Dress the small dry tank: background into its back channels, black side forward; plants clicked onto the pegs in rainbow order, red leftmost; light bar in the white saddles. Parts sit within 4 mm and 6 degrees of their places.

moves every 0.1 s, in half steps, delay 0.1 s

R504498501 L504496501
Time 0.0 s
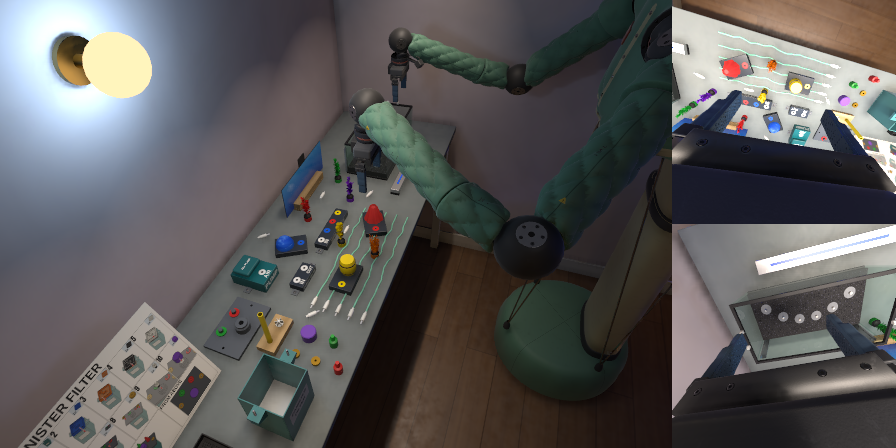C544 R546722660500600500463500407110e665712652 L508693488500600500463500407110e578656383

B501502502
B503508507
B507516514
B510525521
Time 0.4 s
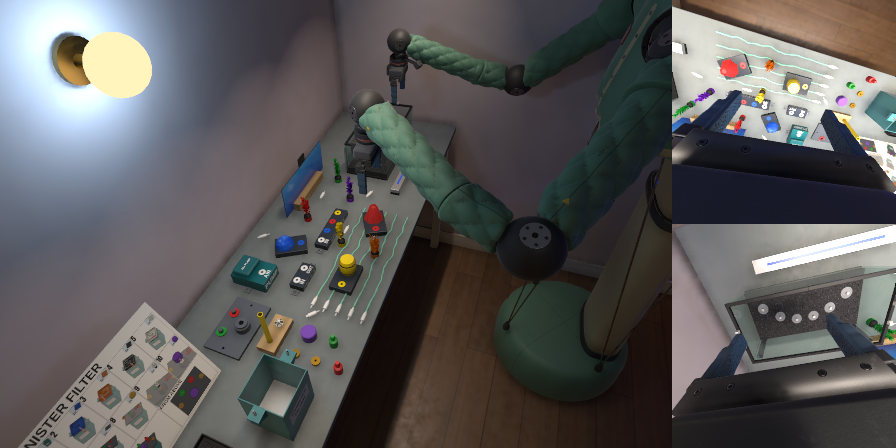C544 R544722657500600500464500407110e663712651 L507692484500600500464500407110e578656381

R496496493 B513533529
B515540535
B517546540
B519550543
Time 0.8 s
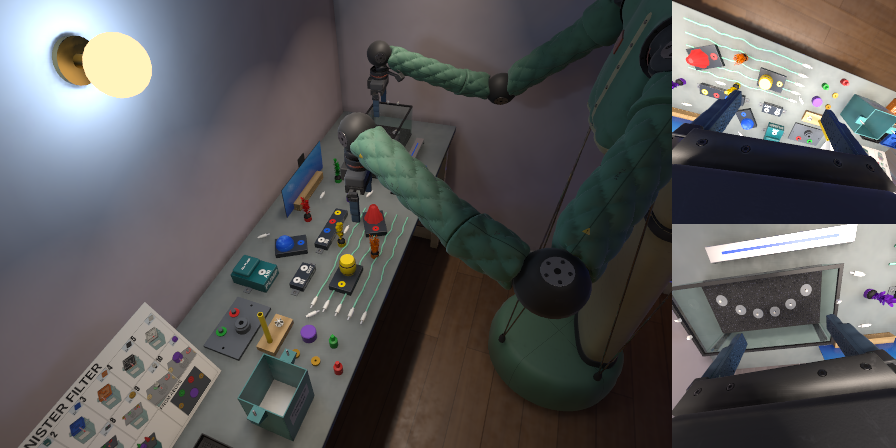C544 R521722630500600500472500404110e643712636 L500693455500600500472500404110e580656361

B520553547
B521555549
B520555549
B520555548
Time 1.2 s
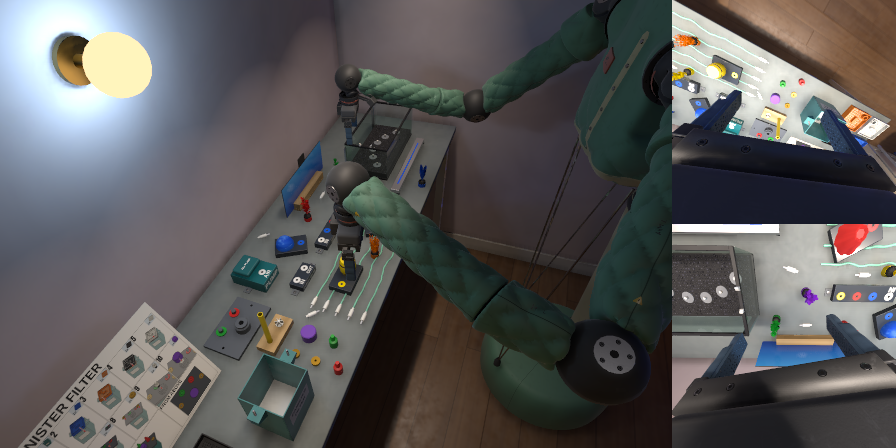C544 R493722585500600500485500401110e614712609 L494693409500600500485500401110e586656328

B520553546
B519549543
B517544539
B514538534
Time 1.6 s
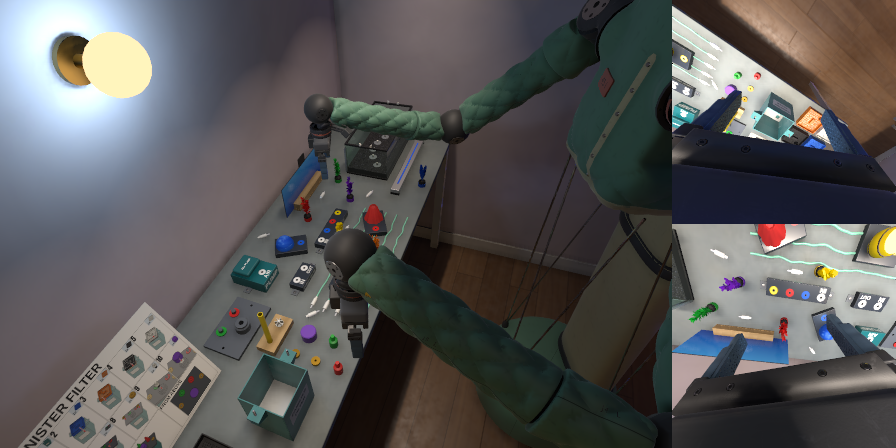C544 R471722539500600501498501400110e587712577 L495693364500600500498500400110e596656295

B512532528
B509523521
B506515513
hold
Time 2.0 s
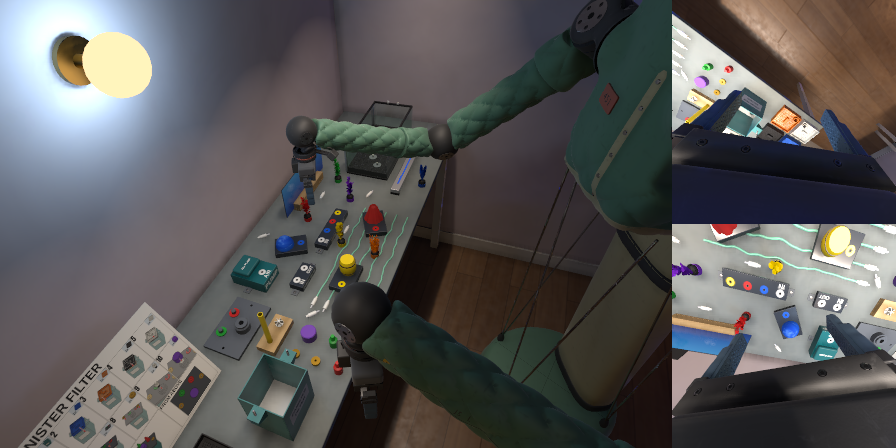C544 R461722511500600501505501400110e573712557 L498693339500600500505500400110e605656275

hold
hold
hold
hold
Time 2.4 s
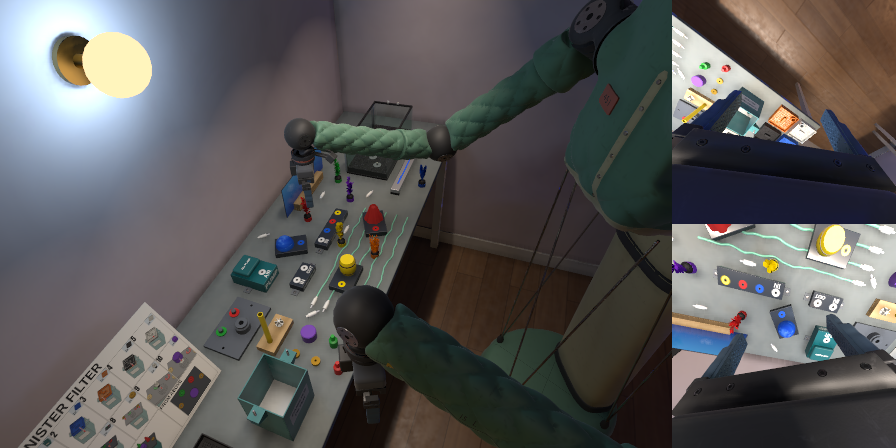C544 R461722511500600500506500400110e572712554 L499692339500600500506500400110e606656273

hold
R500496515500494500460e487480522 L502498499
R500496537500484500460e489462559 L503496503
R496496576500472500460e489434603
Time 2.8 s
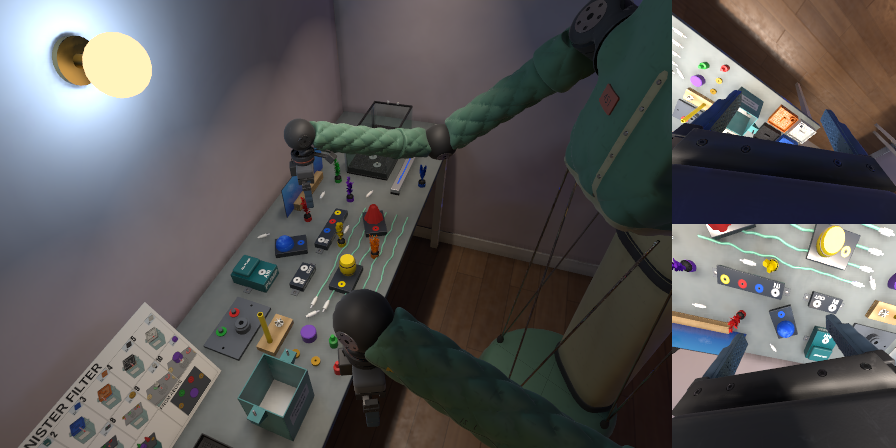C544 R460722511500600501508501400097e571711555 L499693337500600500506500400110e606656273

R494498599498462501460e491412625
R493498618498454501460e495398632
R493498618498452501500e500414604
R494498614500452500500
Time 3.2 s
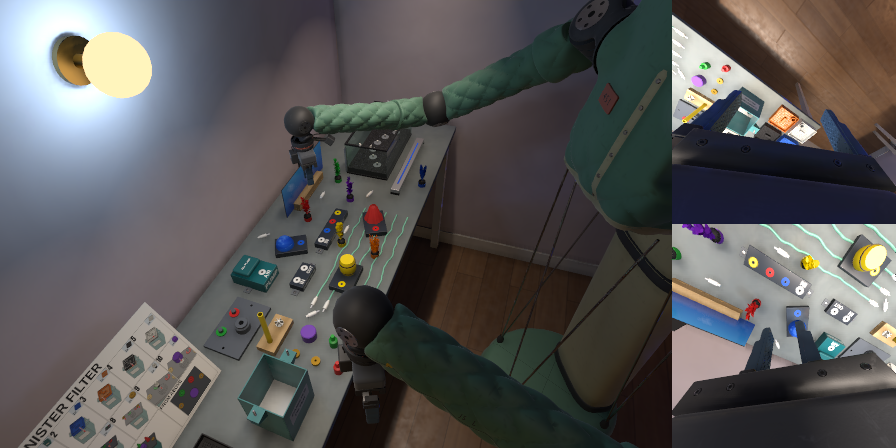C544 R459722531500600500536500407030e572695580 L499692339500600500506500400110e606656273

R494500614500450500500
R492504614500450500500
R491508612500452500500
R493514610500452500500
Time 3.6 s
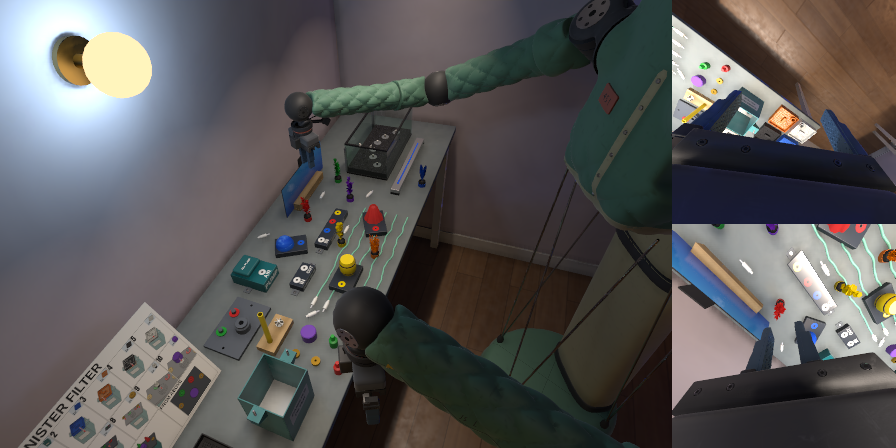C544 R457723554500600500566500425030e576685595 L499693338500600500506500400110e606656273

R493520612500454500500
R494528607500454500500
R494530599500458500500
R497524573501468502500
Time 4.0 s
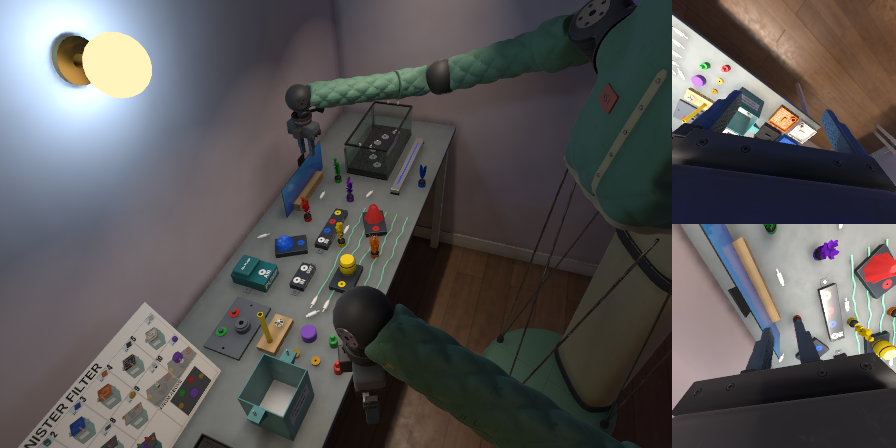C544 R455728576501600500587500450030e579678603 L499693339500600500506500400110e606656273

R498516546501480502500
R500506521501490502500
hold
R504496499500500500500
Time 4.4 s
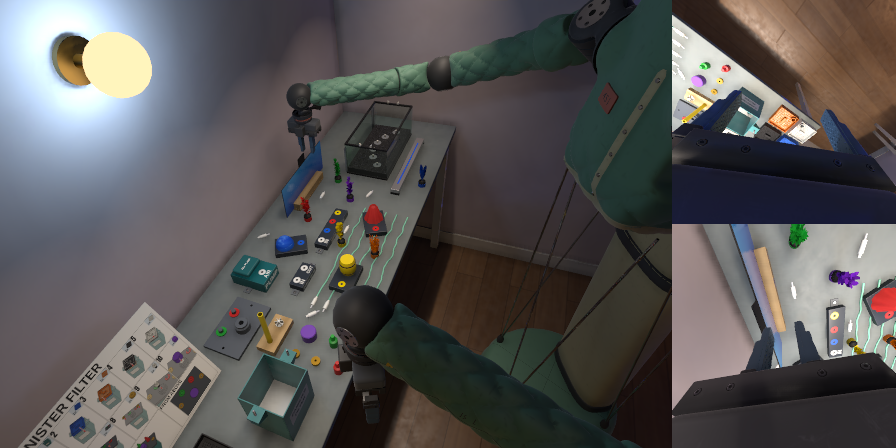C544 R454732585500600500592500462030e580676605 L499693339500600500506500400110e606656273

R504496499
R500496500
R491498507
R482504511
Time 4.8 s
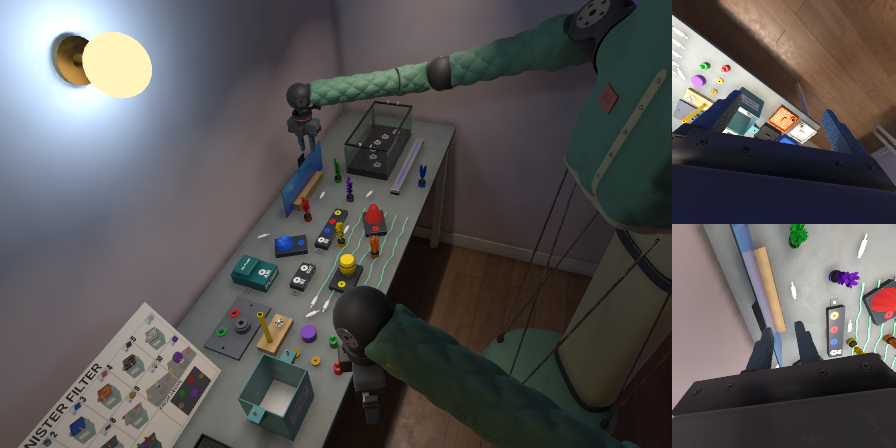C544 R454732585500600500592500462030e580676605 L499693339500600500506500400110e606656273

R470520519
R464538520
R468556519
R477560515
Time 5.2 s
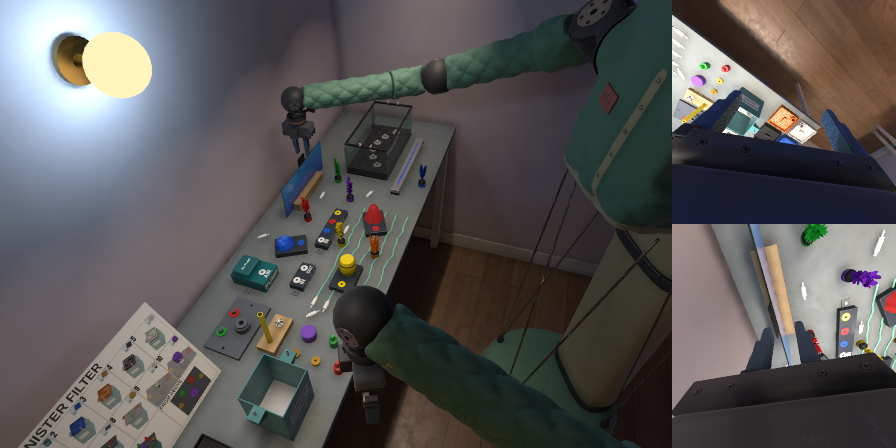C544 R447738589500600500592500461030e575677601 L499693338500600500506500400110e606656273

R488550509
R495534505
R501514502
R502502501
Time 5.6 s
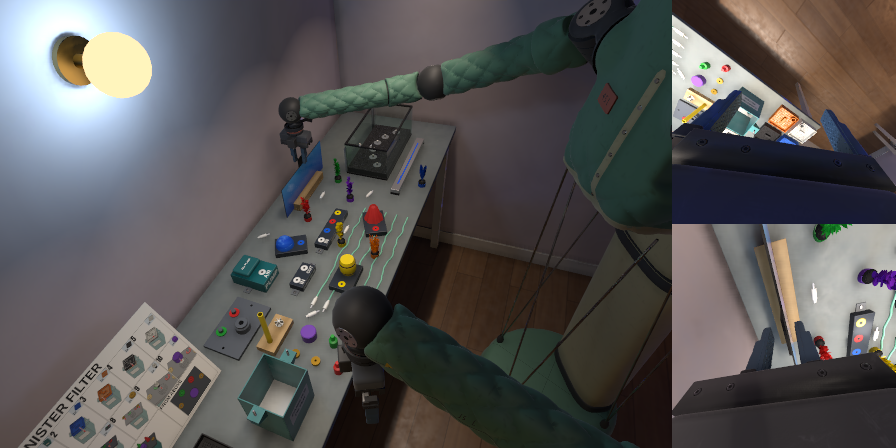C544 R444748591500600500592500462030e572679596 L499693339500600500506500400110e606656273

hold
R502498499500500500470
hold
hold
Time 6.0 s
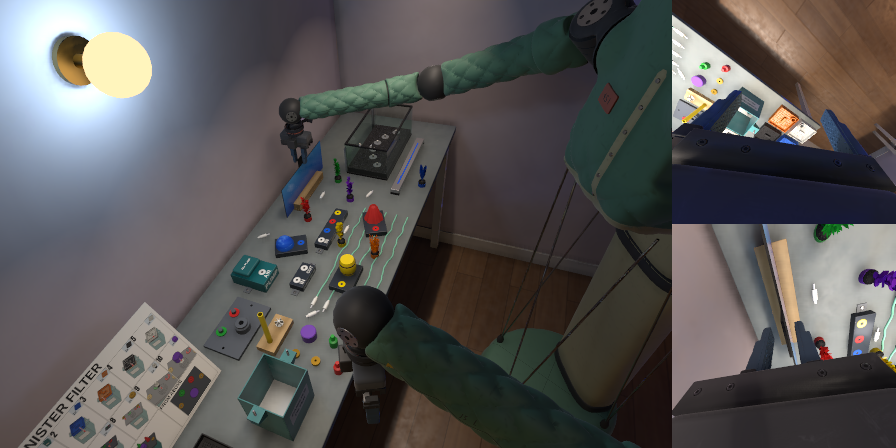C544 R444748591500600500592500462030e571679595 L499693338500600500506500400110e606656273

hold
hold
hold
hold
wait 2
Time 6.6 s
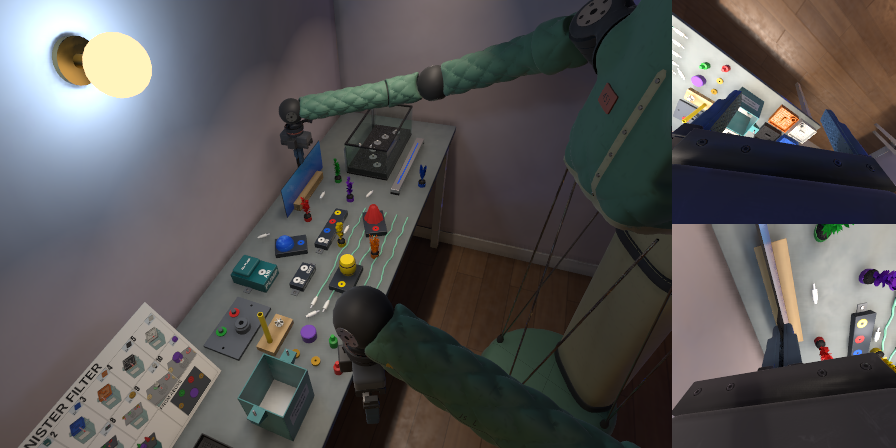C544 R444748591500600500592500461002e571679595 L499693338500600500506500400110e606656273

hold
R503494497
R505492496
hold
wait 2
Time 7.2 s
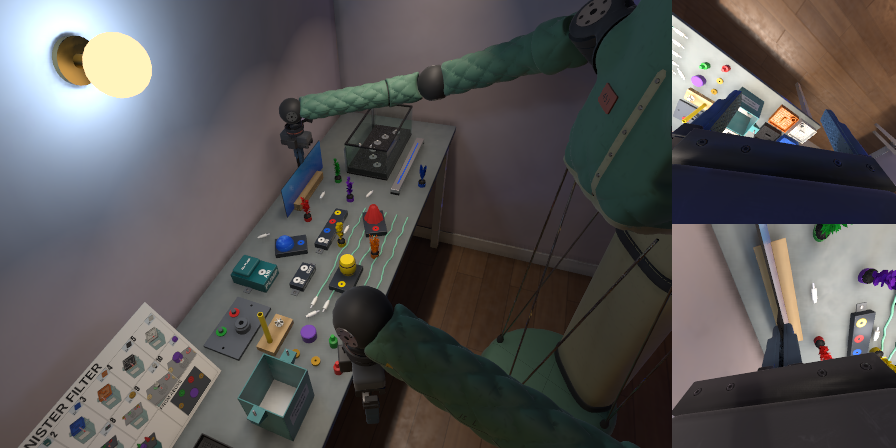C544 R444748590500600500592500462002e572679596 L499693339500600500506500400110e606656273

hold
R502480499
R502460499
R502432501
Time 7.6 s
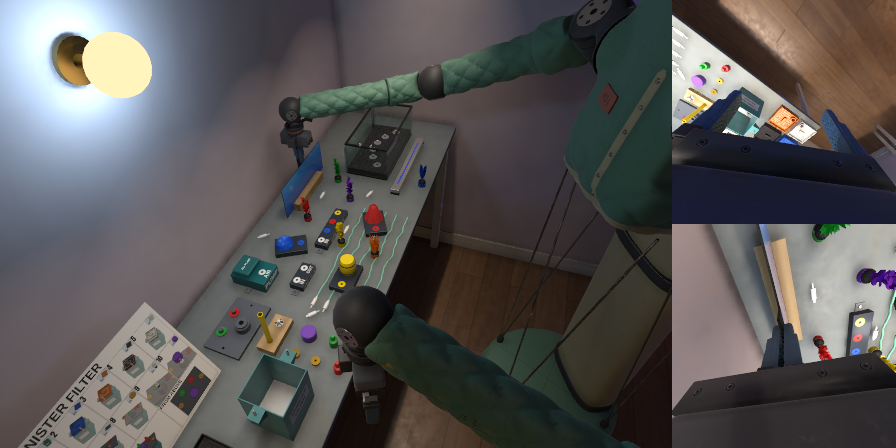C544 R444745590500600500592500462002e572679596 L499693338500600500506500400110e606656273

R504414501
R505400503
R510402508
R517400518
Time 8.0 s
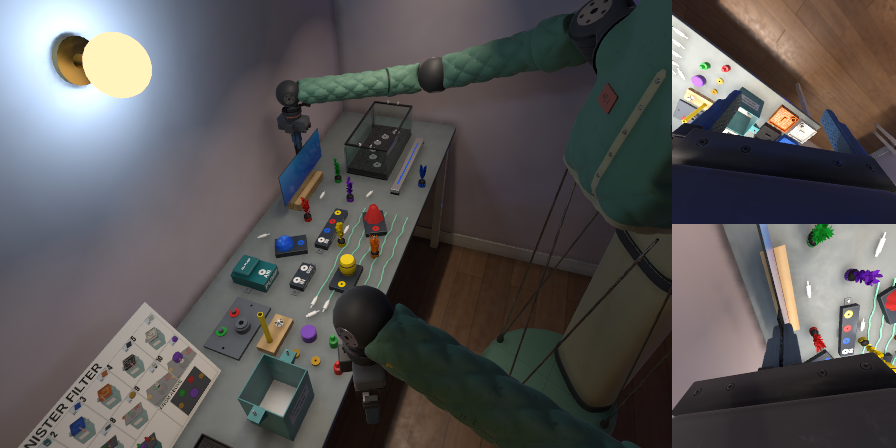C544 R445729591500600500592500462002e572674600 L499693339500600500506500400110e606656273

R526406526e500464523
R536412542
R548422555
R561442570
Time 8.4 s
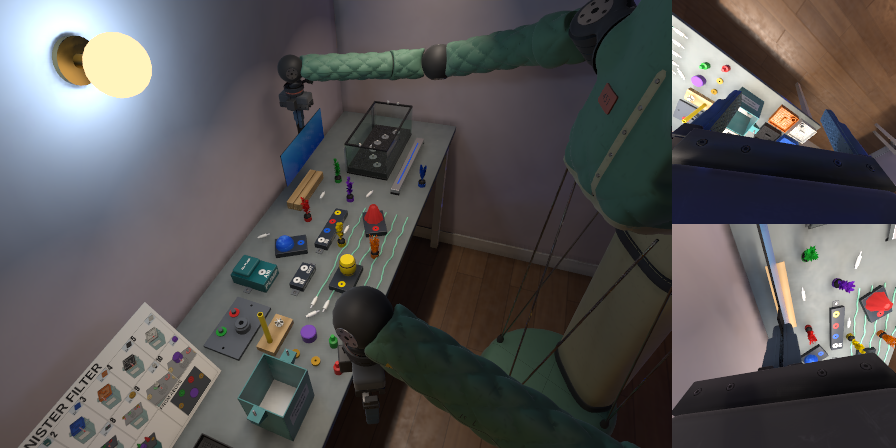C544 R450710598500600500592500462002e576667608 L499693339500600500506500400110e606656273

R570460580500502500500
R573480584500504500500
R576490589500512500500
R576496589500528500500
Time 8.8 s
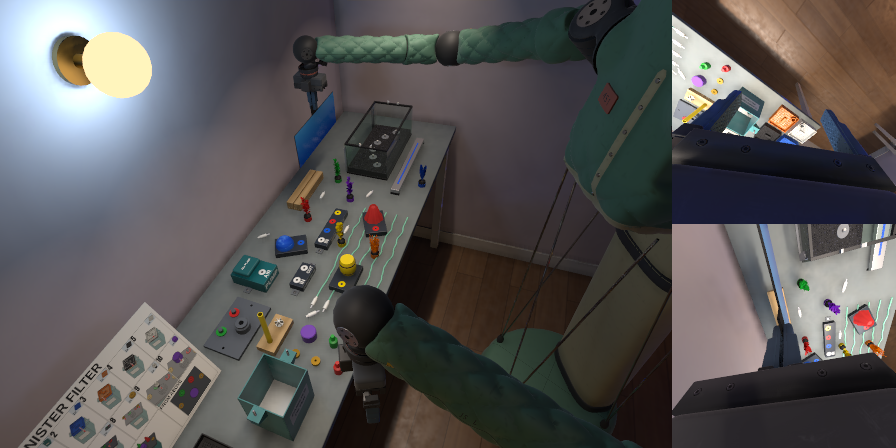C544 R464704614500600500592500460002e589661619 L499692339500600500506500400110e606656273

R573498584500546500500
R563496570500558500500
R553496556500562500500
R541496545500564500500
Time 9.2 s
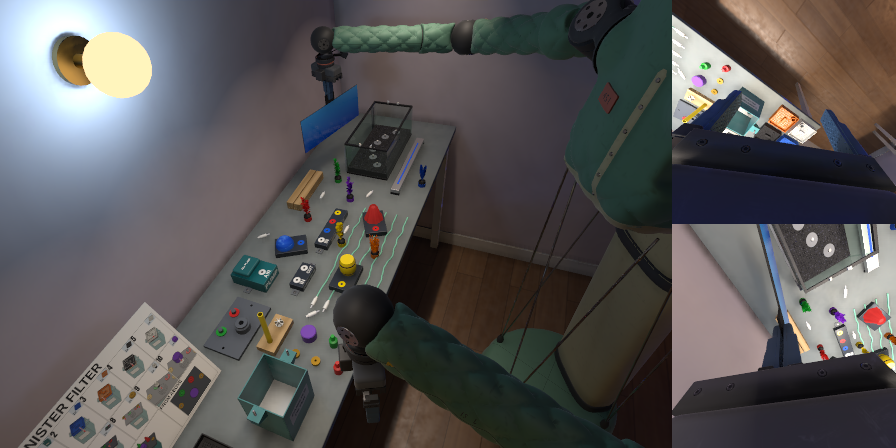C544 R477704630500600500573500432002e604657629 L499692339500600500506500400110e606656273

R535496538499566498500
R531496531499566498500
R529496529502566499500e507500502
R526494526502566499500e504500501
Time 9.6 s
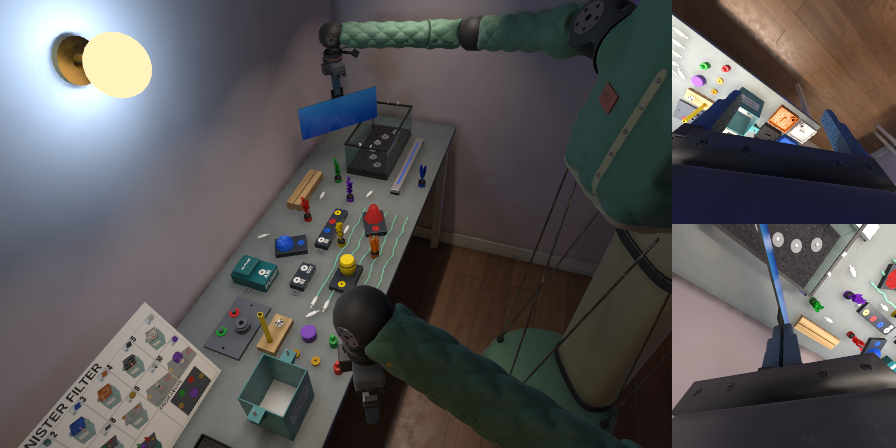C544 R484704638500600500535499406002e610655632 L499693339500600500506500400110e606656273

R525494522500568500500
R522496519500568500500
R519496518500566500500
R517496516500564500500
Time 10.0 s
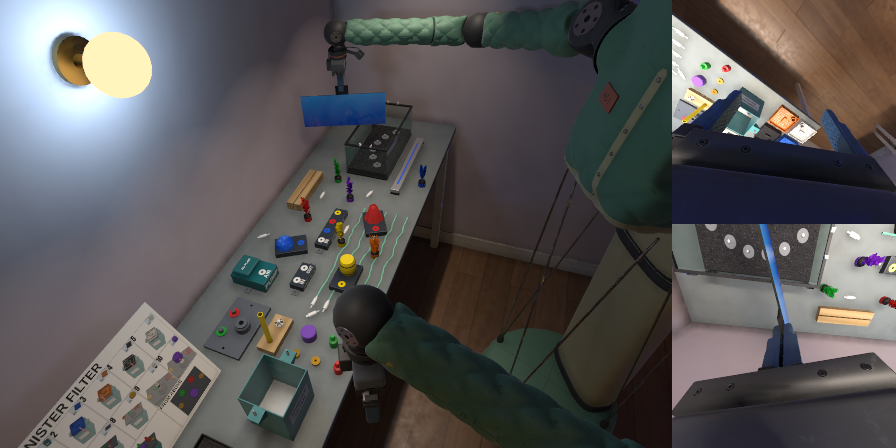C544 R488704643501600500487500401002e615654634 L499692339500600500506500400110e606656273

R519496516500566500500
R519496516500566500500
R519494518501568502500
R521496517502568499500
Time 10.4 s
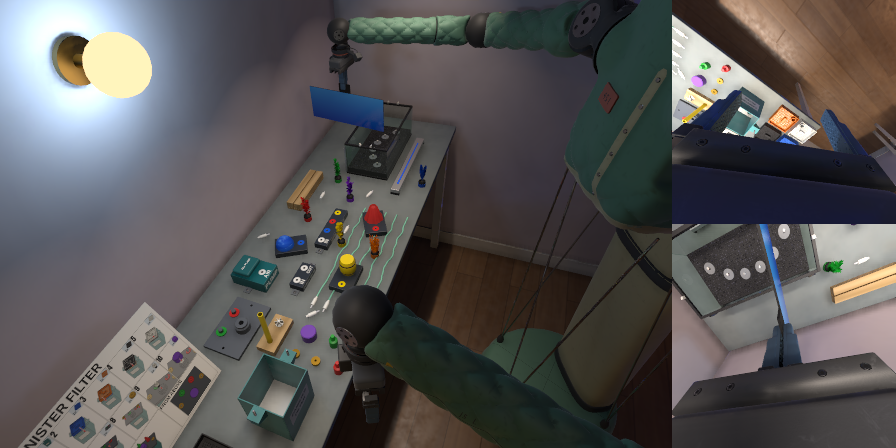C544 R491704647500600499444500417002e617654634 L499693339500600500506500400110e606656273

R521498517502568499500
R519498518500566500500
R520498519500564500500
R522500521500566500500e499510496
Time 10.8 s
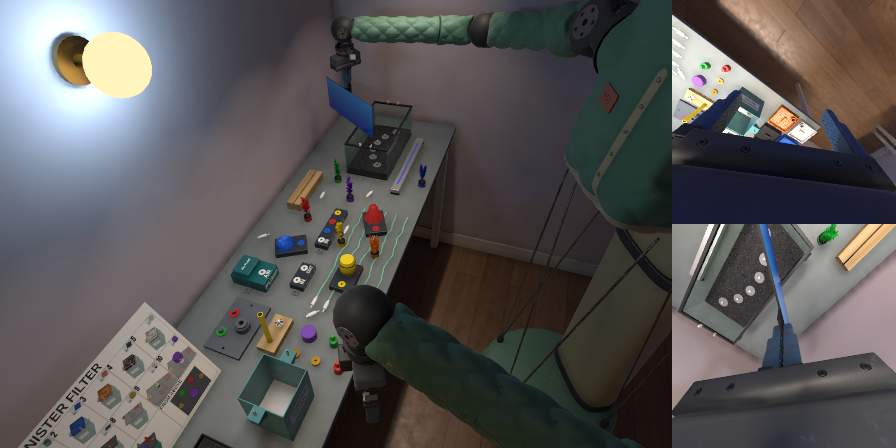C544 R494704651500600500412500453002e620655635 L499692339500600500506500400110e606656273

R524500520500566500500e501508498
R525500522500566500500e501508498
R525502524500566500500
R528504526502564499500
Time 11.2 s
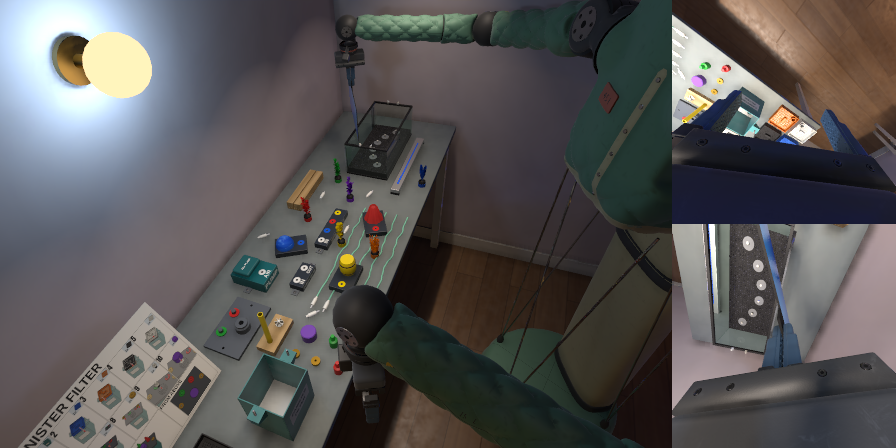C544 R498705656500600499400500498002e624654636 L499693339500600500506500400110e606656273

R528506526502560499500
R525506522501548502500
R519504516501530502500
R513500509500516500500
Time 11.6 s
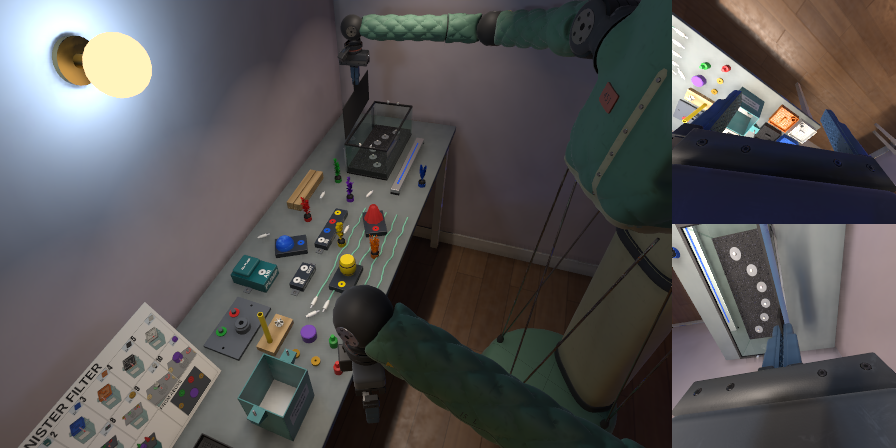C544 R503707661500600500407500536002e628655637 L499693339500600500506500400110e606656273

hold
hold
hold
hold
R507506496
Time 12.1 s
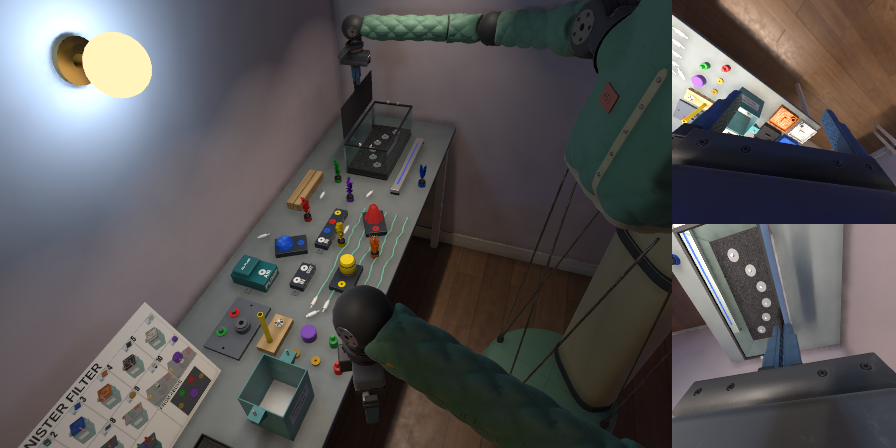C544 R503707662500600500408500540002e628655637 L499693339500600500506500400110e606656273

R507520494
R507530494
R507534494
R509532495
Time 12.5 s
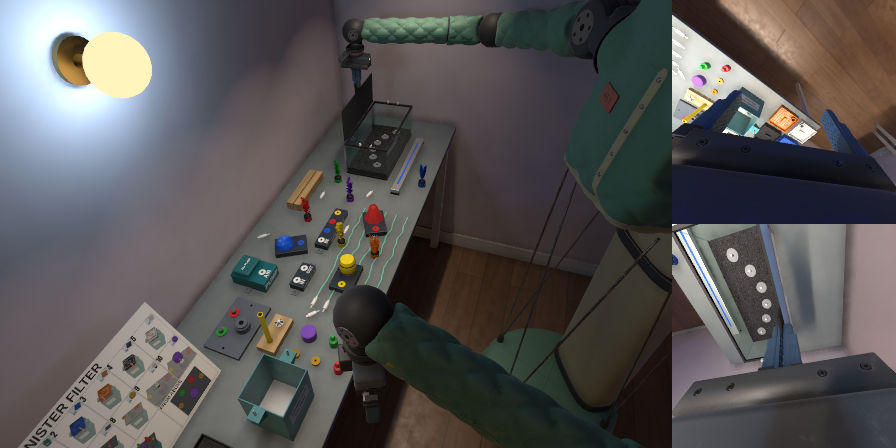C544 R504711661500600500408500540002e629656637 L499692339500600500506500400110e606656273

R507530496
R506524498
R505524496
R506520498
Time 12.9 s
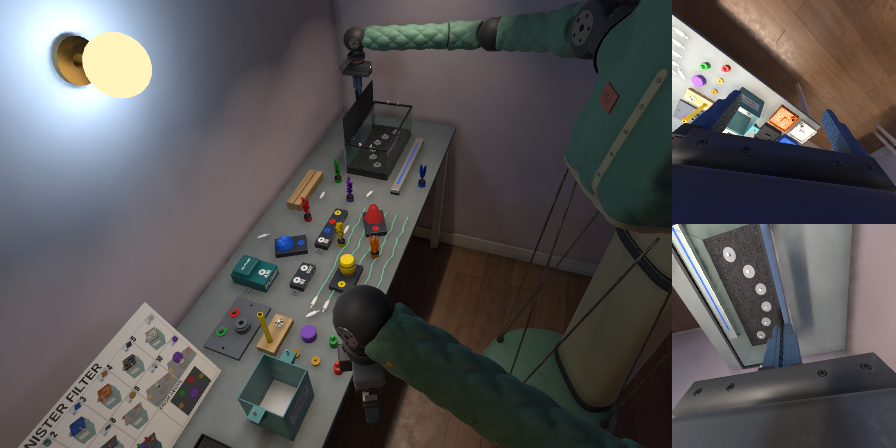C544 R504719661500600500408500540002e629660636 L499693339500600500506500400110e606656273

R506516498
R504508499
R503500497
hold
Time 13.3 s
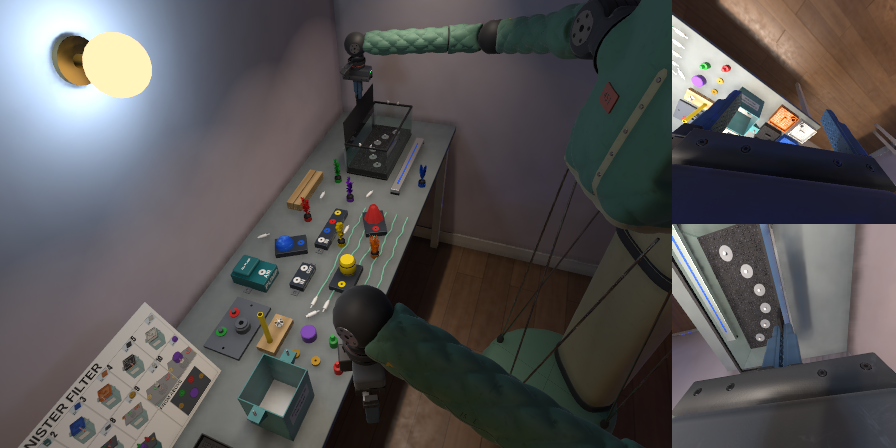C544 R505723661500600500408500540002e629661635 L499693339500600500506500400110e606656273

hold
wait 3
R505496496
hold
hold
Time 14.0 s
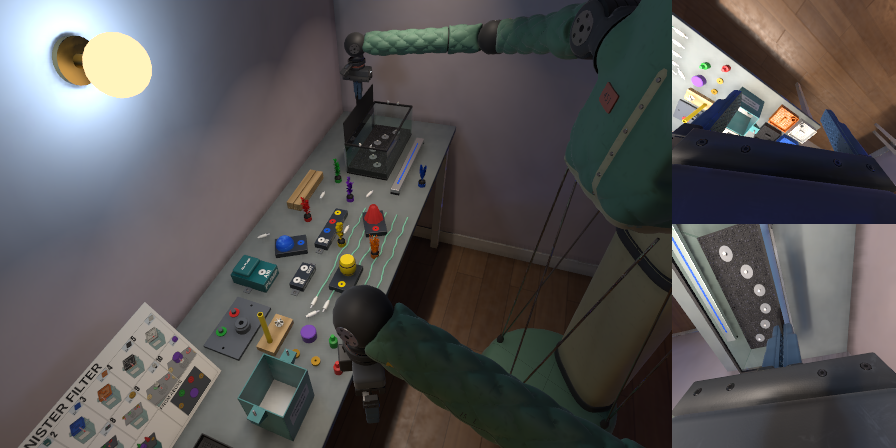C544 R505723661500600500408500540002e629661635 L499693339500600500506500400110e606656273

hold
R506508498
R506524498
R505546496
R503560497
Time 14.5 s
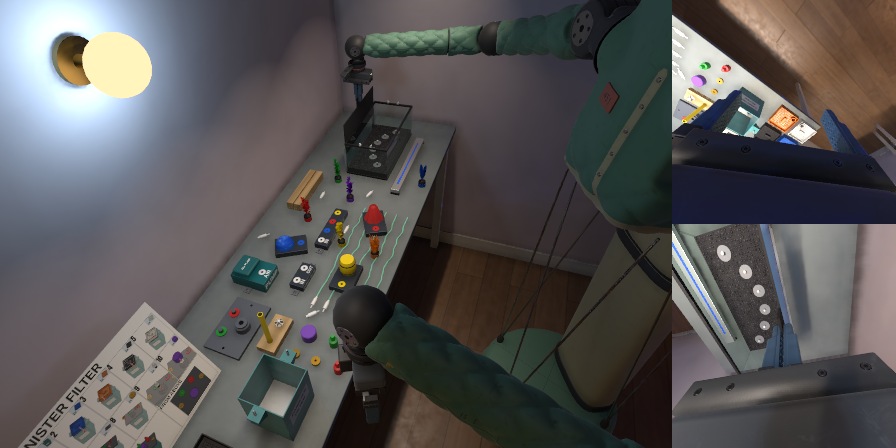C544 R505726661500600500408500540002e629663634 L499693339500600500506500400110e606656273

R504568499
R503566497
R505558496
R505544496
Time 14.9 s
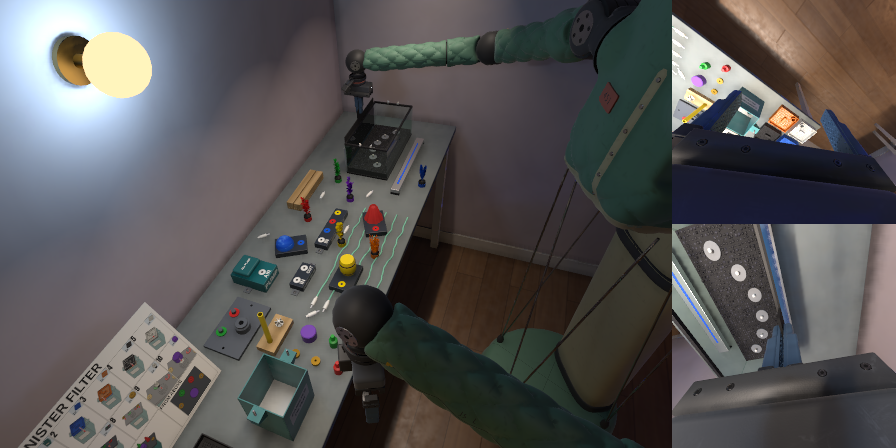C544 R505741661500600500408500540002e628669631 L498693339500600500506500400110e606656273

R506530498
R506520498
hold
R505504496
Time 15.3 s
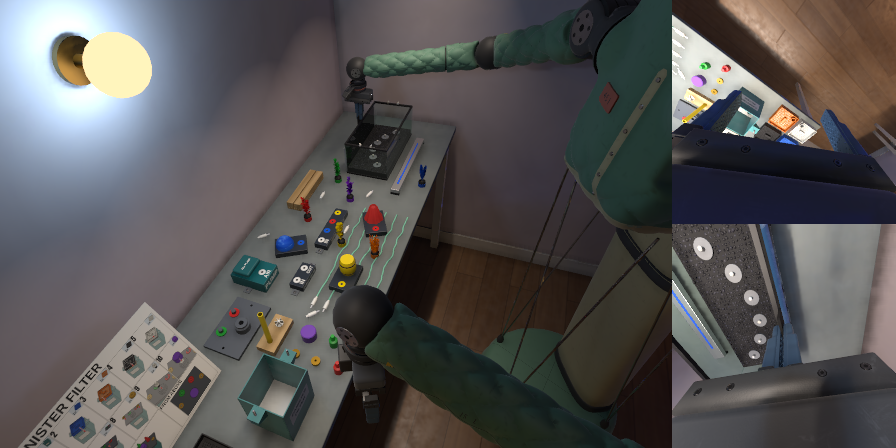C544 R505746661500600500408500540002e627673629 L499692339500600500506500400110e606656273

hold
hold
R505498496
R507494496500500500528
hold
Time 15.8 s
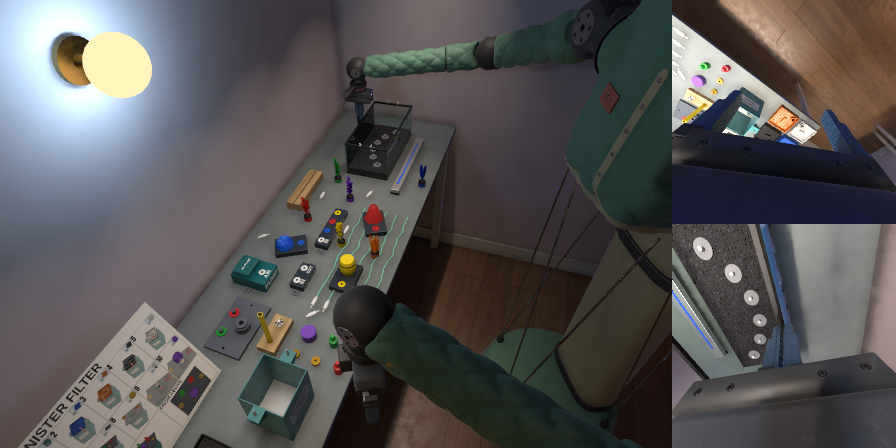C544 R505746661500600500408500540002e627673629 L499693339500600500506500400110e606656273

hold
hold
R503492497
R501482496e483496498
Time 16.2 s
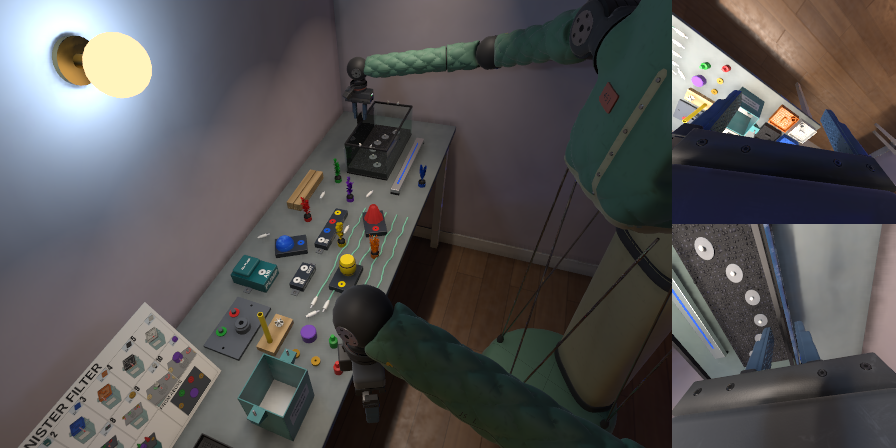C544 R505746661500600500408500540030e627673629 L499692339500600500506500400110e606656273

R497468488
R486452464
R472448435
R460456414
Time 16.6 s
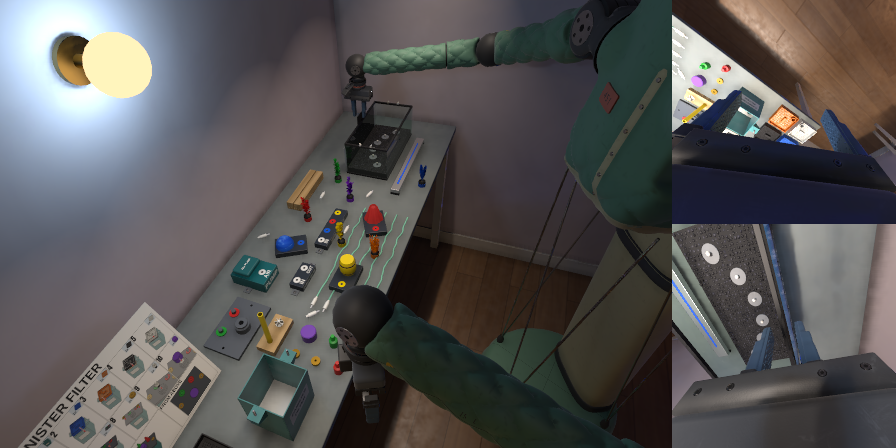C544 R504741658500600500408500540030e627670630 L499693339500600500506500400110e606656273

R455470403500500500522
R452482399
R452490399
R453494397
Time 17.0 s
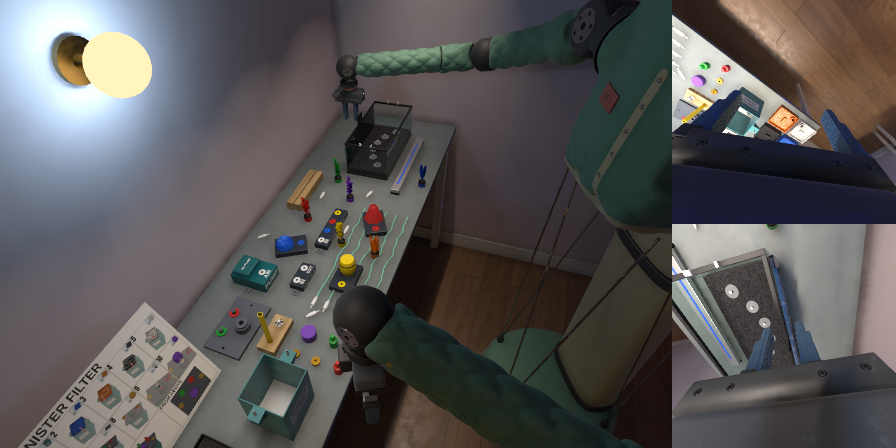C544 R494735640500600500408500540031e621674627 L499693339500600500506500400110e606656273

R453496399500500500500
R454496401
R452496399e433532452
R453496397
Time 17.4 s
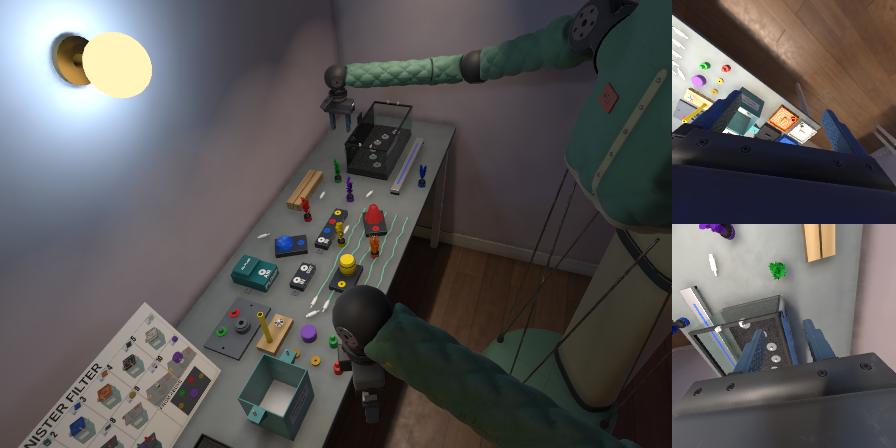C544 R484735619500600500408500540052e611681620 L499693339500600500506500400110e606656273

R454496401
R453502399
R452508399
R452512401
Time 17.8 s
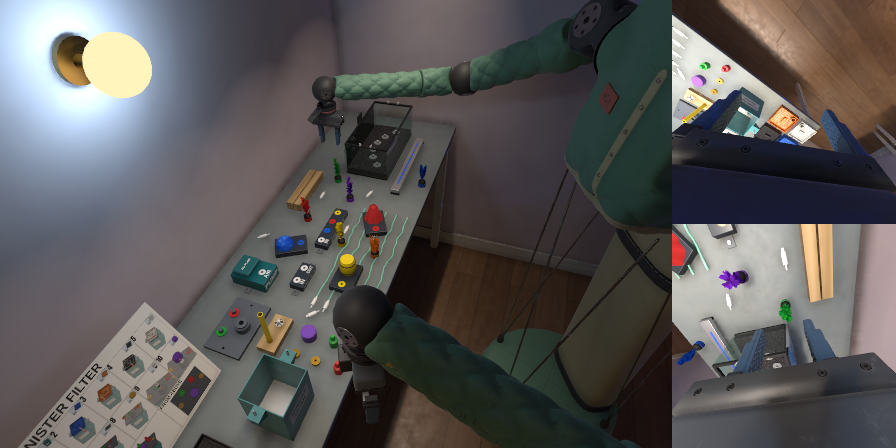C544 R474735598500600500408500539052e600687611 L499693339500600500506500400110e606656273

R455516403
R455522403e431522432
R455526404
R456532406
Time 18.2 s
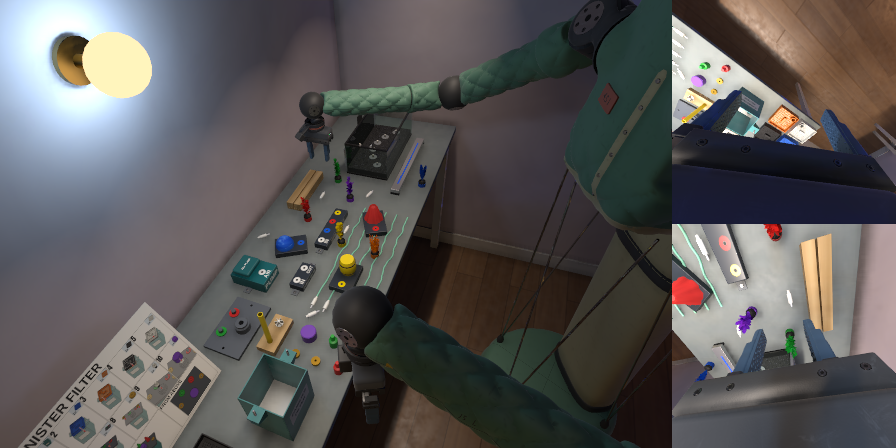C544 R463739578500600500408500540052e589693599 L499693338500600500506500400110e606656273

R456538406
R457540412
R462540423
R473532439
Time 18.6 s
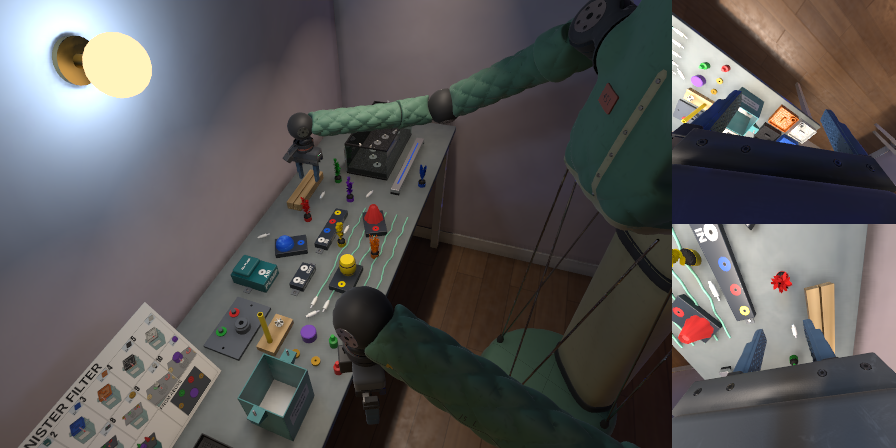C544 R454747560500600500408500540052e578697585 L499693338500600500506500400110e606656273

R483522461
R494508485
hold
hold
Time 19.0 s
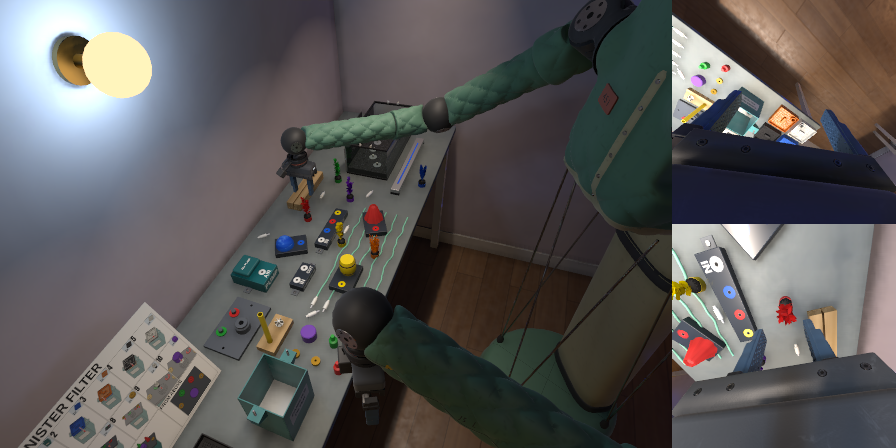C544 R449753550500600500408500539052e574700577 L499693338500600500506500400110e606656273

hold
hold
hold
R501498502
R501500504
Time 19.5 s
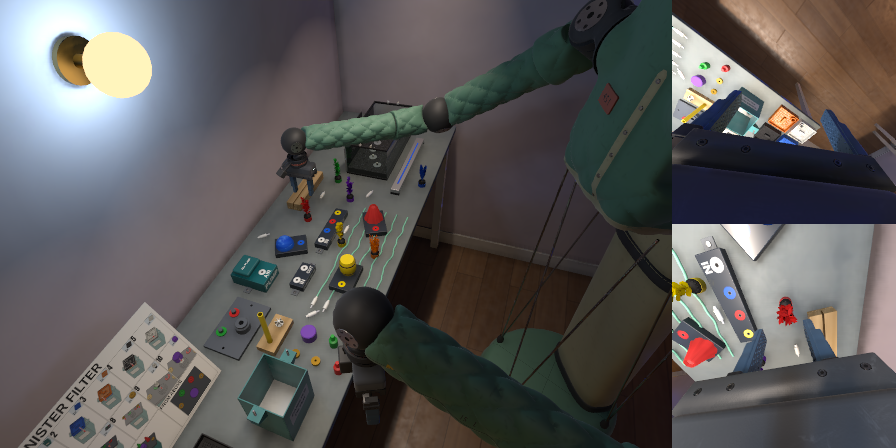C544 R449753550500600500408500539052e574700577 L499693338500600500506500400110e606656273

hold
hold
hold
R501510504
R501524504e483496484
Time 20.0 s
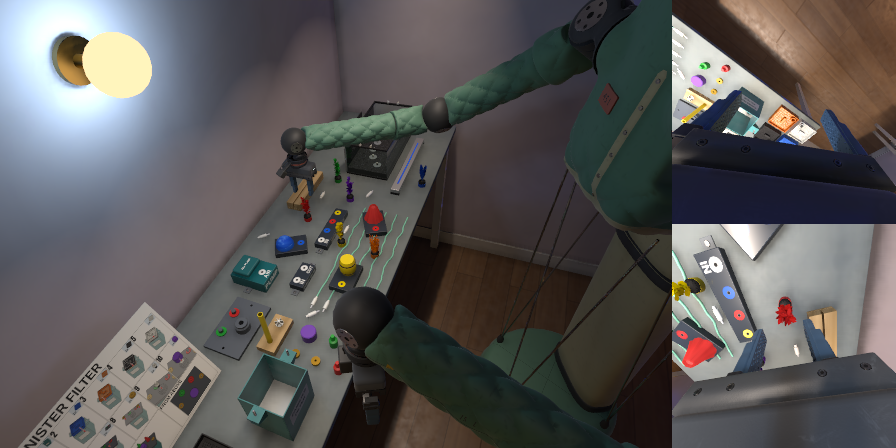C544 R449753550500600500408500540052e574700577 L499693338500600500506500400110e606656273

R501546504
R501558504
R503572503
R501568504
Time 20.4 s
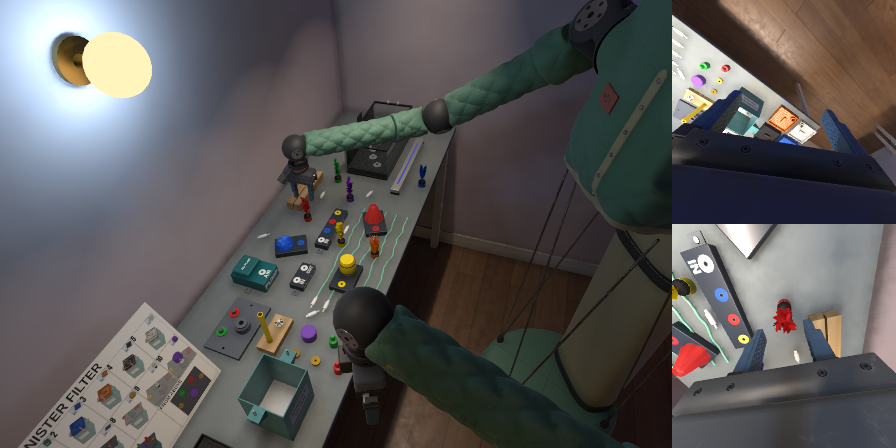C544 R449762551500600500408500540052e574701576 L499693338500600500506500400110e606656273

R502554501
R502534501
R503516503
R502504501
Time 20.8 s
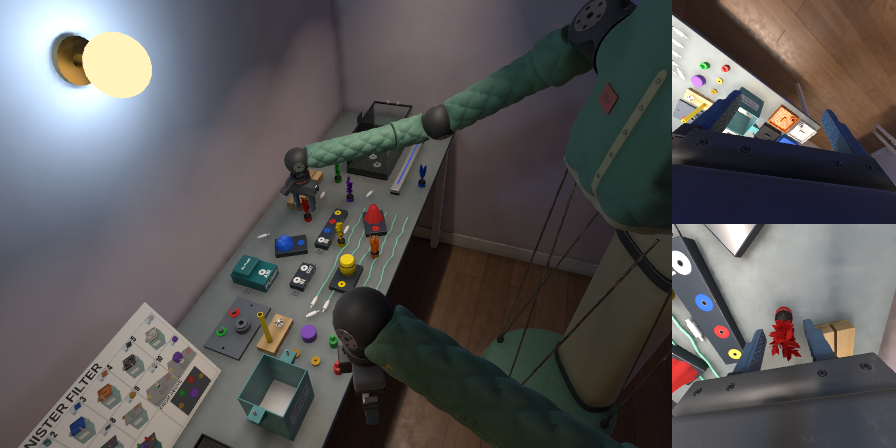C544 R448773551500600500408500540052e574703572 L499693338500600500506500400110e606656273

hold
R502498501500500500460
R502498501500500500460
R502496501500500500460
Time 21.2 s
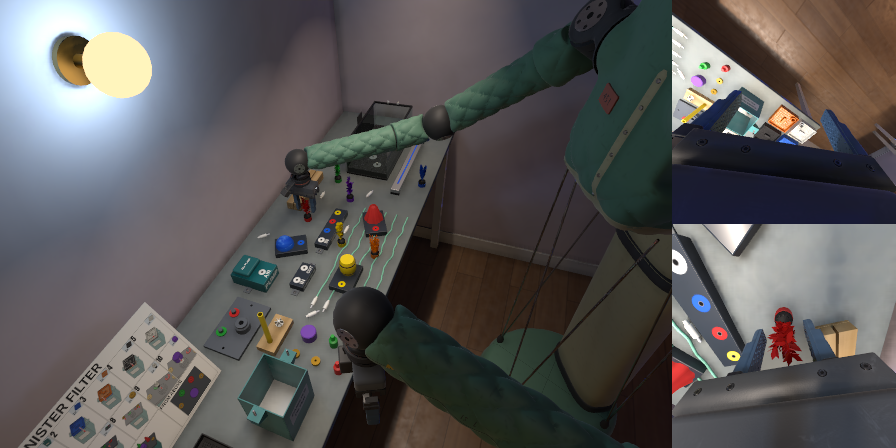C544 R449774551500600500408500539052e574704572 L499693338500600500506500400110e606656273

R502496501500500500460
R502498501500500500469
hold
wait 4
R502480501
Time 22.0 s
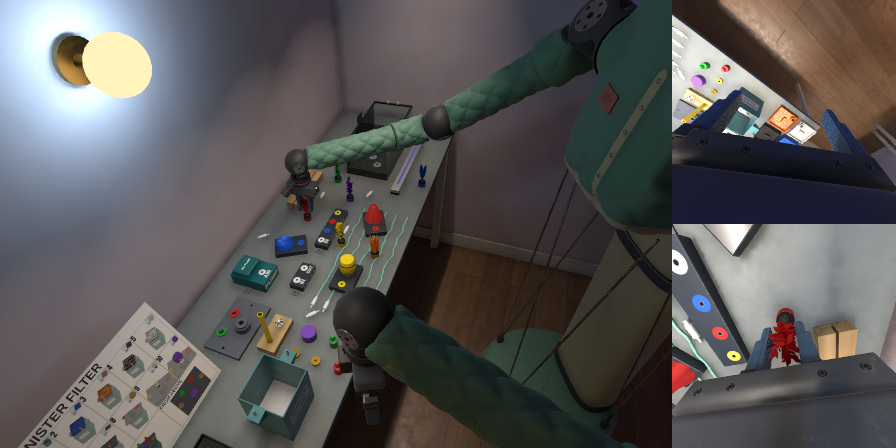C544 R449774551500600500408500539030e573703572 L499693338500600500506500400110e606656273

R502458501
R501424502e485478512
R503398503e482472519
R503380503e480468518
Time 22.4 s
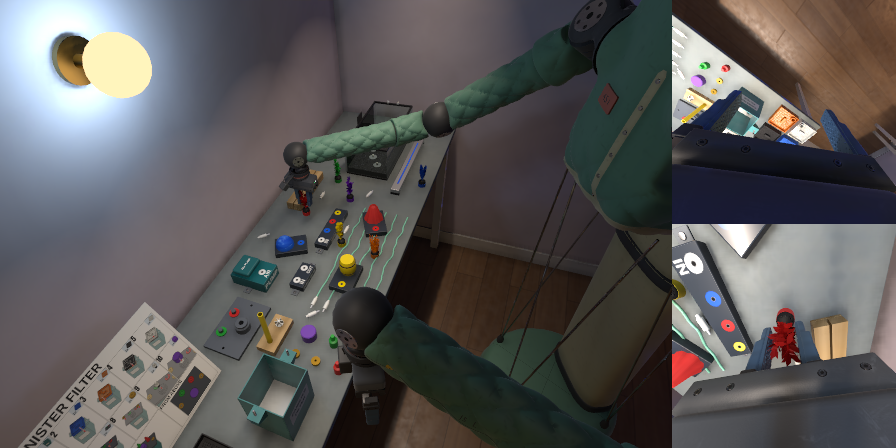C544 R448764551500600501408500539030e574702574 L499693338500600500506500400110e606656273

R502378501e478468512
R503376503
R508378508
R525388524
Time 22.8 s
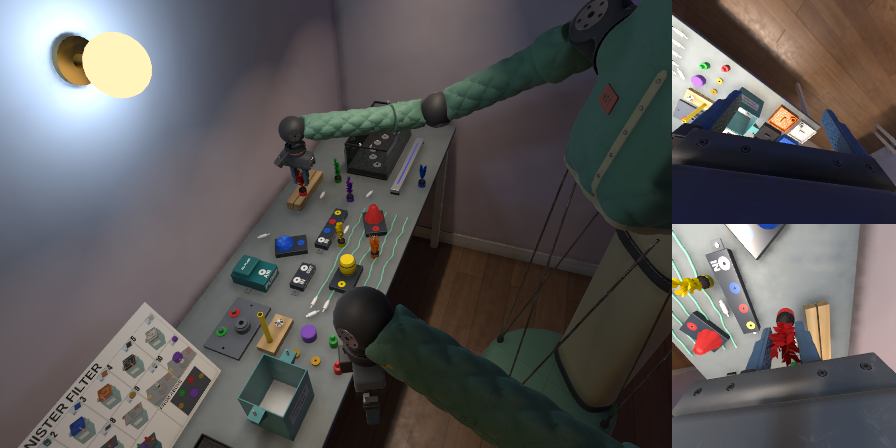C544 R449739551500600500408500539030e573696580 L499693338500600500506500400110e606656273

R545406542
R568434566e539482560
R581466577e557488565
R590488587e572492567
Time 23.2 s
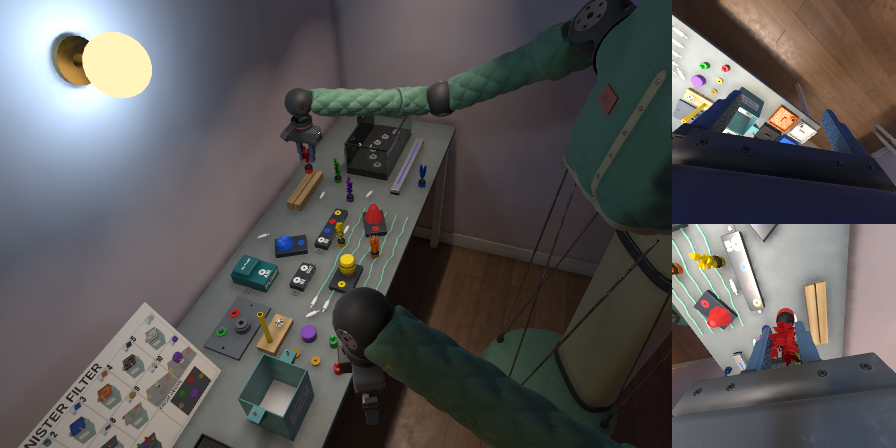C544 R459723561500600501408499539030e578692591 L499693338500600500506500400110e606656273

R590496585e575492562
R588500586e575488560
R590500587e579482561
R587500584e579478559
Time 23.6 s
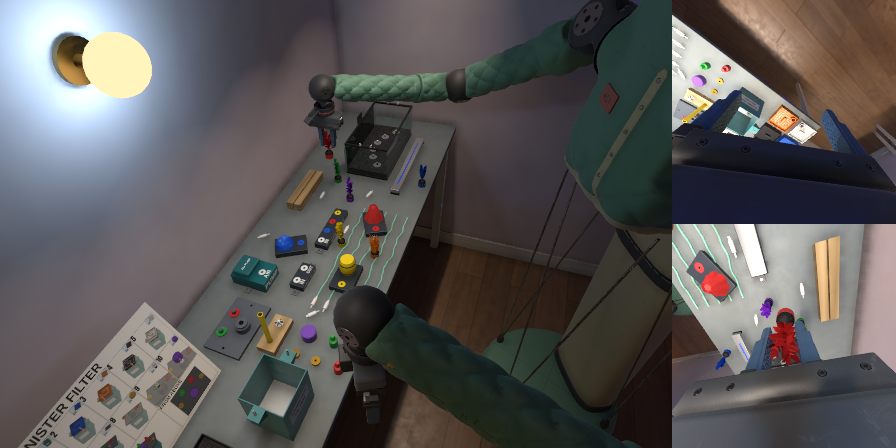C544 R477722578500600500408500539030e596690606 L499692339500600500506500400110e606656273

R590498585
R589498581
R590496585
R592498585
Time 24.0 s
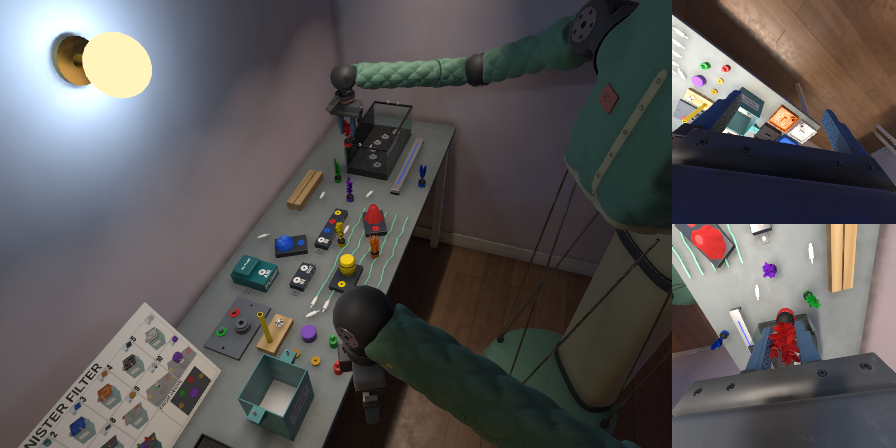C544 R494722595500600500408500539030e615683620 L499692339500600500506500400110e606656273

R589500583
R585510576e577440545
R577524568e565438540
R561550556
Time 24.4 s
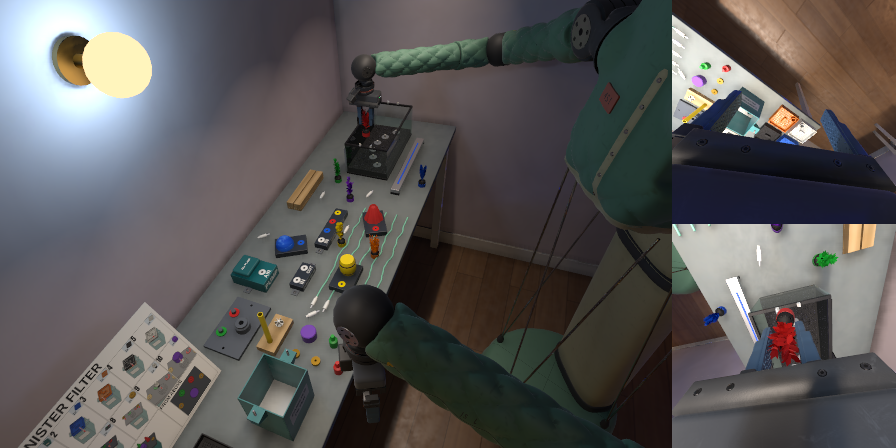C544 R512724612500600500408500539030e635672631 L499692339500600500506500400110e606656273

R547582541
R529602523
R513606509
R504588501
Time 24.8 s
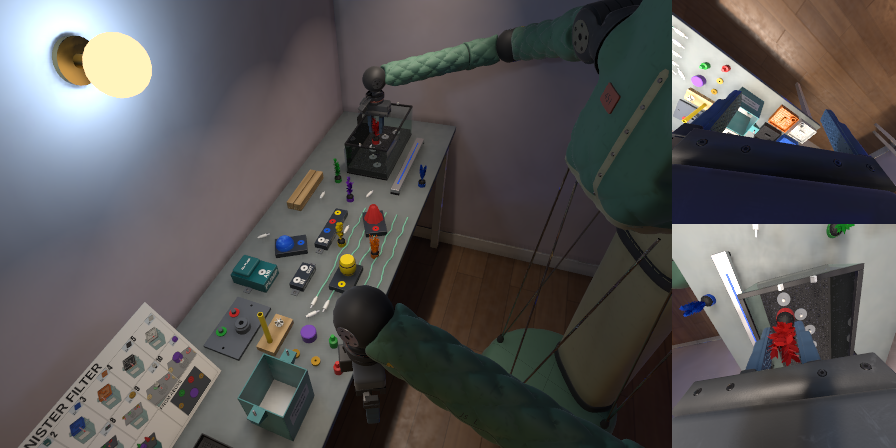C544 R520741620500600500408500539030e645669634 L499693339500600500506500400110e606656273

R503564497
R503530497
R503508497
hold
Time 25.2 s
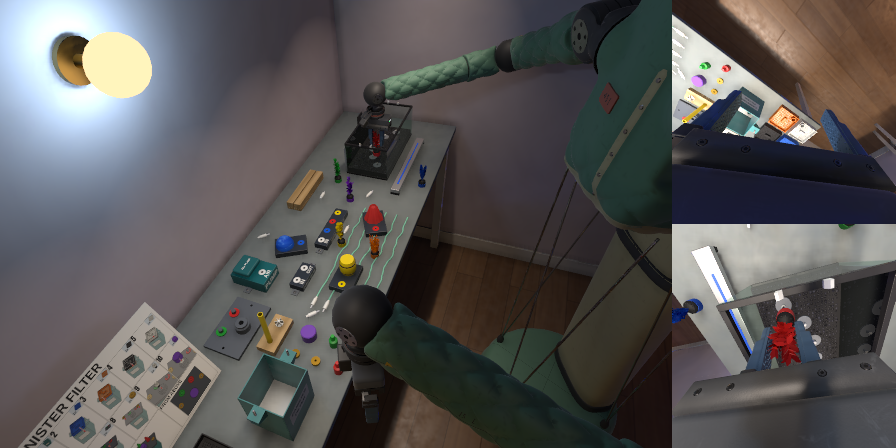C544 R520754620500600500408500539030e645677630 L498693339500600500506500400110e606656273

hold
R502496499
hold
hold
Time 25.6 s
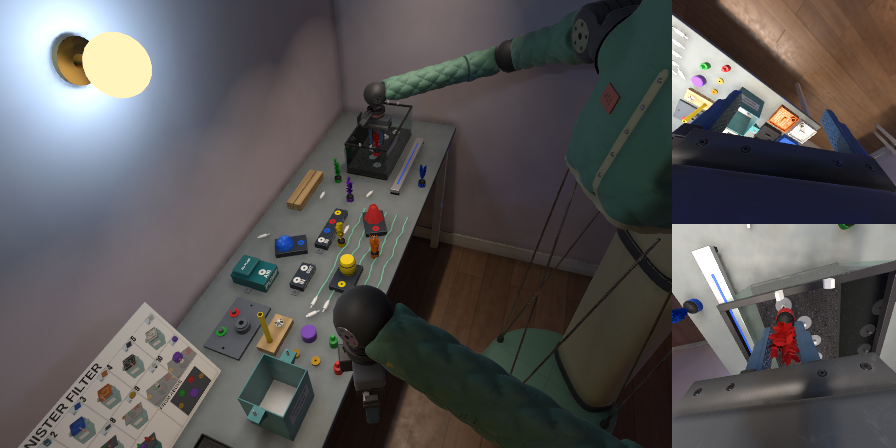C544 R520753620500600500408500539030e645677630 L499693339500600500506500400110e606656273

hold
R503494497
R503492495
hold
hold
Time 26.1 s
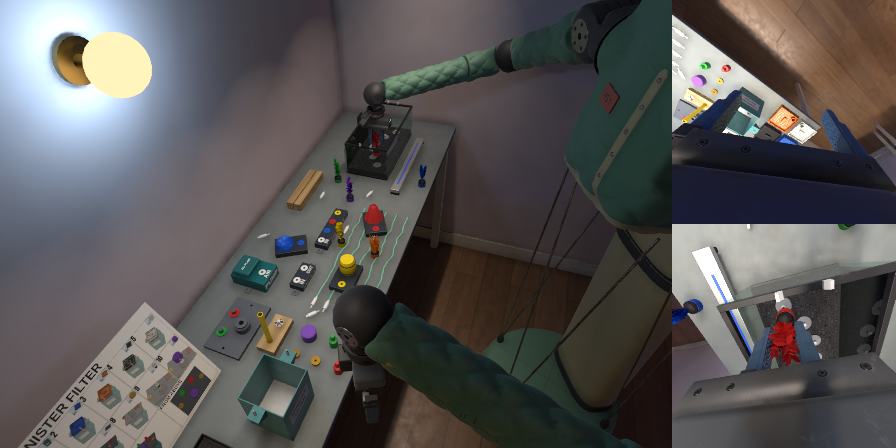C544 R520753619500600500408500539030e644677630 L499693339500600500506500400110e606656273

R504496499
hold
R504500499
R503514497499500498500
R503528495497500497500
R503538495497500497500
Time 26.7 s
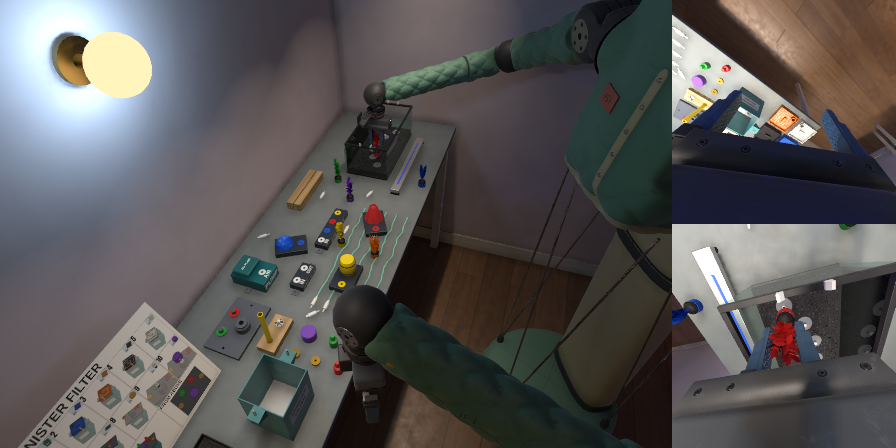C544 R520755619501600500408501539030e644678629 L499692339500600500506500400110e606656273

R503540495
R503536497
R501528498
R504524499
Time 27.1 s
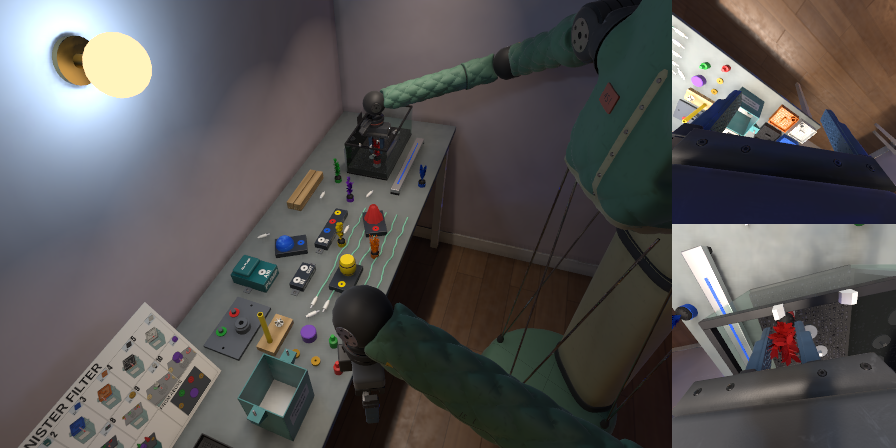C544 R520763619503600498408503539030e643683626 L499693339500600500506500400110e606656273

R503524497
R505526496e484516488
R505532496
R506534498
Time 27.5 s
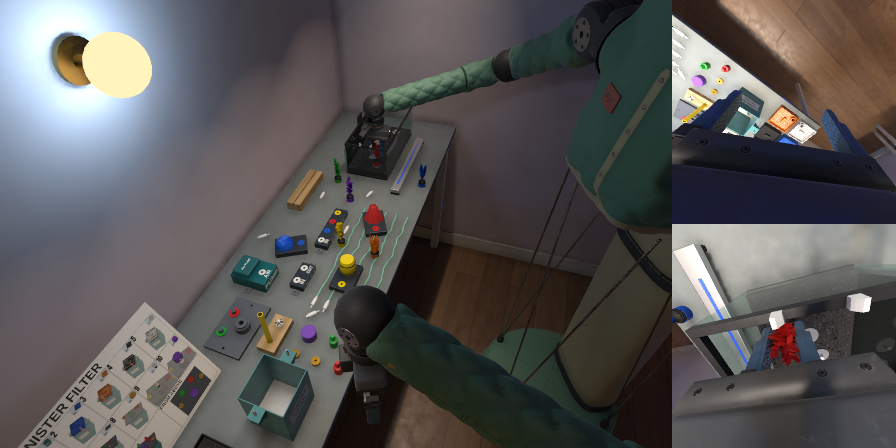C544 R520765619502600499408502539030e642684625 L499692338500600500506500400110e606656273

R506534498498500499500
hold
hold
R505522496
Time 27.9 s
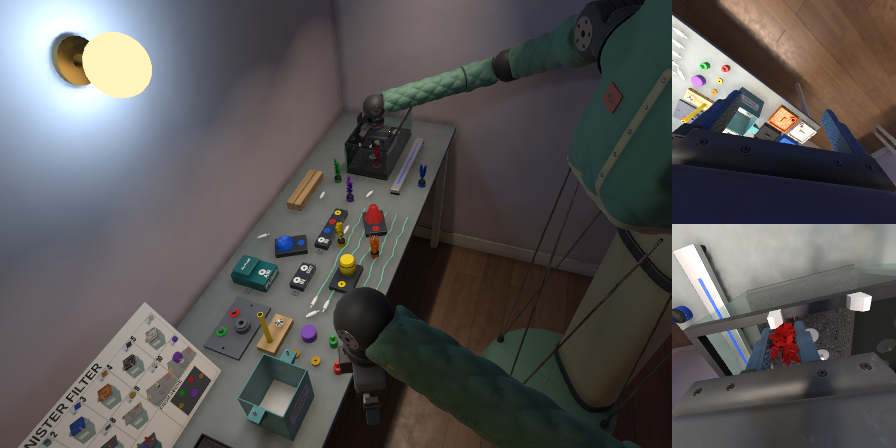C544 R520766619502600498408503539030e642684625 L499693338500600500506500400110e605656274

R506514498
R506504498
R504496499
R504494499
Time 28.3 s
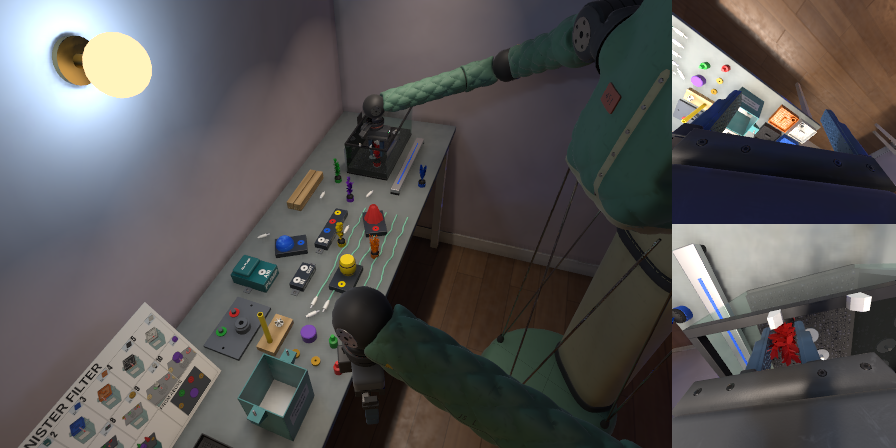C544 R520766619503600498408503539030e642684626 L498693339500600500506500400110e605657274

hold
hold
hold
R504494499502500499522
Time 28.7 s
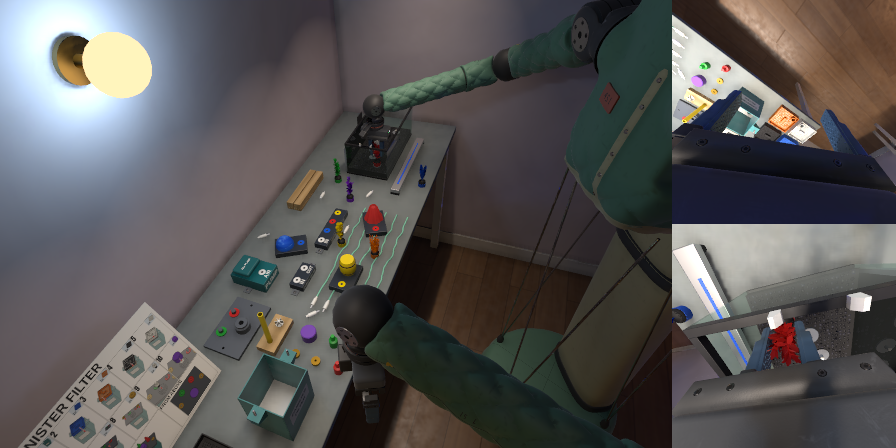C544 R520766619502600498408503539030e642683626 L499692339500600500506500400110e606656273

hold
hold
hold
R501494498
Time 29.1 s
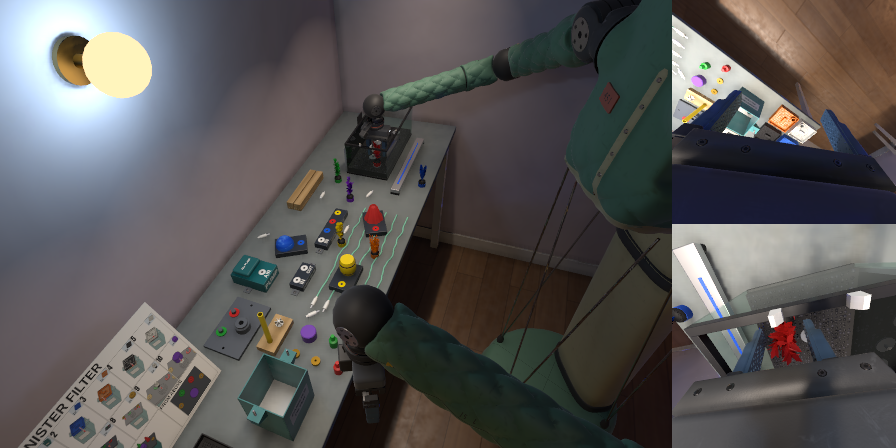C544 R520765619503600499408503539052e642683626 L499692339500600500506500400110e606656273

R502482499
R502464499
R504432499
R503408497
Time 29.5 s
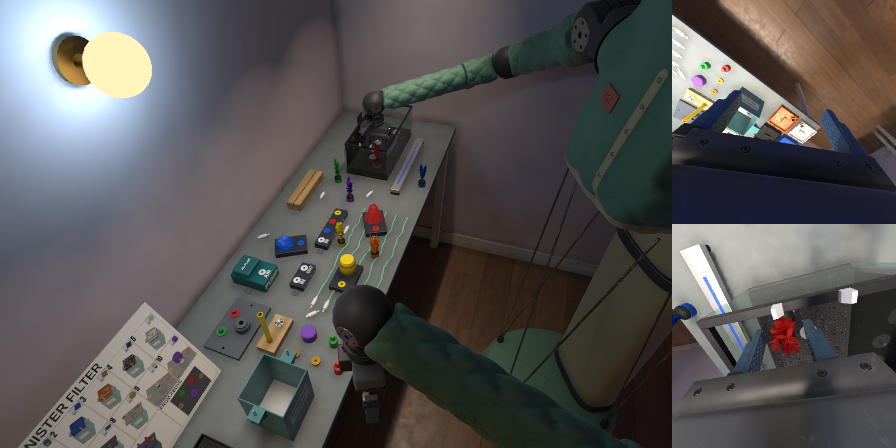C544 R520761619503600499408503539052e643682627 L499693339500600500506500400110e606656273

R502402483
R502418462
R497444430498498501500e477500498
R493472407498496501500
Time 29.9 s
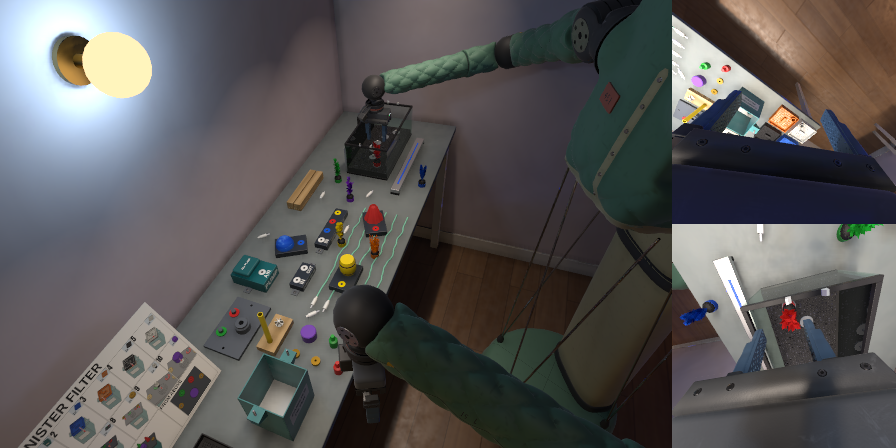C544 R520743614503600499408503539052e643674631 L499692339500600500506500400110e606656273

R493490390500494500500
R492496386
R494498388500496500500
R493496386501494502500
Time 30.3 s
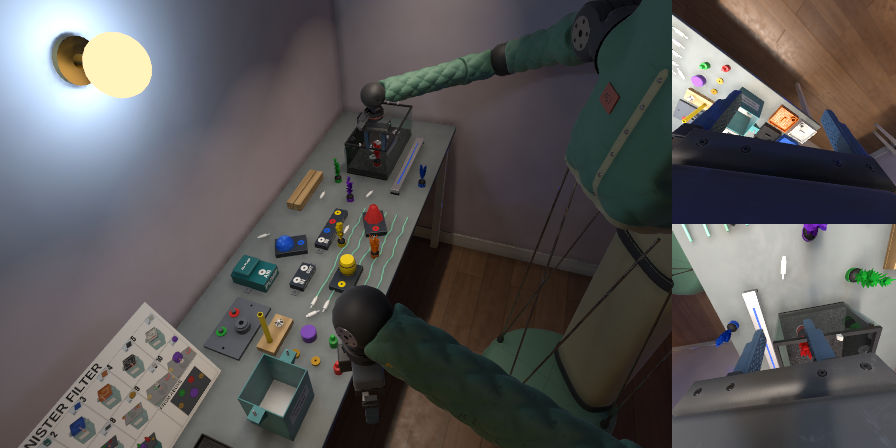C544 R517742592503600499407503536052e639679628 L498693339500600500506500400110e606656273

R493496386501494502500
R492496388499496502500
R492498388498496501500
R493498390500496500500e447550450
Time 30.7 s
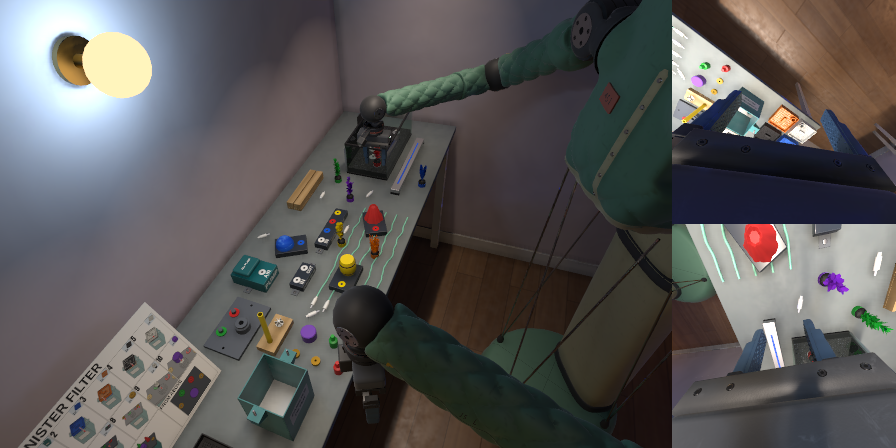C544 R515741569501600499406501533052e632689621 L499693339500600500506500400110e606656273

R494498388500494500500
R494496388
R492498386501496502500
R493500390501496502500
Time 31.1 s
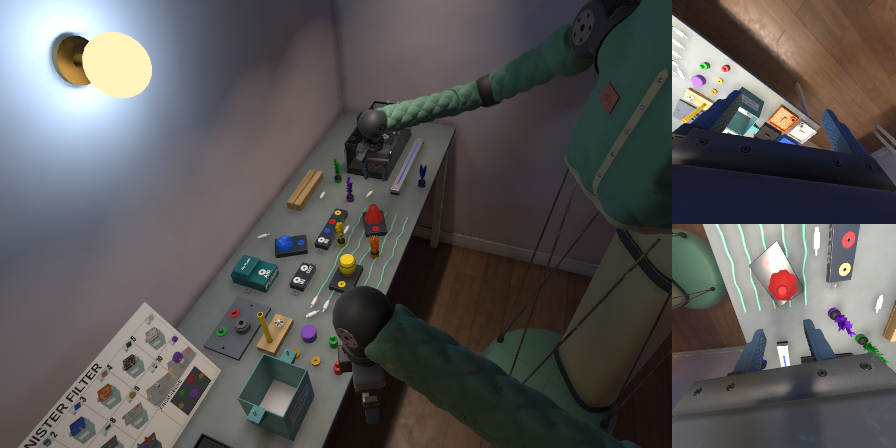C544 R513742546502600500405502530052e623699611 L499693338500600500506500400110e606656273

R495506390499494502500
R494514394e448544431
R492524394500496500500e447542429
R493532398500496500500e453542426
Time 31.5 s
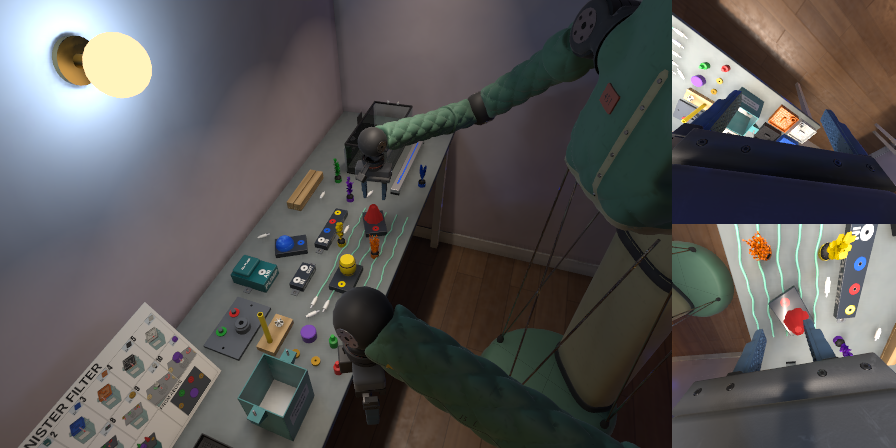C544 R512744523500600500404501527052e614708598 L499693338500600500506500400110e606656273

R494536402501496502500e459540426
R494534410501496502500
R497526428
R499514457498498501500
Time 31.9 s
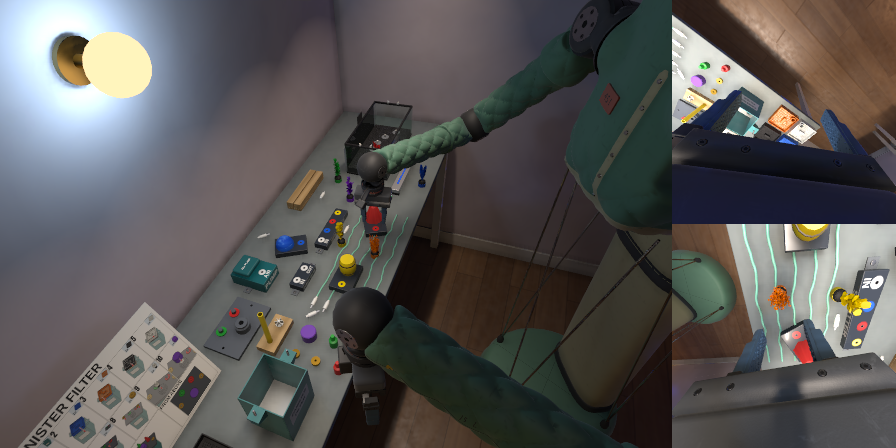C544 R510751503500600501403500524052e606716584 L499693338500600500506500400110e606656273

R500506479
hold
hold
hold
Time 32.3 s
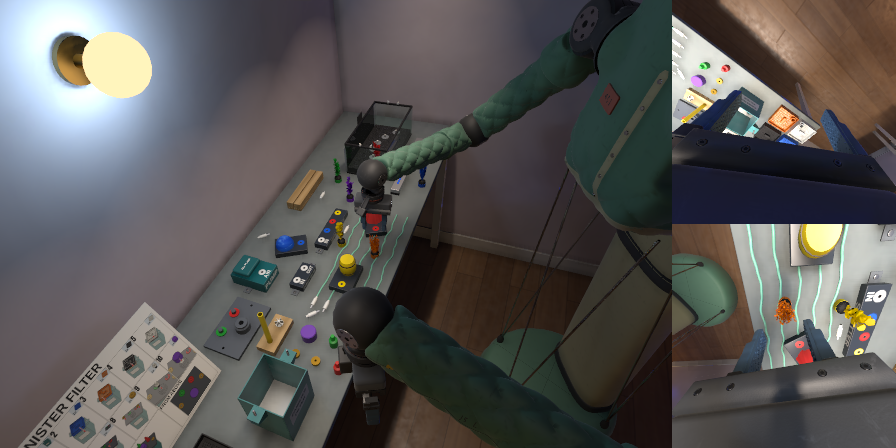C544 R509753499500600500403500523052e605719580 L499693338500600500506500400110e606656273

hold
hold
R501498504
R501500504
hold
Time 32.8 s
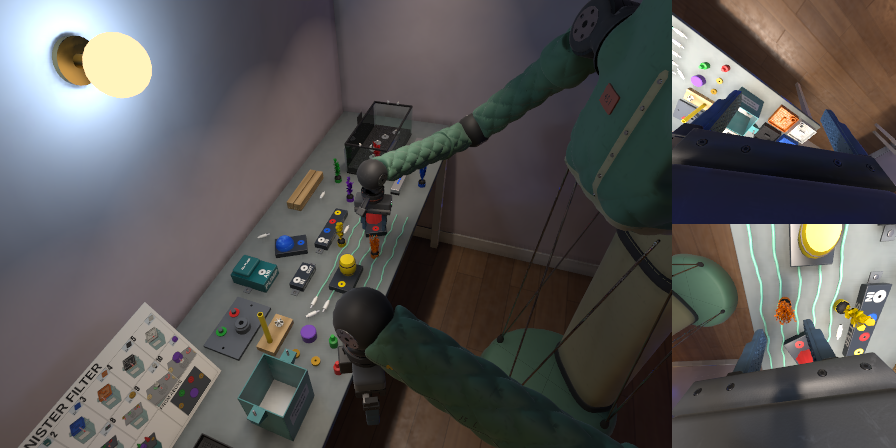C544 R509753499500600500403500523052e605719580 L499693338500600500506500400110e606656273

hold
hold
R503510503
R501524504
R501546502
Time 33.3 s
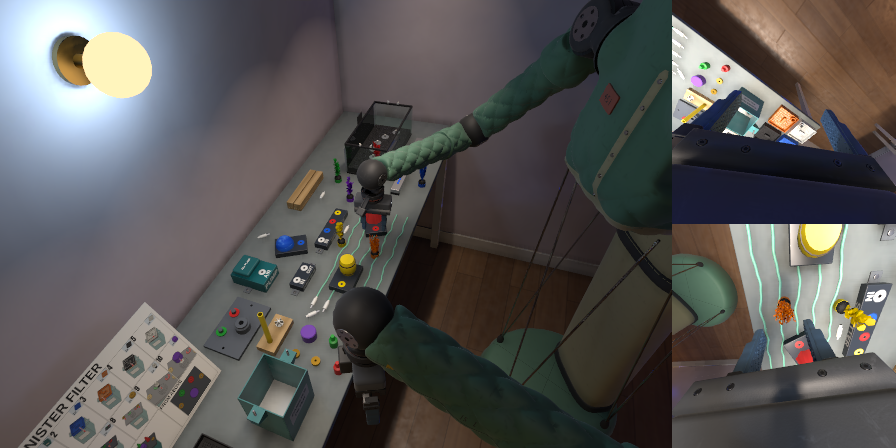C544 R509754499500600500403500523052e605719580 L499693338500600500506500400110e606656273

R502560501e503508487
R502570501e505510488
R501568504
R503554503
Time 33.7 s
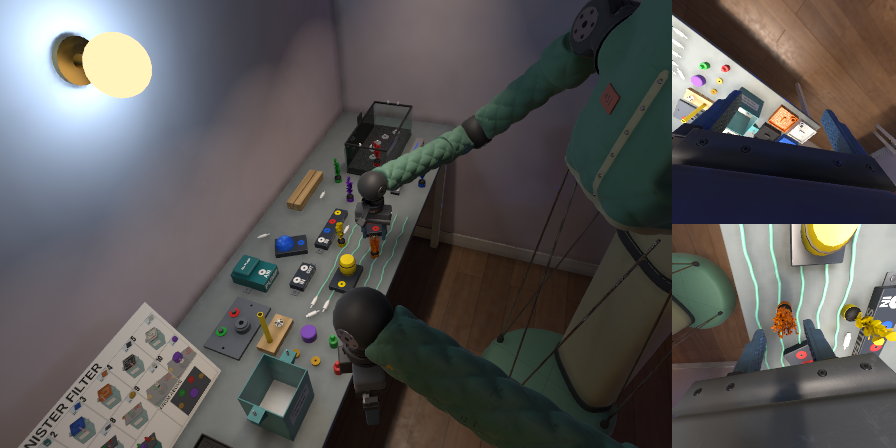C544 R509766499500600500403500523052e607720579 L499693338500600500506500400110e606656273

R502536501
R503516503
R502504501
hold
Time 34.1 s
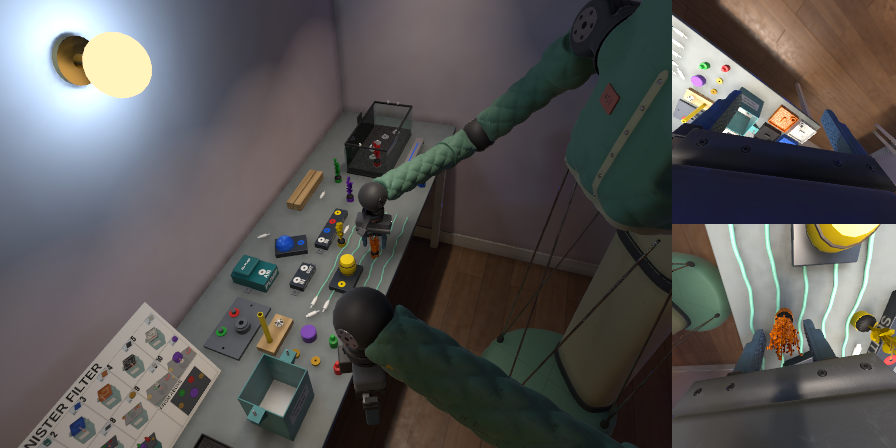C544 R509774499500600500403500523052e609722577 L499693338500600500506500400110e606656273

R501498502500500500460
R501498502500500500460
R502496501500500500460
R502496501500500500460
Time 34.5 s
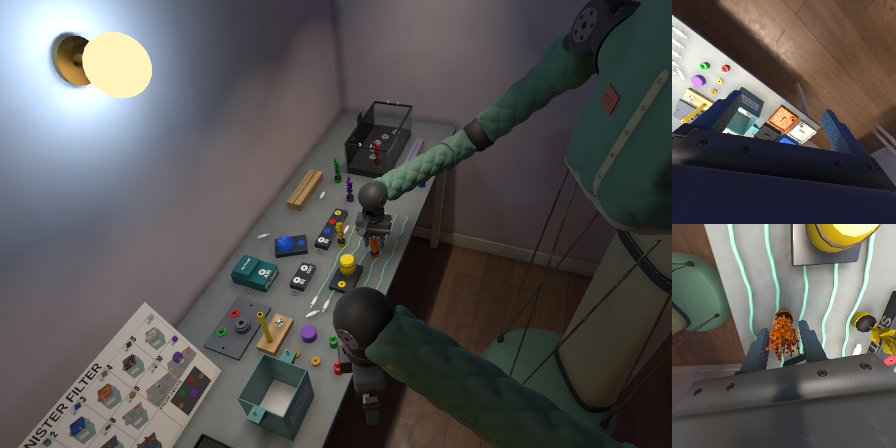C544 R509774499500600500403500523035e609722577 L499693338500600500506500400110e606656273

hold
hold
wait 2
R502482501
R502460501
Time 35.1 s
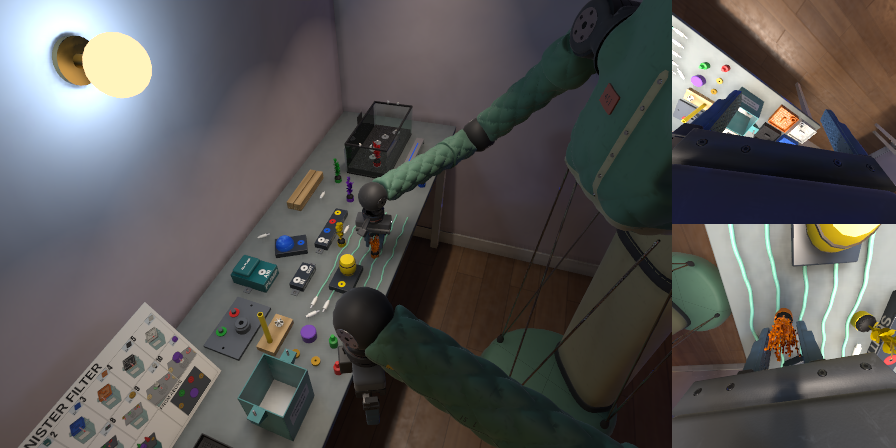C544 R509774499500600500403500523034e609722577 L499693338500600500506500400110e606656273

R501426502e477486506
R501400504e469480508
R501384504e464478506
R502380501e461480502
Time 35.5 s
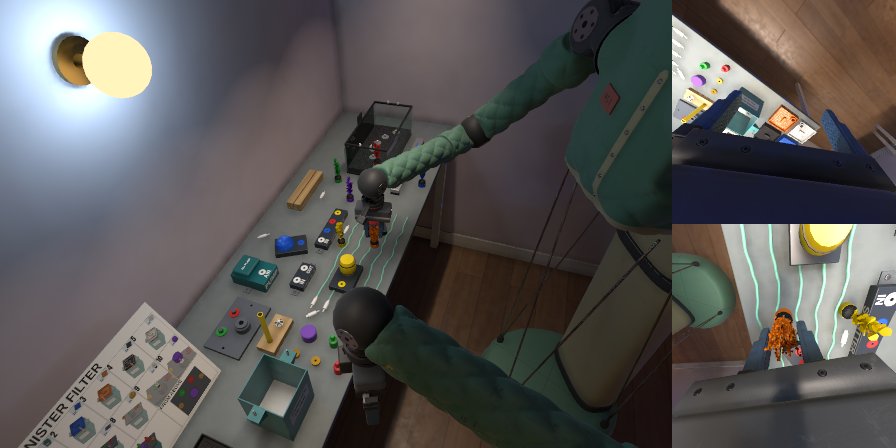C544 R509758499500600500403500523034e607720580 L499693338500600500506500400110e606656273

R502378501e456480500
R502382508500498500500e457478501
R503406534500492500500e470466525
R505432565500486500500e480436570
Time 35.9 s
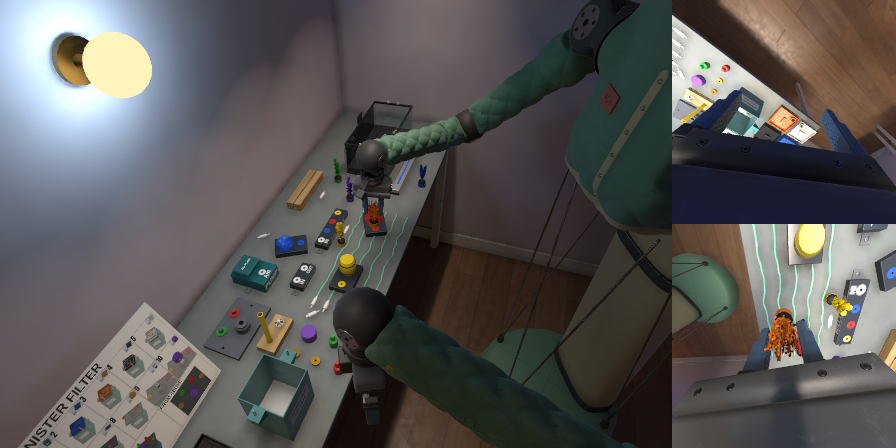C544 R509734500499600500402499522034e600715582 L499693338500600500506500400110e606656273

R507464593500480500500e501424593
R508486614499476498500e523430591
R510500620499474498500e539442581
R507498623500474500500e542440578
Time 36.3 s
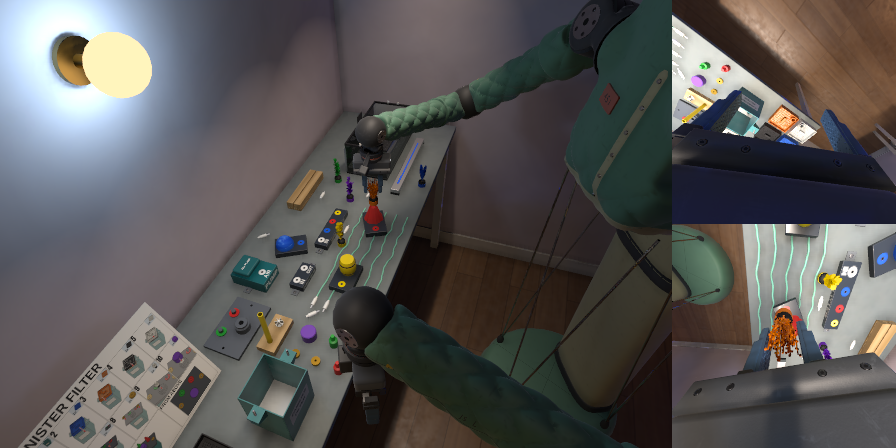C544 R510728519500600500400500507034e602702599 L499693338500600500506500400110e606656273

R506498621500474500500
R508498618500474500500
R508498618500474500500
R508498618500474500500
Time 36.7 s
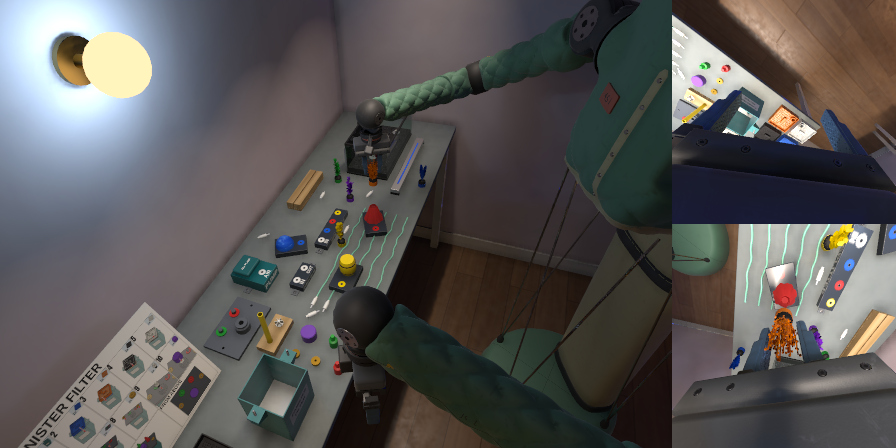C544 R511728544500600500401500489034e613688616 L499693338500600500506500400110e606656273

R508498620500474500500
R508496618500474500500
R510498620500474500500
R509498622500474500500
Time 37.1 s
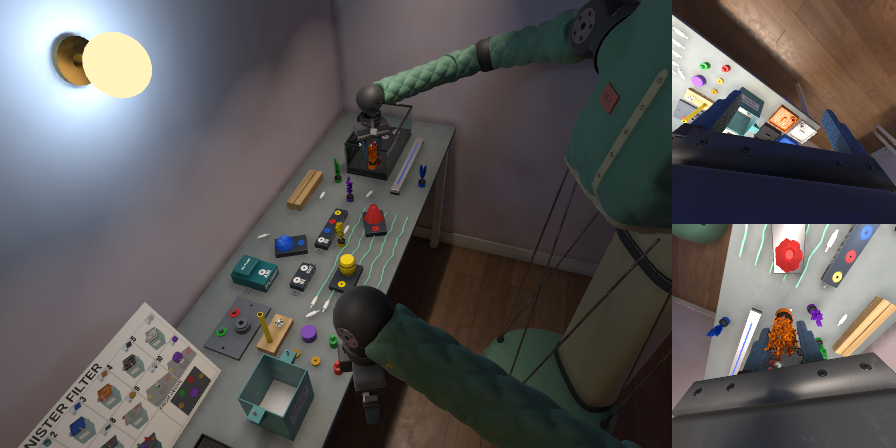C544 R513728568500600500405500470034e623673628 L499693339500600500506500400110e606656273

R510498620502474501500e531448529
R508496618502474501500
R510496618500474500500
R508494618500472500500
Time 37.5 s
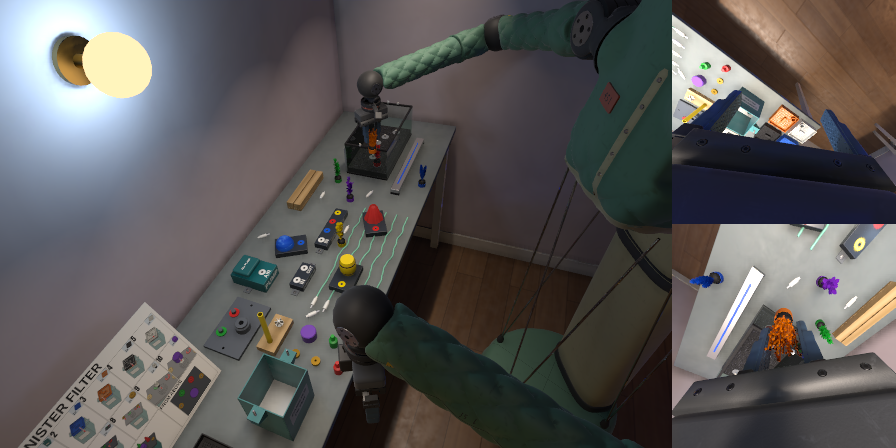C544 R514729593500600500412500453034e631659636 L499692339500600500506500400110e606656273

R510496618500474500500
R509498616502474499500
R508498614502474499500
R509504609501474502500
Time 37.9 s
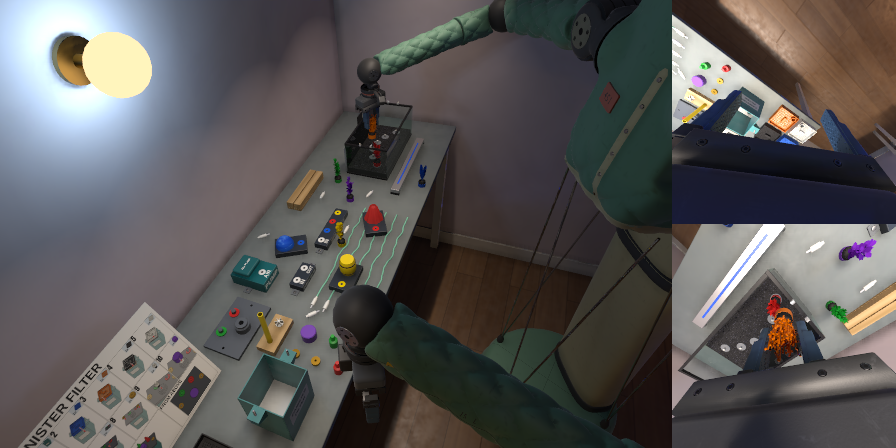C544 R515729617500600500423500437034e636645641 L499692339500600500506500400110e606656273

R509532587501480502500
R508562560500488500500
R505592528502494499500
R504598507
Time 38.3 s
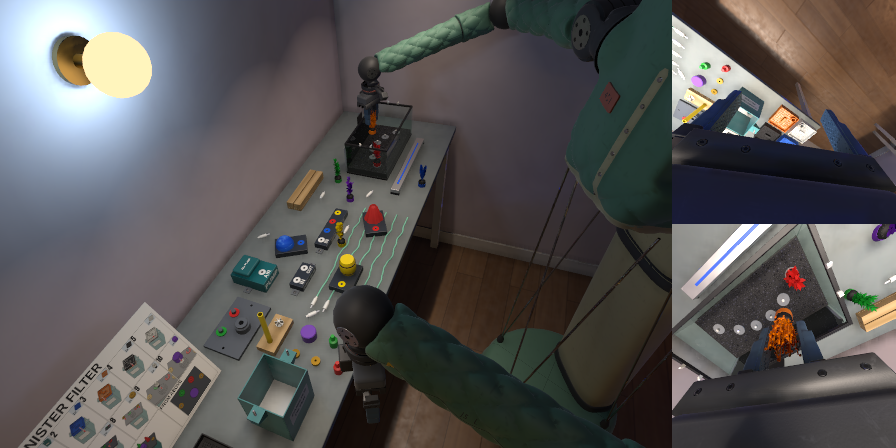C544 R516738634500600499431500428034e637642642 L499692339500600500506500400110e606656273

R503580495
R501550496
R501522496
hold
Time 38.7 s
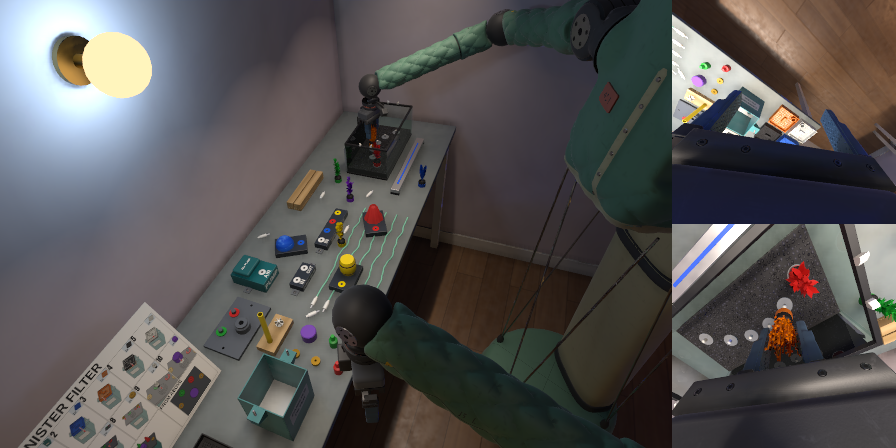C544 R516753634500600500431500427034e636655638 L498693339500600500506500400110e606656273

hold
hold
R504496499
hold
hold
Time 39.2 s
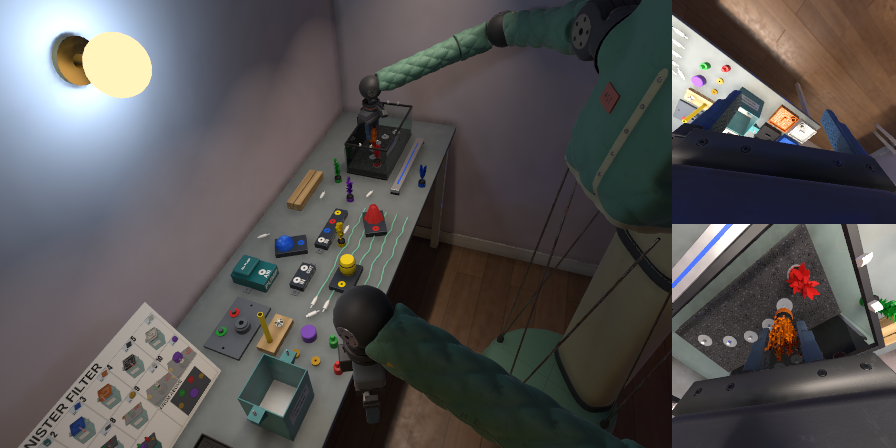C544 R516753634500600500431500427034e636656638 L499693339500600500506500400110e606656273

hold
R503494497
R503492495
hold
R504494499
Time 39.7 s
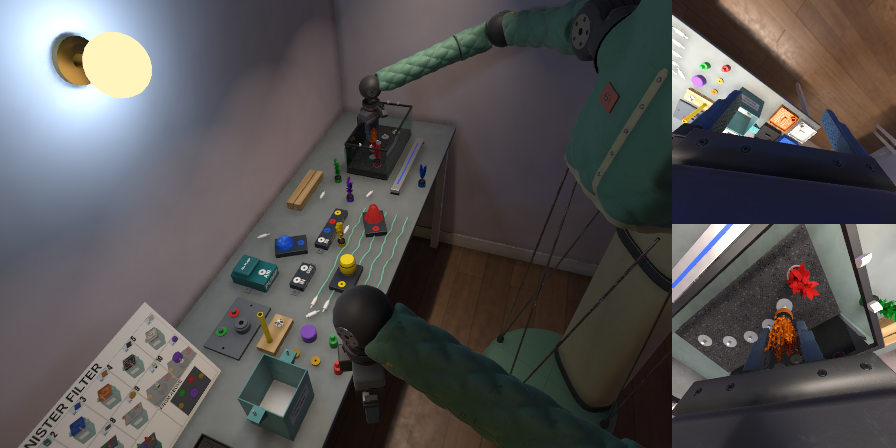C544 R516753634500600500431500427034e636656638 L499693339500600500506500400110e606656273

hold
hold
R504512499
R503526497498500501500
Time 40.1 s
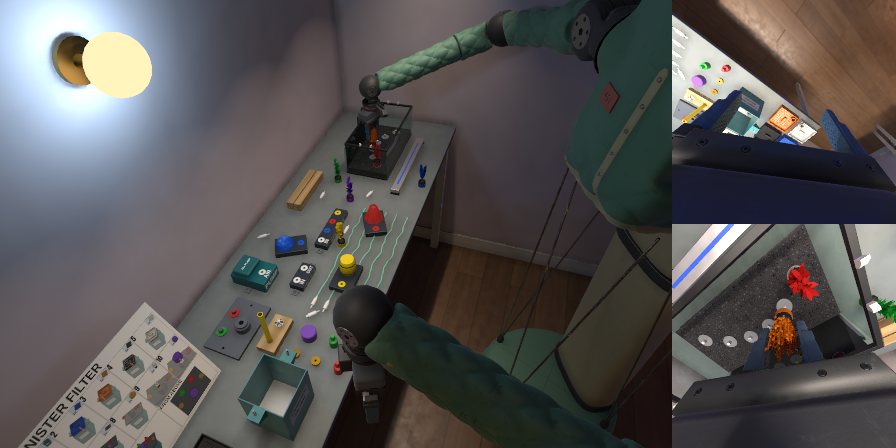C544 R516753634500600500431500427034e636656638 L499693339500600500506500400110e606656273

R503540497
R501540498
R502536499501500502500
R501528498
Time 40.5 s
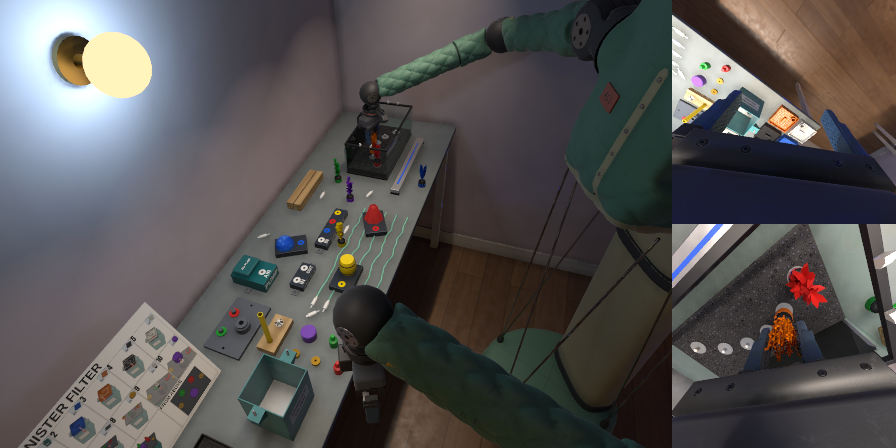C544 R516761634500600499431499427034e636662636 L499693339500600500506500400110e606656273

R504524499
R505522496
R505524496
R505532496
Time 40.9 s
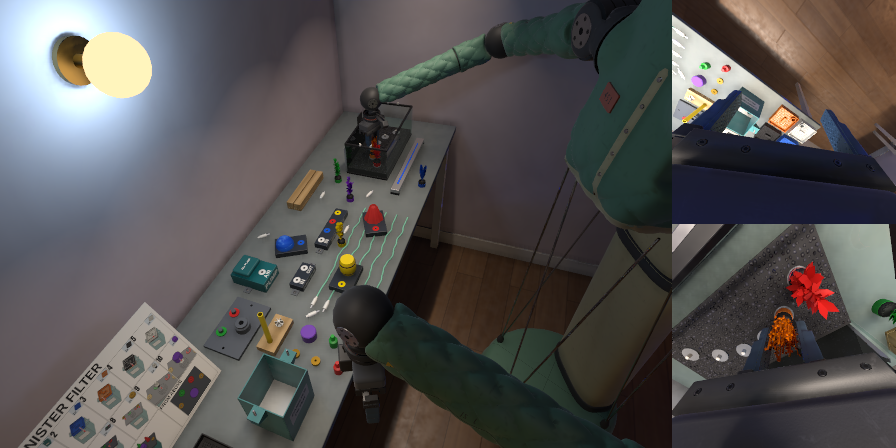C544 R516765634499600499431499427034e635665634 L499692339500600500506500400110e606656273

hold
R506532498
hold
hold
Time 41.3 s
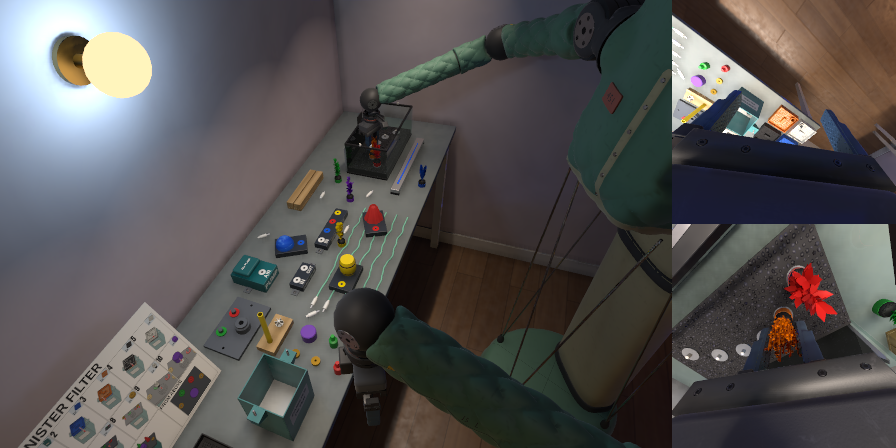C544 R516766634499600501431500427034e634667633 L499693338500600500506500400110e605656274

R506522498
R506512498
R504504499
R504496499
R504494499
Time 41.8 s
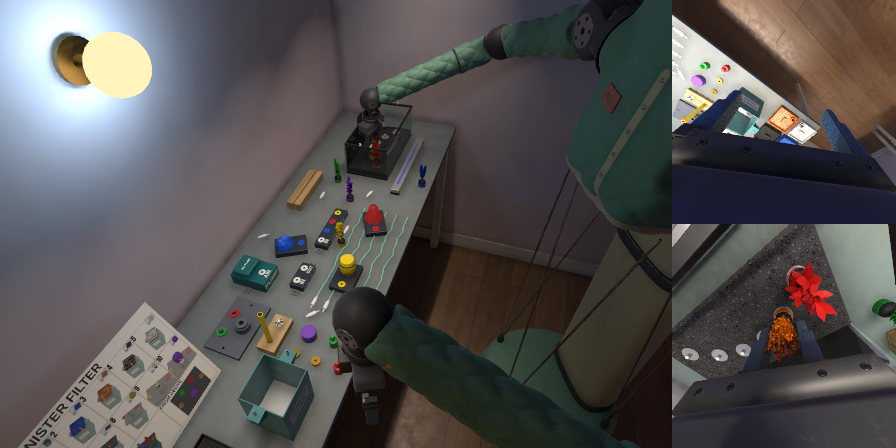C544 R516766634500600501431500427034e635666634 L498693338500600500506500400110e605656274

hold
hold
hold
hold
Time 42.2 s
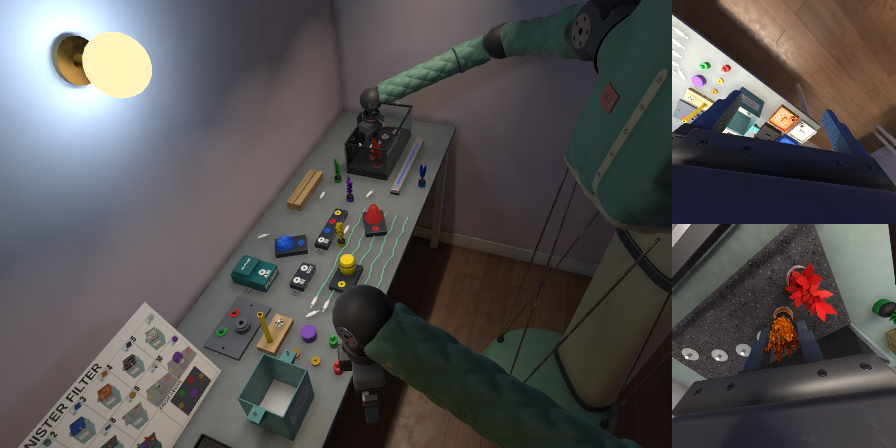C544 R516766634499600500431500427034e635665634 L499692339500600500506500400110e606656273

hold
hold
R503496497500500500500
hold
hold
hold
L501498498
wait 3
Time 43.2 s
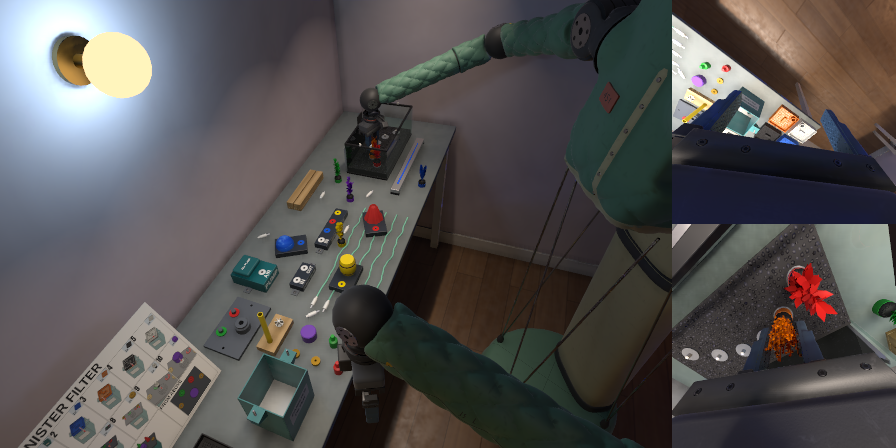C544 R516766634499600500431500427034e635665634 L498692339500600500506500400110e606656273

L503496497
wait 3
R503496497500500500517
hold
hold
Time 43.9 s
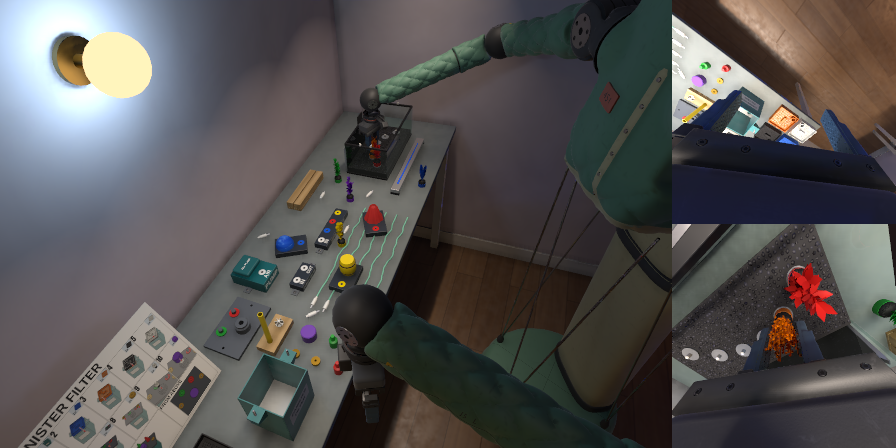C544 R516766634500600501431500427034e635665634 L499692339500600500506500400110e606656273

hold
R502494499
R502478499498500501500
R500458500
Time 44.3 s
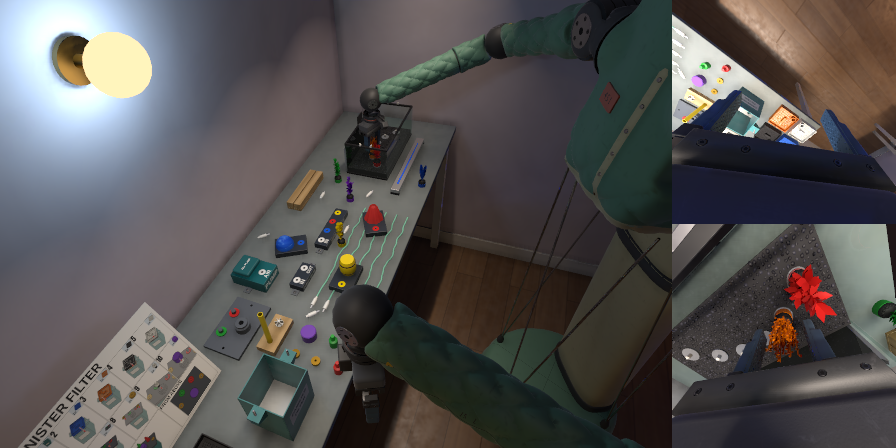C544 R516765633500600500431500427051e635665634 L499692339500600500506500400110e606656273

R502428499
R503402497
R501390489
R497398476
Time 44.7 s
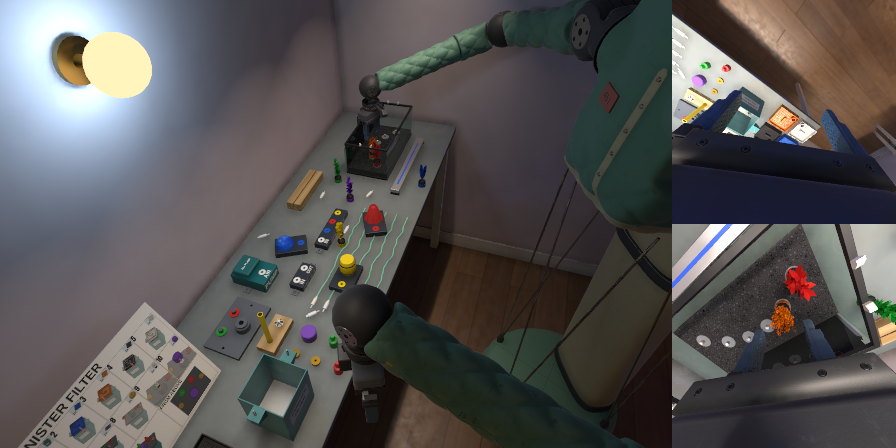C544 R515750633499600500431499427051e636656638 L498692339500600500506500400110e606656273

R487426444500502500500
R479460415500504500500
R470486392500504500500
R467492389500504500500
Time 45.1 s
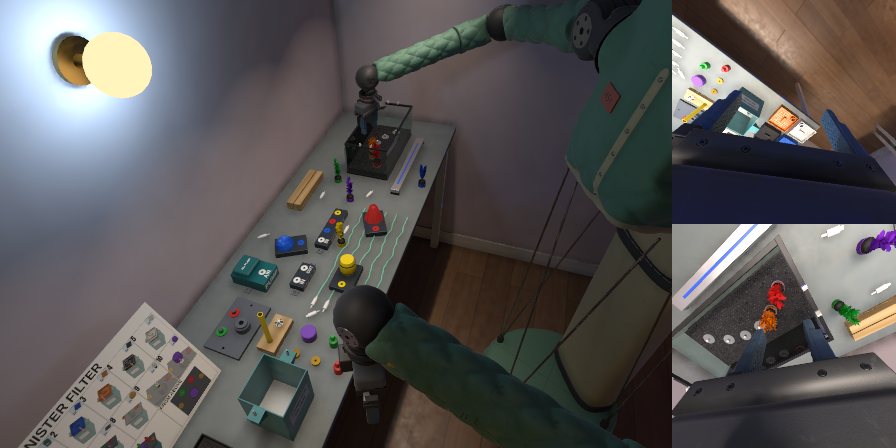C544 R512738620499600500430499429051e635652639 L499692338500600500506500400110e606656273

R470498384498504501500
R471496386500506500500
R470496382500506500500
R468496384500504500500
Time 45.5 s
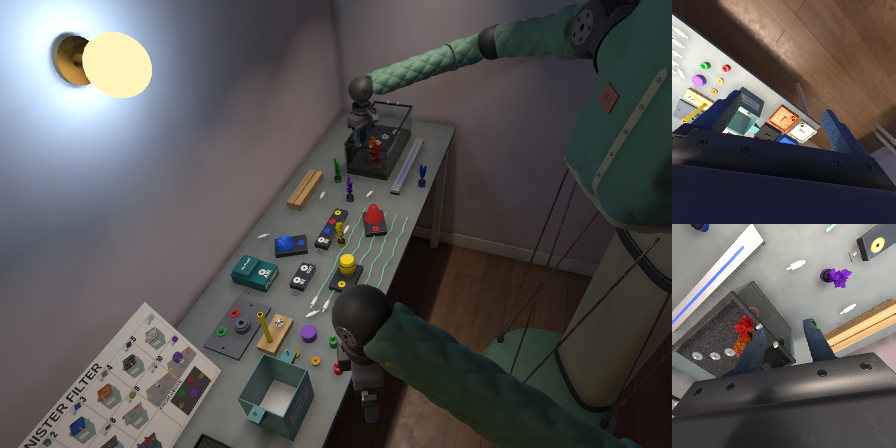C544 R505738597500600500427500431051e628665633 L498692339500600500506500400110e606656273

R470496384500504500500
R470496384500504500500
R469496388500504500500
R469498386500504500500
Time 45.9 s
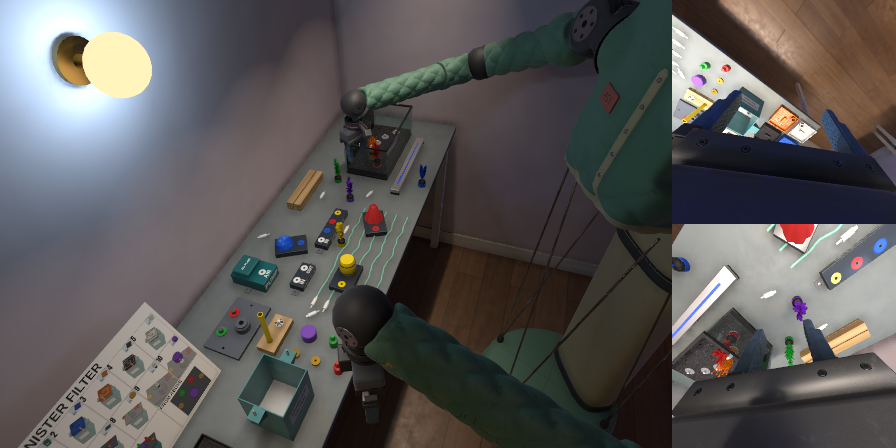C544 R498738574500600500425500433051e617678623 L498692339500600500506500400110e606656273

R469498388500506500500
R471500386500506500500e429552430
R471506388
R470518390499504502500
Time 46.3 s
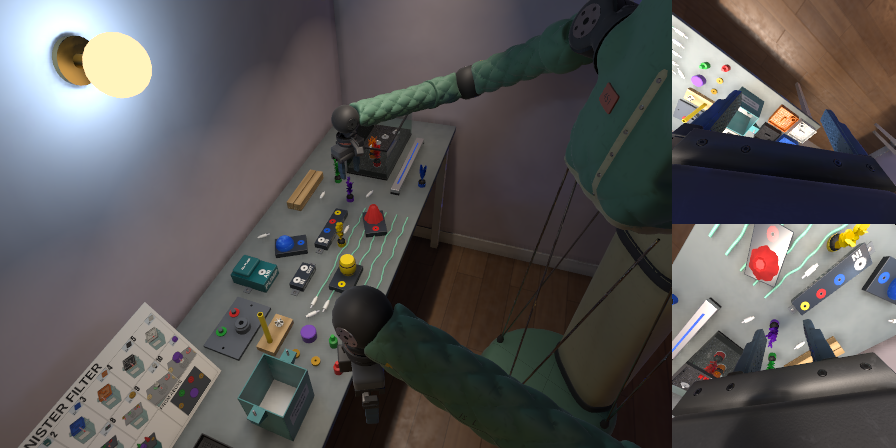C544 R491738550500600500423500436051e605690611 L498692338500600500506500400110e606656273

R471532396498506501500
R472542400
R474546399500504500500
R476546405501504502500
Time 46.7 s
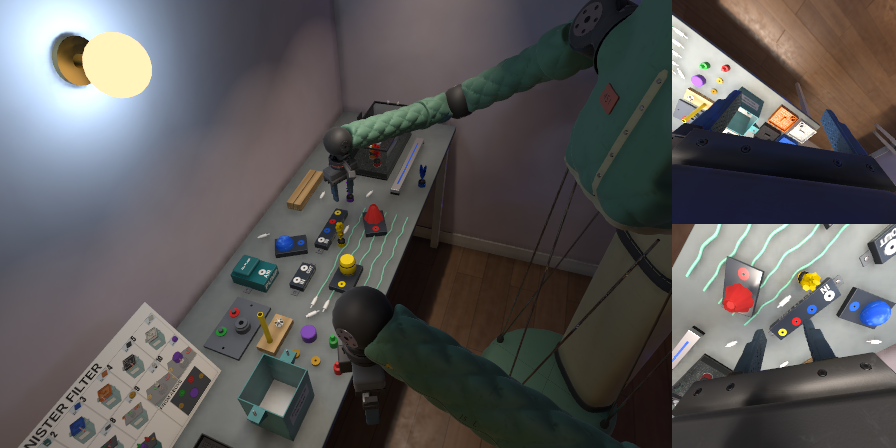C544 R485745529500600500421500438051e594699596 L499692338500600500506500400110e606656273

R480534427501504502500
R487524452
R494508479
hold
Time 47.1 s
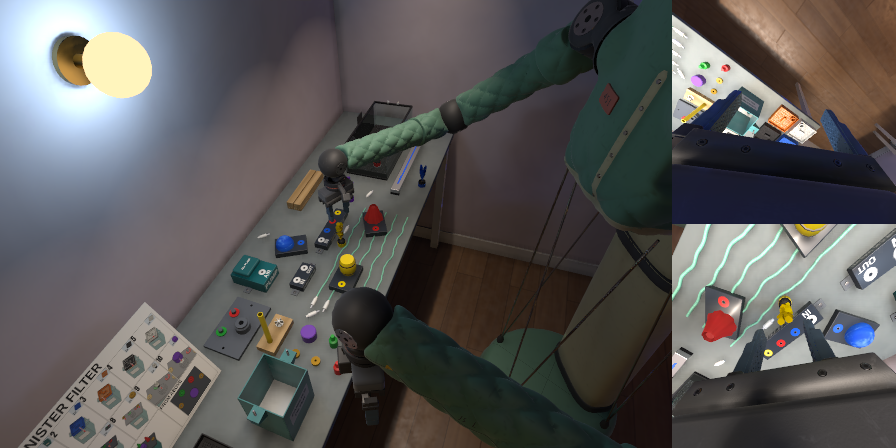C544 R481752514500600500420500440051e588706584 L498693338500600500506500400110e606656273

R503498503
L503496503
hold
hold
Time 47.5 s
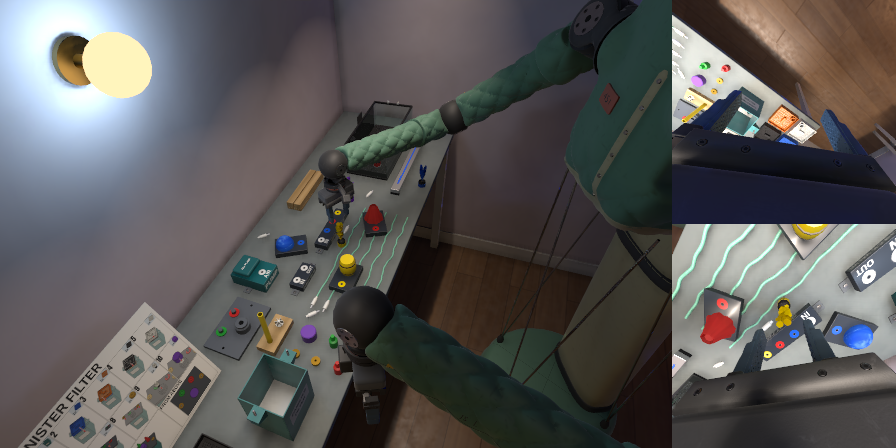C544 R481753514500600500420500440051e587706583 L499692338500600500506500400110e606656273

R501498504
R502500508
R502500508
hold
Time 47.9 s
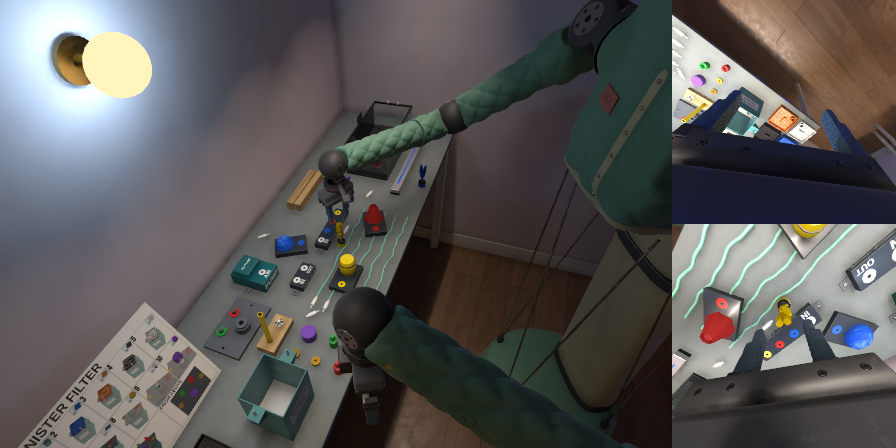C544 R481753515500600500420500440051e587706583 L499692338500600500506500400110e606656273

hold
hold
R501510502e489498491
R501524504
R501546504
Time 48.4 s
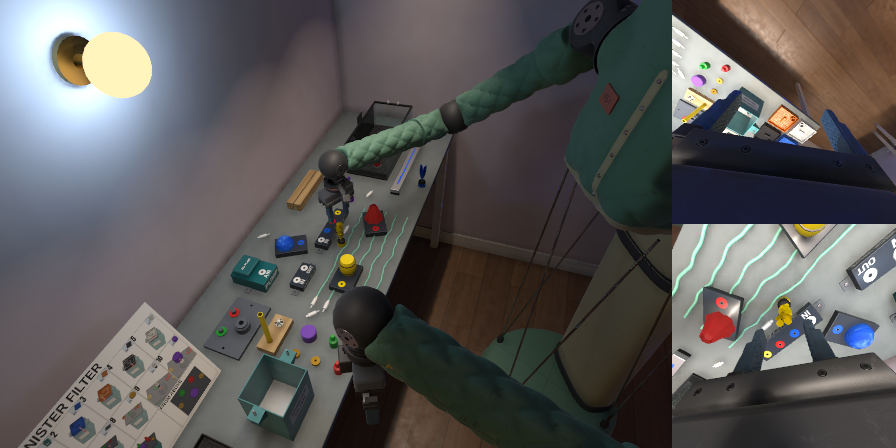C544 R481754515500600500420500440051e588706584 L499692338500600500506500400110e606656273

R502562501
R502572501
R502568501
R502554501
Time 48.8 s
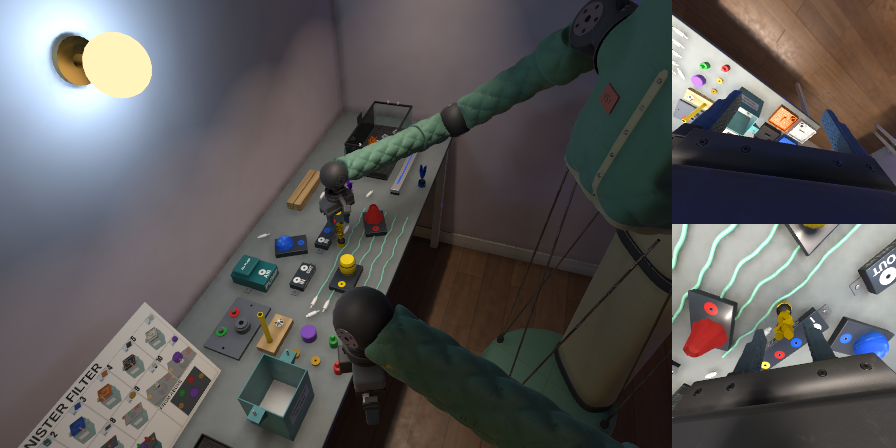C544 R480765515500600500420500440051e589709581 L499692338500600500506500400110e606656273

R502534501
R502516501
hold
hold
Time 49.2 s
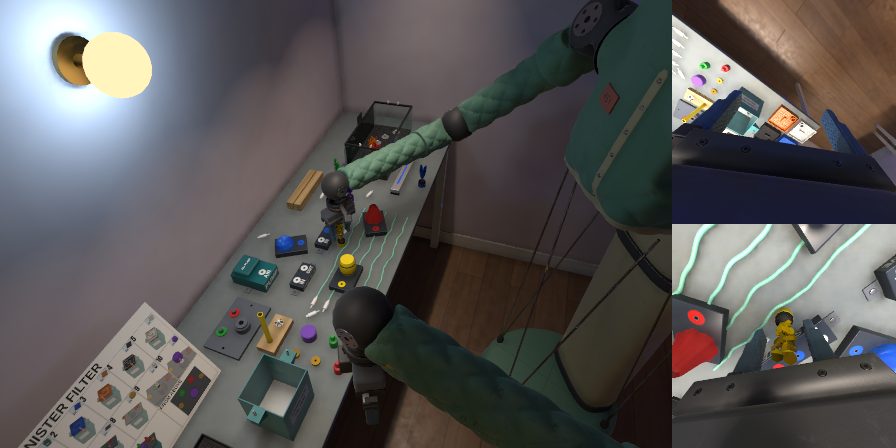C544 R480774515500600500420500440051e590711579 L499692338500600500506500400110e606656273

R501496504500500500460
R501498504500500500460
R501498502500500500460
R502498501500500500465
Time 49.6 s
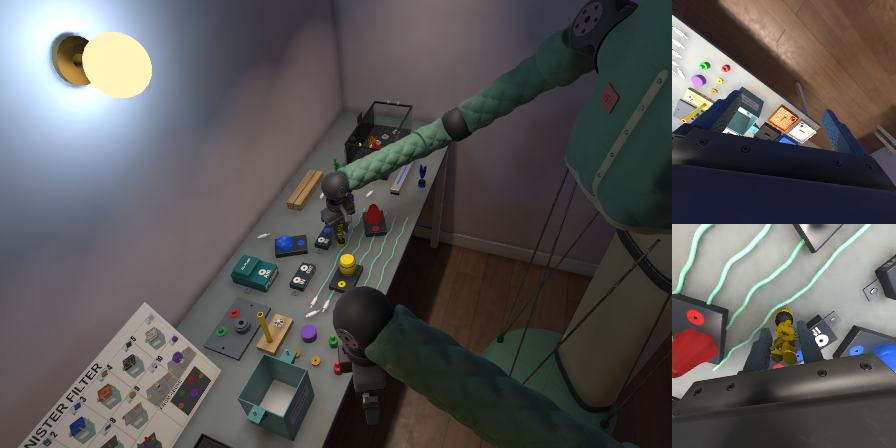C544 R480774515500600500420500440029e590711579 L499692338500600500506500400110e606656273

hold
hold
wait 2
R502480501
R502458501
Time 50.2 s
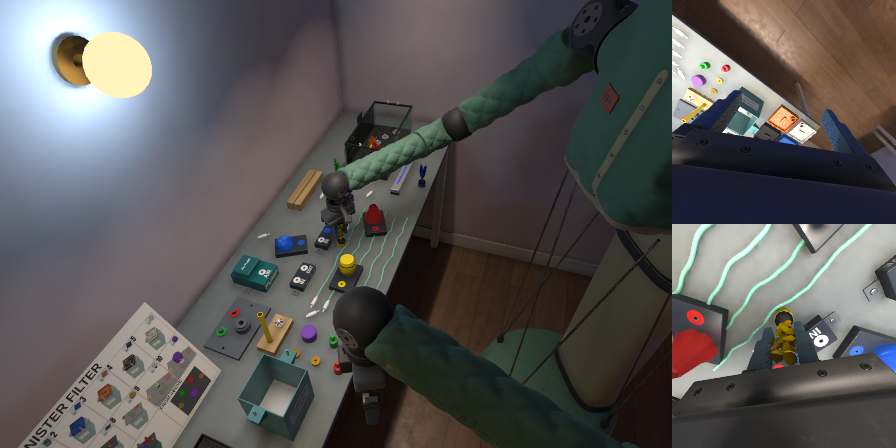C544 R480774515500600500420500440028e590711579 L499692338500600500506500400110e606656273

R501424502e478480510
R501398502e475472513
R501380502e471470514
R502380501e471472508
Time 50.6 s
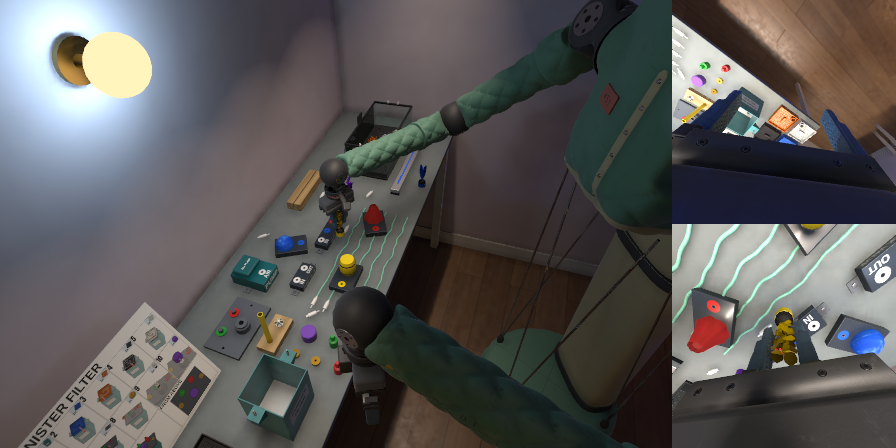C544 R480758515499600500420500440028e588707583 L499692338500600500506500400110e606656273

R504378505e469470508
R503380510e469468508
R512406536
R520434567
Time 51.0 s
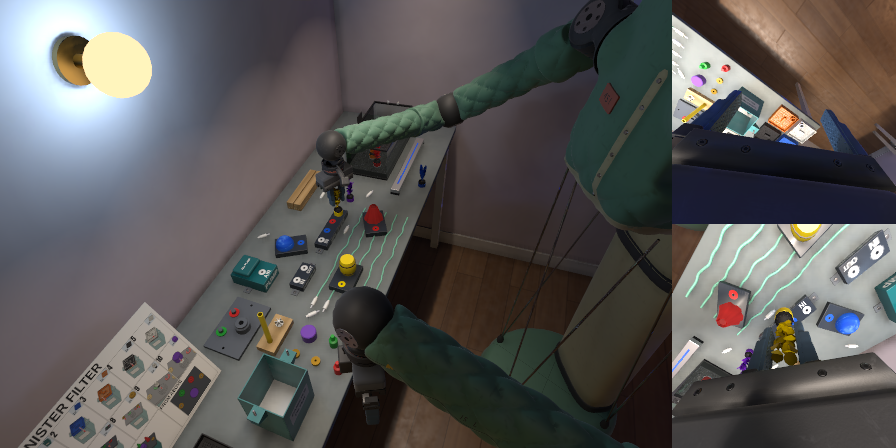C544 R481734516499600500420500440028e585701587 L499692338500600500506500400110e606656273

R528468596
R533486611
R534498617
R535500619
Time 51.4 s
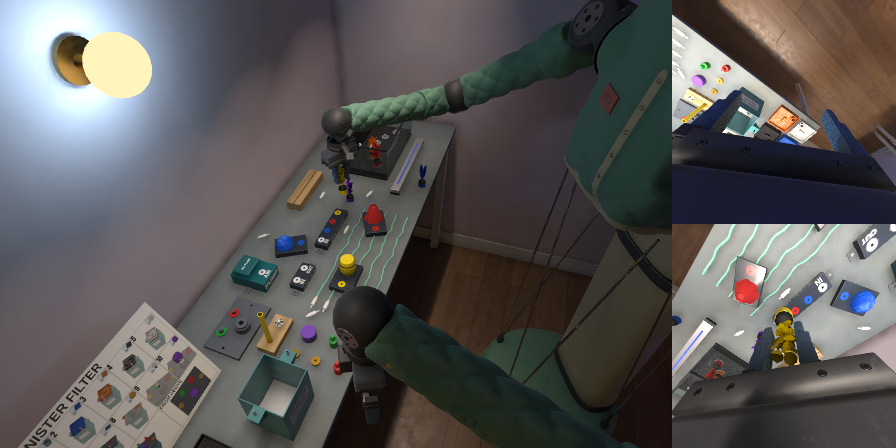C544 R486728536500600500420500440028e592695599 L499692338500600500506500400110e606656273

R534500615
R533498620e552456560
R532498618e549454557
R532498618e550454553
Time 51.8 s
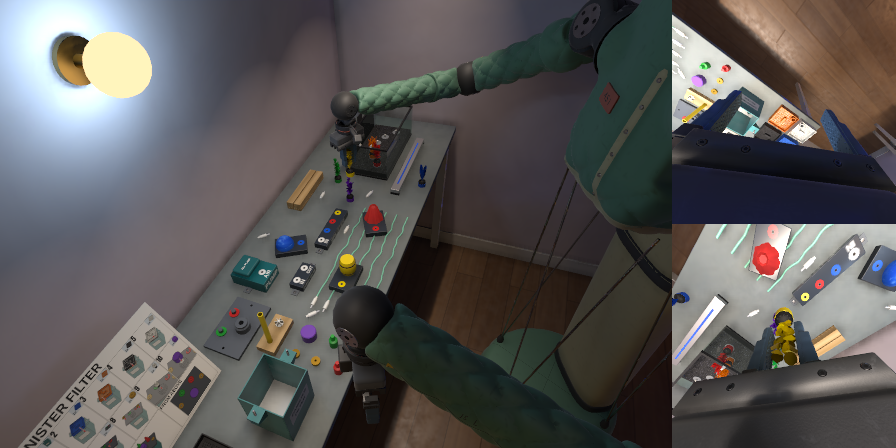C544 R493728560500600500420500440028e605687613 L499692338500600500506500400110e606656273

R536500615
R536496617
R536496617
R534496615
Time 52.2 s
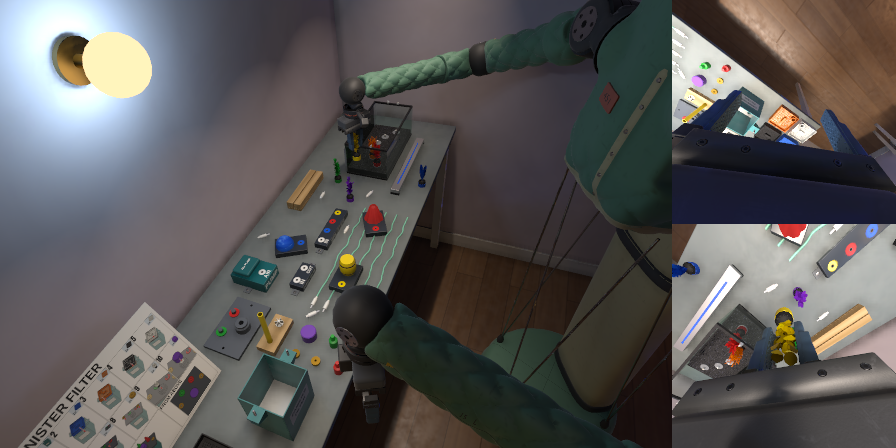C544 R499728583500600500420500440028e618676625 L499692339500600500506500400110e606656273

R534498617
R533498613
R534496617
R535496613
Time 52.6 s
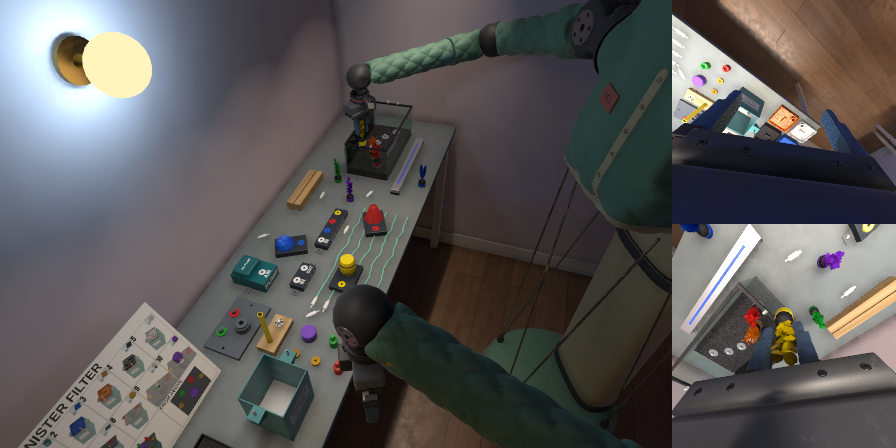C544 R506729608500600500420500440028e629663634 L499692339500600500506500400110e606656273

R536496615
R536496615
R536498617
R537504610
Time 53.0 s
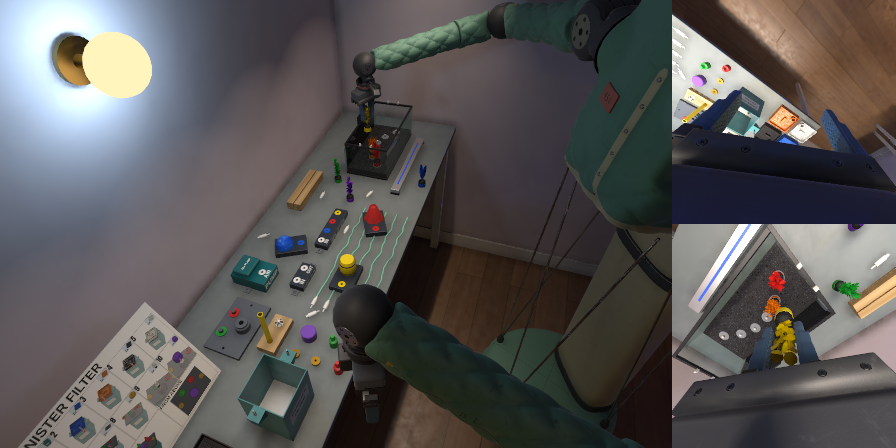C544 R512729631500600500420500440028e636650640 L499692339500600500506500400110e606656273

R530530587
R521560561
R514592527
R506600507
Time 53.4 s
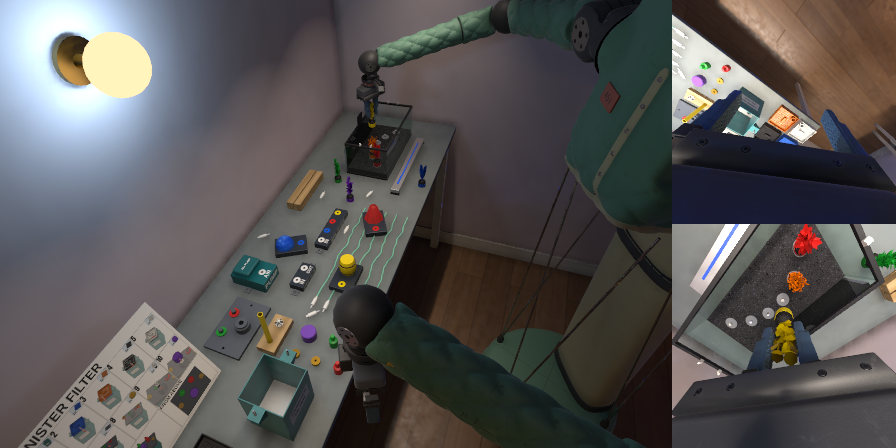C544 R517738648500600500420500440028e639646641 L499692339500600500506500400110e606656273

R501582496
R501554496
R503522497
hold
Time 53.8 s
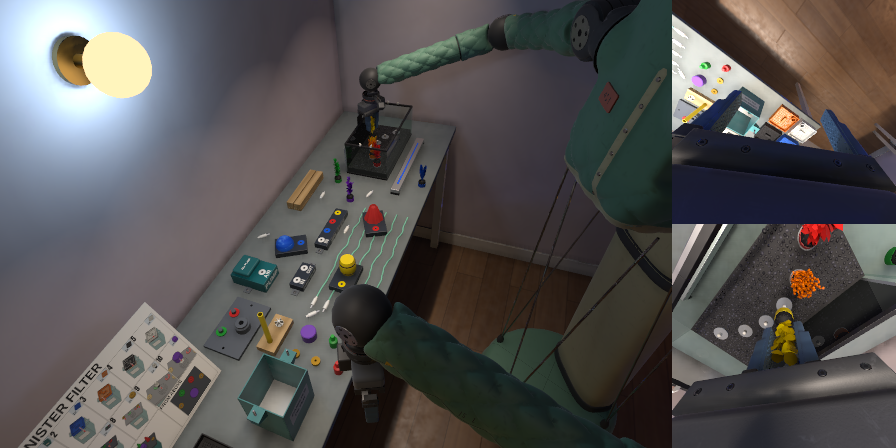C544 R517754648500600500420500440028e638659637 L498692339500600500506500400110e606656273

hold
hold
hold
hold
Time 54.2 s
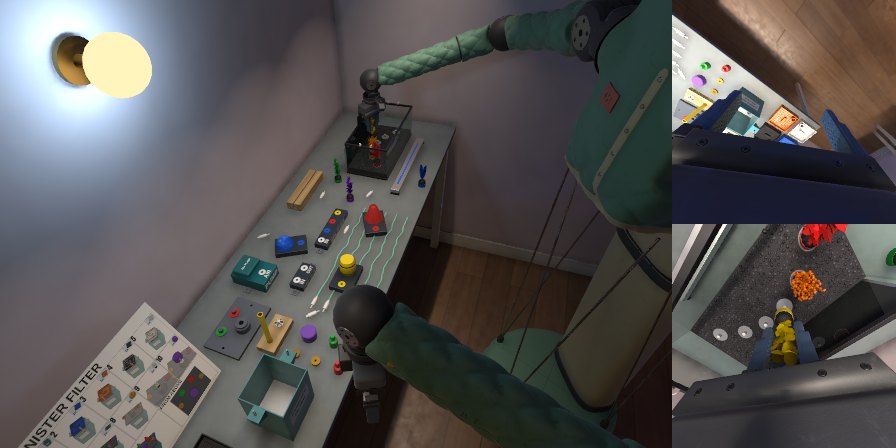C544 R517754648500600500420500440028e638660637 L499692339500600500506500400110e606656273

hold
hold
R505494495
R505492495
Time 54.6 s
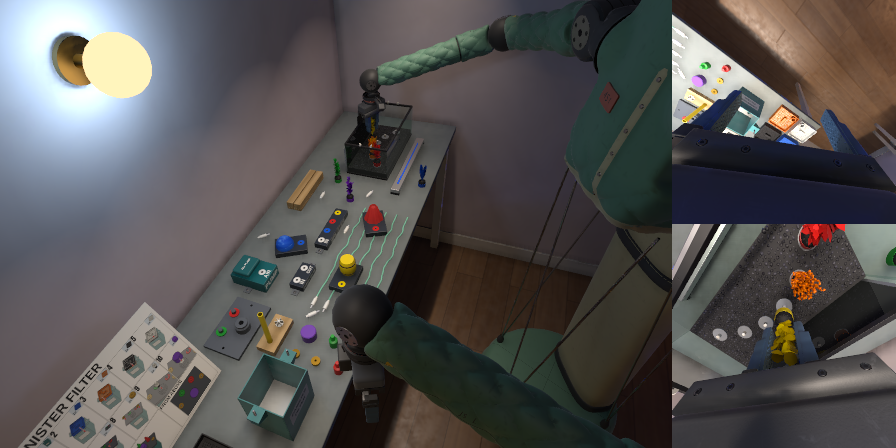C544 R517754648500600500420500440028e638660637 L498692339500600500506500400110e606656273

hold
hold
hold
R504512499
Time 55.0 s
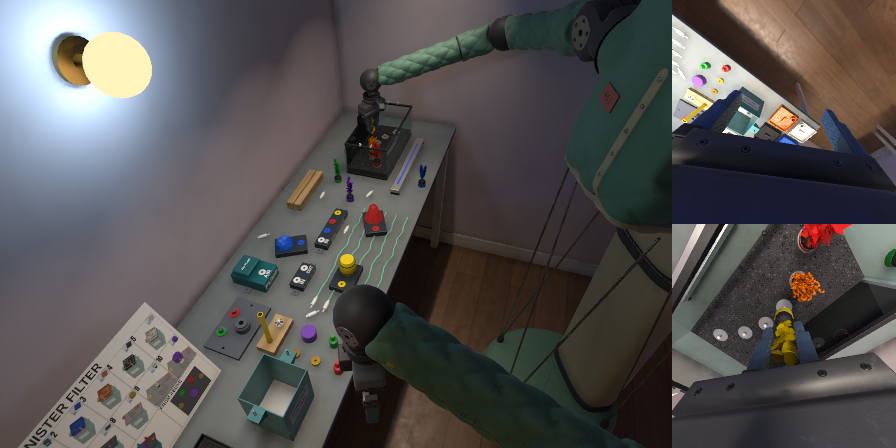C544 R517753648500600500420500440028e638659637 L499692339500600500506500400110e606656273

R502526499
R502538499
R502538499
R504536499
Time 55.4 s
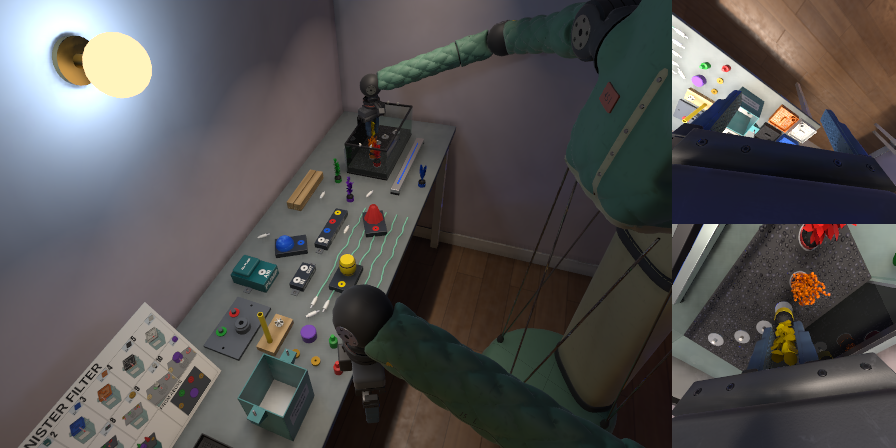C544 R517760648500600500420500440028e637663635 L499692339500600500506500400110e606656273

R504528499
R504524499
R503522497
R505526496
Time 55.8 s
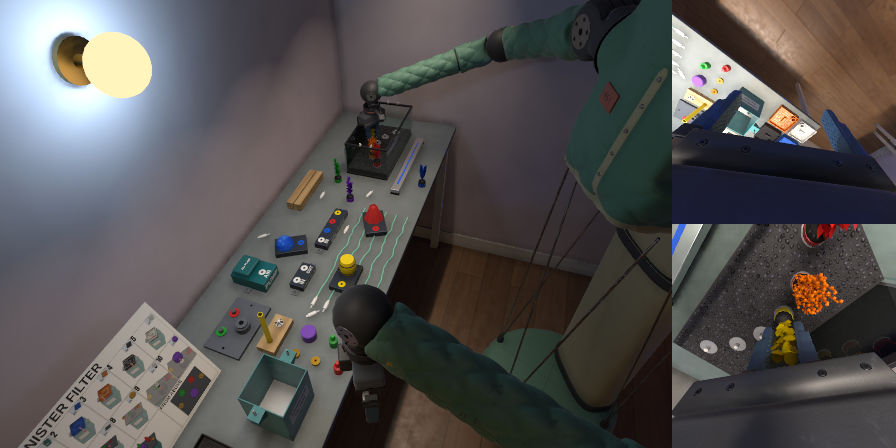C544 R517765648500600500420500440028e636668633 L499692339500600500506500400110e606656273

R507534496
R508534498
hold
hold
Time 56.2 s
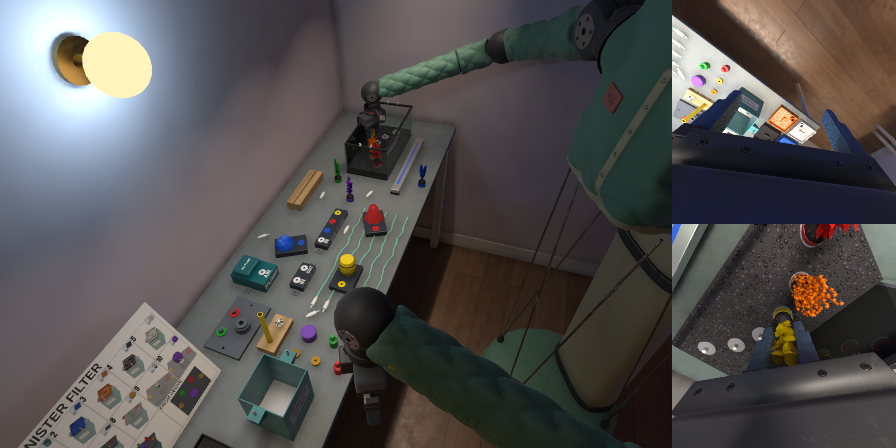C544 R517766648498600500420498440028e636670632 L499692338500600500506500400110e605656274

R508522498
R508514498e488506495
R506504498
R506496498
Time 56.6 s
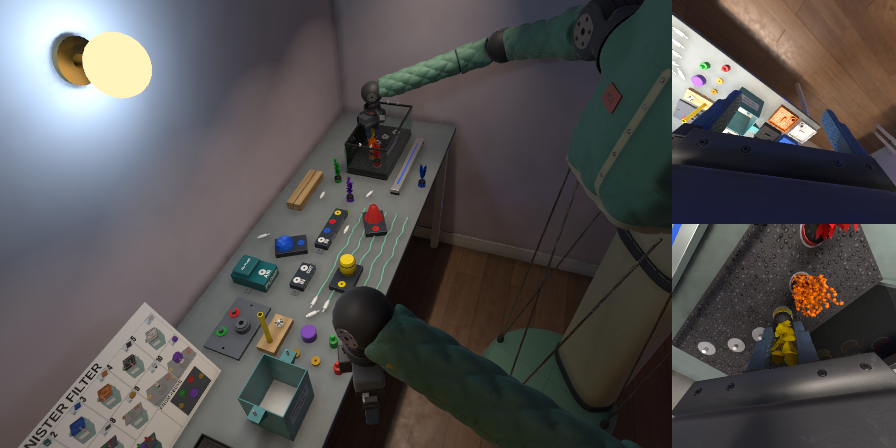C544 R517766648498600500420498440027e636669633 L498692338500600500506500400110e605656274

R506494498
hold
hold
hold
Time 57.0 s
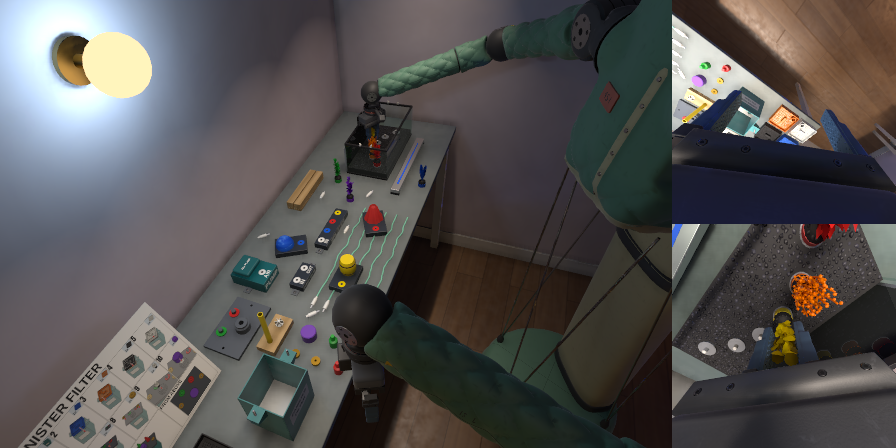C544 R517766648498600499420498440027e636667633 L498692339500600500506500400110e606656273

R504494499
hold
hold
R504494499501500498524
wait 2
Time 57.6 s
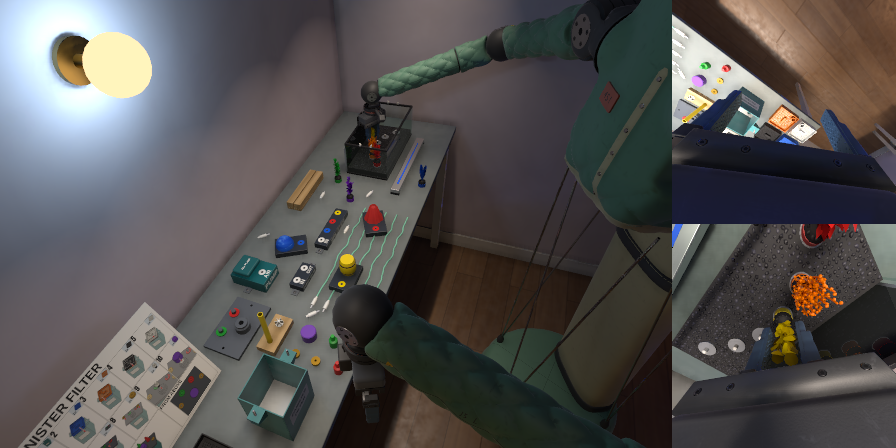C544 R517766648499600499420499440042e637667633 L499692339500600500506500400110e606656273

hold
R504488499
R504472499
R504444499
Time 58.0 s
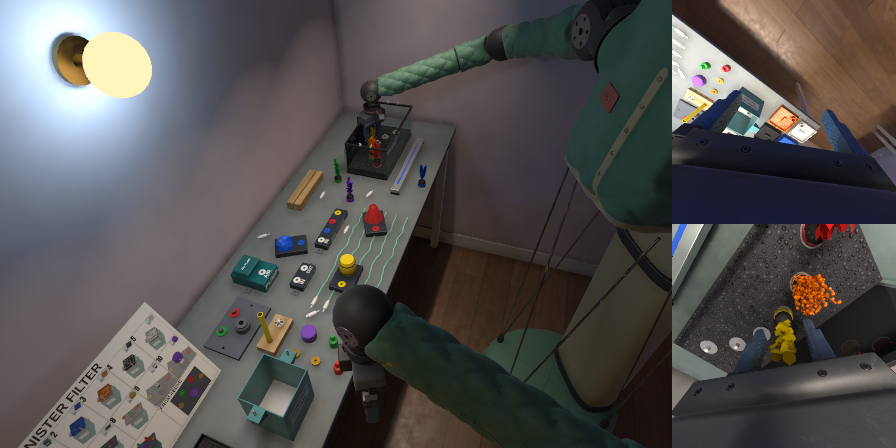C544 R517764648500600500420500440051e636667633 L499692339500600500506500400110e606656273

R504414499
R499394496500496500500
R492390488500490500500
R477412469500476500500
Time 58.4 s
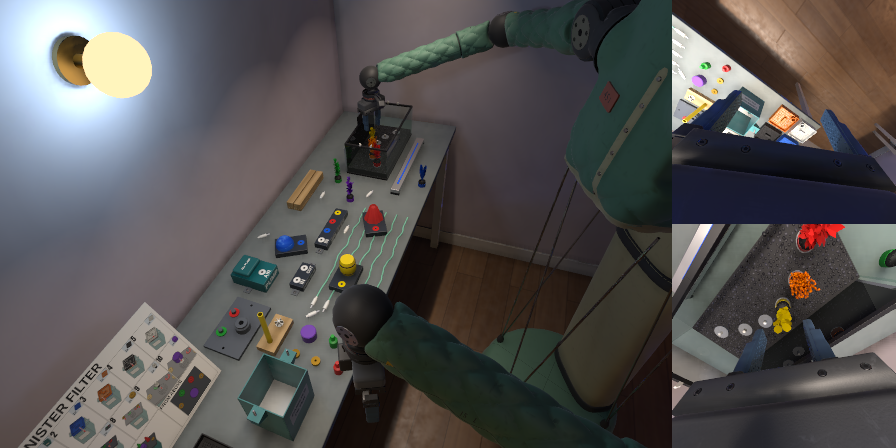C544 R516748647500600500421500439051e638657638 L499692339500600500506500400110e606656273

R455444448500458500500
R437476430499442498500
R428490420500434500500
R428496418500434500500
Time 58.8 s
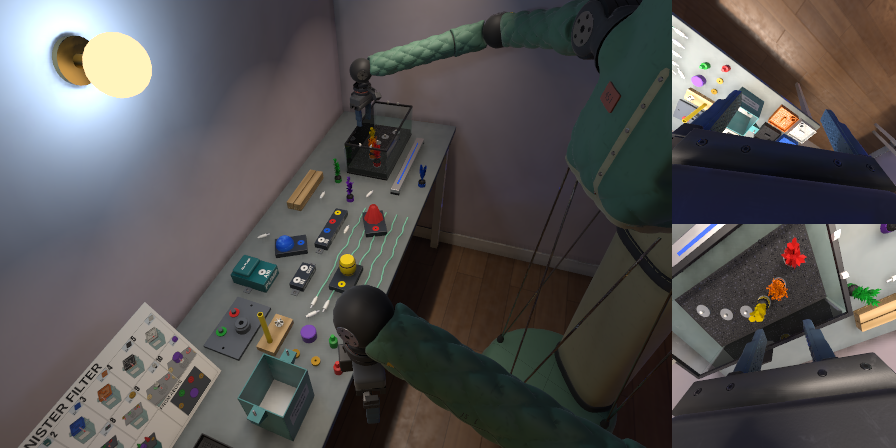C544 R506738636500600500444500417051e632657637 L499692339500600500506500400110e606656273

R428496418500434500500
R431502422500434500500
R431516422501434502500
R437538428501440502500
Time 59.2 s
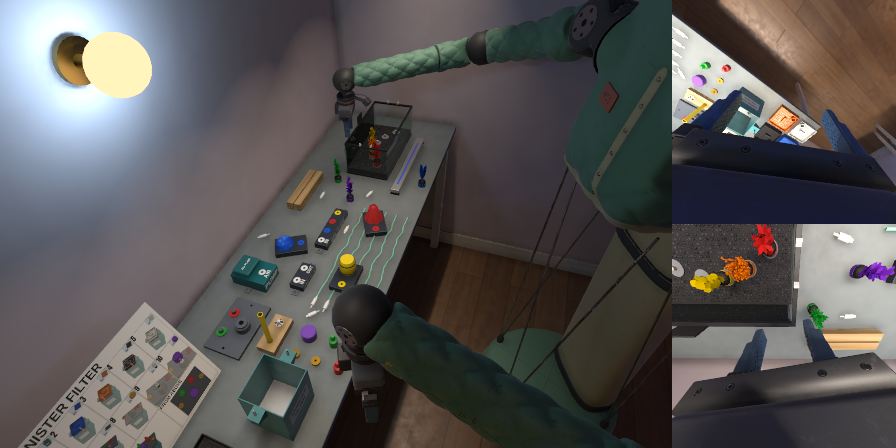C544 R491739620500600500489500401051e619668629 L498692339500600500506500400110e606656273

R443558435500446500500
R455560450500458500500
R469546463501470502500
R485522481501484502500
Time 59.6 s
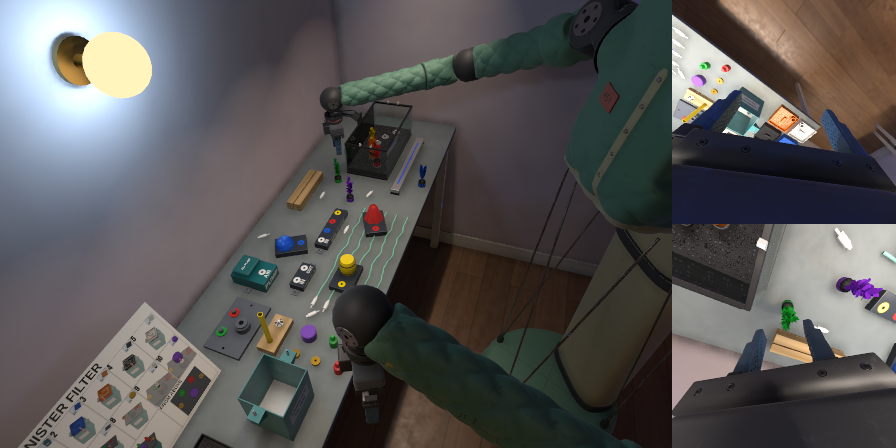C544 R479751608501600500524500403051e606677620 L498692339500600500506500400110e606656273

R497508490
hold
hold
hold
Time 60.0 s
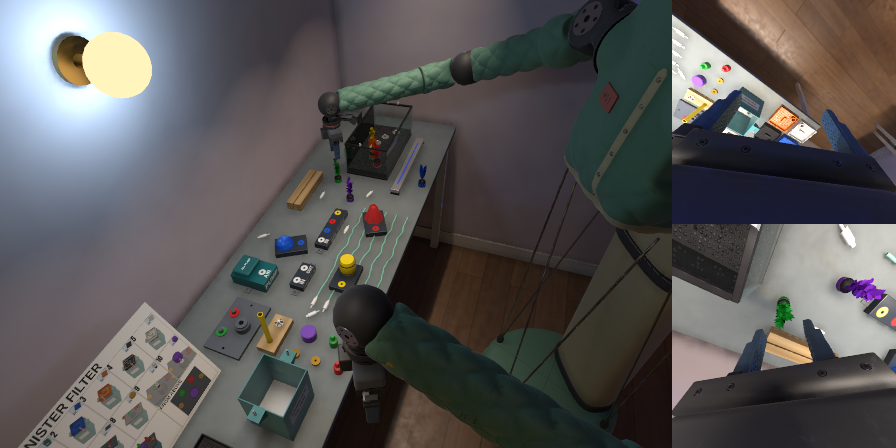C544 R478753606500600500529500404051e603679617 L499692339500600500506500400110e606656273

R502510499
R502524499
R502546499
R502560499
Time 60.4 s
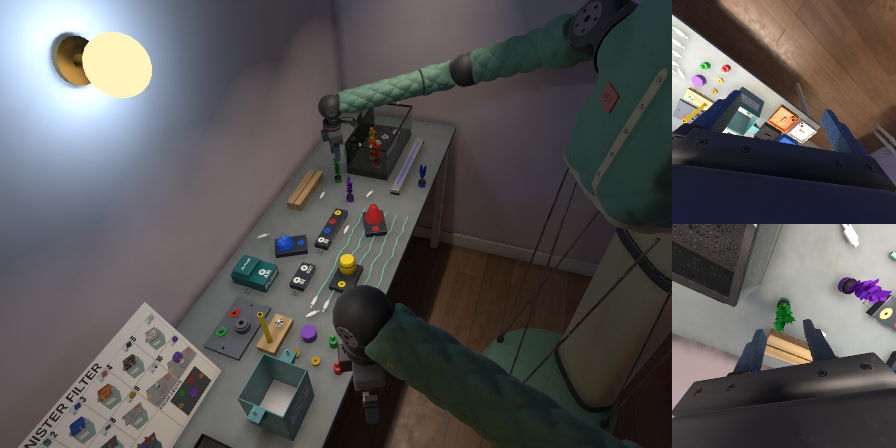C544 R478757607500600500528500404051e603680617 L499692338500600500506500400110e606656273

R504570499
R504566499
R503552497
R502532499
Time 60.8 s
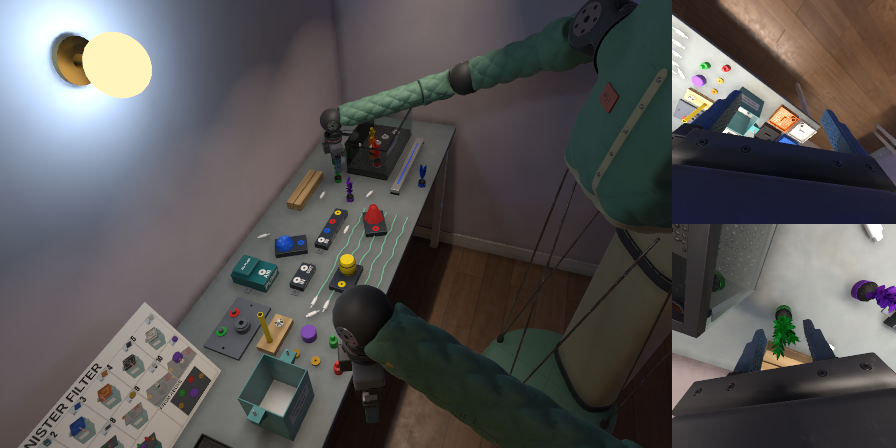C544 R478771607500600500528500404051e602686612 L499692339500600500506500400110e606656273

R501516498
hold
hold
R504494501500500500460
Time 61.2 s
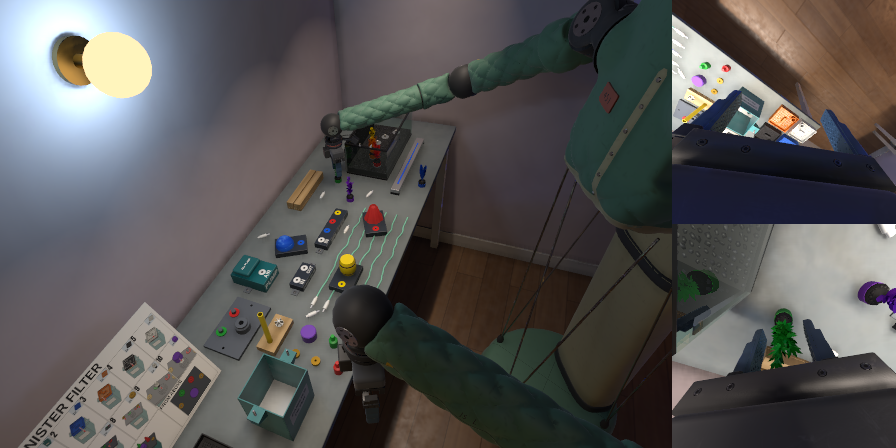C544 R478774606500600500528500404051e601688610 L499692339500600500506500400110e606656273

R504496501500500500460
R502496499500500500460
R502496499501500502490
R502496499501500502490
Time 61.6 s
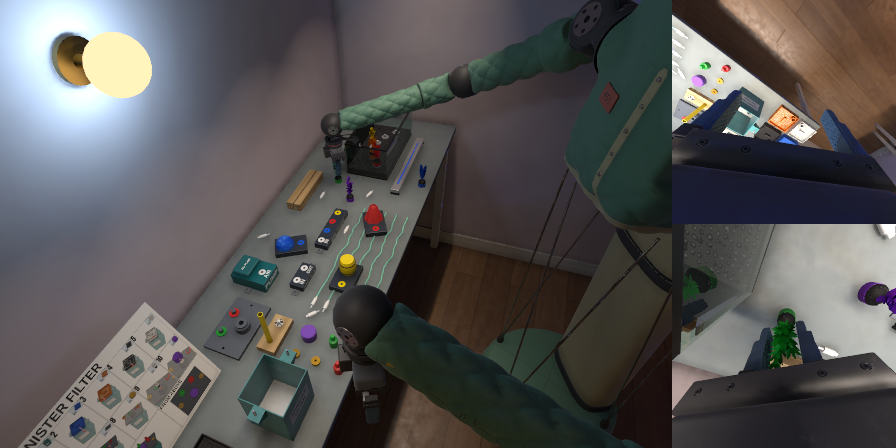C544 R478774606500600500528500404033e601688610 L499692339500600500506500400110e606656273

R502496499500500500490
R501496498500500500490
hold
hold
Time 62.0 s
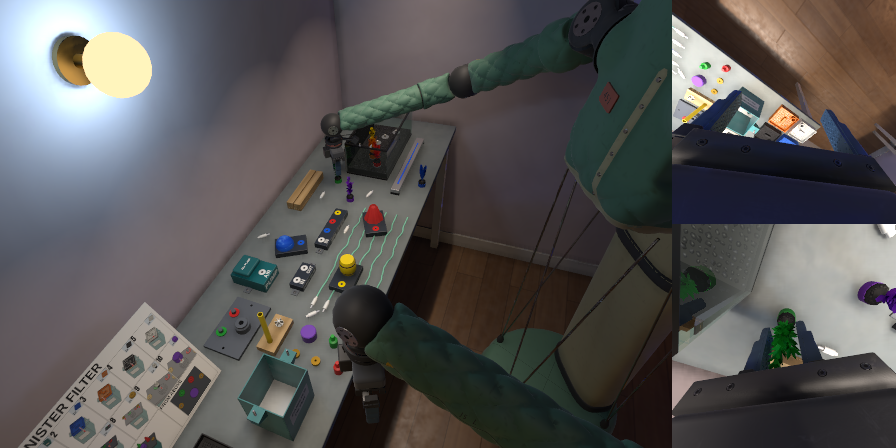C544 R478774606500600500528500404033e601688610 L499692339500600500506500400110e606656273

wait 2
R502480499
R502460499
R502426501
R504402499
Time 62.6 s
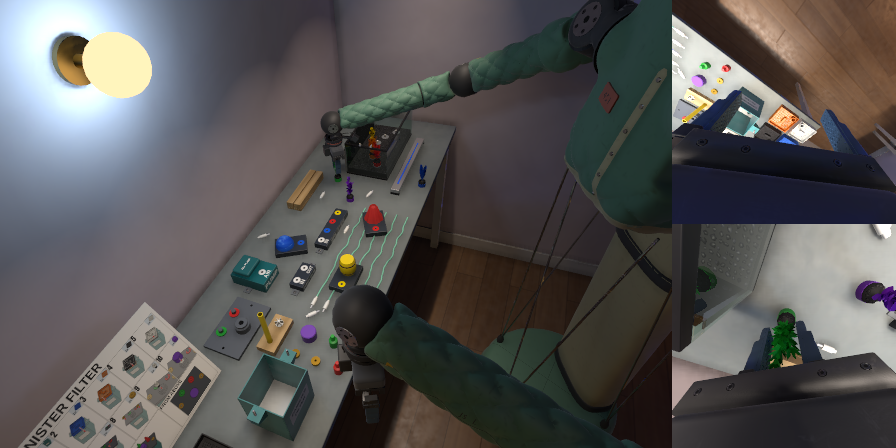C544 R478771607500600500528500404033e602686612 L498692339500600500506500400110e606656273

R502386499e492460525
R501382498
R502378499
R507384502
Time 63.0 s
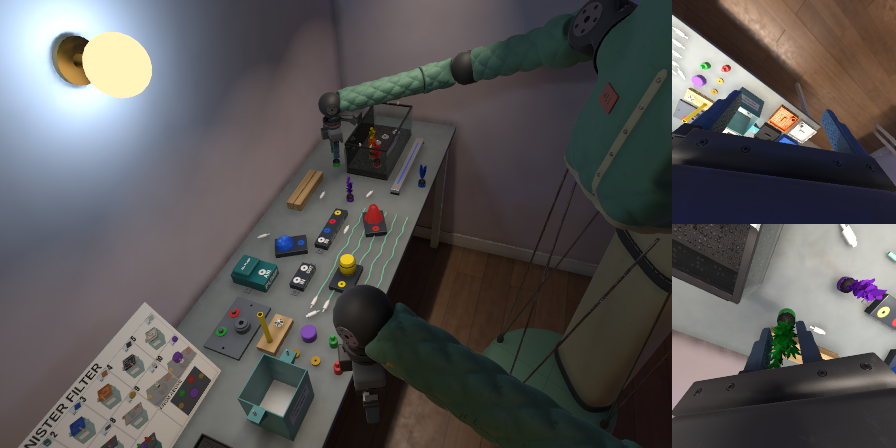C544 R478750607499600500528501404033e604678619 L499692339500600500506500400110e606656273

R520402519499498498500
R538426539499496498500
R557456565500494500500
R572482580500492500500
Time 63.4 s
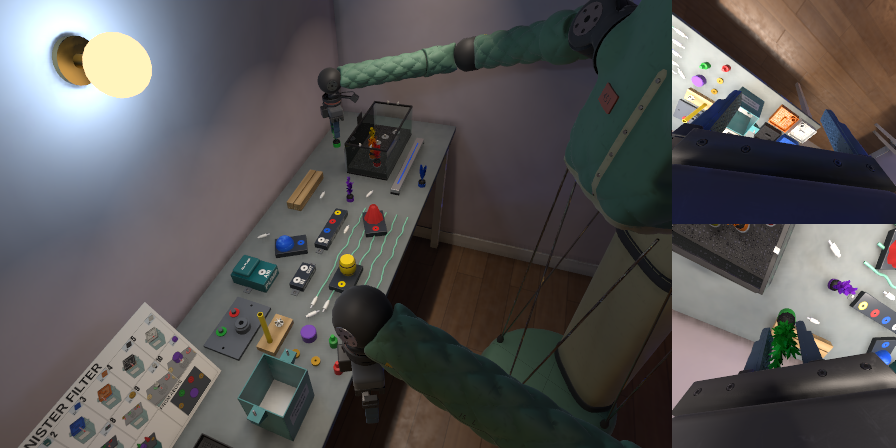C544 R481730611500600500530500404033e608669625 L498692339500600500506500400110e606656273

R576496587498492501500
R578498588500492500500
R578498588500492500500
R578496588500492500500
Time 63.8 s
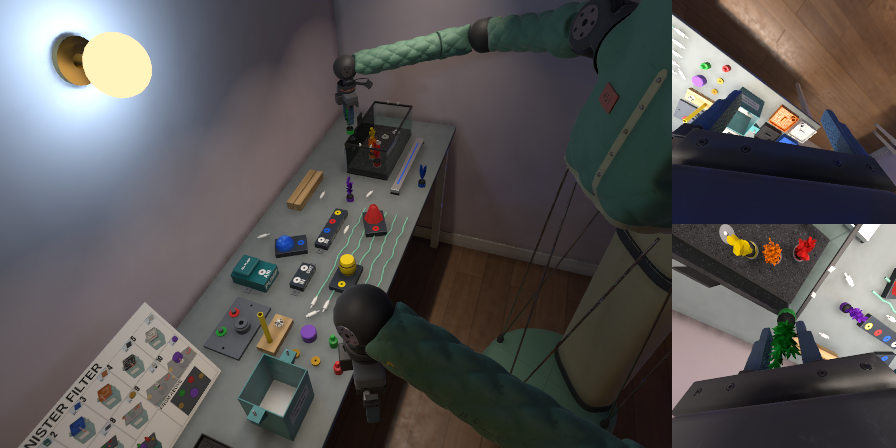C544 R495728628500600500535500406033e622657635 L499692339500600500506500400110e606656273

R576496587500492500500
R578496586500492500500
R578498588500492500500
R574506581500492500500
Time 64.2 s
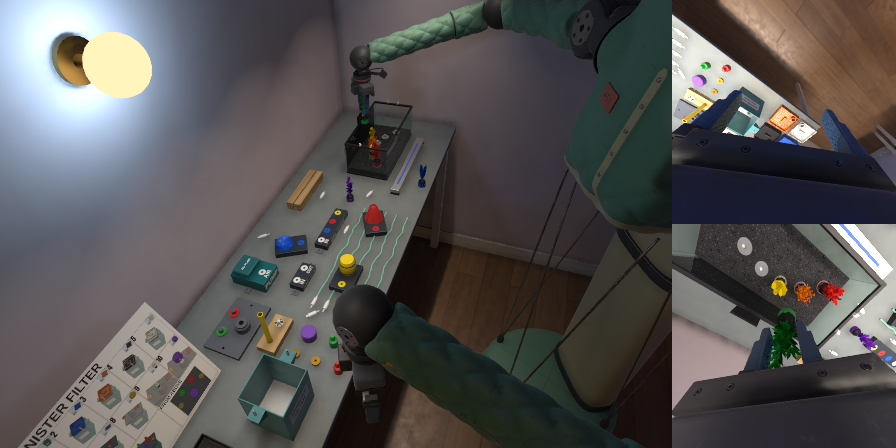C544 R511729646500600500541500409033e634639642 L499692339500600500506500400110e606656273

R559536563
R540566541502496499500
R521590517
R507596504
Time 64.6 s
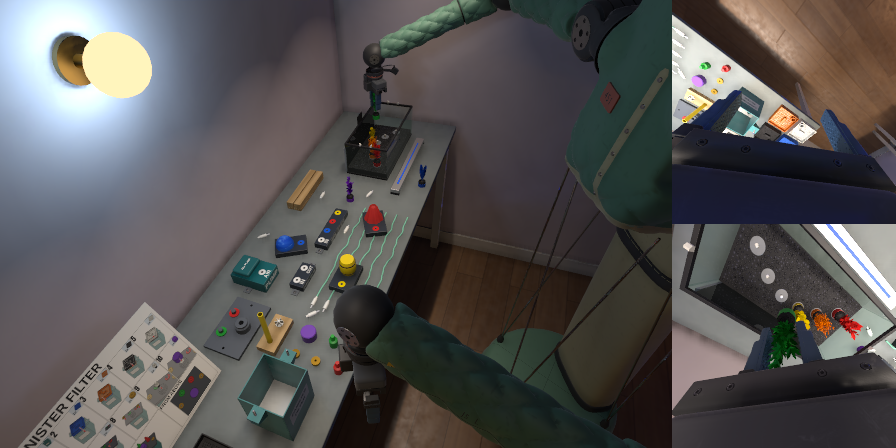C544 R522736659500600500544500410033e637629644 L499692338500600500506500400110e606656273

R501578498500500500500
R503548495
R505518496
R505502496
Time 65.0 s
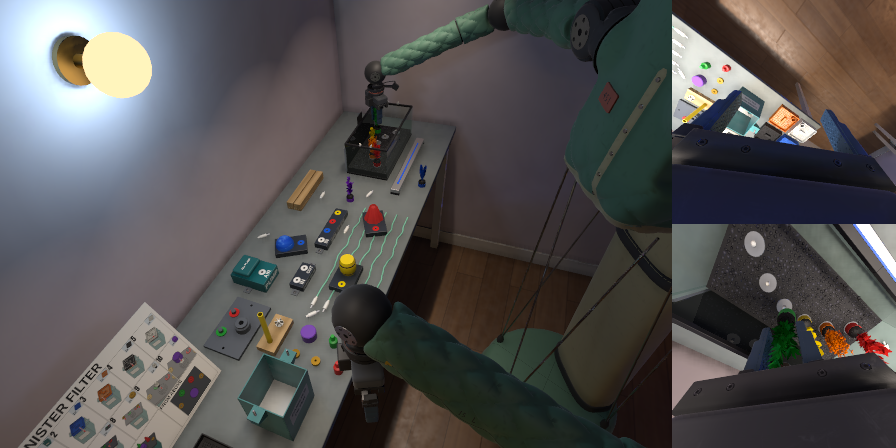C544 R523753661500600500545499411033e637644641 L498692339500600500506500400110e606656273

hold
hold
hold
hold
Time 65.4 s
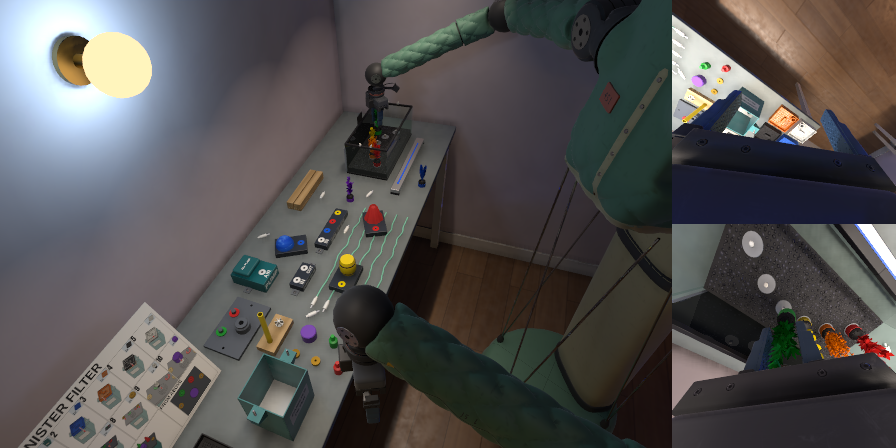C544 R523753660500600500545500411033e637645641 L499692338500600500506500400110e606656273

R502512499503500503500
R502526499507500504500
R504538499509500504500e489536489
R502538501507500504500
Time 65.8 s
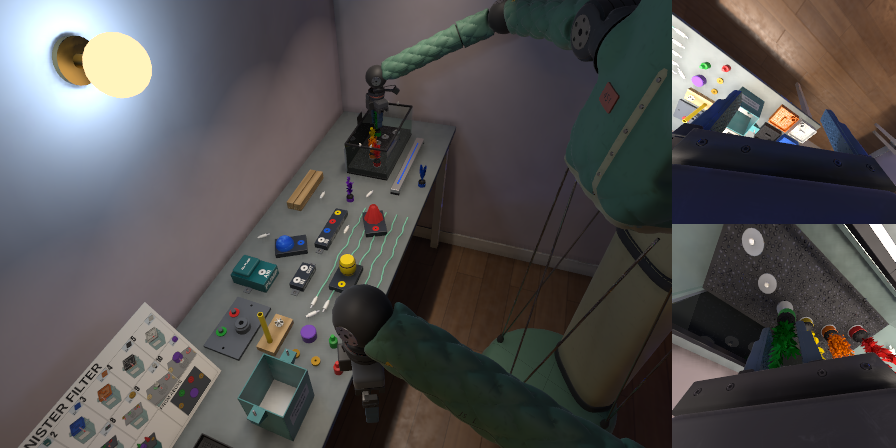C544 R523757661499600502545502411033e637647641 L499692339500600500506500400110e606656273

R502534501
R504528499502500501500
R503524497
R503524495
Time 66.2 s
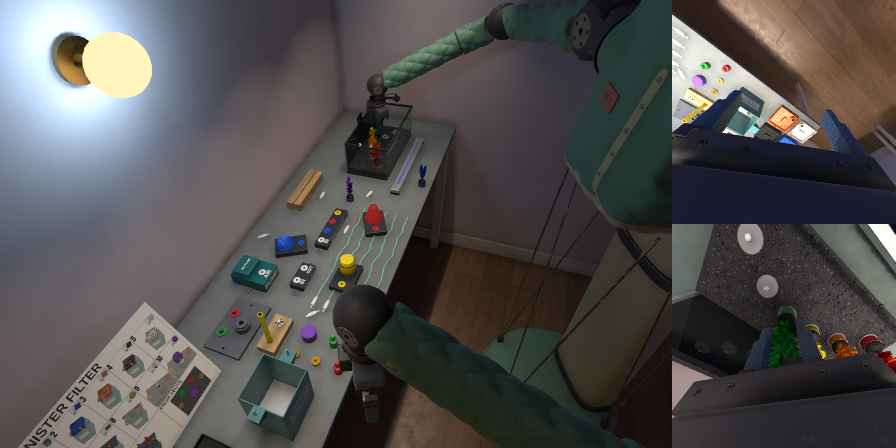C544 R523765661497600505545506411033e636651639 L499692339500600500506500400110e606656273

R505524496
R505532496
hold
hold
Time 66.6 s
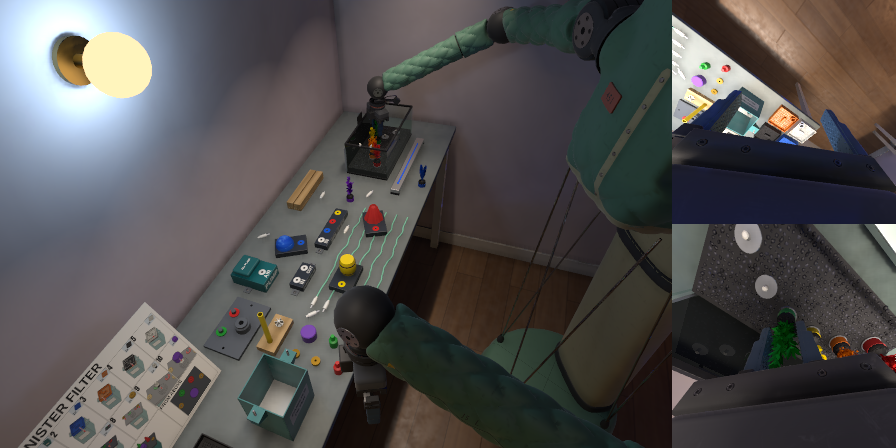C544 R523766661497600506545507411033e635654638 L499692338500600500506500400110e606656273

hold
hold
hold
hold
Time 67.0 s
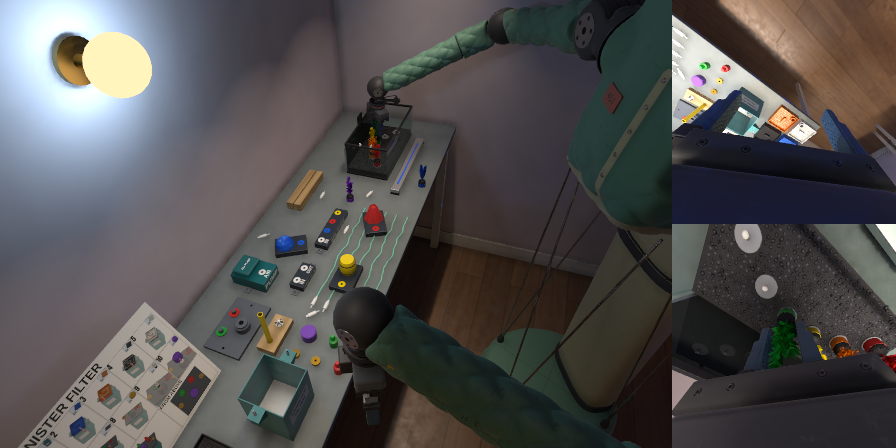C544 R523766661497600506545507411033e635654638 L499693338500600500506500400110e605656274

R505524496
R505514496
R504504499
R504496499
R504494499
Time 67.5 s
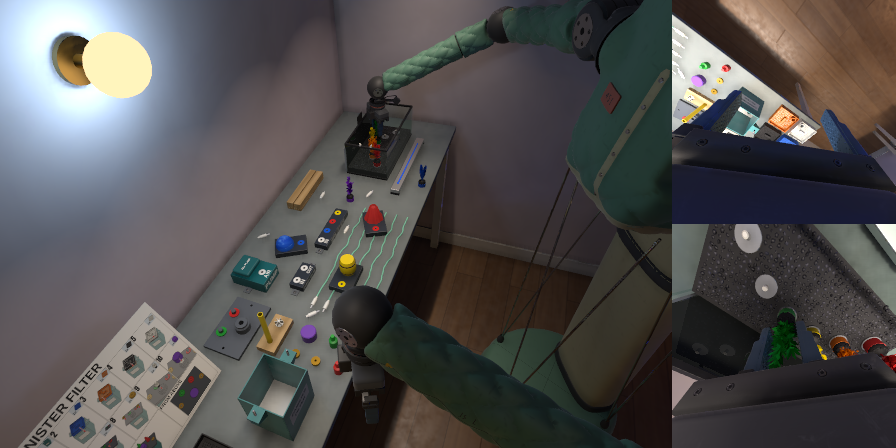C544 R523766661497600506545507411033e636653639 L498692339500600500506500400110e605656274

hold
hold
hold
hold
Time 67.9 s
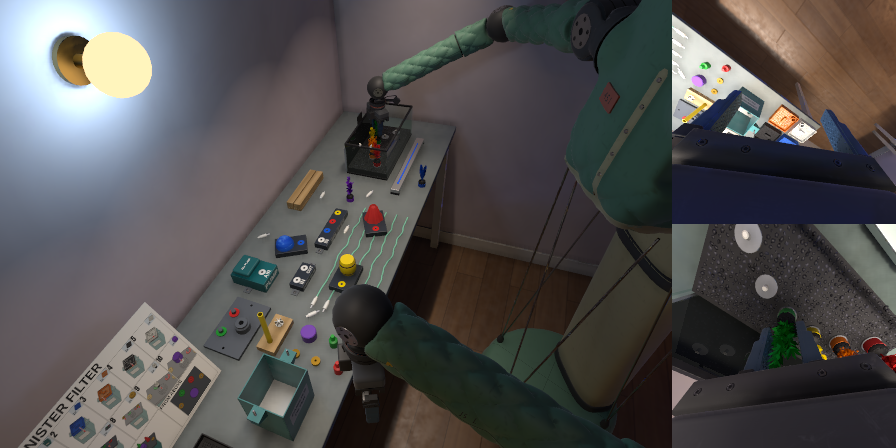C544 R523766661497600506545507411033e636652639 L499692339500600500506500400110e606656273

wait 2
R503486497498500499500
R503472497
R503452497493500498500
R505434496491500496500
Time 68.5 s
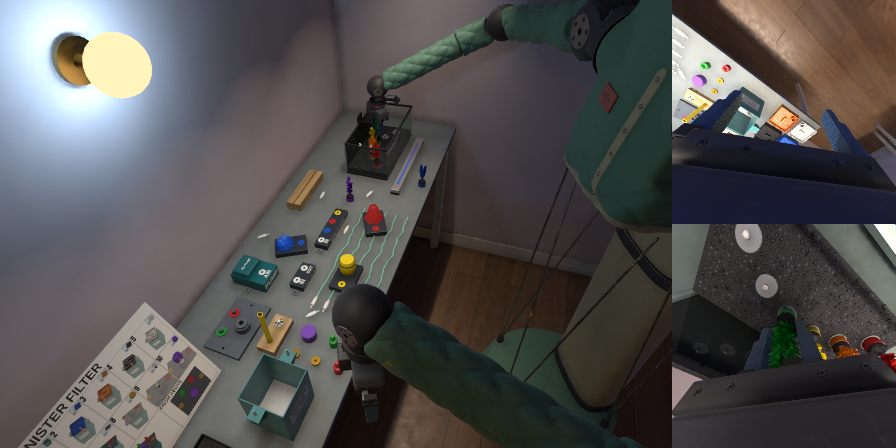C544 R522764661497600505545506411033e636651639 L498692339500600500506500400110e606656273

R507446496493500496500
R505458496495500497500
R503478497
hold
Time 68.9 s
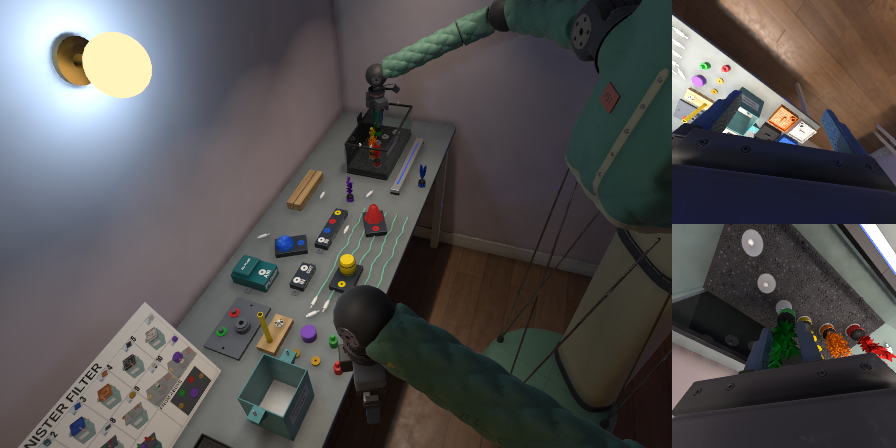C544 R523754660499600500545500411033e637644641 L499692338500600500506500400110e606656273

hold
hold
hold
hold
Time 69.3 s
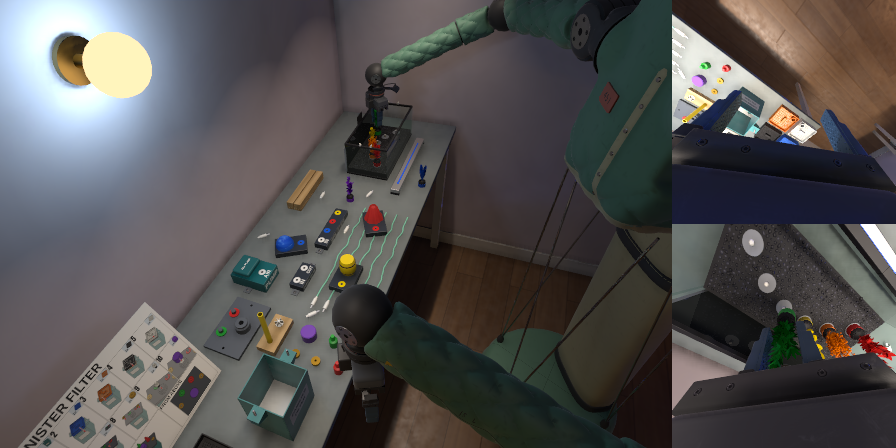C544 R523754660500600500545500411033e637644641 L498692339500600500506500400110e606656273

hold
R502510499504500501500
R502526499507500502500
R502538499507500504500
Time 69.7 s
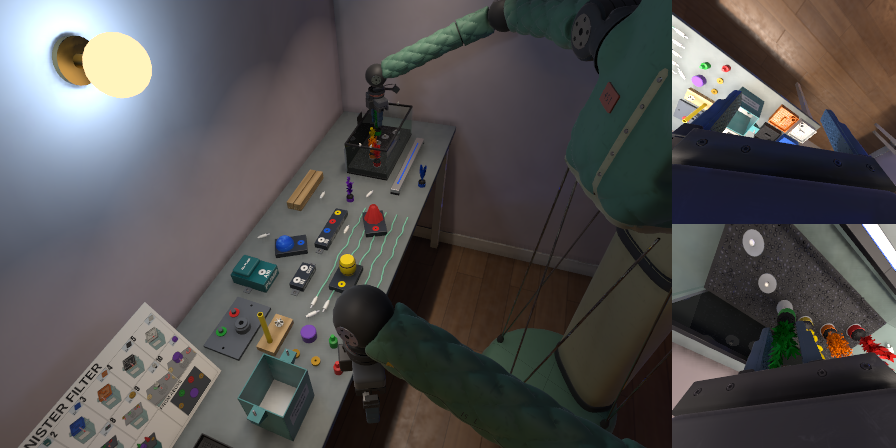C544 R523755660499600502545502411033e637644641 L499692339500600500506500400110e606656273

R502540501507500504500
R504536499
R504526499
R503524497
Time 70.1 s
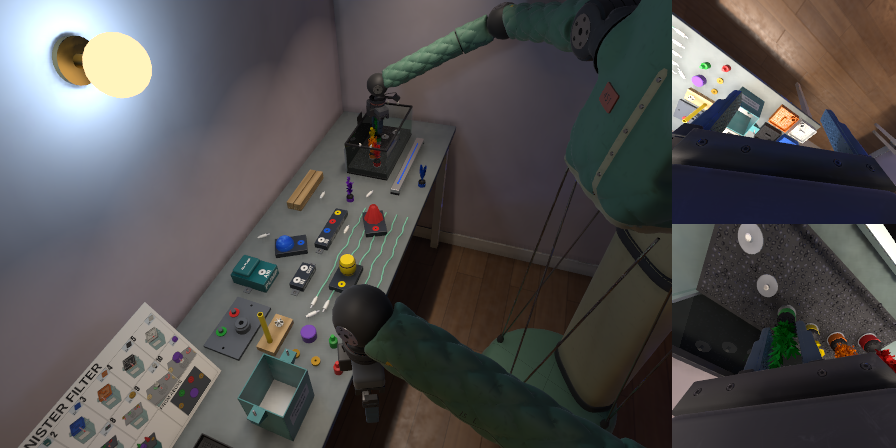C544 R523764661497600505545506411033e636650640 L499692339500600500506500400110e606656273

R503526497
R503522497
R505530495
hold
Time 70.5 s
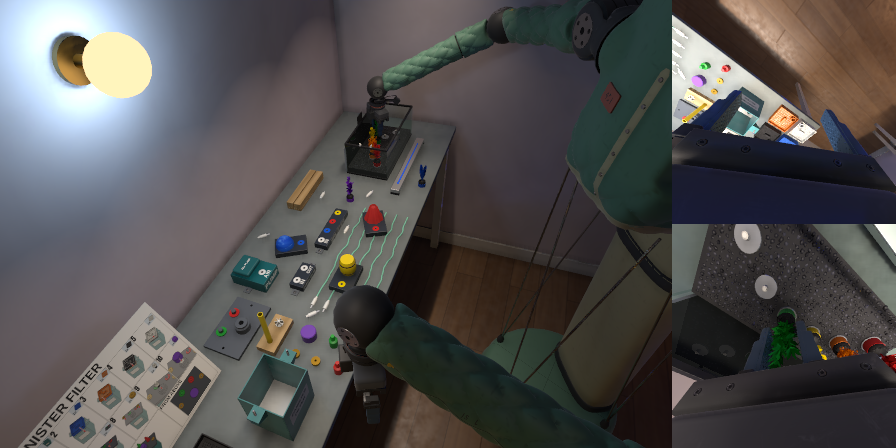C544 R523766661497600506544506411033e636654639 L499692338500600500506500400110e606656273

hold
hold
hold
hold
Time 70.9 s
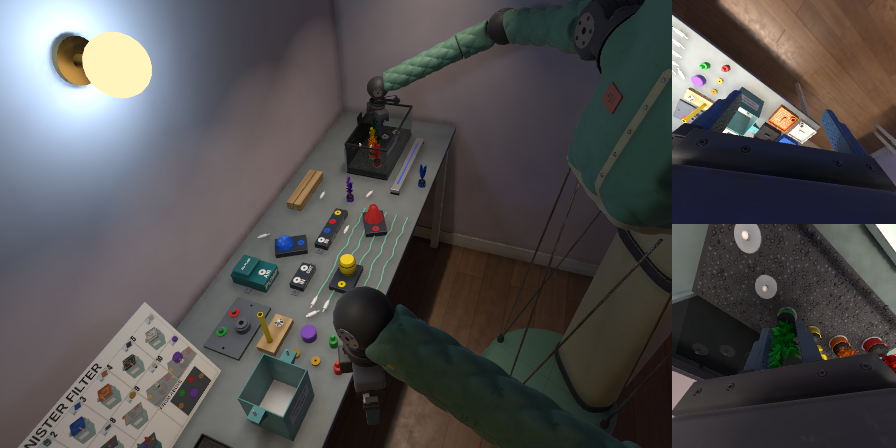C544 R523766661497600506544507411033e635655638 L499692338500600500506500400110e605656274

hold
R505522496
R505512496
R503502497
R504494499
R503492497
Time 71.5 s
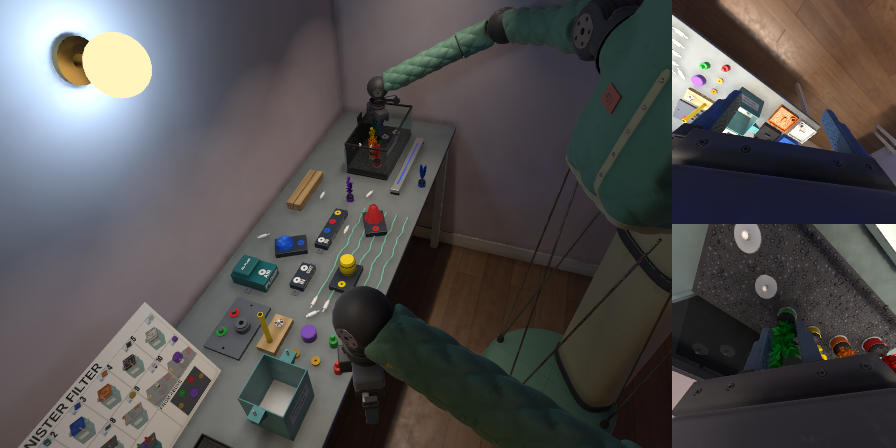C544 R523766661497600506544507411033e636654639 L498692338500600500506500400110e605656274

hold
hold
hold
R503492497500500500519
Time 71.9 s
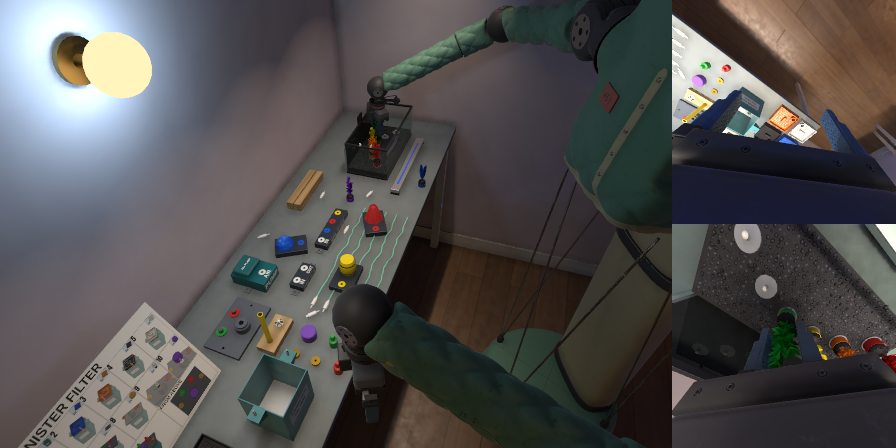C544 R523766661497600506544507411033e636653639 L499692339500600500506500400110e606656273

hold
hold
hold
R502494499
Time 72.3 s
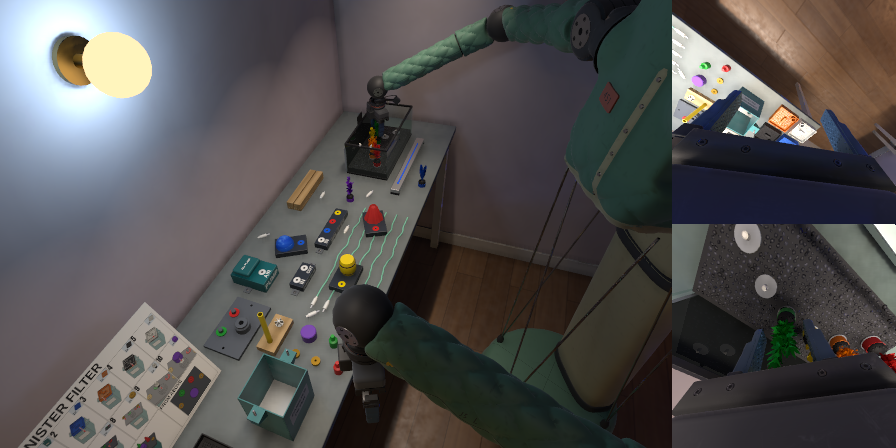C544 R523765661497600506544507411052e636652639 L499692339500600500506500400110e606656273

R502480499
R502460499
R504426499
R507402496
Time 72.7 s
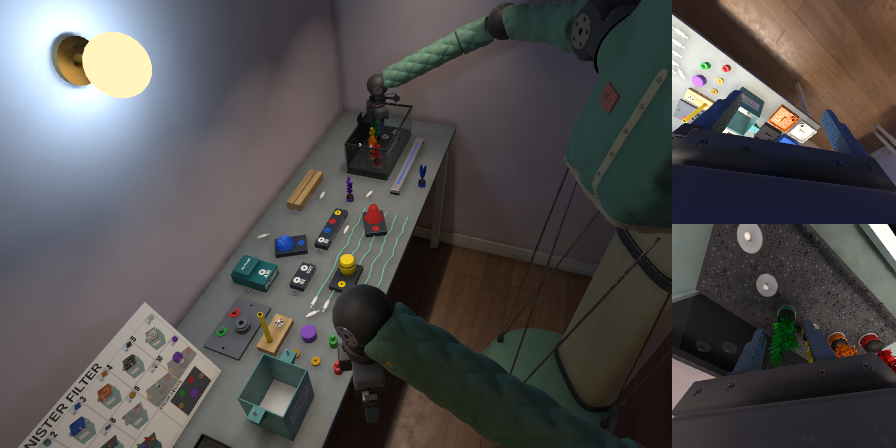C544 R522762661497600506544507411052e637650640 L498692339500600500506500400110e606656273

R517398479
R529416455
R542448428498500499500
R554478408
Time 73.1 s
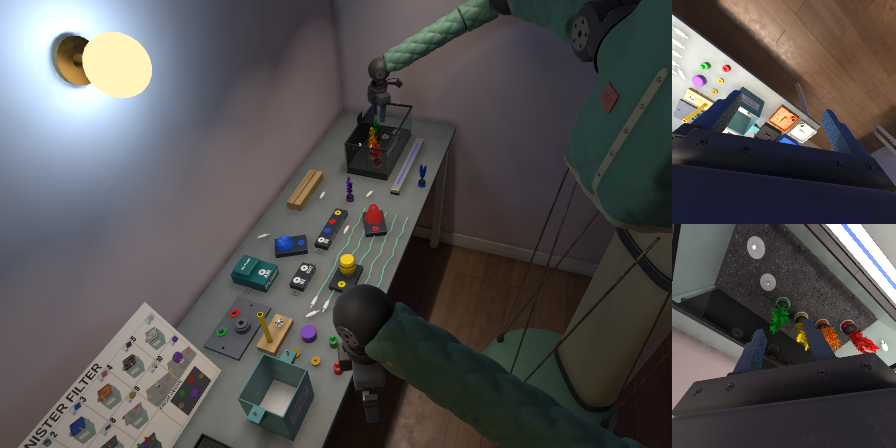C544 R525744657497600506544507411052e639628644 L499692339500600500506500400110e606656273

R561496396496500499500
R562496394496500499500
R564496393
R562498394498498499500
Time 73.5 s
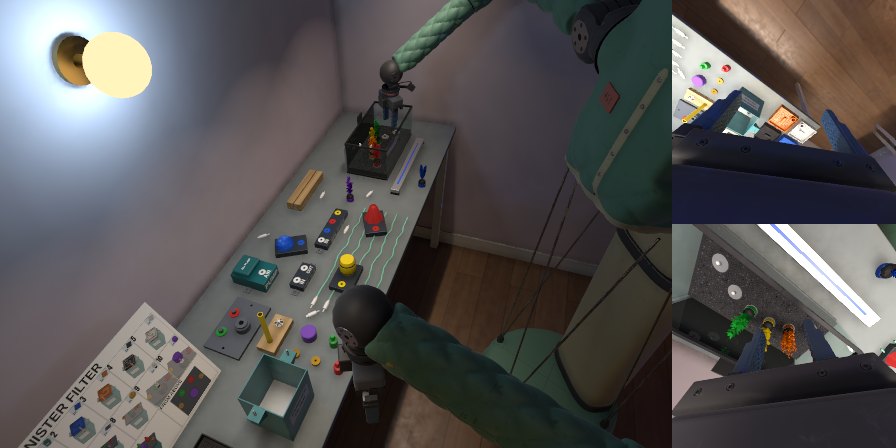C544 R536742637498600504544505411052e637608645 L499692339500600500506500400110e606656273

R562498392495498497500
R562500394
R561510396496500499500
R559524397
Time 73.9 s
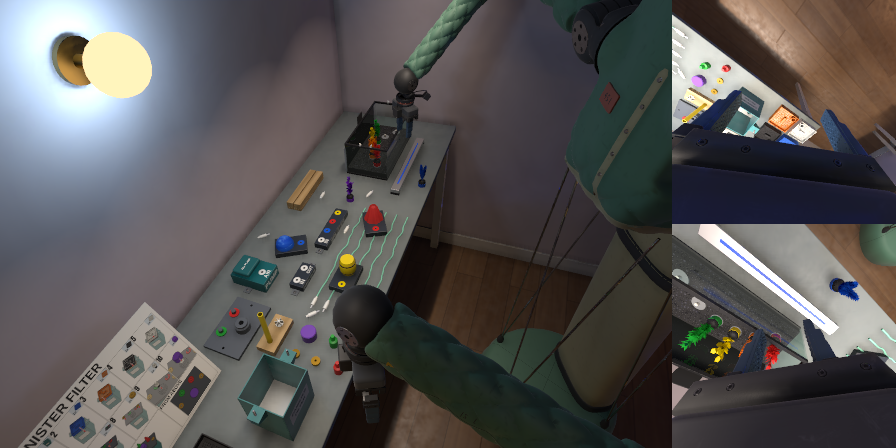C544 R548742615499600502545503411052e636599644 L499692339500600500506500400110e606656273

R556540402498500499500
R552546411498500499500
R540538433
R527524455
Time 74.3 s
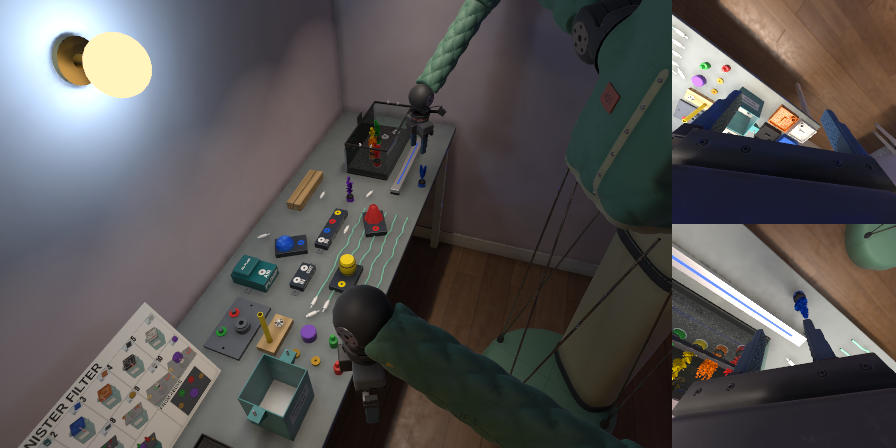C544 R559749596500600501545501411052e637607645 L499692339500600500506500400110e606656273

R515510477
hold
hold
hold
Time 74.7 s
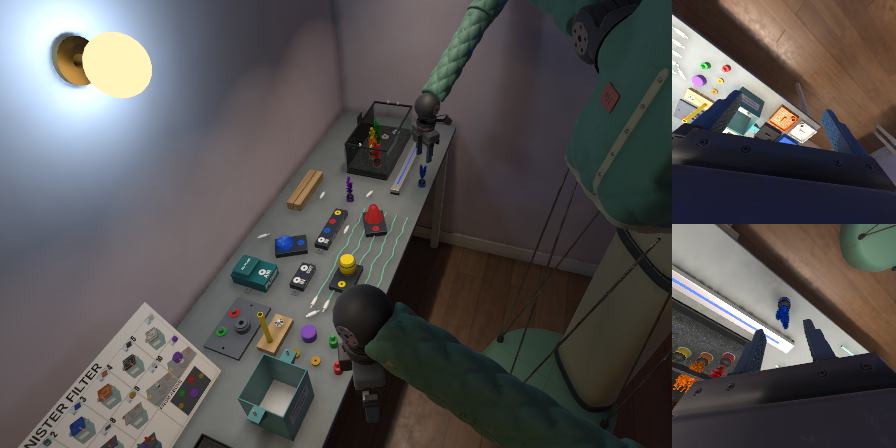C544 R562753590500600500545500411052e638612645 L499692339500600500506500400110e606656273

hold
R502510499
R501524498
R501546498
R502560499
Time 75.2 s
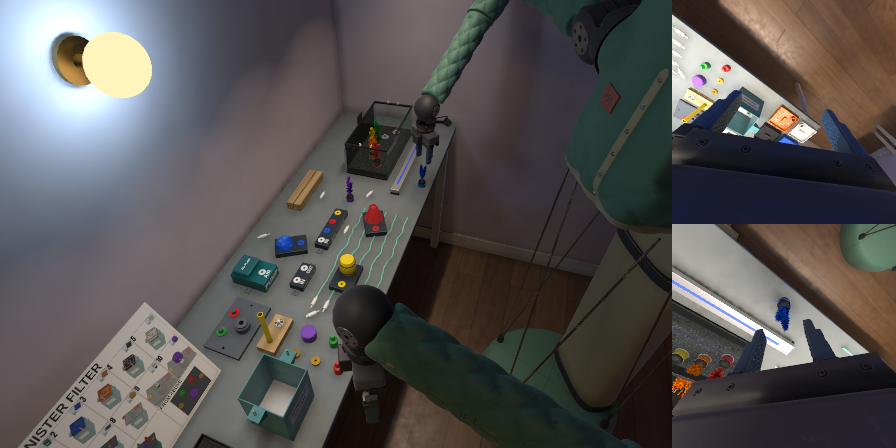C544 R562755590500600500545500411052e639616645 L499692339500600500506500400110e606656273

R504570499
R501568498500500500500
R501554498
R501534498
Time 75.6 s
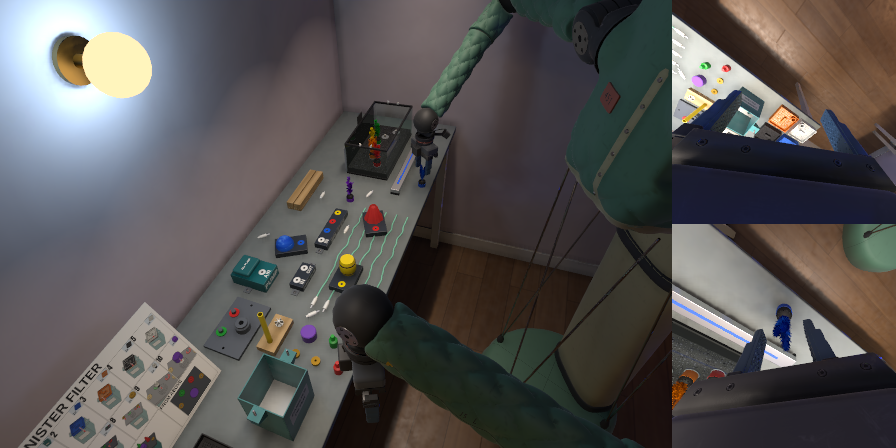C544 R562769590500600500545500411052e642632644 L499692339500600500506500400110e606656273

R501514498
hold
R502496499
R502494499500500500460
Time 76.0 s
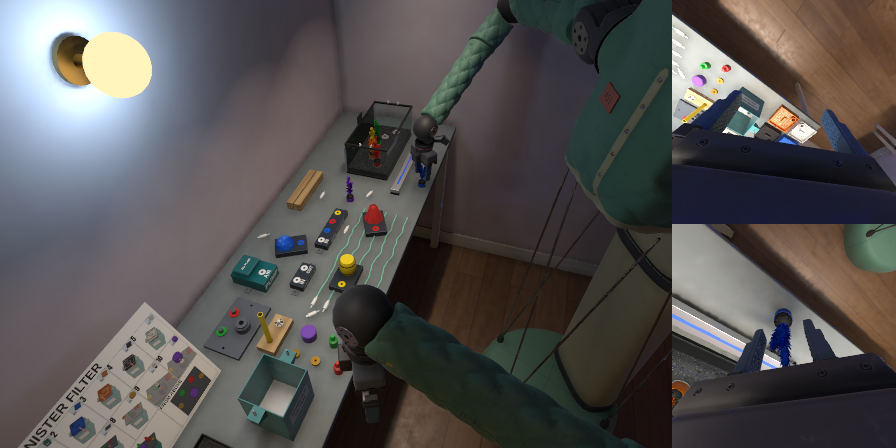C544 R562774590500600500545500411052e644639643 L499692339500600500506500400110e606656273

R502496499500500500460
R502496499500500500460
R502496499500500500460
R502496499
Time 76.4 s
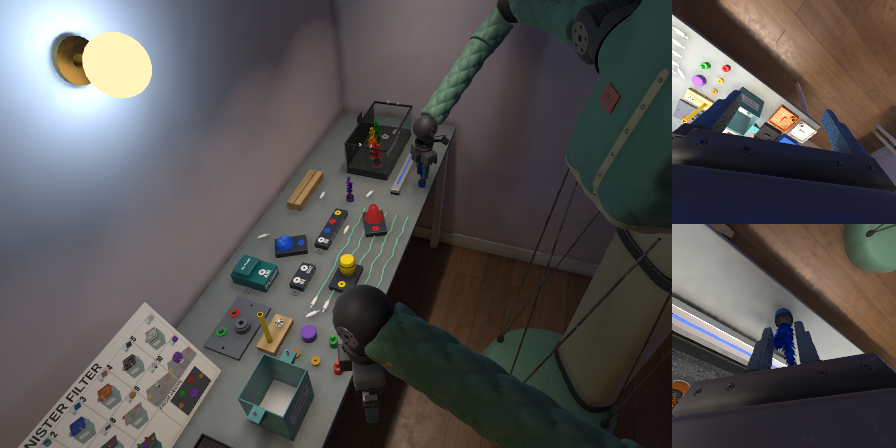C544 R562774590500600500545500411026e644638643 L499692339500600500506500400110e606656273

hold
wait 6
R502480499
R502458499
R502424499
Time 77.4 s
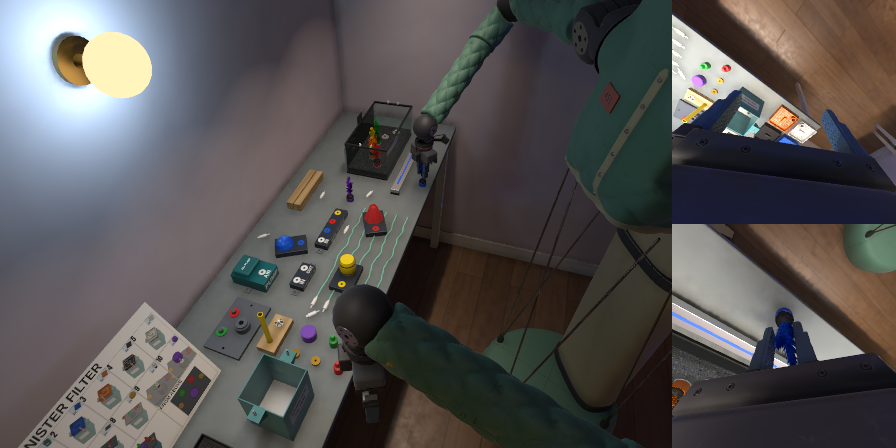C544 R562772590500600500545500411025e643637643 L499692339500600500506500400110e606656273

R503400497
R504382499
R504376499
R502376499
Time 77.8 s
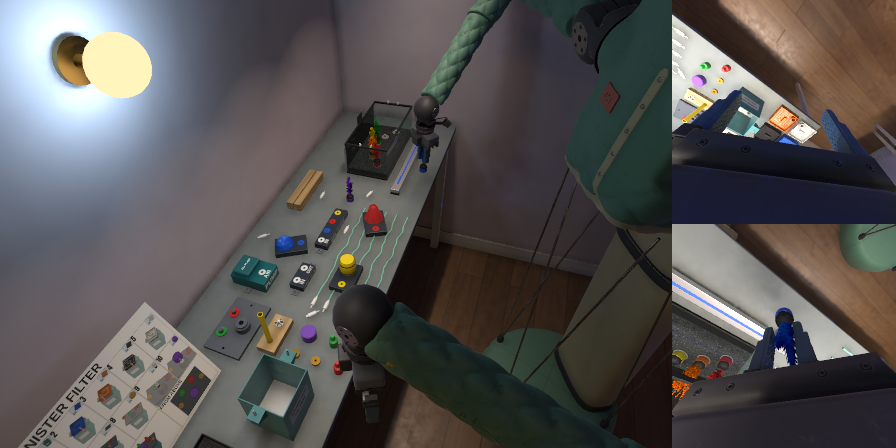C544 R562752590500600500545500411025e639616645 L499692339500600500506500400110e606656273

R499382504
R491406529
R480430557
R471462585
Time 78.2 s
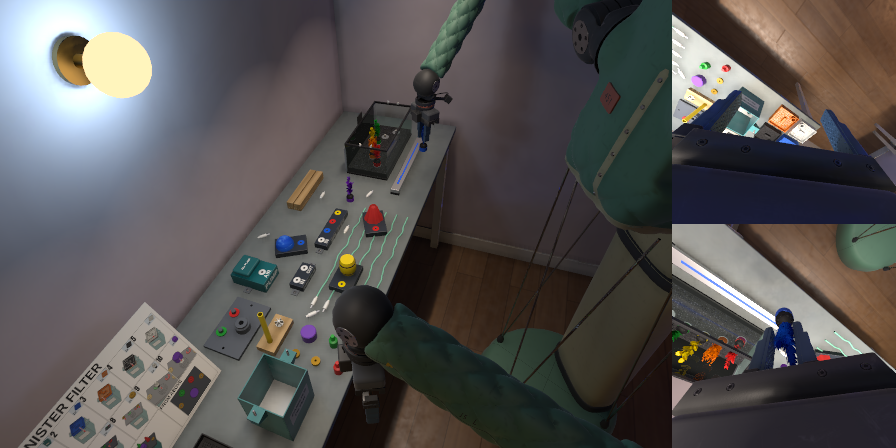C544 R561731594500600500545500411025e634587642 L499692338500600500506500400110e606656273

R466486603
R462498612
R460498613
R462498610
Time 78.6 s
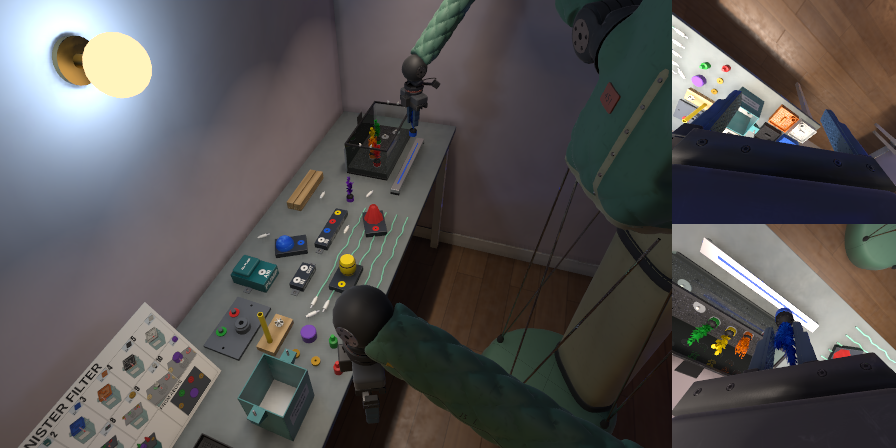C544 R553728615500600499545499411025e635580641 L499692339500600500506500400110e606656273

R463496608
R463496606
R463496606
R463496608e497562511
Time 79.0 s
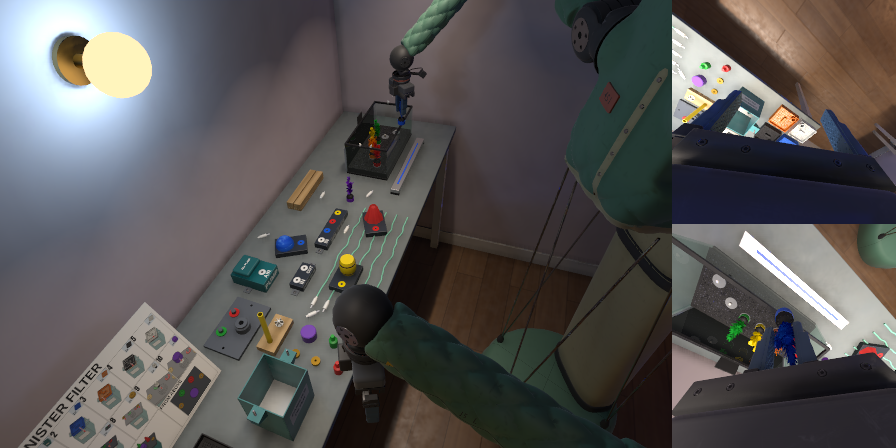C544 R544728638501600499545499411025e636585642 L499692339500600500506500400110e606656273

R462498610e501574512
R460498613e506592513
R464506603e509608512
R473532582
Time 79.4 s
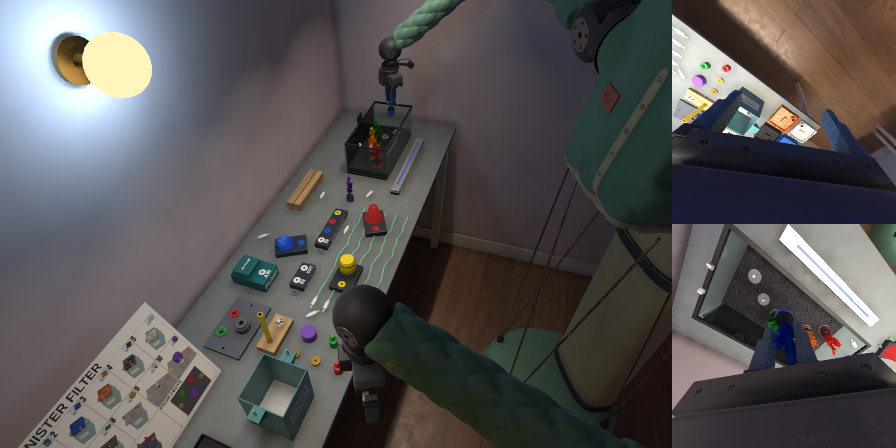C544 R536729661501600499545499411025e637596644 L499692339500600500506500400110e606656273

R483564552
R494592524
R500600506
R503578495
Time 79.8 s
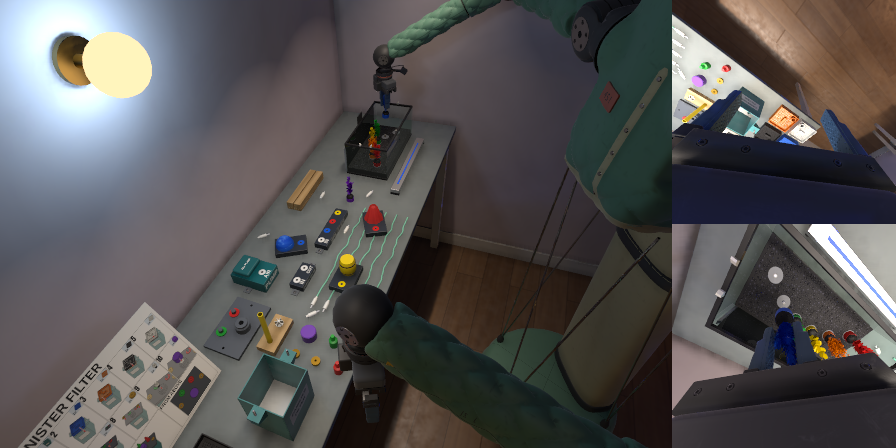C544 R532743671501600499545499411025e638620645 L499692339500600500506500400110e606656273

R504554493
R503522495
hold
hold
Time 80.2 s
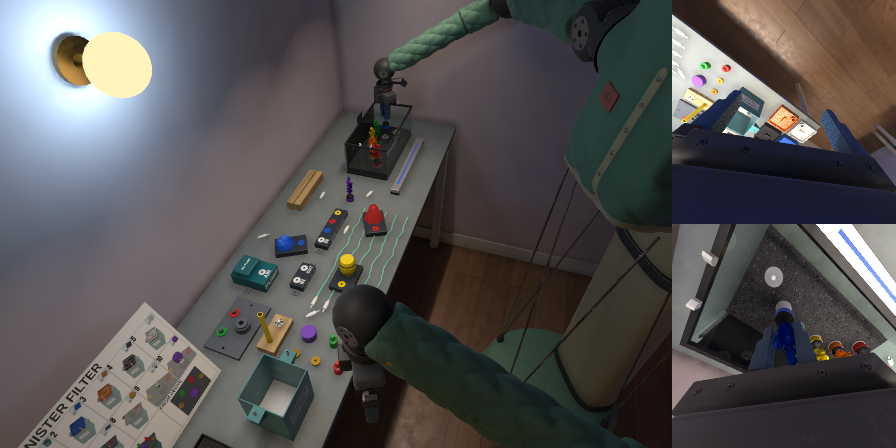C544 R532754671500600500545500411025e639634644 L499692339500600500506500400110e606656273

hold
hold
R502512499
R502526499
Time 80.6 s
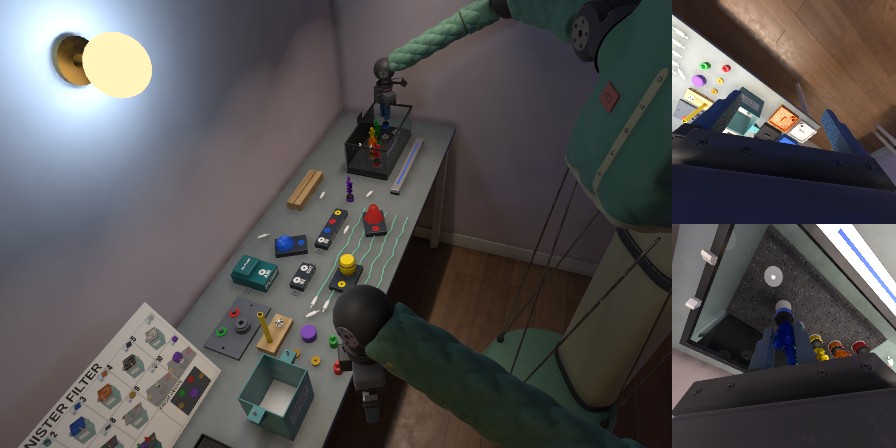C544 R532754671500600500545500411025e639634644 L499692339500600500506500400110e606656273

R501538498501500502500
R500538500
R501534498
R504528499
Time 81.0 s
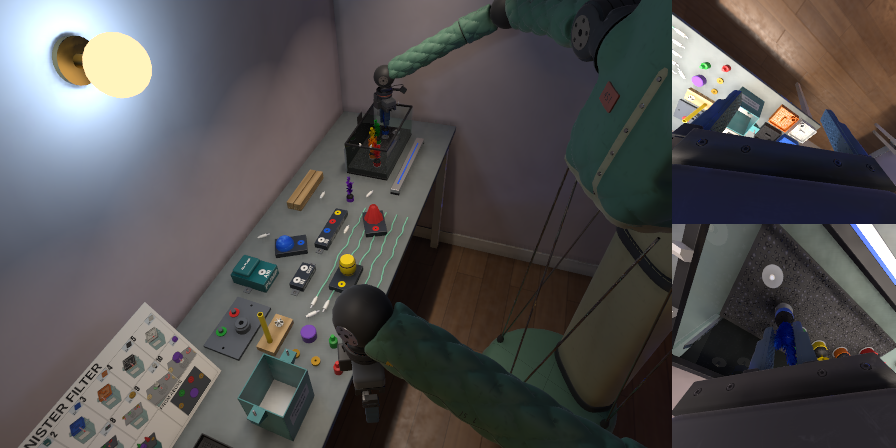C544 R532762671500600500545500411025e638642642 L499692339500600500506500400110e606656273

R503524497
R505524496
R505522496
R507530496
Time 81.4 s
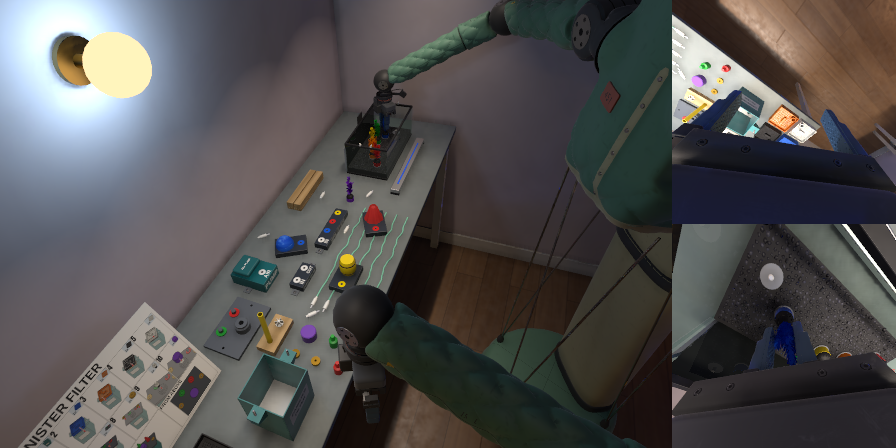C544 R531766671500600500545500411025e638647641 L499692338500600500506500400110e606656273

R508530492
hold
hold
hold
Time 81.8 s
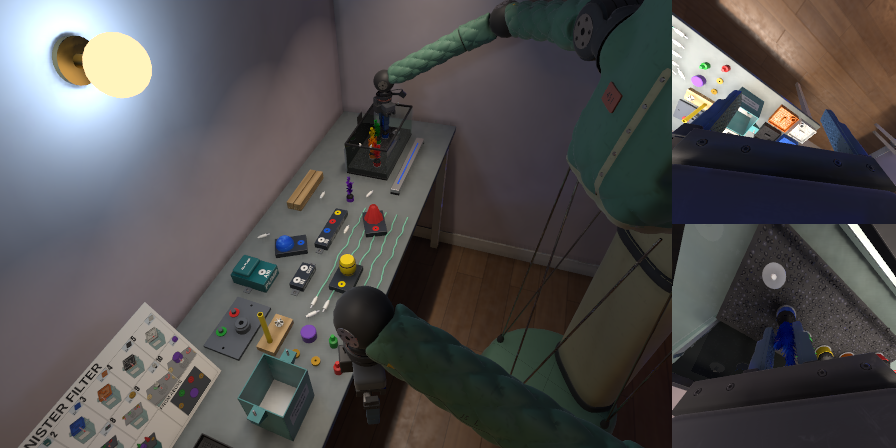C544 R531766671499600501545501411025e637649640 L499692338500600500506500400110e605656274

R509522493
R507512496
R505502496
R504496499
R504494499500500500500
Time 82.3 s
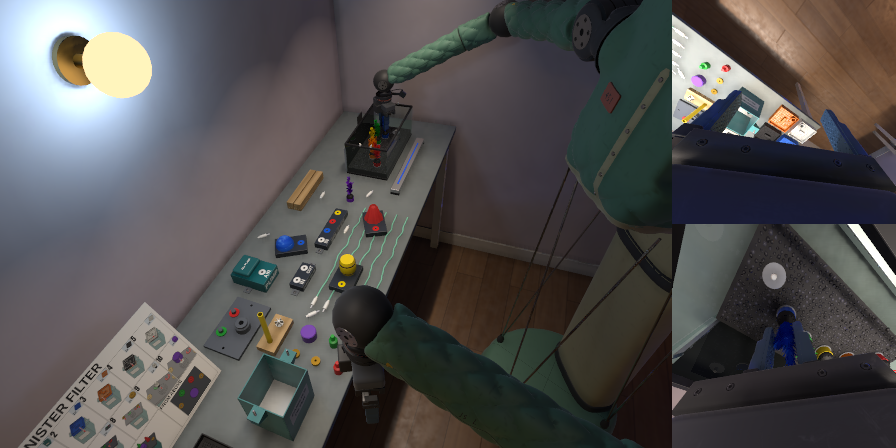C544 R531766672500600500545500411025e637649640 L498692339500600500506500400110e605656274

hold
hold
hold
hold
hold
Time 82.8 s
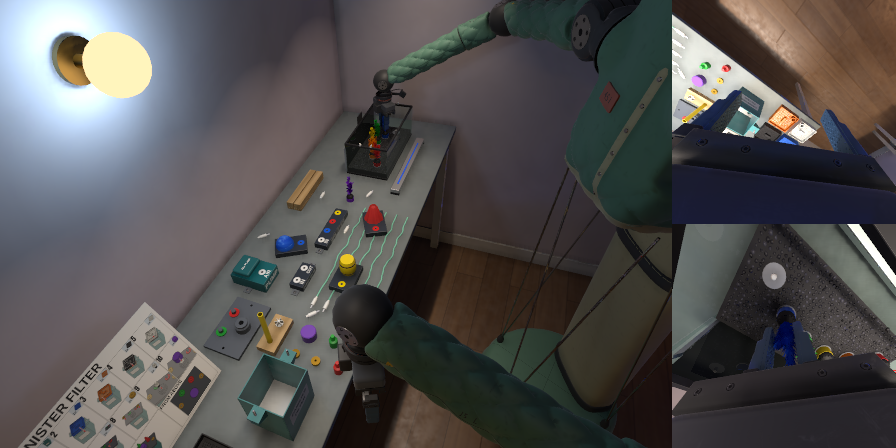C544 R531766672499600500545500411025e638648640 L499692339500600500506500400110e606656273

R504492499
hold
hold
R503494497 L503496497
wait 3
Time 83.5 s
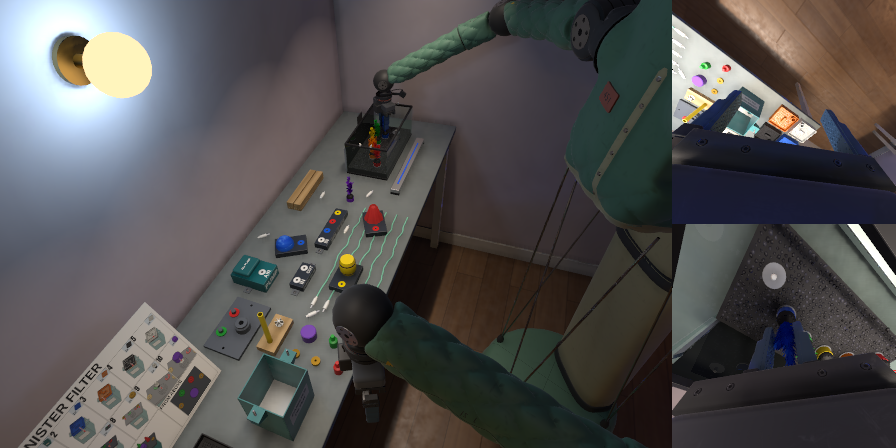C544 R531766672499600500545500411025e638648641 L499692339500600500506500400110e606656273

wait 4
R503496497500500500527
hold
hold
L502496499
R502490499 L502496499
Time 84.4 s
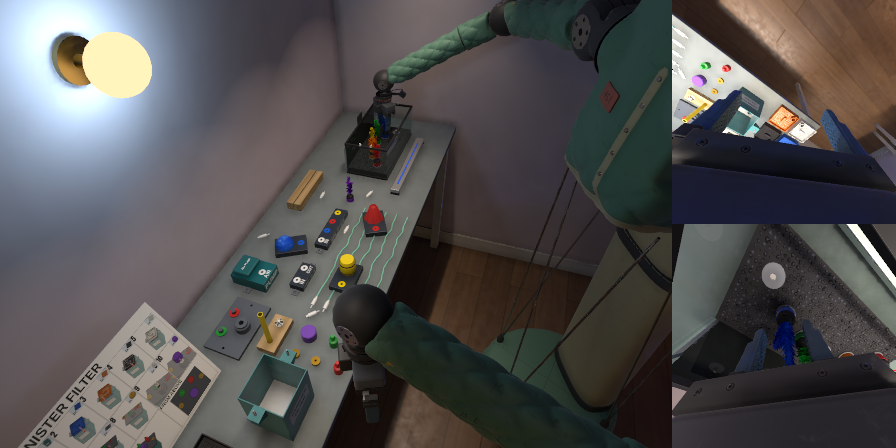C544 R531766671499600500545500411052e638648641 L499692339500600500506500400110e606656273

R504474501
R504450501
R506420500
R502398493
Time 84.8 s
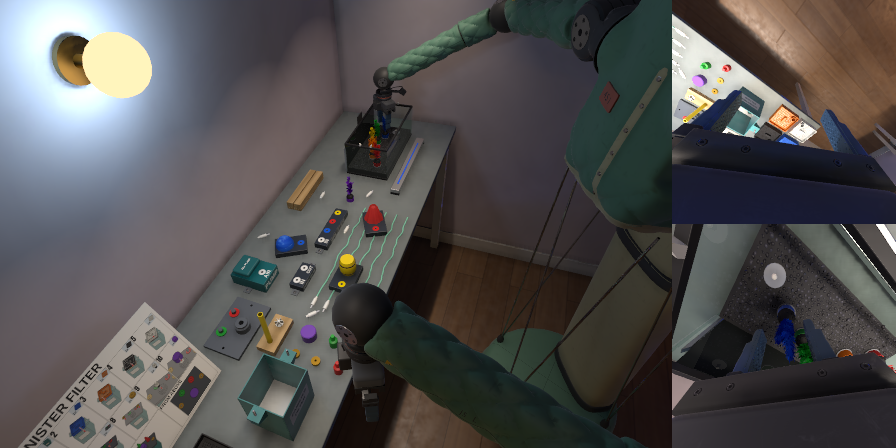C544 R531762672500600500545500411052e638644642 L498692339500600500506500400110e606656273

R496398476500498500500
R483416453500496500500
R471450423500492500500
R460480401500490500500
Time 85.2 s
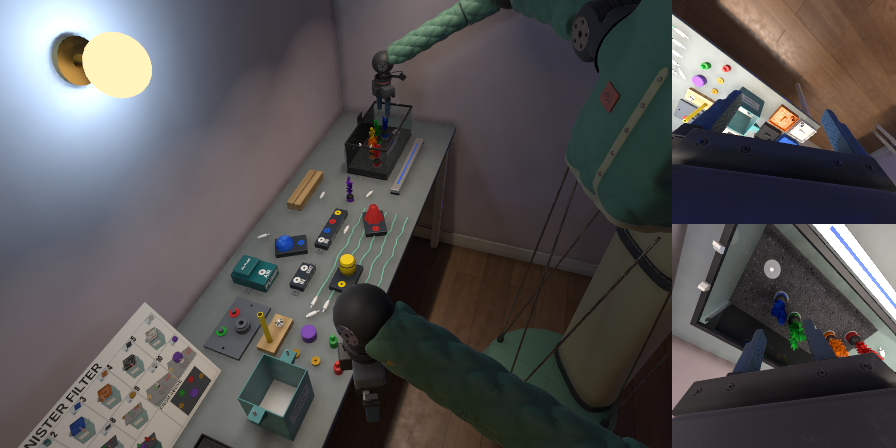C544 R529744667499600501546501411052e638626645 L499692339500600500506500400110e606656273

R457496387499488498500
R455496388500488500500
R455496390498488501500
R458494391498488501500
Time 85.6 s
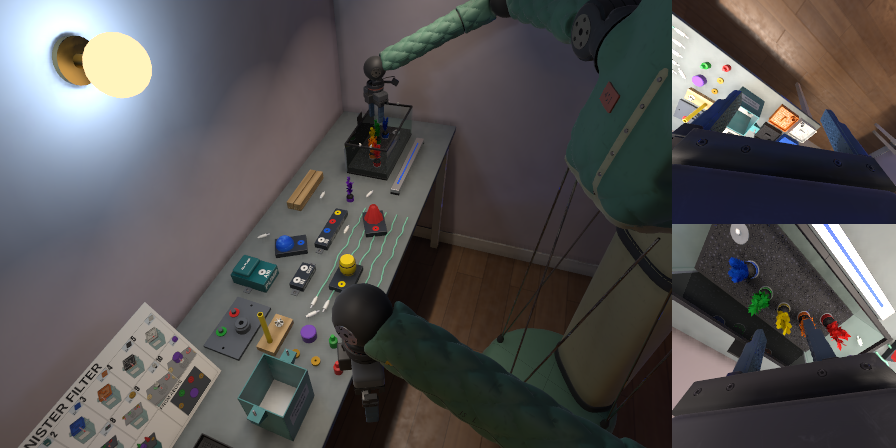C544 R520742646500600501553501415052e637635643 L498692339500600500506500400110e606656273

R456494386500488500500
R456496386500488500500
R454498386500490500500
R455498388500490500500
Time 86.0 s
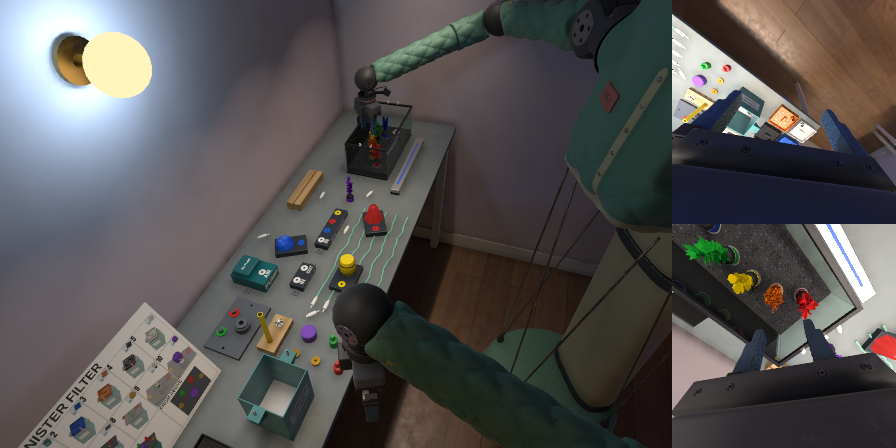C544 R511741624500600500560500420052e632649639 L499692339500600500506500400110e606656273

R456500392500490500500
R456506392500488500500
R456518394501488502500
R458530393501488502500
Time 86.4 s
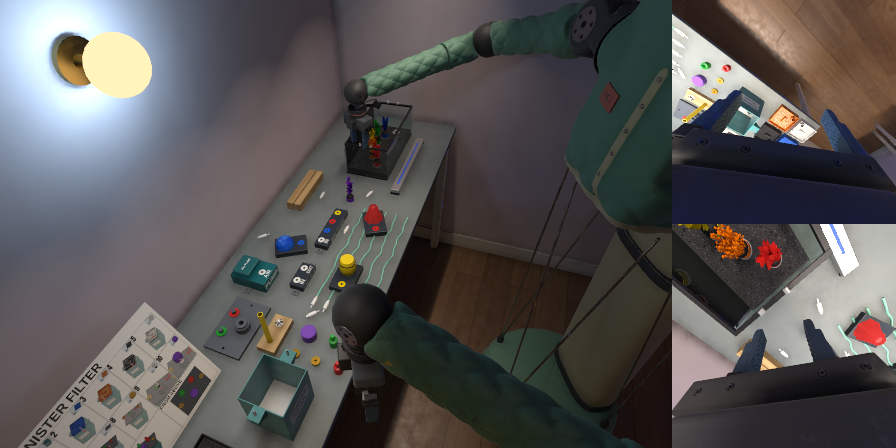C544 R501742602501600500566500425052e622664632 L498692339500600500506500400110e606656273

R462538400498490501500 L503498497
R464538408498492501500
R472530429500494500500
R483516455500496500500
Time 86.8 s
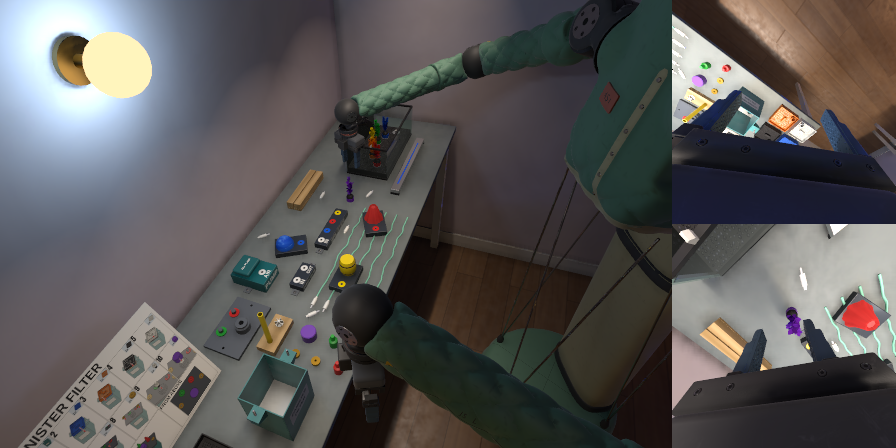C544 R492750581500600500571500430052e612678622 L499692339500600500506500400110e606656273

R495504481
hold
R504498501
hold
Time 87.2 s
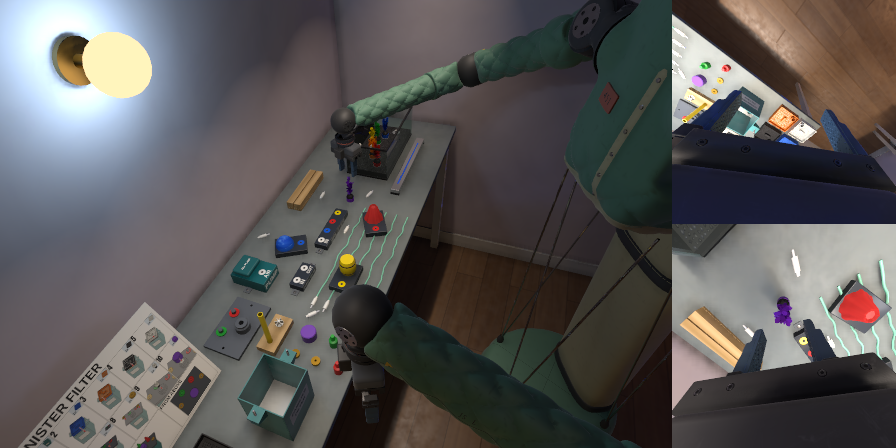C544 R490752575500600500572500431052e609681618 L499692338500600500506500400110e606656273

hold
hold
R500500500
R501500502
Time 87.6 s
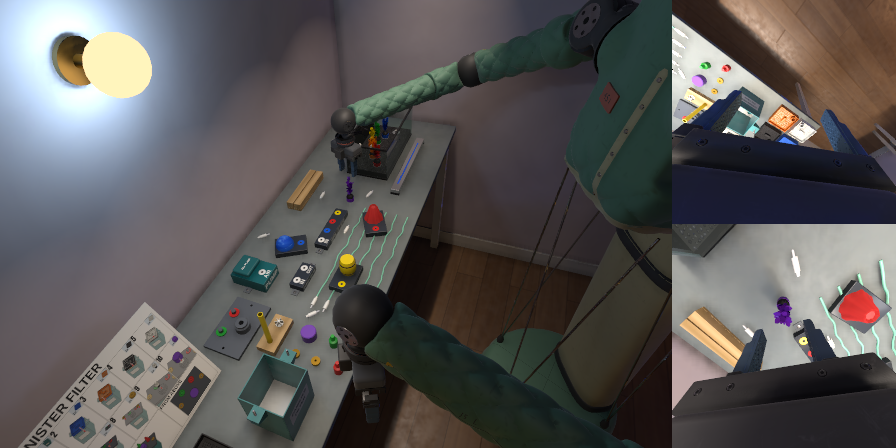C544 R490753575500600500572499431052e608682618 L499692338500600500506500400110e606656273

hold
R502498501
hold
hold
R502508499
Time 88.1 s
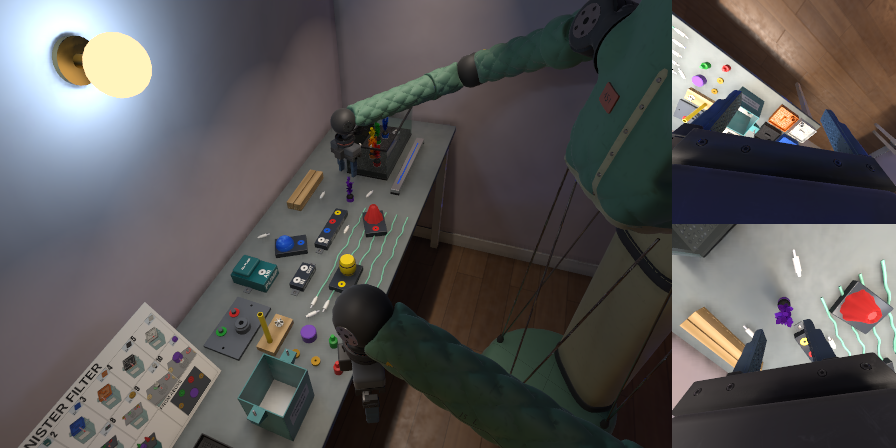C544 R490753575500600500572499431052e608682618 L499692339500600500506500400110e606656273

R501522498501498502500
R501544498
R502562499
R502570499
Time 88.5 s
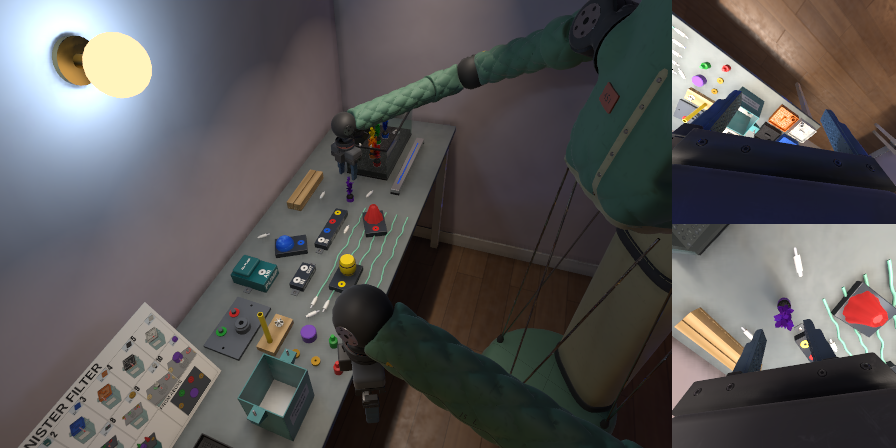C544 R489758575500600500573500432052e608684617 L499692338500600500506500400110e606656273

R502568499
R502550499
R504536499
R502514499
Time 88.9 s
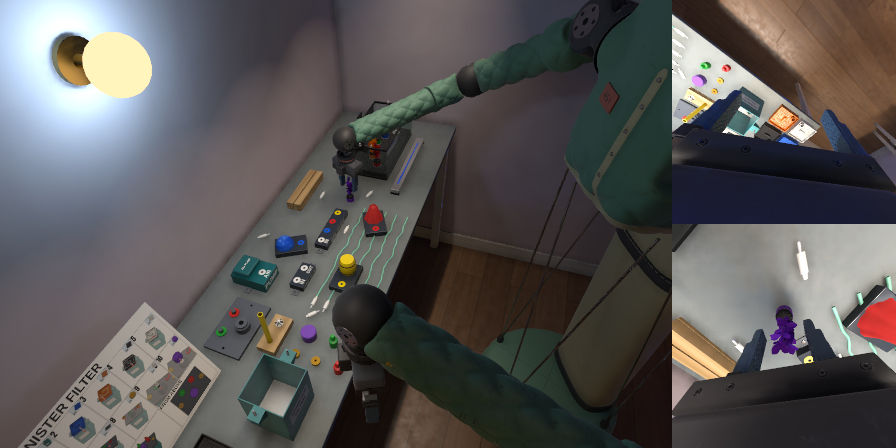C544 R489772575500600500573500432052e608689613 L498692339500600500506500400110e606656273

hold
R502496501
R502498501500500500460
R502498499500500500460
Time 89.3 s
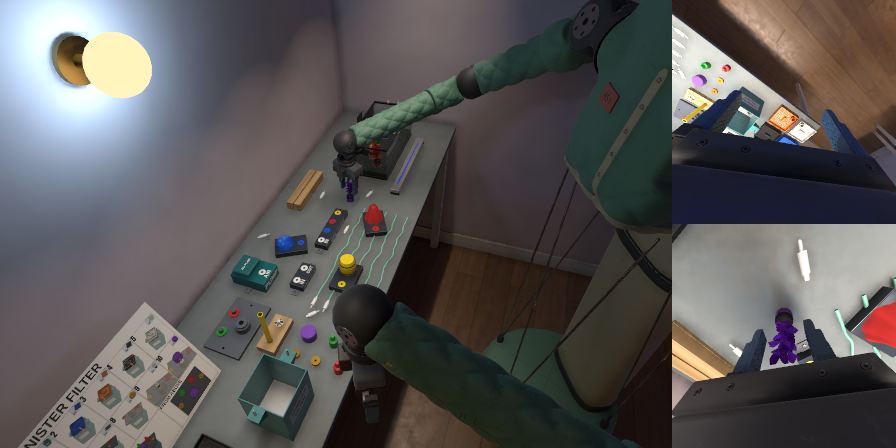C544 R489774575500600500573500432052e608690612 L499692338500600500506500400110e606656273

R502496499500500500460
R502496499500500500466
hold
hold
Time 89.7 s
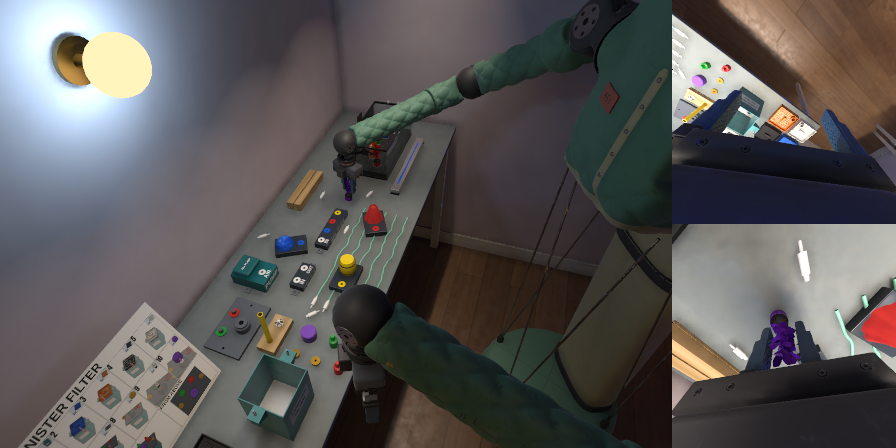C544 R489774575500600500573500432031e608690612 L499692338500600500506500400110e606656273

hold
hold
R502480499
R502460499
R502428501
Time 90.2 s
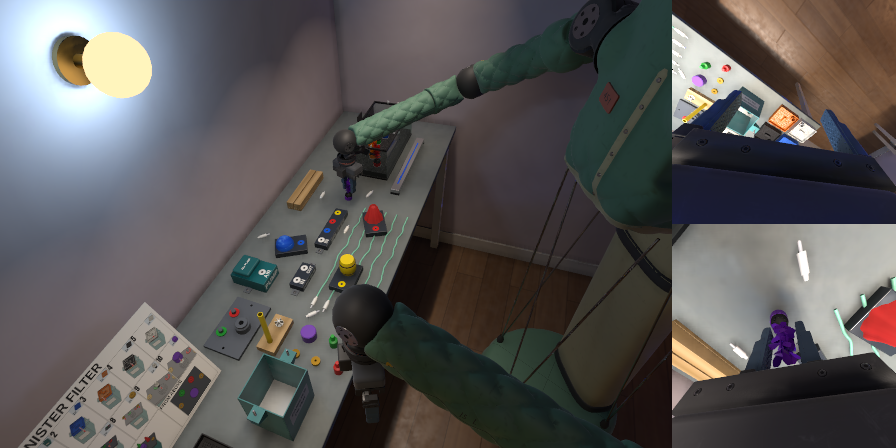C544 R489772575500600500573500432031e608690612 L499692339500600500506500400110e606656273

R502404501
R502388499
R502380499
R502380499
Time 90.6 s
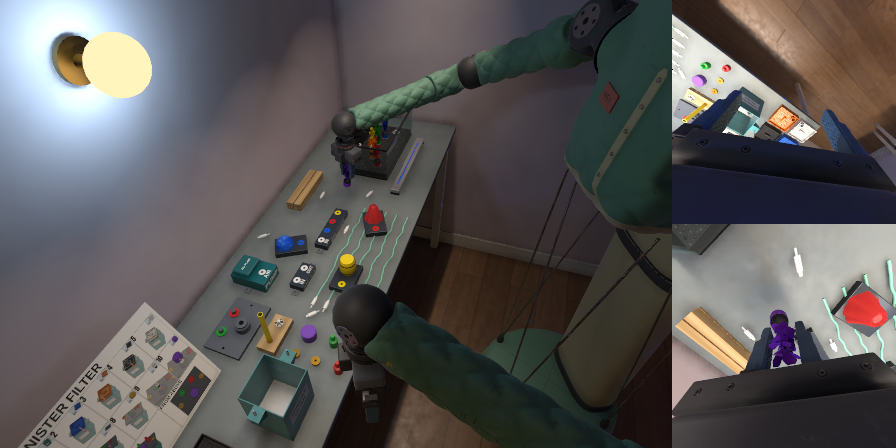C544 R489753575499600500573500432031e609683617 L499692339500600500506500400110e606656273

R505384505
R515400523500498500500
R527424546500496500500
R543458573499494498500
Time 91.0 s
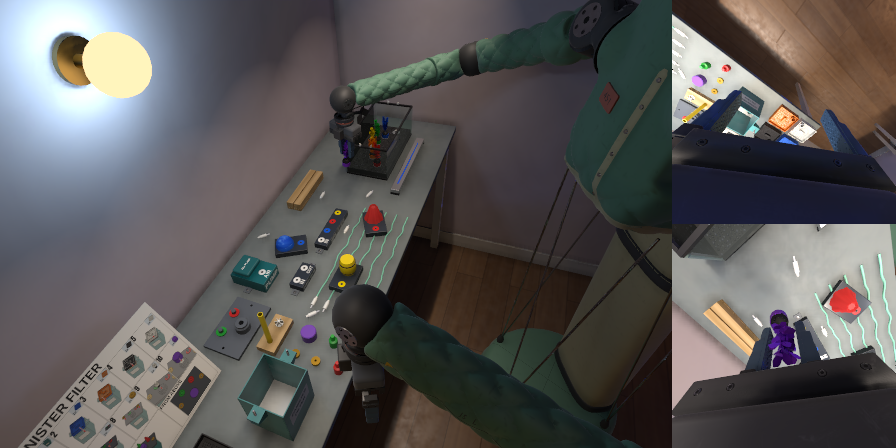C544 R491732578499600500574500432031e609674623 L498692339500600500506500400110e606656273

R552482591499492498500
R557496601500490500500
R557496602501490502500e551428542
R557498601500490500500
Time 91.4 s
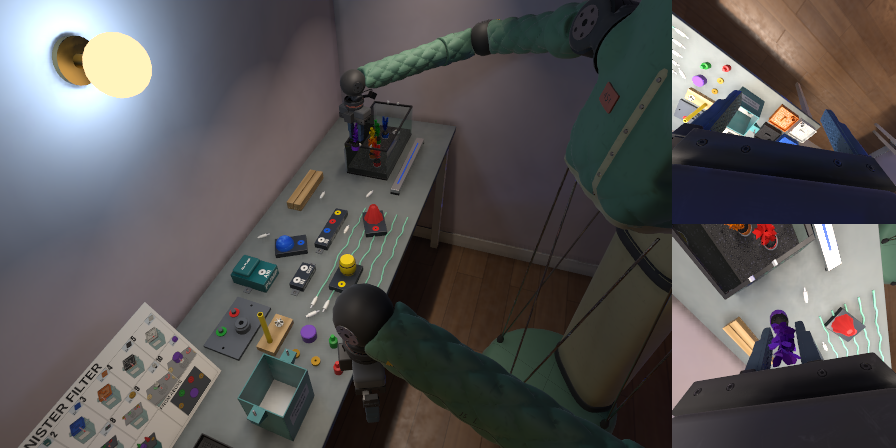C544 R501728597500600500578500437031e620661633 L499692339500600500506500400110e606656273

R557496601500490500500
R557496601500490500500
R557494602500490500500
R559496602500490500500
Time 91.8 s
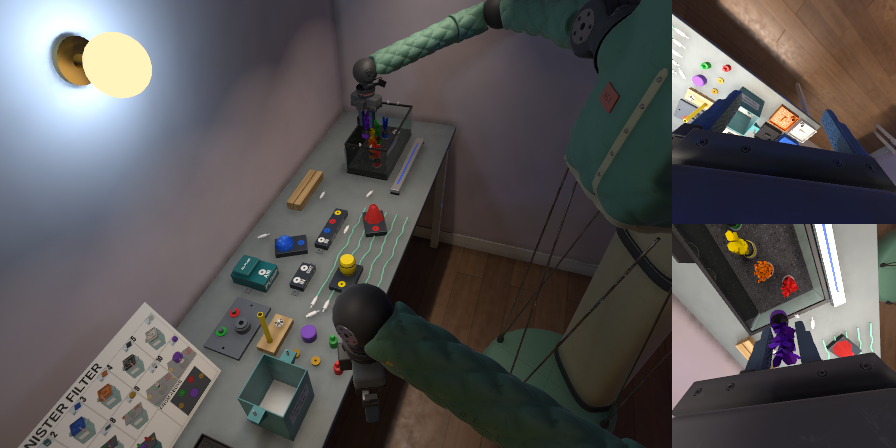C544 R512728618500600500582500443031e632641641 L499692339500600500506500400110e606656273

R559496602502490499500
R559496600502490499500
R558496598500490500500
R559494600500490500500
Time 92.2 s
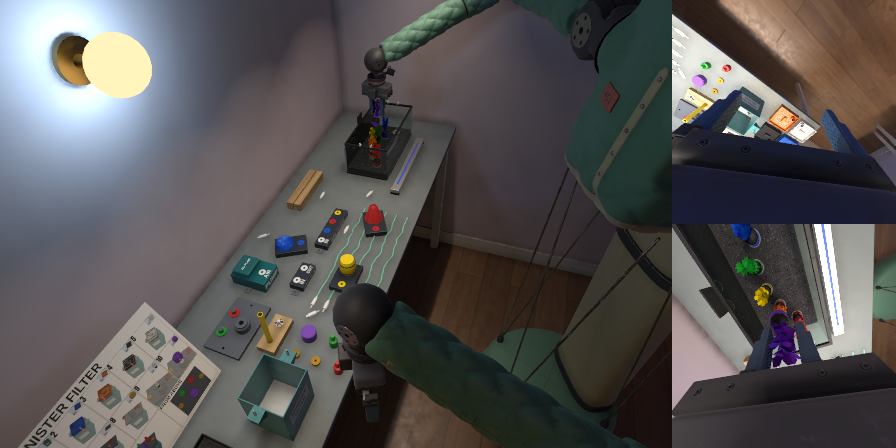C544 R524729639500600500586500449031e637620645 L499692339500600500506500400110e606656273

R558494598500492500500
R556494599500492500500
R557496601500490500500
R558500598500490500500
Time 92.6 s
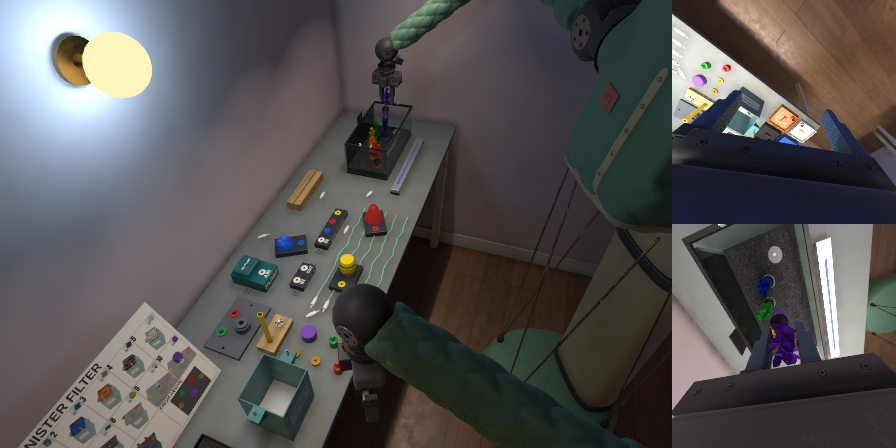C544 R535728660500600500589500454031e638602645 L499692339500600500506500400110e606656273

R555508593502490499500
R542534569502492499500
R529566544
R515592519500498500500
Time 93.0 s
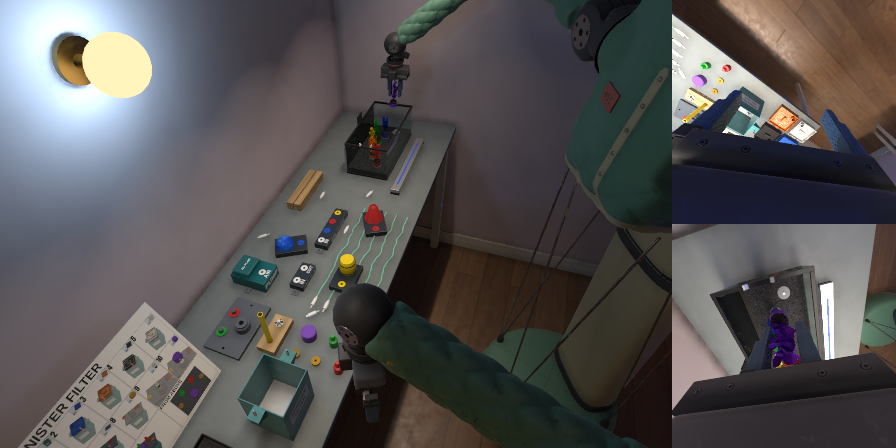C544 R544734677500600500592500460031e639598645 L499692339500600500506500400110e606656273

R505594505
R501576498
R501548498
R503520497
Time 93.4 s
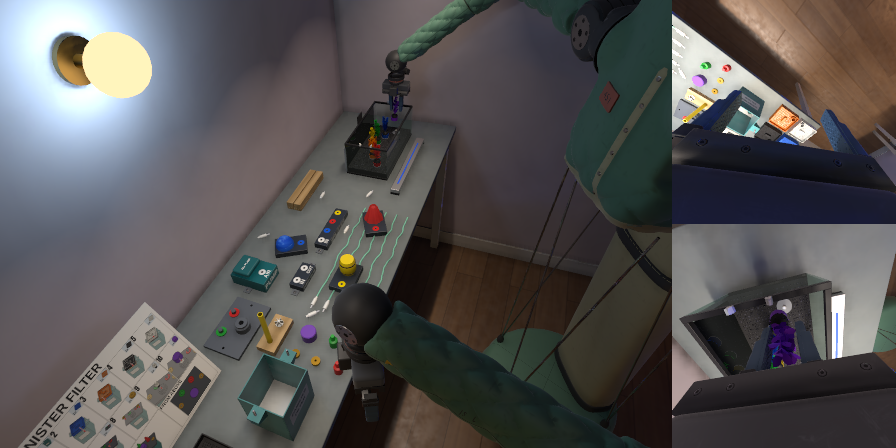C544 R545752679500600499592499461031e639616645 L498692339500600500506500400110e606656273

hold
hold
hold
hold
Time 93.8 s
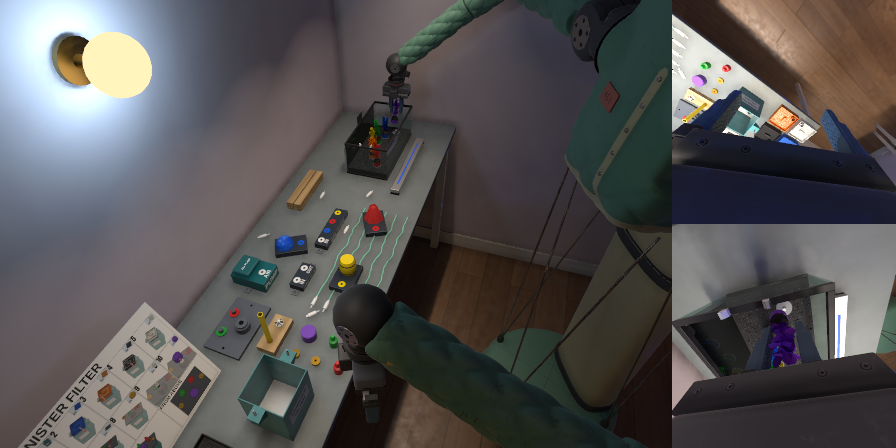C544 R545753679500600500592500460031e639619645 L499692339500600500506500400110e606656273

hold
hold
hold
R503492495
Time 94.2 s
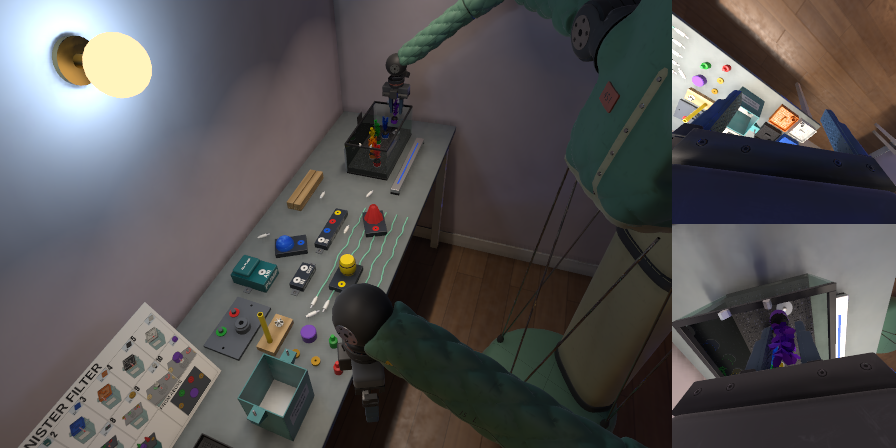C544 R545754679500600500592500460031e639619645 L498692339500600500506500400110e606656273

hold
hold
hold
hold
R505512496499500496500
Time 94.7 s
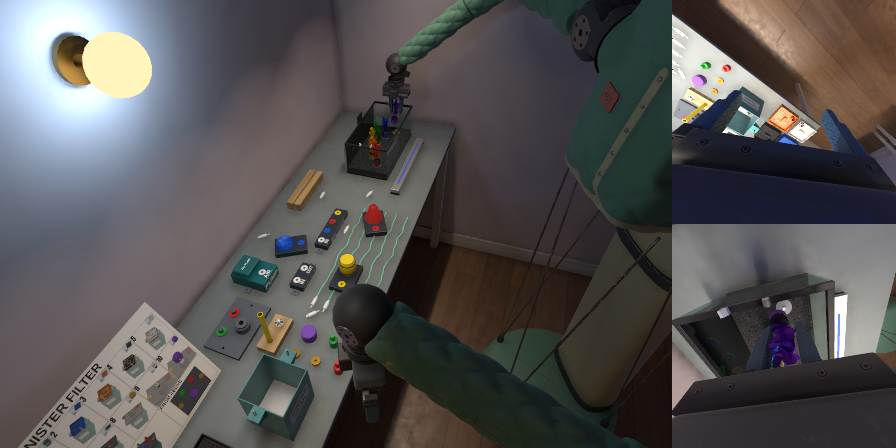C544 R545753678500600500592500460031e639619645 L499692339500600500506500400110e606656273

R509526495497500490500
R509538493495500489500
R507538496495500491500
R505536496
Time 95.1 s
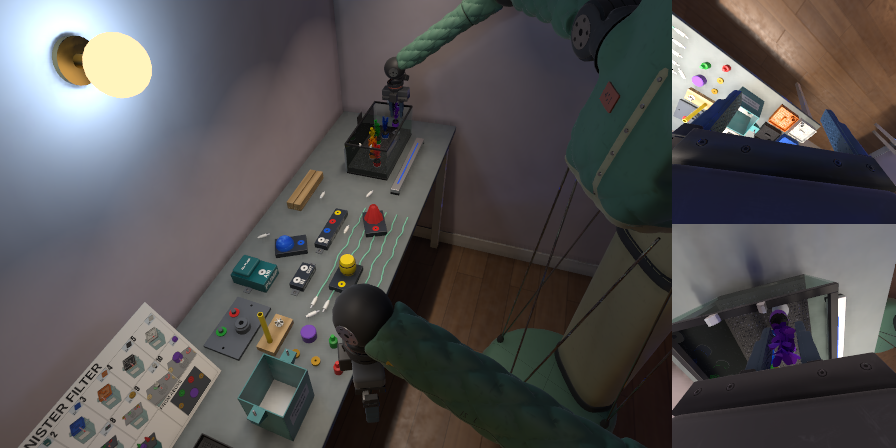C544 R546758678505600498592494461031e639627645 L499692339500600500506500400110e606656273

R503526497
R503524497502500499500
R503524497
R505524496
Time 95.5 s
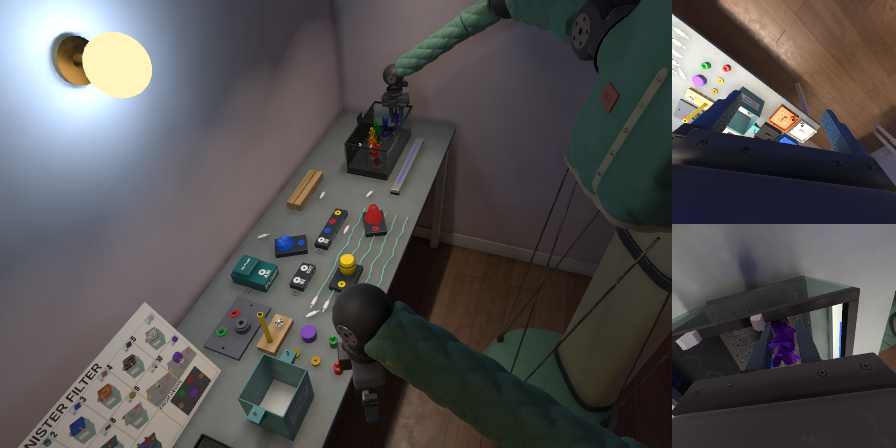C544 R546765678508600497591491461031e638635643 L499692339500600500506500400110e606656273

R507528494
R507530494
hold
hold
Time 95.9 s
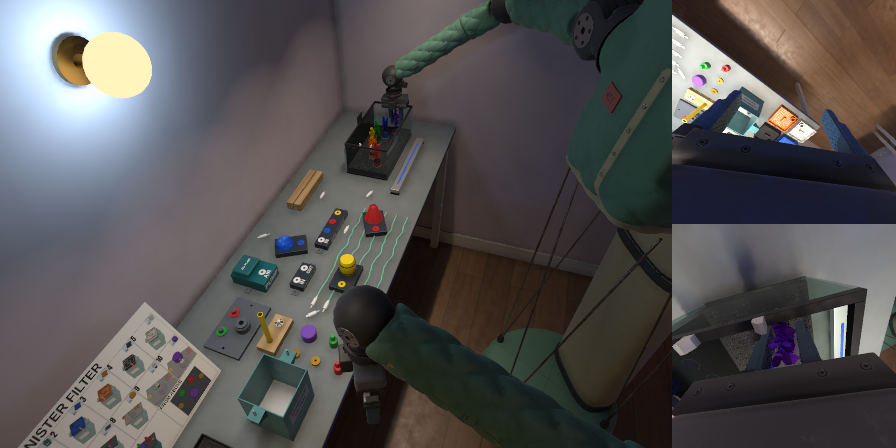C544 R546766678509600496591490460031e637639643 L499692338500600500506500400110e605656273

hold
hold
hold
R505520495
R505512496
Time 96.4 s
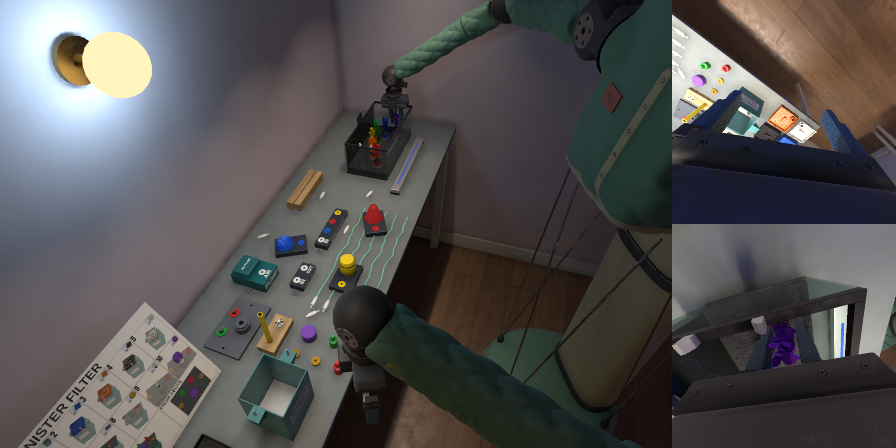C544 R546766678509600497591490460031e637639643 L499692338500600500506500400110e605656274

R503502497
R501496498
R501494498
hold
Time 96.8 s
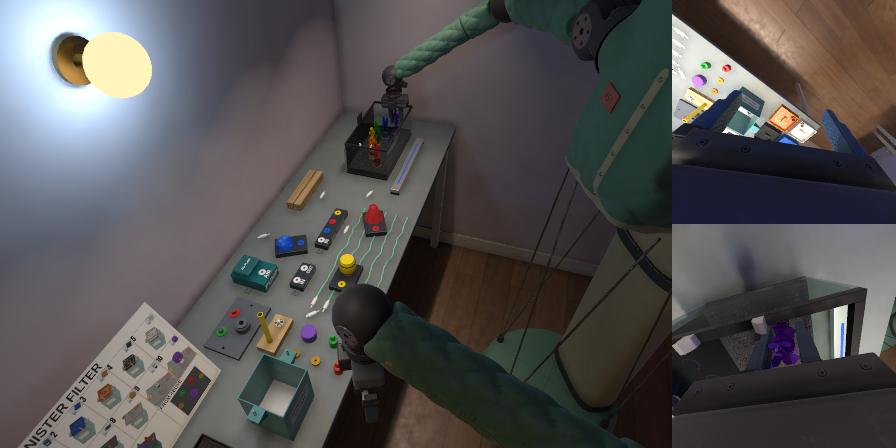C544 R546766678509600496591490460031e638637643 L498692339500600500506500400110e605656274

hold
hold
hold
hold
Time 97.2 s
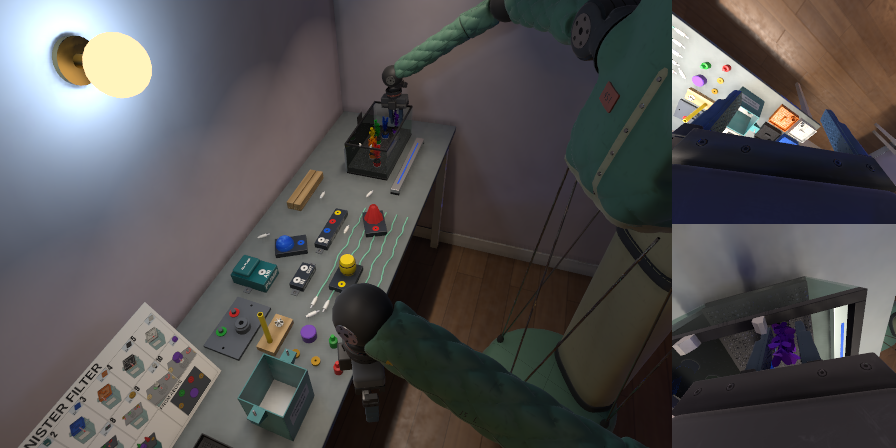C544 R546766678509600496591490460031e638637643 L499692339500600500506500400110e606656273

hold
R501484498502498506500
R499472498502498508500
R499450498505498511500
R498426499506500515500
R500436500506500513500
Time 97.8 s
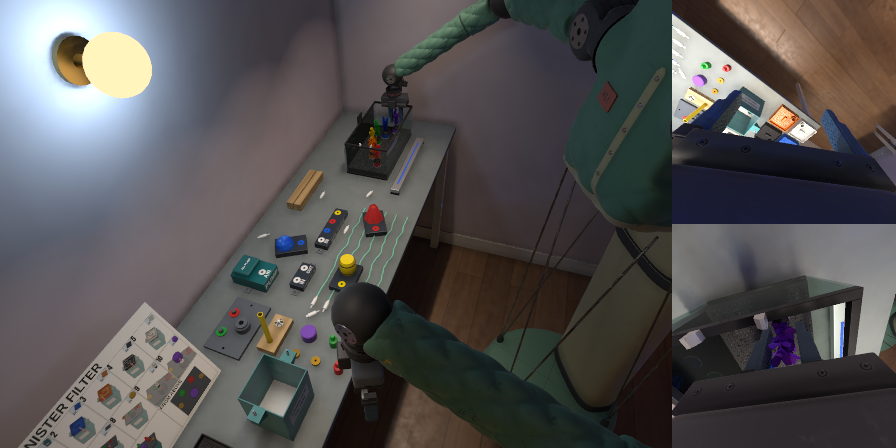C544 R546763678507600497592492461031e638631644 L498692339500600500506500400110e606656273

R502458499502500508500
R500478500501500504500
R501492502
hold
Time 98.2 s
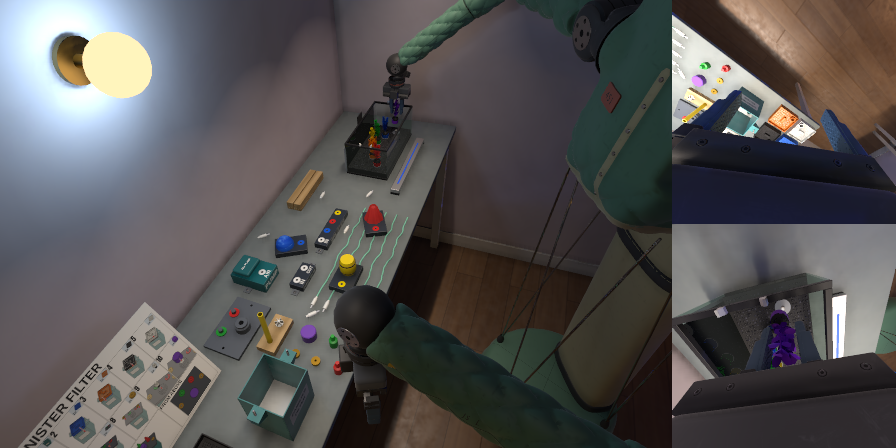C544 R545753678500600500592500461031e639619645 L499692338500600500506500400110e606656273

hold
hold
hold
hold
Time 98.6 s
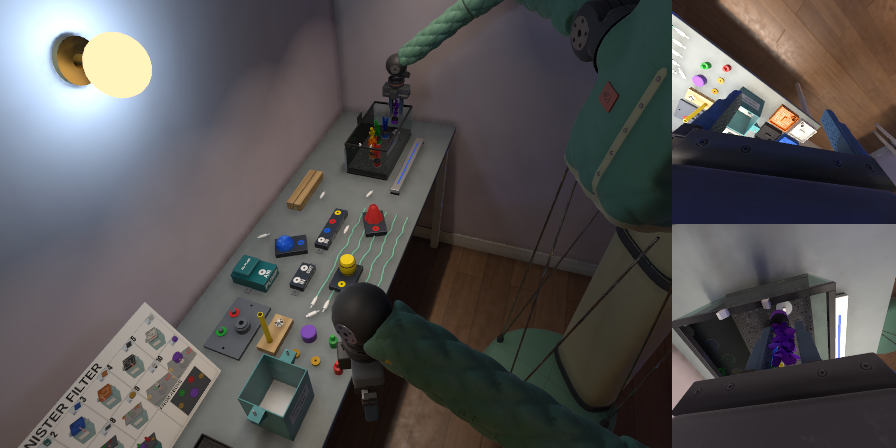C544 R545754679500600500592500460031e639619645 L498692339500600500506500400110e606656273

hold
R503510497497500497500
R505526496495500491500
R505540496495500489500
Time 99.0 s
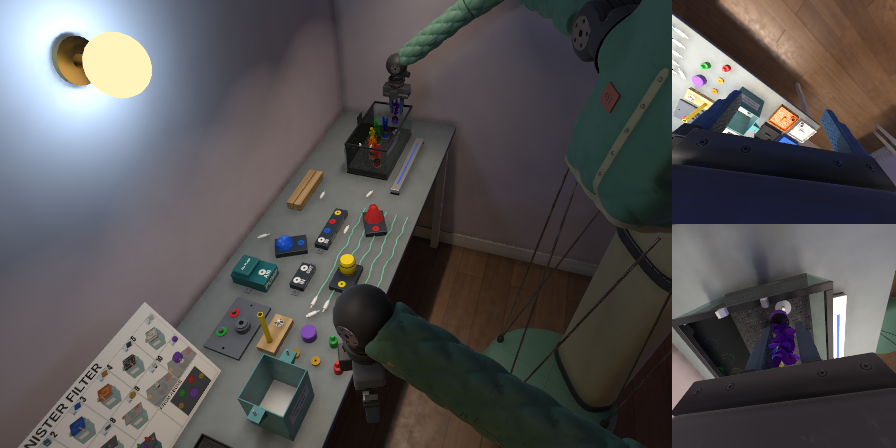C544 R545754678501600500592499460031e639620645 L499692339500600500506500400110e606656273

R506540498497500490500
R505534496498500494500
R505526496
R503522497
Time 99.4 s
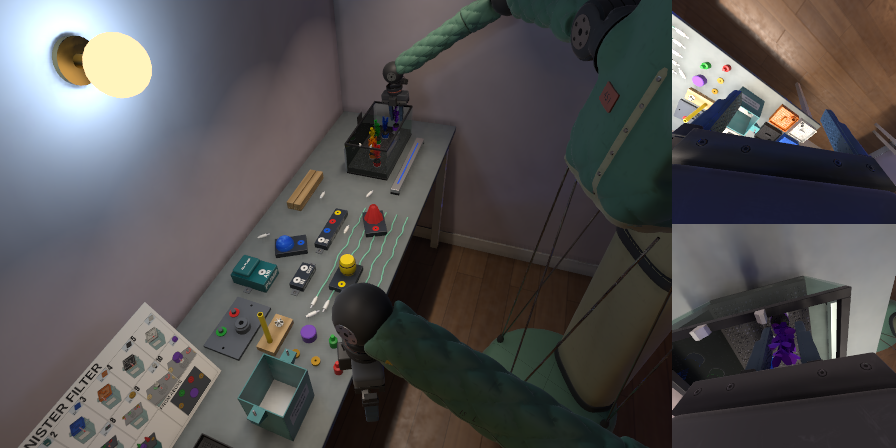C544 R546763678508600496591491461031e638633644 L498692339500600500506500400110e606656273

R503522495
R503522495
R505528495
hold
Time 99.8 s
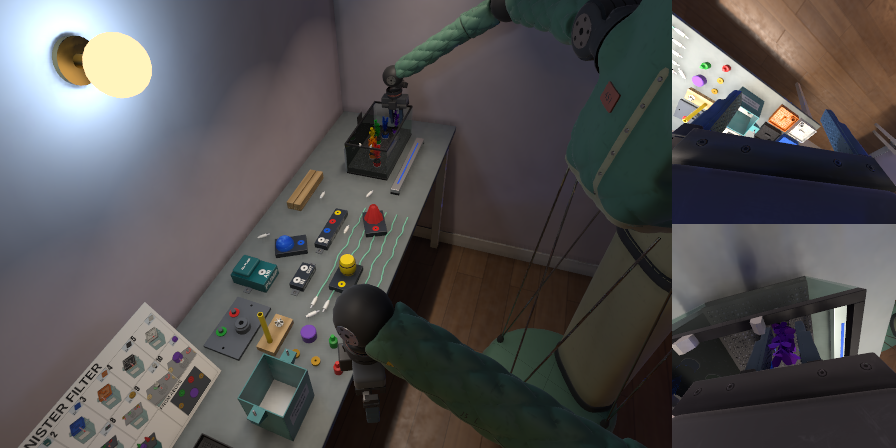C544 R546766678508600497591491460031e638637643 L499692338500600500506500400110e606656273

hold
R505530495
hold
hold
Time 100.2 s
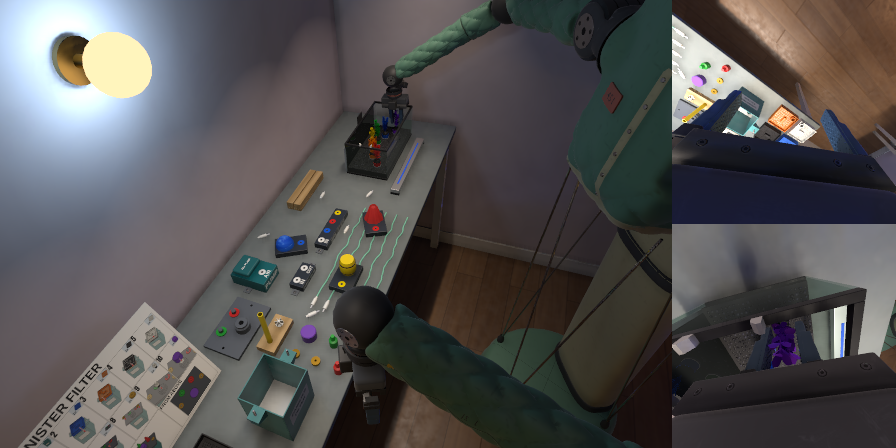C544 R546766678508600497591491460031e638639643 L499692338500600500506500400110e605656274

R505520496
R503510497
R503502497
R501494498
R503492497
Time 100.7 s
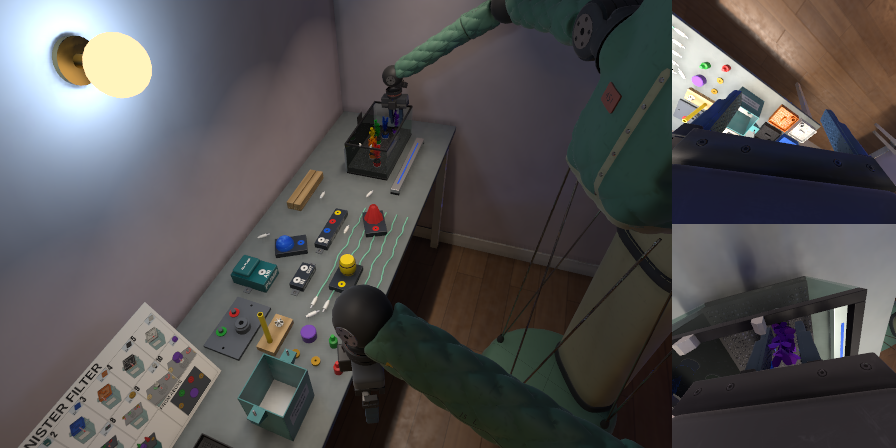C544 R546766678509600496591490460031e638638643 L498692339500600500506500400110e605656274

hold
hold
hold
R503494497500500500500
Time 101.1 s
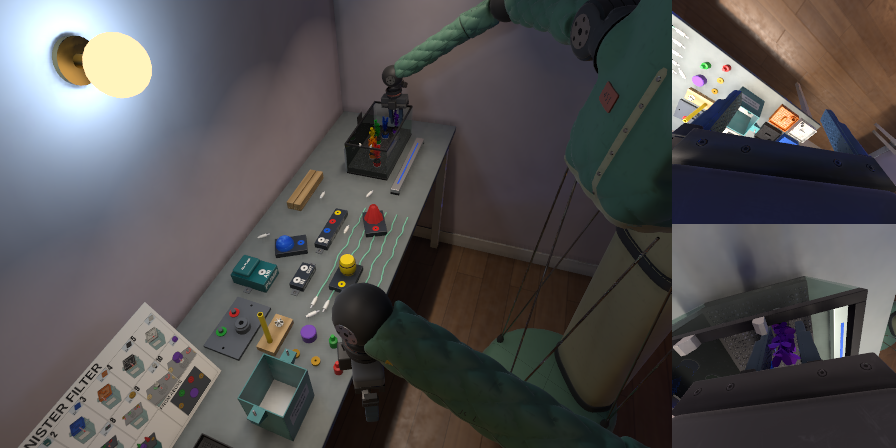C544 R546766678509600496591490460030e638637643 L498692339500600500506500400110e606656273

L503498497
hold
hold
R503494497500500500521
hold
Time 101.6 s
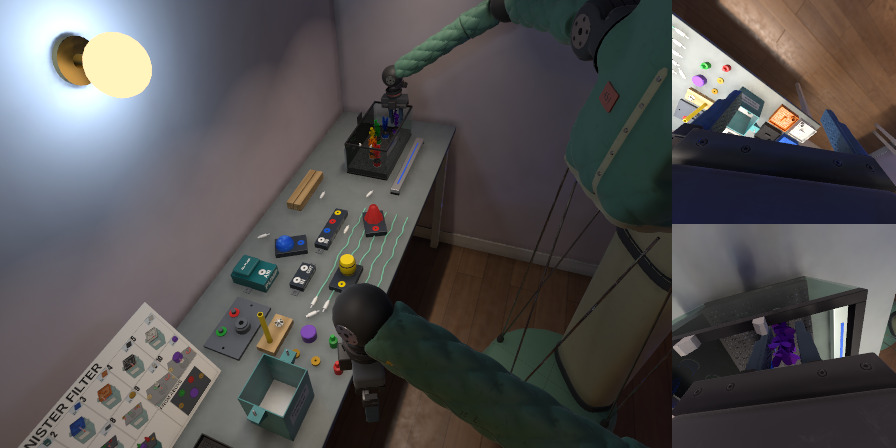C544 R546766678509599496591490460030e638637643 L499691339500600500506500400110e606656273

hold
hold
R504494499
R502482499501500502500
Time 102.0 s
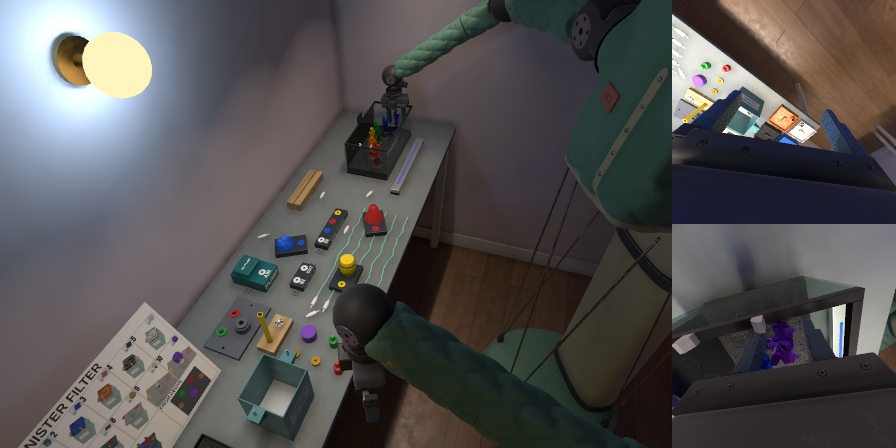C544 R546766678509599496591490461051e638637643 L499692339500600500506500400110e606656273

R502466499503500503500
R502434499
R503406497500500500504
R505390488
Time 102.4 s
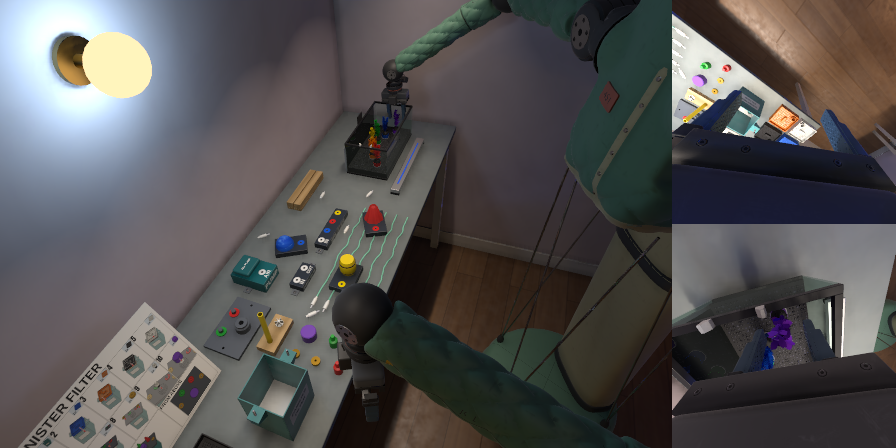C544 R546757678508600497591492460051e639630644 L498692339500600500506500400110e606656273

R508396475501500502500
R510426445
R512458416501498504500
R516484392499498504500
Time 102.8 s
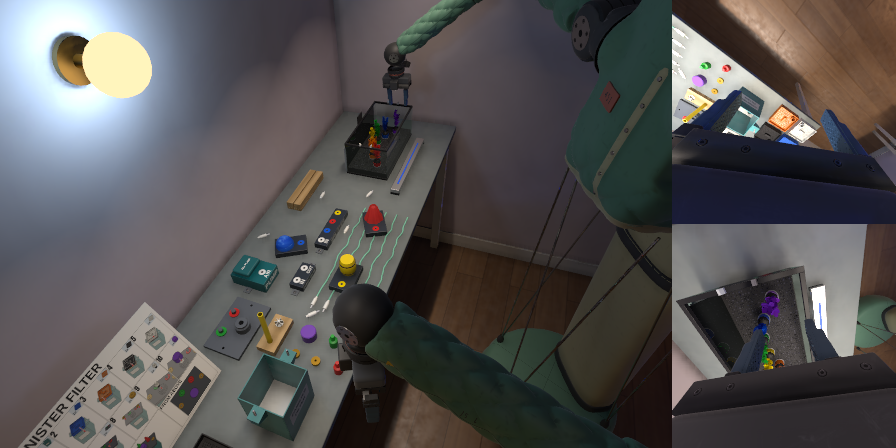C544 R547740671507600498592493460055e638606645 L499692338500600500506500400110e606656273

R518494383502500506500
R515496382502500506500
R518498383
R516498386501498504500
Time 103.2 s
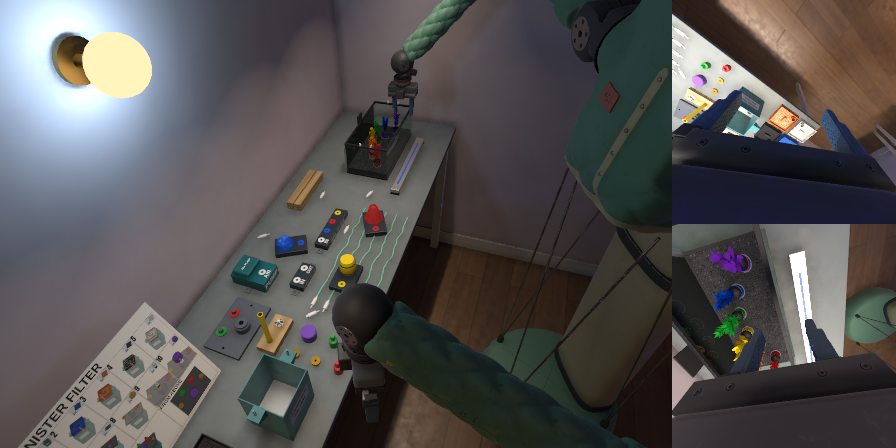C544 R550739648503600499592497461055e638595644 L499692339500600500506500400110e606656273

R516502384502498506500
R515518403
R513542426
R509554456501500502500
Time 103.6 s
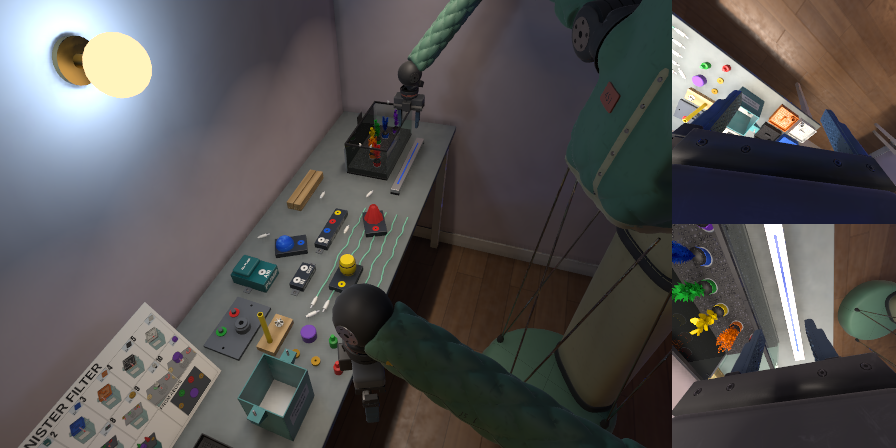C544 R553742626501600500592500462055e638593644 L499692339500600500506500400110e606656273

R504546484
R501528496
hold
hold
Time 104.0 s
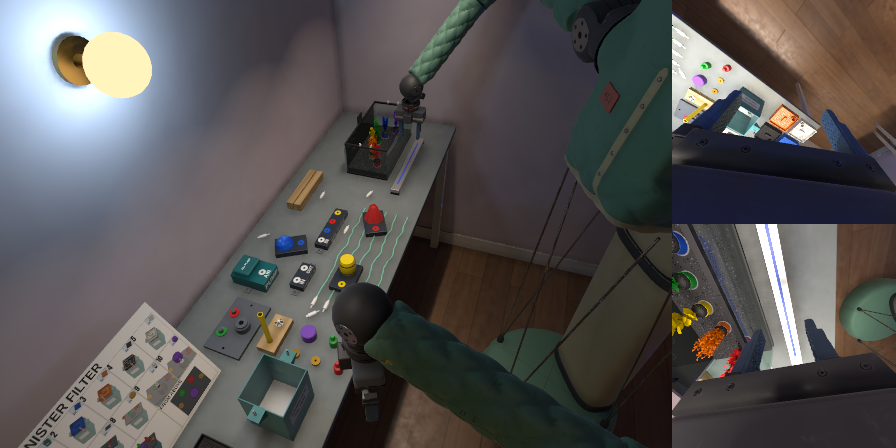C544 R553751623500600500592500462055e638603645 L498691339500600500506500400110e605656273

hold
hold
hold
R503510497501500504500
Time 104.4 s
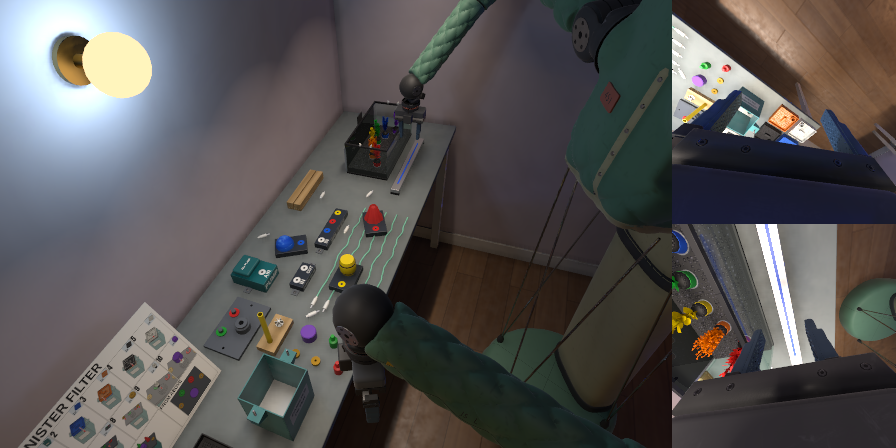C544 R553750623500600501592500462055e638604645 L499692338500600500506500400110e606656273

R503528495502502506500
R503552495502502506500
R503568495502500506500
R503580495502500506500
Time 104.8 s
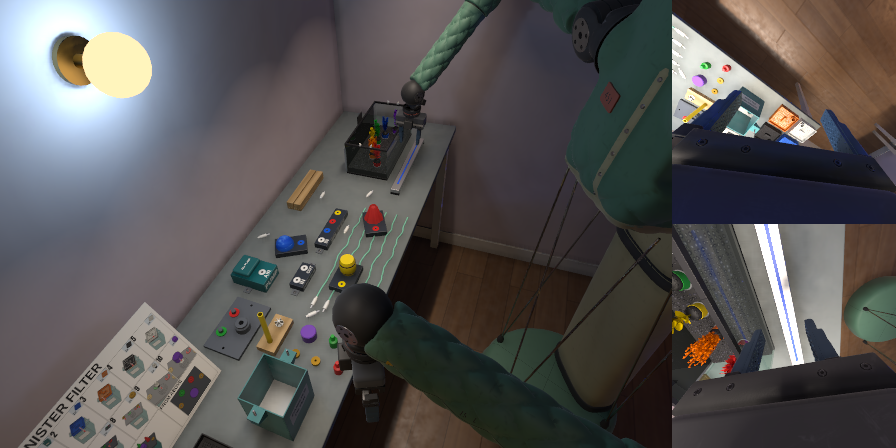C544 R553758622497600501592503461055e639609645 L499692339500600500506500400110e606656273

R503582495
R501580496503500503500
R501576496
R501560498
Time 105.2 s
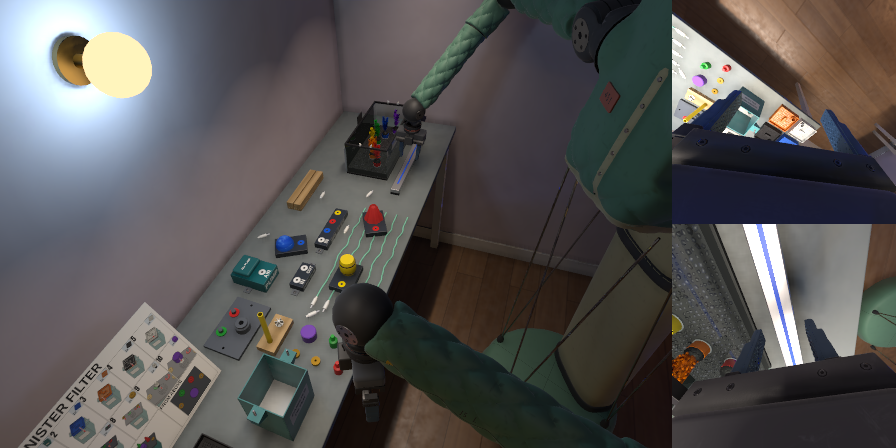C544 R553776622494600502592506461055e641627645 L499692339500600500506500400110e606656273

R504540499
R502518499
hold
hold
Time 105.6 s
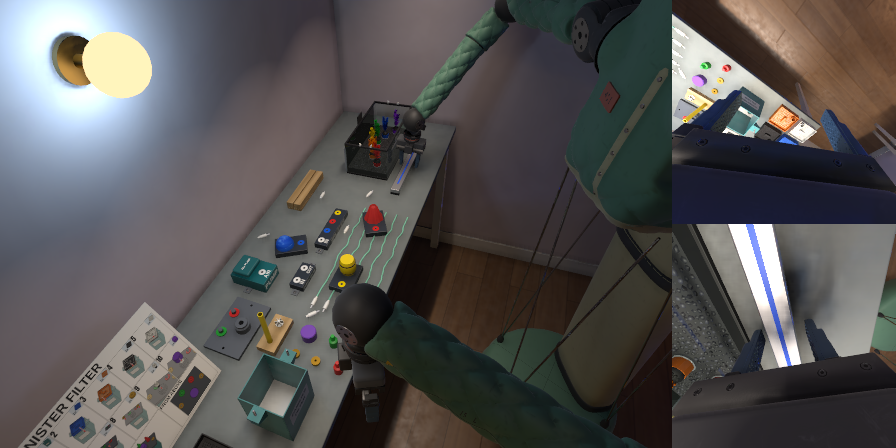C544 R553784622494600503592507461055e642638643 L499692339500600500506500400110e606656273

R504494499501500502460
R504496499501500502460
R501496498500500500460
R501498498500500500463
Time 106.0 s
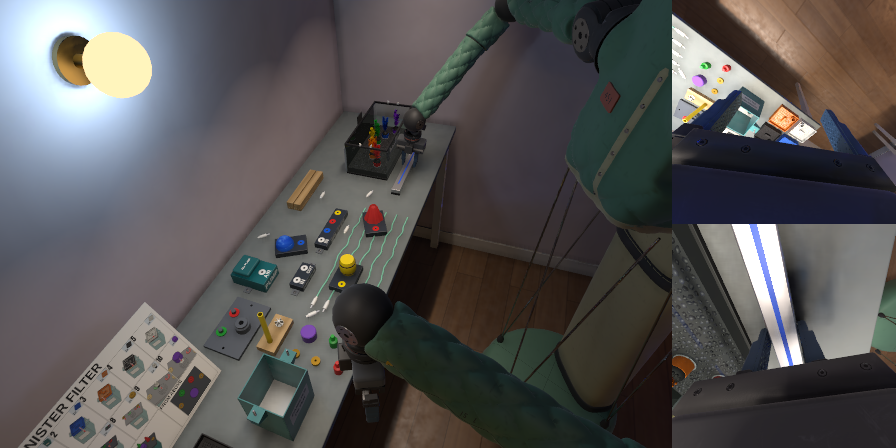C544 R553784622493600503592507461036e642637643 L499692339500600500506500400110e606656273

hold
hold
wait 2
R502480499
R502460499
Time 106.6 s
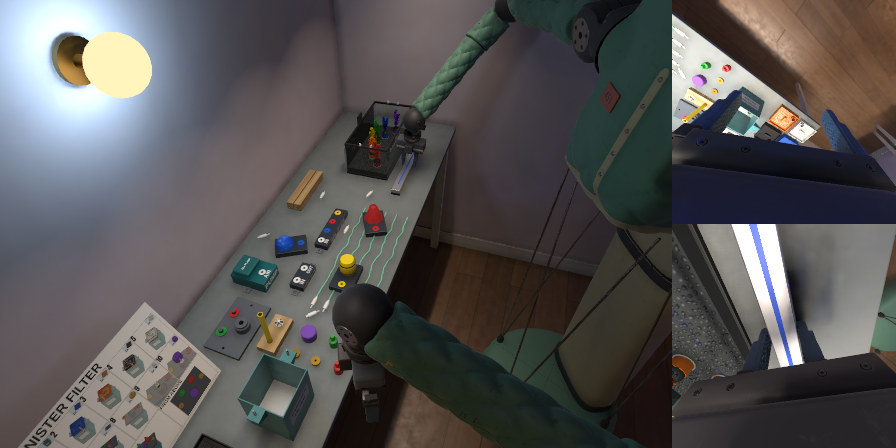C544 R553784622494600503592507461036e642638643 L499692339500600500506500400110e605656273

R502426499
R501400498
R499378502500500500500
R495376505
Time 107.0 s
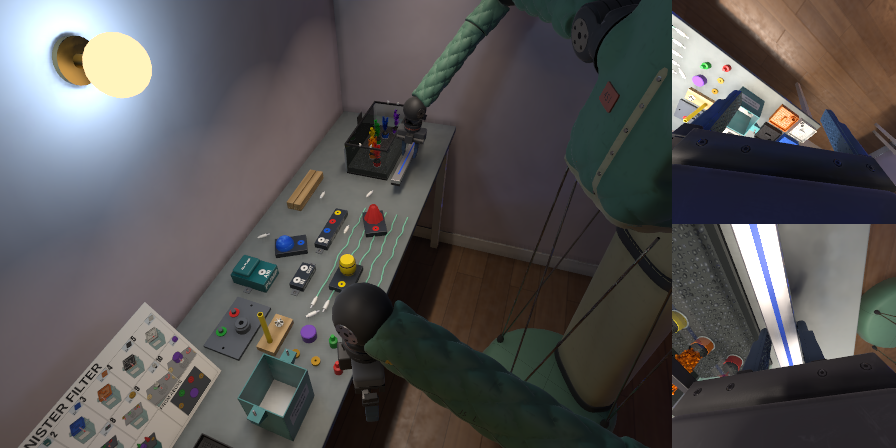C544 R553769622493600503592507461036e640624645 L499691339500600500506500400110e606656273

R488382516499500498500
R476386527499500498500
R462404544499500496500
R448422560499500496500
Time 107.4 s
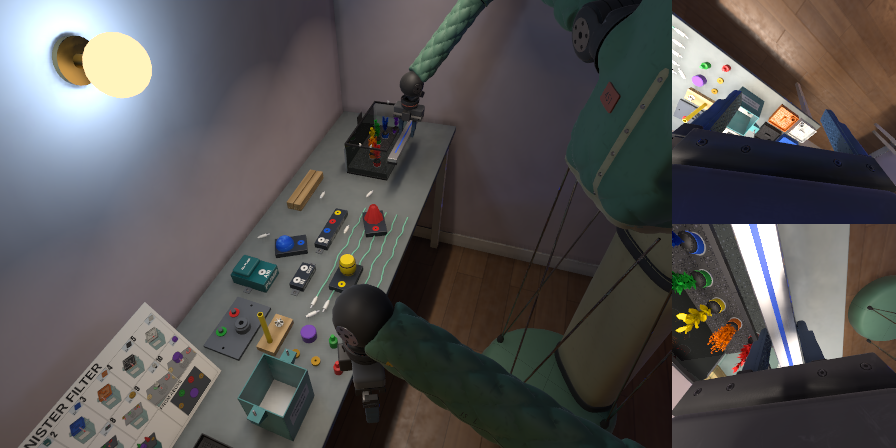C544 R549746626494600502592506461036e638601645 L499692339500600500506500400110e606656273

R435452574497500497500
R428478578497500497500
R427496580498502494500
R433504574499502496500
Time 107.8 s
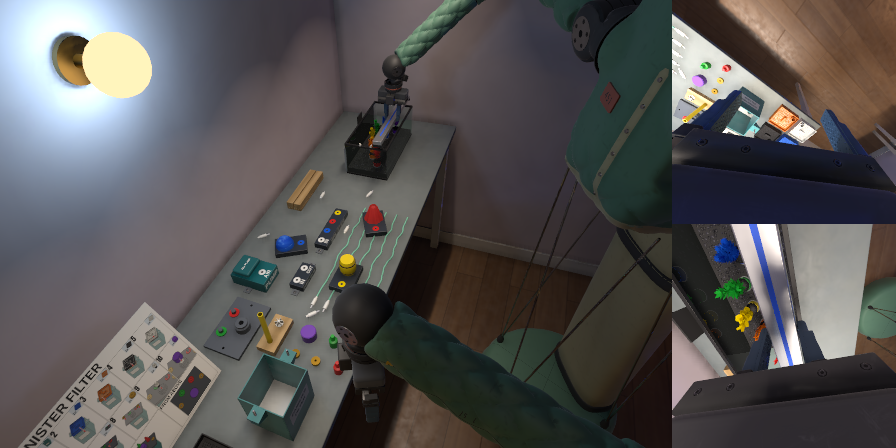C544 R535738641498600500592502461036e638604645 L499692339500600500506500400110e606656273

R453512554499500498500
R473514530502500499500
R491508511
hold
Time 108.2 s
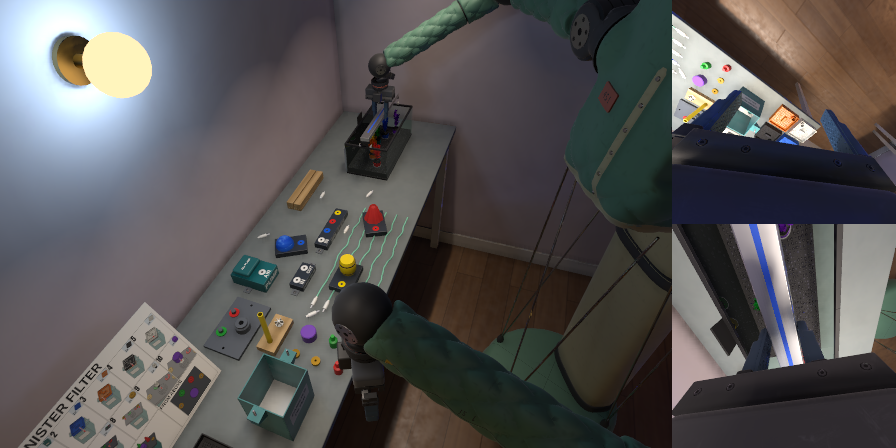C544 R526741652500600500592500460036e638624645 L498692339500600500506500400110e606656273

hold
R505496496500500500500
R504496499
hold
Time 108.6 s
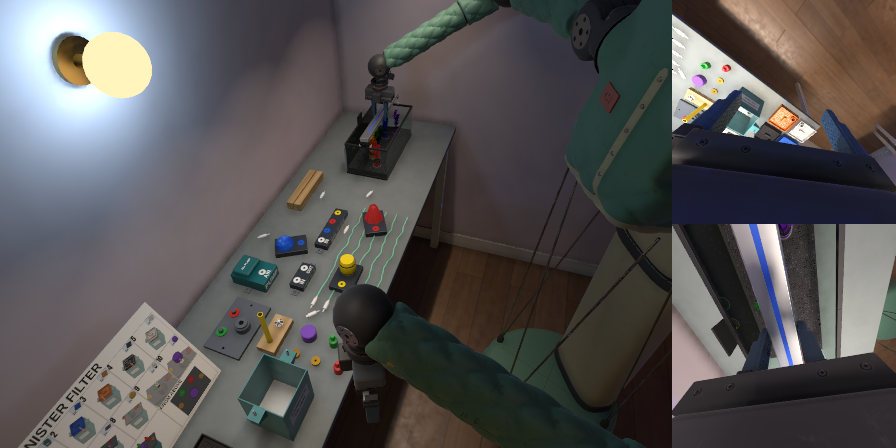C544 R526741651500600500592500460036e638625645 L499692339500600500506500400110e606656273

hold
hold
R503506497
R503516497
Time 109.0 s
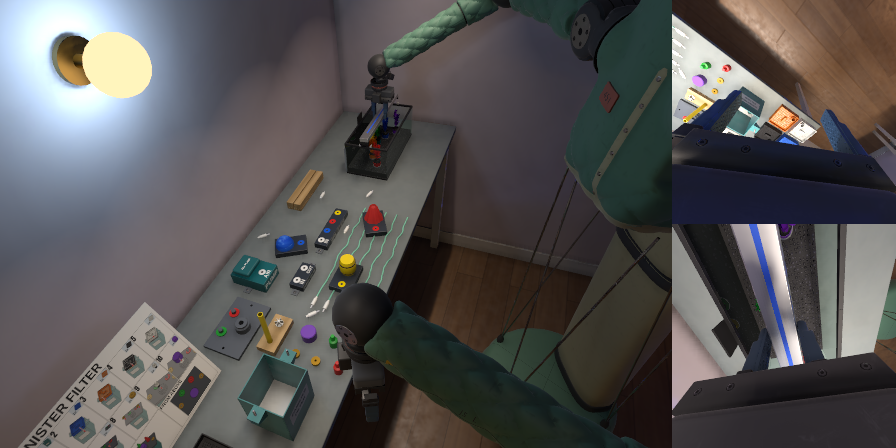C544 R525742652500600500592500460036e638626645 L498692339500600500506500400110e606656273

R503524497
R502520501
R504520499
R504516499
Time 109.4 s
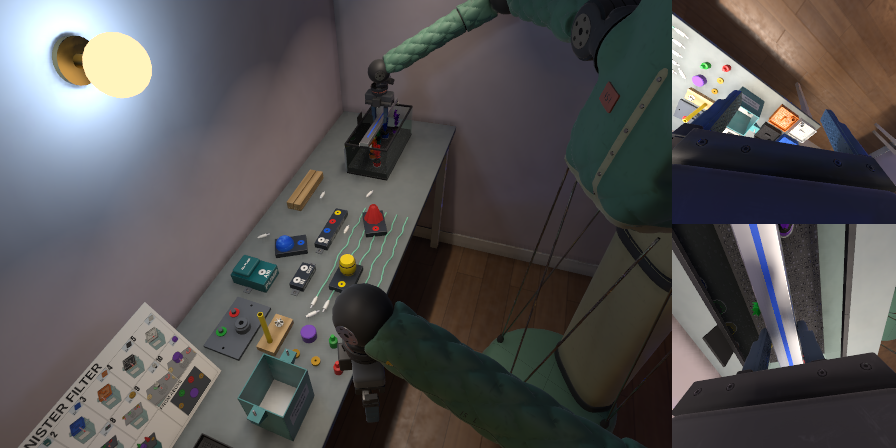C544 R525747652500600500592500460036e637631644 L499692339500600500506500400110e606656273

hold
hold
hold
hold
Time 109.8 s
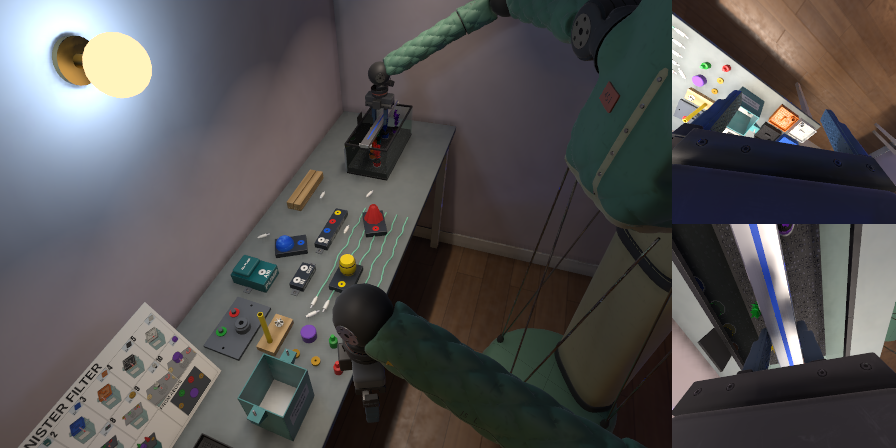C544 R525749652500600500592500460035e637633644 L499692339500600500506500400110e606656273

R501494498500500500500 L502496499
hold
hold
R504494499
hold
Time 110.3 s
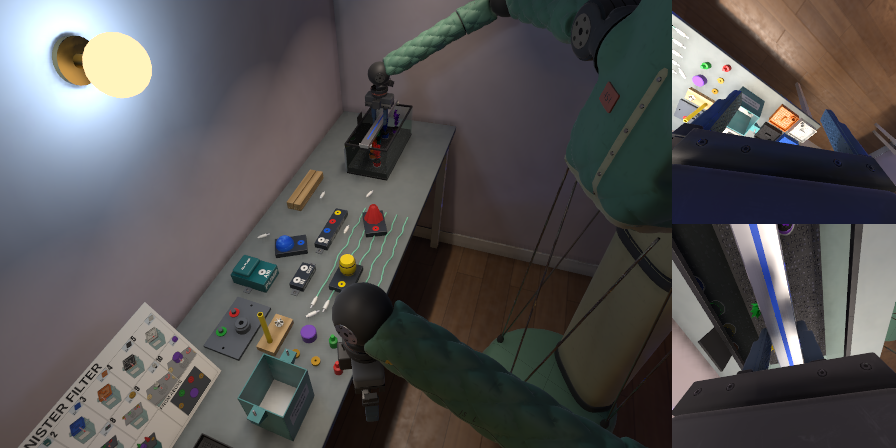C544 R525749652500600500592500460035e637633644 L498691339500600500506500400110e606656273

R504496499500500500521
hold
L503498497
hold
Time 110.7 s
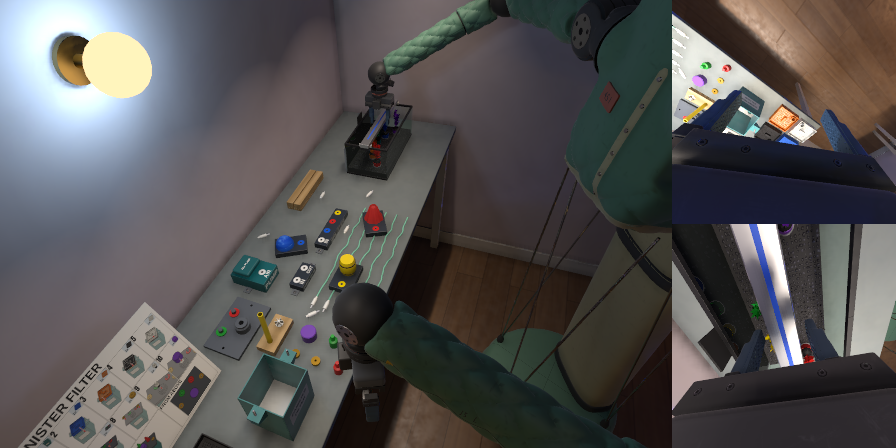C544 R525749652500600500592500460056e637633644 L499691339500600500506500400110e606656273

R504492499
R503482497
R503464497
R504434499
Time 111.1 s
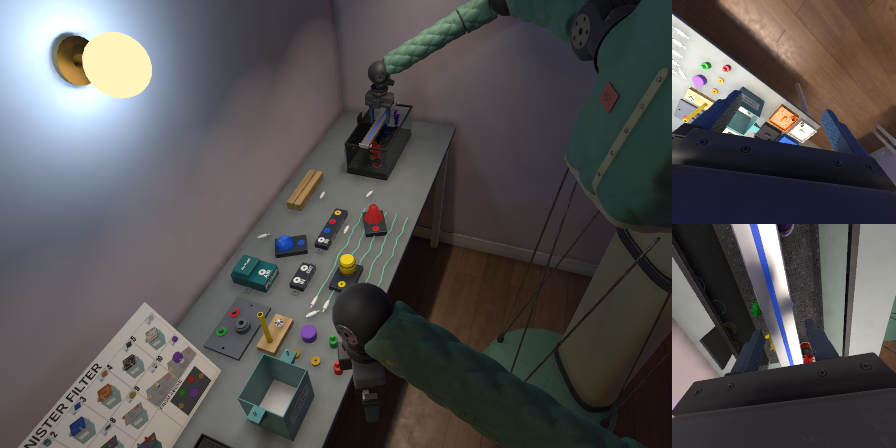C544 R525747652500600500592500460056e637632644 L499691339500600500506500400110e606656273

R507410496
R516400483
R528408465
R544426442
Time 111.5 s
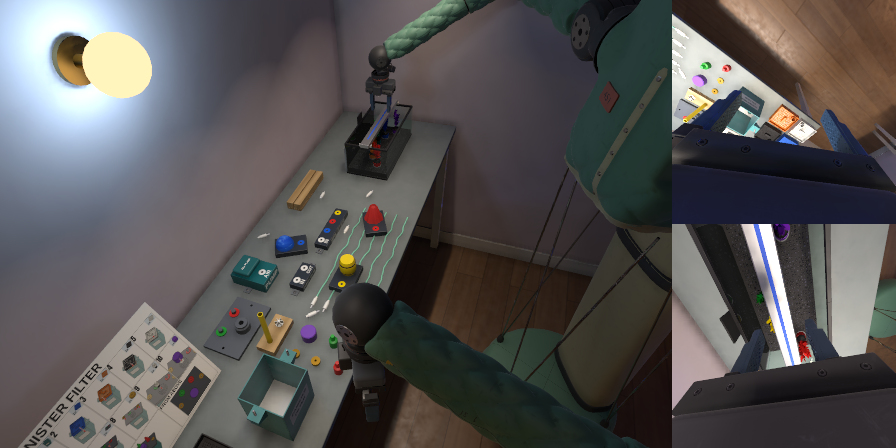C544 R527731650500600500592500460056e638616645 L499691339500600500506500400110e606656273

R557452426
R559470421
R555478427
R540486443
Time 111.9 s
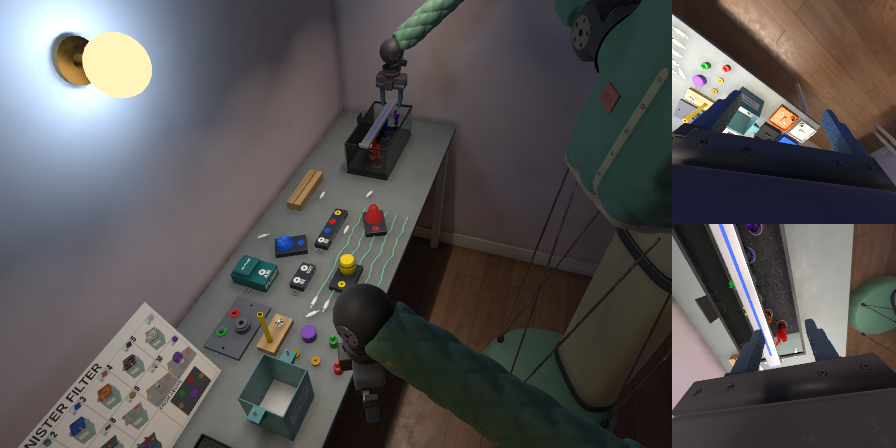C544 R537722635499600500592501460056e638591644 L499691339500600500506500400110e606656273

R526492466
R514496484
R507496494
hold
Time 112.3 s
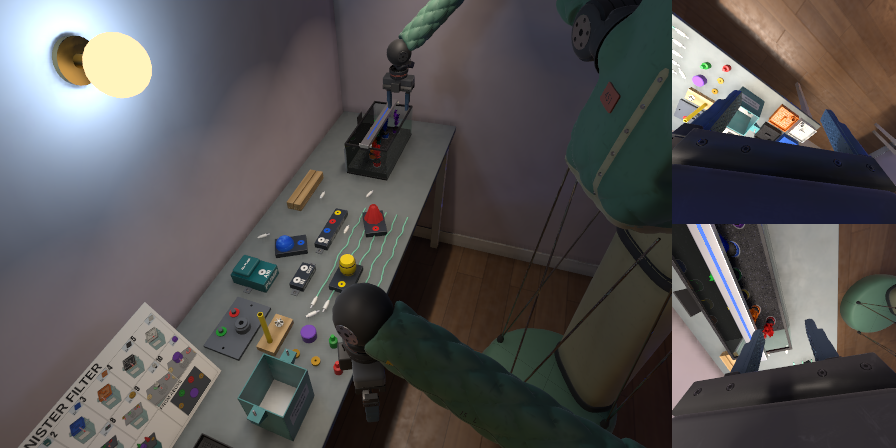C544 R542721629500600500592500460056e639584642 L499691339500600500506500400110e605656273

hold
hold
hold
hold
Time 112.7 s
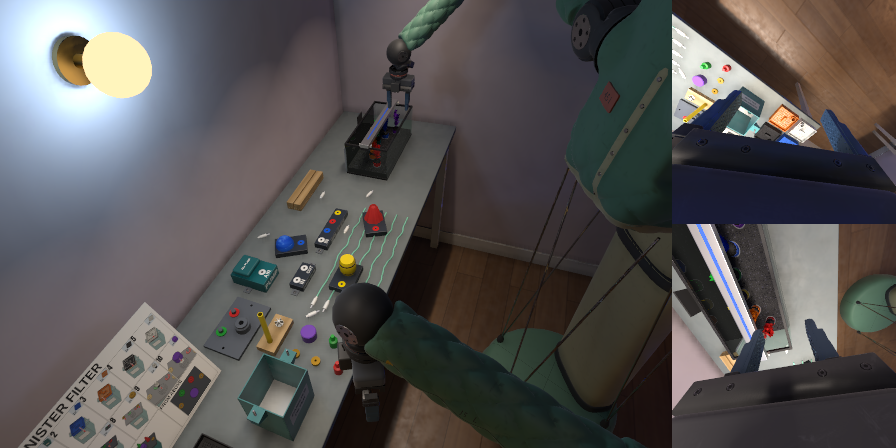C544 R542720630500600500592500460056e639584642 L499691339500600500506500400110e606656273

hold
hold
hold
hold
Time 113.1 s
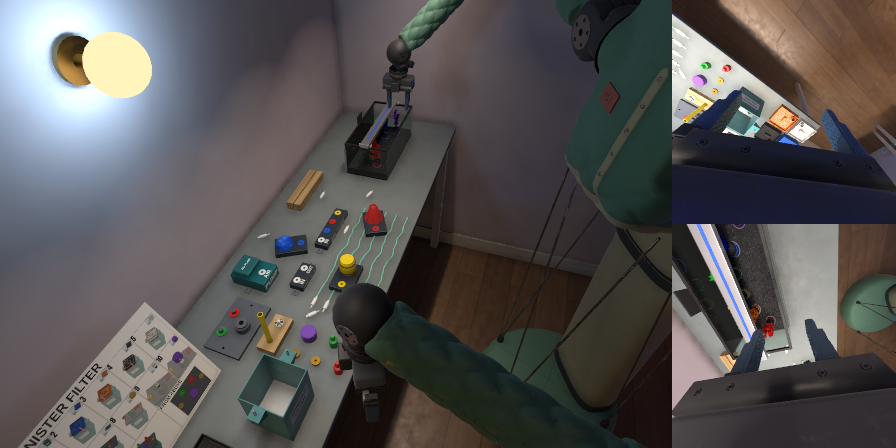C544 R542720630500600500592500460056e639584642 L499691339500600500506500400110e606656273

done
